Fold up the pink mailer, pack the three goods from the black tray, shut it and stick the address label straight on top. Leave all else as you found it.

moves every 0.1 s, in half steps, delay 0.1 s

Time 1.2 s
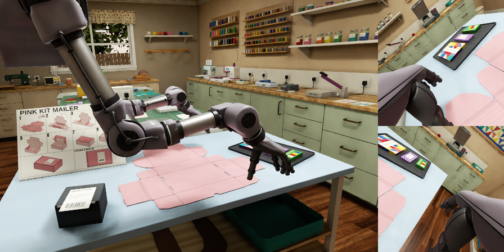C515 R556589435500600500592500539096t515488623i526605624m505606625r484606622l460602603e456545404 L505589551500600500408500461096t515512623i526395624m505394625r484394622l460398603e414545500

hold
Lm500502500
Lm500519499r501511501l500502501
Lm500544485r504542494l505524507
Li500501500m500555462r505563467l511553495
Lm500541456r503550447l512560467
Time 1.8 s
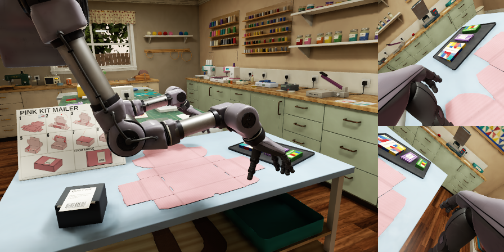C515 R556589435500600500592500539096t515488623i526605624m505606625r484606622l460602603e456545404 L505589551500600500408500461080t515512623i526395625m505439609r488438613l466426610e414545500

Lm500517469r501522457l507538454
Lm500504487r500504479l501510466
Lm500501494r500501493l499498485
Lm500500496r500500495l500499494
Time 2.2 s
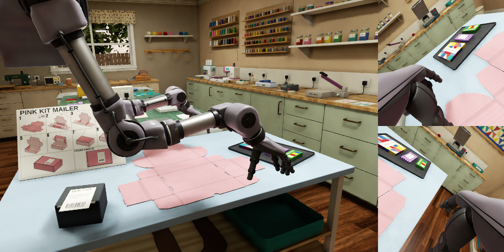C515 R556589435500600500592500539096t515488623i526605624m505606625r484606622l460602603e456545404 L505589551500600500408500461071t515512623i526396624m505456577r489461569l473462563e414545500

Rm500498500 Lm500500497l500500496
Rm500481499r501490501l500498501
Rm500456485r504458494l505476507
Rm500445462r505437467l511447495
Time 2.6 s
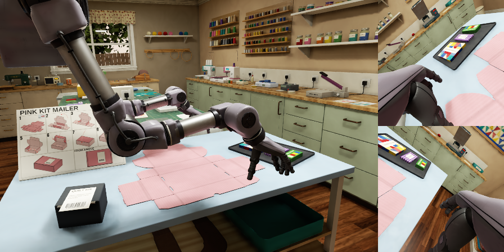C515 R556589435500600500592500539096t515488623i526605624m505594625r485599623l461600604e456545404 L505589551500600500408500461071t515512623i526396624m505456575r489460566l473462560e414545500

Ri500499500m500459456r503449447l512440467
Rm500482469r501478457l507462454
Rr500496479l501490466
Ri500501500m500499494r500499493l499502485
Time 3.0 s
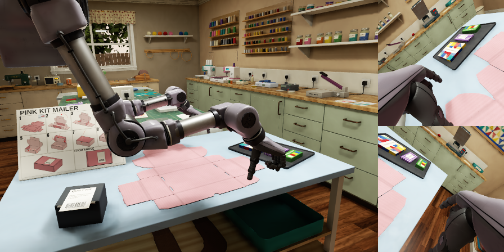C515 R556589435500600500592500539071t515488623i526604625m505544580r489540572l473536570e456545404 L505589551500600500408500461071t515512623i526396624m505456575r489460566l473462559e414545500

Ri500499501m500500496r500500495l500501494 Li500501501
R499482502503488502500t500503501i499492501l500500496 L500484500496512499500t500497501i499508501
R495456504507472507500t500507501i499488501 L499456497488528499500t500493501i499511501
R491432506512456508500t500510501i499488500m500500499 L501432491488544497500t500490501i499512500
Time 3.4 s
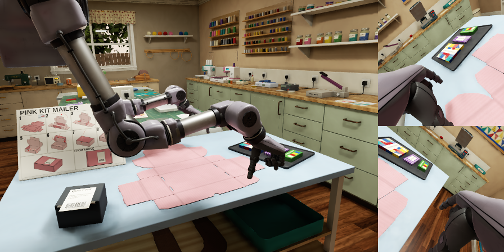C515 R555585435498600502588501547064t515491624i525596626m505543575r489540566l473538560e458544402 L504585551500600496405499469064t515509624i525404626m505456575r489460566l473462559e414545503

R485420512513446506500t500511500i499490495 L499420483487554494500t500489500i499510495
R475416512512438503500t500510498i499490491 L495416475488562492500t500490498i499510491
R467410514513432499500t500510493i499490487 L490410472492568490500t500490493i499510487
R459408511512428493500t500511489i499491489 L482410466496570488500t500489489i499510489
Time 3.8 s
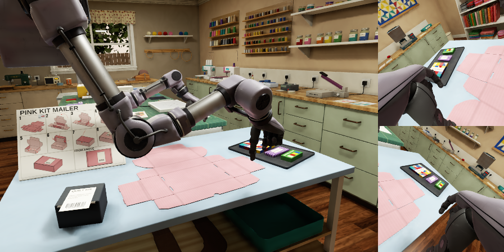C515 R550568438494599509561497579042t515505622i524582617m505543574r489540566l473538559e465542394 L504568546502599490401503511042t515495622i524418616m505456575r489460566l473462559e413543515

R450406507511424491500t500510486i499491493 L473406461500576486500t500490486i499510493
R444410501511422488500t500510490i499491497 L464408460503580485500t500490490i499509497
R440412496508420484500t500510495i500497499 L458410462505582482500t500490495i500503499
R454438493506438487500t500505499i500497500 L466436472504560486500t500495499i500503500
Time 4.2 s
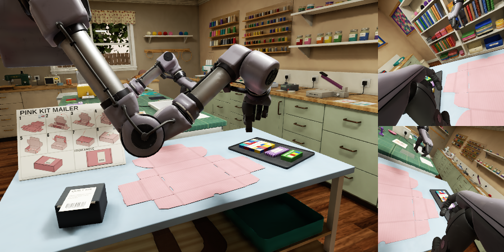C515 R541551439498599512515488598025t515517609i523572610m505543574r489540566l473538559e470540388 L498551539507599490419511557025t515483609i523429610m505456575r489460566l473462559e413540523

R476472496t500504500i500498500 L482470488502530494500t500496500
R494494498502492501500t500499500i500499500 Lt500501500i500501500
Rt501505499i500494498m500500498r500500498l500500499 Lt501495499i500505498m500500498r500500499l500500499
Rt500500499i500499500m500501500r500501500l500499500 Lt500500499i500501500m500500499r500499500l500501500
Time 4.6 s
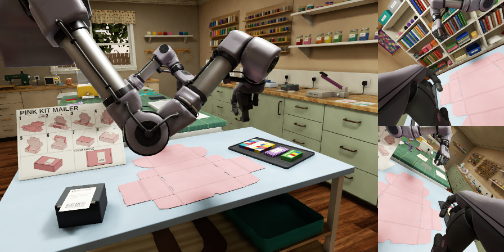C515 R536545439500599514495486599020t515521609i523570610m505543574r489540566l473538559e474538384 L494545536510599491433514573020t515479609i523430610m505456574r489460566l473462559e412538529

Rt500501500i500499500m500500501 Lt500499500i500501500r500500501 B500499502
Rt499500500i500502501m500500501r500500501l500500501 Lt499500500i500498501m500500501r500500501l500500501 B500495507
B500489515
Rt500501500 Lt500499500 B501483523
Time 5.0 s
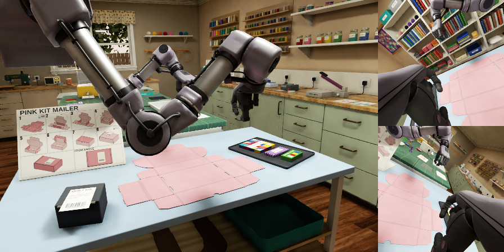C515 R536545439499599514493486599018t515523608i523568609m505544574r489540566l473537560e474538384 L494545536510599490432514572018t515477608i523432609m505456574r489460566l473463560e412538528

B501478530
B501473537
B502468544
B503463551
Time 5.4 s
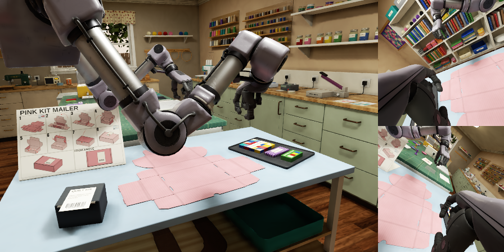C515 R541545445497599514482486597017t515524608i523569610m505544574r489540566l473538560e486538382 L487545536511599491424514563017t515476608i523431609m505456574r489460566l473462560e406538518

B503459556
B503455562
B503452567
B504448571
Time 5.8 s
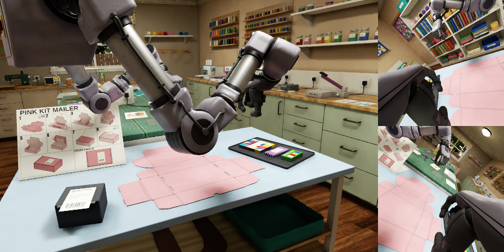C515 R546545452495599513467486593017t515524608i523569610m505544574r489540566l473538560e499538382 L479545534512599493415514551017t515476608i523431609m505456574r489460566l473462560e402538507

B505445575
B506443579
B506442581
B506439585
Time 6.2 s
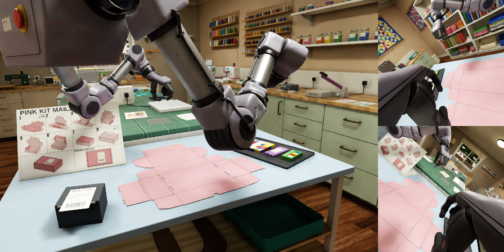C515 R551545467492599512445486582017t515524608i523569610m505544574r489540566l473538560e526538388 L465545529513599496405514528017t515476608i523431609m505456574r489460566l473462560e398538480

B506437587
B506437586
B506438586
B505439584
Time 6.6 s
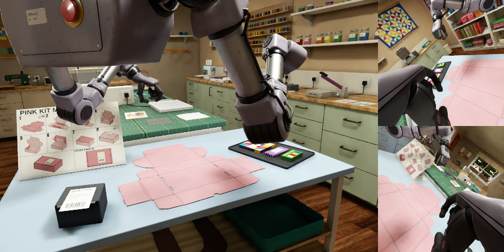C515 R553545481490599509426486566017t515524608i523569610m505544574r489540566l473538560e548538399 L454545520514599500401514503017t515476608i523431609m505456574r489460566l473462560e401538456

B506439585
B506440583
B506442581
B505445577
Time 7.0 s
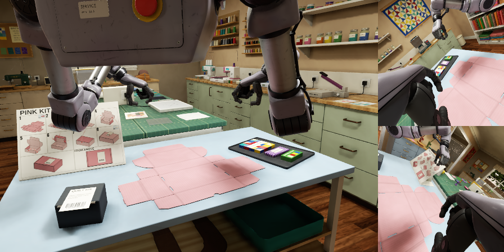C515 R551545496488599506412486546017t515524608i523569610m505544574r489540566l473538560e566538415 L446545510514599503403514479017t515476608i523431609m505456574r489460566l473462560e410538435

L500500500 B504447573
B503451567
B503455562
B503460556
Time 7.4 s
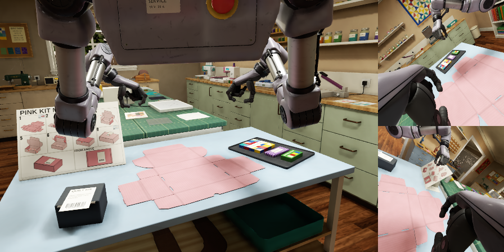C515 R546545507487599504405486527017t515524608i523569610m505544574r489540566l473538560e578538431 L441545499513599506410514459017t515476608i523431609m505456574r489460566l473462560e421538419

B503464550
B502468544
B501473538
B501478531
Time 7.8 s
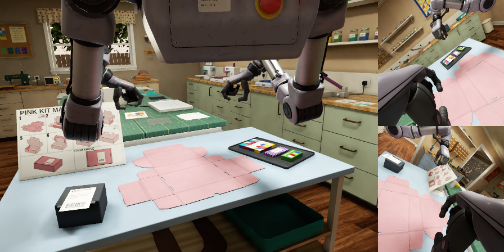C515 R542545514486599502402486514017t515524608i523569610m505544574r489540566l473538560e584538442 L439545492512599508416514448017t515476608i523431609m505456574r489460566l473462560e430538410

B501483524
B500488516
B500494508
hold
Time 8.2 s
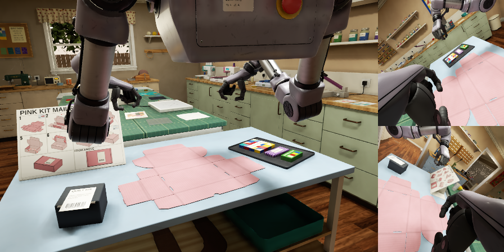C515 R540545516486599501401486509017t515524608i523569610m505544574r489540566l473538560e585538447 L438545489511599508419514443017t515476608i523431609m505456574r489460566l473462560e434538406

hold
hold
hold
hold
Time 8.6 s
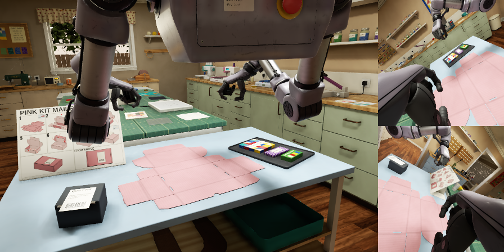C515 R540545517486599501401486509017t515524608i523569610m505544574r489540566l473538560e585538447 L438545489511599508419514443017t515476608i523431609m505456574r489460566l473462560e433538407

hold
R500506500 L500506500
R500516500e500516500 L500516500e500516500
R500524500e500526500 L500524500e499526502
R500522500e501526503 L500522500e499526502
R500508500
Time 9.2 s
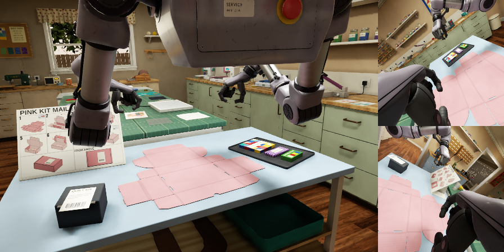C515 R540549516486599501401486509017t515524608i523569610m505544574r489540566l473538560e585542447 L438549489511599508419514443017t515476608i523431609m505456574r489460566l473462560e434542407

hold
hold
hold
hold
R482546505499498502500 L514546500501502498500
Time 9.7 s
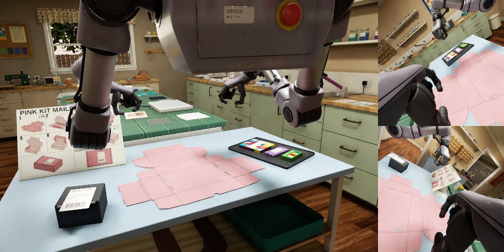C515 R540549516486599501401486509017t515524608i523569610m505544574r489540566l473538560e585542447 L438549489511599508419514443017t515476608i523431609m505456574r489460566l473462560e434542407

R465592510501496503500 L531592501502504497500
R458614508501496503500 L539614499502504497500
R459610511501496503500 L537610503502504497500
R458610513502496504500 L536610504502504497500
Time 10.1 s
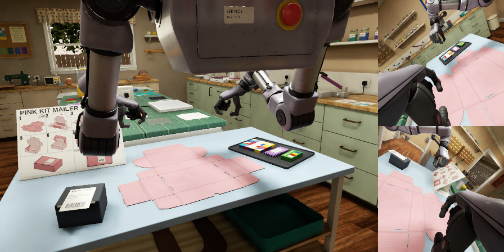C515 R533567518484599500402484506017t515524608i523569610m505544574r489540566l473538560e575545443 L444568490514599509418516446017t515476608i523431609m505456574r489460566l473462560e444547403

R456610512502496504500 L535608502501504498500
R456612512502496504500 L536610500501506498500
R456610512502494504500 L537608503504506498500
R456614512 L537612506504504498500
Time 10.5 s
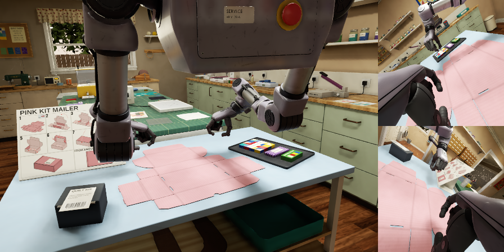C515 R524591521481598500402481503017t515524608i523569610m505544574r489540566l473538560e567544445 L452591490516598509416519449017t515476608i523431609m505456574r489460566l473462560e452549402

R459608511502496501500 L535606502504504498500
R476578508502498501500 L521578502
R491548503 L506548502
R500530500 L500526500
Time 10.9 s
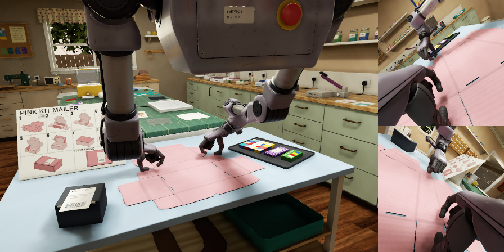C515 R517610523479598499402479500017t515524608i523569610m505544574r489540566l473538560e561539453 L457610491518598510415521452017t515476608i523431610m505456574r489460566l473462560e455549405

R501518498 L498518499
R506514492 L499514504
R509514482t498499502 L498514513t498502503
R515512474t498498503 L498512521
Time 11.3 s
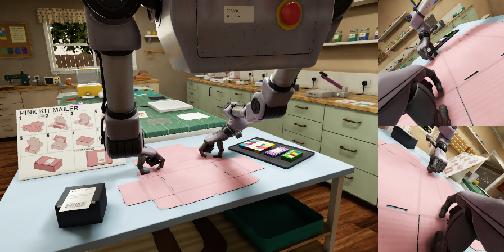C515 R518612523480598500402480500015t516526606i523569610m505544574r489540566l473538560e562539452 L457612492517598510415520451016t519475606i523431610m505456574r489460566l473462560e455548407

R519512467t500496504 L499512526t495502503
R520512463 L499512526t494503504
R520512463t502494504 L499512526
R517512463t503493504 L502512523t495504504
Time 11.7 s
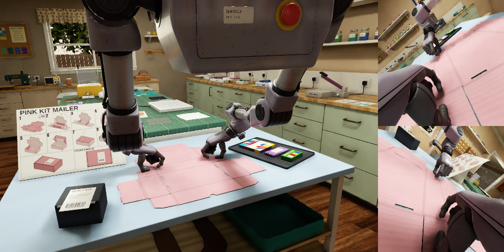C515 R521612518480598501402480500013t513527607i523569610m505544574r489540566l473538560e565544445 L456612498517598510415520451015t517474607i523431610m505456574r489460566l473462560e454544414

R516512465t503492504 L504512519t495505504
R511510473t503492504 L503510509t496506505
R507506483t503491504 L503506499t497507505
R505496489 L503496495499500497500t497507505
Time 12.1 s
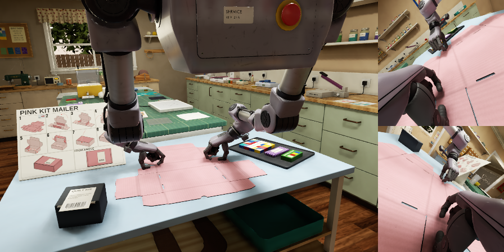C515 R522612514480598501402480500015t515526608i523569610m505544574r489540566l473538560e566546441 L456612503517598510415520451015t515474607i523431610m505456574r489460566l473462560e453542418

R508488491t502492503 L498486492t497508504
R526486505 L474486481t499507502
R543488522t499502499 L451488470t502501499
R555492529t498505497 L440492465t503497497
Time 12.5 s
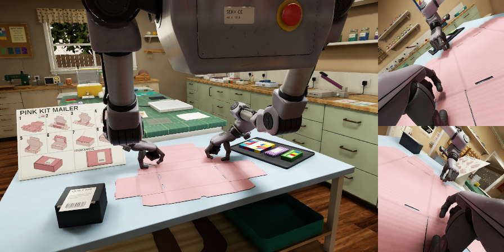C515 R526609514480598500402480501023t517518611i523569610m505544574r489540566l473538560e570546441 L453609500518598510415520451022t512481612i523431610m505456574r489460566l473462560e450544414

R553494528 L444492465t503496497
R532496517t499503498 L465496477
Lt501498499
Rt500501500
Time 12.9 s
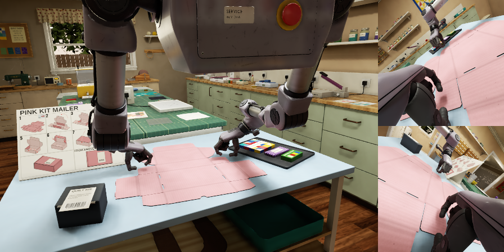C515 R535608519479598500402479500018t515523608i523569610m505544574r489540566l473538560e575544445 L443608494518598510415521451019t515477608i523431610m505456574r489460566l473462560e445544410

R500500500
hold
R501504503 L501504503
R501510503 L499510504
R499518502 L501520506
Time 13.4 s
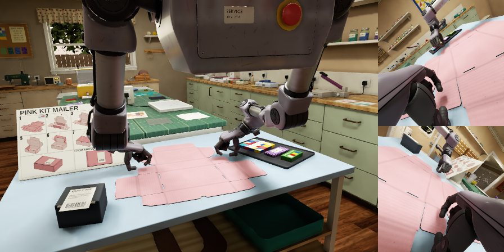C515 R535609519479598500402479501017t515524608i523569610m505544574r489540566l473538560e575544446 L443609494518598510415521451017t516476608i523431610m505456574r489460566l473462560e445544411

R497526501 L502526504
R496526499 L504526501
R496520499 L504520501
R498516496
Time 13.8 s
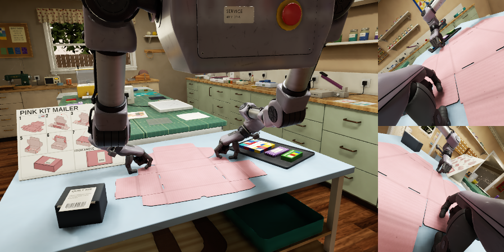C515 R534612520480598500402480500017t516524607i523569610m505544574r489540566l473538560e573542448 L444612495518598510415520451017t517476607i523431610m505456574r489460566l473462560e445543413

Lt498500502
L505514496
Rt498499503
R496512492t497499503 Lt497501503
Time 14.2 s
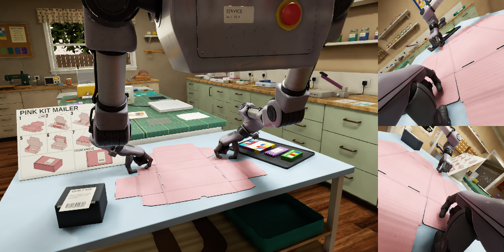C515 R535613520481598500402481501016t517525606i523569610m505544574r489540566l473538560e573542448 L443613495517598510415519451017t517475606i523431610m505456574r489460566l473462560e445543414

R489506491t497498504 L511506498t496501504
R483500489t497498504 L518500498
R481500489t498498504 L519500501t497502504
R484502492 L516502501
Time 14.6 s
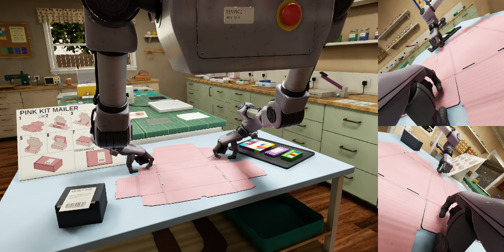C515 R532612519481598500402481501019t514522609i523569610m505544574r489540566l473538560e572543446 L445612496517598510415519451019t513478609i523431610m505456574r489460566l473462560e447544413

R488496492 L514496500
R490490493t501502500 L513490499t500498501
R490482493t502504499 L512482501t502496499
R488474497t503506498 L511474502t503493498
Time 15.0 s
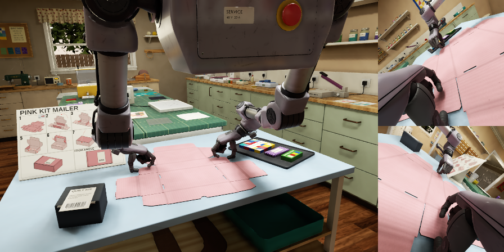C515 R531610518480598500402480500023t513518612i523569610m505544574r489540566l473538560e572544445 L447610496517598510415520451024t512482612i523431610m505456574r489460566l473462560e448544412

R483470496t503508497 L516470506t504491497
R480470494t504510496 L521468504t504490497
R474470492t504512496 L527468506t504488496
R466470489t504513496 L533472508t505486495
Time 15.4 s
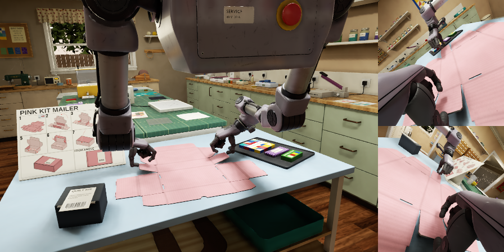C515 R529603518481598501402481500024t514517610i523569610m505544574r489540566l473538560e571545443 L449603496517598510415519451025t513483610i523431610m505456574r489460566l473462560e449545410

R458476487t504514496 L542478509t505485495
R455486484t504514496 L548484511
R452498482t503513499 L552496508t503487499
R453510481t501510501 L552510506t501490501
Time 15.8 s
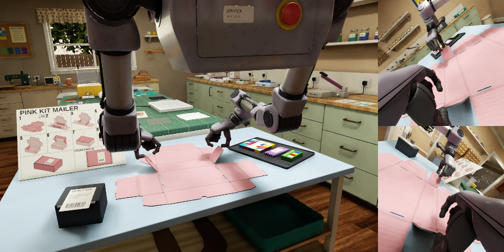C515 R524597517481598501402481500018t517523605i523569610m505544574r489540566l473538560e568546441 L454596499516598510415519451018t517477605i523431610m505456574r489460566l473462560e453546410

R454520479498500506500 L548520503502500494500
R460524481500500507500t497497506 L544524503502500494500t497503506
R464516486501500510500t497494504 L537516506506500492500t497506504
R466510489500500514500t497495502 L535510509508500488500t498505502
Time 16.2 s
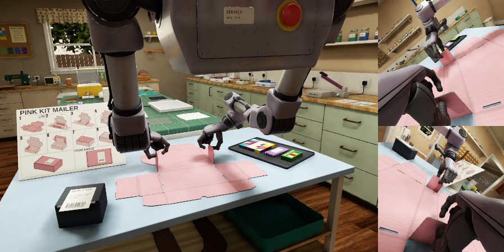C515 R514599514476597500403476500012t517529608i523569610m505544573r489540566l473538560e562546439 L464599501521597512415524452012t517471608i523431610m505456573r489460566l473462560e459546412

R467512488499502519500t498496501 L534512506508500484500t499504501
R467512488500502522500t499498501m500499501 L534514506511500481500t499503501m500501501
R467514488501500524500t499498501 L534514506513498477500
R469516489499500523500t500498501 L530516506512498479500
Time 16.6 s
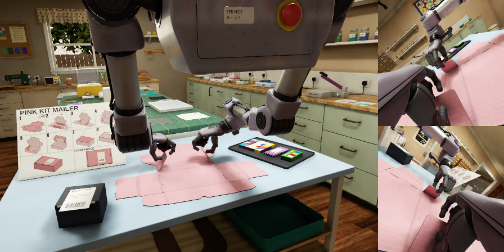C515 R506601512462593500407462500016t514524609i523569610m505543574r489540566l473538560e562547438 L472601502533593519420538454017t515476609i523431610m505457575r489460566l473462560e460546411

R474522492499500516500 L527522506508500488500t500501500
R477526494501500506500 L523526506
R485528497501500496500t501500499 L516526506498500503500t501501500
R492528497501500488500 L506528502494500508500t501500500
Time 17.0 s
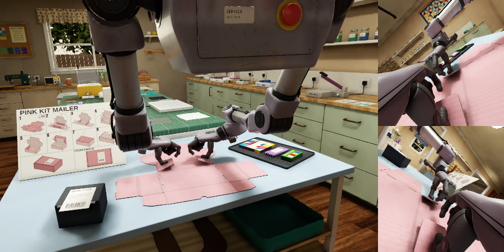C515 R502606510457590500410457500018t515523609i523569610m505543574r489540566l473538560e560546440 L476606503537591521421542455018t515477609i523431610m505457575r489460566l473462560e460545413

R497524501501500488500 L502524501495500511500
R498520499499500490500t501500500 L503520499496500509500
R500514500500500493500 L503514499497500505500
R499512497 L501512498
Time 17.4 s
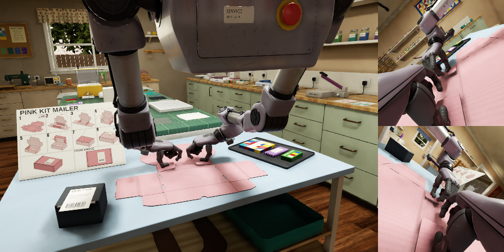C515 R501609511464593500407464500016t516524607i523569610m505543574r489540566l473538560e558545441 L476609504531593518419536454016t516476607i523431610m505457575r489460566l473462560e462545415

L502512497
Rt498498502 Lt498502502
Rt498498503 Lt498503503
Rt498497503
Lt497504503
Rt497496503 L504510498501500498500t497504504
Rt497496504
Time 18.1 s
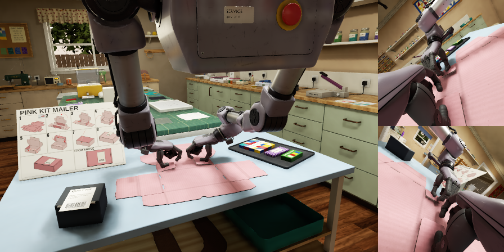C515 R502609511465594500406465500015t517525607i523569610m505543574r489540566l473538560e557545440 L476609504530594517419535454016t517475607i523431610m505457575r489460566l473462560e462545415

R501508496 L502508497t497505504
R505494496500500507500t497495504 L499494494503500495500t496505503
R510476499501500510500 L492478494504500491500t496505503
R519460503t498496502 L481462492
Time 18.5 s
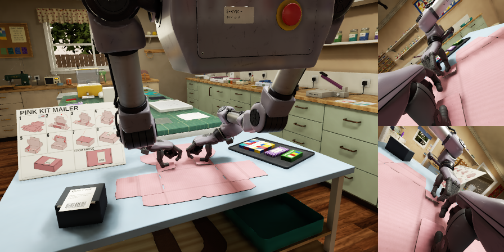C515 R502608511463593500407463501018t515523610i523569610m505543574r489540566l473538560e559546439 L476608503532593518419537454019t514478610i523431610m505457575r489460566l473462560e462546413

R528452509 L468452493501500498500
R538456511499500494500t499500499 L463454490497500505500t501500500
R545460511497500486500t501502498 L457460488492502512500t502498499
R546460514498500482500t502503498 L452460489492502516500t502497498
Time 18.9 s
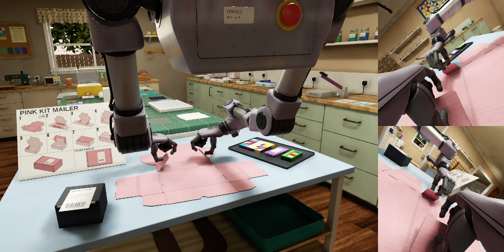C515 R509599512464593500407464501020t513520611i523569610m505543574r489540566l473538560e563547438 L469599501531593517419536453021t513480610i523431610m505457575r489460566l473462560e459547410

R548464508501500481500t502503498 L455462484492500516500
R548486474501496488500 L472486452493502510500t501498499
R552512436500492493500 L487512419497506505500
R555528414499492497500 L496528398498508503500
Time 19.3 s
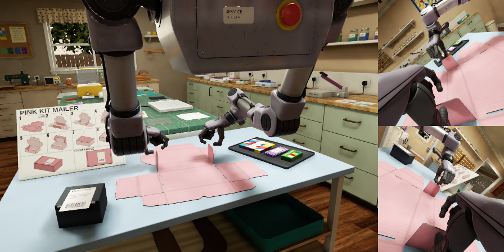C515 R518593512474597500403474500017t515523608i523569610m505543574r489540566l473538560e566548436 L461593497522597513416526453018t515477609i523431610m505457575r489460566l473462560e457548407

R553528413499492497500 L496528398499508502500
R553526417499492497500 L496526401497510501500
R550526418498492499500 L497526404497510501500
R553526417498492499500 L495526403499508502500
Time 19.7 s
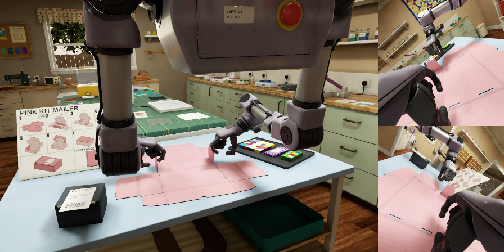C515 R531599492477597499403477493017t515524608i523569610m505543574r489540566l473538560e580553417 L460599473521597510412524458017t515476609i523431610m505457575r489460566l473462560e455553384

R553526417499492497500 L496526401499508502500
R551526416499492497500 L496526401499508502500
R550526418499492497500 L496526406499508502500
R553526420499492497500 L497526404497508501500
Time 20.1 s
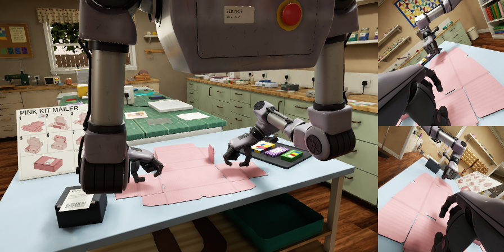C515 R542604474478598498403478488017t515524608i523569610m505543574r489540566l473538560e592552402 L459604452520598509410522463017t515476609i523431610m505457575r489460566l473462560e452553365

R548526424498492499500 L495526410497508501500
R528528451500494500500 L499530444
R507530483 L502530482
R496522502 L503522502
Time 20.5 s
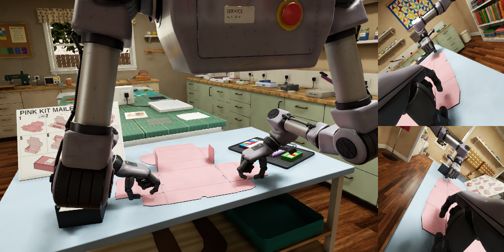C515 R550609461479598497404479484017t515524608i523569610m505543574r489540566l473538560e599550394 L459609437520598507408521467017t515476609i523431610m505457575r489460566l473462560e450551355

R496512502 L503512502
R498506499 L503506499
hold
hold
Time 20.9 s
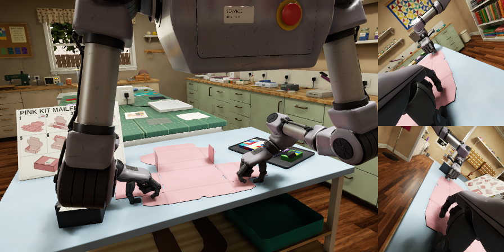C515 R549612461479598497404479483017t515524608i523569610m505543574r489540566l473538560e597551394 L459612437520598507408521467017t515476608i523431610m505457575r489460566l473462560e451551356

R493502496 L509504501500500500500
R487502491t500500501 L518502502
R487502491 L519502501
R488500492t501500501 L516502501
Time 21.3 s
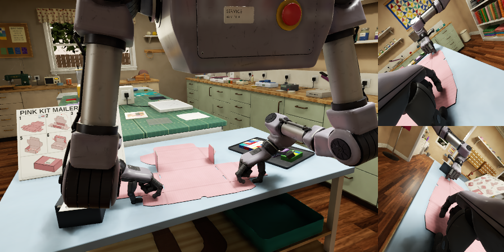C515 R548612461480598497404480483018t515522608i523569610m505543574r489540566l473538560e596551393 L461612438519598507408520467019t515478608i523431610m505457575r489460566l473462560e453551356

R488496492 L513496502
R490488493t501503500 L513488502
R489480495t502504499 L513480502t501494498
R486472496t501506497 L515474503t501493497
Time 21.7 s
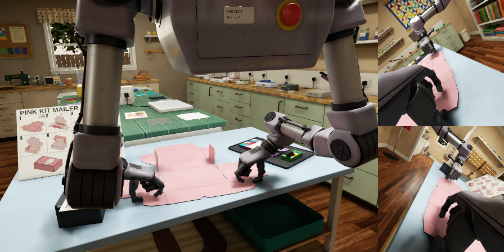C515 R547610460480598497403480483023t515518611i523569610m505543574r489540566l473538560e595551392 L462610438519598507408520467023t515482611i523431610m505457575r489460566l473462560e455552355

R483470496t502509496 L517470504t501491496
R479470496t501510496 L523468506t501490496
R471470493t502512495 L528468509t502488496
R465470491t501513495 L534472511t502487496
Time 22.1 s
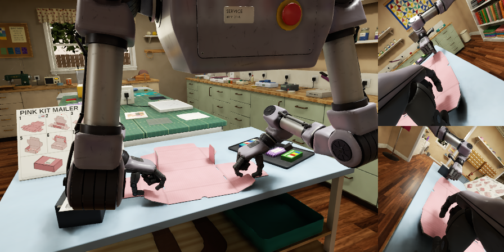C515 R545603460481598497403481483024t516517609i523569610m505543574r489540566l473538560e594551391 L464603438518598507408519467023t515482609i523431610m505457575r489460566l473462560e457552355

R459478489498502503500 L541478511
R456486487t501513497 L545486511t501488499
R452498485t500511499 L548498511501500496500
R453510483t499508501 L547510509t500492502
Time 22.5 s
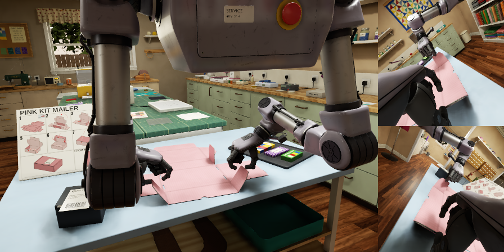C515 R538596458481598497403481484013t518528602i523569610m505543574r489540566l473538560e585552388 L471596440518598507407519467015t517474604i523431610m505457575r489460566l473462560e466552357

R458518484498500506500t498503504 L548518508501500496500
R464522486498500506500t497495507 L544522506502500494500t498503506
R466512489499500509500t498493504 L542520506502500489500t497509507
R466508489498500513500t499494503 L532510509504500486500t498506503
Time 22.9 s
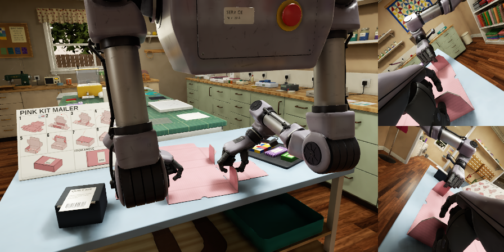C515 R530599456477597496404477484012t515528607i523569610m505543573r489540566l473538560e575553386 L480599442522597507408523468013t516472607i523431610m505457573r489460566l473462560e476553360

R464510488497500519500t499495503m500500502 L532510509507498483500t499505502m500500501
R466512489496500521500t500497502 L533512508507498478500
R468516491494500523500t500498501 L533516508508500477500t500502501
R468516493496500524500t500498501 L531516508507500478500t500501500
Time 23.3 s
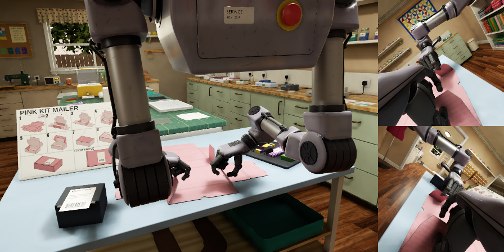C515 R523600454465594494408465484017t514523610i523569610m505543575r489540566l473538560e574553385 L486601444534593511412536468018t515477609i523431610m505456574r489460566l473462560e476553360

R473520494497500515500t501499500 L528520509506500484500
R477526494m500500499 L523526506503500495500
R484528494501500496500t501501499 L514528504499500504500
R494528498502500489500 L508528503496500509500t500499499
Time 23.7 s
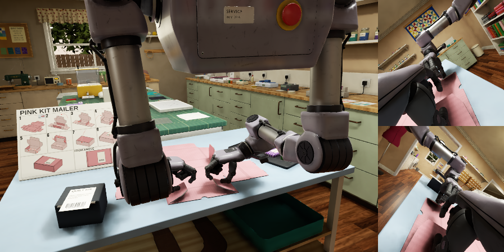C515 R517606452458591493411458485019t515522609i523569610m505543574r489540566l473538560e572553387 L492606446540591514415543470018t515477609i523431610m505457574r489460566l473462560e477553362

R498524499502500489500t500501499 L504524501497500512500
R498520499502500489500t500501500 L501520498498500511500t501499499
R498514499 L501514498498500506500
R498512499
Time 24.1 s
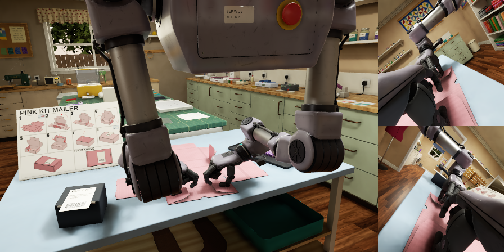C515 R517609452465593494408464484016t516525607i523569610m505543574r489540566l473538560e568552386 L492609446534593513412536469016t515475607i523431610m505457574r489460566l473462560e481552363

Lt500502502
Rt499498502 Lt500502503
Rt499497503 Lt500503503
Rt498496503
L502510497499500497500t499504504
Rt498496504
R498506496t497495504 L502506497
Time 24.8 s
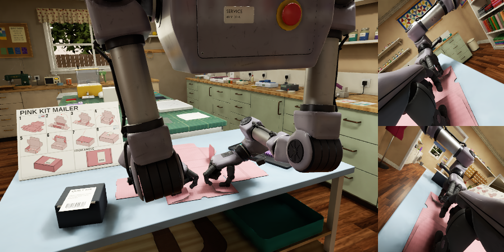C515 R517609453466594494408465484015t517526607i523569610m505543574r489540566l473538560e567552386 L492609446533594512412535469015t516474607i523431610m505457574r489460566l473462560e481552364

R502492497498500506500 L498492496502500494500t499505504
R510476499499500509500 L492476494503500492500
R521460504499500509500t499496502 L480460494503500492500t500504502
R531452508501500503500t500498500 L471452493499500497500
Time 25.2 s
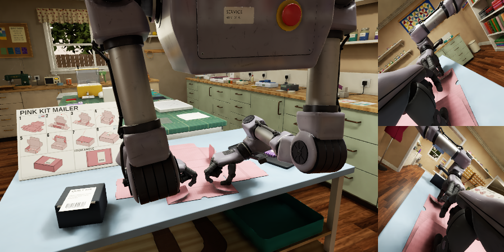C515 R519604453462592494409461485020t514521611i523569610m505543574r489540566l473538560e572553386 L490604445536592513413539469020t515479611i523431610m505457574r489460566l473462560e478553361

R537456510502500494500t500500499 L463456490497500505500t500501500
R541462511502500487500t501502498 L457462488496500514500t500498498
R545462511502500482500t501503498 L453462488493500517500t500497498
R551460517502502482500 L446458491494500516500t500497498
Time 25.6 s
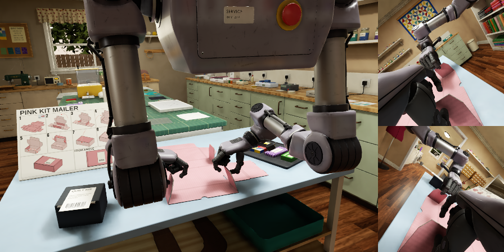C515 R528595455470595495406469484019t515522609i523569610m505543574r489540566l473538560e578552386 L481595442529595510410530468019t515478610i523431610m505457574r489460566l473462560e473553358

R564464533501506488500 L427462497495494511500
R581470552500510493500 L405470506498490506500
R587480565499512497500 L394482516499486502500
R584490573501514498500 L389492522499486502500
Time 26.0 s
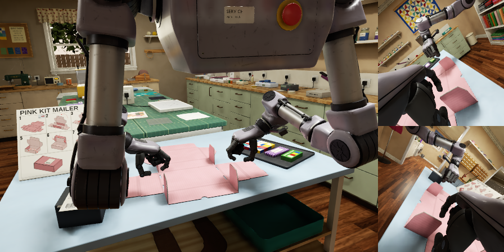C515 R544589465476597497404476490018t515523608i523569610m505543574r489540566l473538560e602549395 L462589443523597510411525462018t515477609i523431610m505457574r489460566l473462560e448550355

R580504578501516498500 L393506527499486502500
R577518580499516497500 L397518532501486503500
R567540580499514497500 L403538537499484504500
R553560576502514497500 L415558542499484504500
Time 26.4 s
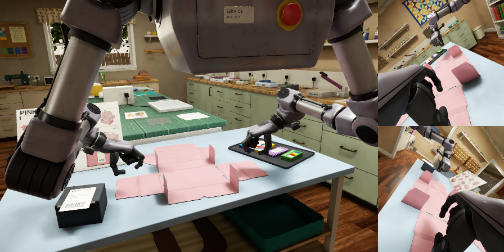C515 R560593481477597499403477501018t515523608i523569610m505543574r489540566l473538560e617543408 L440593450520597511415523452018t515477609i523431610m505457574r489460566l473462560e428544358

R533578565502514497500 L439580541498486503500
R518588553501514496500 L460590536499488502500
R504574529 L483574522501492503500
R497548508 L499548509
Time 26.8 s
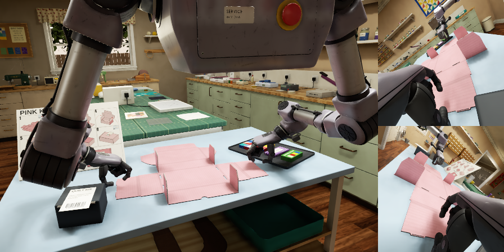C515 R565609493479598501403479509018t515523608i523569610m505543574r489540566l473538560e609546416 L430609458518598512419522445018t515477609i523431610m505457574r489460566l473462560e430547369

R495526497 L507526500
R497514498 L506514502
hold
hold
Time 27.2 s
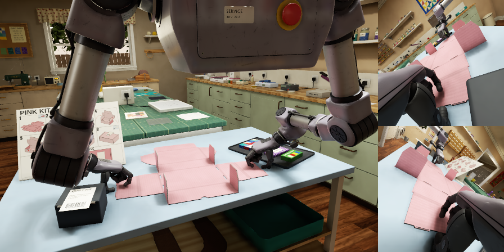C515 R564612493480598502403479509017t515523608i523569610m505543574r489540566l473538560e606547416 L431612458517598512419521445017t516476608i523431610m505457574r489460566l473462560e432548371

Rt500500501
hold
R497502498 L503504499
R494502494 L512502501
R489502491 L519502501
R488502489 L521502502t500500501
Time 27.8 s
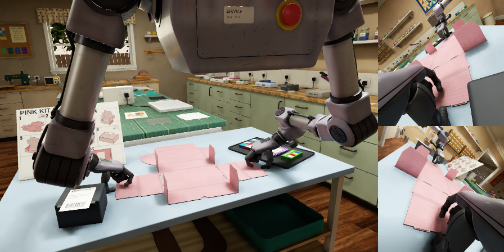C515 R563612492480598502402480509017t515524608i523569610m505543574r489540566l473538560e606547415 L433612458517598512419520445018t515476608i523431610m505457574r489460566l473462560e434548370

R488502492t501500501 L516502501
R489496495499502502500 L513496502
R489488495t502502500 L513488499
R487480494t503504499 L514480500t502496499
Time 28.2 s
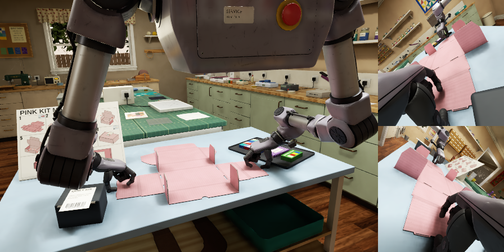C515 R562611492480598502402480510021t514520611i523569610m505543574r489540566l473538560e606548414 L434611458516598512419520445021t514480611i523431610m505457574r489460566l473462560e435549370

R484472494501500503500 L515474503t503495498
R482470495t504507497 L518470505t504493497
R478468493t504509496 L523468506t504491496
R472468491t505511495 L529468507t505489495
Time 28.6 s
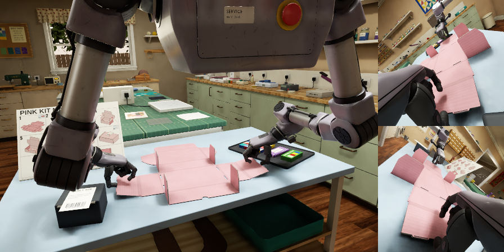C515 R561606491480598503402480509024t513517611i523569610m505543574r489540566l473538560e607547413 L435606459516598512419520445024t513483611i523431610m505457574r489460566l473462560e434548369

R466470489t505512495 L535472509
R457476488t505513495 L542476509
R452484485 L548484511
R451496484t504511499 L551496510
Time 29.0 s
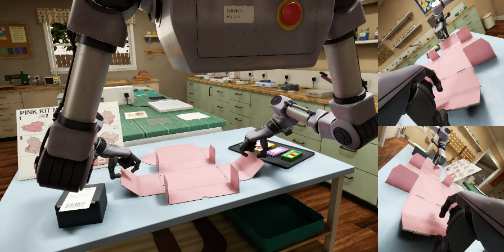C515 R557598490481598503402481509021t515520606i523569610m505543574r489540566l473538560e607547412 L440598460515598511419519445022t515481606i523431610m505457574r489460566l473462560e436549368

R451508484t503509501 L552506508t503491501
R455518484498502506500 L550518507502498494500
R460522485500502507500t499499506 L546524507503500492500t499498504
R466518487502500508500t497493506 L540526505503500492500t497506506
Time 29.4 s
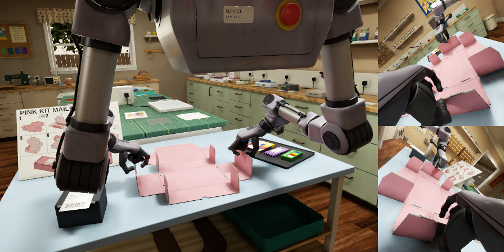C515 R547599488478598502403478510011t519530606i523569610m505543573r489540566l473538560e597551409 L449598462518598512419521445011t519470605i523431610m505457574r489460566l473462560e445552370

R471506490502500508500t498495503m500500502 L533510508506500492500t498505503
R481506492500500507500t498496502 L518508502t498504502
Rt498497501 L508506498t499503502
R499504497m500500502 Lt499502502
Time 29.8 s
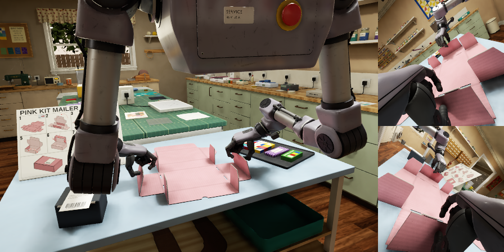C515 R542599487474597503404474509016t516525609i523569610m505544573r489540566l473538560e594552407 L454599464521597514420525446016t516475608i523431610m505456573r489460566l473462560e449553370

Lt499501501
R504502498t500500499 L498502496t500500499m500500502
R518494502499500497500 L484492492
R533482505499500494500 L469482489498500503500
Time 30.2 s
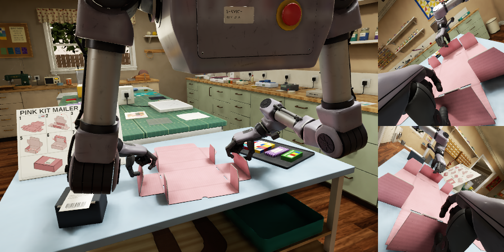C515 R544599487475597503404475509017t515523608i523569610m505543574r489540566l473538560e596551408 L453598463521597514420525446018t515477609i523431610m505456574r489460566l473462560e447552370

R536464507497500493500 L463464490497500505500
R530448506499498494500 L471448493496502507500t500499500
R514434483499486502500m500500499 L492430490498518503500m500500499
R497428455498474511500 L513416492499534497500
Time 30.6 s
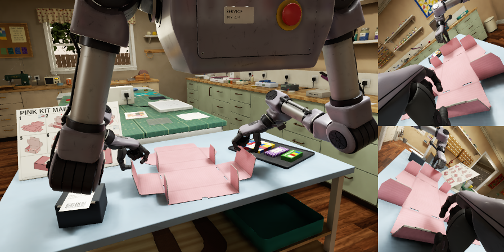C515 R550590487478598502403478508018t515523608i523569610m505544575r489540566l473538560e603549409 L447590461518598512418521447018t515477608i523431610m505456575r489460566l473462560e441551368

R473438436497466515500 L531422518501542496500
R451456429499464516500 L539436543501542496500
R437480429498466518500 L528464538501528496500
R431494430496468517500 L512484515
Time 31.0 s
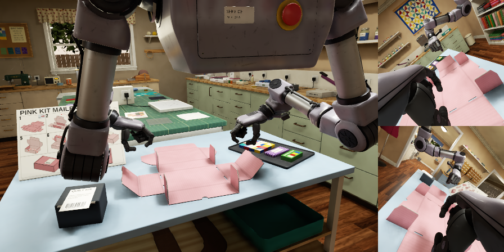C515 R543579474469595495406469486017t515523608i523569610m505544574r489540566l473538560e607547408 L453575466523597507407524472017t515476608i523431610m505456574r489460566l473462560e440550380

R451500451498478511500
hold
hold
hold
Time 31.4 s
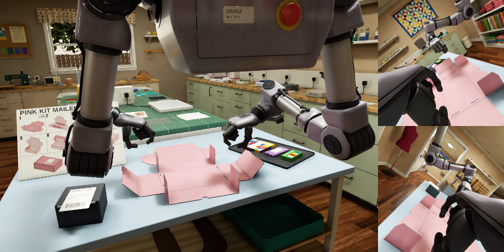C515 R535578466464593490411463475017t515523608i523569610m505544574r489540566l473538560e597551404 L454574466524597506407524474017t515476608i523431610m505456574r489460566l473462560e441550385

hold
hold
Lt500501501i500499502
Lt500506508i501491510
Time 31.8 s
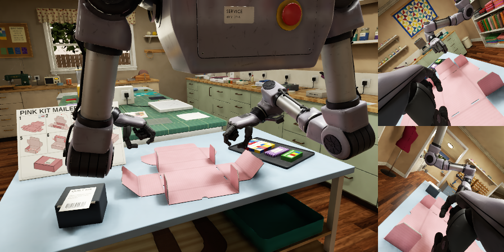C515 R535578466464593490411463475017t515523608i523569610m505544574r489540566l473538560e597551404 L454574466524597506407524474018t515476609i523431610m505456574r489460566l473462560e441550385

Lt500518515i502478516
Lt500528513i502472512
Lt500528506i502478504
Li501487499
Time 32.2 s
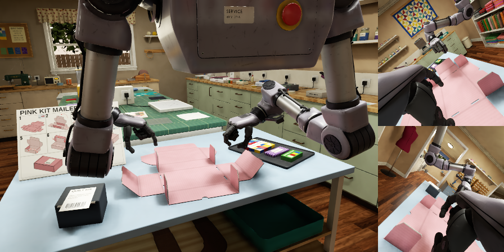C515 R535578466464593490411463475017t515523608i523569610m505544574r489540566l473538560e597551404 L454574466524597506407524474053t515499624i525404626m505456574r489460566l473462560e441550385

Lt500508499
Lt500503499
Li500499500
hold
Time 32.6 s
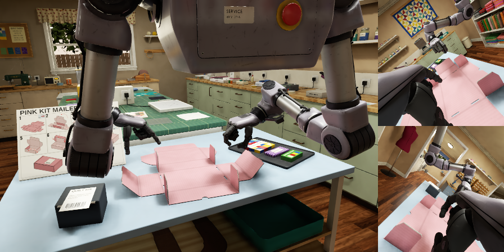C515 R535578466464593490411463475017t515523608i523569610m505544574r489540566l473538560e597551404 L454574466524597506407524474070t515511623i526395625m505456574r489460566l473462560e441550385

Rt500498504i500504506
Rt500489512i501515514
Rt500475515i502527515
Rt500470510i502527508
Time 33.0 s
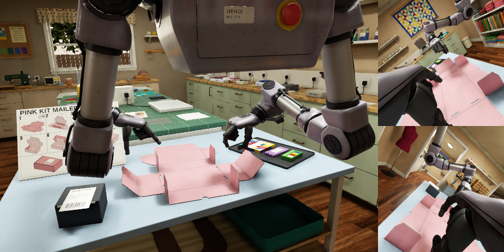C515 R535578466464593490411463475037t515512620i524585624m505544574r489540566l473538560e597551404 L454574466524597506407524474071t515512623i526395625m505456574r489460566l473462560e441550385

Rt500477503i502519500
Ri501509499
Rt500495499
hold
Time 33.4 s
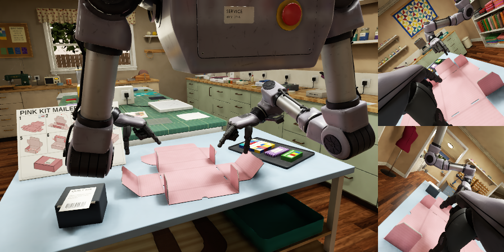C515 R535578466464593490411463475071t515489623i526605624m505544574r489540566l473538560e597551404 L454574466524597506407524474071t515512623i526395625m505456574r489460566l473462560e441550385

hold
B498497499
B491489495
B483479491
B479474489
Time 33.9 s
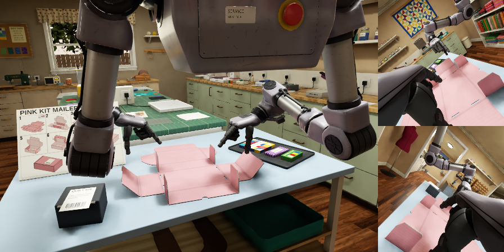C515 R538578465464593490411463476071t515488623i526605625m505544574r489540566l473538560e602551401 L457574466523597506406524474071t515512623i526395625m505456574r489460566l473462560e446550384

B484479492
hold
hold
hold
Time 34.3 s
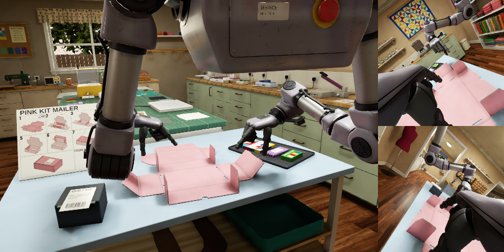C515 R549578461464593491410463477071t515488623i526605625m505544574r489540566l473538560e609551397 L468575463524597506406524476071t515512623i526395625m505456574r489460566l473462560e453550382

hold
hold
hold
hold
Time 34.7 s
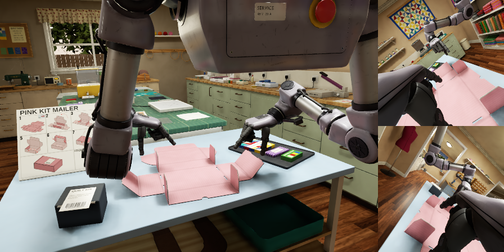C515 R548578461464593491410463477071t515488623i526605625m505544574r489540566l473538560e608551397 L467574463524597506406524476071t515512623i526395625m505456574r489460566l473462560e452550382

hold
hold
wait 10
R497502498502500501500t500508501i499493501 L527528513501500503500t500491502i500503501
R493504496503500502500t500512501i499490501 L556558528498500506500t500489502i499507501
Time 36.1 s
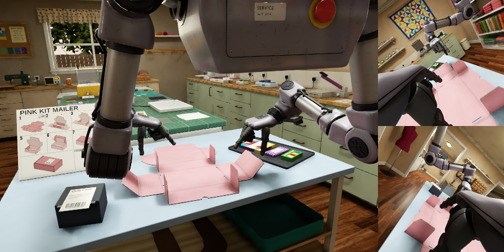C515 R548578461464593491410463477071t515488623i526605625m505544574r489540566l473538560e609551397 L467575463523597506406524476071t515512623i526395625m505456574r489460566l473462560e452550382

R496504492504500501500t500514501i499488501 L573572534497500508500i499510501
R493504493506500502500t500512500i499490500 L568570531499500509500t500495500
R488504492505500503500t500511500i499490500 L547574517497500515500t500497500i500504500
R493504493503500502500t500511500i499490500 L531580501496500521500t500499500
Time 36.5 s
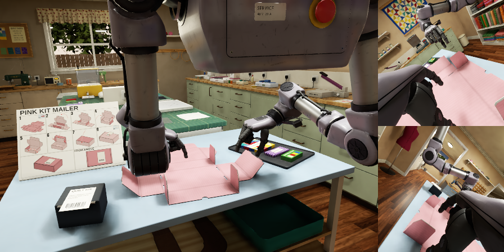C515 R546579459462592495411462476044t515506624i524588626m505544574r489540566l473538560e606552394 L482592470517599504405517476054t515500624i525406626m505456574r489460566l473462560e477552391

R493504493503500502500t500511500i499489500 L518578495494500523500t500491501i499509501m500500499r500500498l500500498
R490506493506500502500t500511500i499489500 L512568493497500519500t500499500i500502500m500500501r500500499l500500499
R490504493506500502500t500509500i499489500 L507558497499500516500t500494500i500504500m500500499
R493504493505500503500t500507500i500495500 L503548499498500513500t500504499i500497499m500500501r500500501l500500501
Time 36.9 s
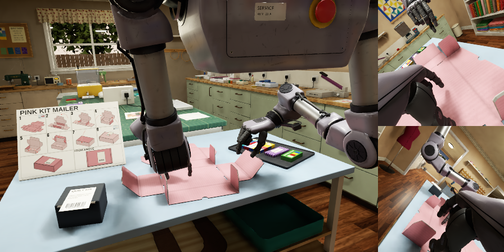C515 R544580458461592498411462474025t515519624i523574626m505544574r489540566l473538560e604552391 L484607469503600501403503476047t515496625i524410626m505456574r489460565l473462559e486552392

R493504493503500502500t500501500i500495500 L502528501
R493506493503500502500t500502500 Lt498504500i500497500
R491506492506500502500t500501500i500496499 L499520494i500496500
R493504493506500502500t500508499i499490498m500500498r500500498l500500498 Lt498504500i500496500
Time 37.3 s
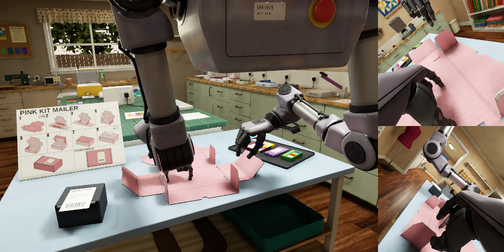C515 R543582457460591501412461473019t515522624i522569626m505544574r489540566l473538560e601552388 L484608469500600500403500476048t516497625i524411626m505456575r489460566l473462560e487551393

R493504493t500501500i500499500m500500499r500500501l500500499 Lt498505500i501495500
R493504493503500502500t500504499i500497499r500500499 Lt497506499i500494500
R494504491506500502500t500498501i500505501m500500501r500500501l500500501
R494504491506500502500 Lt497507499i501493500
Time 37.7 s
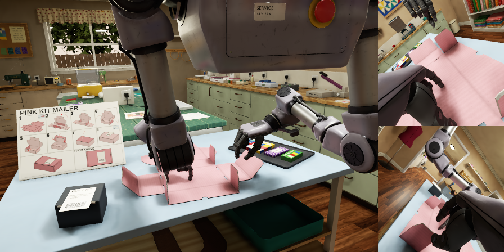C515 R541582456458591504412461472013t515526624i522565625m505544573r489540566l473538559e600553387 L484608469500600500403500476049t516498625i524411626m505456575r489460566l473462560e487551393

R493504493503500502500 Li501493499
R494504494503498502500t500499500 Li501493499
R496504492504500501500 Li501492499
R494504491506500502500 Lt499502500
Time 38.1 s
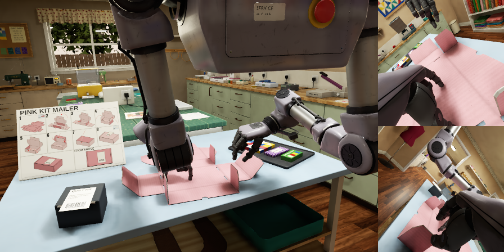C515 R539583455457590507413461470017t515524625i522569626m505544574r489540566l473538560e596553383 L484609469501600500403501476053t514501624i524410626m505456575r489460566l473462560e487551393

R494504491 Lt499501500i501492500
R494504494504500501500 Li501492500
R496504492506500502500 Li501491499
R496510492 Lt500501500i501495499
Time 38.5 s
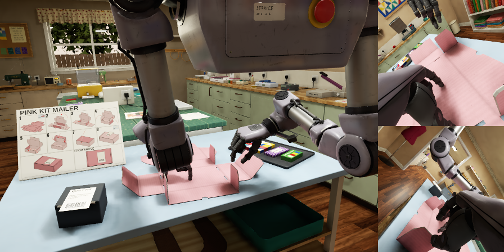C515 R537584453456589510413461469017t515524625i522569626m505544574r489540566l473538560e594552381 L484608469501600500403501476052t514501625i524409626m505456575r489460566l473462560e486551393

R499532494502500501500 Lt501494501i500504500m500500499r500500499l500500499
R499554497t500503500i500498500 Lt501487501i499512500m500500497r500500497l500500497
R501558498t500506500i499495500 Lt501485501i499513501
R503544499 Lt501488501i499509501m500500497r500500497
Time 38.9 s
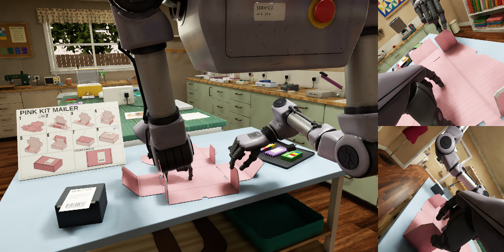C515 R536594453455589511414460468014t515526625i522567626m505544574r489540566l473538560e592552380 L484609469501600500403501476052t514501625i524410626m505456572r489460564l473462557e487551393

R503528499t500505500i499495500 Lt501491501i500506501m500500497r500500497l500500498
R501516498t500504500i499495500 Lt501494500i500504500m500500497l500500498
R501506498t500504500i499495500 Lt501495500i500503500m500500497r500500497l500500498
Rt500505500i499494500 Lt501496500i500502500m500500497r500499498l500499498
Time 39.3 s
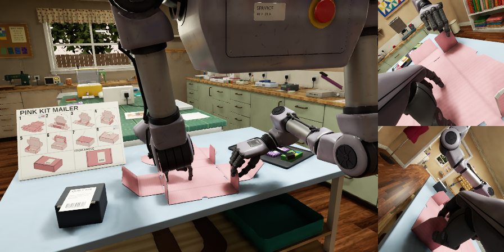C515 R536598453455589511414460468005t515532625i522560626m505544574r489540566l473538560e592552380 L484608469501600500403501476051t514499624i524410626m505456569r489460560l473462555e487551393

Rt500505500i499494500 Li500501500m500500499r500499499l500499499
Rt500505500i499494500 Lt501497500r500499501l500499501
Rt500505500i499494500 Li500500501m500500502r500500502l500500502
Rt500505500i500495500 Lt501498501m500500503r500500503
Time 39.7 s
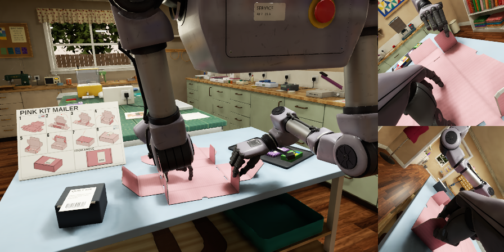C515 R536598453455589511414461468000t515537625i521554626m505544574r489540566l473538560e592552380 L484609469501600500403501476051t514499624i524410625m505456568r488459560l473461555e487551393

Rt500504499i499494498 Ll500501502
Rt501513495i499487494m500500498r500500498l500500498 Li500499500m500500502r500501502
Rt503520491i499482491m500500497r500500497 Lt500499500m500500502
Rt503522491i499482491m500500497l500500497 Lt501497500i500501500m500500501
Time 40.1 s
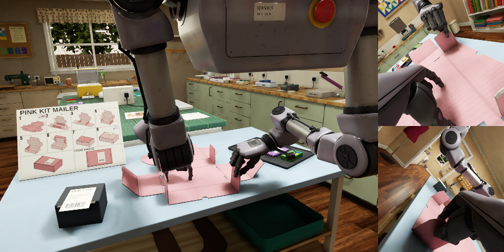C515 R537598453455589511414461468000t515538624i521551625m505544572r489540564l473538558e592552380 L484608469501600500403501476051t515499625i524410626m505456571r489460563l473462557e487551393

R501500498i499482491m500500497r500500497 Li500501500
R501496503m500500497r500500497l500500498 Lt500498500i500500501
R496492509497498501500m500500497l500500498 Li500499500
R494486520494498498500m500500497r500500497l500500498
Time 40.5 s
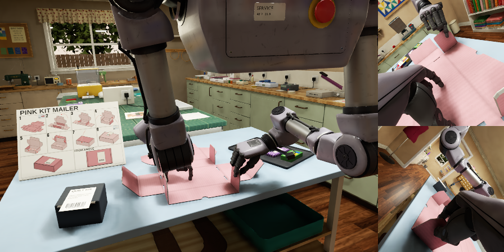C515 R536597453455589511414461468000t515538624i521551625m505544569r489540561l473538556e592552380 L484608469501600500403501476051t514499624i524410626m505456571r489460563l473462557e487551393

R492482531492500497500 Lr500500501l500500501
R489482541489500498500m500500497r500501497l500501498 Lt501499500m500500501
R487484549488500497500
R485490555488500497500t501521492m500500497r500501498l500501498
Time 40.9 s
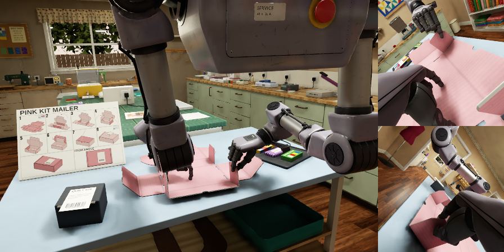C515 R535595459457590504413460471000t516538624i521551625m505544566r488541558l473538553e590554387 L484609470500600501403500475051t515499624i524409625m505456572r489460564l473462558e487551393

R485496555488500499500
R486504553488500499500
R487518552489500498500t500520492m500501499r500502499l500501499
R486528546492500497500
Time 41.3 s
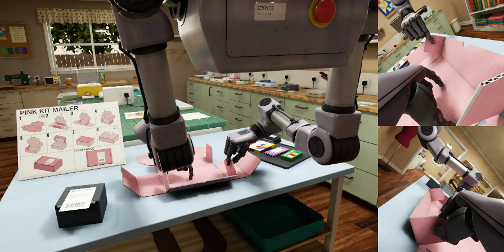C515 R532594471459591495412459475000t517540624i521553625m505544563r488542556l472539552e585554404 L484609470500600501403501475052t516500624i525409625m505456572r489460564l473462558e487551393

R490534537494500498500
R492534526496500499500t498517493i498479490l500501499
R496532514496500499500 Lr500500501
R498526503t499508497i499489496
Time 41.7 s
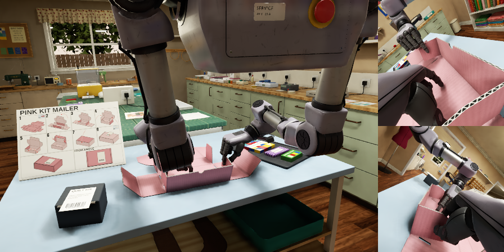C515 R530598478461592491411460477000t517542623i521554626m505545563r488543556l472540551e583553411 L484609470500600501403501475052t516500624i525409625m505456572r489460564l473462558e487551393

R502520497t501500500i500499500l500499501
Rt501499500i500500499
Ri500500499
Rt500499500
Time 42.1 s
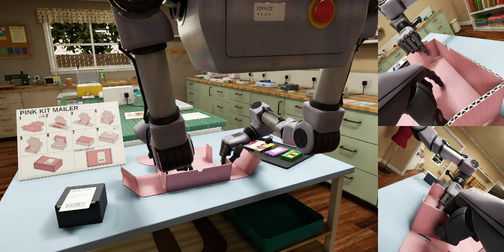C515 R530600479461592491411460477000t517540623i521556626m505545563r488543556l472540551e582553414 L484609470500600501403501475052t516500624i525409625m505456572r489460565l473462558e487551393

Rt500499500i500501500
Rt500495500i500505500m500499501
Rt499489500i501510500m500498504r500498504l500499504
Rt499485501i501511500m500497507r500499505l500498505
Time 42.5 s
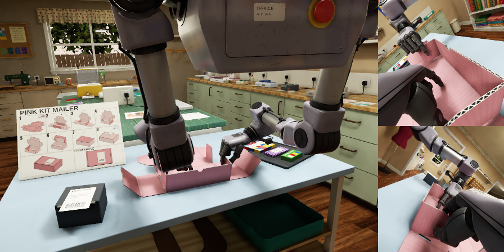C515 R529600479460591491412459477000t517537623i521558625m505545563r488543556l472539552e582553414 L484609470500600501403501475052t516500624i525409625m505456572r489460565l473462558e487551393

Rt498486501i501511500m500500508r500499505l500498505
Rt499488501i501510500m500500507r500499506l500499504
Rt499489500i501510500m500500507l500500503
Rt500488500i501511500m500500507r500499504
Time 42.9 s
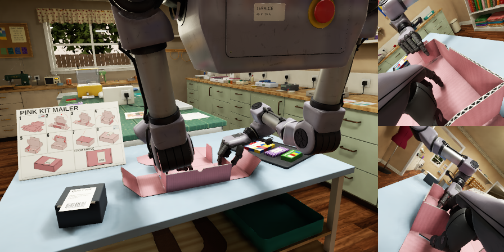C515 R529600479460591491412459477023t515520624i523573625m505544573r489541563l473537558e582553414 L484609470500600501403501475052t516500624i525409625m505456572r489460565l473462558e487551393

Rt500488500i501511500m500500506
Rt500488500i501512500
Rt500491500i501509500m500500498
Rt500495500m500500495
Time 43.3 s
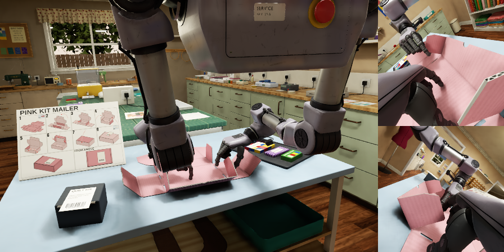C515 R530601478460591491412459477047t515504624i524589626m505544579r489540566l473538559e582553413 L484609470500600501403501475052t516500624i525408625m505456572r489460565l473462558e487551393

hold
R502500494
R503496492
R503496492
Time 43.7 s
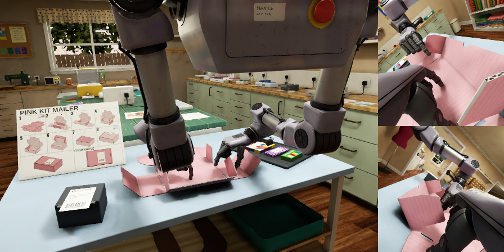C515 R530600478460591491412459477050t515502624i524590625m505544575r489540566l473538559e582553413 L484609470500600501403501475052t516500624i525408625m505456572r489460565l473462558e487551393

hold
R502500497500500500500
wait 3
R501502496
R502502494
hold
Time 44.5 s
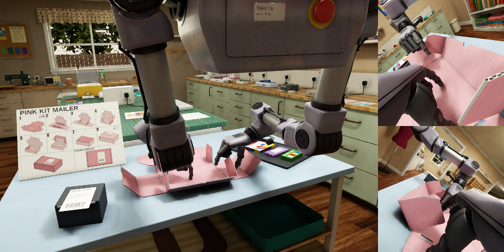C515 R530600478460591491412459477050t515502624i524590625m505544575r489540566l473538559e583553412 L484609470500600501403501475052t516500624i525408625m505456572r489460565l473462558e487551393

R503502495
hold
hold
R511480498
R521458502
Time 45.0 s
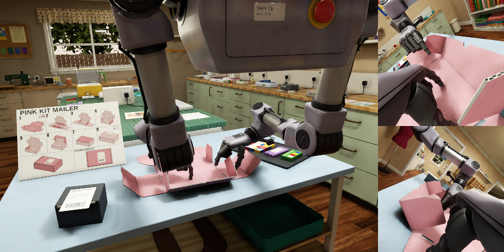C515 R530600477460591491412459477050t515502624i524590625m505544575r489540566l473538559e584553412 L484609470500600501403501475052t516500624i525408625m505456572r489460565l473462558e487551393

R525446502
R524448504496502499500
R518454512474516499500
R512458525452532499500
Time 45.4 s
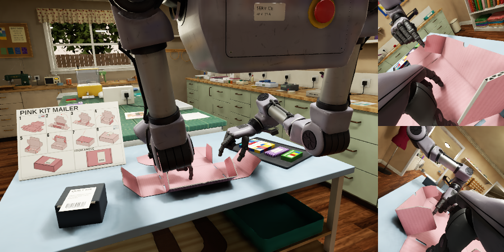C515 R535588479461591490411459480050t515502625i524590625m505544575r489540566l473538559e590553413 L484609470500600501403501475052t516500624i525408625m505456572r489460565l473462558e487551393

R508462534441540499500
R506466538439542498500
R499474540439544498500
R493480543437544497500
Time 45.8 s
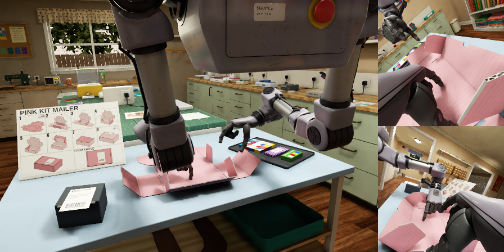C515 R536580485455582465411461523050t515502625i524590625m505544575r489540566l473538559e594551421 L484609470500600501403501475052t516500624i525408625m505456572r489460565l473462558e487551393

R487488544439542498500
R486496543439542498500
R481504543439542498500
R479508542440542496500
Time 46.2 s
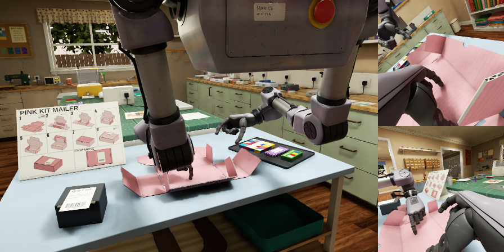C515 R533577494444565448422479559050t515502625i524590625m505544575r489540566l473538559e593549426 L484609470500600501403501475052t516500624i525409625m505456572r489460565l473462558e487551393

R475512541440544496500
R476514537440542496500
R477516535440542496500
R476516537439544498500
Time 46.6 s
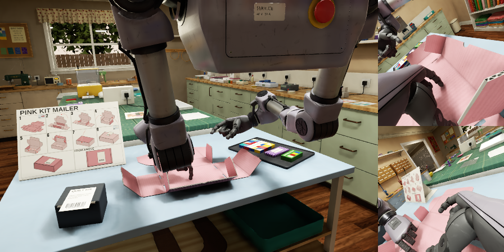C515 R527578504427539444447518583050t515502625i524590625m505544575r489540566l473538559e587548430 L484609470500600501403501475052t516500624i525408625m505456572r489460565l473462558e487551393

R476516537439544498500
R475514534440542496500
R475512534438542495500
R477518531445540497500
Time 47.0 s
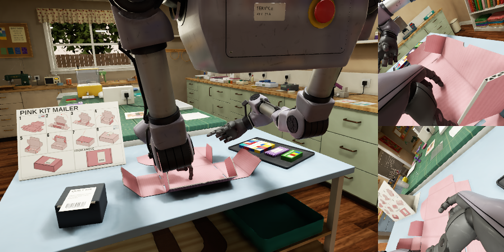C515 R521580513411517457473556578050t515502625i524590625m505544575r489540566l473538559e581547432 L484609470500600501403501475052t516500624i525408625m505456572r489460565l473462558e487551393

R486548517465526498500
R496572499487510498500
R503556492
R503522495
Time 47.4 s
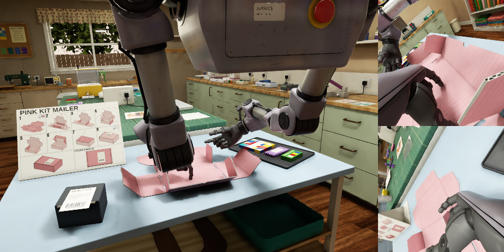C515 R518589517406510468485572568050t515502625i524590625m505544575r489540566l473538559e578546435 L484609470500600501403501475052t516500624i525408625m505456572r489460565l473462558e487551393

hold
hold
hold
R499504497500498500500
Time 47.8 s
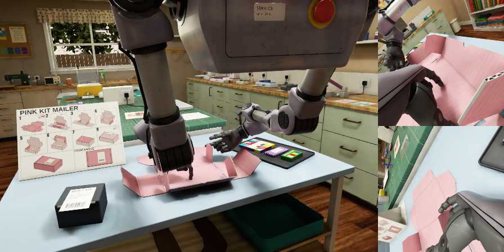C515 R518591516406511469485572568049t515502625i524590625m505544575r489540566l473538559e578546435 L484609470500600501403501475052t516500624i525408625m505456572r489460565l473462558e487551393

R488516507500492500500
R479526513498486499500
R487524506
R500516493501496498500
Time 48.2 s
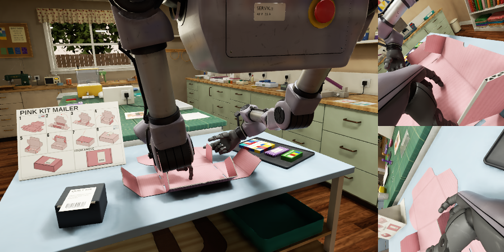C515 R515594518408510462481572567050t515502625i524590625m505544575r489540566l473538559e575541444 L484609470500600501403500475052t516500624i525408625m505456572r489460565l473462558e487551392

R507506478504498501500
R508490477508500503500
R510482471511500502500
R512476464511500502500
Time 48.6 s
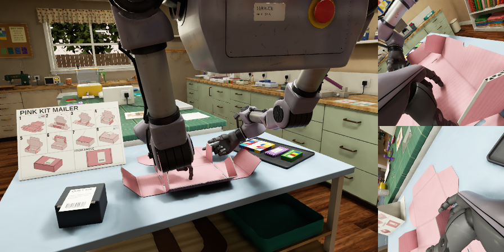C515 R516594515408511462480569569050t515502625i525592625m505544575r489540566l473538559e577545437 L484609470500600501403501475052t516500624i525408625m505456572r489460565l473462558e487551393

R513476458511498502500i500497501
R517478453509498504500i499495501
R517482449509500504500i499493501
R517488446508500503500i499490501
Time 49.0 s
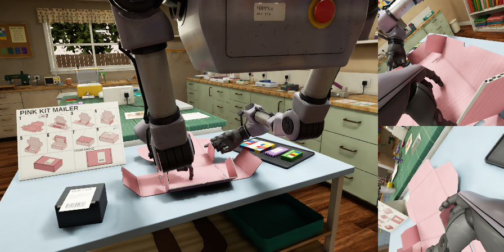C515 R519589507408513463479562575052t515502625i525596625m505544575r489540566l473538559e581550424 L484609470500600500403500476052t514499624i525408625m505456572r489460565l473462558e487551393

R517496442508498503500i499489501
R520504441505498503500i499490501
R521512440503498502500i499491501
R518518445
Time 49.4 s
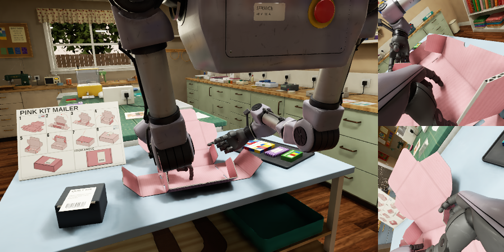C515 R521586499408514464477556579049t515502625i524589626m505544575r489540566l473538559e584553415 L484609470500600500403500476052t515499624i525408625m505456572r489460565l473462558e487551393

R516520451500500500500i500498500
R513520458500500500500i500502500
R512520467500500500500i501506500
R509518475499498502500i501508500
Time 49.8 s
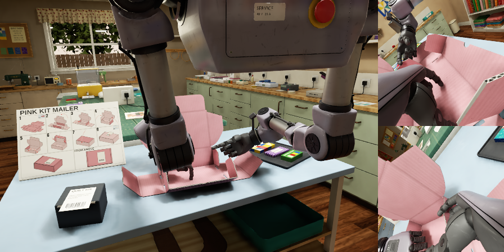C515 R524588489408515464477553582045t515502625i524581626m505544575r489540566l473538559e588554405 L484609470500600500403500476052t515499624i525408625m505456572r489460565l473462558e487551393

R507516483i501510499
Ri501511499
R503510495497500498500i501512499
Ri501513499
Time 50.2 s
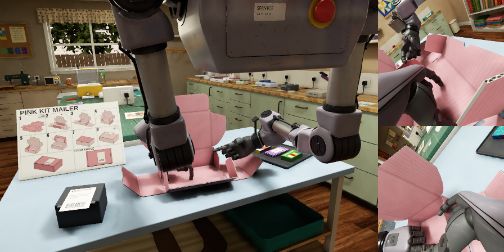C515 R525589487408514464476552582045t515502625i524582626m505544575r489540566l473538559e589554403 L484609470500600500403500476052t515499624i525408625m505456572r489460565l473462558e487551393

Ri501514498
Ri502515498 L497516493
R501510498i502517498 L494496494
Ri502517497 L489470495
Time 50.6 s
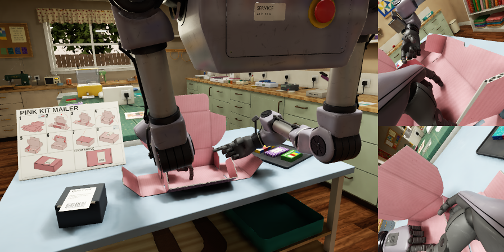C515 R525589487408514464476551582046t515502625i524584626m505544575r489540566l473538559e589554403 L484609470500600500403500476051t515498624i525407625m505456572r489460565l473462558e487551393

Ri502518497 L484438494i500501500m500500502r500500501l500500502
Ri502518497 L484422492t500501500i500499500
Ri502519497 L489446491
Ri502519497
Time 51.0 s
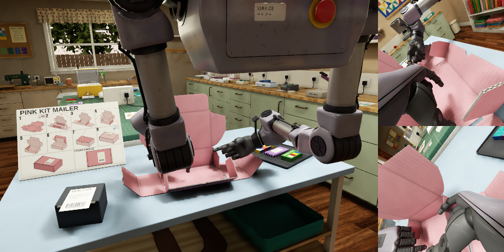C515 R525589487408514464475551582047t515502625i524586626m505544575r489540566l473538559e588554403 L481596468500600501403500476051t515499624i525409626m505457574r489460566l473462560e487552391

Ri502520496
Ri502520496
Ri502520496 L501498498t500497500i500502500
Ri502520496 L500488493503500495500t500494500i500506500
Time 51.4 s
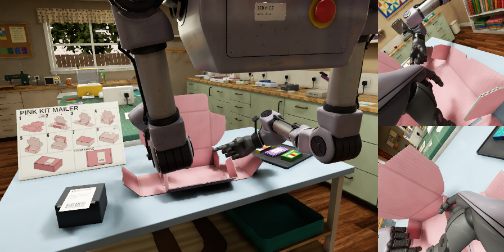C515 R525589487408514464475551583048t515502625i524587626m505544575r489540566l473538559e588554403 L481596468500600500403500476052t515499624i525408626m505456574r489460566l473462560e486552391

Ri502521496 L501478488507500490500t500490500i499509500
L498474482508500488500t500489500i499510500
L498474482507500486500t500489500i499510500
Ri502519495 L496476481507500486500t500489500i499511500
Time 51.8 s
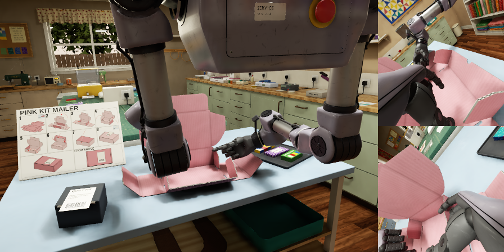C515 R525588487408514464475551583049t515502625i524590626m505544575r489540566l473538559e589554403 L481591465506600505403507476036t515488624i524419626m505456574r489460566l473462560e482553386

Ri502519495 L493478478509498487500t500491500i499511500
L492480476509498487500t500493500i500505500
L491482474508500488500t500499500i500504500
L489484473506500487500t500498500
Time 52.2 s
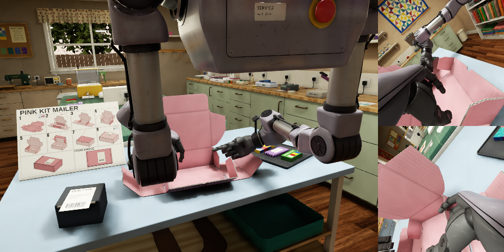C515 R525588487408514464475550583049t515502625i524590625m505544575r489540566l473538559e589554403 L480586461516598511405518476020t515478624i523429626m505456574r489460566l473462560e474554377

L489486473507500486500i500504500
L487488472509500487500t500492499i499510498m500500498r500500498l500500498
L486488471509500487500t500499500i500499500m500500501r500500501l500501500
Ri502519496 L485490468507500486500m500500501r500500501
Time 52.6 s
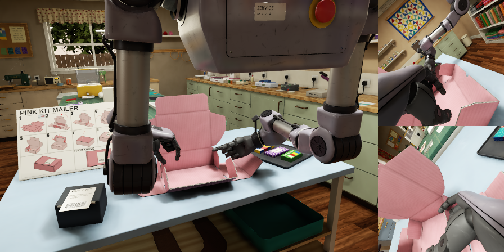C515 R525588487408514464475550583049t515502625i524590625m505544575r489540566l473538559e589554403 L478583455524596517407528477012t515474624i522437625m505456573r489460565l473462559e463553367

L486492471507500486500m500500501r500500501l500500501
L486494471509500487500
L484498473508500488500
L491526482506500492500
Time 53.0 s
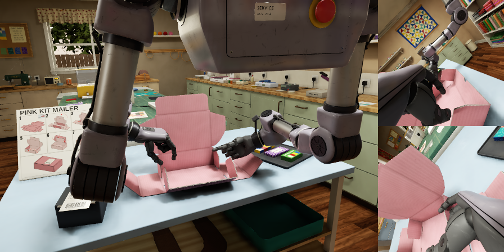C515 R525588487408514464475550583050t515502625i524591626m505544575r489540566l473538559e589554403 L475581449533592522410538479017t515476624i522431626m505456574r489460566l473463560e450549357

L496554495t500498500i500502500
L502556501t500495500i500505500
L500546500
Ri502518496 L498530499t500496500i500505500
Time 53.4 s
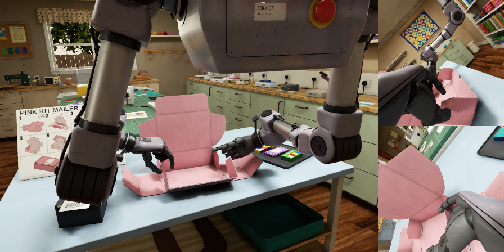C515 R525588487408514464475550583050t515502625i524591626m505544575r489540566l473538559e589554403 L475590448536590523411541480013t515473624i522434626m505456574r489460566l473462560e452550357

L500516500t500496500i500505500
L500506500i500505500
Lt500496500i500505500
Lt500496500i500505500
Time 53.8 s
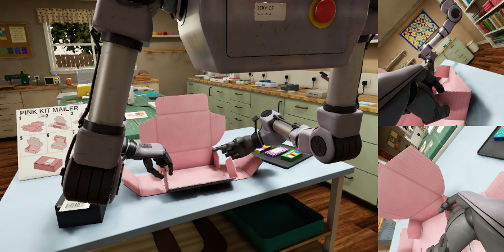C515 R525588487408514464475550583050t515502625i524591626m505544575r489540566l473538559e589554403 L475593448536590523411541480006t515469624i522439626m505456574r489460566l473462560e453550357

Ri502517496 Lt500496500i500505500
Lt500496500i500506500
Lt500496500i500506500
Lt500496500i500505499
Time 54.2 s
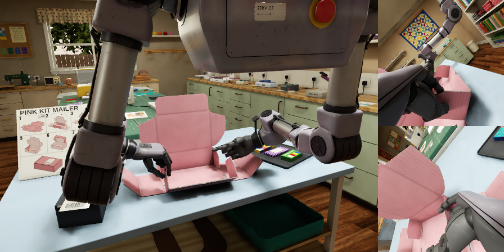C515 R525588487408514464475550583049t515502625i524590626m505544575r489540566l473538559e589554403 L475593448536590523411540480000t515464624i521446626m505456574r489460566l473462560e453550357

Lt500496499i500505498
Lt501488496i499512495m500500497r500500498l500500498
Lt502481492i499517491r500500497
L501502503t502480492i498518491m500500497r500500497l500500497
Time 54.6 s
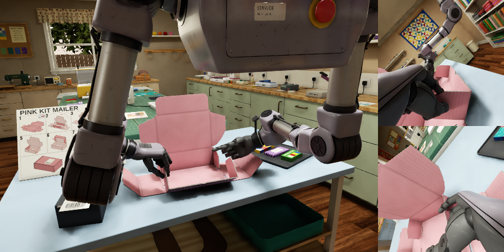C515 R525588487408514464475550583049t515502625i524590626m505544575r489540566l473538559e589554403 L474593448535591523411540479000t515463624i521449625m505456573r489460565l473462559e453550357

L494506516496500499500t502480492i498518491m500500497r500500497
L489510531492500497500m500500497r500500497l500500498
Ri502517497 L487514537491500496500m500500497r500500497l500500498
L488518536491500496500m500500497r500500497l500500498
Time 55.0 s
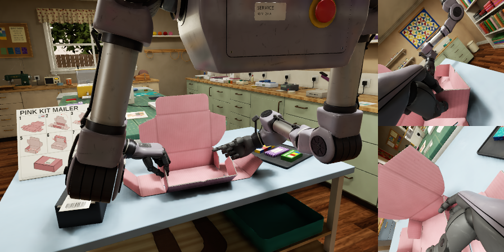C515 R525588486408514464475550583049t515502625i524590626m505544575r489540566l473538559e589554403 L473594452536591520411540478000t516461623i521449625m505456569r489460561l473462556e453551364

L491524535492500497500
R504516498496502499500 L491528532494502498500t500483494m500500497r500499497l500499498
R508520488509504501500 L492532531494502498500
R512526482521506504500i502516496 L493532524494500498500t499484494i498520491m500500497l500499498
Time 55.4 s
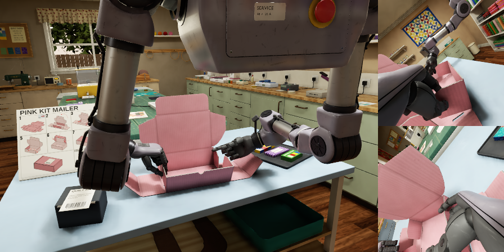C515 R525589486407514465475548584050t515502625i524591626m505544575r489540566l473538559e589554401 L471598459538591514412540475000t517460623i521448625m505456566r488459558l473462554e454551375

R511528483527504506500 L497524512m500499498r500499499l500499498
R507526490529502507500
R501526496527502506500i501510497 L499510497
R499524497524502507500i501507498
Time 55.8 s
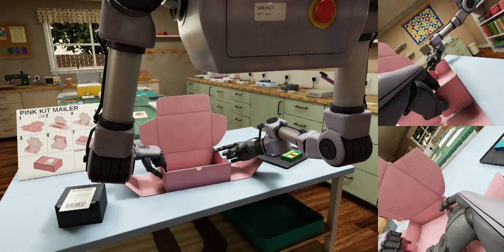C515 R526592484406516471475526593053t515502625i525598625m505544575r489540566l473538559e592554398 L470600462538592511412540474000t517460623i521447626m505455563r488458556l472461551e455551378

R498522496518500505500i500504498
R497520498512500503500i500502499 Lt498488496i499516493r500499499l500499500
R498516499506500502500i500500499 Lt499496499i499505498r500499500
Rt499506500i499490502m500500499 Lt500501500i500499500r500501500l500501500
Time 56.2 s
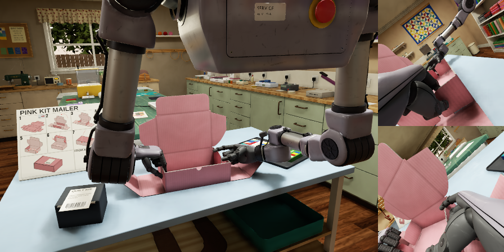C515 R526594484405517474475509596054t517502625i525599624m505544575r489540566l473538559e593554399 L470600462538592511412539474000t517460623i521447626m505455563r488457556l472460551e455552378

Rt499514500i499482502m500500497r500500497l500500498 Lr500501501l500501500
Rt498517500i498479502 Lt500501500
Rt497509500i499488500m500500497r500500497l500500497 Lt500501500i500500499
Rt497501500i500498500m500500497r500500497 Lt500503500i500498500
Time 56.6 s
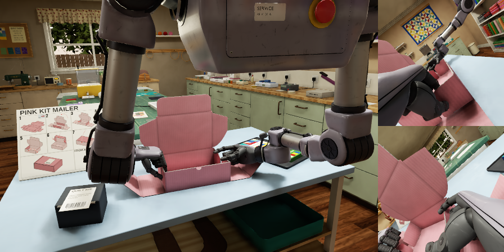C515 R526595484405517473475510596037t518511625i524583626m505544572r489540564l473538558e593554399 L470601462538592512412540474000t517462624i521445626m505455563r488458557l473461551e455552378

Rt497496500i500504500m500500497l500500498 Lt500508500i501491499m500501503r500501502l500501502
Rt497495500i500505500m500500497r500500497l500500498 Lt499513501i501488500m500500506r500501505l500501505
Rt497495500i500505500m500500497r500501498l500501498 Lt498513501i501488500m500500506r500502506
Rm500500499r500501500l500501500 Li501492500m500500506r500501506l500501505
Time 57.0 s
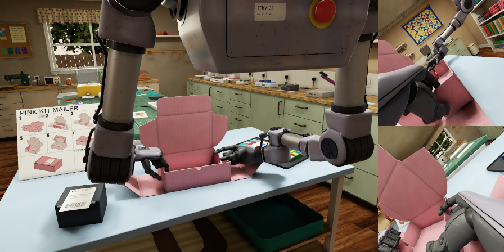C515 R526594484405517473475510596040t518508625i524583626m505544568r489540560l473538555e593554399 L470601462538591512412540474011t516472624i522436625m505456567r489459560l473462555e455551378

Rt497498500i500504500m500500502r500500502 Li500496500m500501505r500500504l500500504
Rt497498500l500500502 Lt500501500r500500503
Rm500500503r500499502 Lm500500503
Ri500503500m500500502r500500502l500499502 Lr500500501
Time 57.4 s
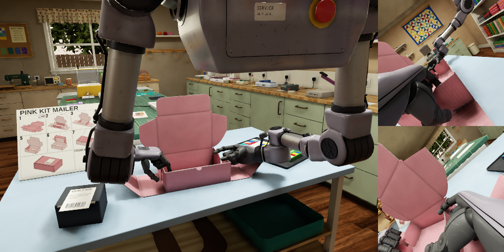C515 R526594484405517473475510596044t518505625i524586626m505544569r489541561l473538556e593554399 L470601462539591512412540474019t515478625i523430625m505457573r489460565l473462559e455551378

Rm500500502r500500502 Lm500500502
hold
Rm500500501r500500501l500500501
Rm500500501
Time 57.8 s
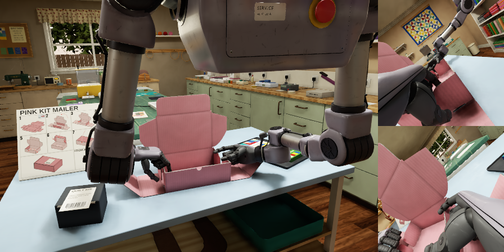C515 R526594484405517473475510596045t518504625i524586626m505544572r489541564l473538558e593554399 L470601462539591512412540474019t515478624i523430625m505457575r489460566l473462559e455551378

Rr500500501 L501498498
L501480498
L498460499
L489440498m500500499
Ri500501500 L476432493
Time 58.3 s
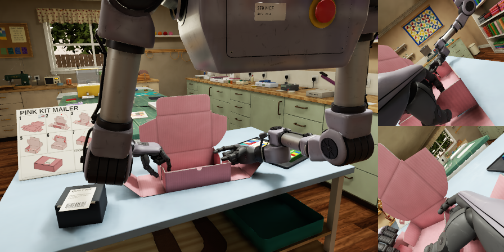C515 R526594484405517473475510596046t519504625i524587626m505544572r489541564l473538558e593554399 L470595462538591512412540474019t515478624i523430625m505457575r489460566l473462559e454551377

Rt496502500m500500499r500500499 L448436487
Rl500500499 L422444484
L406448483498500499500
Rr500500499 L408452482
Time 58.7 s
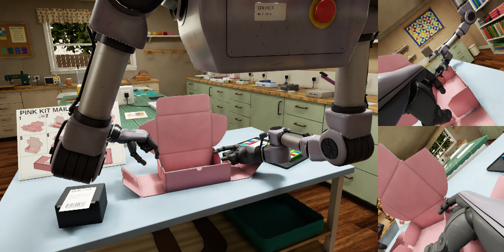C515 R526594484405517473475510596046t519504625i524586626m505544571r489541564l473538557e593554399 L455581458538592512412540474019t515478625i523430625m505457574r489460566l473462559e434544372

L445470489
hold
hold
Rt496501500 L501502498
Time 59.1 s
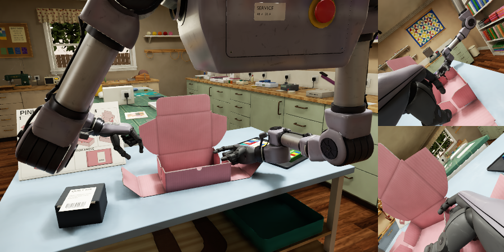C515 R526594484405517473475510596046t519504625i524586626m505544571r489541563l473538557e593554399 L448577457539591512412540474019t515478625i523430625m505457574r489460566l473462559e427539371

hold
Lt500501500i500498501m500500501
Lt499508501i501489502m500499511r500501505l500501501
Lt499520502i502481502m500491532r500499524l501503515
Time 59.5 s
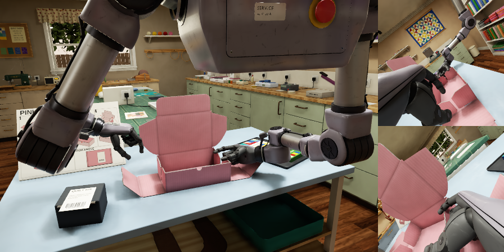C515 R526594484405517473475510596046t518504625i524586626m505544571r489541563l473538557e593554399 L448577457539592512412540474021t515478625i523428626m505457575r489460566l473462559e427539371

Lt500529499i503472499m500462546r499473550l499490539
Lt501526497i502476497m500441537r496446550l492457546
Lm500448518r495437528l487437527
Li501494498m500475502l490451506
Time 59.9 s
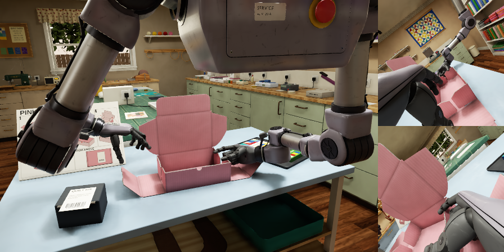C515 R526594484405517473475510596046t518504625i524586626m505544571r489541563l473538557e593554399 L448577457539592512412540474095t515510624i526396625m505403626r486413624l466425609e427539371

Lm500490499r498482498l494474494
Lr499494499
Rt497502500i500501500 Lt500499500i500505501m500502500r500500499l500501500
Rm500500499 L497502498t500496501i499508501m500507500r500505500l501503502
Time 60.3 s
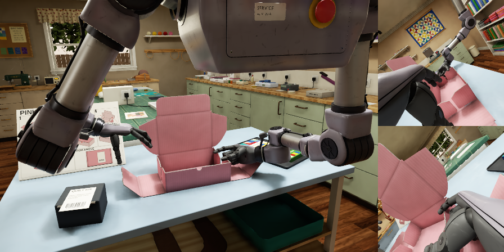C515 R526594484405517473475510596046t518504625i524586626m505544571r489541563l473538557e593554399 L448577457539592512412540474096t515512623i526395624m505394625r484394622l461401605e427539371

L495504497499500502500t500492501i499511501m500511500r501508500l501505502
Rr500500499 L492506497t500490501i499510500m500511500r501510500l501506502
L492506497498500503500t500489500i499510500m500511500r501510500l502508502
L492506497t500490500i499510500m500511500r501511500l502508502
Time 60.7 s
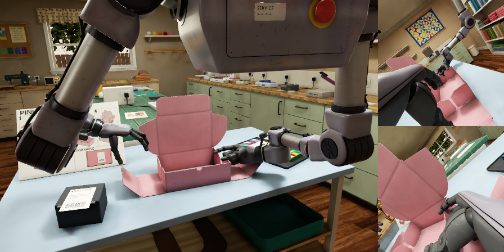C515 R526594484405517473475510596045t519504625i524586626m505544570r489541562l473538557e593554399 L446578457537592511412539474076t516501624i524410625m505409625r485406622l463410608e427539371

Rt496501500r500500501 L495506497501500503500t499490500i499511500m500511500r501511500l502509501
Ri500502500 L493506496501500503500t499489500i499511500m500511500r501511500l502509500
Rm500500501 L492504497498500503500t500489500i499511500m500511500r501510500l502510500
Ri500501500 L492504497498500503500t500489500i499511500m500511500r501510500l502510500
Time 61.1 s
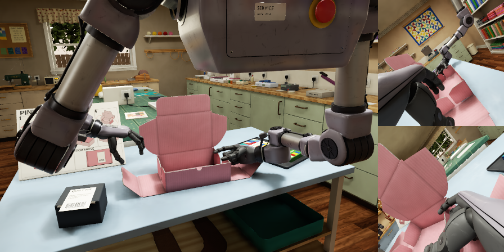C515 R526594484405517473475510596046t519504625i524587626m505544571r489541563l473538557e593554399 L445579456535593510411537474050t515488624i523423625m505423625r486420622l466422609e426539370

Rt497504500i500498500 L492506497t500489500i500505500m500510500r501511500l501505500
Rt497507500i500495500m500500497r500500498l500501498 L493506496501500503500t500490500i500505500m500505500r500505500l501505500
Rr500500497 L492506497499500504500t500501500i500502500m500501500r500505500l501504500
Rt496503500i500499500m500500497l500500498 L492506497t500497499i499506499m500502499r500504500
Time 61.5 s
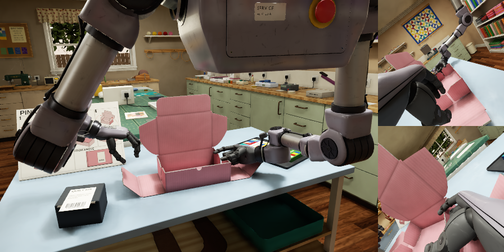C515 R526595484405517473475510596040t519508625i524583626m505544569r489541561l473539555e593554399 L443580455533594510410535473031t515477624i522431625m505431625r487429622l467430609e426538370

Rt496499500i500503500m500500498r500501498l500501498 L492504497498500503500t500499500i500502500m500502500
Ri500504500m500500499l500500499 L492504497t500496500
Rt496498499m500500501r500500501l500500501 L492506497501500503500t500496500
Rt496498499i500504499m500500502 L493506496499500504500i500502500m500501500
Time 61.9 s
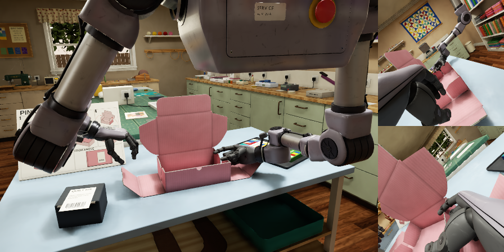C515 R526594484405517473475510596042t519507625i524584626m505544567r488541560l473539554e593554399 L442581455532594509410533473028t515476624i522433625m505433625r487433622l467432609e426538370

Rm500500503r500499503l500500502 L493506496t500500501i500501500m500501500
L492504497499500502500t500499500i500499500m500499500
Rt496499500m500500502r500500502l500499502 L492504497499500502500i500499500m500499500
Ri500503500 L493506496498500503500t500499500
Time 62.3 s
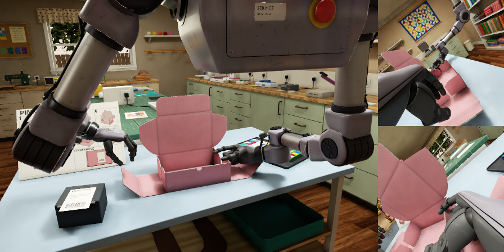C515 R526594484405517473475510596045t518504624i524586626m505544570r489540563l473538556e593554399 L440582454530595509409531473025t515473624i522433625m505433625r487433622l467432609e426538370

Rm500500502r500500501 L495506497
Rr500500501l500500501 L493506496499498504500
Rt497500500 L492506497
Rr500500501 L492506497499500504500
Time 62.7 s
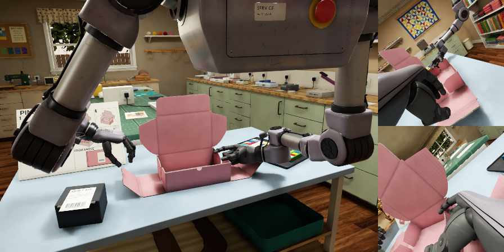C515 R526594484405517473475510596046t518503625i524587626m505544572r489541564l473538558e593554399 L439583454527596508408528472025t515473625i522433625m505433625r487433622l467432609e426538370

L494508498
L497532498
L497560498
L500572500
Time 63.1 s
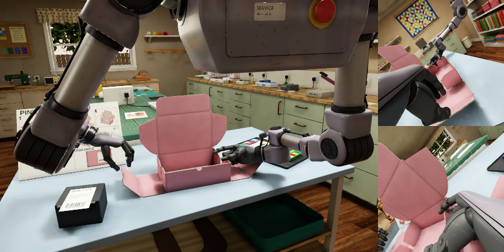C515 R526594484405517473475510596047t519503625i524587626m505544572r489541564l473538558e593554399 L437591453526596508408527472025t515473625i522433625m505433625r487433622l467432609e428540371

L503566499t500498500i500502500m500501500r500502500l500502500
L509536504501500496500i500501500m500501500r500503500l501504500
L517508511503500492500t500494499i500503500r500506500l501506500
L517496511502500494500t500499500i500501500m500501500r500502500l500501500
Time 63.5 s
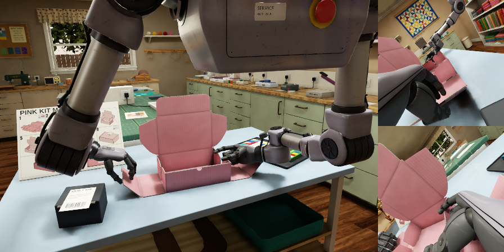C515 R526594484405517473475510596047t519503625i524587626m505544572r489541564l473538558e593554399 L439599454529595508409530472023t515472625i522434625m505433625r488435622l468435609e433543375

L516502506t500496500i500504500m500504500r500503500l500502500
L513504502t500496500i500505500m500505500r500505500l501505500
L507504500t500495500i499505500m500505500r501506500
L503502499t500501500i499506500m500505500r501506500l501506500
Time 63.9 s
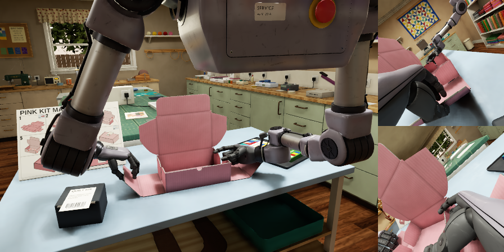C515 R526594484405517473475510596047t519503625i524587626m505544572r489541564l473538558e593554399 L442599455530595509409532472013t515467625i522440626m505438625r488442622l469440610e435544376

Li499506500m500505500r501506500l501506500
Li499506500m500505500r501506500l501506500
Li499506500m500505500
Lm500505500
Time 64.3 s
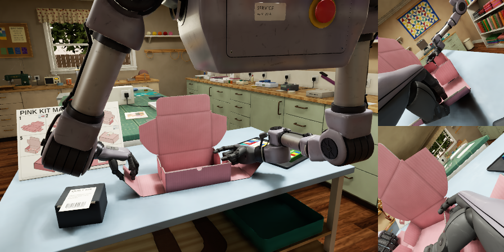C515 R526594484405517473475510596047t519503625i524587626m505544572r489541564l473538558e593554399 L442599456530595509409532472009t515469625i521446626m505444625r489449622l471447610e435544376

Lm500505500
Lt501493498i500504498m500501499
Lt500497500i500501500m500501500
Li500501500l500501500
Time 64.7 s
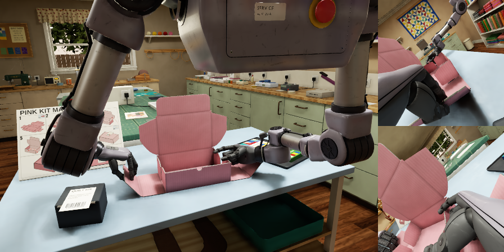C515 R526594484405517473475510596047t519503625i524587626m505544572r489541564l473538558e593554399 L442599456530595509409532472003t515467624i521450625m505448625r489449622l471448609e435544376

Lt500495499i500504499m500502500r500504500l501504500
L502498501t501490497i499506498m500503499
L514482504501500503500t501487496i499507497m500503498
L528462509498500506500r500503498
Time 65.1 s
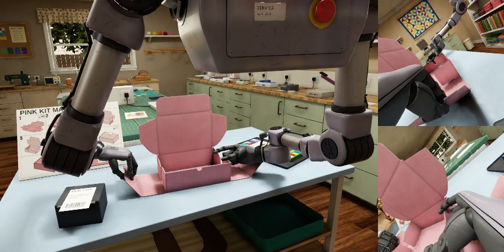C515 R526594484405517473475510596047t519503625i524587626m505544572r489541564l473538558e593554399 L443598456530595509409531473000t515466624i521451625m505450625r489451623l472451610e435544375

L533450508497500508500t501487496i499507497m500503499r500504498
L532444509497500508500
L538442511l500501499
L550442514l500502499
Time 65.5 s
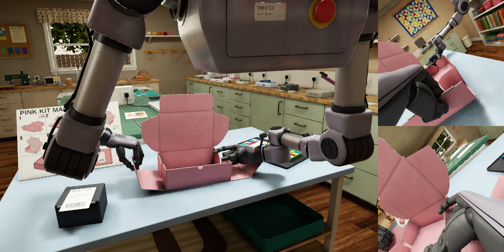C515 R526594484405517473475510596047t519503625i524587626m505544572r489541564l473538558e593554399 L449588458525597507407526472000t515465624i521452625m505451625r489452622l471450610e437545374

L562450519
L569460522501500496500t502487496m500501499
L571472523504498491500i500505498r500503498
L568484521505498489500
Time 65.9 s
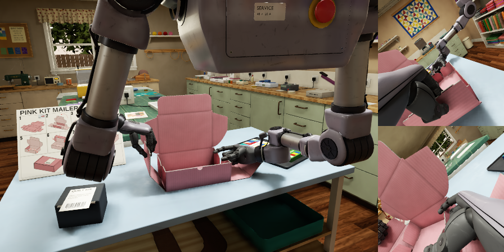C515 R526594484405517473475510596047t519503625i524587626m505544572r489541564l473538558e593554399 L463578462526596508408528472000t515466624i520452625m505451624r489452622l471448610e447549378

L560496518503498488500
L550502514503500488500
L504506501502500497500
L455508484498498506500
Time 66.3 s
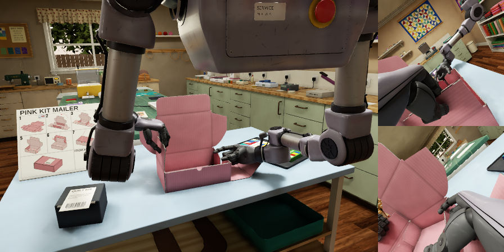C515 R526594484405517473475510596048t519503625i524588626m505544572r489541564l473538558e593554399 L472576465531595509409533473000t515466624i521451625m505451624r489452622l471448610e454551380

L427516476497498512500m500503499r500502499
L425524476496500509500t501490497i500504498m500502499
L436528481t501496499i500502499m500501499r500501500l500501500
L446528483499498502500t500501500i500499500m500499500r500499500l500498501
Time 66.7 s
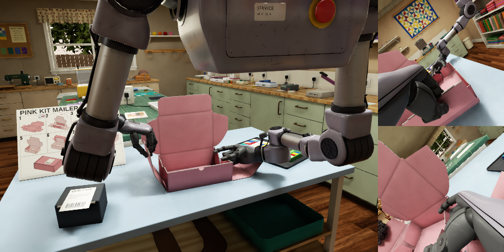C515 R526594484405517473475510596048t519503625i524588626m505544572r489541564l473538558e593554399 L457581460525596507407526473000t515466624i521451625m505451624r489452622l472451609e441547376

L466518489l499497501
L486508496t500501500i500499500m500499500r500499500l499497500
Lt500501500i500499500m500498500r500498500l499497500
Lt500503500i500497500m500497500r500497500l499496500
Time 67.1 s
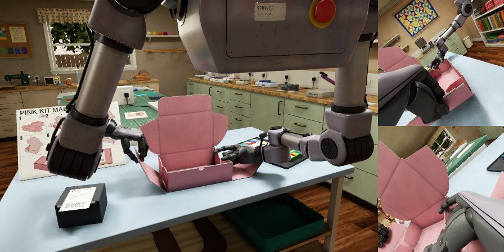C515 R526594484405517473475510596048t519503625i524588626m505544572r489541564l473538558e593554399 L452583459525597507408526472002t515468624i521450625m505450624r489451622l471448610e438545374

Lt500506500i501492500m500491500r499492500l499494500
Lt500509500i501484501m500486501r499490499l498490500
Lt500510500i502483501m500485501r498483500l497488500
L499492497t500511500i501485500m500486501r499488500l497485499
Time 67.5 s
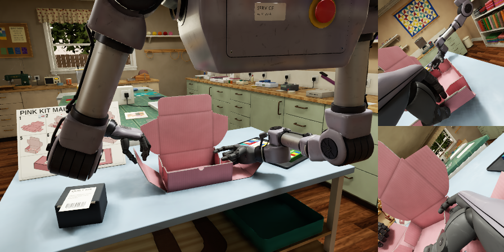C515 R526594484405517473475510596048t519503625i524588626m505544572r489541564l473538558e593554399 L452583459525597507408526472021t515475624i522439625m505438625r488441621l469439610e438546374

L493474496t500511500i501488500m500487500r499486500l498489500
L489456495501500498500t500512500i501489500m500488500r499488500l498488500
L484446494502500497500t500512500i501489500m500489500r499487500l498491500
L473460489502500489500t500510500i501490500m500490500r499488500l498488499
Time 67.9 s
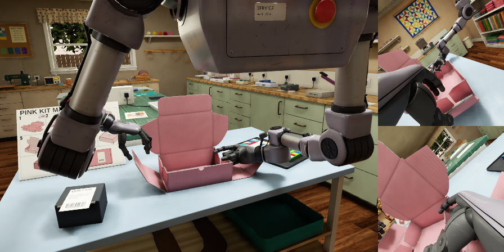C515 R526594484405517473475510596048t519503625i524588626m505544572r489541564l473538558e593554399 L451575458526596508408527472055t515490624i523421626m505420625r486422622l465422610e432542372

L447504479505500482500t500505500
L425546469507500476500
L416562463508500474500t500499500
L428552471507500478500t500498500
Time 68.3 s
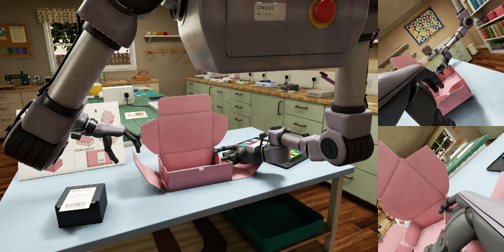C515 R526594484405517473475510596048t519503625i524589626m505544572r489541564l473538558e593554399 L438580453540591512413542474066t515495624i524414626m505414625r486414622l464414609e421535369

L459530482t500497500
hold
L501502498500500500500
hold
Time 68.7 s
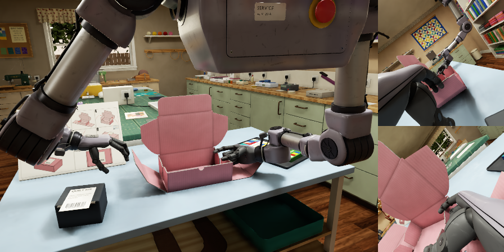C515 R526594484405517473475510596048t519503625i524588626m505544572r489541564l473538558e593554399 L433584451545588514415547474064t515493624i524414626m505414625r486414622l464414609e420533370

L500500500
L501512498499500497500r500502500l500502500
L504540498502498494500t501494500i500502500m500501500
L514554497503498492500t500499500i500501500r500501500
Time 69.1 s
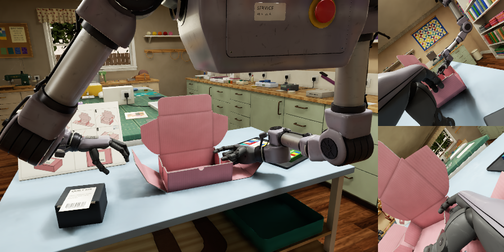C515 R526594484405517473475510596048t519503625i524588626m505544572r489541564l473538558e593554399 L433587451547587515417549474062t515492624i524415626m505414625r486415622l464415609e422535371

L531538504502498494500t500497500i500502500r500501500
L544514513501500496500t500492500i500505500m500503500r500502500l500502500
L550504514501500496500t500498500i500502500m500502500
L554498517502500494500t500496500i500502500
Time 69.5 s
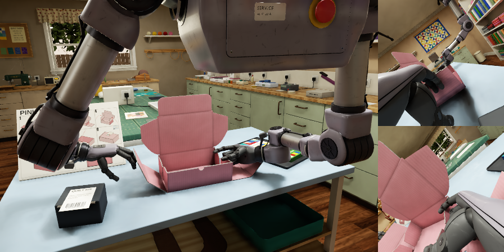C515 R526594484405517473475510596048t519503625i524588626m505544572r489541564l473538558e593554399 L441592453551585516419553474052t515485624i524419626m505417625r486417622l464417609e428539373

L555492515t500503500i500499500m500501500r500501500
L555484518
L554484517m500501500
R501508498500500500500 L552488516
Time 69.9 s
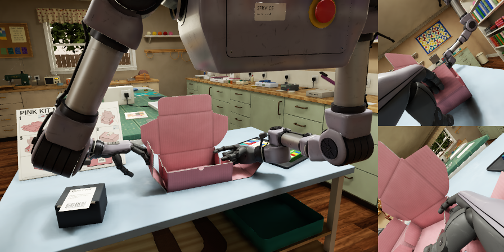C515 R526594484405517473475510596048t519503625i524588626m505544572r489541564l473538558e593554399 L453590457552584516420554475055t515488624i524418626m505418625r486418622l465418609e434543373

R501508498506500502500 L550492514499500502500
R501506498508500503500 L543500512499500504500
L537512510499500504500
L531520508499500504500
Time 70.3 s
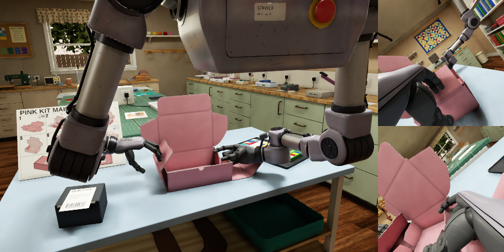C515 R526594484405516474474506596049t520503625i524590625m505544572r489541564l473538558e594554400 L462590459550585516419552475055t515488624i524417625m505418625r486418622l465418609e441547373

L520522506498500506500i500501500
L511520502
L507516500
L509508501m500504500
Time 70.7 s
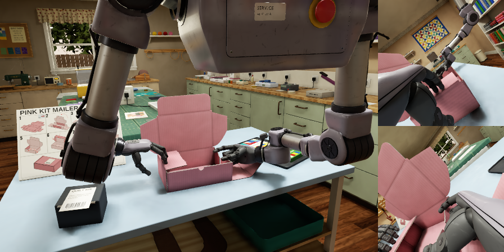C515 R526594484405516474474507596049t520503625i524590625m505544572r489541564l473538558e594554400 L465592461548586516418551475057t515488624i524417625m505415625r486418622l465418609e445548375

L521502504
L533500508i500501500m500504501
L538498508498500503500
L536500507496500507500i500501500m500501501r500501500l500501500
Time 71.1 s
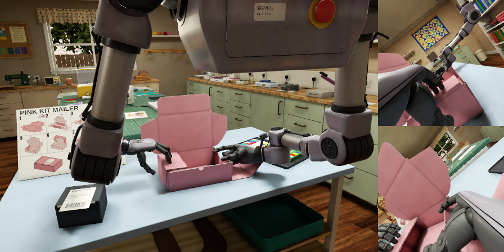C515 R526594484405516474474506596049t520503625i524590625m505544572r489541564l473538558e594554400 L471592462548587515417550474054t515488624i524418625m505419625r486418622l465418609e450550376

L534504506496500509500t500499500m500501500
L531512504497500512500t500497500i500503500r500503500l501503500
L521520502493500522500t500496500i500502500m500502500r501506500l501505500
L510524499489500527500t500493500i500503500m500502500l501506500
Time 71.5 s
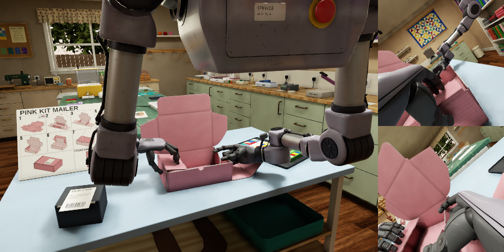C515 R526594484405516474474506596049t520503625i524590625m505544572r489541564l473538558e594554400 L476594463539591512413541473052t515487624i523421625m505420625r486421622l465421609e459553378

L504526501488500526500
L502524501484500521500t501493500i500503500m500503500r500503500l501503500
L501520503482500512500t501493499i500504499m500504499r500503500l501503500
L499516502484502506500i500504499m500504499r500501500
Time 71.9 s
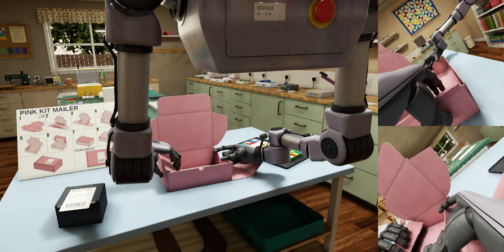C515 R526594484405516474474506596049t520503625i524590625m505544572r489541564l473538558e594554400 L476599463525597502408525469044t515483624i523424625m505423625r487425622l466426609e467553382

L497512501483502503500t500493499i500503500m500503500r500501500l501503500
L497510501484500502500t500493499i500503500m500503500r500502500
L497508501484500499500t500493499i500503500
L496508499484500499500t500492499i500504500m500503500r500503499l500502500
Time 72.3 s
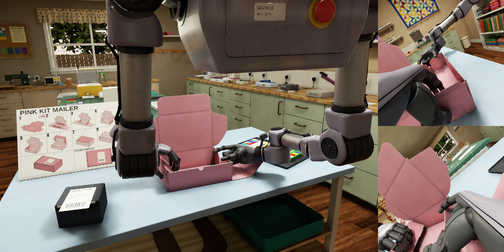C515 R526594484405516474474506596049t520503625i524590625m505544572r489541564l473538558e594554400 L475600463524597493408520468037t515479624i523427625m505426625r487426622l467429609e467553386

L496506499486502500500t501491499i500504500m500504500r500503499l500502500
L496506499486502500500t501491499i500504500m500504500l501502500
L496504499485500497500t501491498i500505499m500505499r500502500l501503500
L496504499486500496500t500490498i500506499m500505499r500503500l501503500
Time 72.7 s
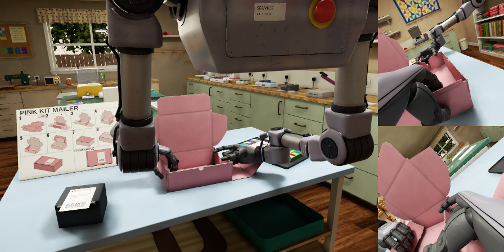C515 R526594484405516474474506596049t520503625i524590625m505544572r489541564l473538558e594554400 L474601463524595481407517466027t516473623i522432625m505430625r487429621l467431609e466551392

L496504499486500496500t500489498i500506499m500506499r500503500l500501500
L494504498486500496500t501489498m500506499r500504500l500501500
L494504498486498493500t501489498i500505499
L492506497486498493500t501489498i500506499m500506499r500504499
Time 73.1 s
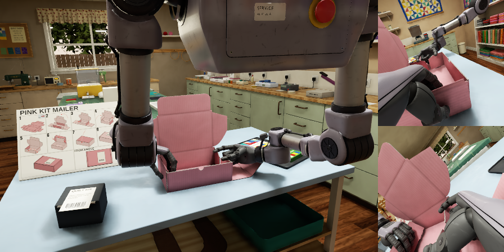C515 R526594484405516474474506596049t520503625i524590625m505544572r489541564l473538558e594554400 L473601463528592472408517465021t515470623i522435624m505432625r487431621l467431609e464550397

L491506496484498494500r500504499
L492506497486498496500t500490497i500506498m500507498l500502500
L494508498488498497500t500490497i500507498m500507498
L495510497489500498500
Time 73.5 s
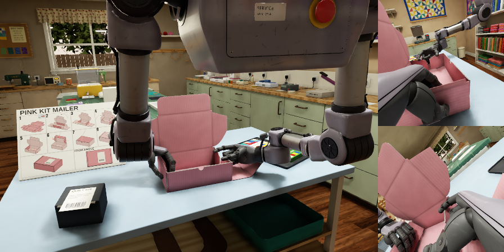C515 R526594484405516474474506596048t520503625i524590625m505544572r489541564l473538558e594554400 L472602463532588464409517463016t516467623i522436624m505434625r487432621l467431609e462548401

hold
Ll500502500
Ll500502500
hold
hold
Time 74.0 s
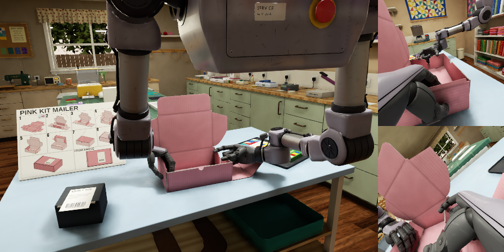C515 R526594484405516474474506596048t520503625i524590625m505544572r489541564l473538558e594554400 L472602463532587462409517463015t516466622i522437624m505435625r487433621l468432609e462548402

L496512495
L498518496
L498520496497500505500
L501522496493502510500t500490497m500504499r500500501
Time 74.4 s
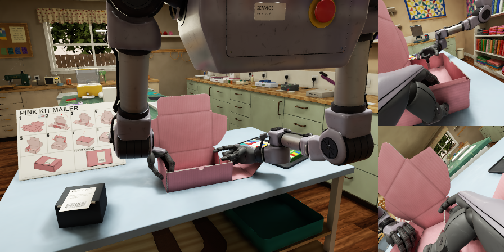C515 R526594484405516474474506596048t520503625i524590625m505544572r489541564l473538558e594554400 L472603463530588463408516464013t517465622i522438624m505436624r488434620l468433609e462548402

L502524494491504511500
L504524493489504509500
L504524493489502505500r500501500l500501500
Lt499491498
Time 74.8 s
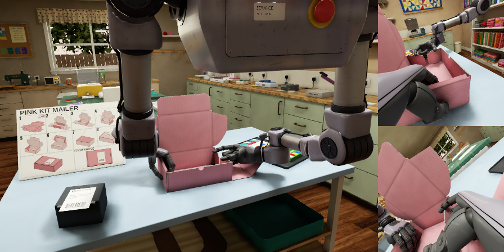C515 R525594484405516474474506596049t520503625i524590625m505544572r489541564l473538558e594554400 L471604464521590463406508467009t517464622i522440623m505439624r488434621l468434609e466548403

L504514491489498495500i500503500m500502500r500502500
L504506491489496491500i500503500
L501502491490494486500t500491497i500504499m500502500l500501500
L501500491492492483500t500489497i500504499m500502500r500501500
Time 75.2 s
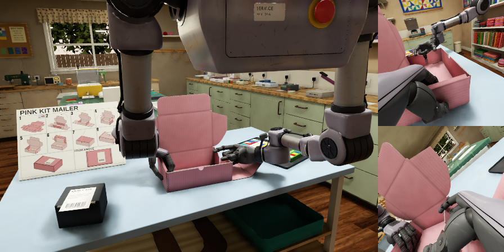C515 R526594484405516474474506596049t520503625i524590625m505544572r489541564l473538558e594554400 L472604463524589463407511466008t516464623i522441624m505440624r488436621l468434609e464548403

L500502493t501488496i500504499r500502500
Lt502486495m500502499
Lt504486495i500504499m500503499
Lr500501500
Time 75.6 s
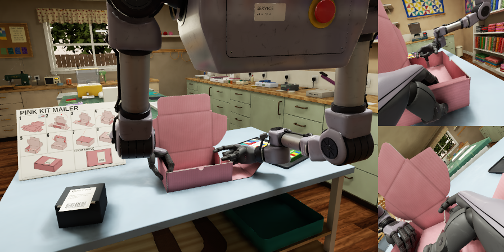C515 R526594484405516474474506596049t520503625i524590625m505544572r489541564l473538558e594554400 L472603463528588463408514465008t515465623i521442624m505441624r488437621l468435609e463548403

Lr500501500
Lt504485495i500504499
Lt504484494i500505498r500502500
L500508493494494494500t504483494l499501500
L500510493t505482494i500506498m500503499l499501500
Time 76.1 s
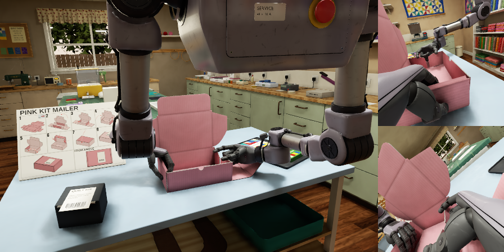C515 R526594484405516474474506596049t520503625i524590625m505544572r489541564l473538558e594554400 L472603463528588463408515465007t515465623i521443624m505442624r488439621l468435609e463548403

L500514493494498498500r500502499l499501500
L502518494492500504500l499501500
L504520493488500507500l499501500
L507520493488502507500t500485494m500503499
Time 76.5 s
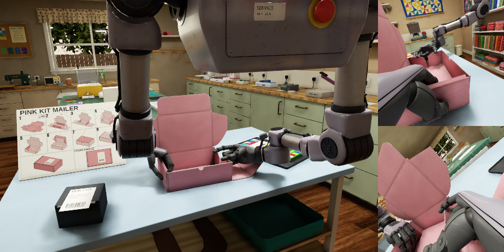C515 R525594484405516474474506596049t520503625i524590625m505544572r489541564l473538558e594554400 L471604464524590463407511466005t517462623i521443624m505442624r488441620l468436609e465547404

L506522492489500502500
hold
L504514491490496493500
L504508491492494490500t500486495
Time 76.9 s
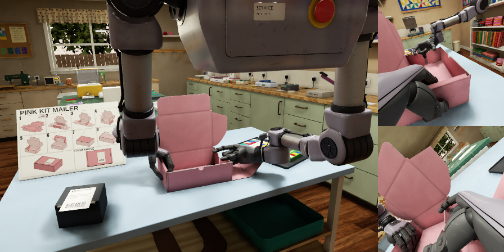C515 R525594484405516474474506596049t520503625i524590625m505544572r489541564l473538558e594554400 L471604464521590462406508468004t517462623i521443624m505442624r488441620l468436609e465547404

L504504491493492486500
L503500492493490486500
L503502492495492489500m500502499
L502504494t503484494
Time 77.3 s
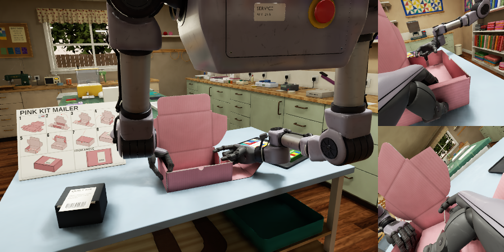C515 R526594484405516474474506596049t520503625i524590625m505544572r489541564l473538558e594554400 L472603463527589462407513465005t515464623i521444624m505443624r488441620l468436609e463548403

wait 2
L501508496t503486495i500503499m500501500r500499501
L501512496t503488496i500502500
L502516494494498498500t503489496m500499500
L503518495492500502500t502490497r500501500
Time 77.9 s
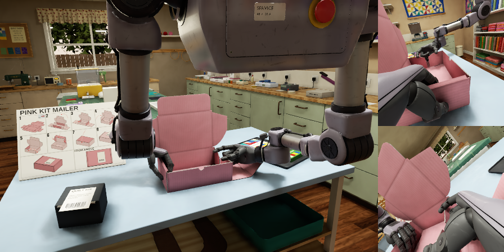C515 R526594484405516474474506596049t520503625i524590625m505544572r489541564l473538558e594554400 L472603463528589463408514465005t516464623i521443624m505443624r488440621l468436609e463548403

L504520493489500505500t500491497i500502499m500501499
L504522493488500504500t499492498
L506524492t499493498
L506524492489500498500m500501500
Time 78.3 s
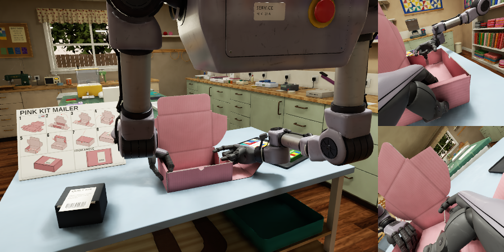C515 R525594484405516474474506596049t520503625i524590625m505544572r489541564l473538558e594554400 L471604464523590463406510466005t517463623i521442624m505442624r488441621l468436609e465548403

L506526492489498495500
L504526491
Li500502499
hold
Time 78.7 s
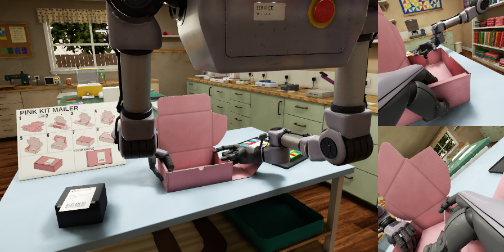C515 R525594484405516474474506596047t520504625i524589626m505544572r489541564l473538558e594554400 L471605464523591465406511467006t517463623i521442624m505442625r488441621l468436609e465548403

hold
Lt499493498
hold
L504522491484496494500
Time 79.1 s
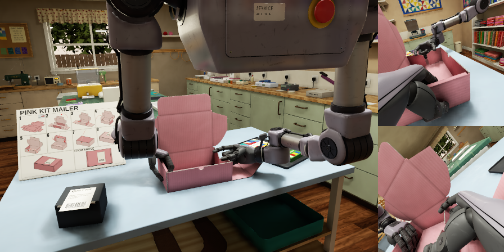C515 R525594484405516474474506596047t520504625i524589626m505544572r489541564l473538558e594554400 L471605464523591465406511467006t517463623i521442624m505442625r488441621l468436609e465548403

hold
hold
L505512489t499497499i500501500
L505504489t501500500i500499500m500501500
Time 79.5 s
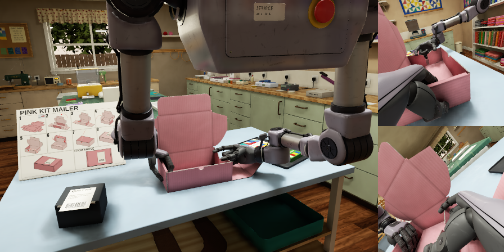C515 R525594484405516474474506596047t520504625i524589626m505544572r489541564l473538558e594554400 L471605464523591465407511466006t517463623i521442624m505442625r488441621l468436609e465548402

L506498492486500496500t501500500m500499500r500499500l500499500
R502502497 L503494492492500497500t501500500i500499500
R502486497 Lt501500500i500499500m500498500r500498500l500498500
R504468498 Lt500501500i500498500m500498500r500498500l500498500
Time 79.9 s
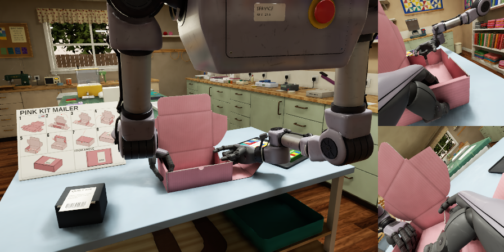C515 R526594484405517474474506596047t519504625i524589626m505544572r489541564l473538558e594554400 L472604463524589462407511466009t517465624i522441624m505441625r488441621l468436609e465548403

R520452506t498498500i500501500m500500502r500499502l500500502 L500500500t500505500i500495500m500495500r499494500l499495500
R537446513504498501500 Lt499510500i501490501m500490500r499490500l498492500
R542462513522486496500r500500501l500500501 L503500499502500501500t499513500i501487501m500488500r499489500l498490500
R531482511539472492500 L502500501506500506500t499513501i501486501m500487501r499488500l498490500
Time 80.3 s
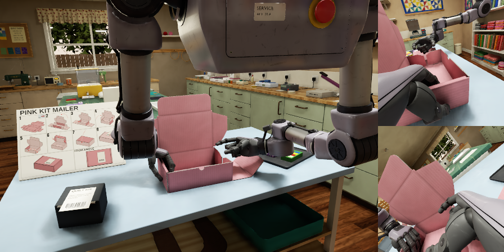C515 R530585485405517473474505596049t515503625i524590626m505544574r489540566l473538560e598554398 L472604462525589461407511465019t517470624i522436624m505436625r488434621l467430609e464548403

R527490511550466490500 L500500500507500507500t499513500i501487500m500488500r499489500l498491500
R526490508552466491500 L500500500507502507500t499512500i501488500m500488500r499488500l498490500
R527490506552464491500 L501502498508502506500t499512500i501489500m500489500r499489500l498490500
R526490508551464488500 L502500501508502506500t500512500i501489500m500489500r499489500l498491499
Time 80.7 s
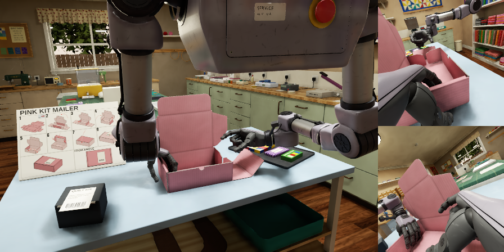C515 R537582486416537461450474583049t515502625i524590626m505544574r489540566l473538560e606551411 L472603463520592466406508466055t515488624i524417625m505418625r486418621l464415609e467549400

R524490507551464488500 L502500501507502507500t500509500m500492500r499492500l499494499
R526492505550464490500 L501500498507502507500
R527490503550464490500 L501500498507500507500i500499500l500499500
R525490502550464490500 L500500500508500506500
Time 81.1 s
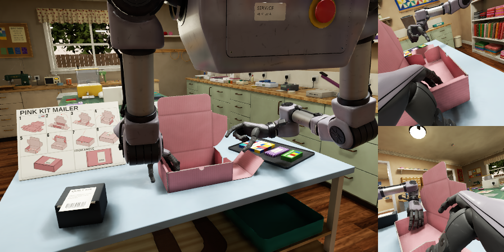C515 R542581487428556458431455557049t515502625i524590626m505544574r489540566l473538560e608549418 L472603463516594470405506468074t515498624i525408625m505408625r485408621l463408608e468550398

R525490502551464488500 L500502500508502506500l500501500
R527492503551464488500 L501500498507502507500
R525492502551464488500 L503500499507502507500
R525490502551464488500 L503500499507502507500
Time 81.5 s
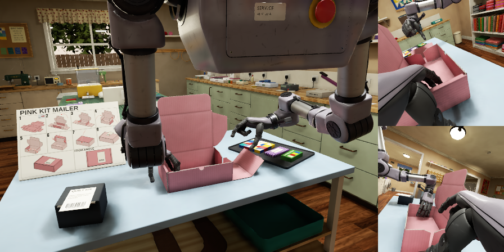C515 R549580488446578468416447513049t515502625i524590626m505544574r489540566l473538560e608547425 L472603463510597477405502469075t515499624i525408625m505408625r485408621l463412609e471551395

R524492499548466489500 L500500500507500507500
R524492499545468489500 L500500500507500507500
R514496500529478493500 L501500498508502506500
L503502499508502506500
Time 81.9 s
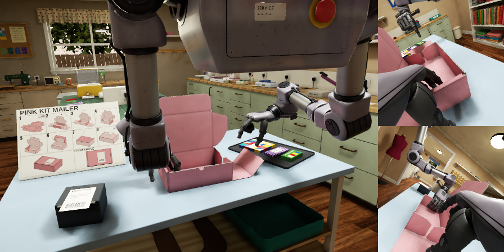C515 R555578489458589486414455475049t515502625i524590626m505544574r489540566l473538560e609546426 L472603463505598482405499469075t515499624i525408625m505408625r485408621l463412609e474552393

R500500500 L500512500
L500520500
L500522500
L500518500
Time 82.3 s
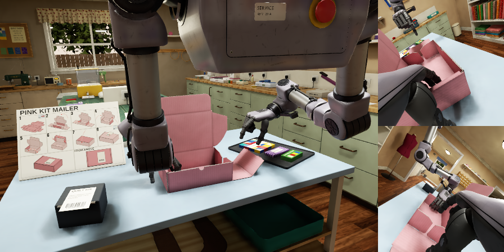C515 R555578489459590487414456473049t515502625i524590626m505544574r489540566l473538560e609546426 L472606463503599485405498470075t515499624i525408625m505408625r485408621l463412609e475552392

L500514500
L500510500
hold
hold
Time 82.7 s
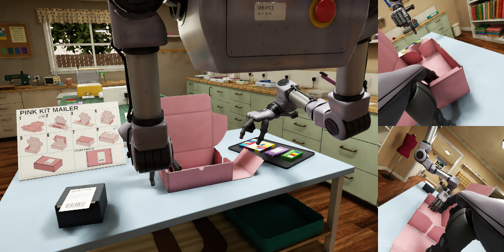C515 R555578489458590487414456473049t515502625i524590626m505544574r489540566l473538560e609546426 L472608463504599485404499470075t515499624i525408625m505409624r485408621l463412609e474552393

Lm500499502
hold
R501500503
R499498504 Lm500498502
hold
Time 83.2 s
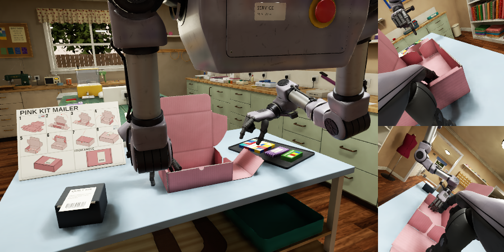C515 R555578489458590487414456473049t515502625i524590626m505544574r489540566l473538560e608546427 L472608463504599486404500471075t515499624i525408625m505409625r485408621l463412609e474552392

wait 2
R500500500i500501500 Lm500497502
Rt500497500i500504500m500501507r500499504l500500501
Rt500492500i501507501m500509530r500500522l501498512
Rt500488499i501512500m500537547r499524549l499508536
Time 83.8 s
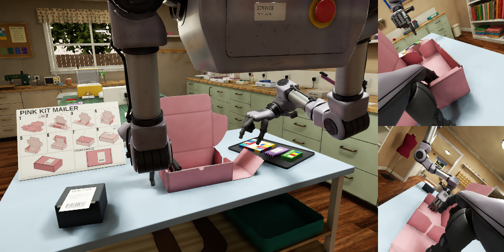C515 R555578490458590487414456473052t515501625i525593626m505544579r489539569l473537560e608546427 L472608463505599486404500471075t515499624i525408625m505409625r485408621l463412609e474552392

Rt500489498i501508499m500553541r496552551l493539547
Ri501506499m500547520r495563530l488558532 Lm500496501
Ri500504499m500525503r496545506l489554507
Rm500514499r498518499
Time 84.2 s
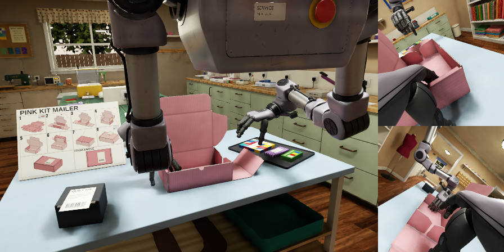C515 R555578489458590487414456473096t515488623i526604625m505596626r485594624l464583610e608546427 L472608463505599486404500471075t515499624i525408625m505409625r485408621l463412609e474552392

Rr499507499l497512495 Lm500496501
hold
hold
Lm500496501
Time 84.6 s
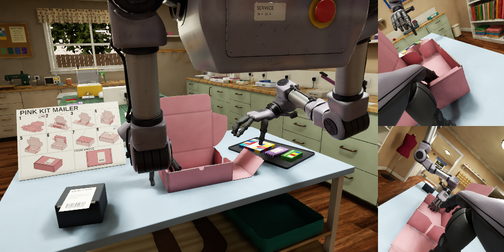C515 R555578489458590487414456473096t515488623i526606624m505606625r484607622l460601604e608546427 L472608463505599486404500471075t515499624i525408625m505408625r485408621l463412609e474552392

Rt500508502i500498501m500497500r500497500l500498501
R503502502t500511501i499494501m500494500r501494500l501495502
R506504502501500498500t500513501i499491501m500491500r501491500l501493503
R506504502502500497500t500512500i499490500m500490500r501490500l502493503 Lm500496501
R506504502502500497500t500511500i499491500m500489500r501490500l501494502
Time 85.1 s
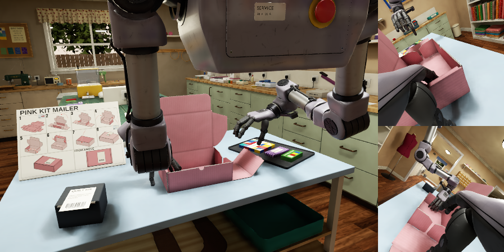C515 R556579490459591487414457473079t515502624i525596626m505597625r485597622l463591608e608546427 L472608463505599486404500471075t515499624i525408625m505408625r485408621l463412609e474552392

R505504503t500511500i499491500m500489500r501490500l501494501 Lm500495501
R508504503501500496500t500511500i499490500m500489500r501490500l502493500
R508504503t500511500i499489500m500489500r501489500l502493499
Rt500510500i499489500m500489500r501489500l501494499
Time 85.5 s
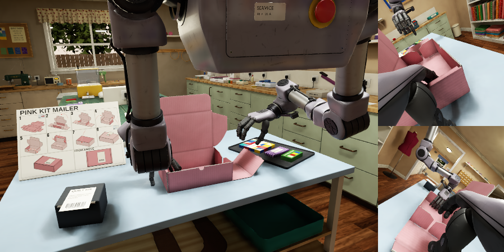C515 R557580490462591488413460472052t515515624i524583626m505583625r486584622l465580610e608546427 L472608463504599486404500471076t515499624i525408625m505408625r485408621l463412609e474552392

R505504503501500498500t500509500i499489500m500489500r501489500l501494499
R505504503502500497500t500508500i499489500m500489500r501489500l502492500
R508504503501500496500t500502500i499494500m500495500r500494500l501495500
R506502502501500496500t500503500i499495500m500495500r500494500l501496500
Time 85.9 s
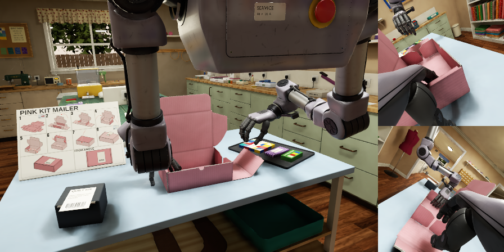C515 R558581491463592488412461472030t515525624i523570626m505570625r487571622l467572610e608546427 L472608463504599486404500471076t515499624i525408625m505408625r485408621l463412609e474552392

R506504502t500502499i500498499m500499499l501496500
R506504502501498498500t500499500i500499500m500499500r500499500l500500499 Lm500495502
R508504503502498497500t500499500i500499500r500499500l500498500
R507502504502500497500t500504499i500497499m500499500
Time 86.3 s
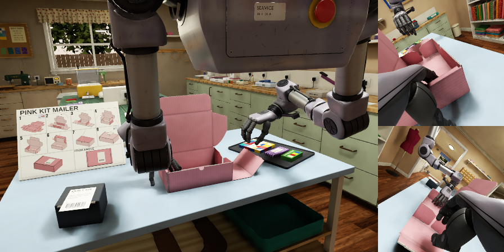C515 R559582491465593489411463471028t515525624i522568625m505569625r487568622l467570609e608546428 L472608463504599486404500471075t515499624i525408625m505408625r485408621l463412609e474552392

R505504503t500499500i500499500m500500501l500500501
R506504502501500496500t500501500m500499500l500499500 Lm500495501
R506504502t500504500i500498500
R505504503t500499500i500500501
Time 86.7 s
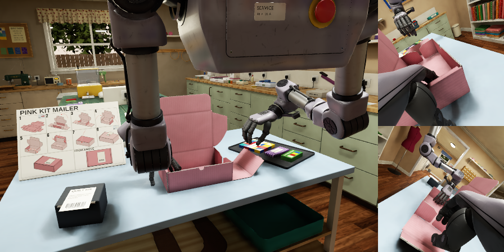C515 R560583491467594489411466471025t515527624i522567625m505568625r487567622l468568609e608546428 L472608463505599486404500471075t515499624i525408625m505408626r485408621l463412609e474552392

R507504504501500498500t500499500i500501500
R508504503502500497500i500501500m500499500
R506504502501500496500
R506504502501500496500
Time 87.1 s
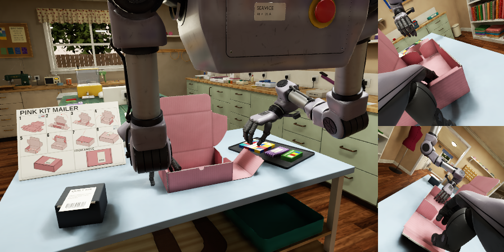C515 R562584492469595490410468471026t515526624i522567625m505567625r487567622l468568609e608546428 L472608463505599486404500471075t515499624i525408625m505408625r485408621l463412609e474552392

R505502503
R506502502501500498500 Lm500495501
R508504503502500497500
R506514502
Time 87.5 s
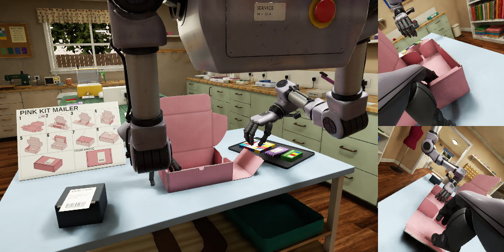C515 R563584492471595491409470471025t515526624i522567625m505567625r487567622l468568609e608546428 L472608463505599486404500471075t515499624i525408625m505408625r485408621l463412609e474552392

R503540502
R500564500
R500572500
R498560499500500500500t500501500i500498500m500498500r500497500l500498500
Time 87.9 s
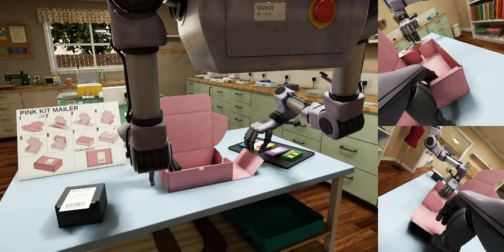C515 R563596493471595491409470471025t515526624i522567625m505567625r487567622l468568609e604546429 L472608463504599486404500471076t515499624i525408625m505408625r485408621l463412609e474552392

R487526501499500504500t500500501i500499500m500499500l501497500
R480502501497500508500t500504500i500498500r500495500l501495500
R481496499498500506500t500501500i500498500m500498500r500497500l500499500
R484502494t500504500i500495500m500495500r500495500l501497500
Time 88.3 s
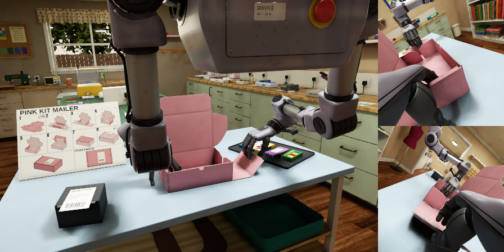C515 R559599493467594490411466471021t515528624i522565625m505565625r488563622l468564609e601547430 L472608463504599486404500471076t515499624i525408625m505407625r485408621l463412609e474552392

R492504494t500504500i500495500r501494500l501495500
R497502498t500505500i500495500m500495500r501494499
R500500500t500505500i500495500m500495500r501494499l501495500
Rt500499500i500495500m500495500r501494500l501495500
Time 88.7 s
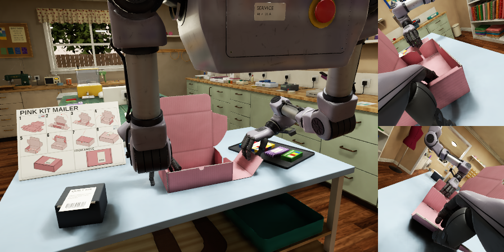C515 R558600492467594490411466471011t515532625i521559625m505559625r488556621l469559609e601547429 L472608463504599486404500471076t515499624i525408625m505408625r485408621l463412609e474552392

Ri499495500m500495500l501495500
Ri499494500m500495500l501495500
Rm500495500
Rt500506499i500498499m500499499 Lm500496500
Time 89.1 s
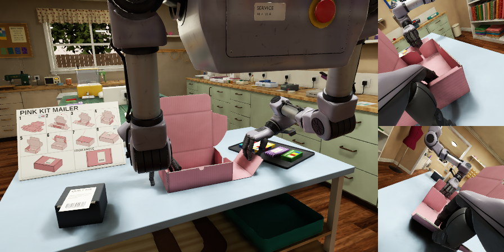C515 R558600492467594490411466471007t515530625i521552626m505553625r489551622l471553609e600547429 L472608463504599486404500471076t515499624i525408625m505407625r485408621l463412609e474552392

Rt500502500m500499500
Rt500502500i500499500m500498500
Rt501504499i500497500m500499500r500496500l501496500 Lm500496501
Rt501510497i499494498m500497498r500499500l500500499
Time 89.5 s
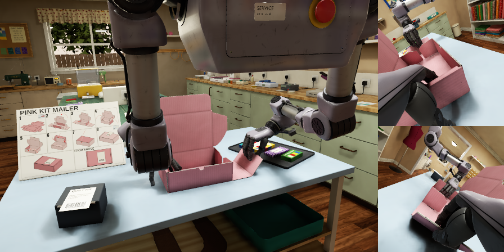C515 R558600492467594490411466471003t515533624i521551625m505551625r489551622l471552610e600547429 L472608463504599486404500470076t515499624i525408625m505407624r485408621l463412609e474552392

Rt501514496i499492497m500497498r500496499l501497500 Lm500496502
hold
Rm500497499 Lm500497502
hold
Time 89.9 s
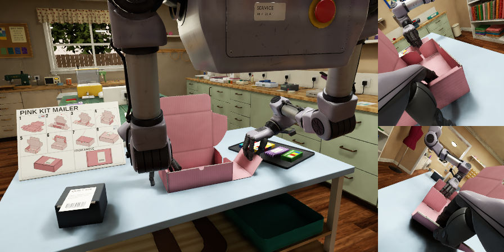C515 R558600492467594490411465471000t515535624i521550625m505550625r489549622l472549610e600547429 L472608463504599486404500471076t515499624i525408625m505408625r485408621l463412609e474552392

Rr500497498
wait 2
R484480494502500494500
R468458491503500488500
R463444487503500488500
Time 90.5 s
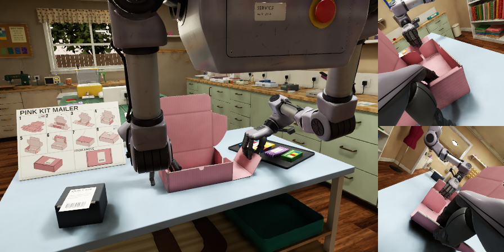C515 R555596491471595491410470470000t515536624i521549625m505550625r489549622l472549610e598548427 L472608463504599486404500471075t515499624i525408625m505408625r485408621l463412609e474552392

R466440489502500489500
R463442487r500498499l500498499
R451442484
R441452480499500502500
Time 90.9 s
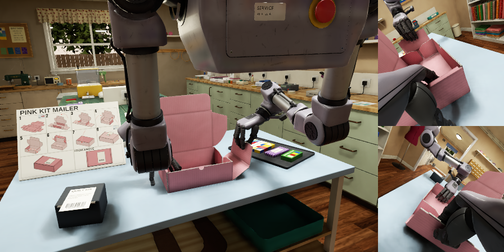C515 R546583488476597492408475470000t514535624i521549625m505550625r489550622l471550610e591550424 L472608463504599486404500470076t515499624i525408625m505408625r485408621l463412609e474552392

R432460479498500506500t502511497
R432472479497502508500i500495498l501496499
R435484478496502509500l501495498
R443496481497500512500t502512496m500499499l501494498
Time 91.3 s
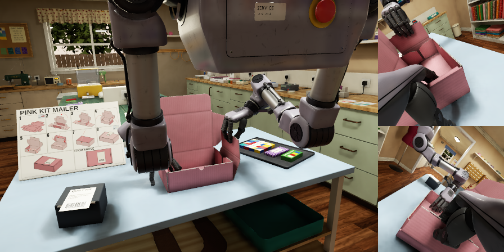C515 R534577484473596491409471470000t515534624i521549625m505549624r489550622l471553611e582551422 L472608463504599486404500470075t515499624i525408625m505408625r485408621l463412609e474552392

R457504486497500512500i500496498m500499500l502493498
R504508501499502502500l502494498
R549508516503502492500
R571516523502502489500i500496499m500498499l502493498
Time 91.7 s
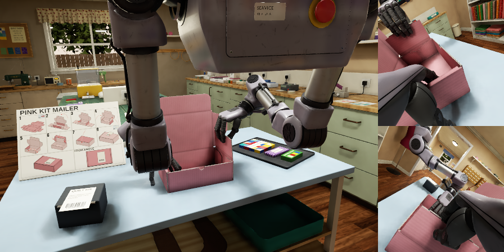C515 R530576483470595490410469470000t515535624i521549624m505549625r489550622l471552610e576551420 L472608463504599486404500470076t515499624i525408625m505407625r485408621l463412609e474552392

R573526524501502491500t501509498i500497499r500499499l501496499
R565532522501502496500t500503500i500499500m500499500r500499500l500499500
R554532517501502498500t500499500i500501500m500501500r500501500l500502500
R532520509
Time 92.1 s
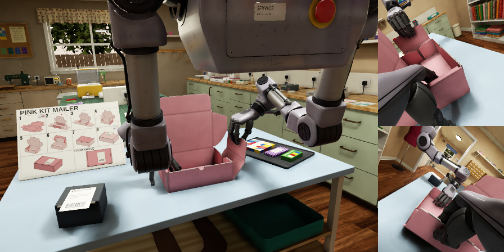C515 R546582488476597492408474470001t515534624i521549625m505549625r489550622l471551610e591550424 L472608463505599486404500470076t515499624i525408625m505408625r485408621l463412609e474552392

R512508503i500501500m500502500r500502500l499503500
Rt500499500i500501500m500502500r500502500
Rt500497500i500503500m500504500r500504500l499504500
Rt500493500i501510500m500509500r499508500l498508500
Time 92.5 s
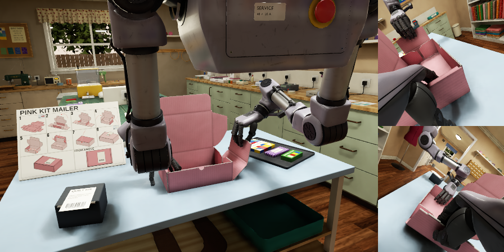C515 R547583488475597492408474470003t515532624i521550625m505551625r489552622l471553610e592550424 L472608463504599486404500470076t515499624i525408625m505407625r485408621l463412609e474552392

Rt500490500i501515500m500514500r499510500l498510500
Rt500489500i502517500m500515500r499513500l498512500
R503488499t500488500i501515500m500514500r499515500l497514500
R509468501t500488500i501513500m500513500l498511500
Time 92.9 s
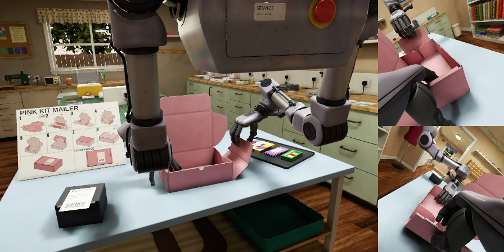C515 R547582488475597492408474470034t515520624i522569625m505569625r487567622l468568610e593550424 L472608463504599486404500470076t515499624i525408625m505407625r485408621l463412609e474552392

R514452504501500503500t500488500i501512500m500512500r499512500l497512500 Lm500497501
R516446506498500506500t500489500i501511500m500511500r499513500l498510499
R532468509495500511500t500491500i501509500m500509500r499512500l498509500
R562514515492500519500t500496500l499505500
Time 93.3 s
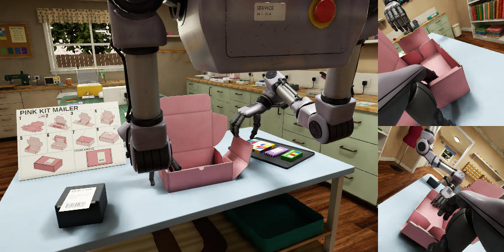C515 R551573489471595491409470470062t515506624i524583625m505583625r486583622l465582610e601548427 L472608463504599486404500470076t515499624i525408625m505407625r485408621l463412609e474552392

R583550519492500523500l499504500 Lm500498501
R592564520492500526500t501502500
R568546517494500520500
R534524506t500503500
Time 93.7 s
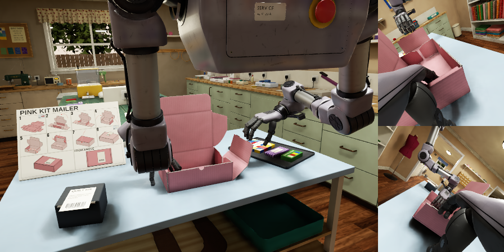C515 R567583493456589485416454472065t515506624i524586625m505586625r486586622l464586610e615542431 L472608463504599486404500470075t515499624i525408625m505408625r485408621l463412609e474552392

Rt500502500
hold
hold
R505532503498500506500t500502500i500498500r500498500l500498500
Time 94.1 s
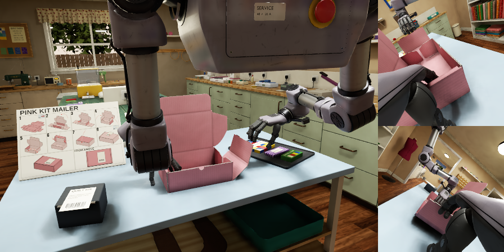C515 R568584493455588485416453472063t515507624i524586625m505586625r486586622l464586610e615542431 L472608463504599486404500470076t515499624i525408625m505408625r485408621l463412609e474552392

R503558502498500511500t500507500i500496500m500499500
R484546494497500508500t500502500i500499500r500499500l500500499
R463518487t500503500i500498500r500498500l500498500
R451504484499500502500t500508499i500495500m500497500
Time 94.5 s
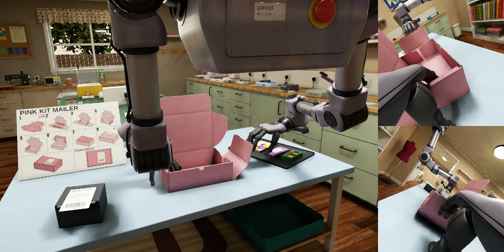C515 R564592492451585484419448473058t515511624i524583625m505585625r486584622l464585609e610543433 L472608463504599486404500470076t515499624i525408625m505408625r485408621l463412609e474552392

R449500483498502506500t500501500i500499500
R449492483l500499500
R447486482499500502500m500499501
R447484482
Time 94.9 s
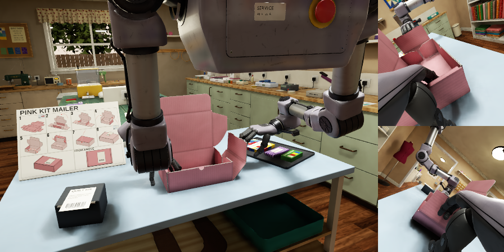C515 R553591489448584483420446474054t515513624i524582625m505582625r486583622l465582610e605546429 L472608463504599486404500470076t515499624i525408625m505408625r485408621l463412609e474552392

R447486482t500499500
R451492484501500498500
R454498486502500497500i500500501
R461508486502500497500
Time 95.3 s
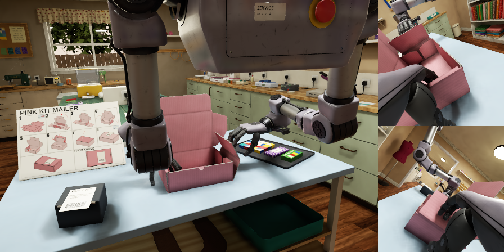C515 R544589486449584484420447474054t515512624i524582625m505582626r486583622l465582610e600549426 L472608463504599486404500470075t515499624i525408625m505408625r485408621l463412609e474552392

R471518490501500496500
R481522492501500496500 Lm500498502
R487520494501500496500
R493516496
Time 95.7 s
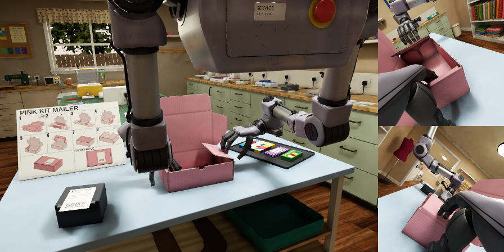C515 R538592484451586484418449473057t515512624i524582626m505585626r486583622l465582610e592550423 L472608463504599486404500470075t515499624i525408625m505408625r485408621l463412609e474552392

R492510497
R484504494m500495499
R473500489502500497500m500495499 Lm500497501
R466498487i500499499 Lm500496501
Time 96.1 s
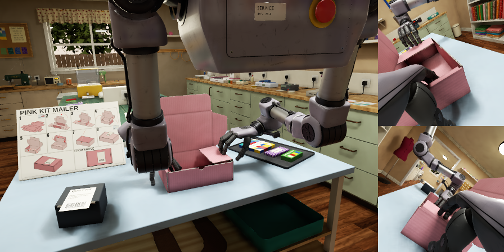C515 R535592483452586484418449473055t515512624i524582626m505582625r486583622l465582610e591551423 L472608464505599486404500471075t515499624i525408625m505409626r485408621l463412609e474552392

R464498486502500494500t500501500m500499500r500498500l500499500
R467502485501500491500i500499500m500500501r500499500
R469508484502500489500t500502500i500498500m500501501r500499500
R481518489505500482500t500503500m500500501r500496500l501497500
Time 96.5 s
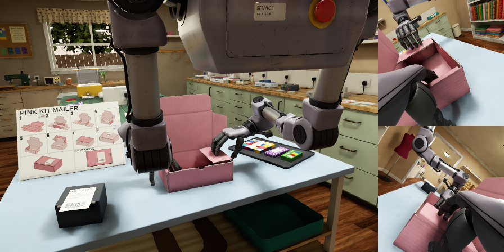C515 R527593480456589486416454473053t515513624i524581625m505581625r486582622l465581610e582552418 L472608463504599486404500470076t515499624i525408625m505408625r485408621l463412609e474552392

R490524493509500472500t500507500i500496500m500499500r501494500l501495500 Lm500497501
R495526497506500470500m500498500
R497524501501500474500t501507500i500497500m500497500r500496500l501496500
R499522502496498478500t501506499i500497500m500497500r500497500l501497500
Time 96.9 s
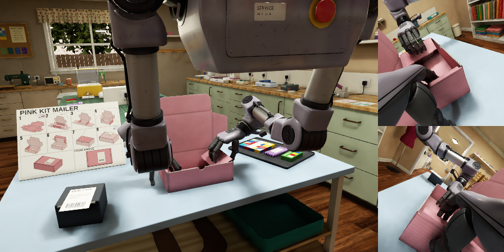C515 R527598479474596489409472471046t515517624i523577625m505579625r487576622l466576610e572552417 L472608463504599486404500470075t515499624i525408625m505408625r485408621l463411609e474552392

R501518503492498483500t501506499i500497500m500497500r500499500l501497500
R501514503489500488500t500506499i500496500m500497500r500499500l501497500
R502510504488500489500t500506500i500496500m500497500r500499500
R505508503488500489500t500507500i500496500r500498500l500498500
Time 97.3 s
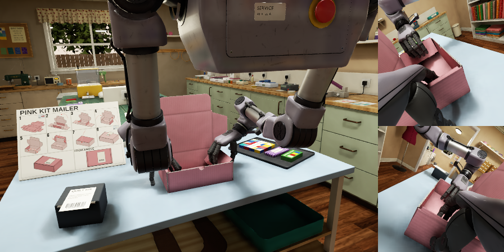C515 R527600480484597482406479472038t515521624i523573625m505576625r487575622l467573610e569550420 L472608463504599486404500470075t515499624i525408625m505408625r485408621l463411609e474552392

R505506503487498491500t500508499i500496499m500497499r500497500l500498500
R505506503487498491500t500509498i500495499m500496499l501497500 Lm500497501
R504504505488500492500t500509498i500494499m500496499r500497499l501497500
R502504504488500492500t500508499m500497500r500496499
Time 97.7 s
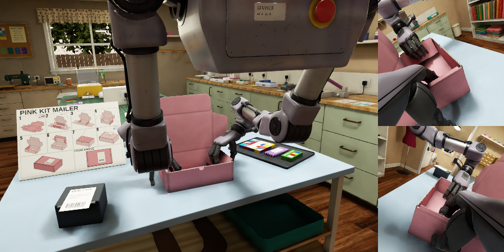C515 R528601480490596473405483473029t515526623i522569624m505572624r487572621l467570610e568548425 L472608463504599486404500470076t515499624i525408625m505408625r485408621l463411609e474552392

R505502503487500494500t501509498i500495499m500497500r500496499
R505502503486500496500t501509498i500495499m500497500l500498500
R507504504486500496500t501511498i500494499m500496500r500497500
R507504504485502497500r500497500l500497500
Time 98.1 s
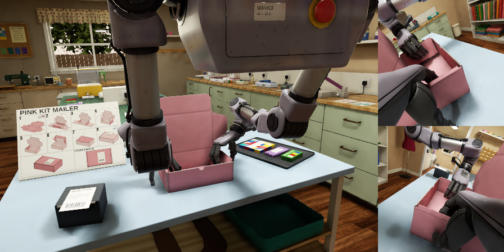C515 R529602481493593464405483475022t515530623i522566624m505569624r487570621l467569610e568546431 L472608463504599486404500470076t515499624i525408625m505407625r485408621l463411609e474552392

R508504506485502497500t500510498i500494499m500496499r500497500l500497499
R509504504485502497500i500494499m500495499r500496499l500497499
R509506504486502496500t500509498i500493499m500495499l500497500 Lm500498501
R508508503487502494500t500509498m500495499l500498500
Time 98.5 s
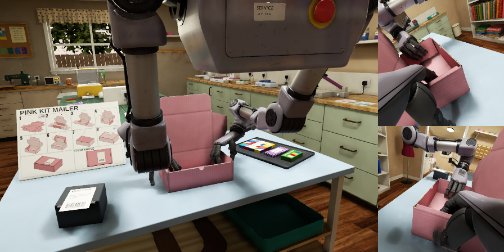C515 R530602481494589455404482477018t515533623i522565625m505567625r487569621l467569609e568544436 L472608463504599486404500470076t515499624i525408625m505407625r485408621l463411609e474552392

R506508502489500495500t500509498r500497500l500497500 Lm500499501
Rt500509498i500493499m500495499l500497500
Ri500493498l499497500 Lm500499501
Rt500509497i500492498m500494499r500497500l499497500
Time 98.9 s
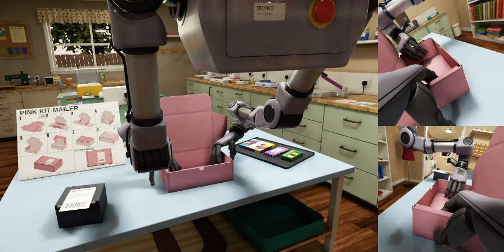C515 R530602481496587451404482477015t515534623i522564625m505566625r487568621l467569609e568542439 L472608463504599486404500470076t515499624i525408625m505407625r485408621l463411609e474552392

Rt500510497l499497500
Rm500494498r500496499l499497500 Lm500500501
Ri500492498l499497500
R506506499l499497500
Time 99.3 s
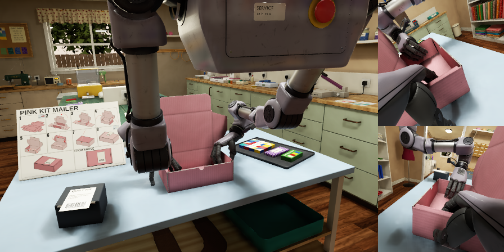C515 R530602481496587451404483477014t516535623i522563625m505565625r487567621l468568609e568542439 L472608463504599486404500470076t515499624i525408625m505407625r485408621l463411609e474552392

R506512499t499510497r500497500l499497500
R506518499499502497500l499497500
R504520498500500493500t499509497l499497499
R502522497501498488500t501511496m500496499r500499500l500499500 Lm500500501
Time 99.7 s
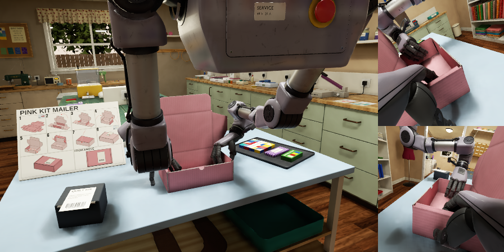C515 R530603482498588452404484476011t516536623i522562625m505563624r488565621l468566609e567542439 L472608464504599486405500470076t515499624i525408625m505407625r485408621l463411609e474552392

R501524496499496487500
R500524493497496486500t500510497r500499500 Lm500500502
R498522492i500495498l500499500 Lm500499502
Rm500499500 L498508496
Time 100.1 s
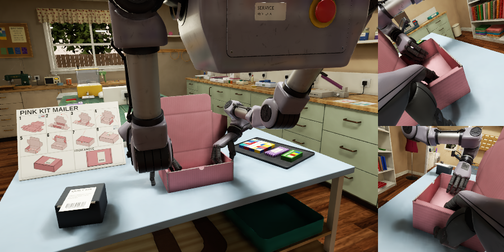C515 R531604483504590457404492472005t517539622i522559624m505560624r488564621l468566609e565542438 L472608464505599486404500470075t515499624i525408625m505409625r485408621l463411609e474552392

R499512490487502498500
R501506491486504503500l500499500 Lm500498501
R500500493485506504500t500509497m500499500
R502498494486506507500i500495499 Lm500498501
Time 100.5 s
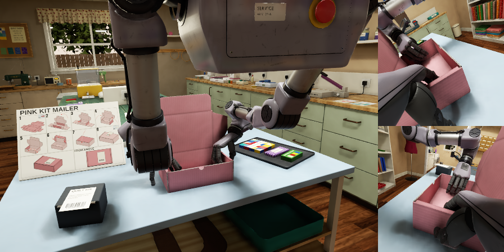C515 R531604482502590456404489474006t516538622i522559624m505560624r488564621l468565609e565542438 L472608464505599486404500471075t515499624i525408625m505408625r485408621l463411609e474552392

R502498494489506505500m500499500
Rt502512496i500497499
Rt503513496i500496499m500499500
Rm500499500
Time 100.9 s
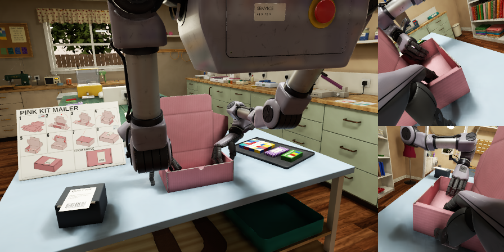C515 R531603482499588452404486476006t515537623i521558624m505559624r488564621l468565609e567542438 L472608464504599486405500470076t515499624i525408625m505407625r485408621l463411609e474552393

hold
Rm500499500l499499500
Rt504514495l499500500
Rl499500500
R499504497l499500500
R501504496l499499500 Lm500500501
R501504496t504514495l499499500
Rl499499500
Rt505514495l499500500
Rl499500500
R501506496t504512496l499500500
R501510496t504511496i500497499l499500500
R501514496496502499500t504510496i500498499m500501500l499500500
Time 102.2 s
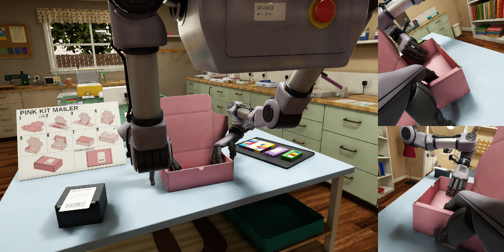C515 R531603482499588453404486476005t516537623i521558624m505558624r488564621l468566609e567542438 L472608464504599486405500470076t515499624i525408625m505408625r485408621l463411609e474552392

R499516494496500495500t504510497l498500500
R500518493496500492500t503509497l499499500
R498522492495500489500t499507498i500496499m500499500
R499524490494500491500t498506498i500496499
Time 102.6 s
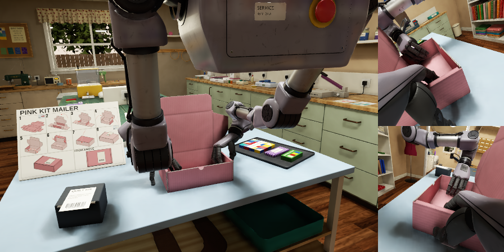C515 R531604482501589455404488474005t518539622i522559624m505560624r488564621l468566609e565542438 L472608464504599486405500470075t515499624i525408625m505408625r485408621l463411609e474552392

R498524489
R499524490 Lm500498502
R499524490486500496500
R501524488485502497500
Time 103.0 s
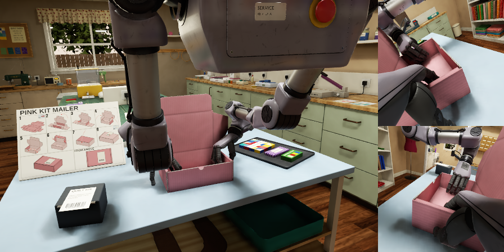C515 R531605483502591458404490473005t518538622i522559625m505560624r488564621l468565609e565542437 L472608464505599486405500470075t515499624i525408625m505409625r485408621l463411609e474552392

hold
Ri500497499 Lm500497501
hold
Rt499506498
R501516488t499503499i500499500 L499502494
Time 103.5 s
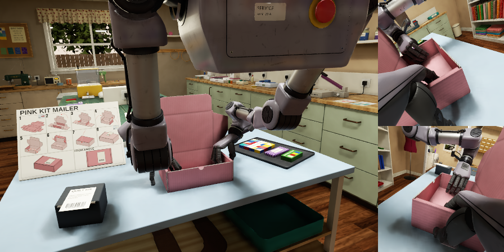C515 R530605483500591458404488474006t517538623i521558624m505559624r488564621l468565609e566543437 L472608464505599486405500470075t515499624i525408625m505408625r485408621l463411609e474552392

R502504487485502497500t500501500i500499500 L500490493m500497501
R502496489486502500500t500499500i500501500m500501500r500501500l500501500 L502464494498498503500
R503492492490502501500 L502430497m500500499
R502490497496502499500t501499500i500501500m500502500r500502500l500502500 L500410500m500502499
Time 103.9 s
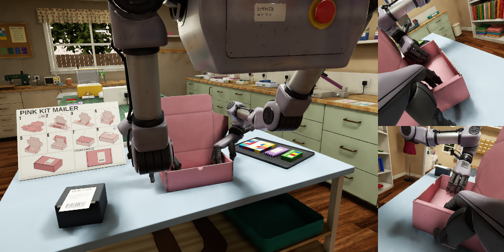C515 R530604481499590456404487475009t517536623i522560625m505560625r488564621l468566609e567543436 L472600463503599485405499469077t515499624i525408625m505406626r485408621l463411609e475552392

R501486498499500502500i500501500m500502500r500502500l500502500 L500404500
R501472498506502506500t500495500i501505500m500505500r500505500l499505500 L486408481503496495500
R501450498514502512500t499490501i501510501m500509501r499509500l498508500 L459416449513488487500
R500436493519502515500t498489501i501510501m500509501l499506500 L442430421519484482500
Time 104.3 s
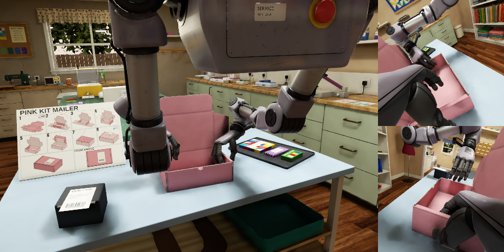C515 R531598482495592460404484476019t517531623i522565625m505565625r487570621l467571609e568546432 L469581459507599491406503466076t515498624i525408625m505408625r485408621l463411609e467553385

R499434490521502516500t498491501r500504501 L446446416519486479500
R503434495520502513500m500503500r500500501l500499500 L456456425518488481500
R515446496517504511500r500498500 L463466437514490483500
R526460491511506509500 L469476448512492486500
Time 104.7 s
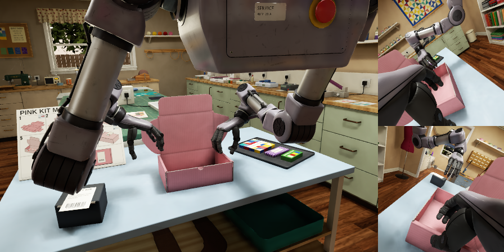C515 R531585481486595473406479475033t515523624i523571626m505571625r487573622l466574609e571549425 L460571445518598503410518459076t515498624i525408625m505408625r485408621l463411609e439545361

R537470488506506506500t500499500r500499500 L476484457511492488500
R541472489504506505500 L476484457509492489500
R539474488507506504500 L474482456509494489500
R554468481510510507500 L479488469507494493500
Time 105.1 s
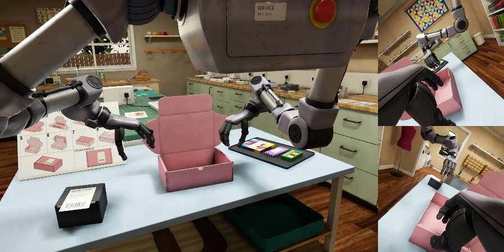C515 R538579478480596479406476478034t515522624i523571626m505572625r487572622l466573609e580552420 L455567436525596512414527456076t515498624i525408625m505408625r485408621l463411609e412518344

R583454469513514509500
R603452461514514512500 L502502497
R600458458514514512500
R577466464511512509500
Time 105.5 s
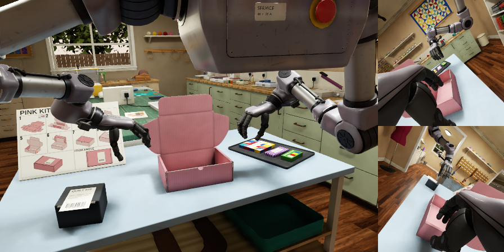C515 R555569472473596491405472484034t515522624i523571626m505572625r487572622l466573609e609550411 L454566433527595515416531455076t515498624i525408625m505408625r485408621l463411609e400498345

R542482480506506506500
R513496494
L497500501500500500500
hold
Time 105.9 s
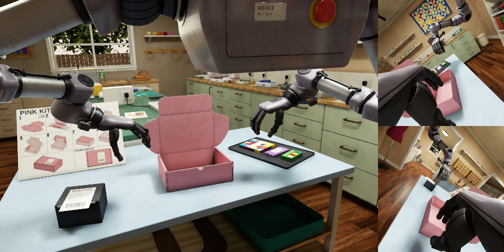C515 R563566469469595496406469487035t515522624i523571626m505572625r487572622l466573609e635538405 L453566433527595515416530455076t515498624i525408625m505408625r485408621l463411609e400498345

hold
hold
R501498503
hold
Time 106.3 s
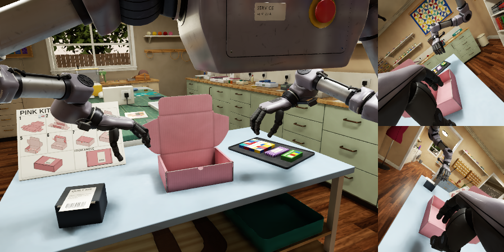C515 R563566469469595496406469487035t515522624i523571626m505572625r487572622l466573609e635538405 L453566433527595514416531455076t515498624i525408625m505408625r485408621l463411609e400498344

hold
hold
B500500501
B498497505
B496493513
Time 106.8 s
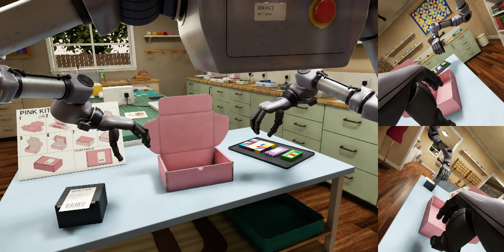C515 R563566469469595496406469486035t515522624i523571626m505572625r487572622l466573609e635538406 L453566433527595515416531455076t515498624i525408625m505408625r485408621l463411609e401498344

R503500499 B493488522
L500500500 B490482532
B488478539
B486474547
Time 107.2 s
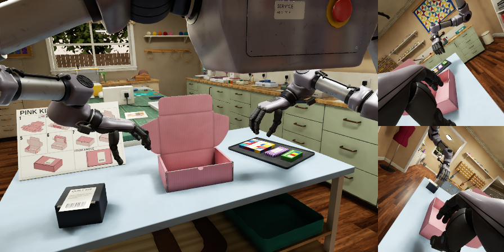C515 R562566469470595493407469478035t515522624i523571626m505572625r487572622l466573609e640538413 L456566424526595517421531448076t515498624i525408625m505408625r485408621l463411609e411498331

B484470554
B482465561
B481462566
B480460571
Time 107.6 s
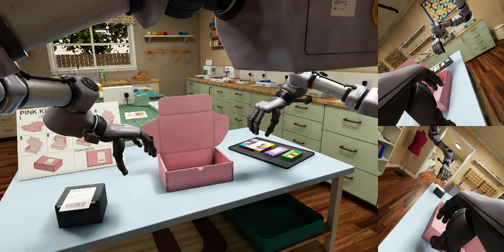C515 R561566470472595488413469462035t515522624i523571626m505572625r487572622l466573609e647538427 L464566406522595521431531434076t515498624i525408625m505408625r485408621l463411609e437498307

B479458575
B477455579
B476453582
B476452584
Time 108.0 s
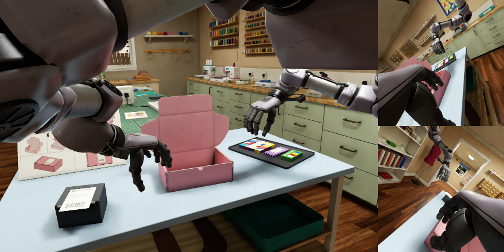C515 R559566470475595482424469443035t515522624i523571626m505572625r487572622l466573609e653538448 L480566386517595526448531420076t515498624i525408625m505408625r485408621l463411609e476498282

B477452585
B477452585
B476451586
B476453582
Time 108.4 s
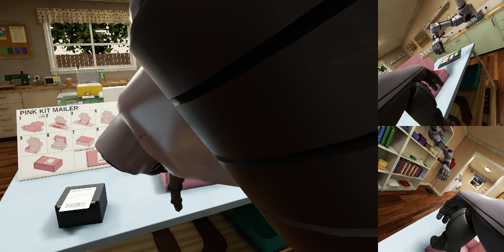C515 R557566469481595476440469426035t515522624i523571626m505572625r487572622l466573609e653538472 L501566368510595529469531410076t515498624i525408625m505408625r485408621l463411609e522498267

B477454580
B479457576
B480460572
B481463567
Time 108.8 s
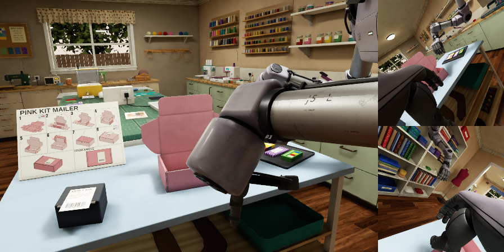C515 R556566469486595473456469416035t515522624i523571626m505572625r487572622l466573609e650538488 L521566359504595531488531406076t515498624i525408625m505408625r485408621l463411609e557498264

B482466560
B484469553
B486473548
B488479539
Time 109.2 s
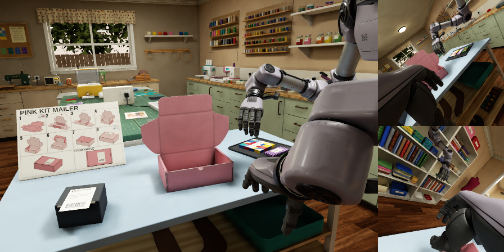C515 R555566468491595471471469409035t515522624i523571626m505572625r487572622l466573609e644538504 L539566354499595531504531405076t515498624i525408625m505408625r485408621l463411609e593498266

B490483531
B493488522
B496492514
hold
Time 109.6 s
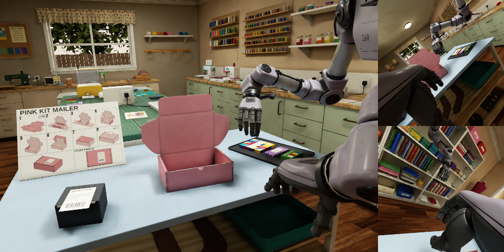C515 R555566468493595470479469407035t515522624i523571626m505572625r487572622l466573609e639538512 L549566352496595531512531406076t515498624i525408625m505408625r485408621l463411609e613498271

hold
hold
hold
hold
R500496500 L500496500e500496500
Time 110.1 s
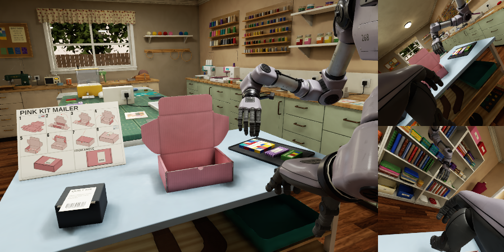C515 R554566467493595470479469407035t515522624i523571626m505572625r487572622l466573609e639538513 L549566352496595530512531406076t515498624i525408625m505408625r485408621l463411609e613498271

R500484500e500484500 L500484500e500484500
R500468500e500468500 L500468500e500468500
R500454500e499456502 L500454500e495448497
R500446500e499450509 L500446500e485426490
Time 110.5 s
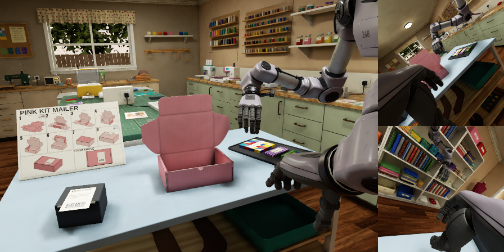C515 R554561467493595470479469407035t515522624i523571626m505572625r487572622l466573609e639532513 L549561352496595530512531406076t515498624i525408625m505408625r485408621l463411609e612491271

R500450500e498454506 L500450500e488434492
R500458500e500460500 L500458500e497454498
R500462500e499460497 L502462501e503464502
R500460500e501460498 L500460500e502460501
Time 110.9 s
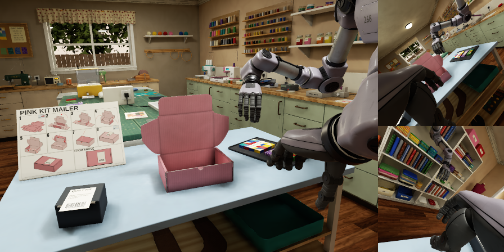C515 R554551468493595470479469407035t515522624i523571626m505572625r487572622l466573609e639523514 L549551352496595530512531406076t515498624i525408625m505408625r485408621l463411609e611479270

R500458500e500458500 L498458499e500460500
R500458500e500458500 L500458500e498456499
R500460500e501460498 L500460500e502460501
R500468500e501464491 L500468500e516484508
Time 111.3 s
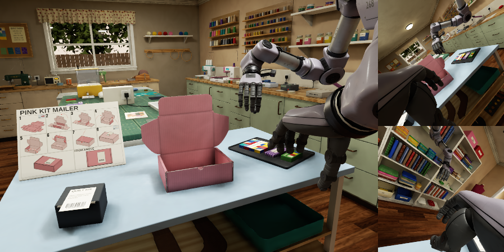C515 R554542468493595470479469407035t515522624i523571626m505572625r487572622l466573609e639514514 L549542352496595530512531406076t515498624i525408625m505408625r485408621l463411609e611470270

Re502478489 L500484500e518506512
hold
R500500500
hold
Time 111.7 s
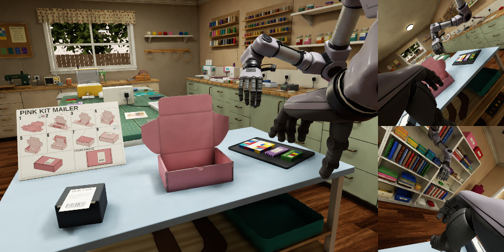C515 R554539468493595470479469407035t515522624i523571626m505572625r487572622l466573609e639511512 L549539352496595530512531406076t515498624i525408625m505408625r485408621l463411609e613471271

L500500500
Ri500501500
Rt500495501i501508500m500502500
Rt499478501i503527497m500517500r499508500l499502500
Rt499459496i504541491m500534496r497528498l497515498
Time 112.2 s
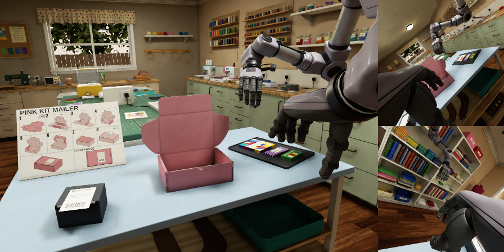C515 R554539468493595470479469407049t515515625i524582626m505576626r487574622l466573609e639511513 L549539352496595530512531406076t515498624i525408625m505408625r485408621l463411609e613471271

Rt500451485i505545483m500549486r495548489l493533490
Rt501463484i504534482m500540484r496545485l491542479
Rt501479487i502520487m500524487r497533482l493533479
Rm500513491
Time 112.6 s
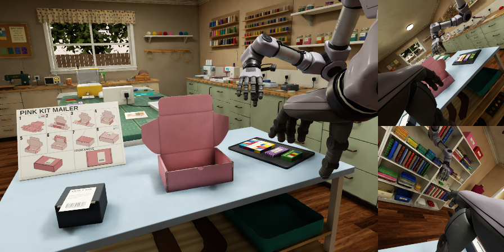C515 R554539468493595470479469407096t516470614i529629607m505627610r482626608l457617591e639511513 L549539352496595530512531406076t515498624i525408625m505408625r485408621l463411609e613471271

Rl498508491
Rt500497496l499504494
R503510509499502497500t500499498i500497503m500498502r500497503l500500499
R516544542497510491500t500499498i500498501m500498501r500499501l500500499
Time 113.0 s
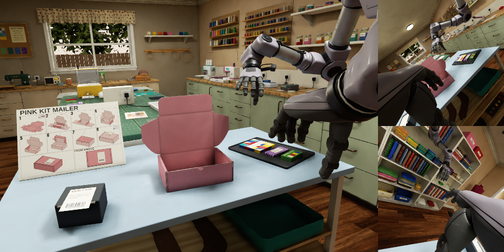C515 R554539468493595470479469407096t515463608i529632605m505633606r481633602l455624583e639511513 L549539352496595530512531406076t515498624i525408625m505408625r485408621l463411609e613471271

R529576575494518484500r500499501l500501499
R537586597497524483500
R534576600499526487500
R533566602504526491500
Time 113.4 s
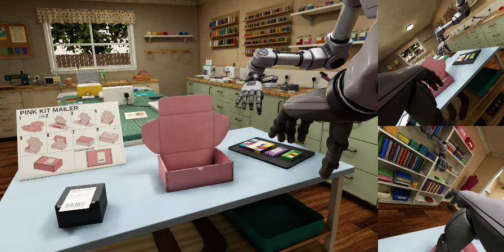C515 R561556486499595467461470413096t515463607i529630606m505631607r481631604l455624584e647499524 L549539352496595530512531406076t515498624i525408625m505408625r485408621l463411609e613471271

R534560607508526491500
R534556611511526491500
R531548612514526493500
R530544614518524495500
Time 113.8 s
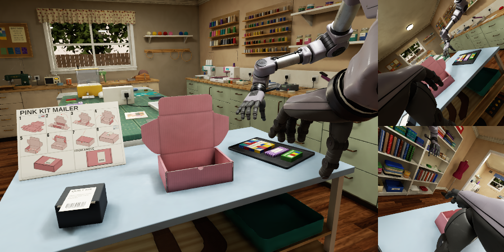C515 R568568510499597474443478421096t515463607i529630606m505631607r481631604l455624584e650488532 L549539352496595530512531406076t515498624i525408625m505408625r485408621l463411609e613471271

R531540616519522496500
R528540620521522497500
R529540618523522498500
R530544614522520500500
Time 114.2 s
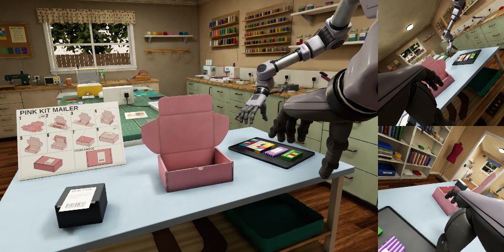C515 R574576532498599487431489428096t515463607i529630606m505631607r481631604l455624584e650483535 L549539352496595530512531406076t515498624i525408625m505408625r485408621l463411609e613471271

R529556601520516499500
R526580570517512497500
R519588532511508495500
R509558504
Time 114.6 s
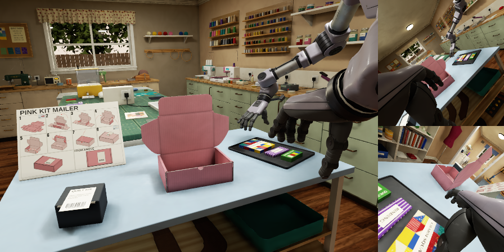C515 R581591551499600499423499436096t515463607i529630606m505631607r481631604l455624584e646493530 L549539352496595530512531406076t515498624i525408625m505408625r485408621l463411609e613471271

R501520498
hold
hold
hold
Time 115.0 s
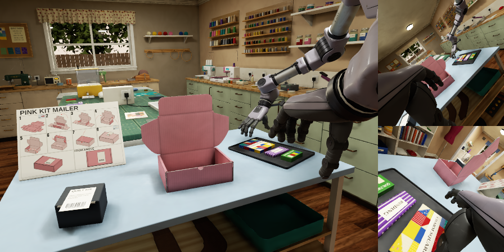C515 R581594551500600500423500436096t515463607i529630606m505631607r481631604l455624584e645495528 L549539352496595530512531406076t515498624i525408625m505408625r485408621l463411609e613471271

hold
hold
R499500497
hold
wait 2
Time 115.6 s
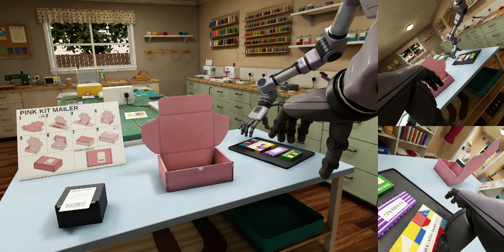C515 R581594551500600500423500436096t515463607i529630606m505631607r481631604l455624584e645495528 L549539352496595530512531406076t515498624i525408625m505408625r485408621l463411609e613471271

R499534502i500499501m500499501r500499501l500499501
R499568502500498500500
R499572494
R499552497t500502501m500499501r500498502l500499501
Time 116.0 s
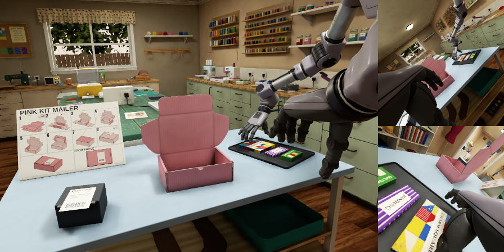C515 R580604551500600500424500435096t515463607i529629607m505630608r481630604l456623585e636503522 L549539352496595530512530406076t515498624i525408625m505408625r485408621l463411609e613471271

R502532501t500506504i500496504m500496504r501495504l501497503
R498518499m500496504r501495505
R500508500t500505505i499496504m500495504r501495504l500498502
Rt500504505i499495504m500495504r501495504l500499502
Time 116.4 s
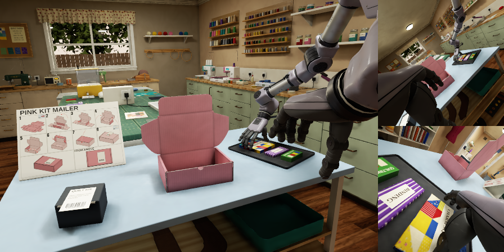C515 R581609551500600500424500435096t515469612i528626611m505626612r482625609l456620588e630506520 L549539352496595530512531406076t515498624i525408625m505408625r485408621l463411609e613471271

Rt500504504i499495504m500495504r501494504
Rt499504503i499495504m500496504r501495504l501498503
Ri499495504m500495504r500495504l501496505
Ri499495504m500495504r500496503l501495505
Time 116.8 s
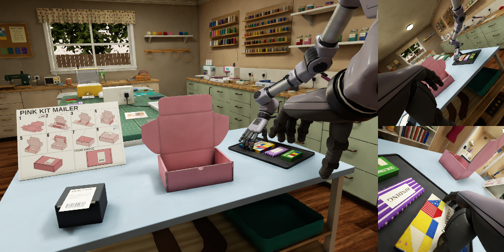C515 R581609551500600500424500435096t515473616i528620616m505620617r483619614l457618591e630506520 L549539352496595530512531406076t515498624i525408625m505408625r485408621l463411609e613471271

R500502500t500498499i499495504m500494504r501495504l501495504
Rt500497498i500500499m500494504r500500499l501495504
Rt500501500i500497501m500499500r500498501l501495504
Rt500508504i500494502m500498499r500497501l501494505
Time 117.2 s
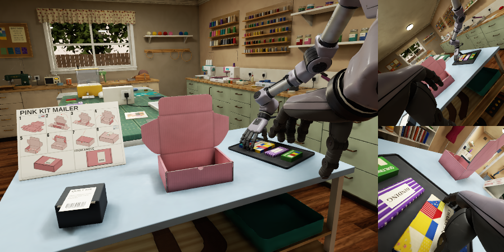C515 R581609551500600500424500435096t515471614i527617617m505616621r483617616l458612596e629506520 L549539352496595530512531406076t515498624i525408625m505408625r485408621l463411609e613471271

Rt500515508i499490505m500496500r500498501
R500500500t500516507i499490504m500494501r500497501
Ri500490504m500494502r500497501l500498501
Rm500494502
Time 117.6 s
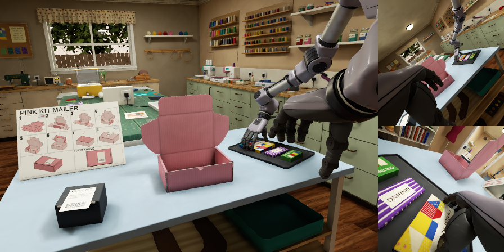C515 R581609551500600500424500435096t515475617i527615618m505615620r483615616l459606601e629506520 L549539352496595530512531406076t515498624i525408625m505408625r485408621l463411609e613471271

hold
Rt499514506i500490504m500493502l500499500
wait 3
R502496501
R501488503
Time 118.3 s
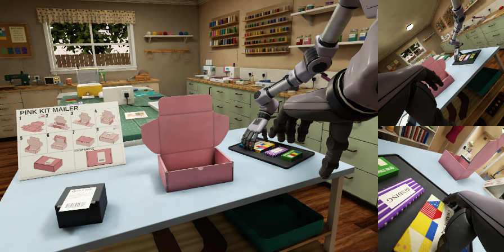C515 R581609551500600500424500435096t514474617i527614619m505614620r483615616l460605601e629506520 L549539352496595530512531406076t515498624i525408625m505408625r485408621l463411609e613471271

R499472502
R499454502t501515506i500492503
R502436501
R500430500
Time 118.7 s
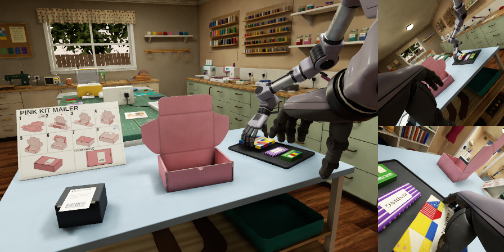C515 R581600551500600501424501435096t514474617i527614619m505614621r483615617l460605601e641500525 L549539352496595530512531406076t515498624i525408625m505408625r485408621l463411609e613471271

R499452497
R499482497
hold
hold
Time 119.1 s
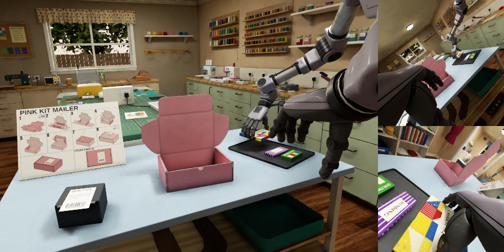C515 R581594551500600500424500435096t514474617i527614619m505614621r483615617l460605601e645495528 L549539352496595530512531406076t515498624i525408625m505408625r485408621l463411609e613471271

Rt501513506i500492503m500493502r499497501
hold
R498496477500504500500
R495488432500512500500i500492503r499498501
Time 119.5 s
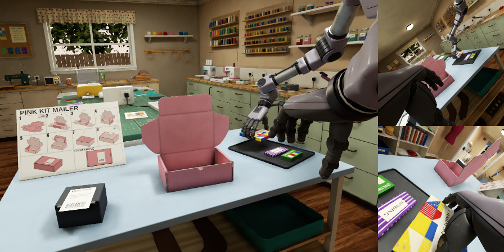C515 R580594549500600500423500436096t515473617i527614619m505613621r483614617l460605601e647495528 L549539352496595530512531406076t515498624i525408625m505408625r485408621l463411609e613471271

R494480393500518500500
R492478382500520500500
R491478384499520502500
R489478382499522502500i500493503r499498501
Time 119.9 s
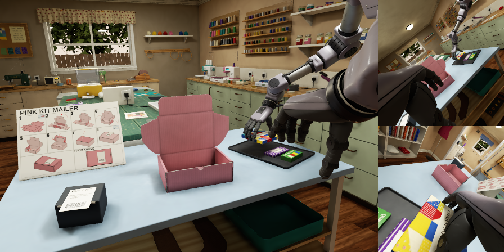C515 R579589526501600501415501447096t515473617i527614619m505613621r483614617l460605601e661493524 L549539352496595530512531406076t515498624i525408625m505408625r485408621l463411609e613471271

R484478384499522502500
R474478387499522502500i500493503r499498501
R456480396499520502500i500493503r499497501
R435484413500520500500i501493503r499497501
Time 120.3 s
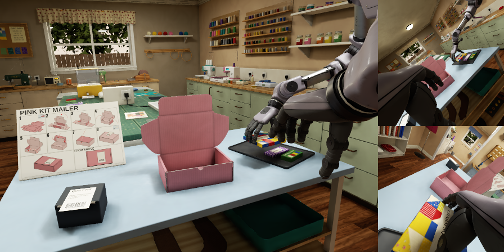C515 R574585502500600500408500461096t515473617i527614619m505613621r483614617l460605601e669506504 L549539352496595530512531406076t515498624i525408625m505408625r485408621l463411609e613471271

R410486430500518500500i501493503m500493502r499497501
R396490447500516500500i501493503r499498501l500500501
R390494463i501493503r499498501
R387494468500504500500i501492503r499497501
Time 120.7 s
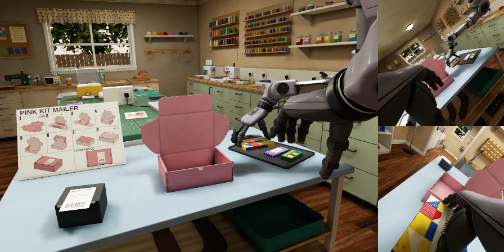C515 R556583491500600500404500472096t515473617i527614620m505613622r483614617l460605601e659519486 L549539352496595530512531406076t515498624i525408625m505408625r485408621l463411609e613471271

R387494468i501492503m500492502r499497501
R388496469502500501500i501492503r499497501
R385496467i501493502r499497501
R385494467i501493502r499497501
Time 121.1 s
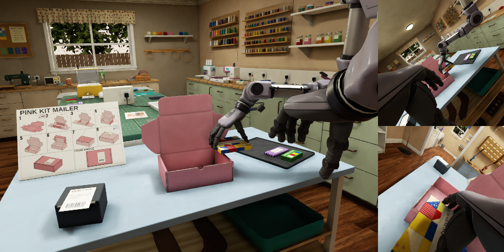C515 R532583485500600500404500472096t515473616i527614620m505613622r483614617l460605602e635527473 L549539352496595530512531406076t515498624i525408625m505408625r485408621l463411609e613471271

R388504469t499514505i501493502r499498501
R393522472t499514506i501494503r499498501
R411552479i501494503r499497501
R440582489i501492503r499496501
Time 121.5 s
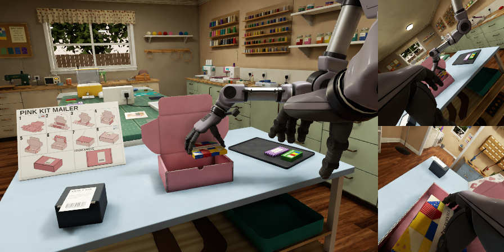C515 R507587478500600500404500472096t515473616i527614620m505613622r483614618l460605602e605524465 L549539352496595530512531406076t515498624i525408625m505408625r485408621l463411609e613471271

R469596496t500514506i501493503r499497501
R490580501i501493502r498498501
R501560503t500515506i501494502r498498501
R504546505i501494502r498497501
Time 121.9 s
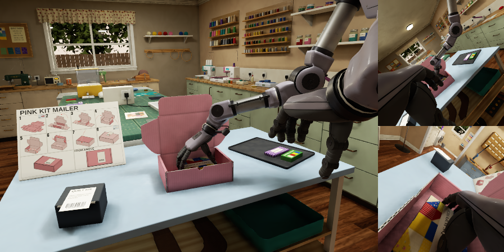C515 R502604477500600500404500472096t515473616i527614620m505613622r483614618l460605602e594520466 L549539352496595530512531406076t515498624i525408625m505408625r485408621l463411609e613471271

R502530504i501494503r498496501
R501518503i501493503m500492502r498496501
R502512501t500507503i501496501m500496501r499498501
Rt500499500i500499500m500499500r500501500
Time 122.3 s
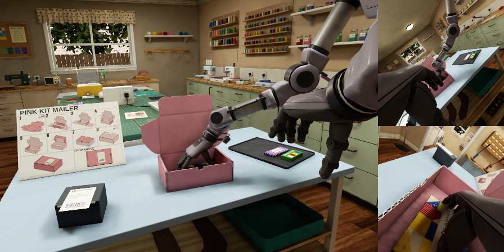C515 R503609477500600500404500472096t515474616i527614619m505613622r483614618l460605602e591519466 L549539352496595530512531406076t515498624i525408625m505408625r485408621l463411609e613471271

R500500500i500500499m500500499l500501500
Rt500499499i500501499m500500499r500501499l500501499
Rt499498498m500501499r500501499l500502499
Ri500501499r500501499
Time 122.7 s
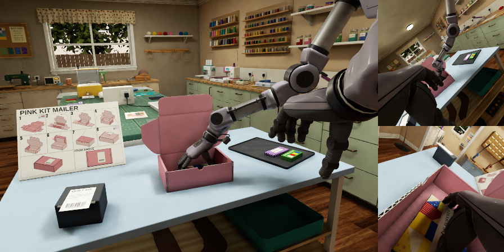C515 R503609477500600500404500472096t515471615i527615618m505615621r483615617l460603602e591519466 L549539352496595530512531406076t515498624i525408625m505408625r485408621l463411609e613471271

Rt500497495i501505496m500505496r499505496l499504497
Rt500493493i501510493m500511492r499510492l498507495
Ri501510493m500512491r499510492l498511491
Rr499507494l497514487
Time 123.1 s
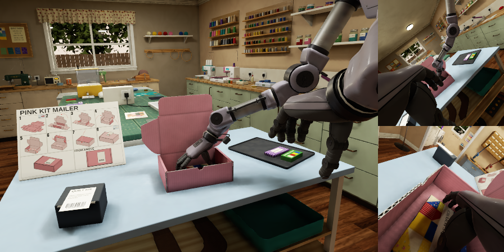C515 R502609477500600500404500472096t514465609i528624612m505625613r482624610l458611597e591519466 L549539352496595530512531406076t515498624i525408625m505408625r485408621l463411609e613471271

Rt501500500m500503497
Rt501502501
hold
Rt500501501
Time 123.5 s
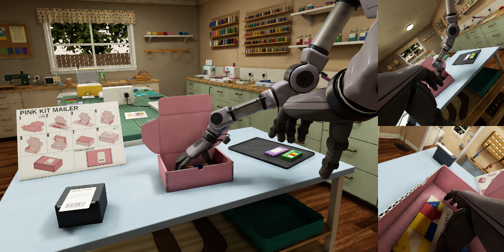C515 R503609477500600500404500472096t515466609i528627610m505628611r482627607l457618590e591519466 L549539352496595530512531406076t515498624i525408625m505408625r485408621l463411609e613471271

hold
hold
R500486500
R500470500
R500446500
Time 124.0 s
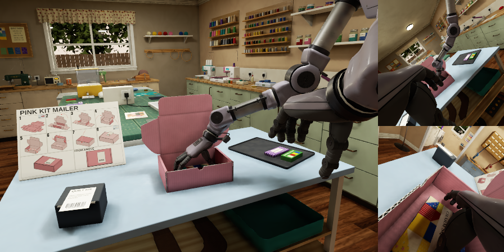C515 R502607478500600500404500472096t515466609i528627610m505628611r482627607l457618590e592519466 L549539352496595530512531406076t515498624i525408625m505408625r485408621l463411609e613471271

R502428501
R506422502
R512426503
R517430504
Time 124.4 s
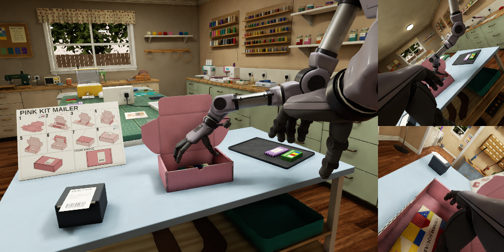C515 R504591478499600500404500472096t515466609i528627610m505628611r482627607l457618590e602523465 L549539352496595530512531406076t515498624i525408625m505408625r485408621l463411609e613471271

R524432507t500501501i500497502m500498502r500499501l500501499
R561458517i500498501m500499500r500498502
R602486527t500506504i500496503m500498501
R629502533t500502501i500499501m500499501
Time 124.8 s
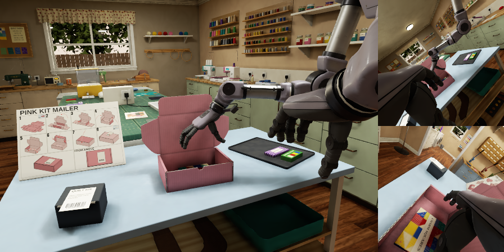C515 R516581481499600501404500472096t515468611i528624611m505626611r482626609l457618590e616527467 L549539352496595530512531406076t515498624i525408625m505408625r485408621l463411609e613471271

R628502535t500504502i500497502m500498502
R628502535498496499500t500499499i500501499m500500501
R630502536498492499500
R630502536498488499500
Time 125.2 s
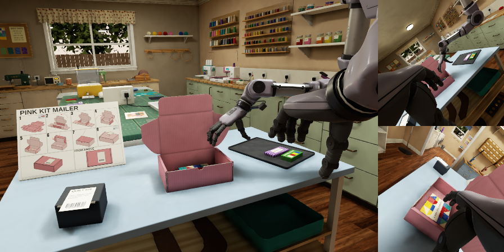C515 R543581488499600500405499470096t515469612i528624612m505625613r482625609l457618590e644525478 L549539352496595530512531406076t515498624i525408625m505408625r485408621l463411609e613471271

R623504539498484499500
R622508548499482497500
R615512558498484499500
R609518568500484500500
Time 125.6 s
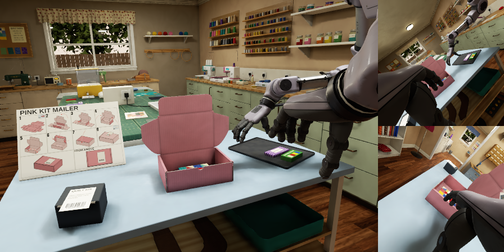C515 R569582498500600500409500459096t515469611i528624611m505626613r482625609l457618590e667510500 L549539352496595530512531406076t515498624i525408625m505408625r485408621l463411609e613471271

R604524579500484500500
R592530585498484499500
R585534595498484499500
R578536600498484499500
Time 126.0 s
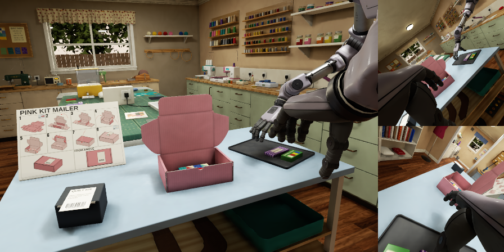C515 R589588516500600500415500448096t515469611i528624611m505626613r482625609l457618590e671488522 L549539352496595531512531406076t515498624i525408625m505408625r485408621l463411609e613471271

R569534594501486498500
R541522561500490500500
hold
hold
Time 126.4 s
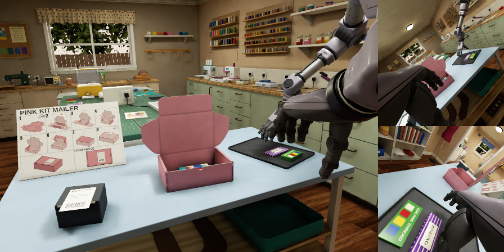C515 R599593529499600500419500442096t515469611i528624611m505626613r482625609l457618590e666481530 L549539352496595530512531406076t515498624i525408625m505408625r485408621l463411609e613471271

R499500497
R500504500t500501501i500499501m500498501r500499501l500499500
R500530500
R503562499i500499501r500499501
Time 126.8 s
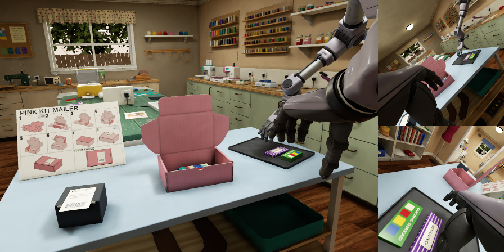C515 R599595529500600500419500442096t515469612i528624612m505624613r482625610l457616593e665484528 L549539352496595530512531406076t515498624i525408625m505408625r485408621l463411609e613471271

R501570496l499502498
R498554499t500500502i500499501m500499501r500499501l500498501
R499534502t500505505i499496504m500496504r501495504l501495504
R500518500i499495504m500495504l501495504
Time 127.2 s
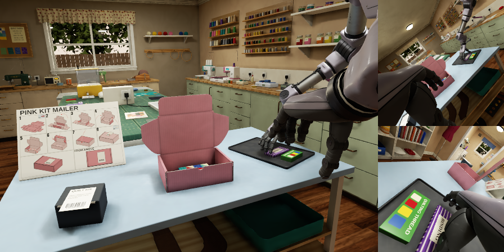C515 R599607529500600500419500442096t515471614i528622614m505623615r482623611l458613595e662498519 L549539352496595530512531406076t515498624i525408625m505408625r485408621l463411609e613471271

R501508498t500504503i499494505m500495504r501495504l501496504
Rt500502501i499493505m500494504r501495504l501496504
Rt500502500i499493504m500495503r501494504l501495503
Ri499491505m500494504r501494504l501495503
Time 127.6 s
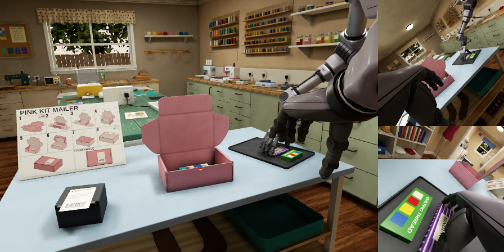C515 R599608529500600500419500442096t516476618i527615620m505615620r483616617l459607600e662499518 L549539352496595530512531406076t515498624i525408625m505408625r485408621l463411609e613471271

Rt500503500i500497501m500495503r501494503l501495503
Rt499505502m500495503r501494503
Rt499501500m500494503r501494503l501497503
Rt499502501i500498501m500499500r500499500
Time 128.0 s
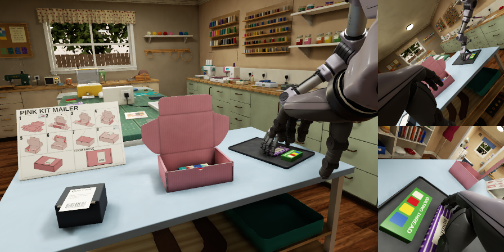C515 R599608529500600500419500442096t515478618i527612621m505611624r483610620l460603603e662498518 L549539352496595530512531406076t515498624i525408625m505408625r485408621l463411609e613471271

Rt500510504i500494503m500497500r500498501
R502502501t500518506i499490504m500496500r500497501
Rt500520505i499489503m500493501
Rt500518504r500494502
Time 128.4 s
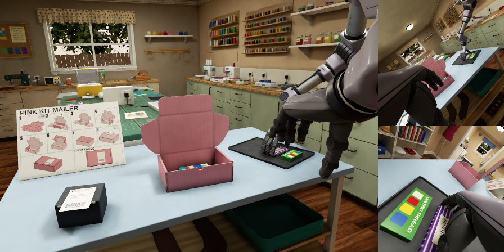C515 R599608529500600500419500442096t516481620i527611621m505611623r483611620l461600605e662498518 L549539352496595530512531406076t515498624i525408625m505408625r485408621l463411609e613471271

hold
Rt499516503i499487504m500491501
Rt499515503i499487504r500493502
R499498497
R499490497
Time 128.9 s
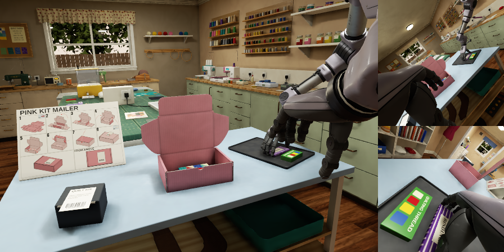C515 R599608529500600501419501442096t516482620i527612621m505612623r483612620l461600605e662498518 L549539352496595530512531406076t515498624i525408625m505408625r485408621l463411609e613471271

R498474499
R499456502
R499438502
R500430500
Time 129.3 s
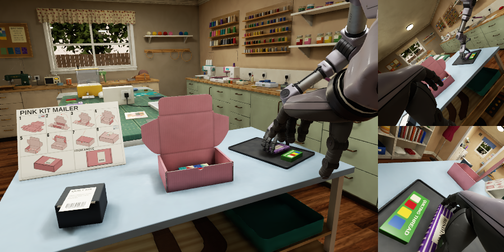C515 R599603529500600500419500442096t516482620i527612621m505612623r483612620l461600604e664493522 L549539352496595530512531406076t515498624i525408625m505408625r485408621l463411609e613471271

R501450498
R499482497t498514503i499487504m500491502
hold
hold
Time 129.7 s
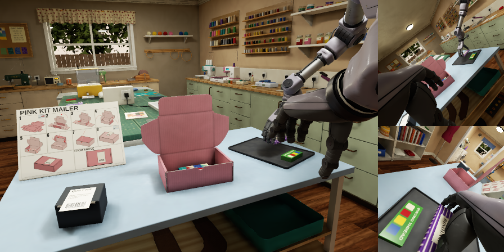C515 R599593529500600500419500442096t516482620i527612621m505612623r483612620l461600604e665481530 L549539352496595530512531406076t515498624i525408625m505408625r485408621l463411609e613471271

hold
hold
R475490462500506500500
R449480425500514500500
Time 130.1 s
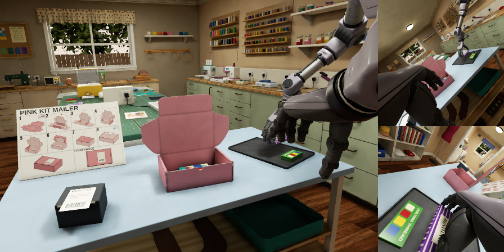C515 R598593528500600500418500442096t516482620i527611621m505612623r483611620l461600604e666482529 L549539352496595530512531406076t515498624i525408625m505408625r485408621l463411609e613471271

R436474405500518500500
R432472407500520500500t498513503
R428474413502520501500
R422478419502520501500
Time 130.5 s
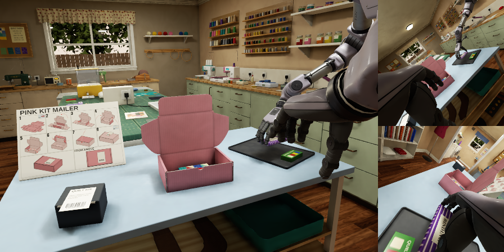C515 R585587509501600500412500453096t516481620i527611621m505611623r483611620l461600604e673497512 L549539352496595530512531406076t515498624i525408625m505408625r485408621l463411609e613471271

R412480430502520501500
R403484440501518503500
R395488452499518502500
R393492462500516500500
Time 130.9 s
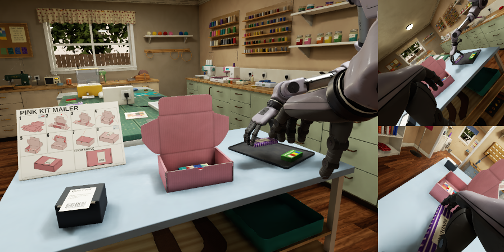C515 R566584495500600500406500466096t516481620i527611621m505611623r483611620l461600604e663516490 L549539352496595530512531406076t515498624i525408625m505408625r485408621l463411609e613471271

R390494470500510500500t498512503i499487505m500491502
R389494472
R388494473
R386496472
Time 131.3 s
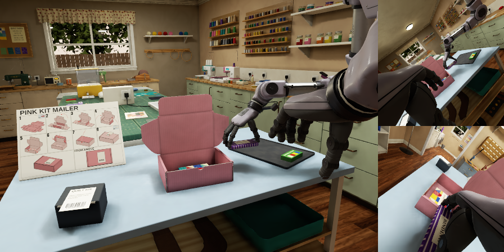C515 R543583489500600499404500472096t515481620i527611622m505611623r483611620l461600604e640526476 L549539352496595530512531406076t515498624i525408625m505408625r485408621l463411609e613471271

R389496472
R391496473502502501500
R388502476
R391514480
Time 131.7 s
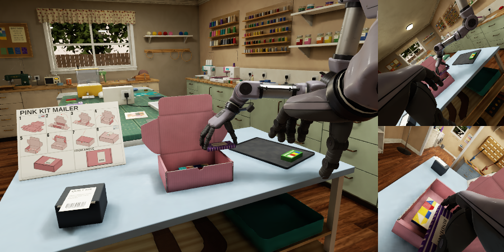C515 R519582483500600500404500473096t515481620i526611622m505611624r483611620l461600604e615527468 L549539352496595530512531406076t515498624i525408625m505408625r485408621l463411609e613471271

R408542494
R433570503
R466576508
R489568505
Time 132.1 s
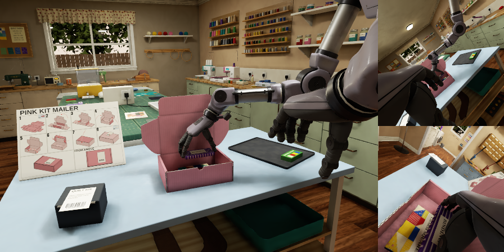C515 R501593482501600500404501472096t515481620i526611622m505611624r483611620l461600604e596521468 L549539352496595530512531406076t515498624i525408625m505408625r485408621l463411609e613471271

R503554502
R505540503
R501522503t500512502i499487503
R501514503t500509502i499491503m500494501r500495502
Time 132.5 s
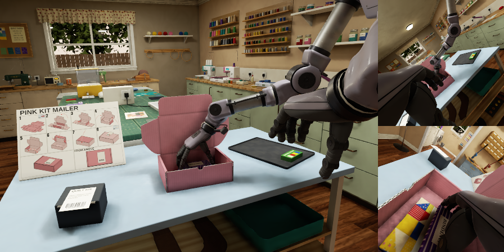C515 R501603482500600500404500473096t515481620i526611622m505611624r483611620l461600604e593520469 L549539352496595530512531406076t515498624i525408625m505408625r485408621l463411609e613471271

Rt500503501i500497501m500498500r500498501l500501500
Rt499499500i500500501m500501500r500501500
R500500500i500501500r500501499
Rt499499499m500501499r500501499
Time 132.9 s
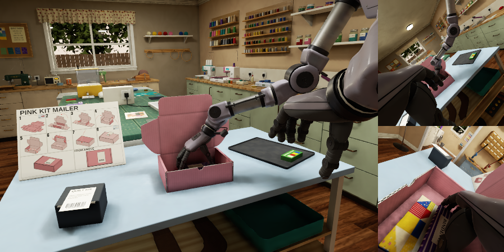C515 R501604482500600500404500473096t516479619i527612621m505612623r483612620l461600604e592519469 L549539352496595530512531406076t515498624i525408625m505408625r485408621l463411609e613471271

Ri500500499m500501499r500501499l500501499
Rt500497498i500502498m500503498r500503498l499502499
Rt500494496i501507494m500506495r499506496l498507495
Rt500493496i501508493m500507494r499507495l498511492
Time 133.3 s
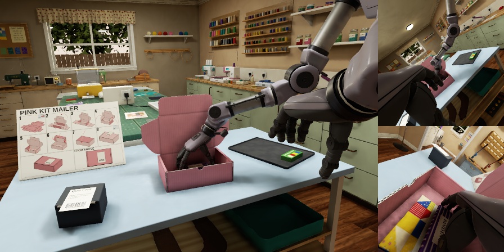C515 R501604482500600500404500473096t515477618i527614620m505614622r483614618l460602603e592519469 L549539352496595530512531406076t515498624i525408625m505408625r485408621l463411609e613471271

Rt500496499i501505496m500505496l498508494
Rt500496498i500501499
Rt500498499l499504497
Rt500501500i500499501l499503497
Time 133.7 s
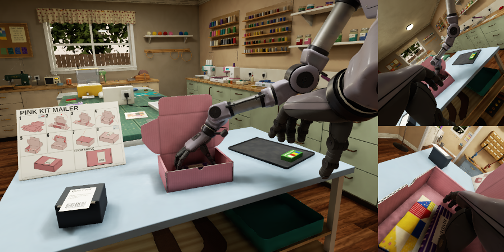C515 R501604482500600500404500473096t515472616i528620615m505620617r482620613l458610598e592519469 L549539352496595530512531406076t515498624i525408625m505408625r485408621l463411609e613471271

Rl499504497
hold
hold
R500486500
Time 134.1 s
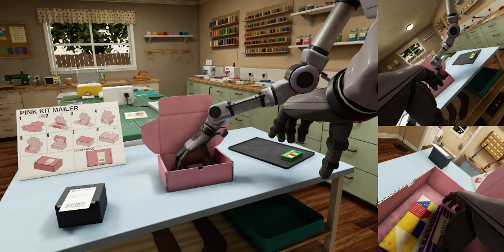C515 R501604482500600500404500473096t515475617i527619616m505620617r482620613l458613595e592519469 L549539352496595530512531406076t515498624i525408625m505408625r485408621l463411609e613471271

R500468500
R500446500
R502426501
R514412504
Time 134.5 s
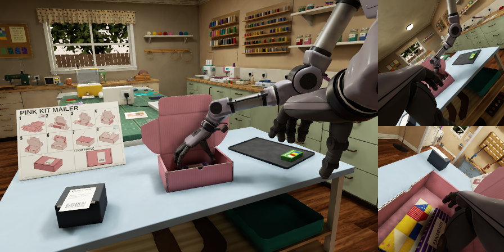C515 R501596482500600500404500473096t515475617i527619616m505620617r482620613l458613595e598522468 L549539352496595530512531406076t515498624i525408625m505408625r485408621l463411609e613471271

R532412509t500501500i500499501m500498501r500497502l500498501
R570444521t500503501i500496503m500496503r500495503l501497502
R607478530t500504502i500498501m500498501
R627500537t500501500i500499501r500498501
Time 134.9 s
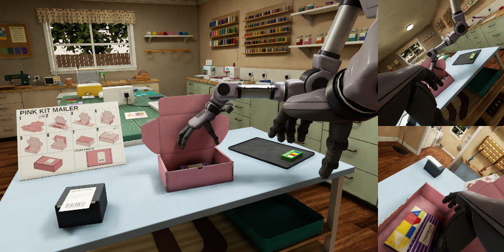C515 R511581485499600500404499473096t515477618i527617618m505618619r483617616l459609599e615526471 L549539352496595530512531406076t515498624i525408625m505408625r485408621l463411609e613471271

R627502537498498499500i500499500m500499500
R624504537498494499500t499506502i500495502m500497501
R630508539498490499500t499500500i500498501m500500501
R628512539498484499500t500503501m500501500
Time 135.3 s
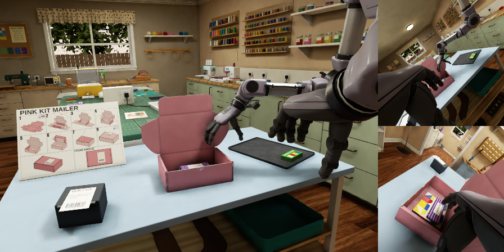C515 R538581493499600500405500470096t515481619i527614619m505616619r483616616l459607600e642524483 L549539352496595530512531406076t515498624i525408625m505408625r485408621l463411609e613471271

R626514538498480499500t500507502i500498501m500499500
R624516537500480500500t500498499i500501499m500499500
R624518537500480500500i500501500m500499501
R624522537498480499500
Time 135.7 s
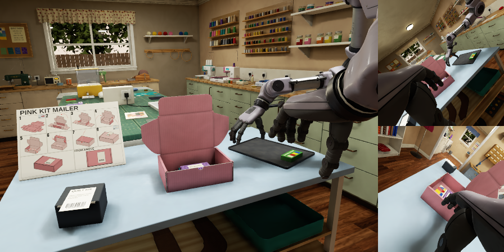C515 R565584500499600501409500458096t515482619i527614619m505616619r483616616l459607600e664509502 L549539352496595530512531406076t515498624i525408625m505408625r485408621l463411609e613471271

R626524538498480499500
R621524538498480499500
R624524537499480497500
R625524540501480498500
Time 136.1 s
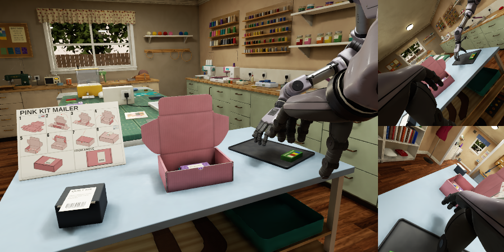C515 R591589508500600500417500444096t515479618i527615619m505616620r483616616l459607600e674488519 L549539352496595530512531406076t515498624i525408625m505408625r485408621l463411609e613471271

R615522536500480500500
R573512524
R523504508498496499500
hold
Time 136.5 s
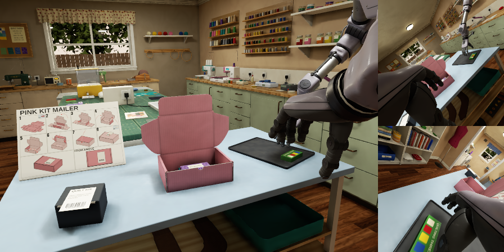C515 R610592514499600501423500436096t515479618i527615619m505616620r483616616l459607600e674477527 L549539352496595530512531406076t515498624i525408625m505408625r485408621l463411609e613471271

hold
R500534500500498500500t500501500i500499500m500499500r500499501
R500566500
R499570494498498499500
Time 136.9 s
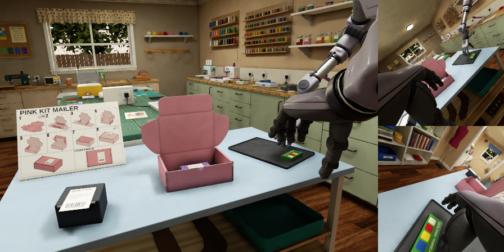C515 R610595515500600500424500435096t515479618i527615619m505616620r483616616l459607600e674481525 L549539352496595531512531406076t515498624i525408625m505408625r485408621l463411609e613471271

R498552499t500501501i500500501m500499501r500498501l501494504
R499532502t500504503i500497502m500496503r501495503l502491505
R500518500i500496503r501494503
R500506500t500505503i499494503m500495503r501495503l501497502
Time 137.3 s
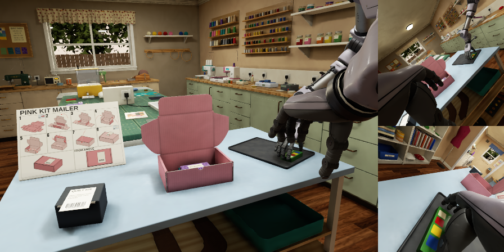C515 R610607514500600499425500434096t515481620i527613620m505613622r483612619l461600604e672495515 L549539352496595530512531406076t515498624i525408625m505408625r485408621l463411609e613471271

Rt500499499i499495503m500495503r501495502l500502500
Ri499494503m500495503r500495502
Rt500501500m500495501r500495501l500499501
Rt500504503i499495502m500494501r500495500l501496502
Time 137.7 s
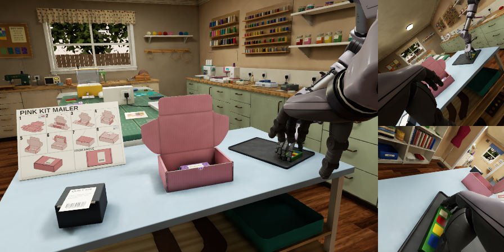C515 R610607514500600500424500434096t515483620i526607624m505607625r484606621l461600605e673495514 L549539352496595530512531406076t515498624i525408625m505408625r485408621l463411609e613471271

R502502501i500496501m500495500r500495500l501496502
Rt500505502i500496501m500495500r500495500
Rt500503501i500499500m500496500r500495500l501497501
R500500500t500505502m500501500r500499500l500499500
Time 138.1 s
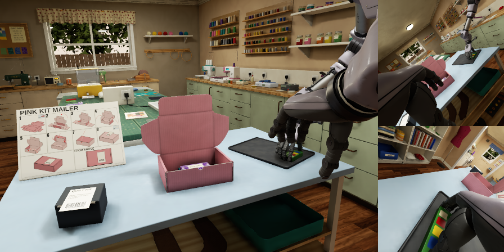C515 R610608514500600500424500434096t515485622i526602625m505601625r484600621l462595607e672495514 L549539352496595530512531406076t515498624i525408625m505408625r485408621l463411609e613471271

Rt500513504i500495501m500499500r500499500
Rt500521505i499491502m500497500r500497501
Rt500525505i499488503m500493500r500495501
Ri499488503
Rt500521504
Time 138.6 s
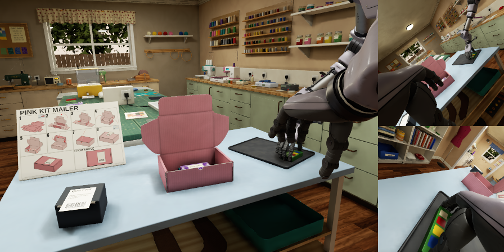C515 R610607514500600500424500434096t515489623i526602625m505601625r484601621l462594607e673495514 L549539352496595530512531406076t515498624i525408625m505408625r485408621l463411609e613471271

hold
R500496500
R500488500
R500472500
R499454502
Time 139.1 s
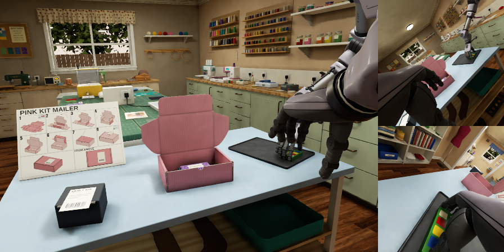C515 R610606514500600500424500435096t515489623i526602626m505601625r484601622l462594607e673494515 L549539352496595530512531406076t515498624i525408625m505408625r485408621l463411609e613471271

R499436502
R500430500
R501454498
hold
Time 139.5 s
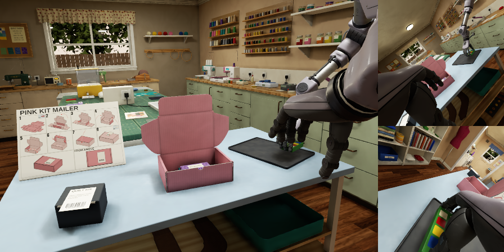C515 R610593514500600500424500434096t514489623i526602626m505601625r484601622l462595607e673478527 L549539352496595530512531406076t515498624i525408625m505408625r485408621l463411609e613471271

hold
hold
hold
hold
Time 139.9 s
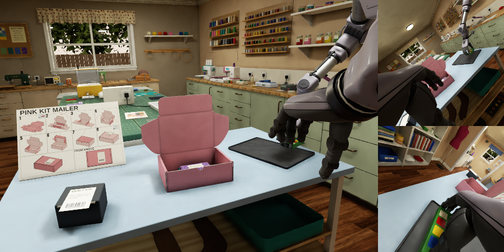C515 R610592514500600500424500434096t514489623i526602626m505601625r484601622l462595607e673478527 L549539352496595530512531406076t515498624i525408625m505408625r485408621l463411609e613471271

R456490487500510500500
R411478475500520500500t501520504m500493501r500495501
R388472466502524501500
R390474467502524501500
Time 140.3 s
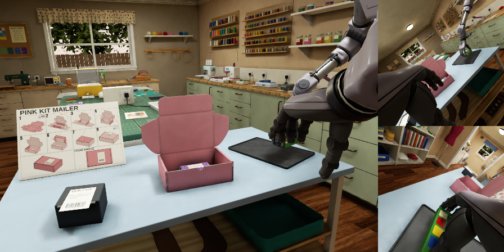C515 R596589510500600500418500443096t515489623i525601626m505600626r484600622l462595607e674486521 L549539352496595530512531406076t515498624i525408625m505408625r485408621l463411609e613471271

R392478467502524501500
R392478464502524501500
R393482458500524500500
R393486455499524502500
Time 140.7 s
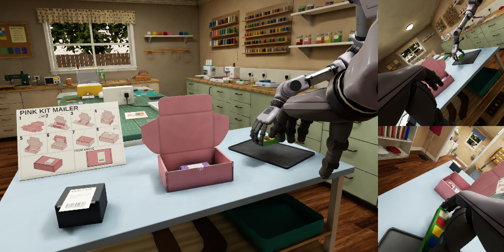C515 R573584502501600500409501458096t515488623i525601626m505600626r484600622l462595607e668506505 L549539352496595530512531406076t515498624i525408625m505408625r485408621l463411609e613471271

R395490452501524503500
R398492451502522501500
R398494447502514501500
R398496447
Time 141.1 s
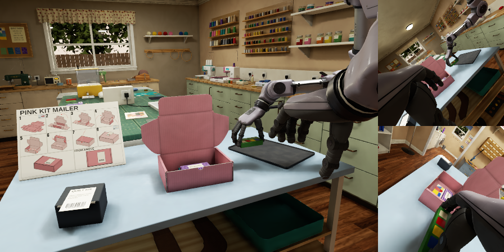C515 R554583493500600500404500472096t515488623i525601626m505600626r484600622l462595607e657519488 L549539352496595530512531406076t515498624i525408625m505408625r485408621l463411609e613471271

R398496447
R398496447
R398496447500500500500
R398496447
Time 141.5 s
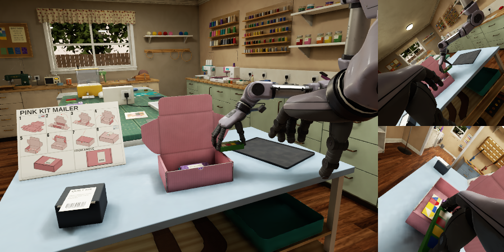C515 R530582481500600500404500473096t515488623i525601626m505600626r484600622l462595607e629528467 L549539352496595530512531406076t515498624i525408625m505408625r485408621l463411609e613471271

R397500448
R402510449
R418538457
R436564467t501519504r500495501
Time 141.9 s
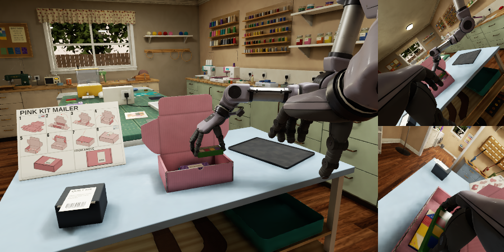C515 R509586470500600499404500472096t515488623i525601626m505600626r484600622l462595607e608525458 L549539352496595530512531406076t515498624i525408625m505408625r485408621l463411609e613471271

R468572483
R491568496
R503554502
R503538502
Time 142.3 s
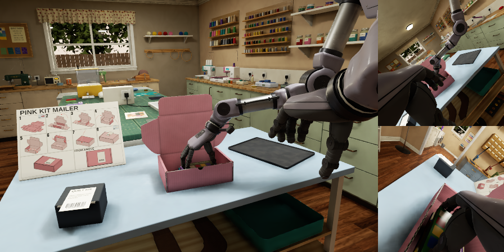C515 R505599468500600500404500472096t515488623i525601626m505600626r484600622l462595607e601523458 L549539352496595530512531406076t515498624i525408625m505408625r485408621l463411609e613471271

R500524500
R501514503t500514503i500492502m500496500r500497501l500499501
Rt500505501i500497501m500499500r500499500l500500501
Rt500499500i500501500m500501500r500501500
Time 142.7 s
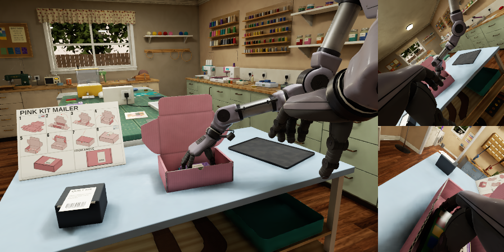C515 R505603468500600500404500473096t515488623i526602626m505600626r484600622l462595607e599522459 L549539352496595530512531406076t515498624i525408625m505408625r485408621l463411609e613471271

Rl500501499
Rm500501500r500501500
R500500500t500501500i500501500m500501500r500501500l499504498
Rt500497498i500502499m500503500r500503500l499506497
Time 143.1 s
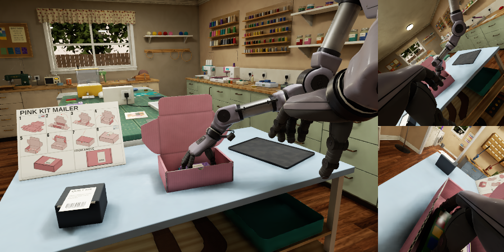C515 R505603468500600500404500473096t515485622i526603625m505601626r484601622l462592608e599522459 L549539352496595530512531406076t515498624i525408625m505408625r485408621l463411609e613471271

Rt500494496i501508496m500509498r499508498l498507497
Rt500494496i501510495m500510497r499510497
Rt500497498i501509496m500507497l499506497
Rt500501500i501505497l499505497
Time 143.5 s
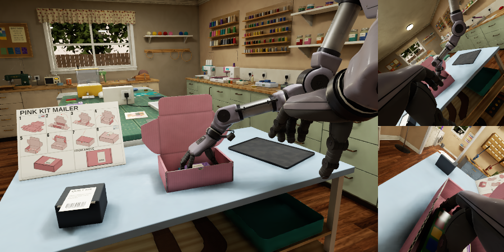C515 R505603468500600500404500473096t515480618i526608623m505611623r483611619l461599605e599522459 L549539352496595530512531406076t515498624i525408625m505408625r485408621l463411609e613471271

Rt500502502m500501499r500501499
Rl498508495
Rl498509494
Rl498507495
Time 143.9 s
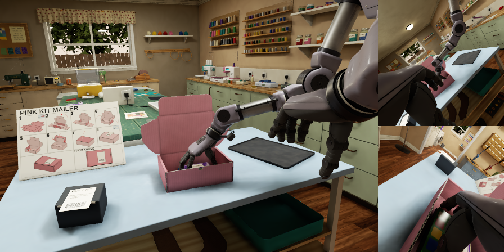C515 R505603468500600500404500473096t515482620i526607624m505612622r483612619l460604602e599522459 L549539352496595530512531406076t515498624i525408625m505408625r485408621l463411609e613471271

hold
Rl499503498
hold
hold
Rl500499500 Lt500501500i500498500
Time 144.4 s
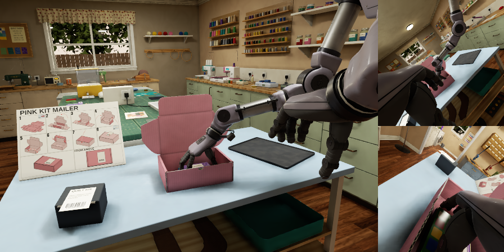C515 R505603468500600500404500473096t515482620i526607624m505612622r483612618l459609599e599522459 L549539352496595530512531406076t515498624i525408625m505408625r485408621l463411609e613471271

Rl500499501 Lt500511499i501487496m500493498r500497500l499497499
Rl500499501 Lt500524495i503473489m500483495r499486497l498490496
Lt500532488i504466482m500467486r497471489l496481490
Lt500527485i503476486m500468483r497469485l494472480
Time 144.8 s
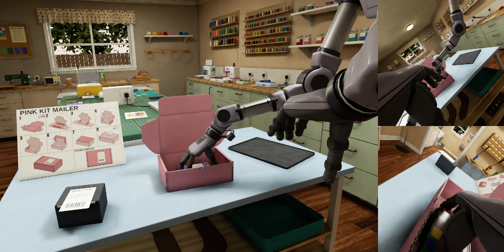C515 R505603468500600500404500473096t515482620i526607624m505612622r483612618l459608600e599522459 L549539352496595530512531406096t515521620i527382615m505390620r484393618l461401605e613471271

Li502486489m500480487r497474484l494475478
Lt501507493m500490492
hold
Lt500502498l499498497
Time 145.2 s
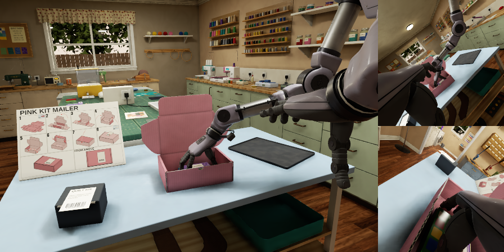C515 R505603468500600500404500473096t515482620i526607624m505612622r483612618l459607600e599522459 L549539352496595530512531406096t515537608i529368605m505368606r481368602l455376583e613471271

L499500502t500500499i500500501m500501501r500501501l500502502
R500488500 L491500518504506505500t500497501i499504504m500505504r501505505l501505506
R500474500 L481500540508512513500t500493504i499508507m500508507r501508507l502507508
R501450503 L473498562512514515500t499493508i499510509m500510509r501510509l502507507
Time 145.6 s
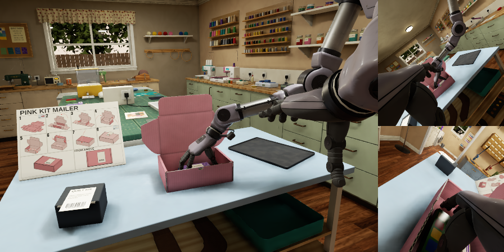C515 R505601468500600500404500473096t515482620i526607624m505612622r483612618l459607600e600523459 L547539354495594532509533406096t516535608i529370607m505370608r481370605l456381589e615476273

R500430500 L468496573509516516500t499490508i499511509m500511509r501511508l502507506
R509418501 L465490582507518514500t500489506i499511508m500511508r501511508l502507506
R524416507t500503501i500501500m500499501l501496503 L463482591508518513500t500488505i499511507m500511507r501511507l502507505
R562432515t500506503i499494502m500495503r500496502l502492505 L465472597508518513500i499511507m500511507r501511507l502507505
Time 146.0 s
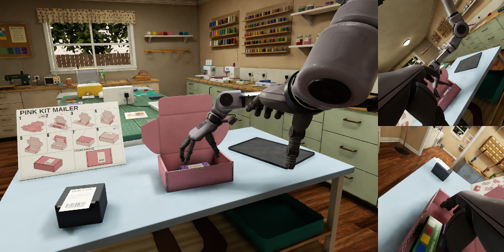C515 R507586468499600500404499473096t515482620i526608624m505612622r483612618l459607600e605524457 L541537371489591540493539408096t515524617i527384618m505384619r483384616l459392599e617507296

R604450521t500509504i499490502m500492503r501492503l502491505 L466464602508520513500i499511506m500511505r501511505l502508505
R629464523t500510503i499488501m500490502r501490503l502491505 L479472570504514508500t500497501i499511504m500511503r501511503l502508504
R633464524t500511502i499491500m500489501r501490502l501494503 L492486531502506504500t500496502i499511502m500511501r501511501l502508504
R633464521t500511501i499492500m500489500r501491500 Lt500495503i499509501m500511500r501511500
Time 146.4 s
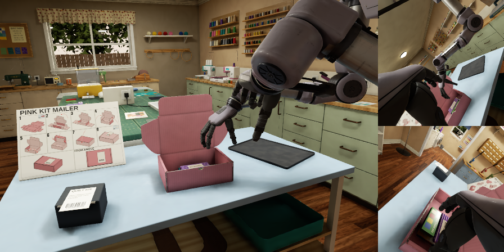C515 R532574473499600500404499473089t515493624i525594625m505601625r484601622l462596606e631528458 L535531388487588546480543412096t515515622i525400625m505399625r484400622l461404606e607524329

R624464523t500510500i499492500m500489500r501490500l501496502 Lt500493503i499508500m500511500r501511500l500502501
R564450530488502507500t500486496i499490500m500489500r501490500l501494502 Lt500490502i499509500m500510500r501510500l501503501
R489430538473502518500t500483495i499490500m500489500r501490500l502492502 Lt500489501i499510500m500510500r501510500l501505502
R443414539461502522500t500488497i499489500m500489500r501490500l502491501 Lt500489500i499510500m500511500r501510500l502507502
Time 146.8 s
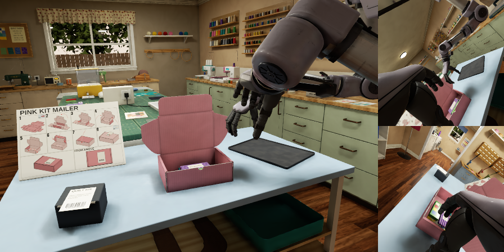C515 R545563479493599492404491474081t515489623i524583625m505586626r485589622l463588609e649525474 L535531388487588546480543412076t515504625i524411625m505413625r486413622l462408608e607524328

R443402532456502519500t500502501i499489500m500489500r501489500l502491500 Lt500490500i499510500m500511500r501511500l502509501
R454398522453502512500t500508503i500495500m500489500r501489500l502490500 Lt500490500i499511500m500511500r501511500l502510501
R464398514455500506500t500510502i500495500m500495500r501489500l502490500 Lt500489500i499511500m500507500r500505500l502510500
R472402510454498501500t500508501i500496500m500495500r500495500l501495500 Lt500489500i500505500m500505500r500505500l502510500
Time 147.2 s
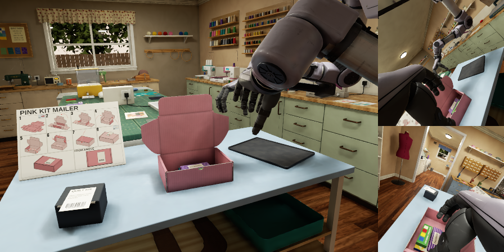C515 R534543483484591463405475480065t515493624i523574626m505574625r487575622l466576609e646515505 L535531388487588546480543412050t515491625i523425625m505426625r487426622l465420610e607524328

R478402507453498495500t500508500m500496500r500495500l501495500 Lt500489500i500505500m500504500r500504500l502509500
R484408506453502491500t500508500 Lt500489500l501504500
R486412507453504488500t500510500 Lt500498500i500503500l500502500
R488414511453506483500t500511500 Lt499500500i500501500
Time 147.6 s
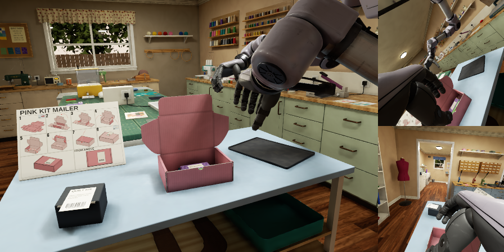C515 R531522483488575435404476489051t515504625i523570625m505570625r487570622l467571609e641497527 L535531388487588546480543412034t515479625i523430625m505430625r487430622l467428609e607524328

R487414516455506482500t500511500 Lt500498500
R482414519456510480500t500511500 Li500501500m500501500
R480414523456514480500t500511500 Lt501492498i500504499m500502499
R478412526457516481500t500507500 Lt500498500i500499500m500499500
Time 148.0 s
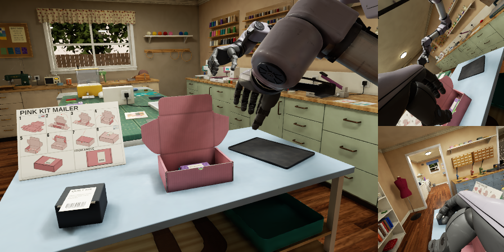C515 R528503486492552415401488502037t515517625i523570625m505570625r487570622l467571609e637478540 L535531388487588546480543412030t515477624i522431625m505431625r487430622l467429609e607524328

R477410528458518479500t500503500 Li500499500m500499500
R484438521471512486500t500503500
R493474510487506494500t500503500
R500498500
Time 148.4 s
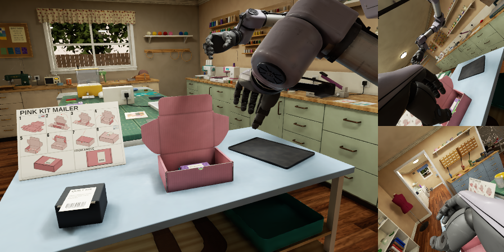C515 R524489490488535407401499512033t515521625i523570625m505570625r487570622l467571609e635465546 L535531388487588546480543412031t515476625i523430625m505430625r487430622l467429609e607524328

L500500500
hold
B501502497
B504506490
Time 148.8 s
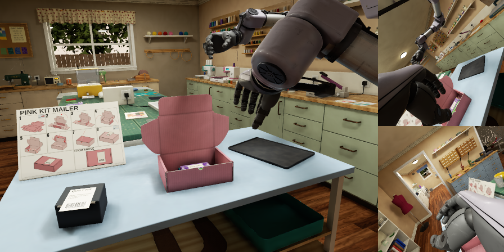C515 R524489490488534407401499513031t515523625i523570625m505570625r487570622l467571609e635464546 L535531388487588546480543412031t515477625i523430625m505430625r487430622l467429609e607524328

R498500499 B508512480
B511517471
B514522463
B517525456
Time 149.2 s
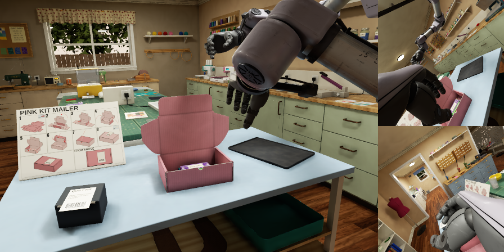C515 R526489492480534408402499521031t515523625i523570625m505570625r487570622l467571609e640465539 L528531390491588547473543414031t515477625i523430625m505430625r487430622l467429609e596524325

R500500500 B521530447
B523533441
B526537434
B528540429
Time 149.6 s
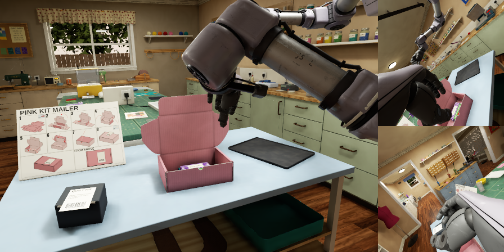C515 R531490496465534413407499537031t515523625i523570625m505570625r487570622l467571609e651464524 L516531395499588548459543420031t515477625i523430625m505430625r487430622l467429609e571524320

B531543423
B532544422
B534546417
B535548415
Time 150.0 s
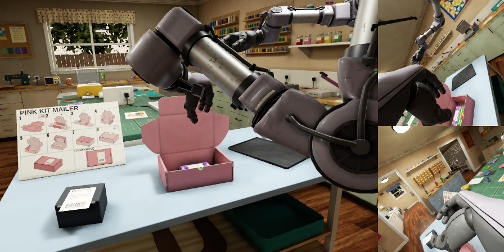C515 R538490501446534423418499558031t515523625i523570625m505570625r487570622l467571609e661464500 L500531407510588547441543431031t515477625i523430625m505430625r487430622l467429609e536524320

B534547417
B533546417
B534547416
B533545419
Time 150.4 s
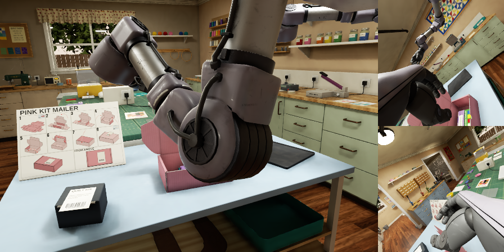C515 R546490504428534439435499576031t515523625i523570625m505570625r487570622l467571609e666464472 L486531422521588543426543448031t515477625i523430625m505430625r487430622l467429609e500524329

B531543423
B529541427
B527539432
B526536436
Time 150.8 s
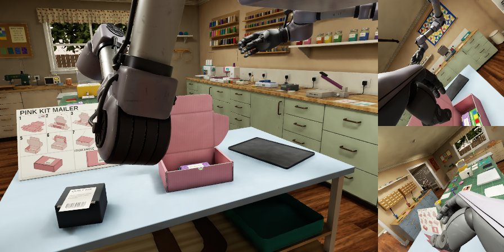C515 R554490505417534456453499588031t515523625i523570625m505570625r487570622l467571609e664464448 L477531438530588537417543465031t515477625i523430625m505430625r487430622l467429609e471524344

B523532443
B519528450
B516524458
B513520466
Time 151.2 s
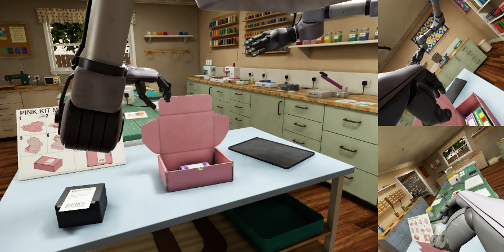C515 R560490505411534469467499594031t515523625i523570625m505570625r487570622l467571609e660464432 L474531450535588532412543478031t515477625i523430625m505430625r487430622l467429609e454524358

B510515475
B506509484
hold
hold
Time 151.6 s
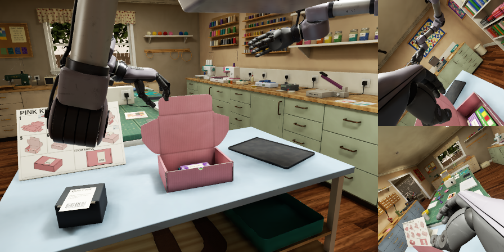C515 R562489505410534474472499596031t515523625i523570625m505570625r487570622l467571609e658464427 L473531454537588530411543483031t515477625i523430625m505430625r487430622l467429609e448524363

hold
R500502500 L500502500 B500500499
R500510500e500510500 L500510500e500510500
R500522500e500522500 L500522500e500524500
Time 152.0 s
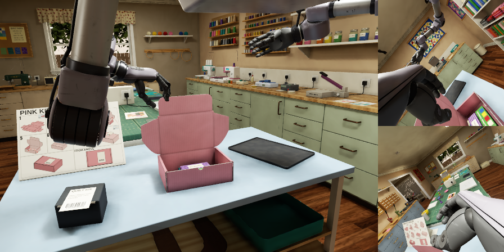C515 R562490505410534474472499596031t515523625i523570625m505570625r487570622l467571609e658465426 L473532454537588531411543483031t515477625i523430625m505430625r487430622l467429609e448525364

R500536500e500534500 L500536500e499536502
R500546500e498548499 L500544500e500542500
R500554500e497558498 L500554500e506544499
R500550500e497554498 L500550500e504544498
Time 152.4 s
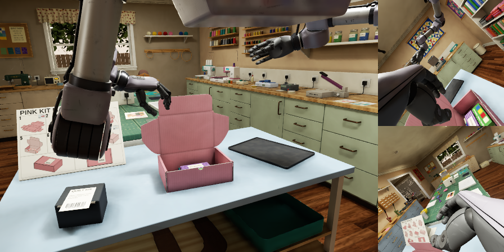C515 R562500505410534474472499596031t515523625i523570625m505570625r487570622l467571609e657475426 L473542454537588531411543483031t515477625i523430625m505430625r487430622l467429609e449533363

R500542500e500544500 L500542500e500542500
R500540500e500540500 L500540500e500542500
R500542500e500542500 L500542500e500542500
R500544500e500544500 L500544500e500544500
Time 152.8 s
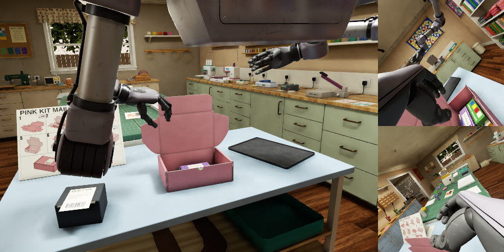C515 R562508505410534474472499596031t515523625i523570625m505570625r487570622l467571609e657482426 L473550454537588531411543483031t515477625i523430625m505430625r487430622l467429609e449540363

R500542500e500542500 L500542500e500544500
R500540500e500540500 L500540500e500542500
R500542500e500542500 L500542500e500542500
R500542500e500544500 L500542500e500542500
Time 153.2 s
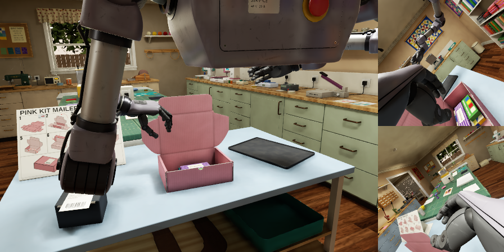C515 R562518505410534474472499596031t515523625i523570625m505570625r487570622l467571609e657494426 L473560454537588531411543483031t515477625i523430625m505430625r487430622l467429609e449551363

R500542500e500542500 L500542500e500542500
R500540500e500540500 L500540500e500542500
R500540500e500538500 L500540500e500542500
R500538500e502536501 L500536500e497542501
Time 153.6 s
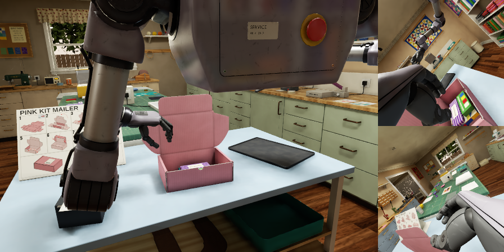C515 R562527505410534474472499596031t515523625i523570625m505570625r487570622l467571609e657502426 L473569454537588531411543483031t515477625i523430625m505430625r487430622l467429609e449560363

R500528500e505524503 L500528500e493540503
R500514500e503510502 L500516500e496524502
R500504500
hold
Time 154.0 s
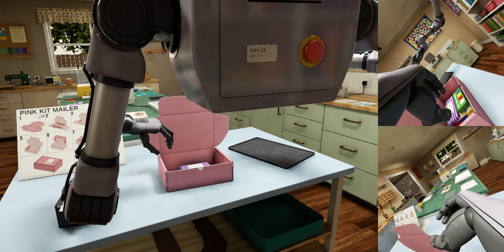C515 R562530505410534474472499596031t515523625i523570625m505570625r487570622l467571609e658505427 L473572454537588531411543483031t515477625i523430625m505430625r487430622l467429609e448565364

hold
hold
hold
R475504505 L502514501
R450506510499500502500 L502528504
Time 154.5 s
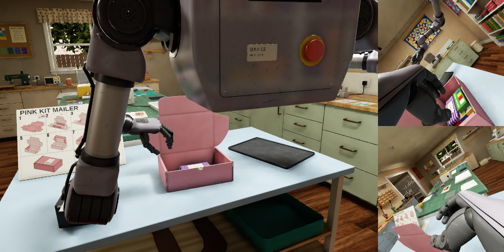C515 R562531505410535474472499596031t515523625i523570625m505570625r487570622l467571609e656511426 L473573454537588531411543483031t515477625i523430625m505430625r487430622l467429609e449565364

R433506513 L501536503
R422508516499502502500 L501540506500502500500
R415512513501502503500 L503546507
R407516506 L500548507
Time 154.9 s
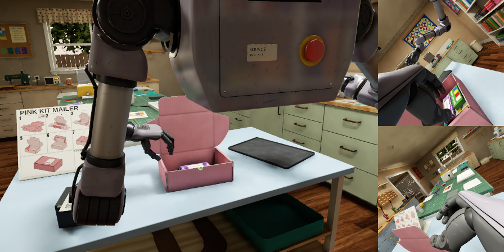C515 R550532507410533473472500596031t515523625i523570625m505570625r487570622l467571609e640537427 L474580455537588530411543483031t515476625i523430625m505430625r487430622l467429609e452566364

R409520499499500502500 L501550506
R412522492499500502500 L501548503
R416524485499502502500 L500546500t500497500i500502500m500502500r500503500l500502500
R432522483 L499534497t500496499i500501500m500501500l501503500
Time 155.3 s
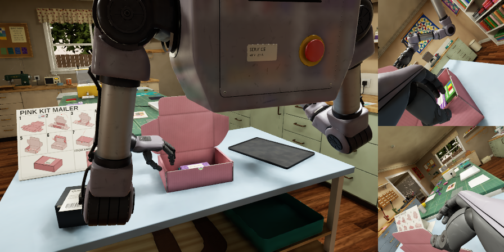C515 R528536507409531473472500596031t515523625i523570625m505570625r487570622l467571609e601561426 L474591456537588530411543484031t515476625i523430625m505430625r487430622l467429609e457567365

R448518484t500503500i500497500m500498500r500498500l500498500 L501522498t500491498i500504499m500502499r500505500l501506500
R466512489t500506500i499495500m500495500r500495500l501495500 L502510501t500497500i500502500m500502500r500503500l500502500
R480506494t500506500i499495500m500495500 Lt500498500i500504500m500504500r500505500l501504500
R489504498t500506500i499494500m500495500r500495500l501495500 Lt500504501r501506500l501505500
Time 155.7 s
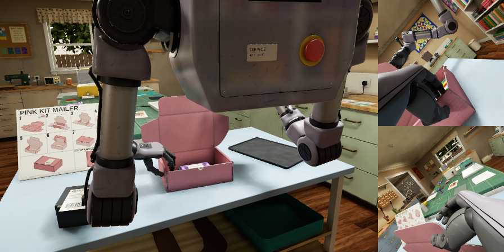C515 R518540504409531474473500596024t515527625i522566626m505567626r487567622l468568609e587565423 L474595456537588530411543484022t515471624i522434625m505433625r488435622l468433609e457567365

Rt500505500i499494500m500495500r500495500l501495500 Li500504500m500504500
Rt500505500i499494500m500495500r500495500l501495500 L500500500i500504500m500504500r501506500l501505500
Rt500506500i499494500m500494500r500495500l501495500 Li500504500m500504500r501506500l501506500
Rt500506500i499494500m500494500r500495500l501495500 Li500504500m500504500r501506500l501506500
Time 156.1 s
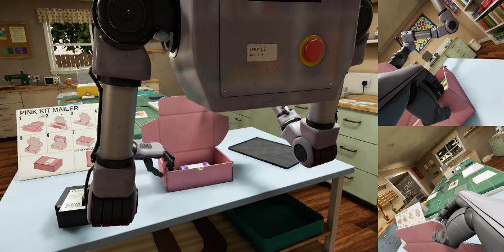C515 R517540504409531474473500596013t515533625i522560626m505561626r488562622l469562609e586565422 L474595456537588530411543484021t515474624i522438625m505437625r488441622l469438609e457568365

Rt500506500i499494500m500494500r500495500l501495500 Li500504500m500504500r501506500l501506500
Rt500506500i499494500m500494500r500495500l501495500 Li500504500m500504500r500501499l501505500
Rt500502499i500498499m500499499r501494500l501494500 Li500504500m500504500
R500500500t501510496i500494497m500498498r501493500l501494500 Li500504500m500504500r500500499
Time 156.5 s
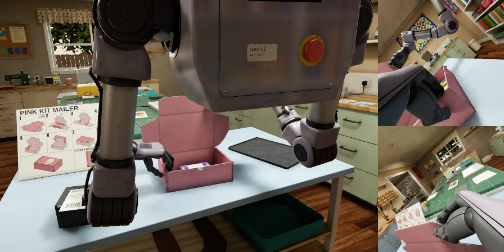C515 R517540504409531474473500596001t515538625i521554626m505554626r488556622l470556609e586565422 L474595456537588530411543484017t515474625i521442625m505442625r489446623l470446610e457567365

Rt502518492i499490495m500497497 Li500505500m500504500
Rt503524490i499491495m500496498r500496498 Li500505500m500504500
Rr500495498 Lt500494499i500501499m500500499l500502500
Ri499488495m500495498l500498500 Lt501486497i500504498m500501499r500502499
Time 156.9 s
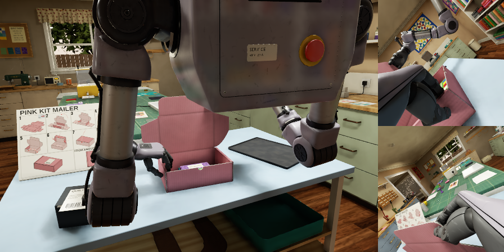C515 R517540504409531474473500596000t515540624i521552626m505553624r489552623l471550609e586565423 L474595456537588530411543484012t515474625i521447626m505446625r489445622l471447610e457568365

R502500497508500503500r500496498 Lt501479494i499507496m500502498r500503499
R503500492517500507500r500495498 Lt502478493i499510495m500505498
R504502486532500509500 Li499511495r500504498
R506504480548500515500 Lm500506498l500501500
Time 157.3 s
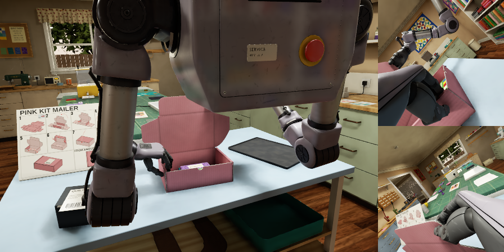C515 R518540503408531477473491596000t515540624i521553626m505552624r489551622l472549609e589566419 L474595456537588530411543484007t515469624i521447625m505446625r489445622l471449610e457568365

R507510476560498518500
R508516474566498520500i499485494r500499499
R507522476566500520500
R504528479564500519500t499518493i499482493r500499500
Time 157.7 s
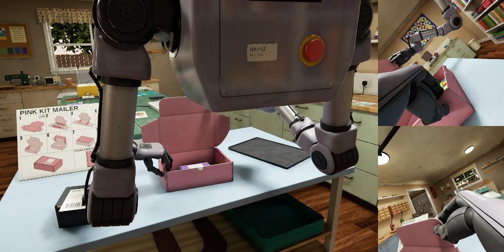C515 R519541499404526489476447581000t518542624i521557627m505552624r489548621l472549609e599566411 L474595456537588530411543484006t515469624i521448624m505447625r489445621l471450610e457567365

R503534481564500519500
R504536483564500519500t498516493i498481493r500499500
R504542486565500517500
R504546491570502518500
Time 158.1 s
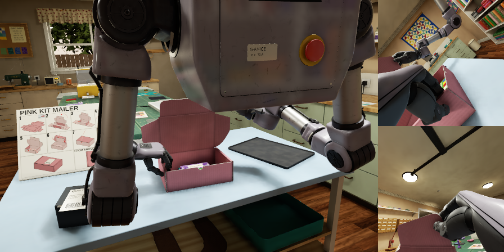C515 R520545495401515499486413548000t521549622i522562628m505554625r489548621l472549609e604564414 L474595456537588530411543484006t515469624i521448624m505447625r489446621l471450610e457567365

R503548492570502521500
R502548494570502521500
R501544498567502518500
R501542503565502517500i498481493r501493497
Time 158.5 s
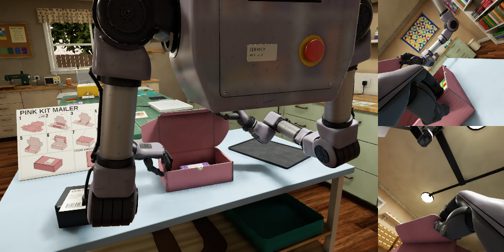C515 R520552494400499505501400498000t520547622i522560628m505557626r489554623l472549609e596563424 L474595456537588530411543484006t515469624i521448625m505447625r489445621l471450610e458568365

R498540506561504517500
R497536508557506516500i499483494r501491496
R497534508549506516500 Li499511496m500506497
R497528508540506515500t499516492i499484494
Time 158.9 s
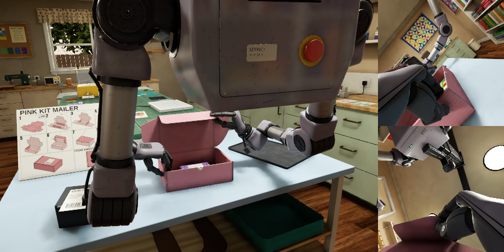C515 R520558495402482506513412455000t519546623i521559627m505557626r489555624l472549609e587559438 L474595456537588530411543484006t515469624i521448625m505447625r489445621l471450610e458568365

R497522508529506510500
R499516504516502506500
R501508498501498498500t500512495i499490497m500494498r501492497
R504498493482496491500t500503499i500497499m500498499r500498499
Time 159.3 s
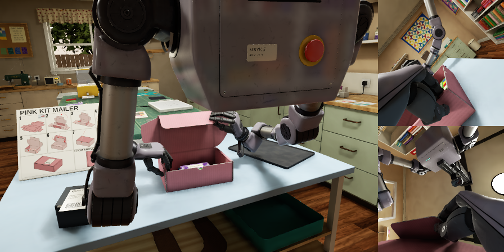C515 R519560497404473505518423439000t519546623i521558627m505557626r489555624l472549609e583555444 L474595456537588530411543484006t515469624i521448625m505447625r489445621l471450610e458568365

R506492487467494485500t500499500i500501500m500501500r500501500
R506488484458494484500l500501500
R506486484460498488500t500499500i500500499r500500499l500502500
R504490491476500493500t500499500i500500499m500500499r500500499
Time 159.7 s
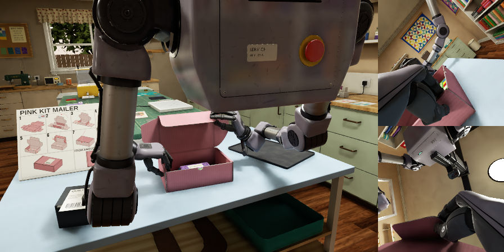C515 R520558495402484507512410458001t519545623i522561628m505559627r488558625l472549609e590561433 L474595456537588530411543484006t515469624i521448625m505447625r489445621l471450610e457568365

R501498496489500498500t500497500i500502499m500503499r500502499l499504500
Rt499491501i501505499m500506499r499509500l499506500
Rt498487501i501506498m500508498r499508499l497514500
Rt497489501m500507498r499507498l498511500
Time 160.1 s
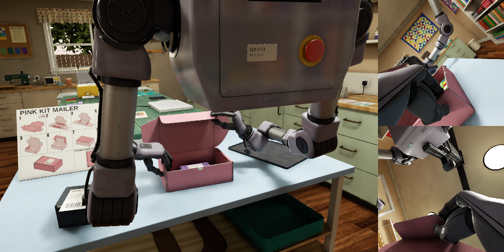C515 R520557494401486508510407465011t518539623i522567627m505564626r488563624l470554609e590562431 L474595456537588530411543484006t515469624i521448625m505447625r489445621l471450610e458568365

R513502499t497495501i500497498m500500499r500499498l499506500 Lt501490497i500505498m500503498r500502499
R537506498t498495500i500496498m500500501r500501499l499505500 Lt501500500i500501500m500501500r500501500
R564510494t499493500i500499498m500503501r500504500l498507500 Lt500501500i500499500m500499500r500499500l500499500
R582512492t500490500i500503499m500507500r499508500l498509500
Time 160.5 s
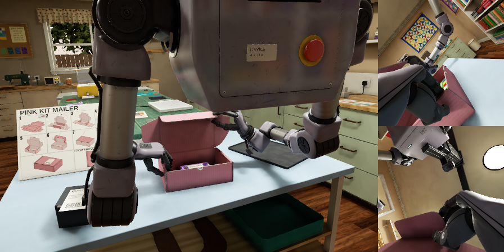C515 R523558494401487508510407466023t515531624i523570625m505568625r488566622l468564609e593561430 L474595456537588530411543484008t515470624i521447625m505447625r489445622l471450610e458568365

R594514493t500491500i501506500m500507500r499508500l498509500 L500494500t500500499i500499500m500499500r500499500l500498500
R598514493i500505501m500503500 L500482500i500499500m500499500r500498500l500498500
R577514501517502492500i500502501m500501500r500502500 L500464500t500504500i501494500m500495500r500495500l499495500
R530518513550508476500 L500446500t500507500i501488500m500488500r499491500l498490500
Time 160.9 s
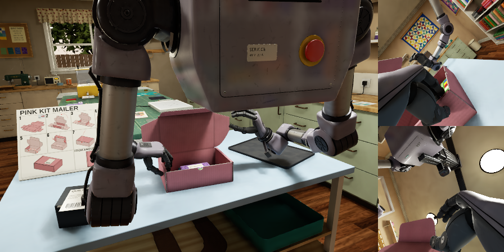C515 R545561492401487508509407465039t515520624i523575625m505575625r487575622l466575610e608557430 L474593456537588530411543484011t515472623i521446625m505445625r488443622l471448610e456567364

R498518528575512466500 L490454508510512499500t500510500i501485500m500486500r499487500l497488500
R496516538584510464500 L475488519526532498500t500510500i501486500m500486500r499487500l497485500
R506516545584508464500 L461508527542544494500t500506501i501490500m500491500r499490500l498489500
R517512550583504466500 L455506532548544489500t500502501l498491500
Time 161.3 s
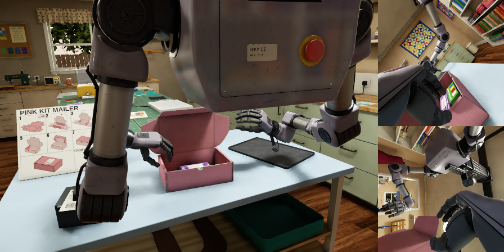C515 R546566498401505514486438422040t515519624i523575625m505575625r487575622l466575609e609552439 L471586459543583535411545502038t515482624i523429625m505429625r487429622l468433610e448565370

R520508542567502472500 L447494532555540486500t500499500i500498500m500498500l499494500
R512502522533500486500 L443482534557532483500t500497500
R502502504508500496500 L437470533560524482500
L430458533565518478500
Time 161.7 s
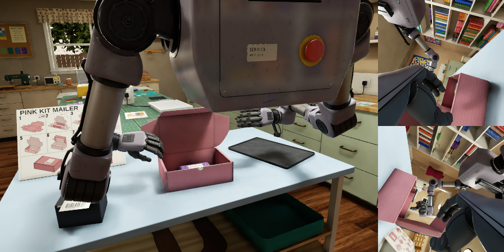C515 R549568505403513519478474406040t515519624i523575625m505575625r487575622l466575609e610549443 L461583466562560550422544544041t515482624i523425625m505426625r487425622l466425610e435559381

L425444534569510476500
L422436534569502476500
L438446524554498483500
L469472513529498493500
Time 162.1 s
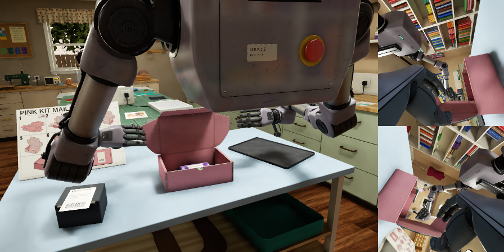C515 R549568505403514519478474406040t515519624i523575625m505575625r487575622l466575609e611549443 L445570474572520566431529566040t515481624i523425625m505426625r487425622l466425610e425551389

hold
hold
hold
hold
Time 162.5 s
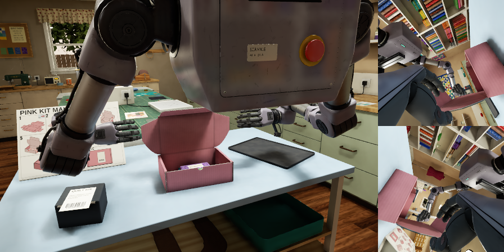C515 R549568505403514519478474406040t515519624i523575625m505575625r487575622l466575609e610549443 L443567475572514568431525568040t515481624i523425625m505426625r487425622l466425610e424550389

hold
L498502499
L498502499
hold
hold
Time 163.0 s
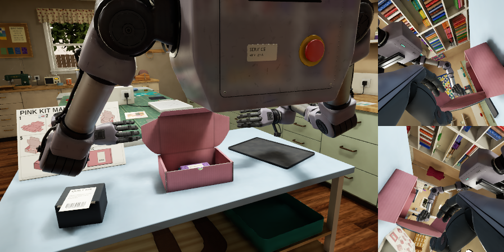C515 R549568505403514519478474406040t515519624i523575625m505575625r487575622l466575609e610549443 L443568475572514568431525568040t515481624i523425625m505426625r487425622l466425610e424550389

R473504504503500502500t500503500i500497500m500497500r500496500l501497500 L524506518503502499500t500497500i500503500m500503500r500504500l501502500
R447508508506500502500t500504500i500499500m500499500r500495500l501495500 L546510535506502502500t500493499m500502500r501506500l501505500
R437508511t501515497i500494499m500496499r500495500l501495500 L550508543t500499500i500501500m500501500r500501500l500500499
R446508509t500501500i500499500m500498500r500498500l500499500 L541506539t500497500i500503500m500503500r500502500l500502500
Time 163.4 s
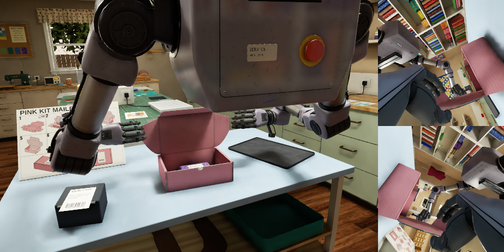C515 R541569507403512519478477405032t515525624i523572625m505573625r487570622l467571609e604551444 L450569481573512568432523569034t515477624i523428625m505428625r487429622l467428609e430552394

R460506507t500501501i500497501m500496501r500496500l501497500 L530504527t500497500i500505500m500505500r500504500l501504500
R475504505t499499502i500498501m500496501r500495500l501495500 L519502518t500496500
Ri500496500m500495500r500495500 Lt500496500i500505500m500505500r500505500l501505500
Rt500505500i499494500m500494500r500495500l501495500 L503502502t500497500i500505500m500505500r500505500l501505500
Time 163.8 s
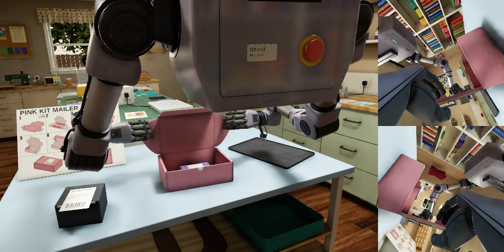C515 R535570508403512519478477405026t515527625i522568626m505567626r488565622l468567610e599552446 L455570485573512568432523569025t515474624i522433625m505433625r487433622l468432609e433553398

R500500500t500505500i499494500m500494500r500495500l501495500 Lt500496500i500505500m500505500r500505500l501505500
Rt500505500i500495500m500494500r500494500l501494500 Lt500496500i500505500m500505500r500505500l501505500
Rt500505500i499494500m500494500r501494500l501494500 Lt500496500i500505500m500505500r500505500l501505500
R501500498500504500500t500505500i499494500m500494500r501494500l501494500 L501500498500498500500t500496500i500505500m500505500r500505500l501505500
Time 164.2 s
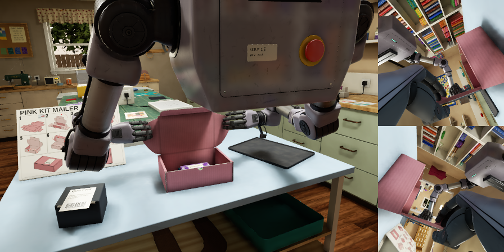C515 R535570508403513519478477405013t515533625i522562626m505560626r488560622l469560610e599552446 L455570485573513568432523569015t515469624i522439625m505439625r488440622l469439609e433553398

R502500489502514497500t500505500i499494500m500494500r500499499l501494500 L504500491499486502500t500496500i499505500m500505500r500505500l501505500
R503500478502526494500t500501500i499494500m500494500r500500499l501494500 L509500482498474506500t500501500i499505500m500505500r500505500l501505500
R502500468501536491500t500500499i499494499m500499499 L515500474498464511500i499506500m500505500r500501500l501506500
R498500467502544489500t501510497i500496498m500497498r500499500l501496500 L518500473497456512500i499506500m500505500
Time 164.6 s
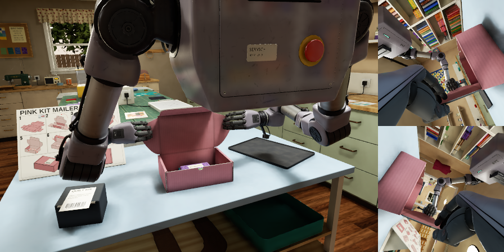C515 R535570505406515532465479409007t515533625i521555626m505556627r488559622l471554610e604555439 L456570483563516576423521560009t515469625i521445626m505445625r488444622l470444610e433556390

R492500466503550488500t503526491i499491496m500494497r500498499 L524500475497450512500t501488497i500504498m500502499r500502499l501504500
R488500463504554486500t505537484i499487493m500491496r500496499l500497499 L529500474497446512500t503474492i499510495m500504497r500504499
R484502463504558486500t505535483i499486493m500489495r500495498 L534498477496442514500t505463484i499514491m500507495r500505498
R481502463504560486500t505531484i499485492m500489494l500496498 L537498481497440515500t504469486i499514492m500508495r500505498l500503499
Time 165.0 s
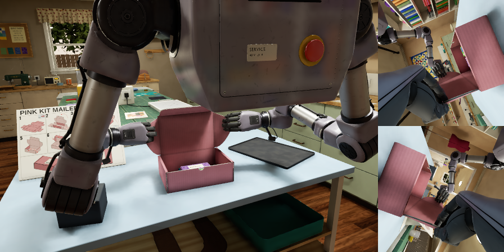C515 R534570500426522563434486426000t515539624i521551624m505555626r488557621l471552610e615559417 L460570479530523592405514528001t515464623i521450624m505447625r489445622l471448610e437561366

R479502469503556488500l500496499 L533498486498444513500i499515492m500510495l500506498
R479502477503550488500l500497499 L531498489498450511500l500505498
R479502481502546489500i499484492l500497499 L527498496498454511500m500509496l500504499
R479502484499538490500t503524489i499488494m500492496r500499500l500498499 L524498499496462509500t503478491i499512495m500506497r500502499l500502499
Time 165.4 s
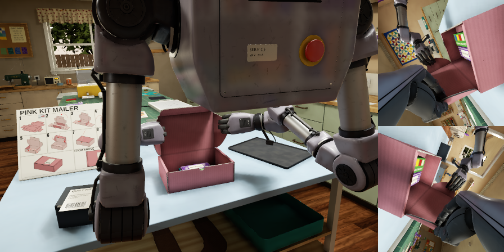C515 R530569495460525588409496460000t515540624i521552624m505554625r488555620l471550609e591567386 L466570476488525596401503487000t515463623i521450624m505448624r489447621l471450609e475568353

R476502489494518494500t501508497i500495498m500497499l499500500 L527498503493482503500t501492498i500504499m500502499r500501500l500501500
R471502493491498499500t500499500i500500499m500501500r500501500l500501501 L528498509493502496500t499500500i500500499m500499500r500499500l500499500
R468502493493488503500i500501500l500502501 L533498512494512494500t499500500i500500499l500498500
R465502491495484504500i500501500 L534498511499516494500t500498499i500501499m500499500r500499500l500501500
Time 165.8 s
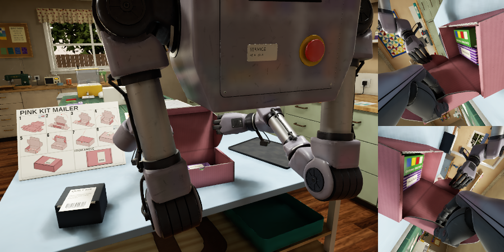C515 R525569493464529589407497463002t514536624i521552623m505554625r488555620l471552610e576567382 L471570477484529594402503483002t514466624i521450623m505448624r489447621l471449609e490567358

R468500491497482505500m500501500r500501500l500501500 L533500508502518494500t500497499i500500501l500500501
R468500493498482506500t501501499i500502500m500503500r500503500l499503500 L529500510502518494500t500498499i500498500m500498500r500498500l500498500
R473500494499484504500t501497499i501506500m500507500r499507500l499504500 L527498511501516496500t500501498i501493500m500494500r499494500l499494499
R479498496498488503500t501501499i500504501m500503501r500503501l499504500 L522498507501512496500t501496498m500495500r500495501l500498499
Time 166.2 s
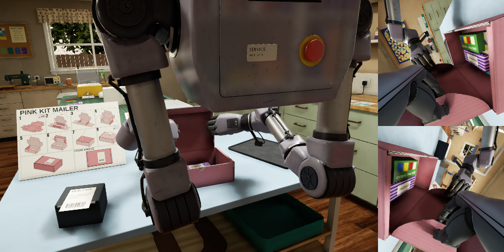C515 R518569491453528583412493453010t515532624i521555624m505558625r488559620l470555610e575568385 L478569479497529596400507495009t514471624i521448624m505445624r488445621l471446609e489567362

R498498496t500500499i501507501m500504500r500505501l499505499 L502498497501504498500t501498499i501492501m500493501r499494501l499493499
R518500498500500500500t500501499m500503500r500504501l499505499 L484500487t501499500i501493501m500494501r500495501l498493500
R535500502t500497500i501507501m500506500r499507500l499506500 L472500484500498500500t500504500i501491501m500492501r499492500l498489500
R539500507t500499500i500503500m500502500r500503500l499505500 L464500486500500500500i500496501m500496501r500496500l499493501
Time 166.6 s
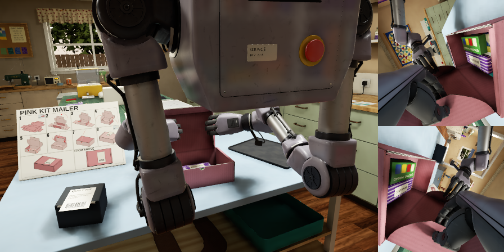C515 R520569490451529582413493451017t515530624i522562625m505562625r488564621l469560609e577568386 L477569478499529596400507496017t515471624i522439624m505438625r488438622l469439609e486568360

R540498498499494502500t500496500i500505500m500504500r500505500l499507500 L467500478499508497500t500506500i500495500m500495500r500495500l499493500
R543498483499486504500t501492500i501507500m500506500r499507500l498508500 L471500461501514496500t501509500i501493500m500493500r499493500l498493500
R553500456498478506500t500488499i501510500m500510500r499510500l498510500 L477500434502520494500t501513500i501490500m500490500r499490500l498491500
R559500441497476508500t500488500i501510500m500511500r499511500l498511500 L482500418503524492500t500511501i501489501m500489500r499489500l498490500
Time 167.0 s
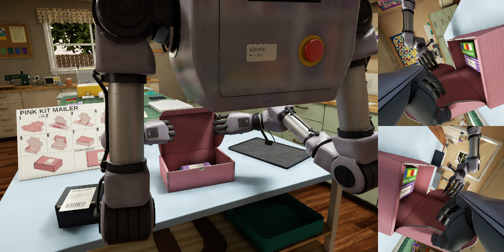C515 R530569486443528577418490443034t515521624i523571625m505570625r487573621l467571609e606564389 L470569469508528596401510505037t516481624i523429625m505429625r487428622l467428609e461566348

R539500456498484506500t500490500i501511500m500511500r499511500l498511500 L490500443t500510501i501489501m500489500r499489500l498492500
R514500486t500493501i501509500m500509500r499509500l498509500 L496498481501506498500i501492500m500492500r499492500l499494500
Rr500504500l499505500 L500498500t500502500l499495500
Lt500499500
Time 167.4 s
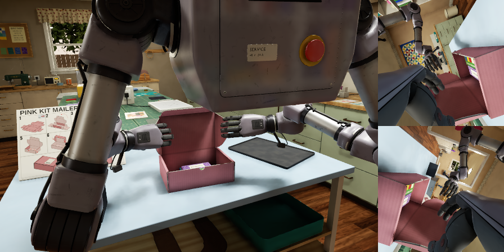C515 R535569481437527573423488438056t515511624i524582625m505582625r486585621l464583609e622557390 L469569462515527595402512512058t515491625i524418625m505418625r486417622l465418609e448561340

R501502498496500499500i500500501r500498500 L497502498497500498500t500499500i500499500m500499500r500499500
R517506504467506502500t500497500i500503500m500503500r500502500l500502500 L483508496476494482500t500503500i500496500m500496500r500496500l499496500
R534510511439512505500t500494500i501506500m500507500r500505500l499504500 L468510493453488466500t500506500i501493500m500494500r499494500l499494500
R542510513426516506500m500506500 L461508493440484457500
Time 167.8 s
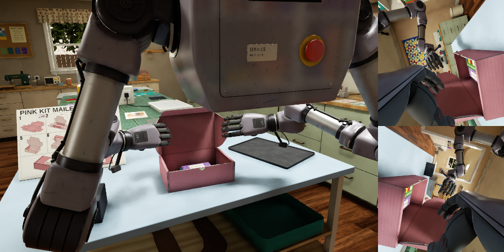C515 R538570481440542568420473446063t515508625i524586625m505586625r486586621l464586609e627555393 L466571461516541590404526505064t515493624i524414625m505414625r486414622l464413609e442559340

R542506513422518506500 L460506492439482455500i500497500m500497500
R539500514421522507500 L459502489439480455500
R539496514421524507500l500501500 L459498489439478455500
R538492516425526508500 L460492492442476454500
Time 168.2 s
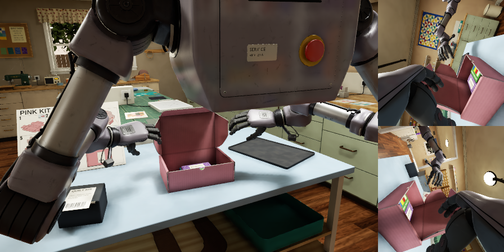C515 R547572483445572543417447482069t515505625i524589625m505589625r485589621l463588609e638546401 L457572458524571567418551474069t515496624i524411625m505411625r485411622l463411609e429552341

R537486520425528508500l500501500 L461488498442474454500
R536484529427528509500 L457486503442472454500
R537486542427530509500 L452486511443468455500
R539492567424536509500 L437490530440464453500
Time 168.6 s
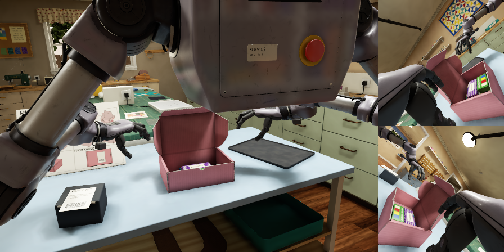C515 R555569488446583511422445529069t515504625i524589625m505589625r485589621l463589609e645538410 L449570457539583539446555436070t515496624i524411625m505411625r485411622l463411609e418545343

R537500589422538508500 L428500550438464452500
R514510608424530509500 L433512583437470451500
R482520610426518511500 L453520606438478449500
R433514590427500512500 L502514616440496450500
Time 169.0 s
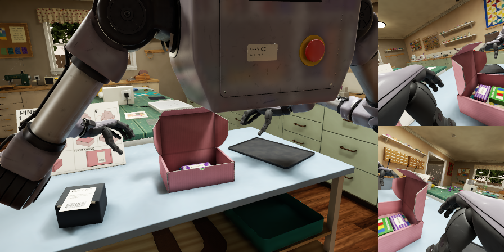C515 R559571504440578482434465567069t515504625i524589625m505589625r485589621l463589609e636544420 L437571469560579516477536410070t515496624i524411625m505411625r485411622l463411609e418549357

R394500559433484511500 L549498610445514456500
R376480528441474506500 L585478593452526463500
R381468509451470501500 L591466573459530471500
R430476501472478498500 L558474539477520484500
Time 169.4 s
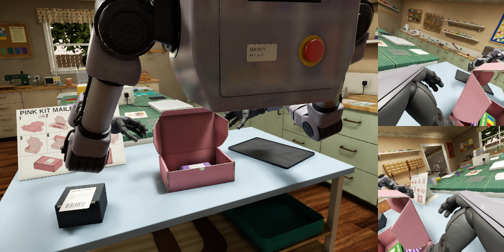C515 R537568514440555442427493568069t515504625i524589625m505589625r485589621l463589609e601553444 L449569489581556481473507404070t515496624i524411625m505411625r485411622l463411609e433553397

R472490498 L524490514
hold
hold
hold
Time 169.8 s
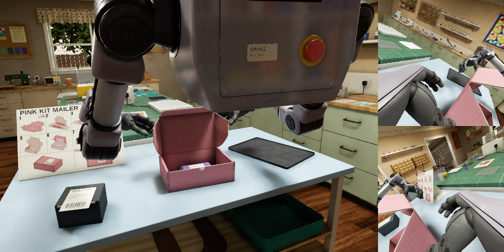C515 R531566513445550433422499563069t515504625i524589625m505589625r485589621l463589609e590550451 L455566492582550472467501406070t515496624i524411625m505411625r485411622l463411609e439550408

hold
L498500499
hold
hold
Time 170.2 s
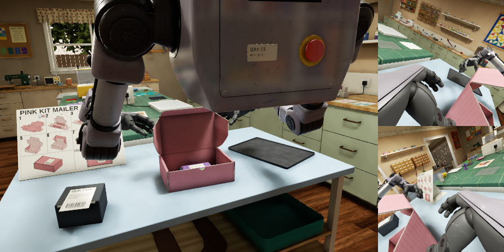C515 R531566514445551433422499563069t515504625i524589625m505589625r485589621l463589609e590550451 L454566492582551473468501405070t515496624i524411625m505411625r485411622l463411609e438550408

hold
R487506487497500501500t500503500i500497500m500497500r500498500l500498500 L521506497497500501500t500497500i500503500m500503500r500503500l501502500
R477512473496500499500t500505500m500498500r500495500l501495500 L543512493496500499500t500492500i500504500m500502500r501506500l501505500
R477510463t501520499i499490500m500495500r501494500l501495500 L548510482t500499500i500501500m500501500r500501500l500501500
R481504461498500499500t500501500i500498500m500498500r500498500l500499500 L542502477498500499500t500498500i500503500m500503500r500502500l501503500
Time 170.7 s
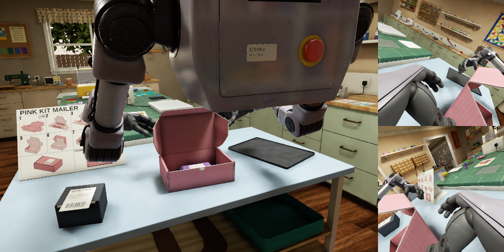C515 R529567511445550433422500563065t515507625i524587625m505587625r486587621l464586609e588552449 L459567491582550472468500405065t515493625i524413625m505413625r486414622l464414609e441552407

R478500464500504500500t500499500i500497500m500495500r500497500l501497500 L535498480498496499500t500496500i500505500m500505500r500505500l501505500
R478500471500508500500t500498500i500496500m500495500r500495500l501495500 L533500486498492499500t500496500m500505500r500505500l501505500
R478500478500514500500t500503500m500495500 L532502492500484500500t500496500i500505500m500505500r500505500l501504500
R479500484500520500500t500504500i500495500m500495500r500495500l501496500 L528500497500480500500t500496500i500505500m500505500r500505500l501505500
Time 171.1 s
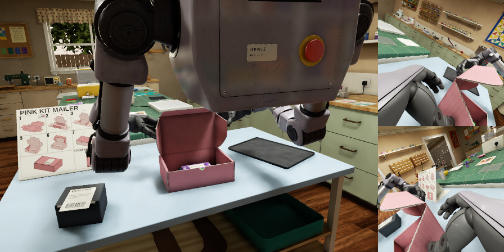C515 R524568503443550435425501566053t515512625i523580625m505581625r486581621l465580609e587558439 L467568487583549475472499404056t515489625i524418625m505418625r486419622l465419609e448559400

R477500487499522502500t500504500i500495500m500495500r500495500l501496500 L529500500500480500500t500496500i500505500m500505500r500505500l501505500
R476500489499520502500t500506500i500495500m500495500r500495500l501495500 L527500503500480500500t500501500i500505500m500505500r500505500l501505500
R476500493500518500500t501499500i500495500m500495500r500495500l501496500 L523500508500480500500i500505500m500505500r500505500l501505500
R478500497500520500500i500495500m500494500r501494500l501495500 L519500511500480500500t501502500i499506500m500506500r501506500l501505500
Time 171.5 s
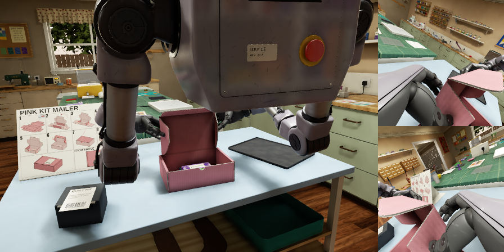C515 R519568501434550444436501577044t514515625i523574625m505575625r487575621l466575609e585562431 L473568488586550487486498401049t514488624i523424625m505424625r487425622l466425609e456562395

R480500501500524500500t501498500i500495500m500495500l501495500 L517500511501476498500m500508500l501505500
R484502502500526500500i499494500m500494500r500495500l501494500 L512500511500472500500i499506500r501506500l501506500
R489502502500528500500i499492500m500493500r501493500l501493500 L509502508500472500500i499507500m500507500r501507500l502508500
R492500504500528500500i499495500m500494500r500495500 L504500508500474500500i499510500m500505500r500505500l501505500
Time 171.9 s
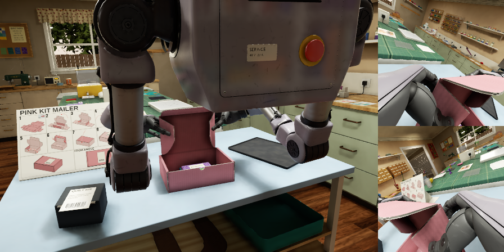C515 R515568502425550456450501587041t514512624i522567626m505568625r487568621l467568609e581565424 L476568491587550503504498400043t514490624i522431625m505432625r487432622l468432609e464565390

R495500504500518500500i499494500m500495500r500495500l501495500 L502500504500482500500i499505500m500505500r500505500l501505500
Rm500495500r500495500l501496500 Li500505500m500505500r500505500
Rt501511499i500496499m500499499r501494500l501495500 Lt501489499i500503498m500501499r501506500l501504500
hold
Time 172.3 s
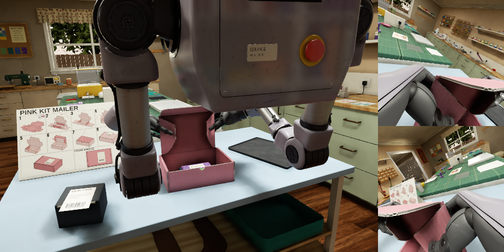C515 R514568503421550464459501591034t514512625i522561626m505561625r488561622l469562609e579566420 L476567492586550511514499401036t514490624i522439626m505439626r488439622l469439609e467566388

Rt501513499i500495499m500499500r500495500l501495500 Lt501487499i500505498m500502499r500505500l501504500
Ri499493498m500497500 Li499507499
Rt501509499i499491498m500496500r500496500l501497500 L499500502t500491500i499509499m500503500r500503500l501503500
Rt501510498i499490497m500496499r500495500l501497500 Lt500491499i499509498m500504500r500503499l501503500
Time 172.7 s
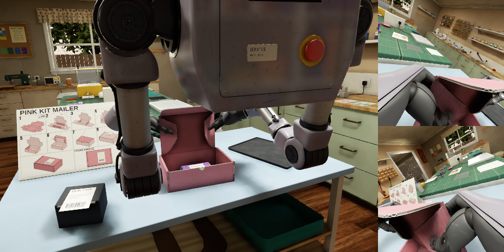C515 R514568503421550464459501591024t515520624i521559625m505560625r488556622l470556609e579566420 L476568492586550511514499401025t515481624i522441625m505440624r488444622l470443609e467566389

Rt501511498i499490497m500496499l501497500 Lt500490499i499509498m500504500l501504500
Rt500511498i499491497m500496499r500497499 Lt501488498i499509497m500505499r500502499l501504500
Rt500511498i499491497m500496499r500496498l500498500 Lt501488498i499509498m500505499l501504500
Rt500511498i499491498m500497500r500496498l501498500 Lt501488497i499510497m500505499l501503500
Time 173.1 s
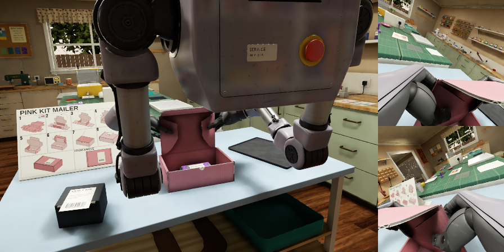C515 R514568503421550464459501591013t515526623i521554624m505555624r489553622l471554610e579566420 L476568492586550512514499401014t515475624i521446624m505445624r489446621l471447610e467566389

Rt500510498i499491497m500497500l501497500 Lt500489498i499510497m500505500l501503500
Rt500511498i499490497m500496500l501496500 Lt500489497i499511496m500505499l501503500
Rt501512497i499489496m500495499r500498499 Lt500487497i499512496m500505499
Rt501514496i499488496m500495499r500497499 Lt501485496i499513495m500506498r500501500
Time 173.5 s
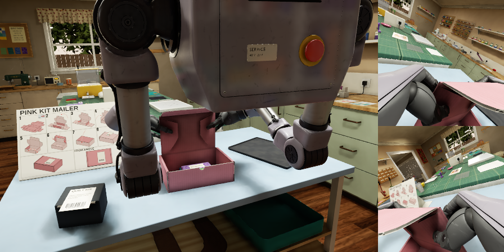C515 R514568503421550464459501591005t515531623i521551624m505552624r489550621l471550610e579566420 L476568492586550512514499401005t515470623i521450624m505450624r489447621l471450610e468566389

R501500498t501512497i499490497m500496499r500498499 Lt501488497i499510497m500504499
R504500498500496500500t500504499i500497499m500499500r500499500l500501500 L498500496500504500500t500496499i500503499m500501499r500499500
R507500497500492500500t500501500i500500499m500500499 L496500495500508500500t500498500i500500499r500501500l500499500
R510500499500486500500i500501499m500501499r500501500 L492502494500514500500t500498499i500500499m500500499r500501500
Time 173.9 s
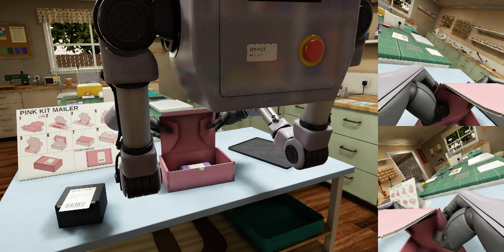C515 R514568502421550463458501591004t514530624i521549625m505550624r489549620l472549610e579566421 L476567492586550511513499401005t515471624i521451625m505451625r489447621l472452610e467566389

R515500503500482500500t500503499i500499499m500499499r500499500 L487502494500518500500t500496499i500501500m500501500r500502500
R517500507500482500500t500503499i500499500m500499500r500499500 L483502493500520500500t500496499i500500499r500501500
R522500507500482500500t500501499i500500499m500501500r500502500l500502500 L480500494500520500500t500497499i500496500m500499500r500499500
R528500509500480500500t500497499i500503499m500505500r499506500l499505500 L471500493500520500500t500501499i501494499m500495500r500495500l499497500
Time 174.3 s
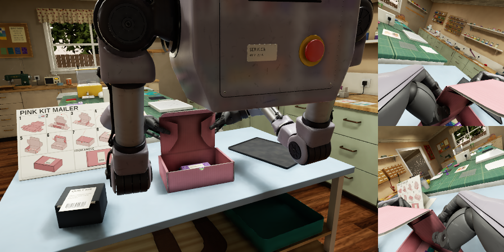C515 R517568502426549455449501586008t514529624i521552625m505551624r489550621l471550610e584564426 L474568490587550501502499400006t515472624i521451625m505451624r489449621l472451610e460564391

R534500511500480500500t500501499i500502499m500504499r500504500l500502500 L467500492500520500500t500497499i500497499m500499500r500498500l500501500
R540498515500480500500t500498500i500504500m500506500r500505500l499504500 L456500490500520500500t500500499i501493498m500497500r500496500l499497500
R549500516500480500500i500505500r500503500 L448500487501520498500t500498499i500498498m500499500r500499500l500499500
R555500518502482501500t500495501i501510500m500509501r499509500l498507500 L444500487501518498500t500503500i500495499m500496500r500495500l499495500
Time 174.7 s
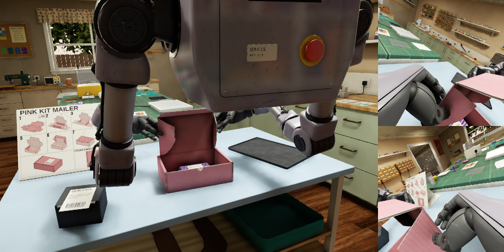C515 R525568505434549443436501576014t514527623i521556625m505557624r488555621l471554610e593559436 L466568487586550487486499401011t515472623i521444624m505448624r488445621l471449610e446560395

R551496517497484498500t501498501i501507501m500506501r499508501l499505500 L447496486496516499500t500503501i500496501m500493501r499493501l499495500
R527478511474494488500t501495501i501507501m500507501r499510501l498508500 L473478494472506496500t500506501i501491502m500488501r499490501l498491500
R501458503452504478500t501493500i501507500m500508500r499510501l498511500 L497458501447496493500t500508501i501489501m500486501r499489501l497484500
R486448496442510471500t500490500i501510500m500510500r499511500l498510500 L514448504434490494500t500510501i501488501m500486501r499489500
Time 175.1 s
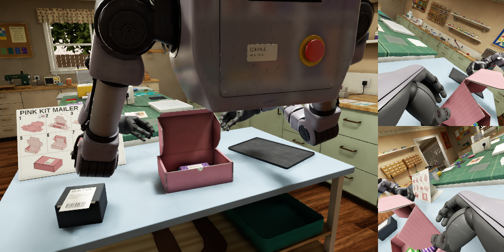C515 R534566507440547435430509571026t515524624i522565625m505564625r488564621l469560610e596555442 L457566485585547476478491403021t515476624i522439625m505440625r488438622l470443610e439556398

R484446494437512468500t500489500i501511500m500511500r499511500l497514500 L517446504431488495500t500511500i501488500m500488500r499489500l497484500
R486448496439512469500t500489500i501511500m500511500r499511500l497514500 L517448504432488493500t500511500i501489500m500489500r499489500l497487500
R486452496445512471500t500489500i501511500m500511500r499511500l497514500 L513454502438488495500t500512500i501489500m500489500r499489500l497487500
R491470496464506481500t500489500i501511500m500511500r499511500l498509500 L509470501461492498500t500512500i501489500m500489500r499489500l498489499
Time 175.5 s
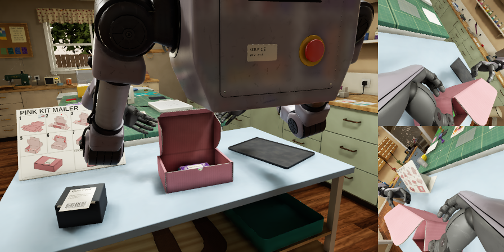C515 R531553505442525422444557560054t515510624i523579625m505579625r486580622l465580610e588550451 L461553485590525465484443419053t515490624i523422625m505422625r486422622l465422610e442551409

R497488498486502493500t500489500i501511500m500511500r499511500l499507499 L502488501484498499500t500512500i501489500m500489500r499489500l498491499
Rt500489500i501511500m500511500r499511500l499507498 Lt500511500i501489500m500489500r499489500l498491498
Rt500489499i501511500m500511500r499510500l498509497 Lt501511499i501489500m500489500r499489500l498492497
Rt500489498i501507501m500511500r499510500l498510496 Lt501510498i501489500m500489500r499489500l498491496
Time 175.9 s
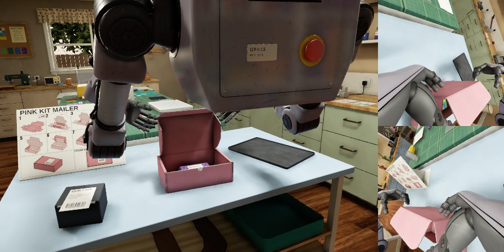C515 R530550505442520421449567554083t515495624i525594625m505593625r485594622l463590608e587550452 L462550485591520464486433427082t514505624i525407626m505408626r485407622l463409608e442550411

Rt500489496i501507500m500511500r499509500l498510495 L500500500t501510496m500489500r499489500l498493497
Rt500492496i501508498m500509499r499509499 L503500499t500510496i501492498m500490499r499490499l498490495
Rt500496498 Lt500506497
Rt500499500 Lt500502499
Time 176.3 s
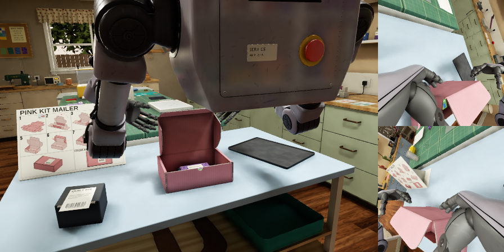C515 R530550505442520421449567554096t515484621i526604625m505605625r484605622l461598605e587550452 L462550485591520464486433427096t515516621i526397625m505396626r484395622l461401605e442550411

Rt500501501l499504498 Lt500499501
Rt500502501 Lt500498501
Rt500503502l499504498 Lt500497502
R487502494t500504502i500501500m500497501r500497501l500499500 L520502499t500496502i500502501m500503501r500503501l500502501
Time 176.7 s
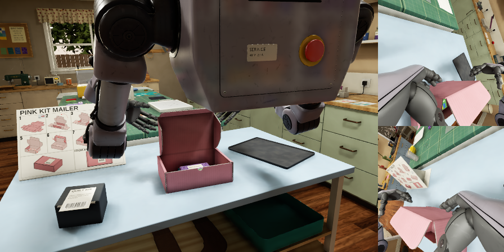C515 R530550505442520421449567554096t515485621i526604625m505608624r484608621l460602603e587550452 L462550485591520464486433427096t515517621i526394624m505393625r484392621l460397603e442550411

R466504482t500503501i500499500m500500501l500499501 L553508497501498498500t500495502i500501501m500499500
R451506472t500509502i500496501m500498500 L566512498t500493502i500502501m500502501r501506500l501504502
R446508469499500502500t500502501i500501500m500499500r500499500 L554514502t500497501i500499500m500502500r500501500l500501501
R449508476t500503501i500499500m500495500r500496500l500499501 L532510499509500504500t500497501i500503501m500506500r500503500l500502501
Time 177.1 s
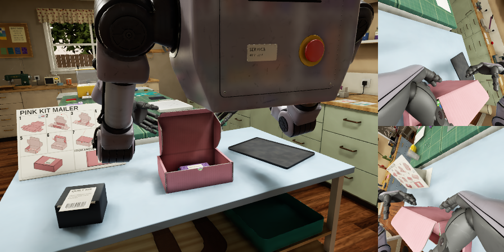C515 R523551501442520421449567554096t515491624i526602625m505606625r484605622l460601604e580553448 L472552485591520465486434426096t515510623i526395625m505394625r484397622l461402605e451554410

R460510485t500503501i500497500m500494501 L517508482527500511500t500495501i499506501m500508500r500505500
R475510483511498502500t500507500i499494500m500494500r500496500l501496502 L510508471538502516500t500492501i499509501m500510500r501509500l500499500
R495508475529498507500t500506500i500495500m500495500r500496500l501496502 L504508472538502516500i499509499m500505500r500505500
R509506472540498508500t500504500i500495500m500495500r501493500l501496502 L503508481534502513500t499493500m500505500r500505500
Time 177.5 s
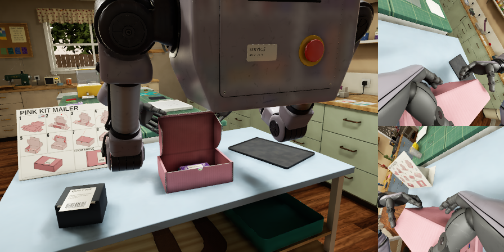C515 R515553497442523422447563557087t515496625i525598625m505599625r484600622l461597606e575556443 L475554481589534469490449415086t516505624i525404627m505404625r485403622l461402606e456559403

R512508474540498508500t500505500i499495500m500495500r500496500l501495502 L504510483533502512500t499491500i499506499m500505500r500505500
R508508481536498507500t500506500i500495500m500495500r500495500 L503510485530502513500t499489500i500505500m500508500r501508500
R506508484534498506500i500495500m500495500r500496500l501497501 L502510487530502513500t499495500i499506500m500505500r500501500
R506508487533498505500t500505500i500495500m500495500r501493500l501496501 L502512487528502512500t499494500i499506500m500505500r500499500
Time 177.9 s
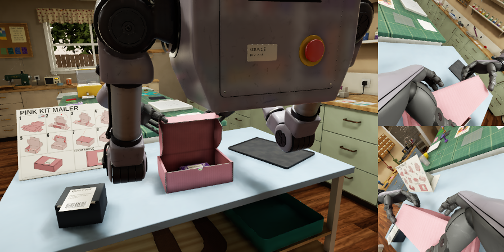C515 R518556492441541430444541572074t515503624i525591625m505593625r485594622l463592608e578561434 L475557478585548478493469405071t516497624i524412625m505410625r485409622l461403606e458563396

R506510487530498506500t500505500i500495500m500495500r500496500l501494501 L501512488526502512500t499495500i499506500m500499500
R505512489530498506500t500505500i500495500m500495500r501494500l502492501 L501512491524502511500t499492500i500501500
R504512491530498506500t500504500i500495500m500495500l501494500 L499512494526500512500t499490500
R503510492527500503500t500504500i500495500m500493500r501493500l501495500 L502516482526500512500t499494500i500504500m500503500r500501500l500501500
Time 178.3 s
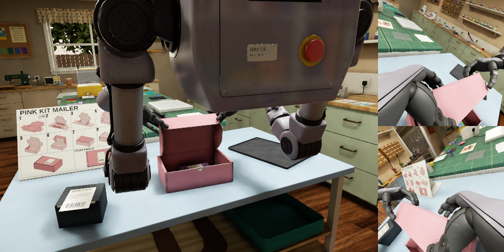C515 R519558490441555441441521578063t515508624i524585625m505587625r486587622l464583609e579564427 L475559477580559487493488401065t517493624i524415625m505410625r485407622l461403606e461565389

R503510495525500502500t500504500i500495500m500499500l501496500 L511524466531500511500t498496500i500506500m500504500
R506514484528500504500t500504500i500501500m500502500r500495500 L514532454536500512500t498496500i499508500m500505500l500501501
R512522464532500509500t499500500i500499500m500499500r500496500 L514538450536500512500r500501500l500502501
R513528451536500512500t499506500i500497500m500497500r500495500l500498500 L514542450537500510500t500496500i499508500m500503500
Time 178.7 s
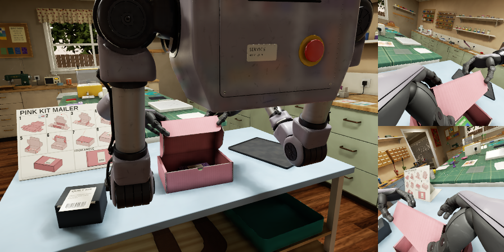C515 R519560489439563451441506581058t516510624i524581625m505585625r486581622l465579609e580566422 L477563472575566501494508400060t516489625i524415625m505414625r485408622l462406607e465568378

R514534450537500510500t500514499i499492500m500494500 L514546454538502511500r500501500l500499500
R511536455538500511500t500517498i499493499 L512548460540502512500r500501500l499500500
R511540459540500512500t501518497i499493499m500496499 L512548464537500510500l500501500
R510542463540500512500t500511498i500496499 L510548471532500509500i500505500r500501500
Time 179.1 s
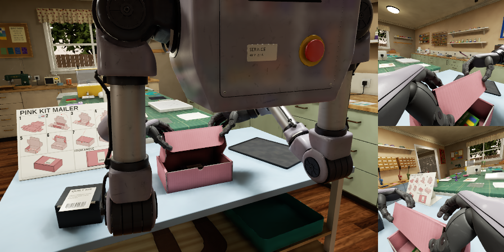C515 R522568479434569472442476578041t516521624i523574625m505579625r487577622l466577609e589568398 L480572463568569523491538408056t516488625i524418625m505416625r485409622l462407607e469568353

R511544466537500513500t500501500i500501500m500499500r500501500l500501500 L507546476529500510500l500499500
R508542474534500511500t499491502i501506501m500501501r500503500l499503500 L504538483522500507500r500501500l501505502
R505538482529500510500t499489502i501508501m500502501 L501532491514500504500l501506502
R503534485523500508500t499490501 L501524496t499494500i500506500m500503500r500501500l501505502
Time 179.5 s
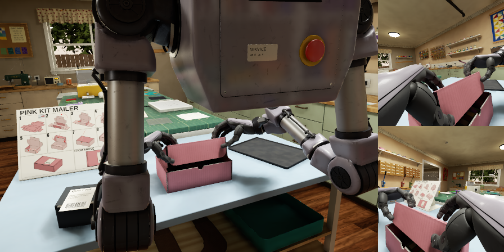C515 R524577473428569491445451568042t515520624i523576625m505579625r486579622l465579609e596566385 L481580459564567536489555417056t517488625i524419625m505416625r485410622l463410609e469566344

R505530489514500504500t500496500i500502500 L502518497
R503522492506500502500t500498500i500501500m500501500r500501500l500501500 L502510497497502498500i500504500r500501500
R501516496500500500500i500501500 L501504498t500494499i500504499m500503499
R499510497 Lt500493499m500504499r500501500l500499500
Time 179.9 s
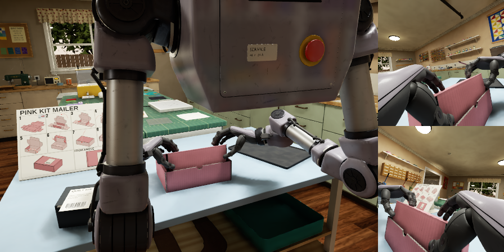C515 R525582471426567497446443563051t515514625i523580625m505580625r486581622l465580609e598565382 L481583458564567537489556418052t516487625i523422626m505417625r485411622l463413610e469566344

R499504497496498499500r500499499 Lt500493499i500505500m500504500r500501500
Lt500494499m500504500
Lt500496500r500501500
R500502500r500498500
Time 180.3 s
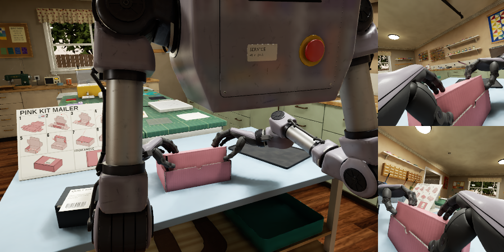C515 R524583471426567496446444563052t515513625i524580625m505581625r486582621l465581609e598565382 L481583458565567536489555417044t517483624i523426625m505420625r486412622l463412610e469566344

R500504500499500497500t500496500i500503500m500504500r500501500l499504500 L498502499499498502500t500499500i500501500m500501500
R499508502500496493500i500504500m500505500r500502501 L496506495497496505500t500500499i500499500m500499500r500499500l500499500
R499510497498496489500i500503500m500503500 L496510488493496507500t500500499i500499500m500499500
R504512491497498486500t500496500i500505500m500504500r500504501l499503500 L498514484491498511500t500501500i500499500m500499500
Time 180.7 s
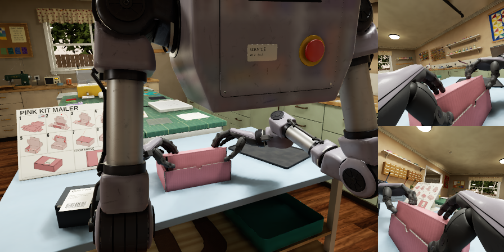C515 R525584471428569494443446562059t515510625i524583625m505584625r486585621l464585609e597566382 L481584457563569536489554416045t517483624i523426625m505419625r486412622l463412609e470565343

R508516484498500484500i500503500m500502500 L501516481489498512500m500501500
R509518482498500484500t500494500i501505500m500505500r499506500l499504500 L503518478488500514500m500501500r500499500
R509518482498500482500t500497500i500502500m500502500r500502500l500500501 L503518478488500514500t500503500i500497500m500499500r500496500l499497499
R508518484498502482500t500495500i500505500m500505500r500504499l499503499 L503520481488500514500t499507500i501491500m500495499r499493500l499494498
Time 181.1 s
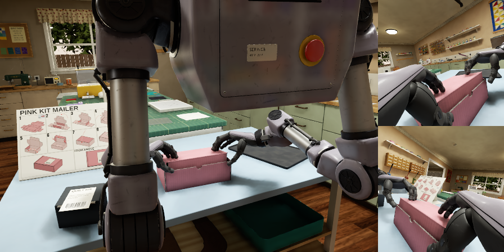C515 R527588468436577493438454563068t515505625i524588625m505588625r485590622l463589609e593565379 L480588453556577531485546413048t517484624i523425625m505417626r485411622l463412609e476565341

R507516486499502483500i500503500m500503500r500501500 L503518485489498512500t499504500i500495500m500499499r500497500l499497499
R506518487498500484500t500495500i500505500m500505500r500503500l499505498 L502516489491498511500t499505500i501493500m500497499r500496500l499497499
R503516492r500502500 L501514491493500507500t499507500i501492500m500494500r500495500l499495498
R502510497 L501510496t499510500i501489500m500491500r499491500l498493497
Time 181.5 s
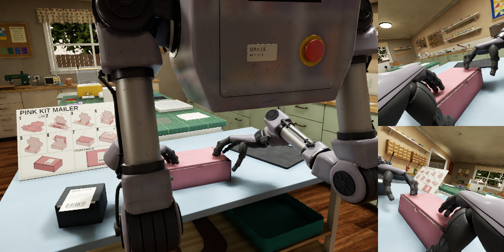C515 R528592465445583493433462564077t514500625i525593625m505593625r485596622l462592608e588565376 L481592450549583526483539409060t516490624i524417626m505413625r485405622l462407607e482565342

R501506498 L500506500t500509500i501491500m500493501r499494500l499494497
R500504500r500498500 Lt500506500r500495500
Rl500499500 Lm500500501l500499499
Rr500497501l500500501 Li500499500m500501500r500499500
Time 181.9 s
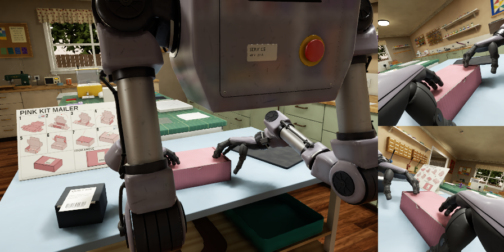C515 R528593465446584493433462564080t514499625i525594625m505594625r485597621l462593607e589565376 L481593450548584525482538409079t515500624i525407626m505404626r484396622l461402605e482565342

Rr500497501l500501500 Lr500501500l500499500
R500494500r500496501 L500492500r500502500l500499500
R500482500l500499500 L500480500r500503500
R509454504t501496500i500505500m500505500r500503500l499503499 L489454495t500496500i500503500m500503500l501504502
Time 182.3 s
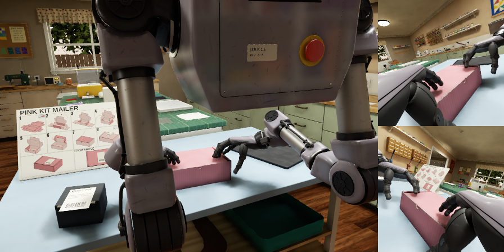C515 R528592465446584493433462564080t514499625i525594625m505594625r485594622l462594607e589565376 L481592450548584525482538409080t515501624i525406626m505405626r484397622l461402605e482565342

R529422510t501492499i501508500m500508500r499509500l499506497 L471424490t500492500i499506500m500507500r500505500l501506503
R526422519505484496500t500490498i501510499m500511500r499510500l498508497 L451418498509504501500t500489500i499509500m500509500r501508500l502508503
R497452527512456489500t500490497i501509497m500511498r499511498l499506496 L440438518528510504500t500489500i499510500m500510500r501510500l502510502
R475468534520434484500t500489495i501509495m500511496r499511496l499506496 L428456532538512504500t500489500i499511500m500511500r501510500l502509501
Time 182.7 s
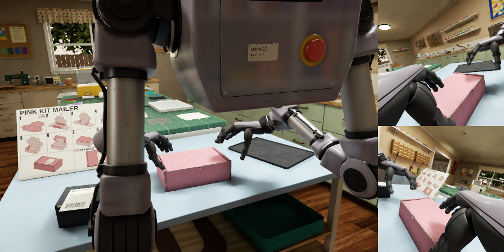C515 R532578468450586489424463553096t515489623i526606624m505606625r484604622l461601604e598566388 L472576450548582531478545413060t515490624i524415626m505415626r485406622l463412609e462563338

R476466537527422484500t500489495i501510494m500511494r499510495l498510493 L422464534538510501500t500489500i499511500m500511500r501510500l502509500
R492456538531418487500t500492496i501510494r499508495l498511493 L421476532532508499500t500490500i499511500m500511500r501511500l502508500
R506444538532418488500i501508495 L421492529523504501500t500493500i500505500m500505500r501511500l502509500
R509450533526436491500i501505496l499505496 L419506528518502502500t500498500i500504500m500505500r501511500l501505500
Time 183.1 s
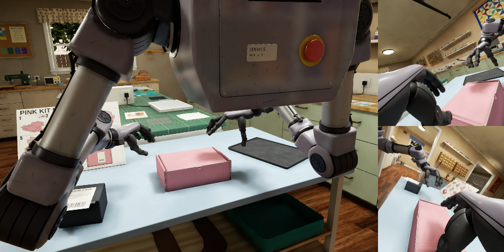C515 R530569475468593485406467494096t515478618i527612622m505616619r483616616l459610598e591566418 L456570457549574545472563427035t515478624i523428626m505427626r486420622l466424609e428551338

R508474517512468496500i501504497 L423520526514502504500t500498500r501507500l501505500
Ri500504497 L431526521515504503500t500498499i500504499m500502499r500505500
R501502498500498500500i500504497 L441526521516506501500t500501500i500501500m500501500r500501500l500501500
Ri500504497 L447516522522504500500t500500501r500503500l500501500
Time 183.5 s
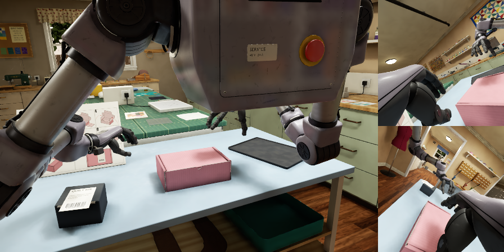C515 R532566477472595486407469479096t515478618i527612622m505617619r483616615l459609598e589564425 L442574462549571551470569434030t515476624i522431625m505430625r487427622l467429609e419545342

Ri500504497 L450504524527502499500t500500501
Ri500504497 L447490525533498498500t500499500
Ri500504497 L440478529538494497500
Ri500504497 L448476523531492497500
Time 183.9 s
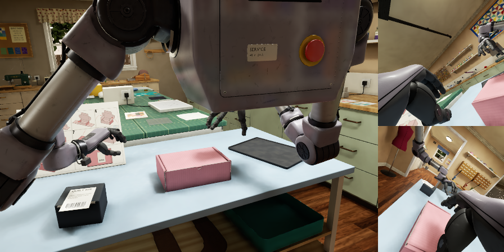C515 R531566478472595486407469478096t515478618i527612621m505617619r483616615l459609598e589564425 L429573469549555567471583453031t515476624i523430626m505430626r487430622l467429609e415545352

Ri500504497
Ri500504497 L496498502504498501500
Ri500504497
Ri500504497 L500500500
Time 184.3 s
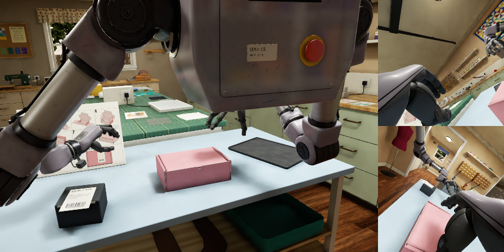C515 R531566478472595486407469478096t515478618i527612621m505617619r483616615l459609598e589564425 L426571470548550572472587458031t515476624i523430626m505430626r487430622l467429609e415545353

Ri500504497 B500500503
Ri500504497 B498497511
Ri500504497 B496493523
Ri500504497 B494489535
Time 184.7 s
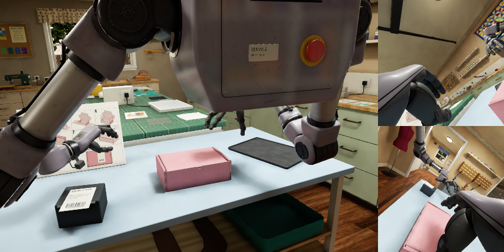C515 R529566477472595485408469475096t515478618i527613621m505617619r483616615l459609598e588564426 L424571467545550574474587457031t515476624i523430626m505430626r487430622l467429609e417545349

Ri500504497 B493486546
Ri500504497 B491483555
Ri500504497 B490480564
Ri500504497 B489478571
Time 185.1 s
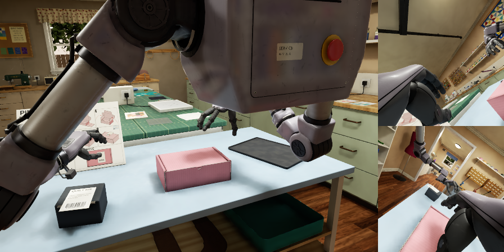C515 R521566475475595481413469461096t515478618i527613621m505617619r483616615l459610598e587564434 L418571448533550580481587454031t515476624i523430626m505430626r487430622l467429609e429545331

Ri500504497l499503498 B489477575
Ri500504497 B488476579
Ri500504497l500501499 B488476579
Ri500504497 B488476578
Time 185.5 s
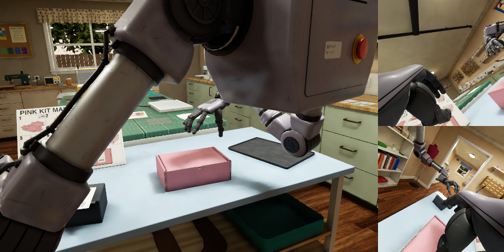C515 R509566469480595476424469443096t515478618i527613621m505617619r483616615l458612596e583564444 L415571419514550585492587451031t515476624i523430626m505430626r487430622l467429609e453545308

Ri500504497 B488476577
Ri500504497 B489478572
Ri500504497 B490480566
Ri500504497 B491482559
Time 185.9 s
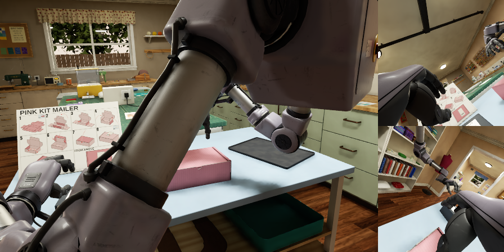C515 R499566461486595472438469428096t515478618i527613621m505617619r483616615l458611597e577564452 L419571393496550586502587450031t515476624i523430626m505430626r487430622l467429609e479545292

Ri500504497 B492485549
Ri500504497 B494488538
Ri500504497 B496492527
Ri500503497 B498496514
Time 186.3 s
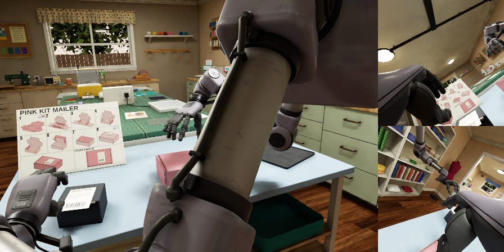C515 R495566456489595470447469421096t515478618i527613621m505617619r483616615l458611597e573564456 L423571379485550585508587451031t515476624i523430626m505430626r487430622l467429609e495545285

Ri500503497
Ri500504497
Ri500504497
Ri500504497
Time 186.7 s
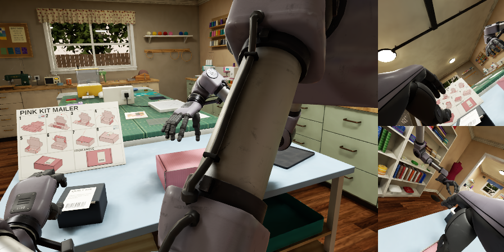C515 R495566456489595470448469421096t515478618i527613621m505617619r483616615l458611597e573564457 L423571378485550585509587451031t515476624i523430626m505430626r487430622l467429609e495545285

Ri500504497
Ri500504497
Ri500504497
Ri500504497
Ri500504497
Ri500504497
Ri500504497 L499508502
Ri500504497 L496546507
Ri500504497 L491588518500502500500
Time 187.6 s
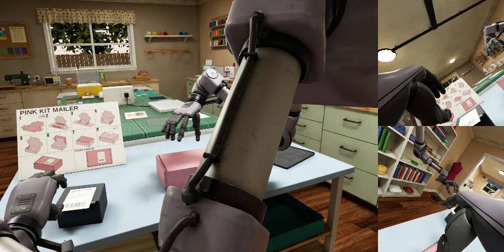C515 R494566456489595470448469421096t515478618i527613621m505617619r483616615l458611597e573564457 L422574378485550585509587451031t515476624i523430626m505430626r487430622l467429609e496547288

Ri500504497 L488604536500504500500
Ri500504497 L487592549500504500500
Ri500504497 L491556535
Ri500503497 L498520513
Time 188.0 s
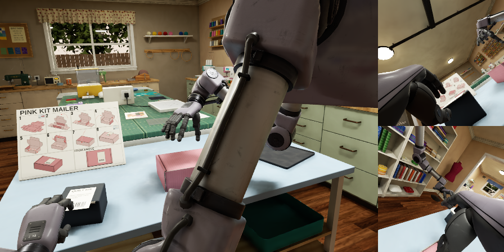C515 R494566456489595470448469420096t515478618i527613621m505617619r483616615l458611597e573564457 L420592386487549586508587452031t515476624i523430626m505430626r487430622l467429609e493556306

Ri500503497
Ri500504497 L499500497
Ri500504497
Ri500504497 L498500503
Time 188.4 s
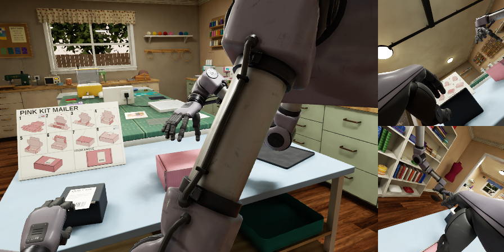C515 R495566456489595470448469421096t515478618i527613621m505617619r483616615l458611597e573564457 L421593386487550586508587451031t515476624i523430626m505430626r487430622l467429609e493556306

Ri500504497 L497500522
Ri500504497 L494500544
Ri500504497 L492498555
Ri500504497 L492500548t500498500i500503500m500502500r500502500l500502500
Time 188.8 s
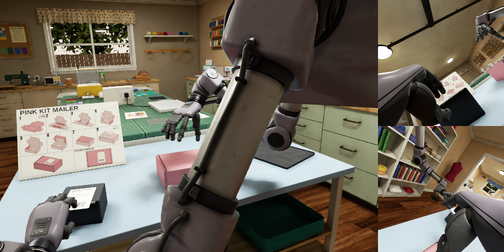C515 R495566456489595470448469421096t515478618i527613621m505617619r483616615l458611597e573564457 L420593392487550586508587451031t515476624i523430626m505430626r487430622l467429609e492557310

Ri500504497 L494500537t500495500i499506500m500506500r500505500l501505500
Ri500504497 L494500530i499506500r500505500
Ri500504497 L497500519t500496500i499506500m500506500r500505500l501505500
Ri500504497 L498500511t500496500i499506500m500506500r500505500l501505500
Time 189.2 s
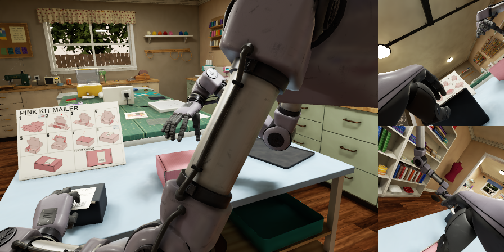C515 R494566456489595470448469421096t515478618i527613621m505617619r483616615l458611597e573564457 L418593400487550586508587451020t515472624i522437626m505436626r488435622l468434609e491558317

Ri500504497 Lt500496500i499506500m500506500r500505500l501505500
Ri500504497 Lt500496500i499507500m500506500r500505500l501505500
Ri500504497 Lt500496500i499507499m500506499r500505500l501505500
Ri500504497 L500500500t500496500i499507499m500506499r500506500l501505500
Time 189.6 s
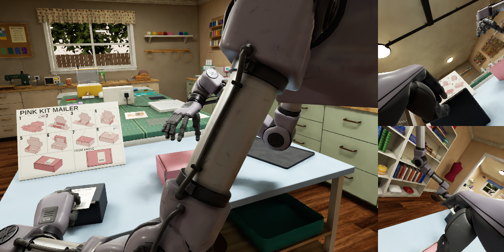C515 R495566456489595470448469421096t515478618i527613621m505617619r483616615l458611597e573564457 L418593400487550586508587451007t515467624i521445626m505444626r488441622l469441609e491558318

Ri500504497 Lt500495500m500506500r501506500l501505500
Ri500503497 Lt500495500i500501500r501506500l501506500
Ri500503497 Lt500494500m500499500
Ri500504497 Lt500495498i500503499m500502498r500505500l501505500
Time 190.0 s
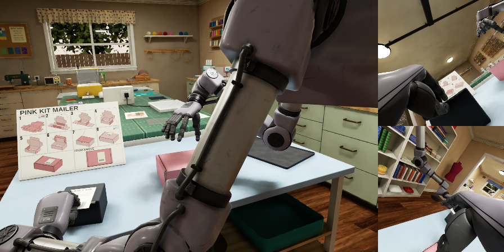C515 R495566456489595470448469421096t515478618i527612621m505617619r483616615l458611597e573564457 L418593400487550586508587451002t515464625i521447626m505447626r489448622l471447610e491558318

Ri500504497 Lt501491497i499506498m500504498r500505500l501505500
Ri500504497 Lt501487495i499510496m500507497r500503499
Ri500504497 Lt501486495r500504498
Ri500504497 Lt501486495
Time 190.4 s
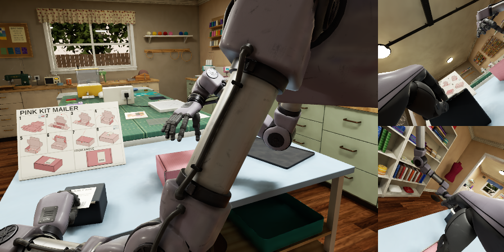C515 R495566456489595470448469421096t515478618i527613621m505617619r483616615l458611597e573564457 L418592400487549586507587451000t515462624i521449625m505448625r489450622l472452610e491558318

Ri500504497 L500502500
Ri500504497 L500496500
Ri500504497 L501488503
Ri500504497 L501476503
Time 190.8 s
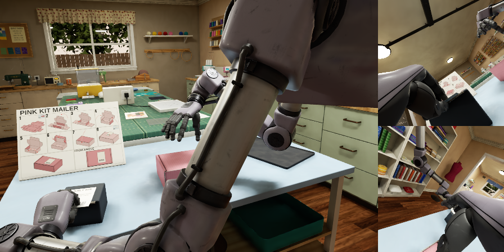C515 R495566456489595470448469421096t515478618i527613621m505617619r483616615l458611597e573564457 L418591401487550586507587451000t515461624i521449625m505449625r489451622l472452610e491559317

Ri500504497 L501468503
Ri500504497 L501460498
Ri500504497 L502454494
Ri500504497 L500452486
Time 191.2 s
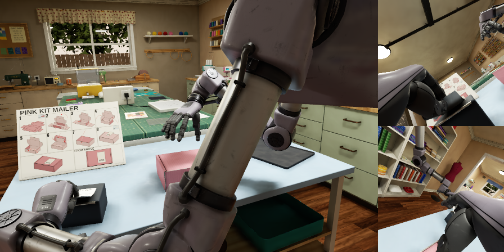C515 R495566456489595470448469421096t515478618i527613621m505617619r483616615l458611597e573564457 L418583401487550586508587451000t515460623i521449625m505449625r489454621l472452610e493558313

Ri500504497 L503450478
Ri500504497 L505438467
Ri500503497 L507430461
Ri500503497 L505452474t502490496
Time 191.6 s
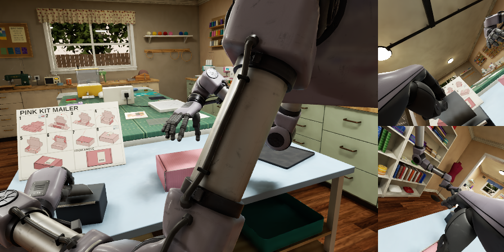C515 R495566456489595470448469421096t515478618i527613621m505617619r483616615l458611597e573564457 L419572395487550585508586450000t515460623i521449625m505449625r489454621l472452610e494556305

Ri500504497
Ri500504497 L501498503
Ri500504497
Ri500504497
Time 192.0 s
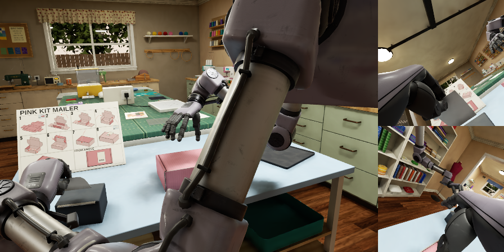C515 R495566456489595470448469421096t515478618i527613621m505617619r483616615l458611597e573564457 L419568393487550586508587451000t515460623i521449625m505449625r489454621l472452610e493553300

Ri500504497 B497494500
Ri500504497 B493485499
Ri500504497 B488473498
Ri500504497 B483463497
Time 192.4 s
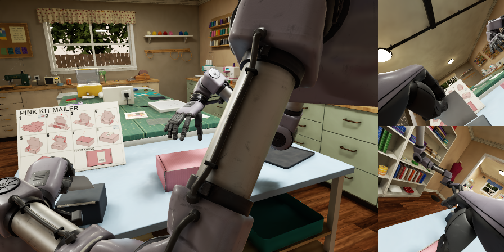C515 R500566459489595470448469421096t515478618i527613621m505617619r483616615l458611597e578564460 L424568397487550586507587451000t515460623i521449625m505449625r489454621l472452610e498553303

Ri500504497 L503502502 B479454497
Ri500504497 B476447497
Ri500504497 B473441496
Ri500504497 B472439496
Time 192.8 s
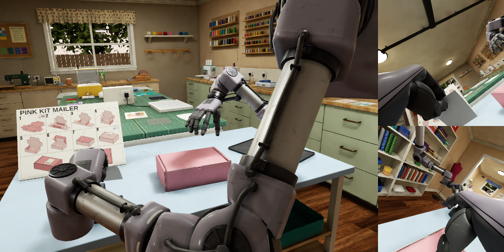C515 R520566474489595470447469421096t515478618i527613621m505617619r483616615l458611597e598564474 L444568412488550586507587451000t515460623i521449625m505449625r489454621l472452610e517553318

Ri500504497 B472439496
Ri500504497 B474442496
Ri500503497 B475445496
Ri500503497 L500500500 B478452497
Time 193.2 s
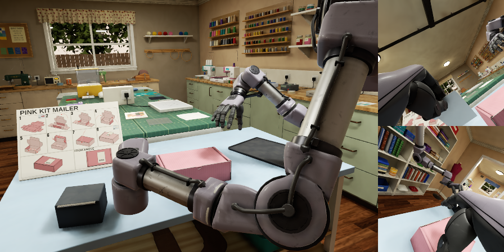C515 R544566491488595471446469422096t515478618i527613621m505617619r483616615l458611597e622564490 L467568430489550586506587451000t515460623i521449625m505449625r489454621l472452610e539553335

Ri500504497 B482460497
Ri500504497 B486469498
Ri500504497 B491479499
Ri500504497 Lt503490497i499508497m500505498 B495490499
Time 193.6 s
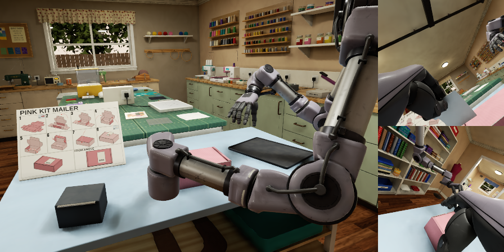C515 R558566500488595471445469422096t515478618i527613621m505617619r483616615l458611597e635564498 L481568440489550586506587451000t515460623i521449625m505449625r489454621l472452610e551553344

Ri500504497
Ri500504497
Ri500504497
Ri500504497
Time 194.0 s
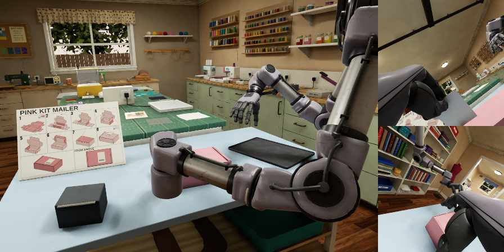C515 R558566500488595471445469422096t515478618i527613621m505617619r483616615l458611597e636564498 L480568440489550586506587450000t516461624i521450625m505450625r489454621l472452610e551553344

Ri500504497
Ri500504497
Ri500504497
Ri500504497
Ri500504497
Ri500504497
R482506502i500504497 L505500511500498500500
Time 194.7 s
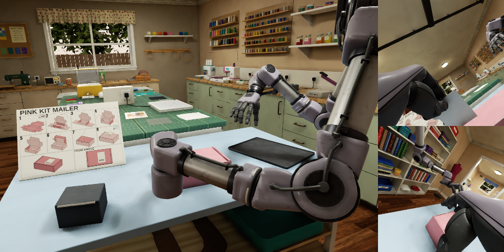C515 R558566500488595471445469422096t515478618i527613621m505617619r483616615l458611597e636564499 L481568440489550586506587450000t516461624i521450625m505450625r489454621l472452610e552553344

R437520511i500504497 L520502535502494501500
R397530518500502500500i500503497 L533504558504492501500
R381532519i500503497 L537504568504490501500
R384534519i500504497 L538506566503490502500
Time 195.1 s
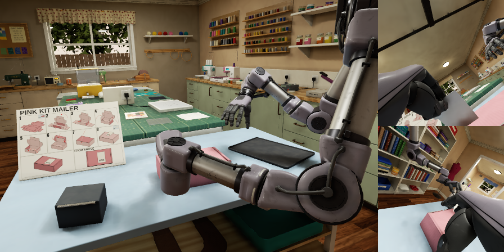C515 R546570502488595470445469423096t515478618i527613621m505617619r483616615l458611597e623563495 L485569447486549586507587452000t516461624i521450625m505450625r489454621l472452610e556557348

R384534519i500504497 L541506565503490499500
R398530516i500504497 L539506567503490499500
R440516511i500504497 L538508569504490501500
Ri500504497 L538518562503490502500
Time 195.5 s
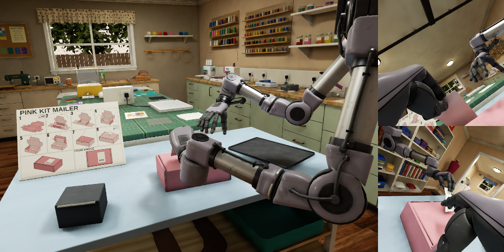C515 R521577506489595470445469423096t515478618i527613621m505617619r483616615l458611597e600552495 L493570463479546586511589455000t516461624i521450625m505450625r489454621l472452610e571566365

Ri500504497 L538534552502490501500t501490497
R501500498502502501500i500504497 L528536540503492499500
Ri500504497 L513522521
Ri500504497
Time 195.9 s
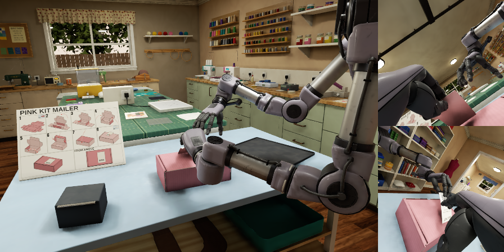C515 R520577506488595471444469423096t515478618i527613621m505617619r483616615l458611597e601552495 L499575472474544586513590458000t515461624i521450625m505450625r489454621l472452610e579568374

Ri500504497
Ri500504497
Ri500504497
Ri500504497
R501500503i500504497
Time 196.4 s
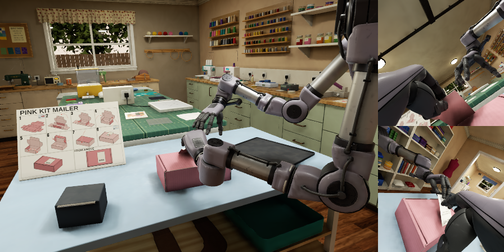C515 R520577506488595471444469423096t515478618i527613621m505617619r483616615l458611597e601552495 L500576473474544586513590458000t515461624i521450625m505450625r489454621l472452610e579568375

Ri500503497
Ri500503497
Ri500504497
Ri500504497
Ri500504497
R495504497i500504497 L506496502
R488508492i500504497 L512490503500498500500
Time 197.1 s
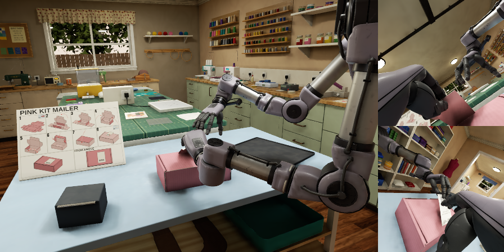C515 R520577506488595471444469423096t515478618i527613621m505617619r483616615l458611597e601552495 L500576473474544586513590458000t515461624i521450625m505450625r489454621l472452610e580568375

R486508488i500504497 L518490505
R485510490i500504497 L522496507
R486510493i500504497 L516504506
R486510493i500504497 L508512503
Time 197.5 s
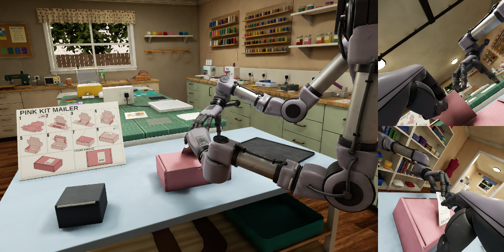C515 R517579504488595471444469423096t515478618i527613621m505617619r483616615l458611597e598551493 L503575474473544586514590458000t515461624i521450625m505450625r489454621l472452610e584569377

R487510491i500504497 L503516495494500498500
R487512491i500504497 L504522486488500497500
R487514491i500504497 L507526483486500496500
R487514491i500504497 L505528482488500497500
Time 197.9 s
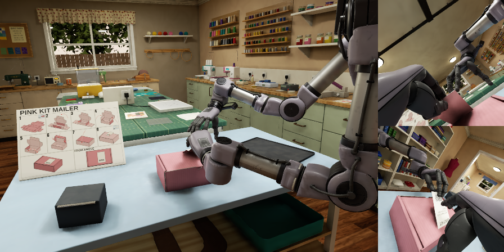C515 R514582503488595471444469423096t515478618i527613621m505617619r483616615l458611597e596550492 L505579472473549583515587453000t515461624i521450625m505450625r489454621l472452610e586569376

R486514493i500504497 L503530485489500498500
R487514494i500504497 L503530488491500496500
R493530496i500503497 L503520492
R497552498i500503497
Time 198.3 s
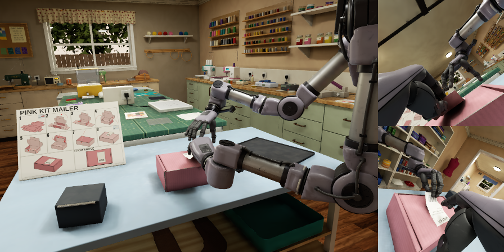C515 R512585501488595471444469423096t515478618i527613621m505617619r483616615l458611597e595549491 L505585469475555579517583447000t515461624i521450625m505450625r489454621l472452610e587569374

R501558498i500504497
R500548500i500504497
R499534502i500504497 L500500500
R500524500i500504497 Lt502492497i499507497
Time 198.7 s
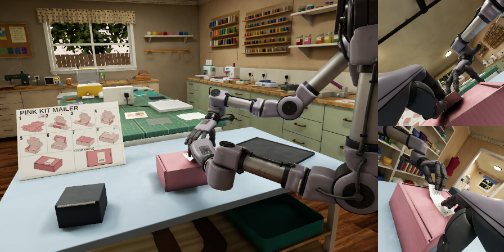C515 R512596501488595471444469423096t515478618i527613621m505617619r483616615l458611597e594548493 L506586469475556579517583447000t515461624i521450625m505450625r489454621l472452610e587569374

R502516501i500503497 Lt501497499i500503499m500502499
Ri500503496m500498501 Lt500501500i500499500m500499500
Ri500503495m500496502 Lr500499500l500499500
Ri500502495 Lt500501500i500499500m500499500r500498500
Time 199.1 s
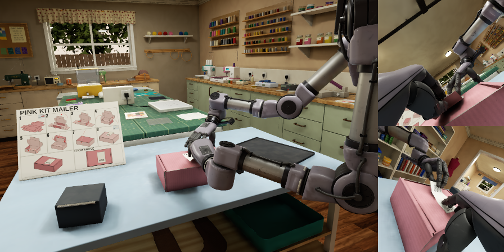C515 R511597501487594470445467423096t515478618i527617619m505620618r483617615l458611597e595548493 L506586469475556579517583447000t515462624i521449625m505449625r489454621l472452610e587569374

Ri500501498m500494503 Lt500501500i500499500m500499500l500498500
Ri500499502r500499501 Lt500502500i500497500m500497500r500497500l499497500
Ri500498503m500493503 Lt500507500i501492500m500493500r499492500l499493501
Ri500497503m500492503 Lt500512500i501488500m500488500r499486501l497487500
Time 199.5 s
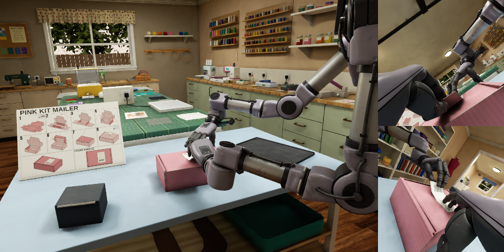C515 R511597501486594470445467423096t515478618i527618616m505620618r483617615l458611597e595549493 L506586469475556579517583447001t515463624i521447625m505447625r489451621l471450609e587569374

Ri500498501m500491503 Lt500516500i501488500m500488500r499489500l497484500
Lt500514500r499490501
Rm500490503 Lt500510499m500496500r499493501
hold
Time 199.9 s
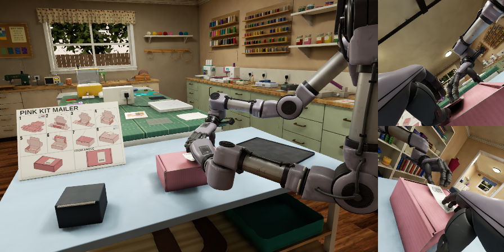C515 R511597501486594470445467423096t515478618i527616618m505620618r483617616l458611597e595549493 L505586470475555579517583447028t515477624i522434625m505434625r488437621l468433610e587569374

Rm500489504 L502502497497500501500t500505500
Lr500499500
Rm500488504 Lt499504501
Lt499503501
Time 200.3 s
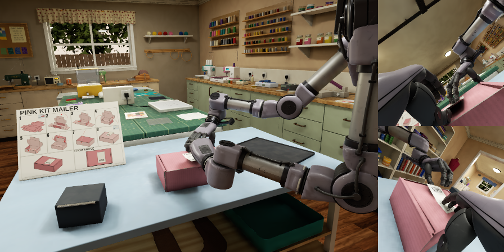C515 R511597501486594470445467423096t515478618i527616618m505619618r483616616l458611597e595548493 L505585470474556579517583447030t516479623i522434625m505433625r487433622l468432610e587569375

Rm500488504
Rm500487504 L502502497t499503501
hold
Rm500487504 L502500497t499509501i501494500m500494500r499494500l499494500
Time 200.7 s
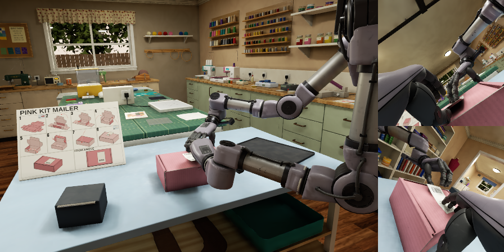C515 R511597501486594469445467423096t515478618i527616618m505618619r483616616l458611597e595548493 L505586469475556579517583447029t515477624i522434625m505433625r487433622l468432610e587569374

L504498491t499514501i501490500m500491500r499491500l498491500
Rm500486504 L506494484t499518500i501488500m500488500r499489500l498489500
L509494475498500499500t499521499i501489500m500489500r499489500l498489500
Rm500486504 L512494467497500498500t500523498i501489500m500489500r499489500l498490500
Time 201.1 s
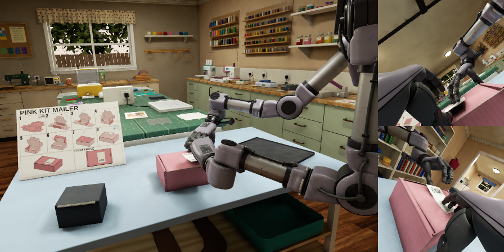C515 R511597501486594469445467423096t515478618i527616618m505618619r483616616l458611597e595548493 L506584467475556579517583447047t515484624i523423625m505423625r487423622l465422610e588569373

L514494461492500497500t500525497i501489500m500489500r499489500l499493500
Rm500485504 L517496453491500496500t500527497i501489500m500489500r499489500l499494499
R506512499 L518494447486500496500t500528496i501489500m500489500r499489500l498491497
R506512499 L518496455484500494500t501531493i501490500m500489500r499489500l498491497
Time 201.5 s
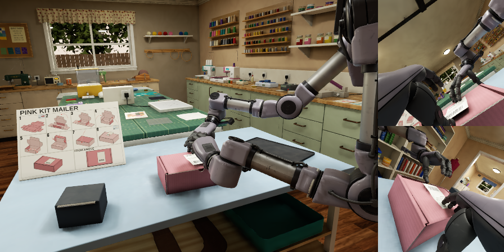C515 R511597501486594469446467423096t515478618i527616618m505618619r483616616l458611597e595548493 L509581458476561575519579442076t515498625i525407625m505407625r485406622l463410609e591568364

Rm500485504 L513508477483500493500t501530491i501494501m500490500r499490499l498492496
Rm500484504 L506520502482502491500t501528490i500496501l499494497
L504528512481502489500t500527489i500497500
Rm500483504 L504536515479500488500t501525489r500499500
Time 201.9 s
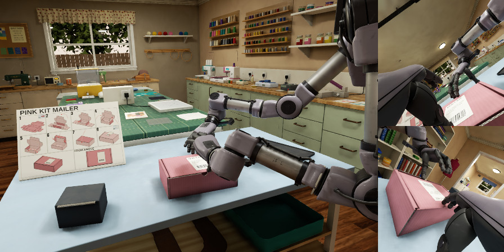C515 R510597501486594469446467423096t515478618i527616618m505618619r483616616l458611597e595548493 L509582457479570568522571433094t516507624i526398626m505397625r484397621l461401604e593568368

L507540519481500489500
L507544522482502491500t501524489
L506550523484502492500t501524489i500499500
Rm500483504 L507554526485504490500
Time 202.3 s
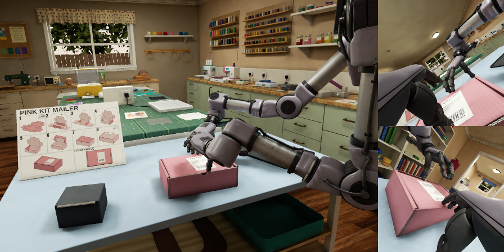C515 R510597501486594469446466423096t515478618i527616618m505617619r483616616l458611597e595548493 L508583460484581556527558423096t515511623i526398625m505397625r484396621l461400604e593568380

L507556526487504491500t501523489
L509558523491504492500
L514556514t500517492
Rm500489503 L518552505507504500500t500513494
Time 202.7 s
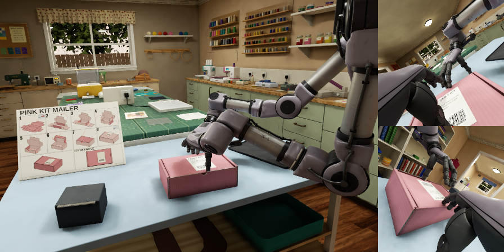C515 R510597502486594470445467423096t515478618i527617617m505606622r483616616l458611597e595548493 L506585464490588545530546417096t516521619i526397625m505397625r484396621l461400604e591568390

Rm500510498 Lt500508496
Ri500496503m500514497 L520550499t500506497
Ri499495503m500512497 Lt501505497
R508504496i499494503 L519548501t501503498
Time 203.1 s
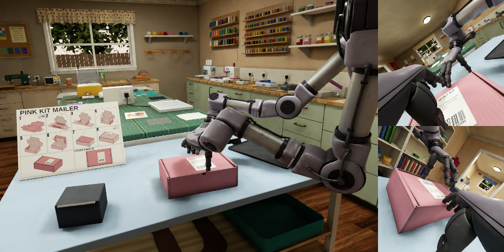C515 R511598502487595470445468423096t515478618i527619617m505614620r483616616l458611597e595548493 L506585465490590543531544416096t515521619i526397625m505397625r484396621l461400604e590568393

R508496496 L519530501t501502499
R508486496i499494503 L517502499t501501500
R507474497i499494503 L517476497t502501500
R504466498i500498501 L511452491t504500500
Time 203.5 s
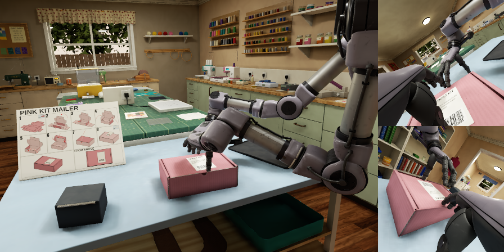C515 R511596501488595471444469423096t515478618i527613620m505616620r483616616l458611597e595549493 L508584464491589545529545416096t513519620i526397625m505397625r484396621l461400604e590568392

R502472489500498500500i500502499 L512460460t503498501
R507486476500494500500i500504498 L516490426504502501500t500493503
R513496463498494499500 L517526432t499492503
R513500463500494500500 L510548463502502501500t499493502
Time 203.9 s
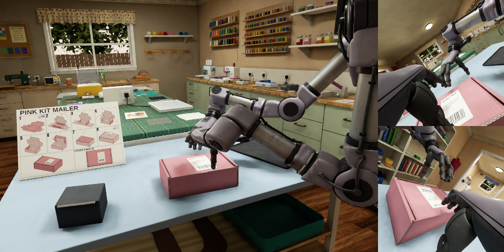C515 R513591496489595470446469422096t515478618i527615619m505616620r483616616l458611597e596551488 L511580452490587548528549417096t516513623i526397625m505397625r484396621l461400604e591569376

R511506473500492500500 L502558497
R508514477500492500500 L498560506
R505514482 L497540505
L501518503
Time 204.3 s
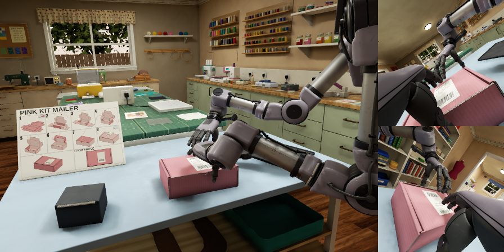C515 R515592491490595470450469419096t515478618i527616618m505616620r483616616l458611597e596552484 L511591453490586549527550418096t516509624i526397625m505397625r484396621l461400604e592569373

hold
hold
R502514501500498500500 L501512503
R502528501 L502522504500498500500
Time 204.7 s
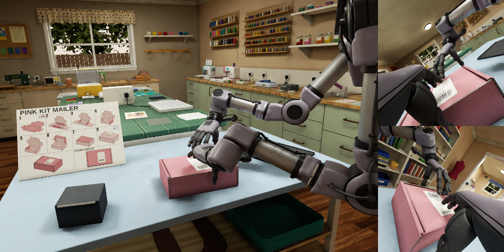C515 R515593491490595470450469419096t515478618i527616618m505616620r483616616l458611597e596552485 L512592453490587549527550418096t516509624i526397625m505397625r484396621l461400604e593569373

R501530503 L503524507
R502524501 L501520503
R500516500 L500518500
R501512498 L502518494
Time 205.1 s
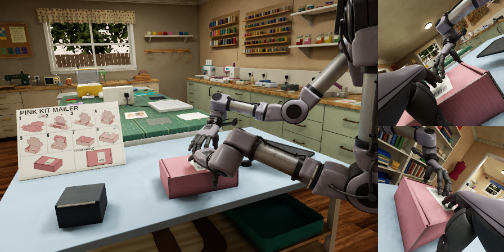C515 R515597492489594469451468419096t515478618i527616618m505620618r483617616l458611597e596551486 L512596454490586549528550418096t516509624i526397625m505397625r484396621l461400604e594568374

Rm500496502 L506514484
Ri500499500m500495502 L508506474
Rm500494502 L511504466
Rm500494503 L511504466
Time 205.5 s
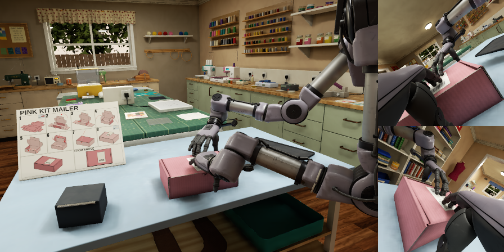C515 R515597492489594469452467419096t515478618i527616618m505620618r483617616l458611597e596552486 L513598449489586550528550418096t516509624i526396625m505394625r484396621l461400604e594568368

Rm500493503 L510504471m500504500
L509504475i500502501m500504501
Ri500499501m500492503 L507504478m500504501
L505504482i500503501m500505501
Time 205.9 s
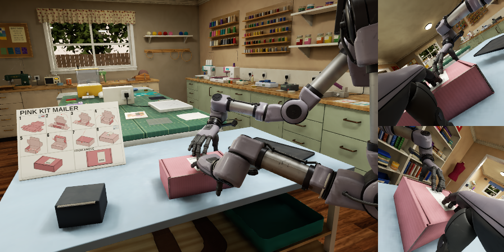C515 R515597492488594468452467419096t515478618i527616618m505619618r483617616l458611597e596552486 L515598444489586550528551418096t516509624i526396625m505394625r484396621l461400604e595567361

Rm500491504
Lm500505501
Rm500490503 Lm500505501
Rm500490503 Lm500506501
R503508499 L502502497
R504492498m500489504 L504490493
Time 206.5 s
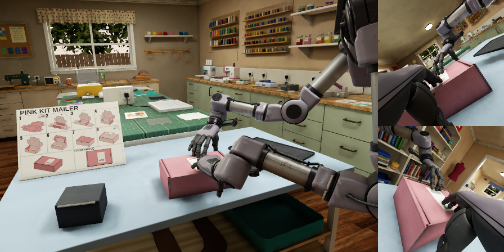C515 R515597491488594468452467419096t515478618i527615619m505619619r483616616l458611597e596552486 L515598443489586550528551418096t516509624i526397625m505395625r484396621l461400604e595567360

R505472496r500500499 L506474492
R504446498m500492502 L503448495i500499500m500502500
R504424501i500501500m500503499r500501500 L500426493m500497499
R529420514m500507498 L493418464m500496499
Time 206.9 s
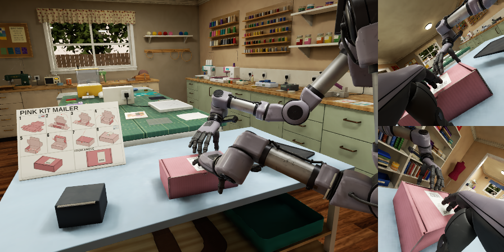C515 R516589491490595470451469419096t515478618i527615619m505608622r483616615l458611597e596552484 L516590442489586549528550418095t516509624i526398626m505401626r484396621l461400604e595566357

R558430524m500508498 L492420430
R570440528 L492426418
R563444528m500502499 L492434425
R547456524 L495448446
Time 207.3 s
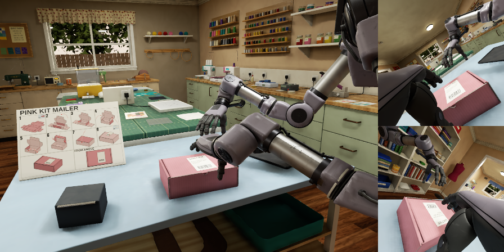C515 R527574496489595470451469419096t515478618i527616619m505616620r483617616l458611597e604556487 L514573428489587549528550418096t516509624i526397625m505397625r484396621l461400604e581551326

R526478512 L499472473
hold
hold
R501500503
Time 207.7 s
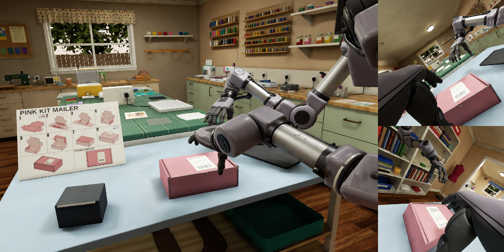C515 R531570498490595470451469419096t515478618i527616619m505617620r483617616l458611597e606557489 L513568424490586549528550418096t516509624i526397625m505397625r484396621l461400604e575542317

hold
hold
hold
hold
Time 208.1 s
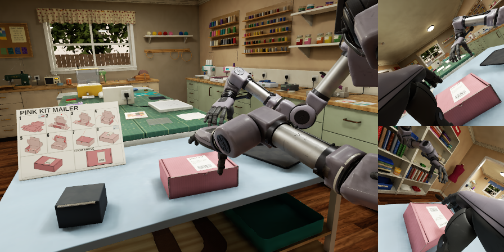C515 R531570498490595470451469419096t515478618i527616619m505617620r483617616l458611597e606557490 L513568423490586549528550418096t516509624i526397625m505397625r484396621l461400604e575542317

hold
hold
hold
hold
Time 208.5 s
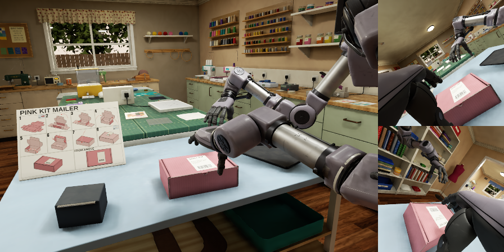C515 R531570498490595470451469419096t515478618i527616619m505617620r483617616l458611597e606557490 L513568423490586549528550418096t516509624i526397625m505397625r484396621l461400604e575542317

hold
hold
hold
hold
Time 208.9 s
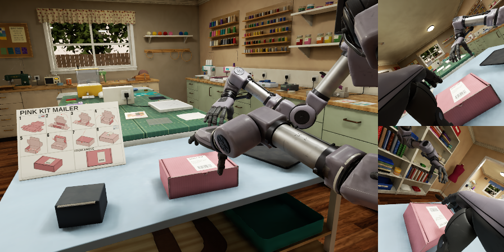C515 R531570498490595470451469419096t515478618i527616619m505617620r483617616l458611597e606557490 L513568423490586549528550418096t516509624i526397625m505397625r484396621l461400604e575542317

done
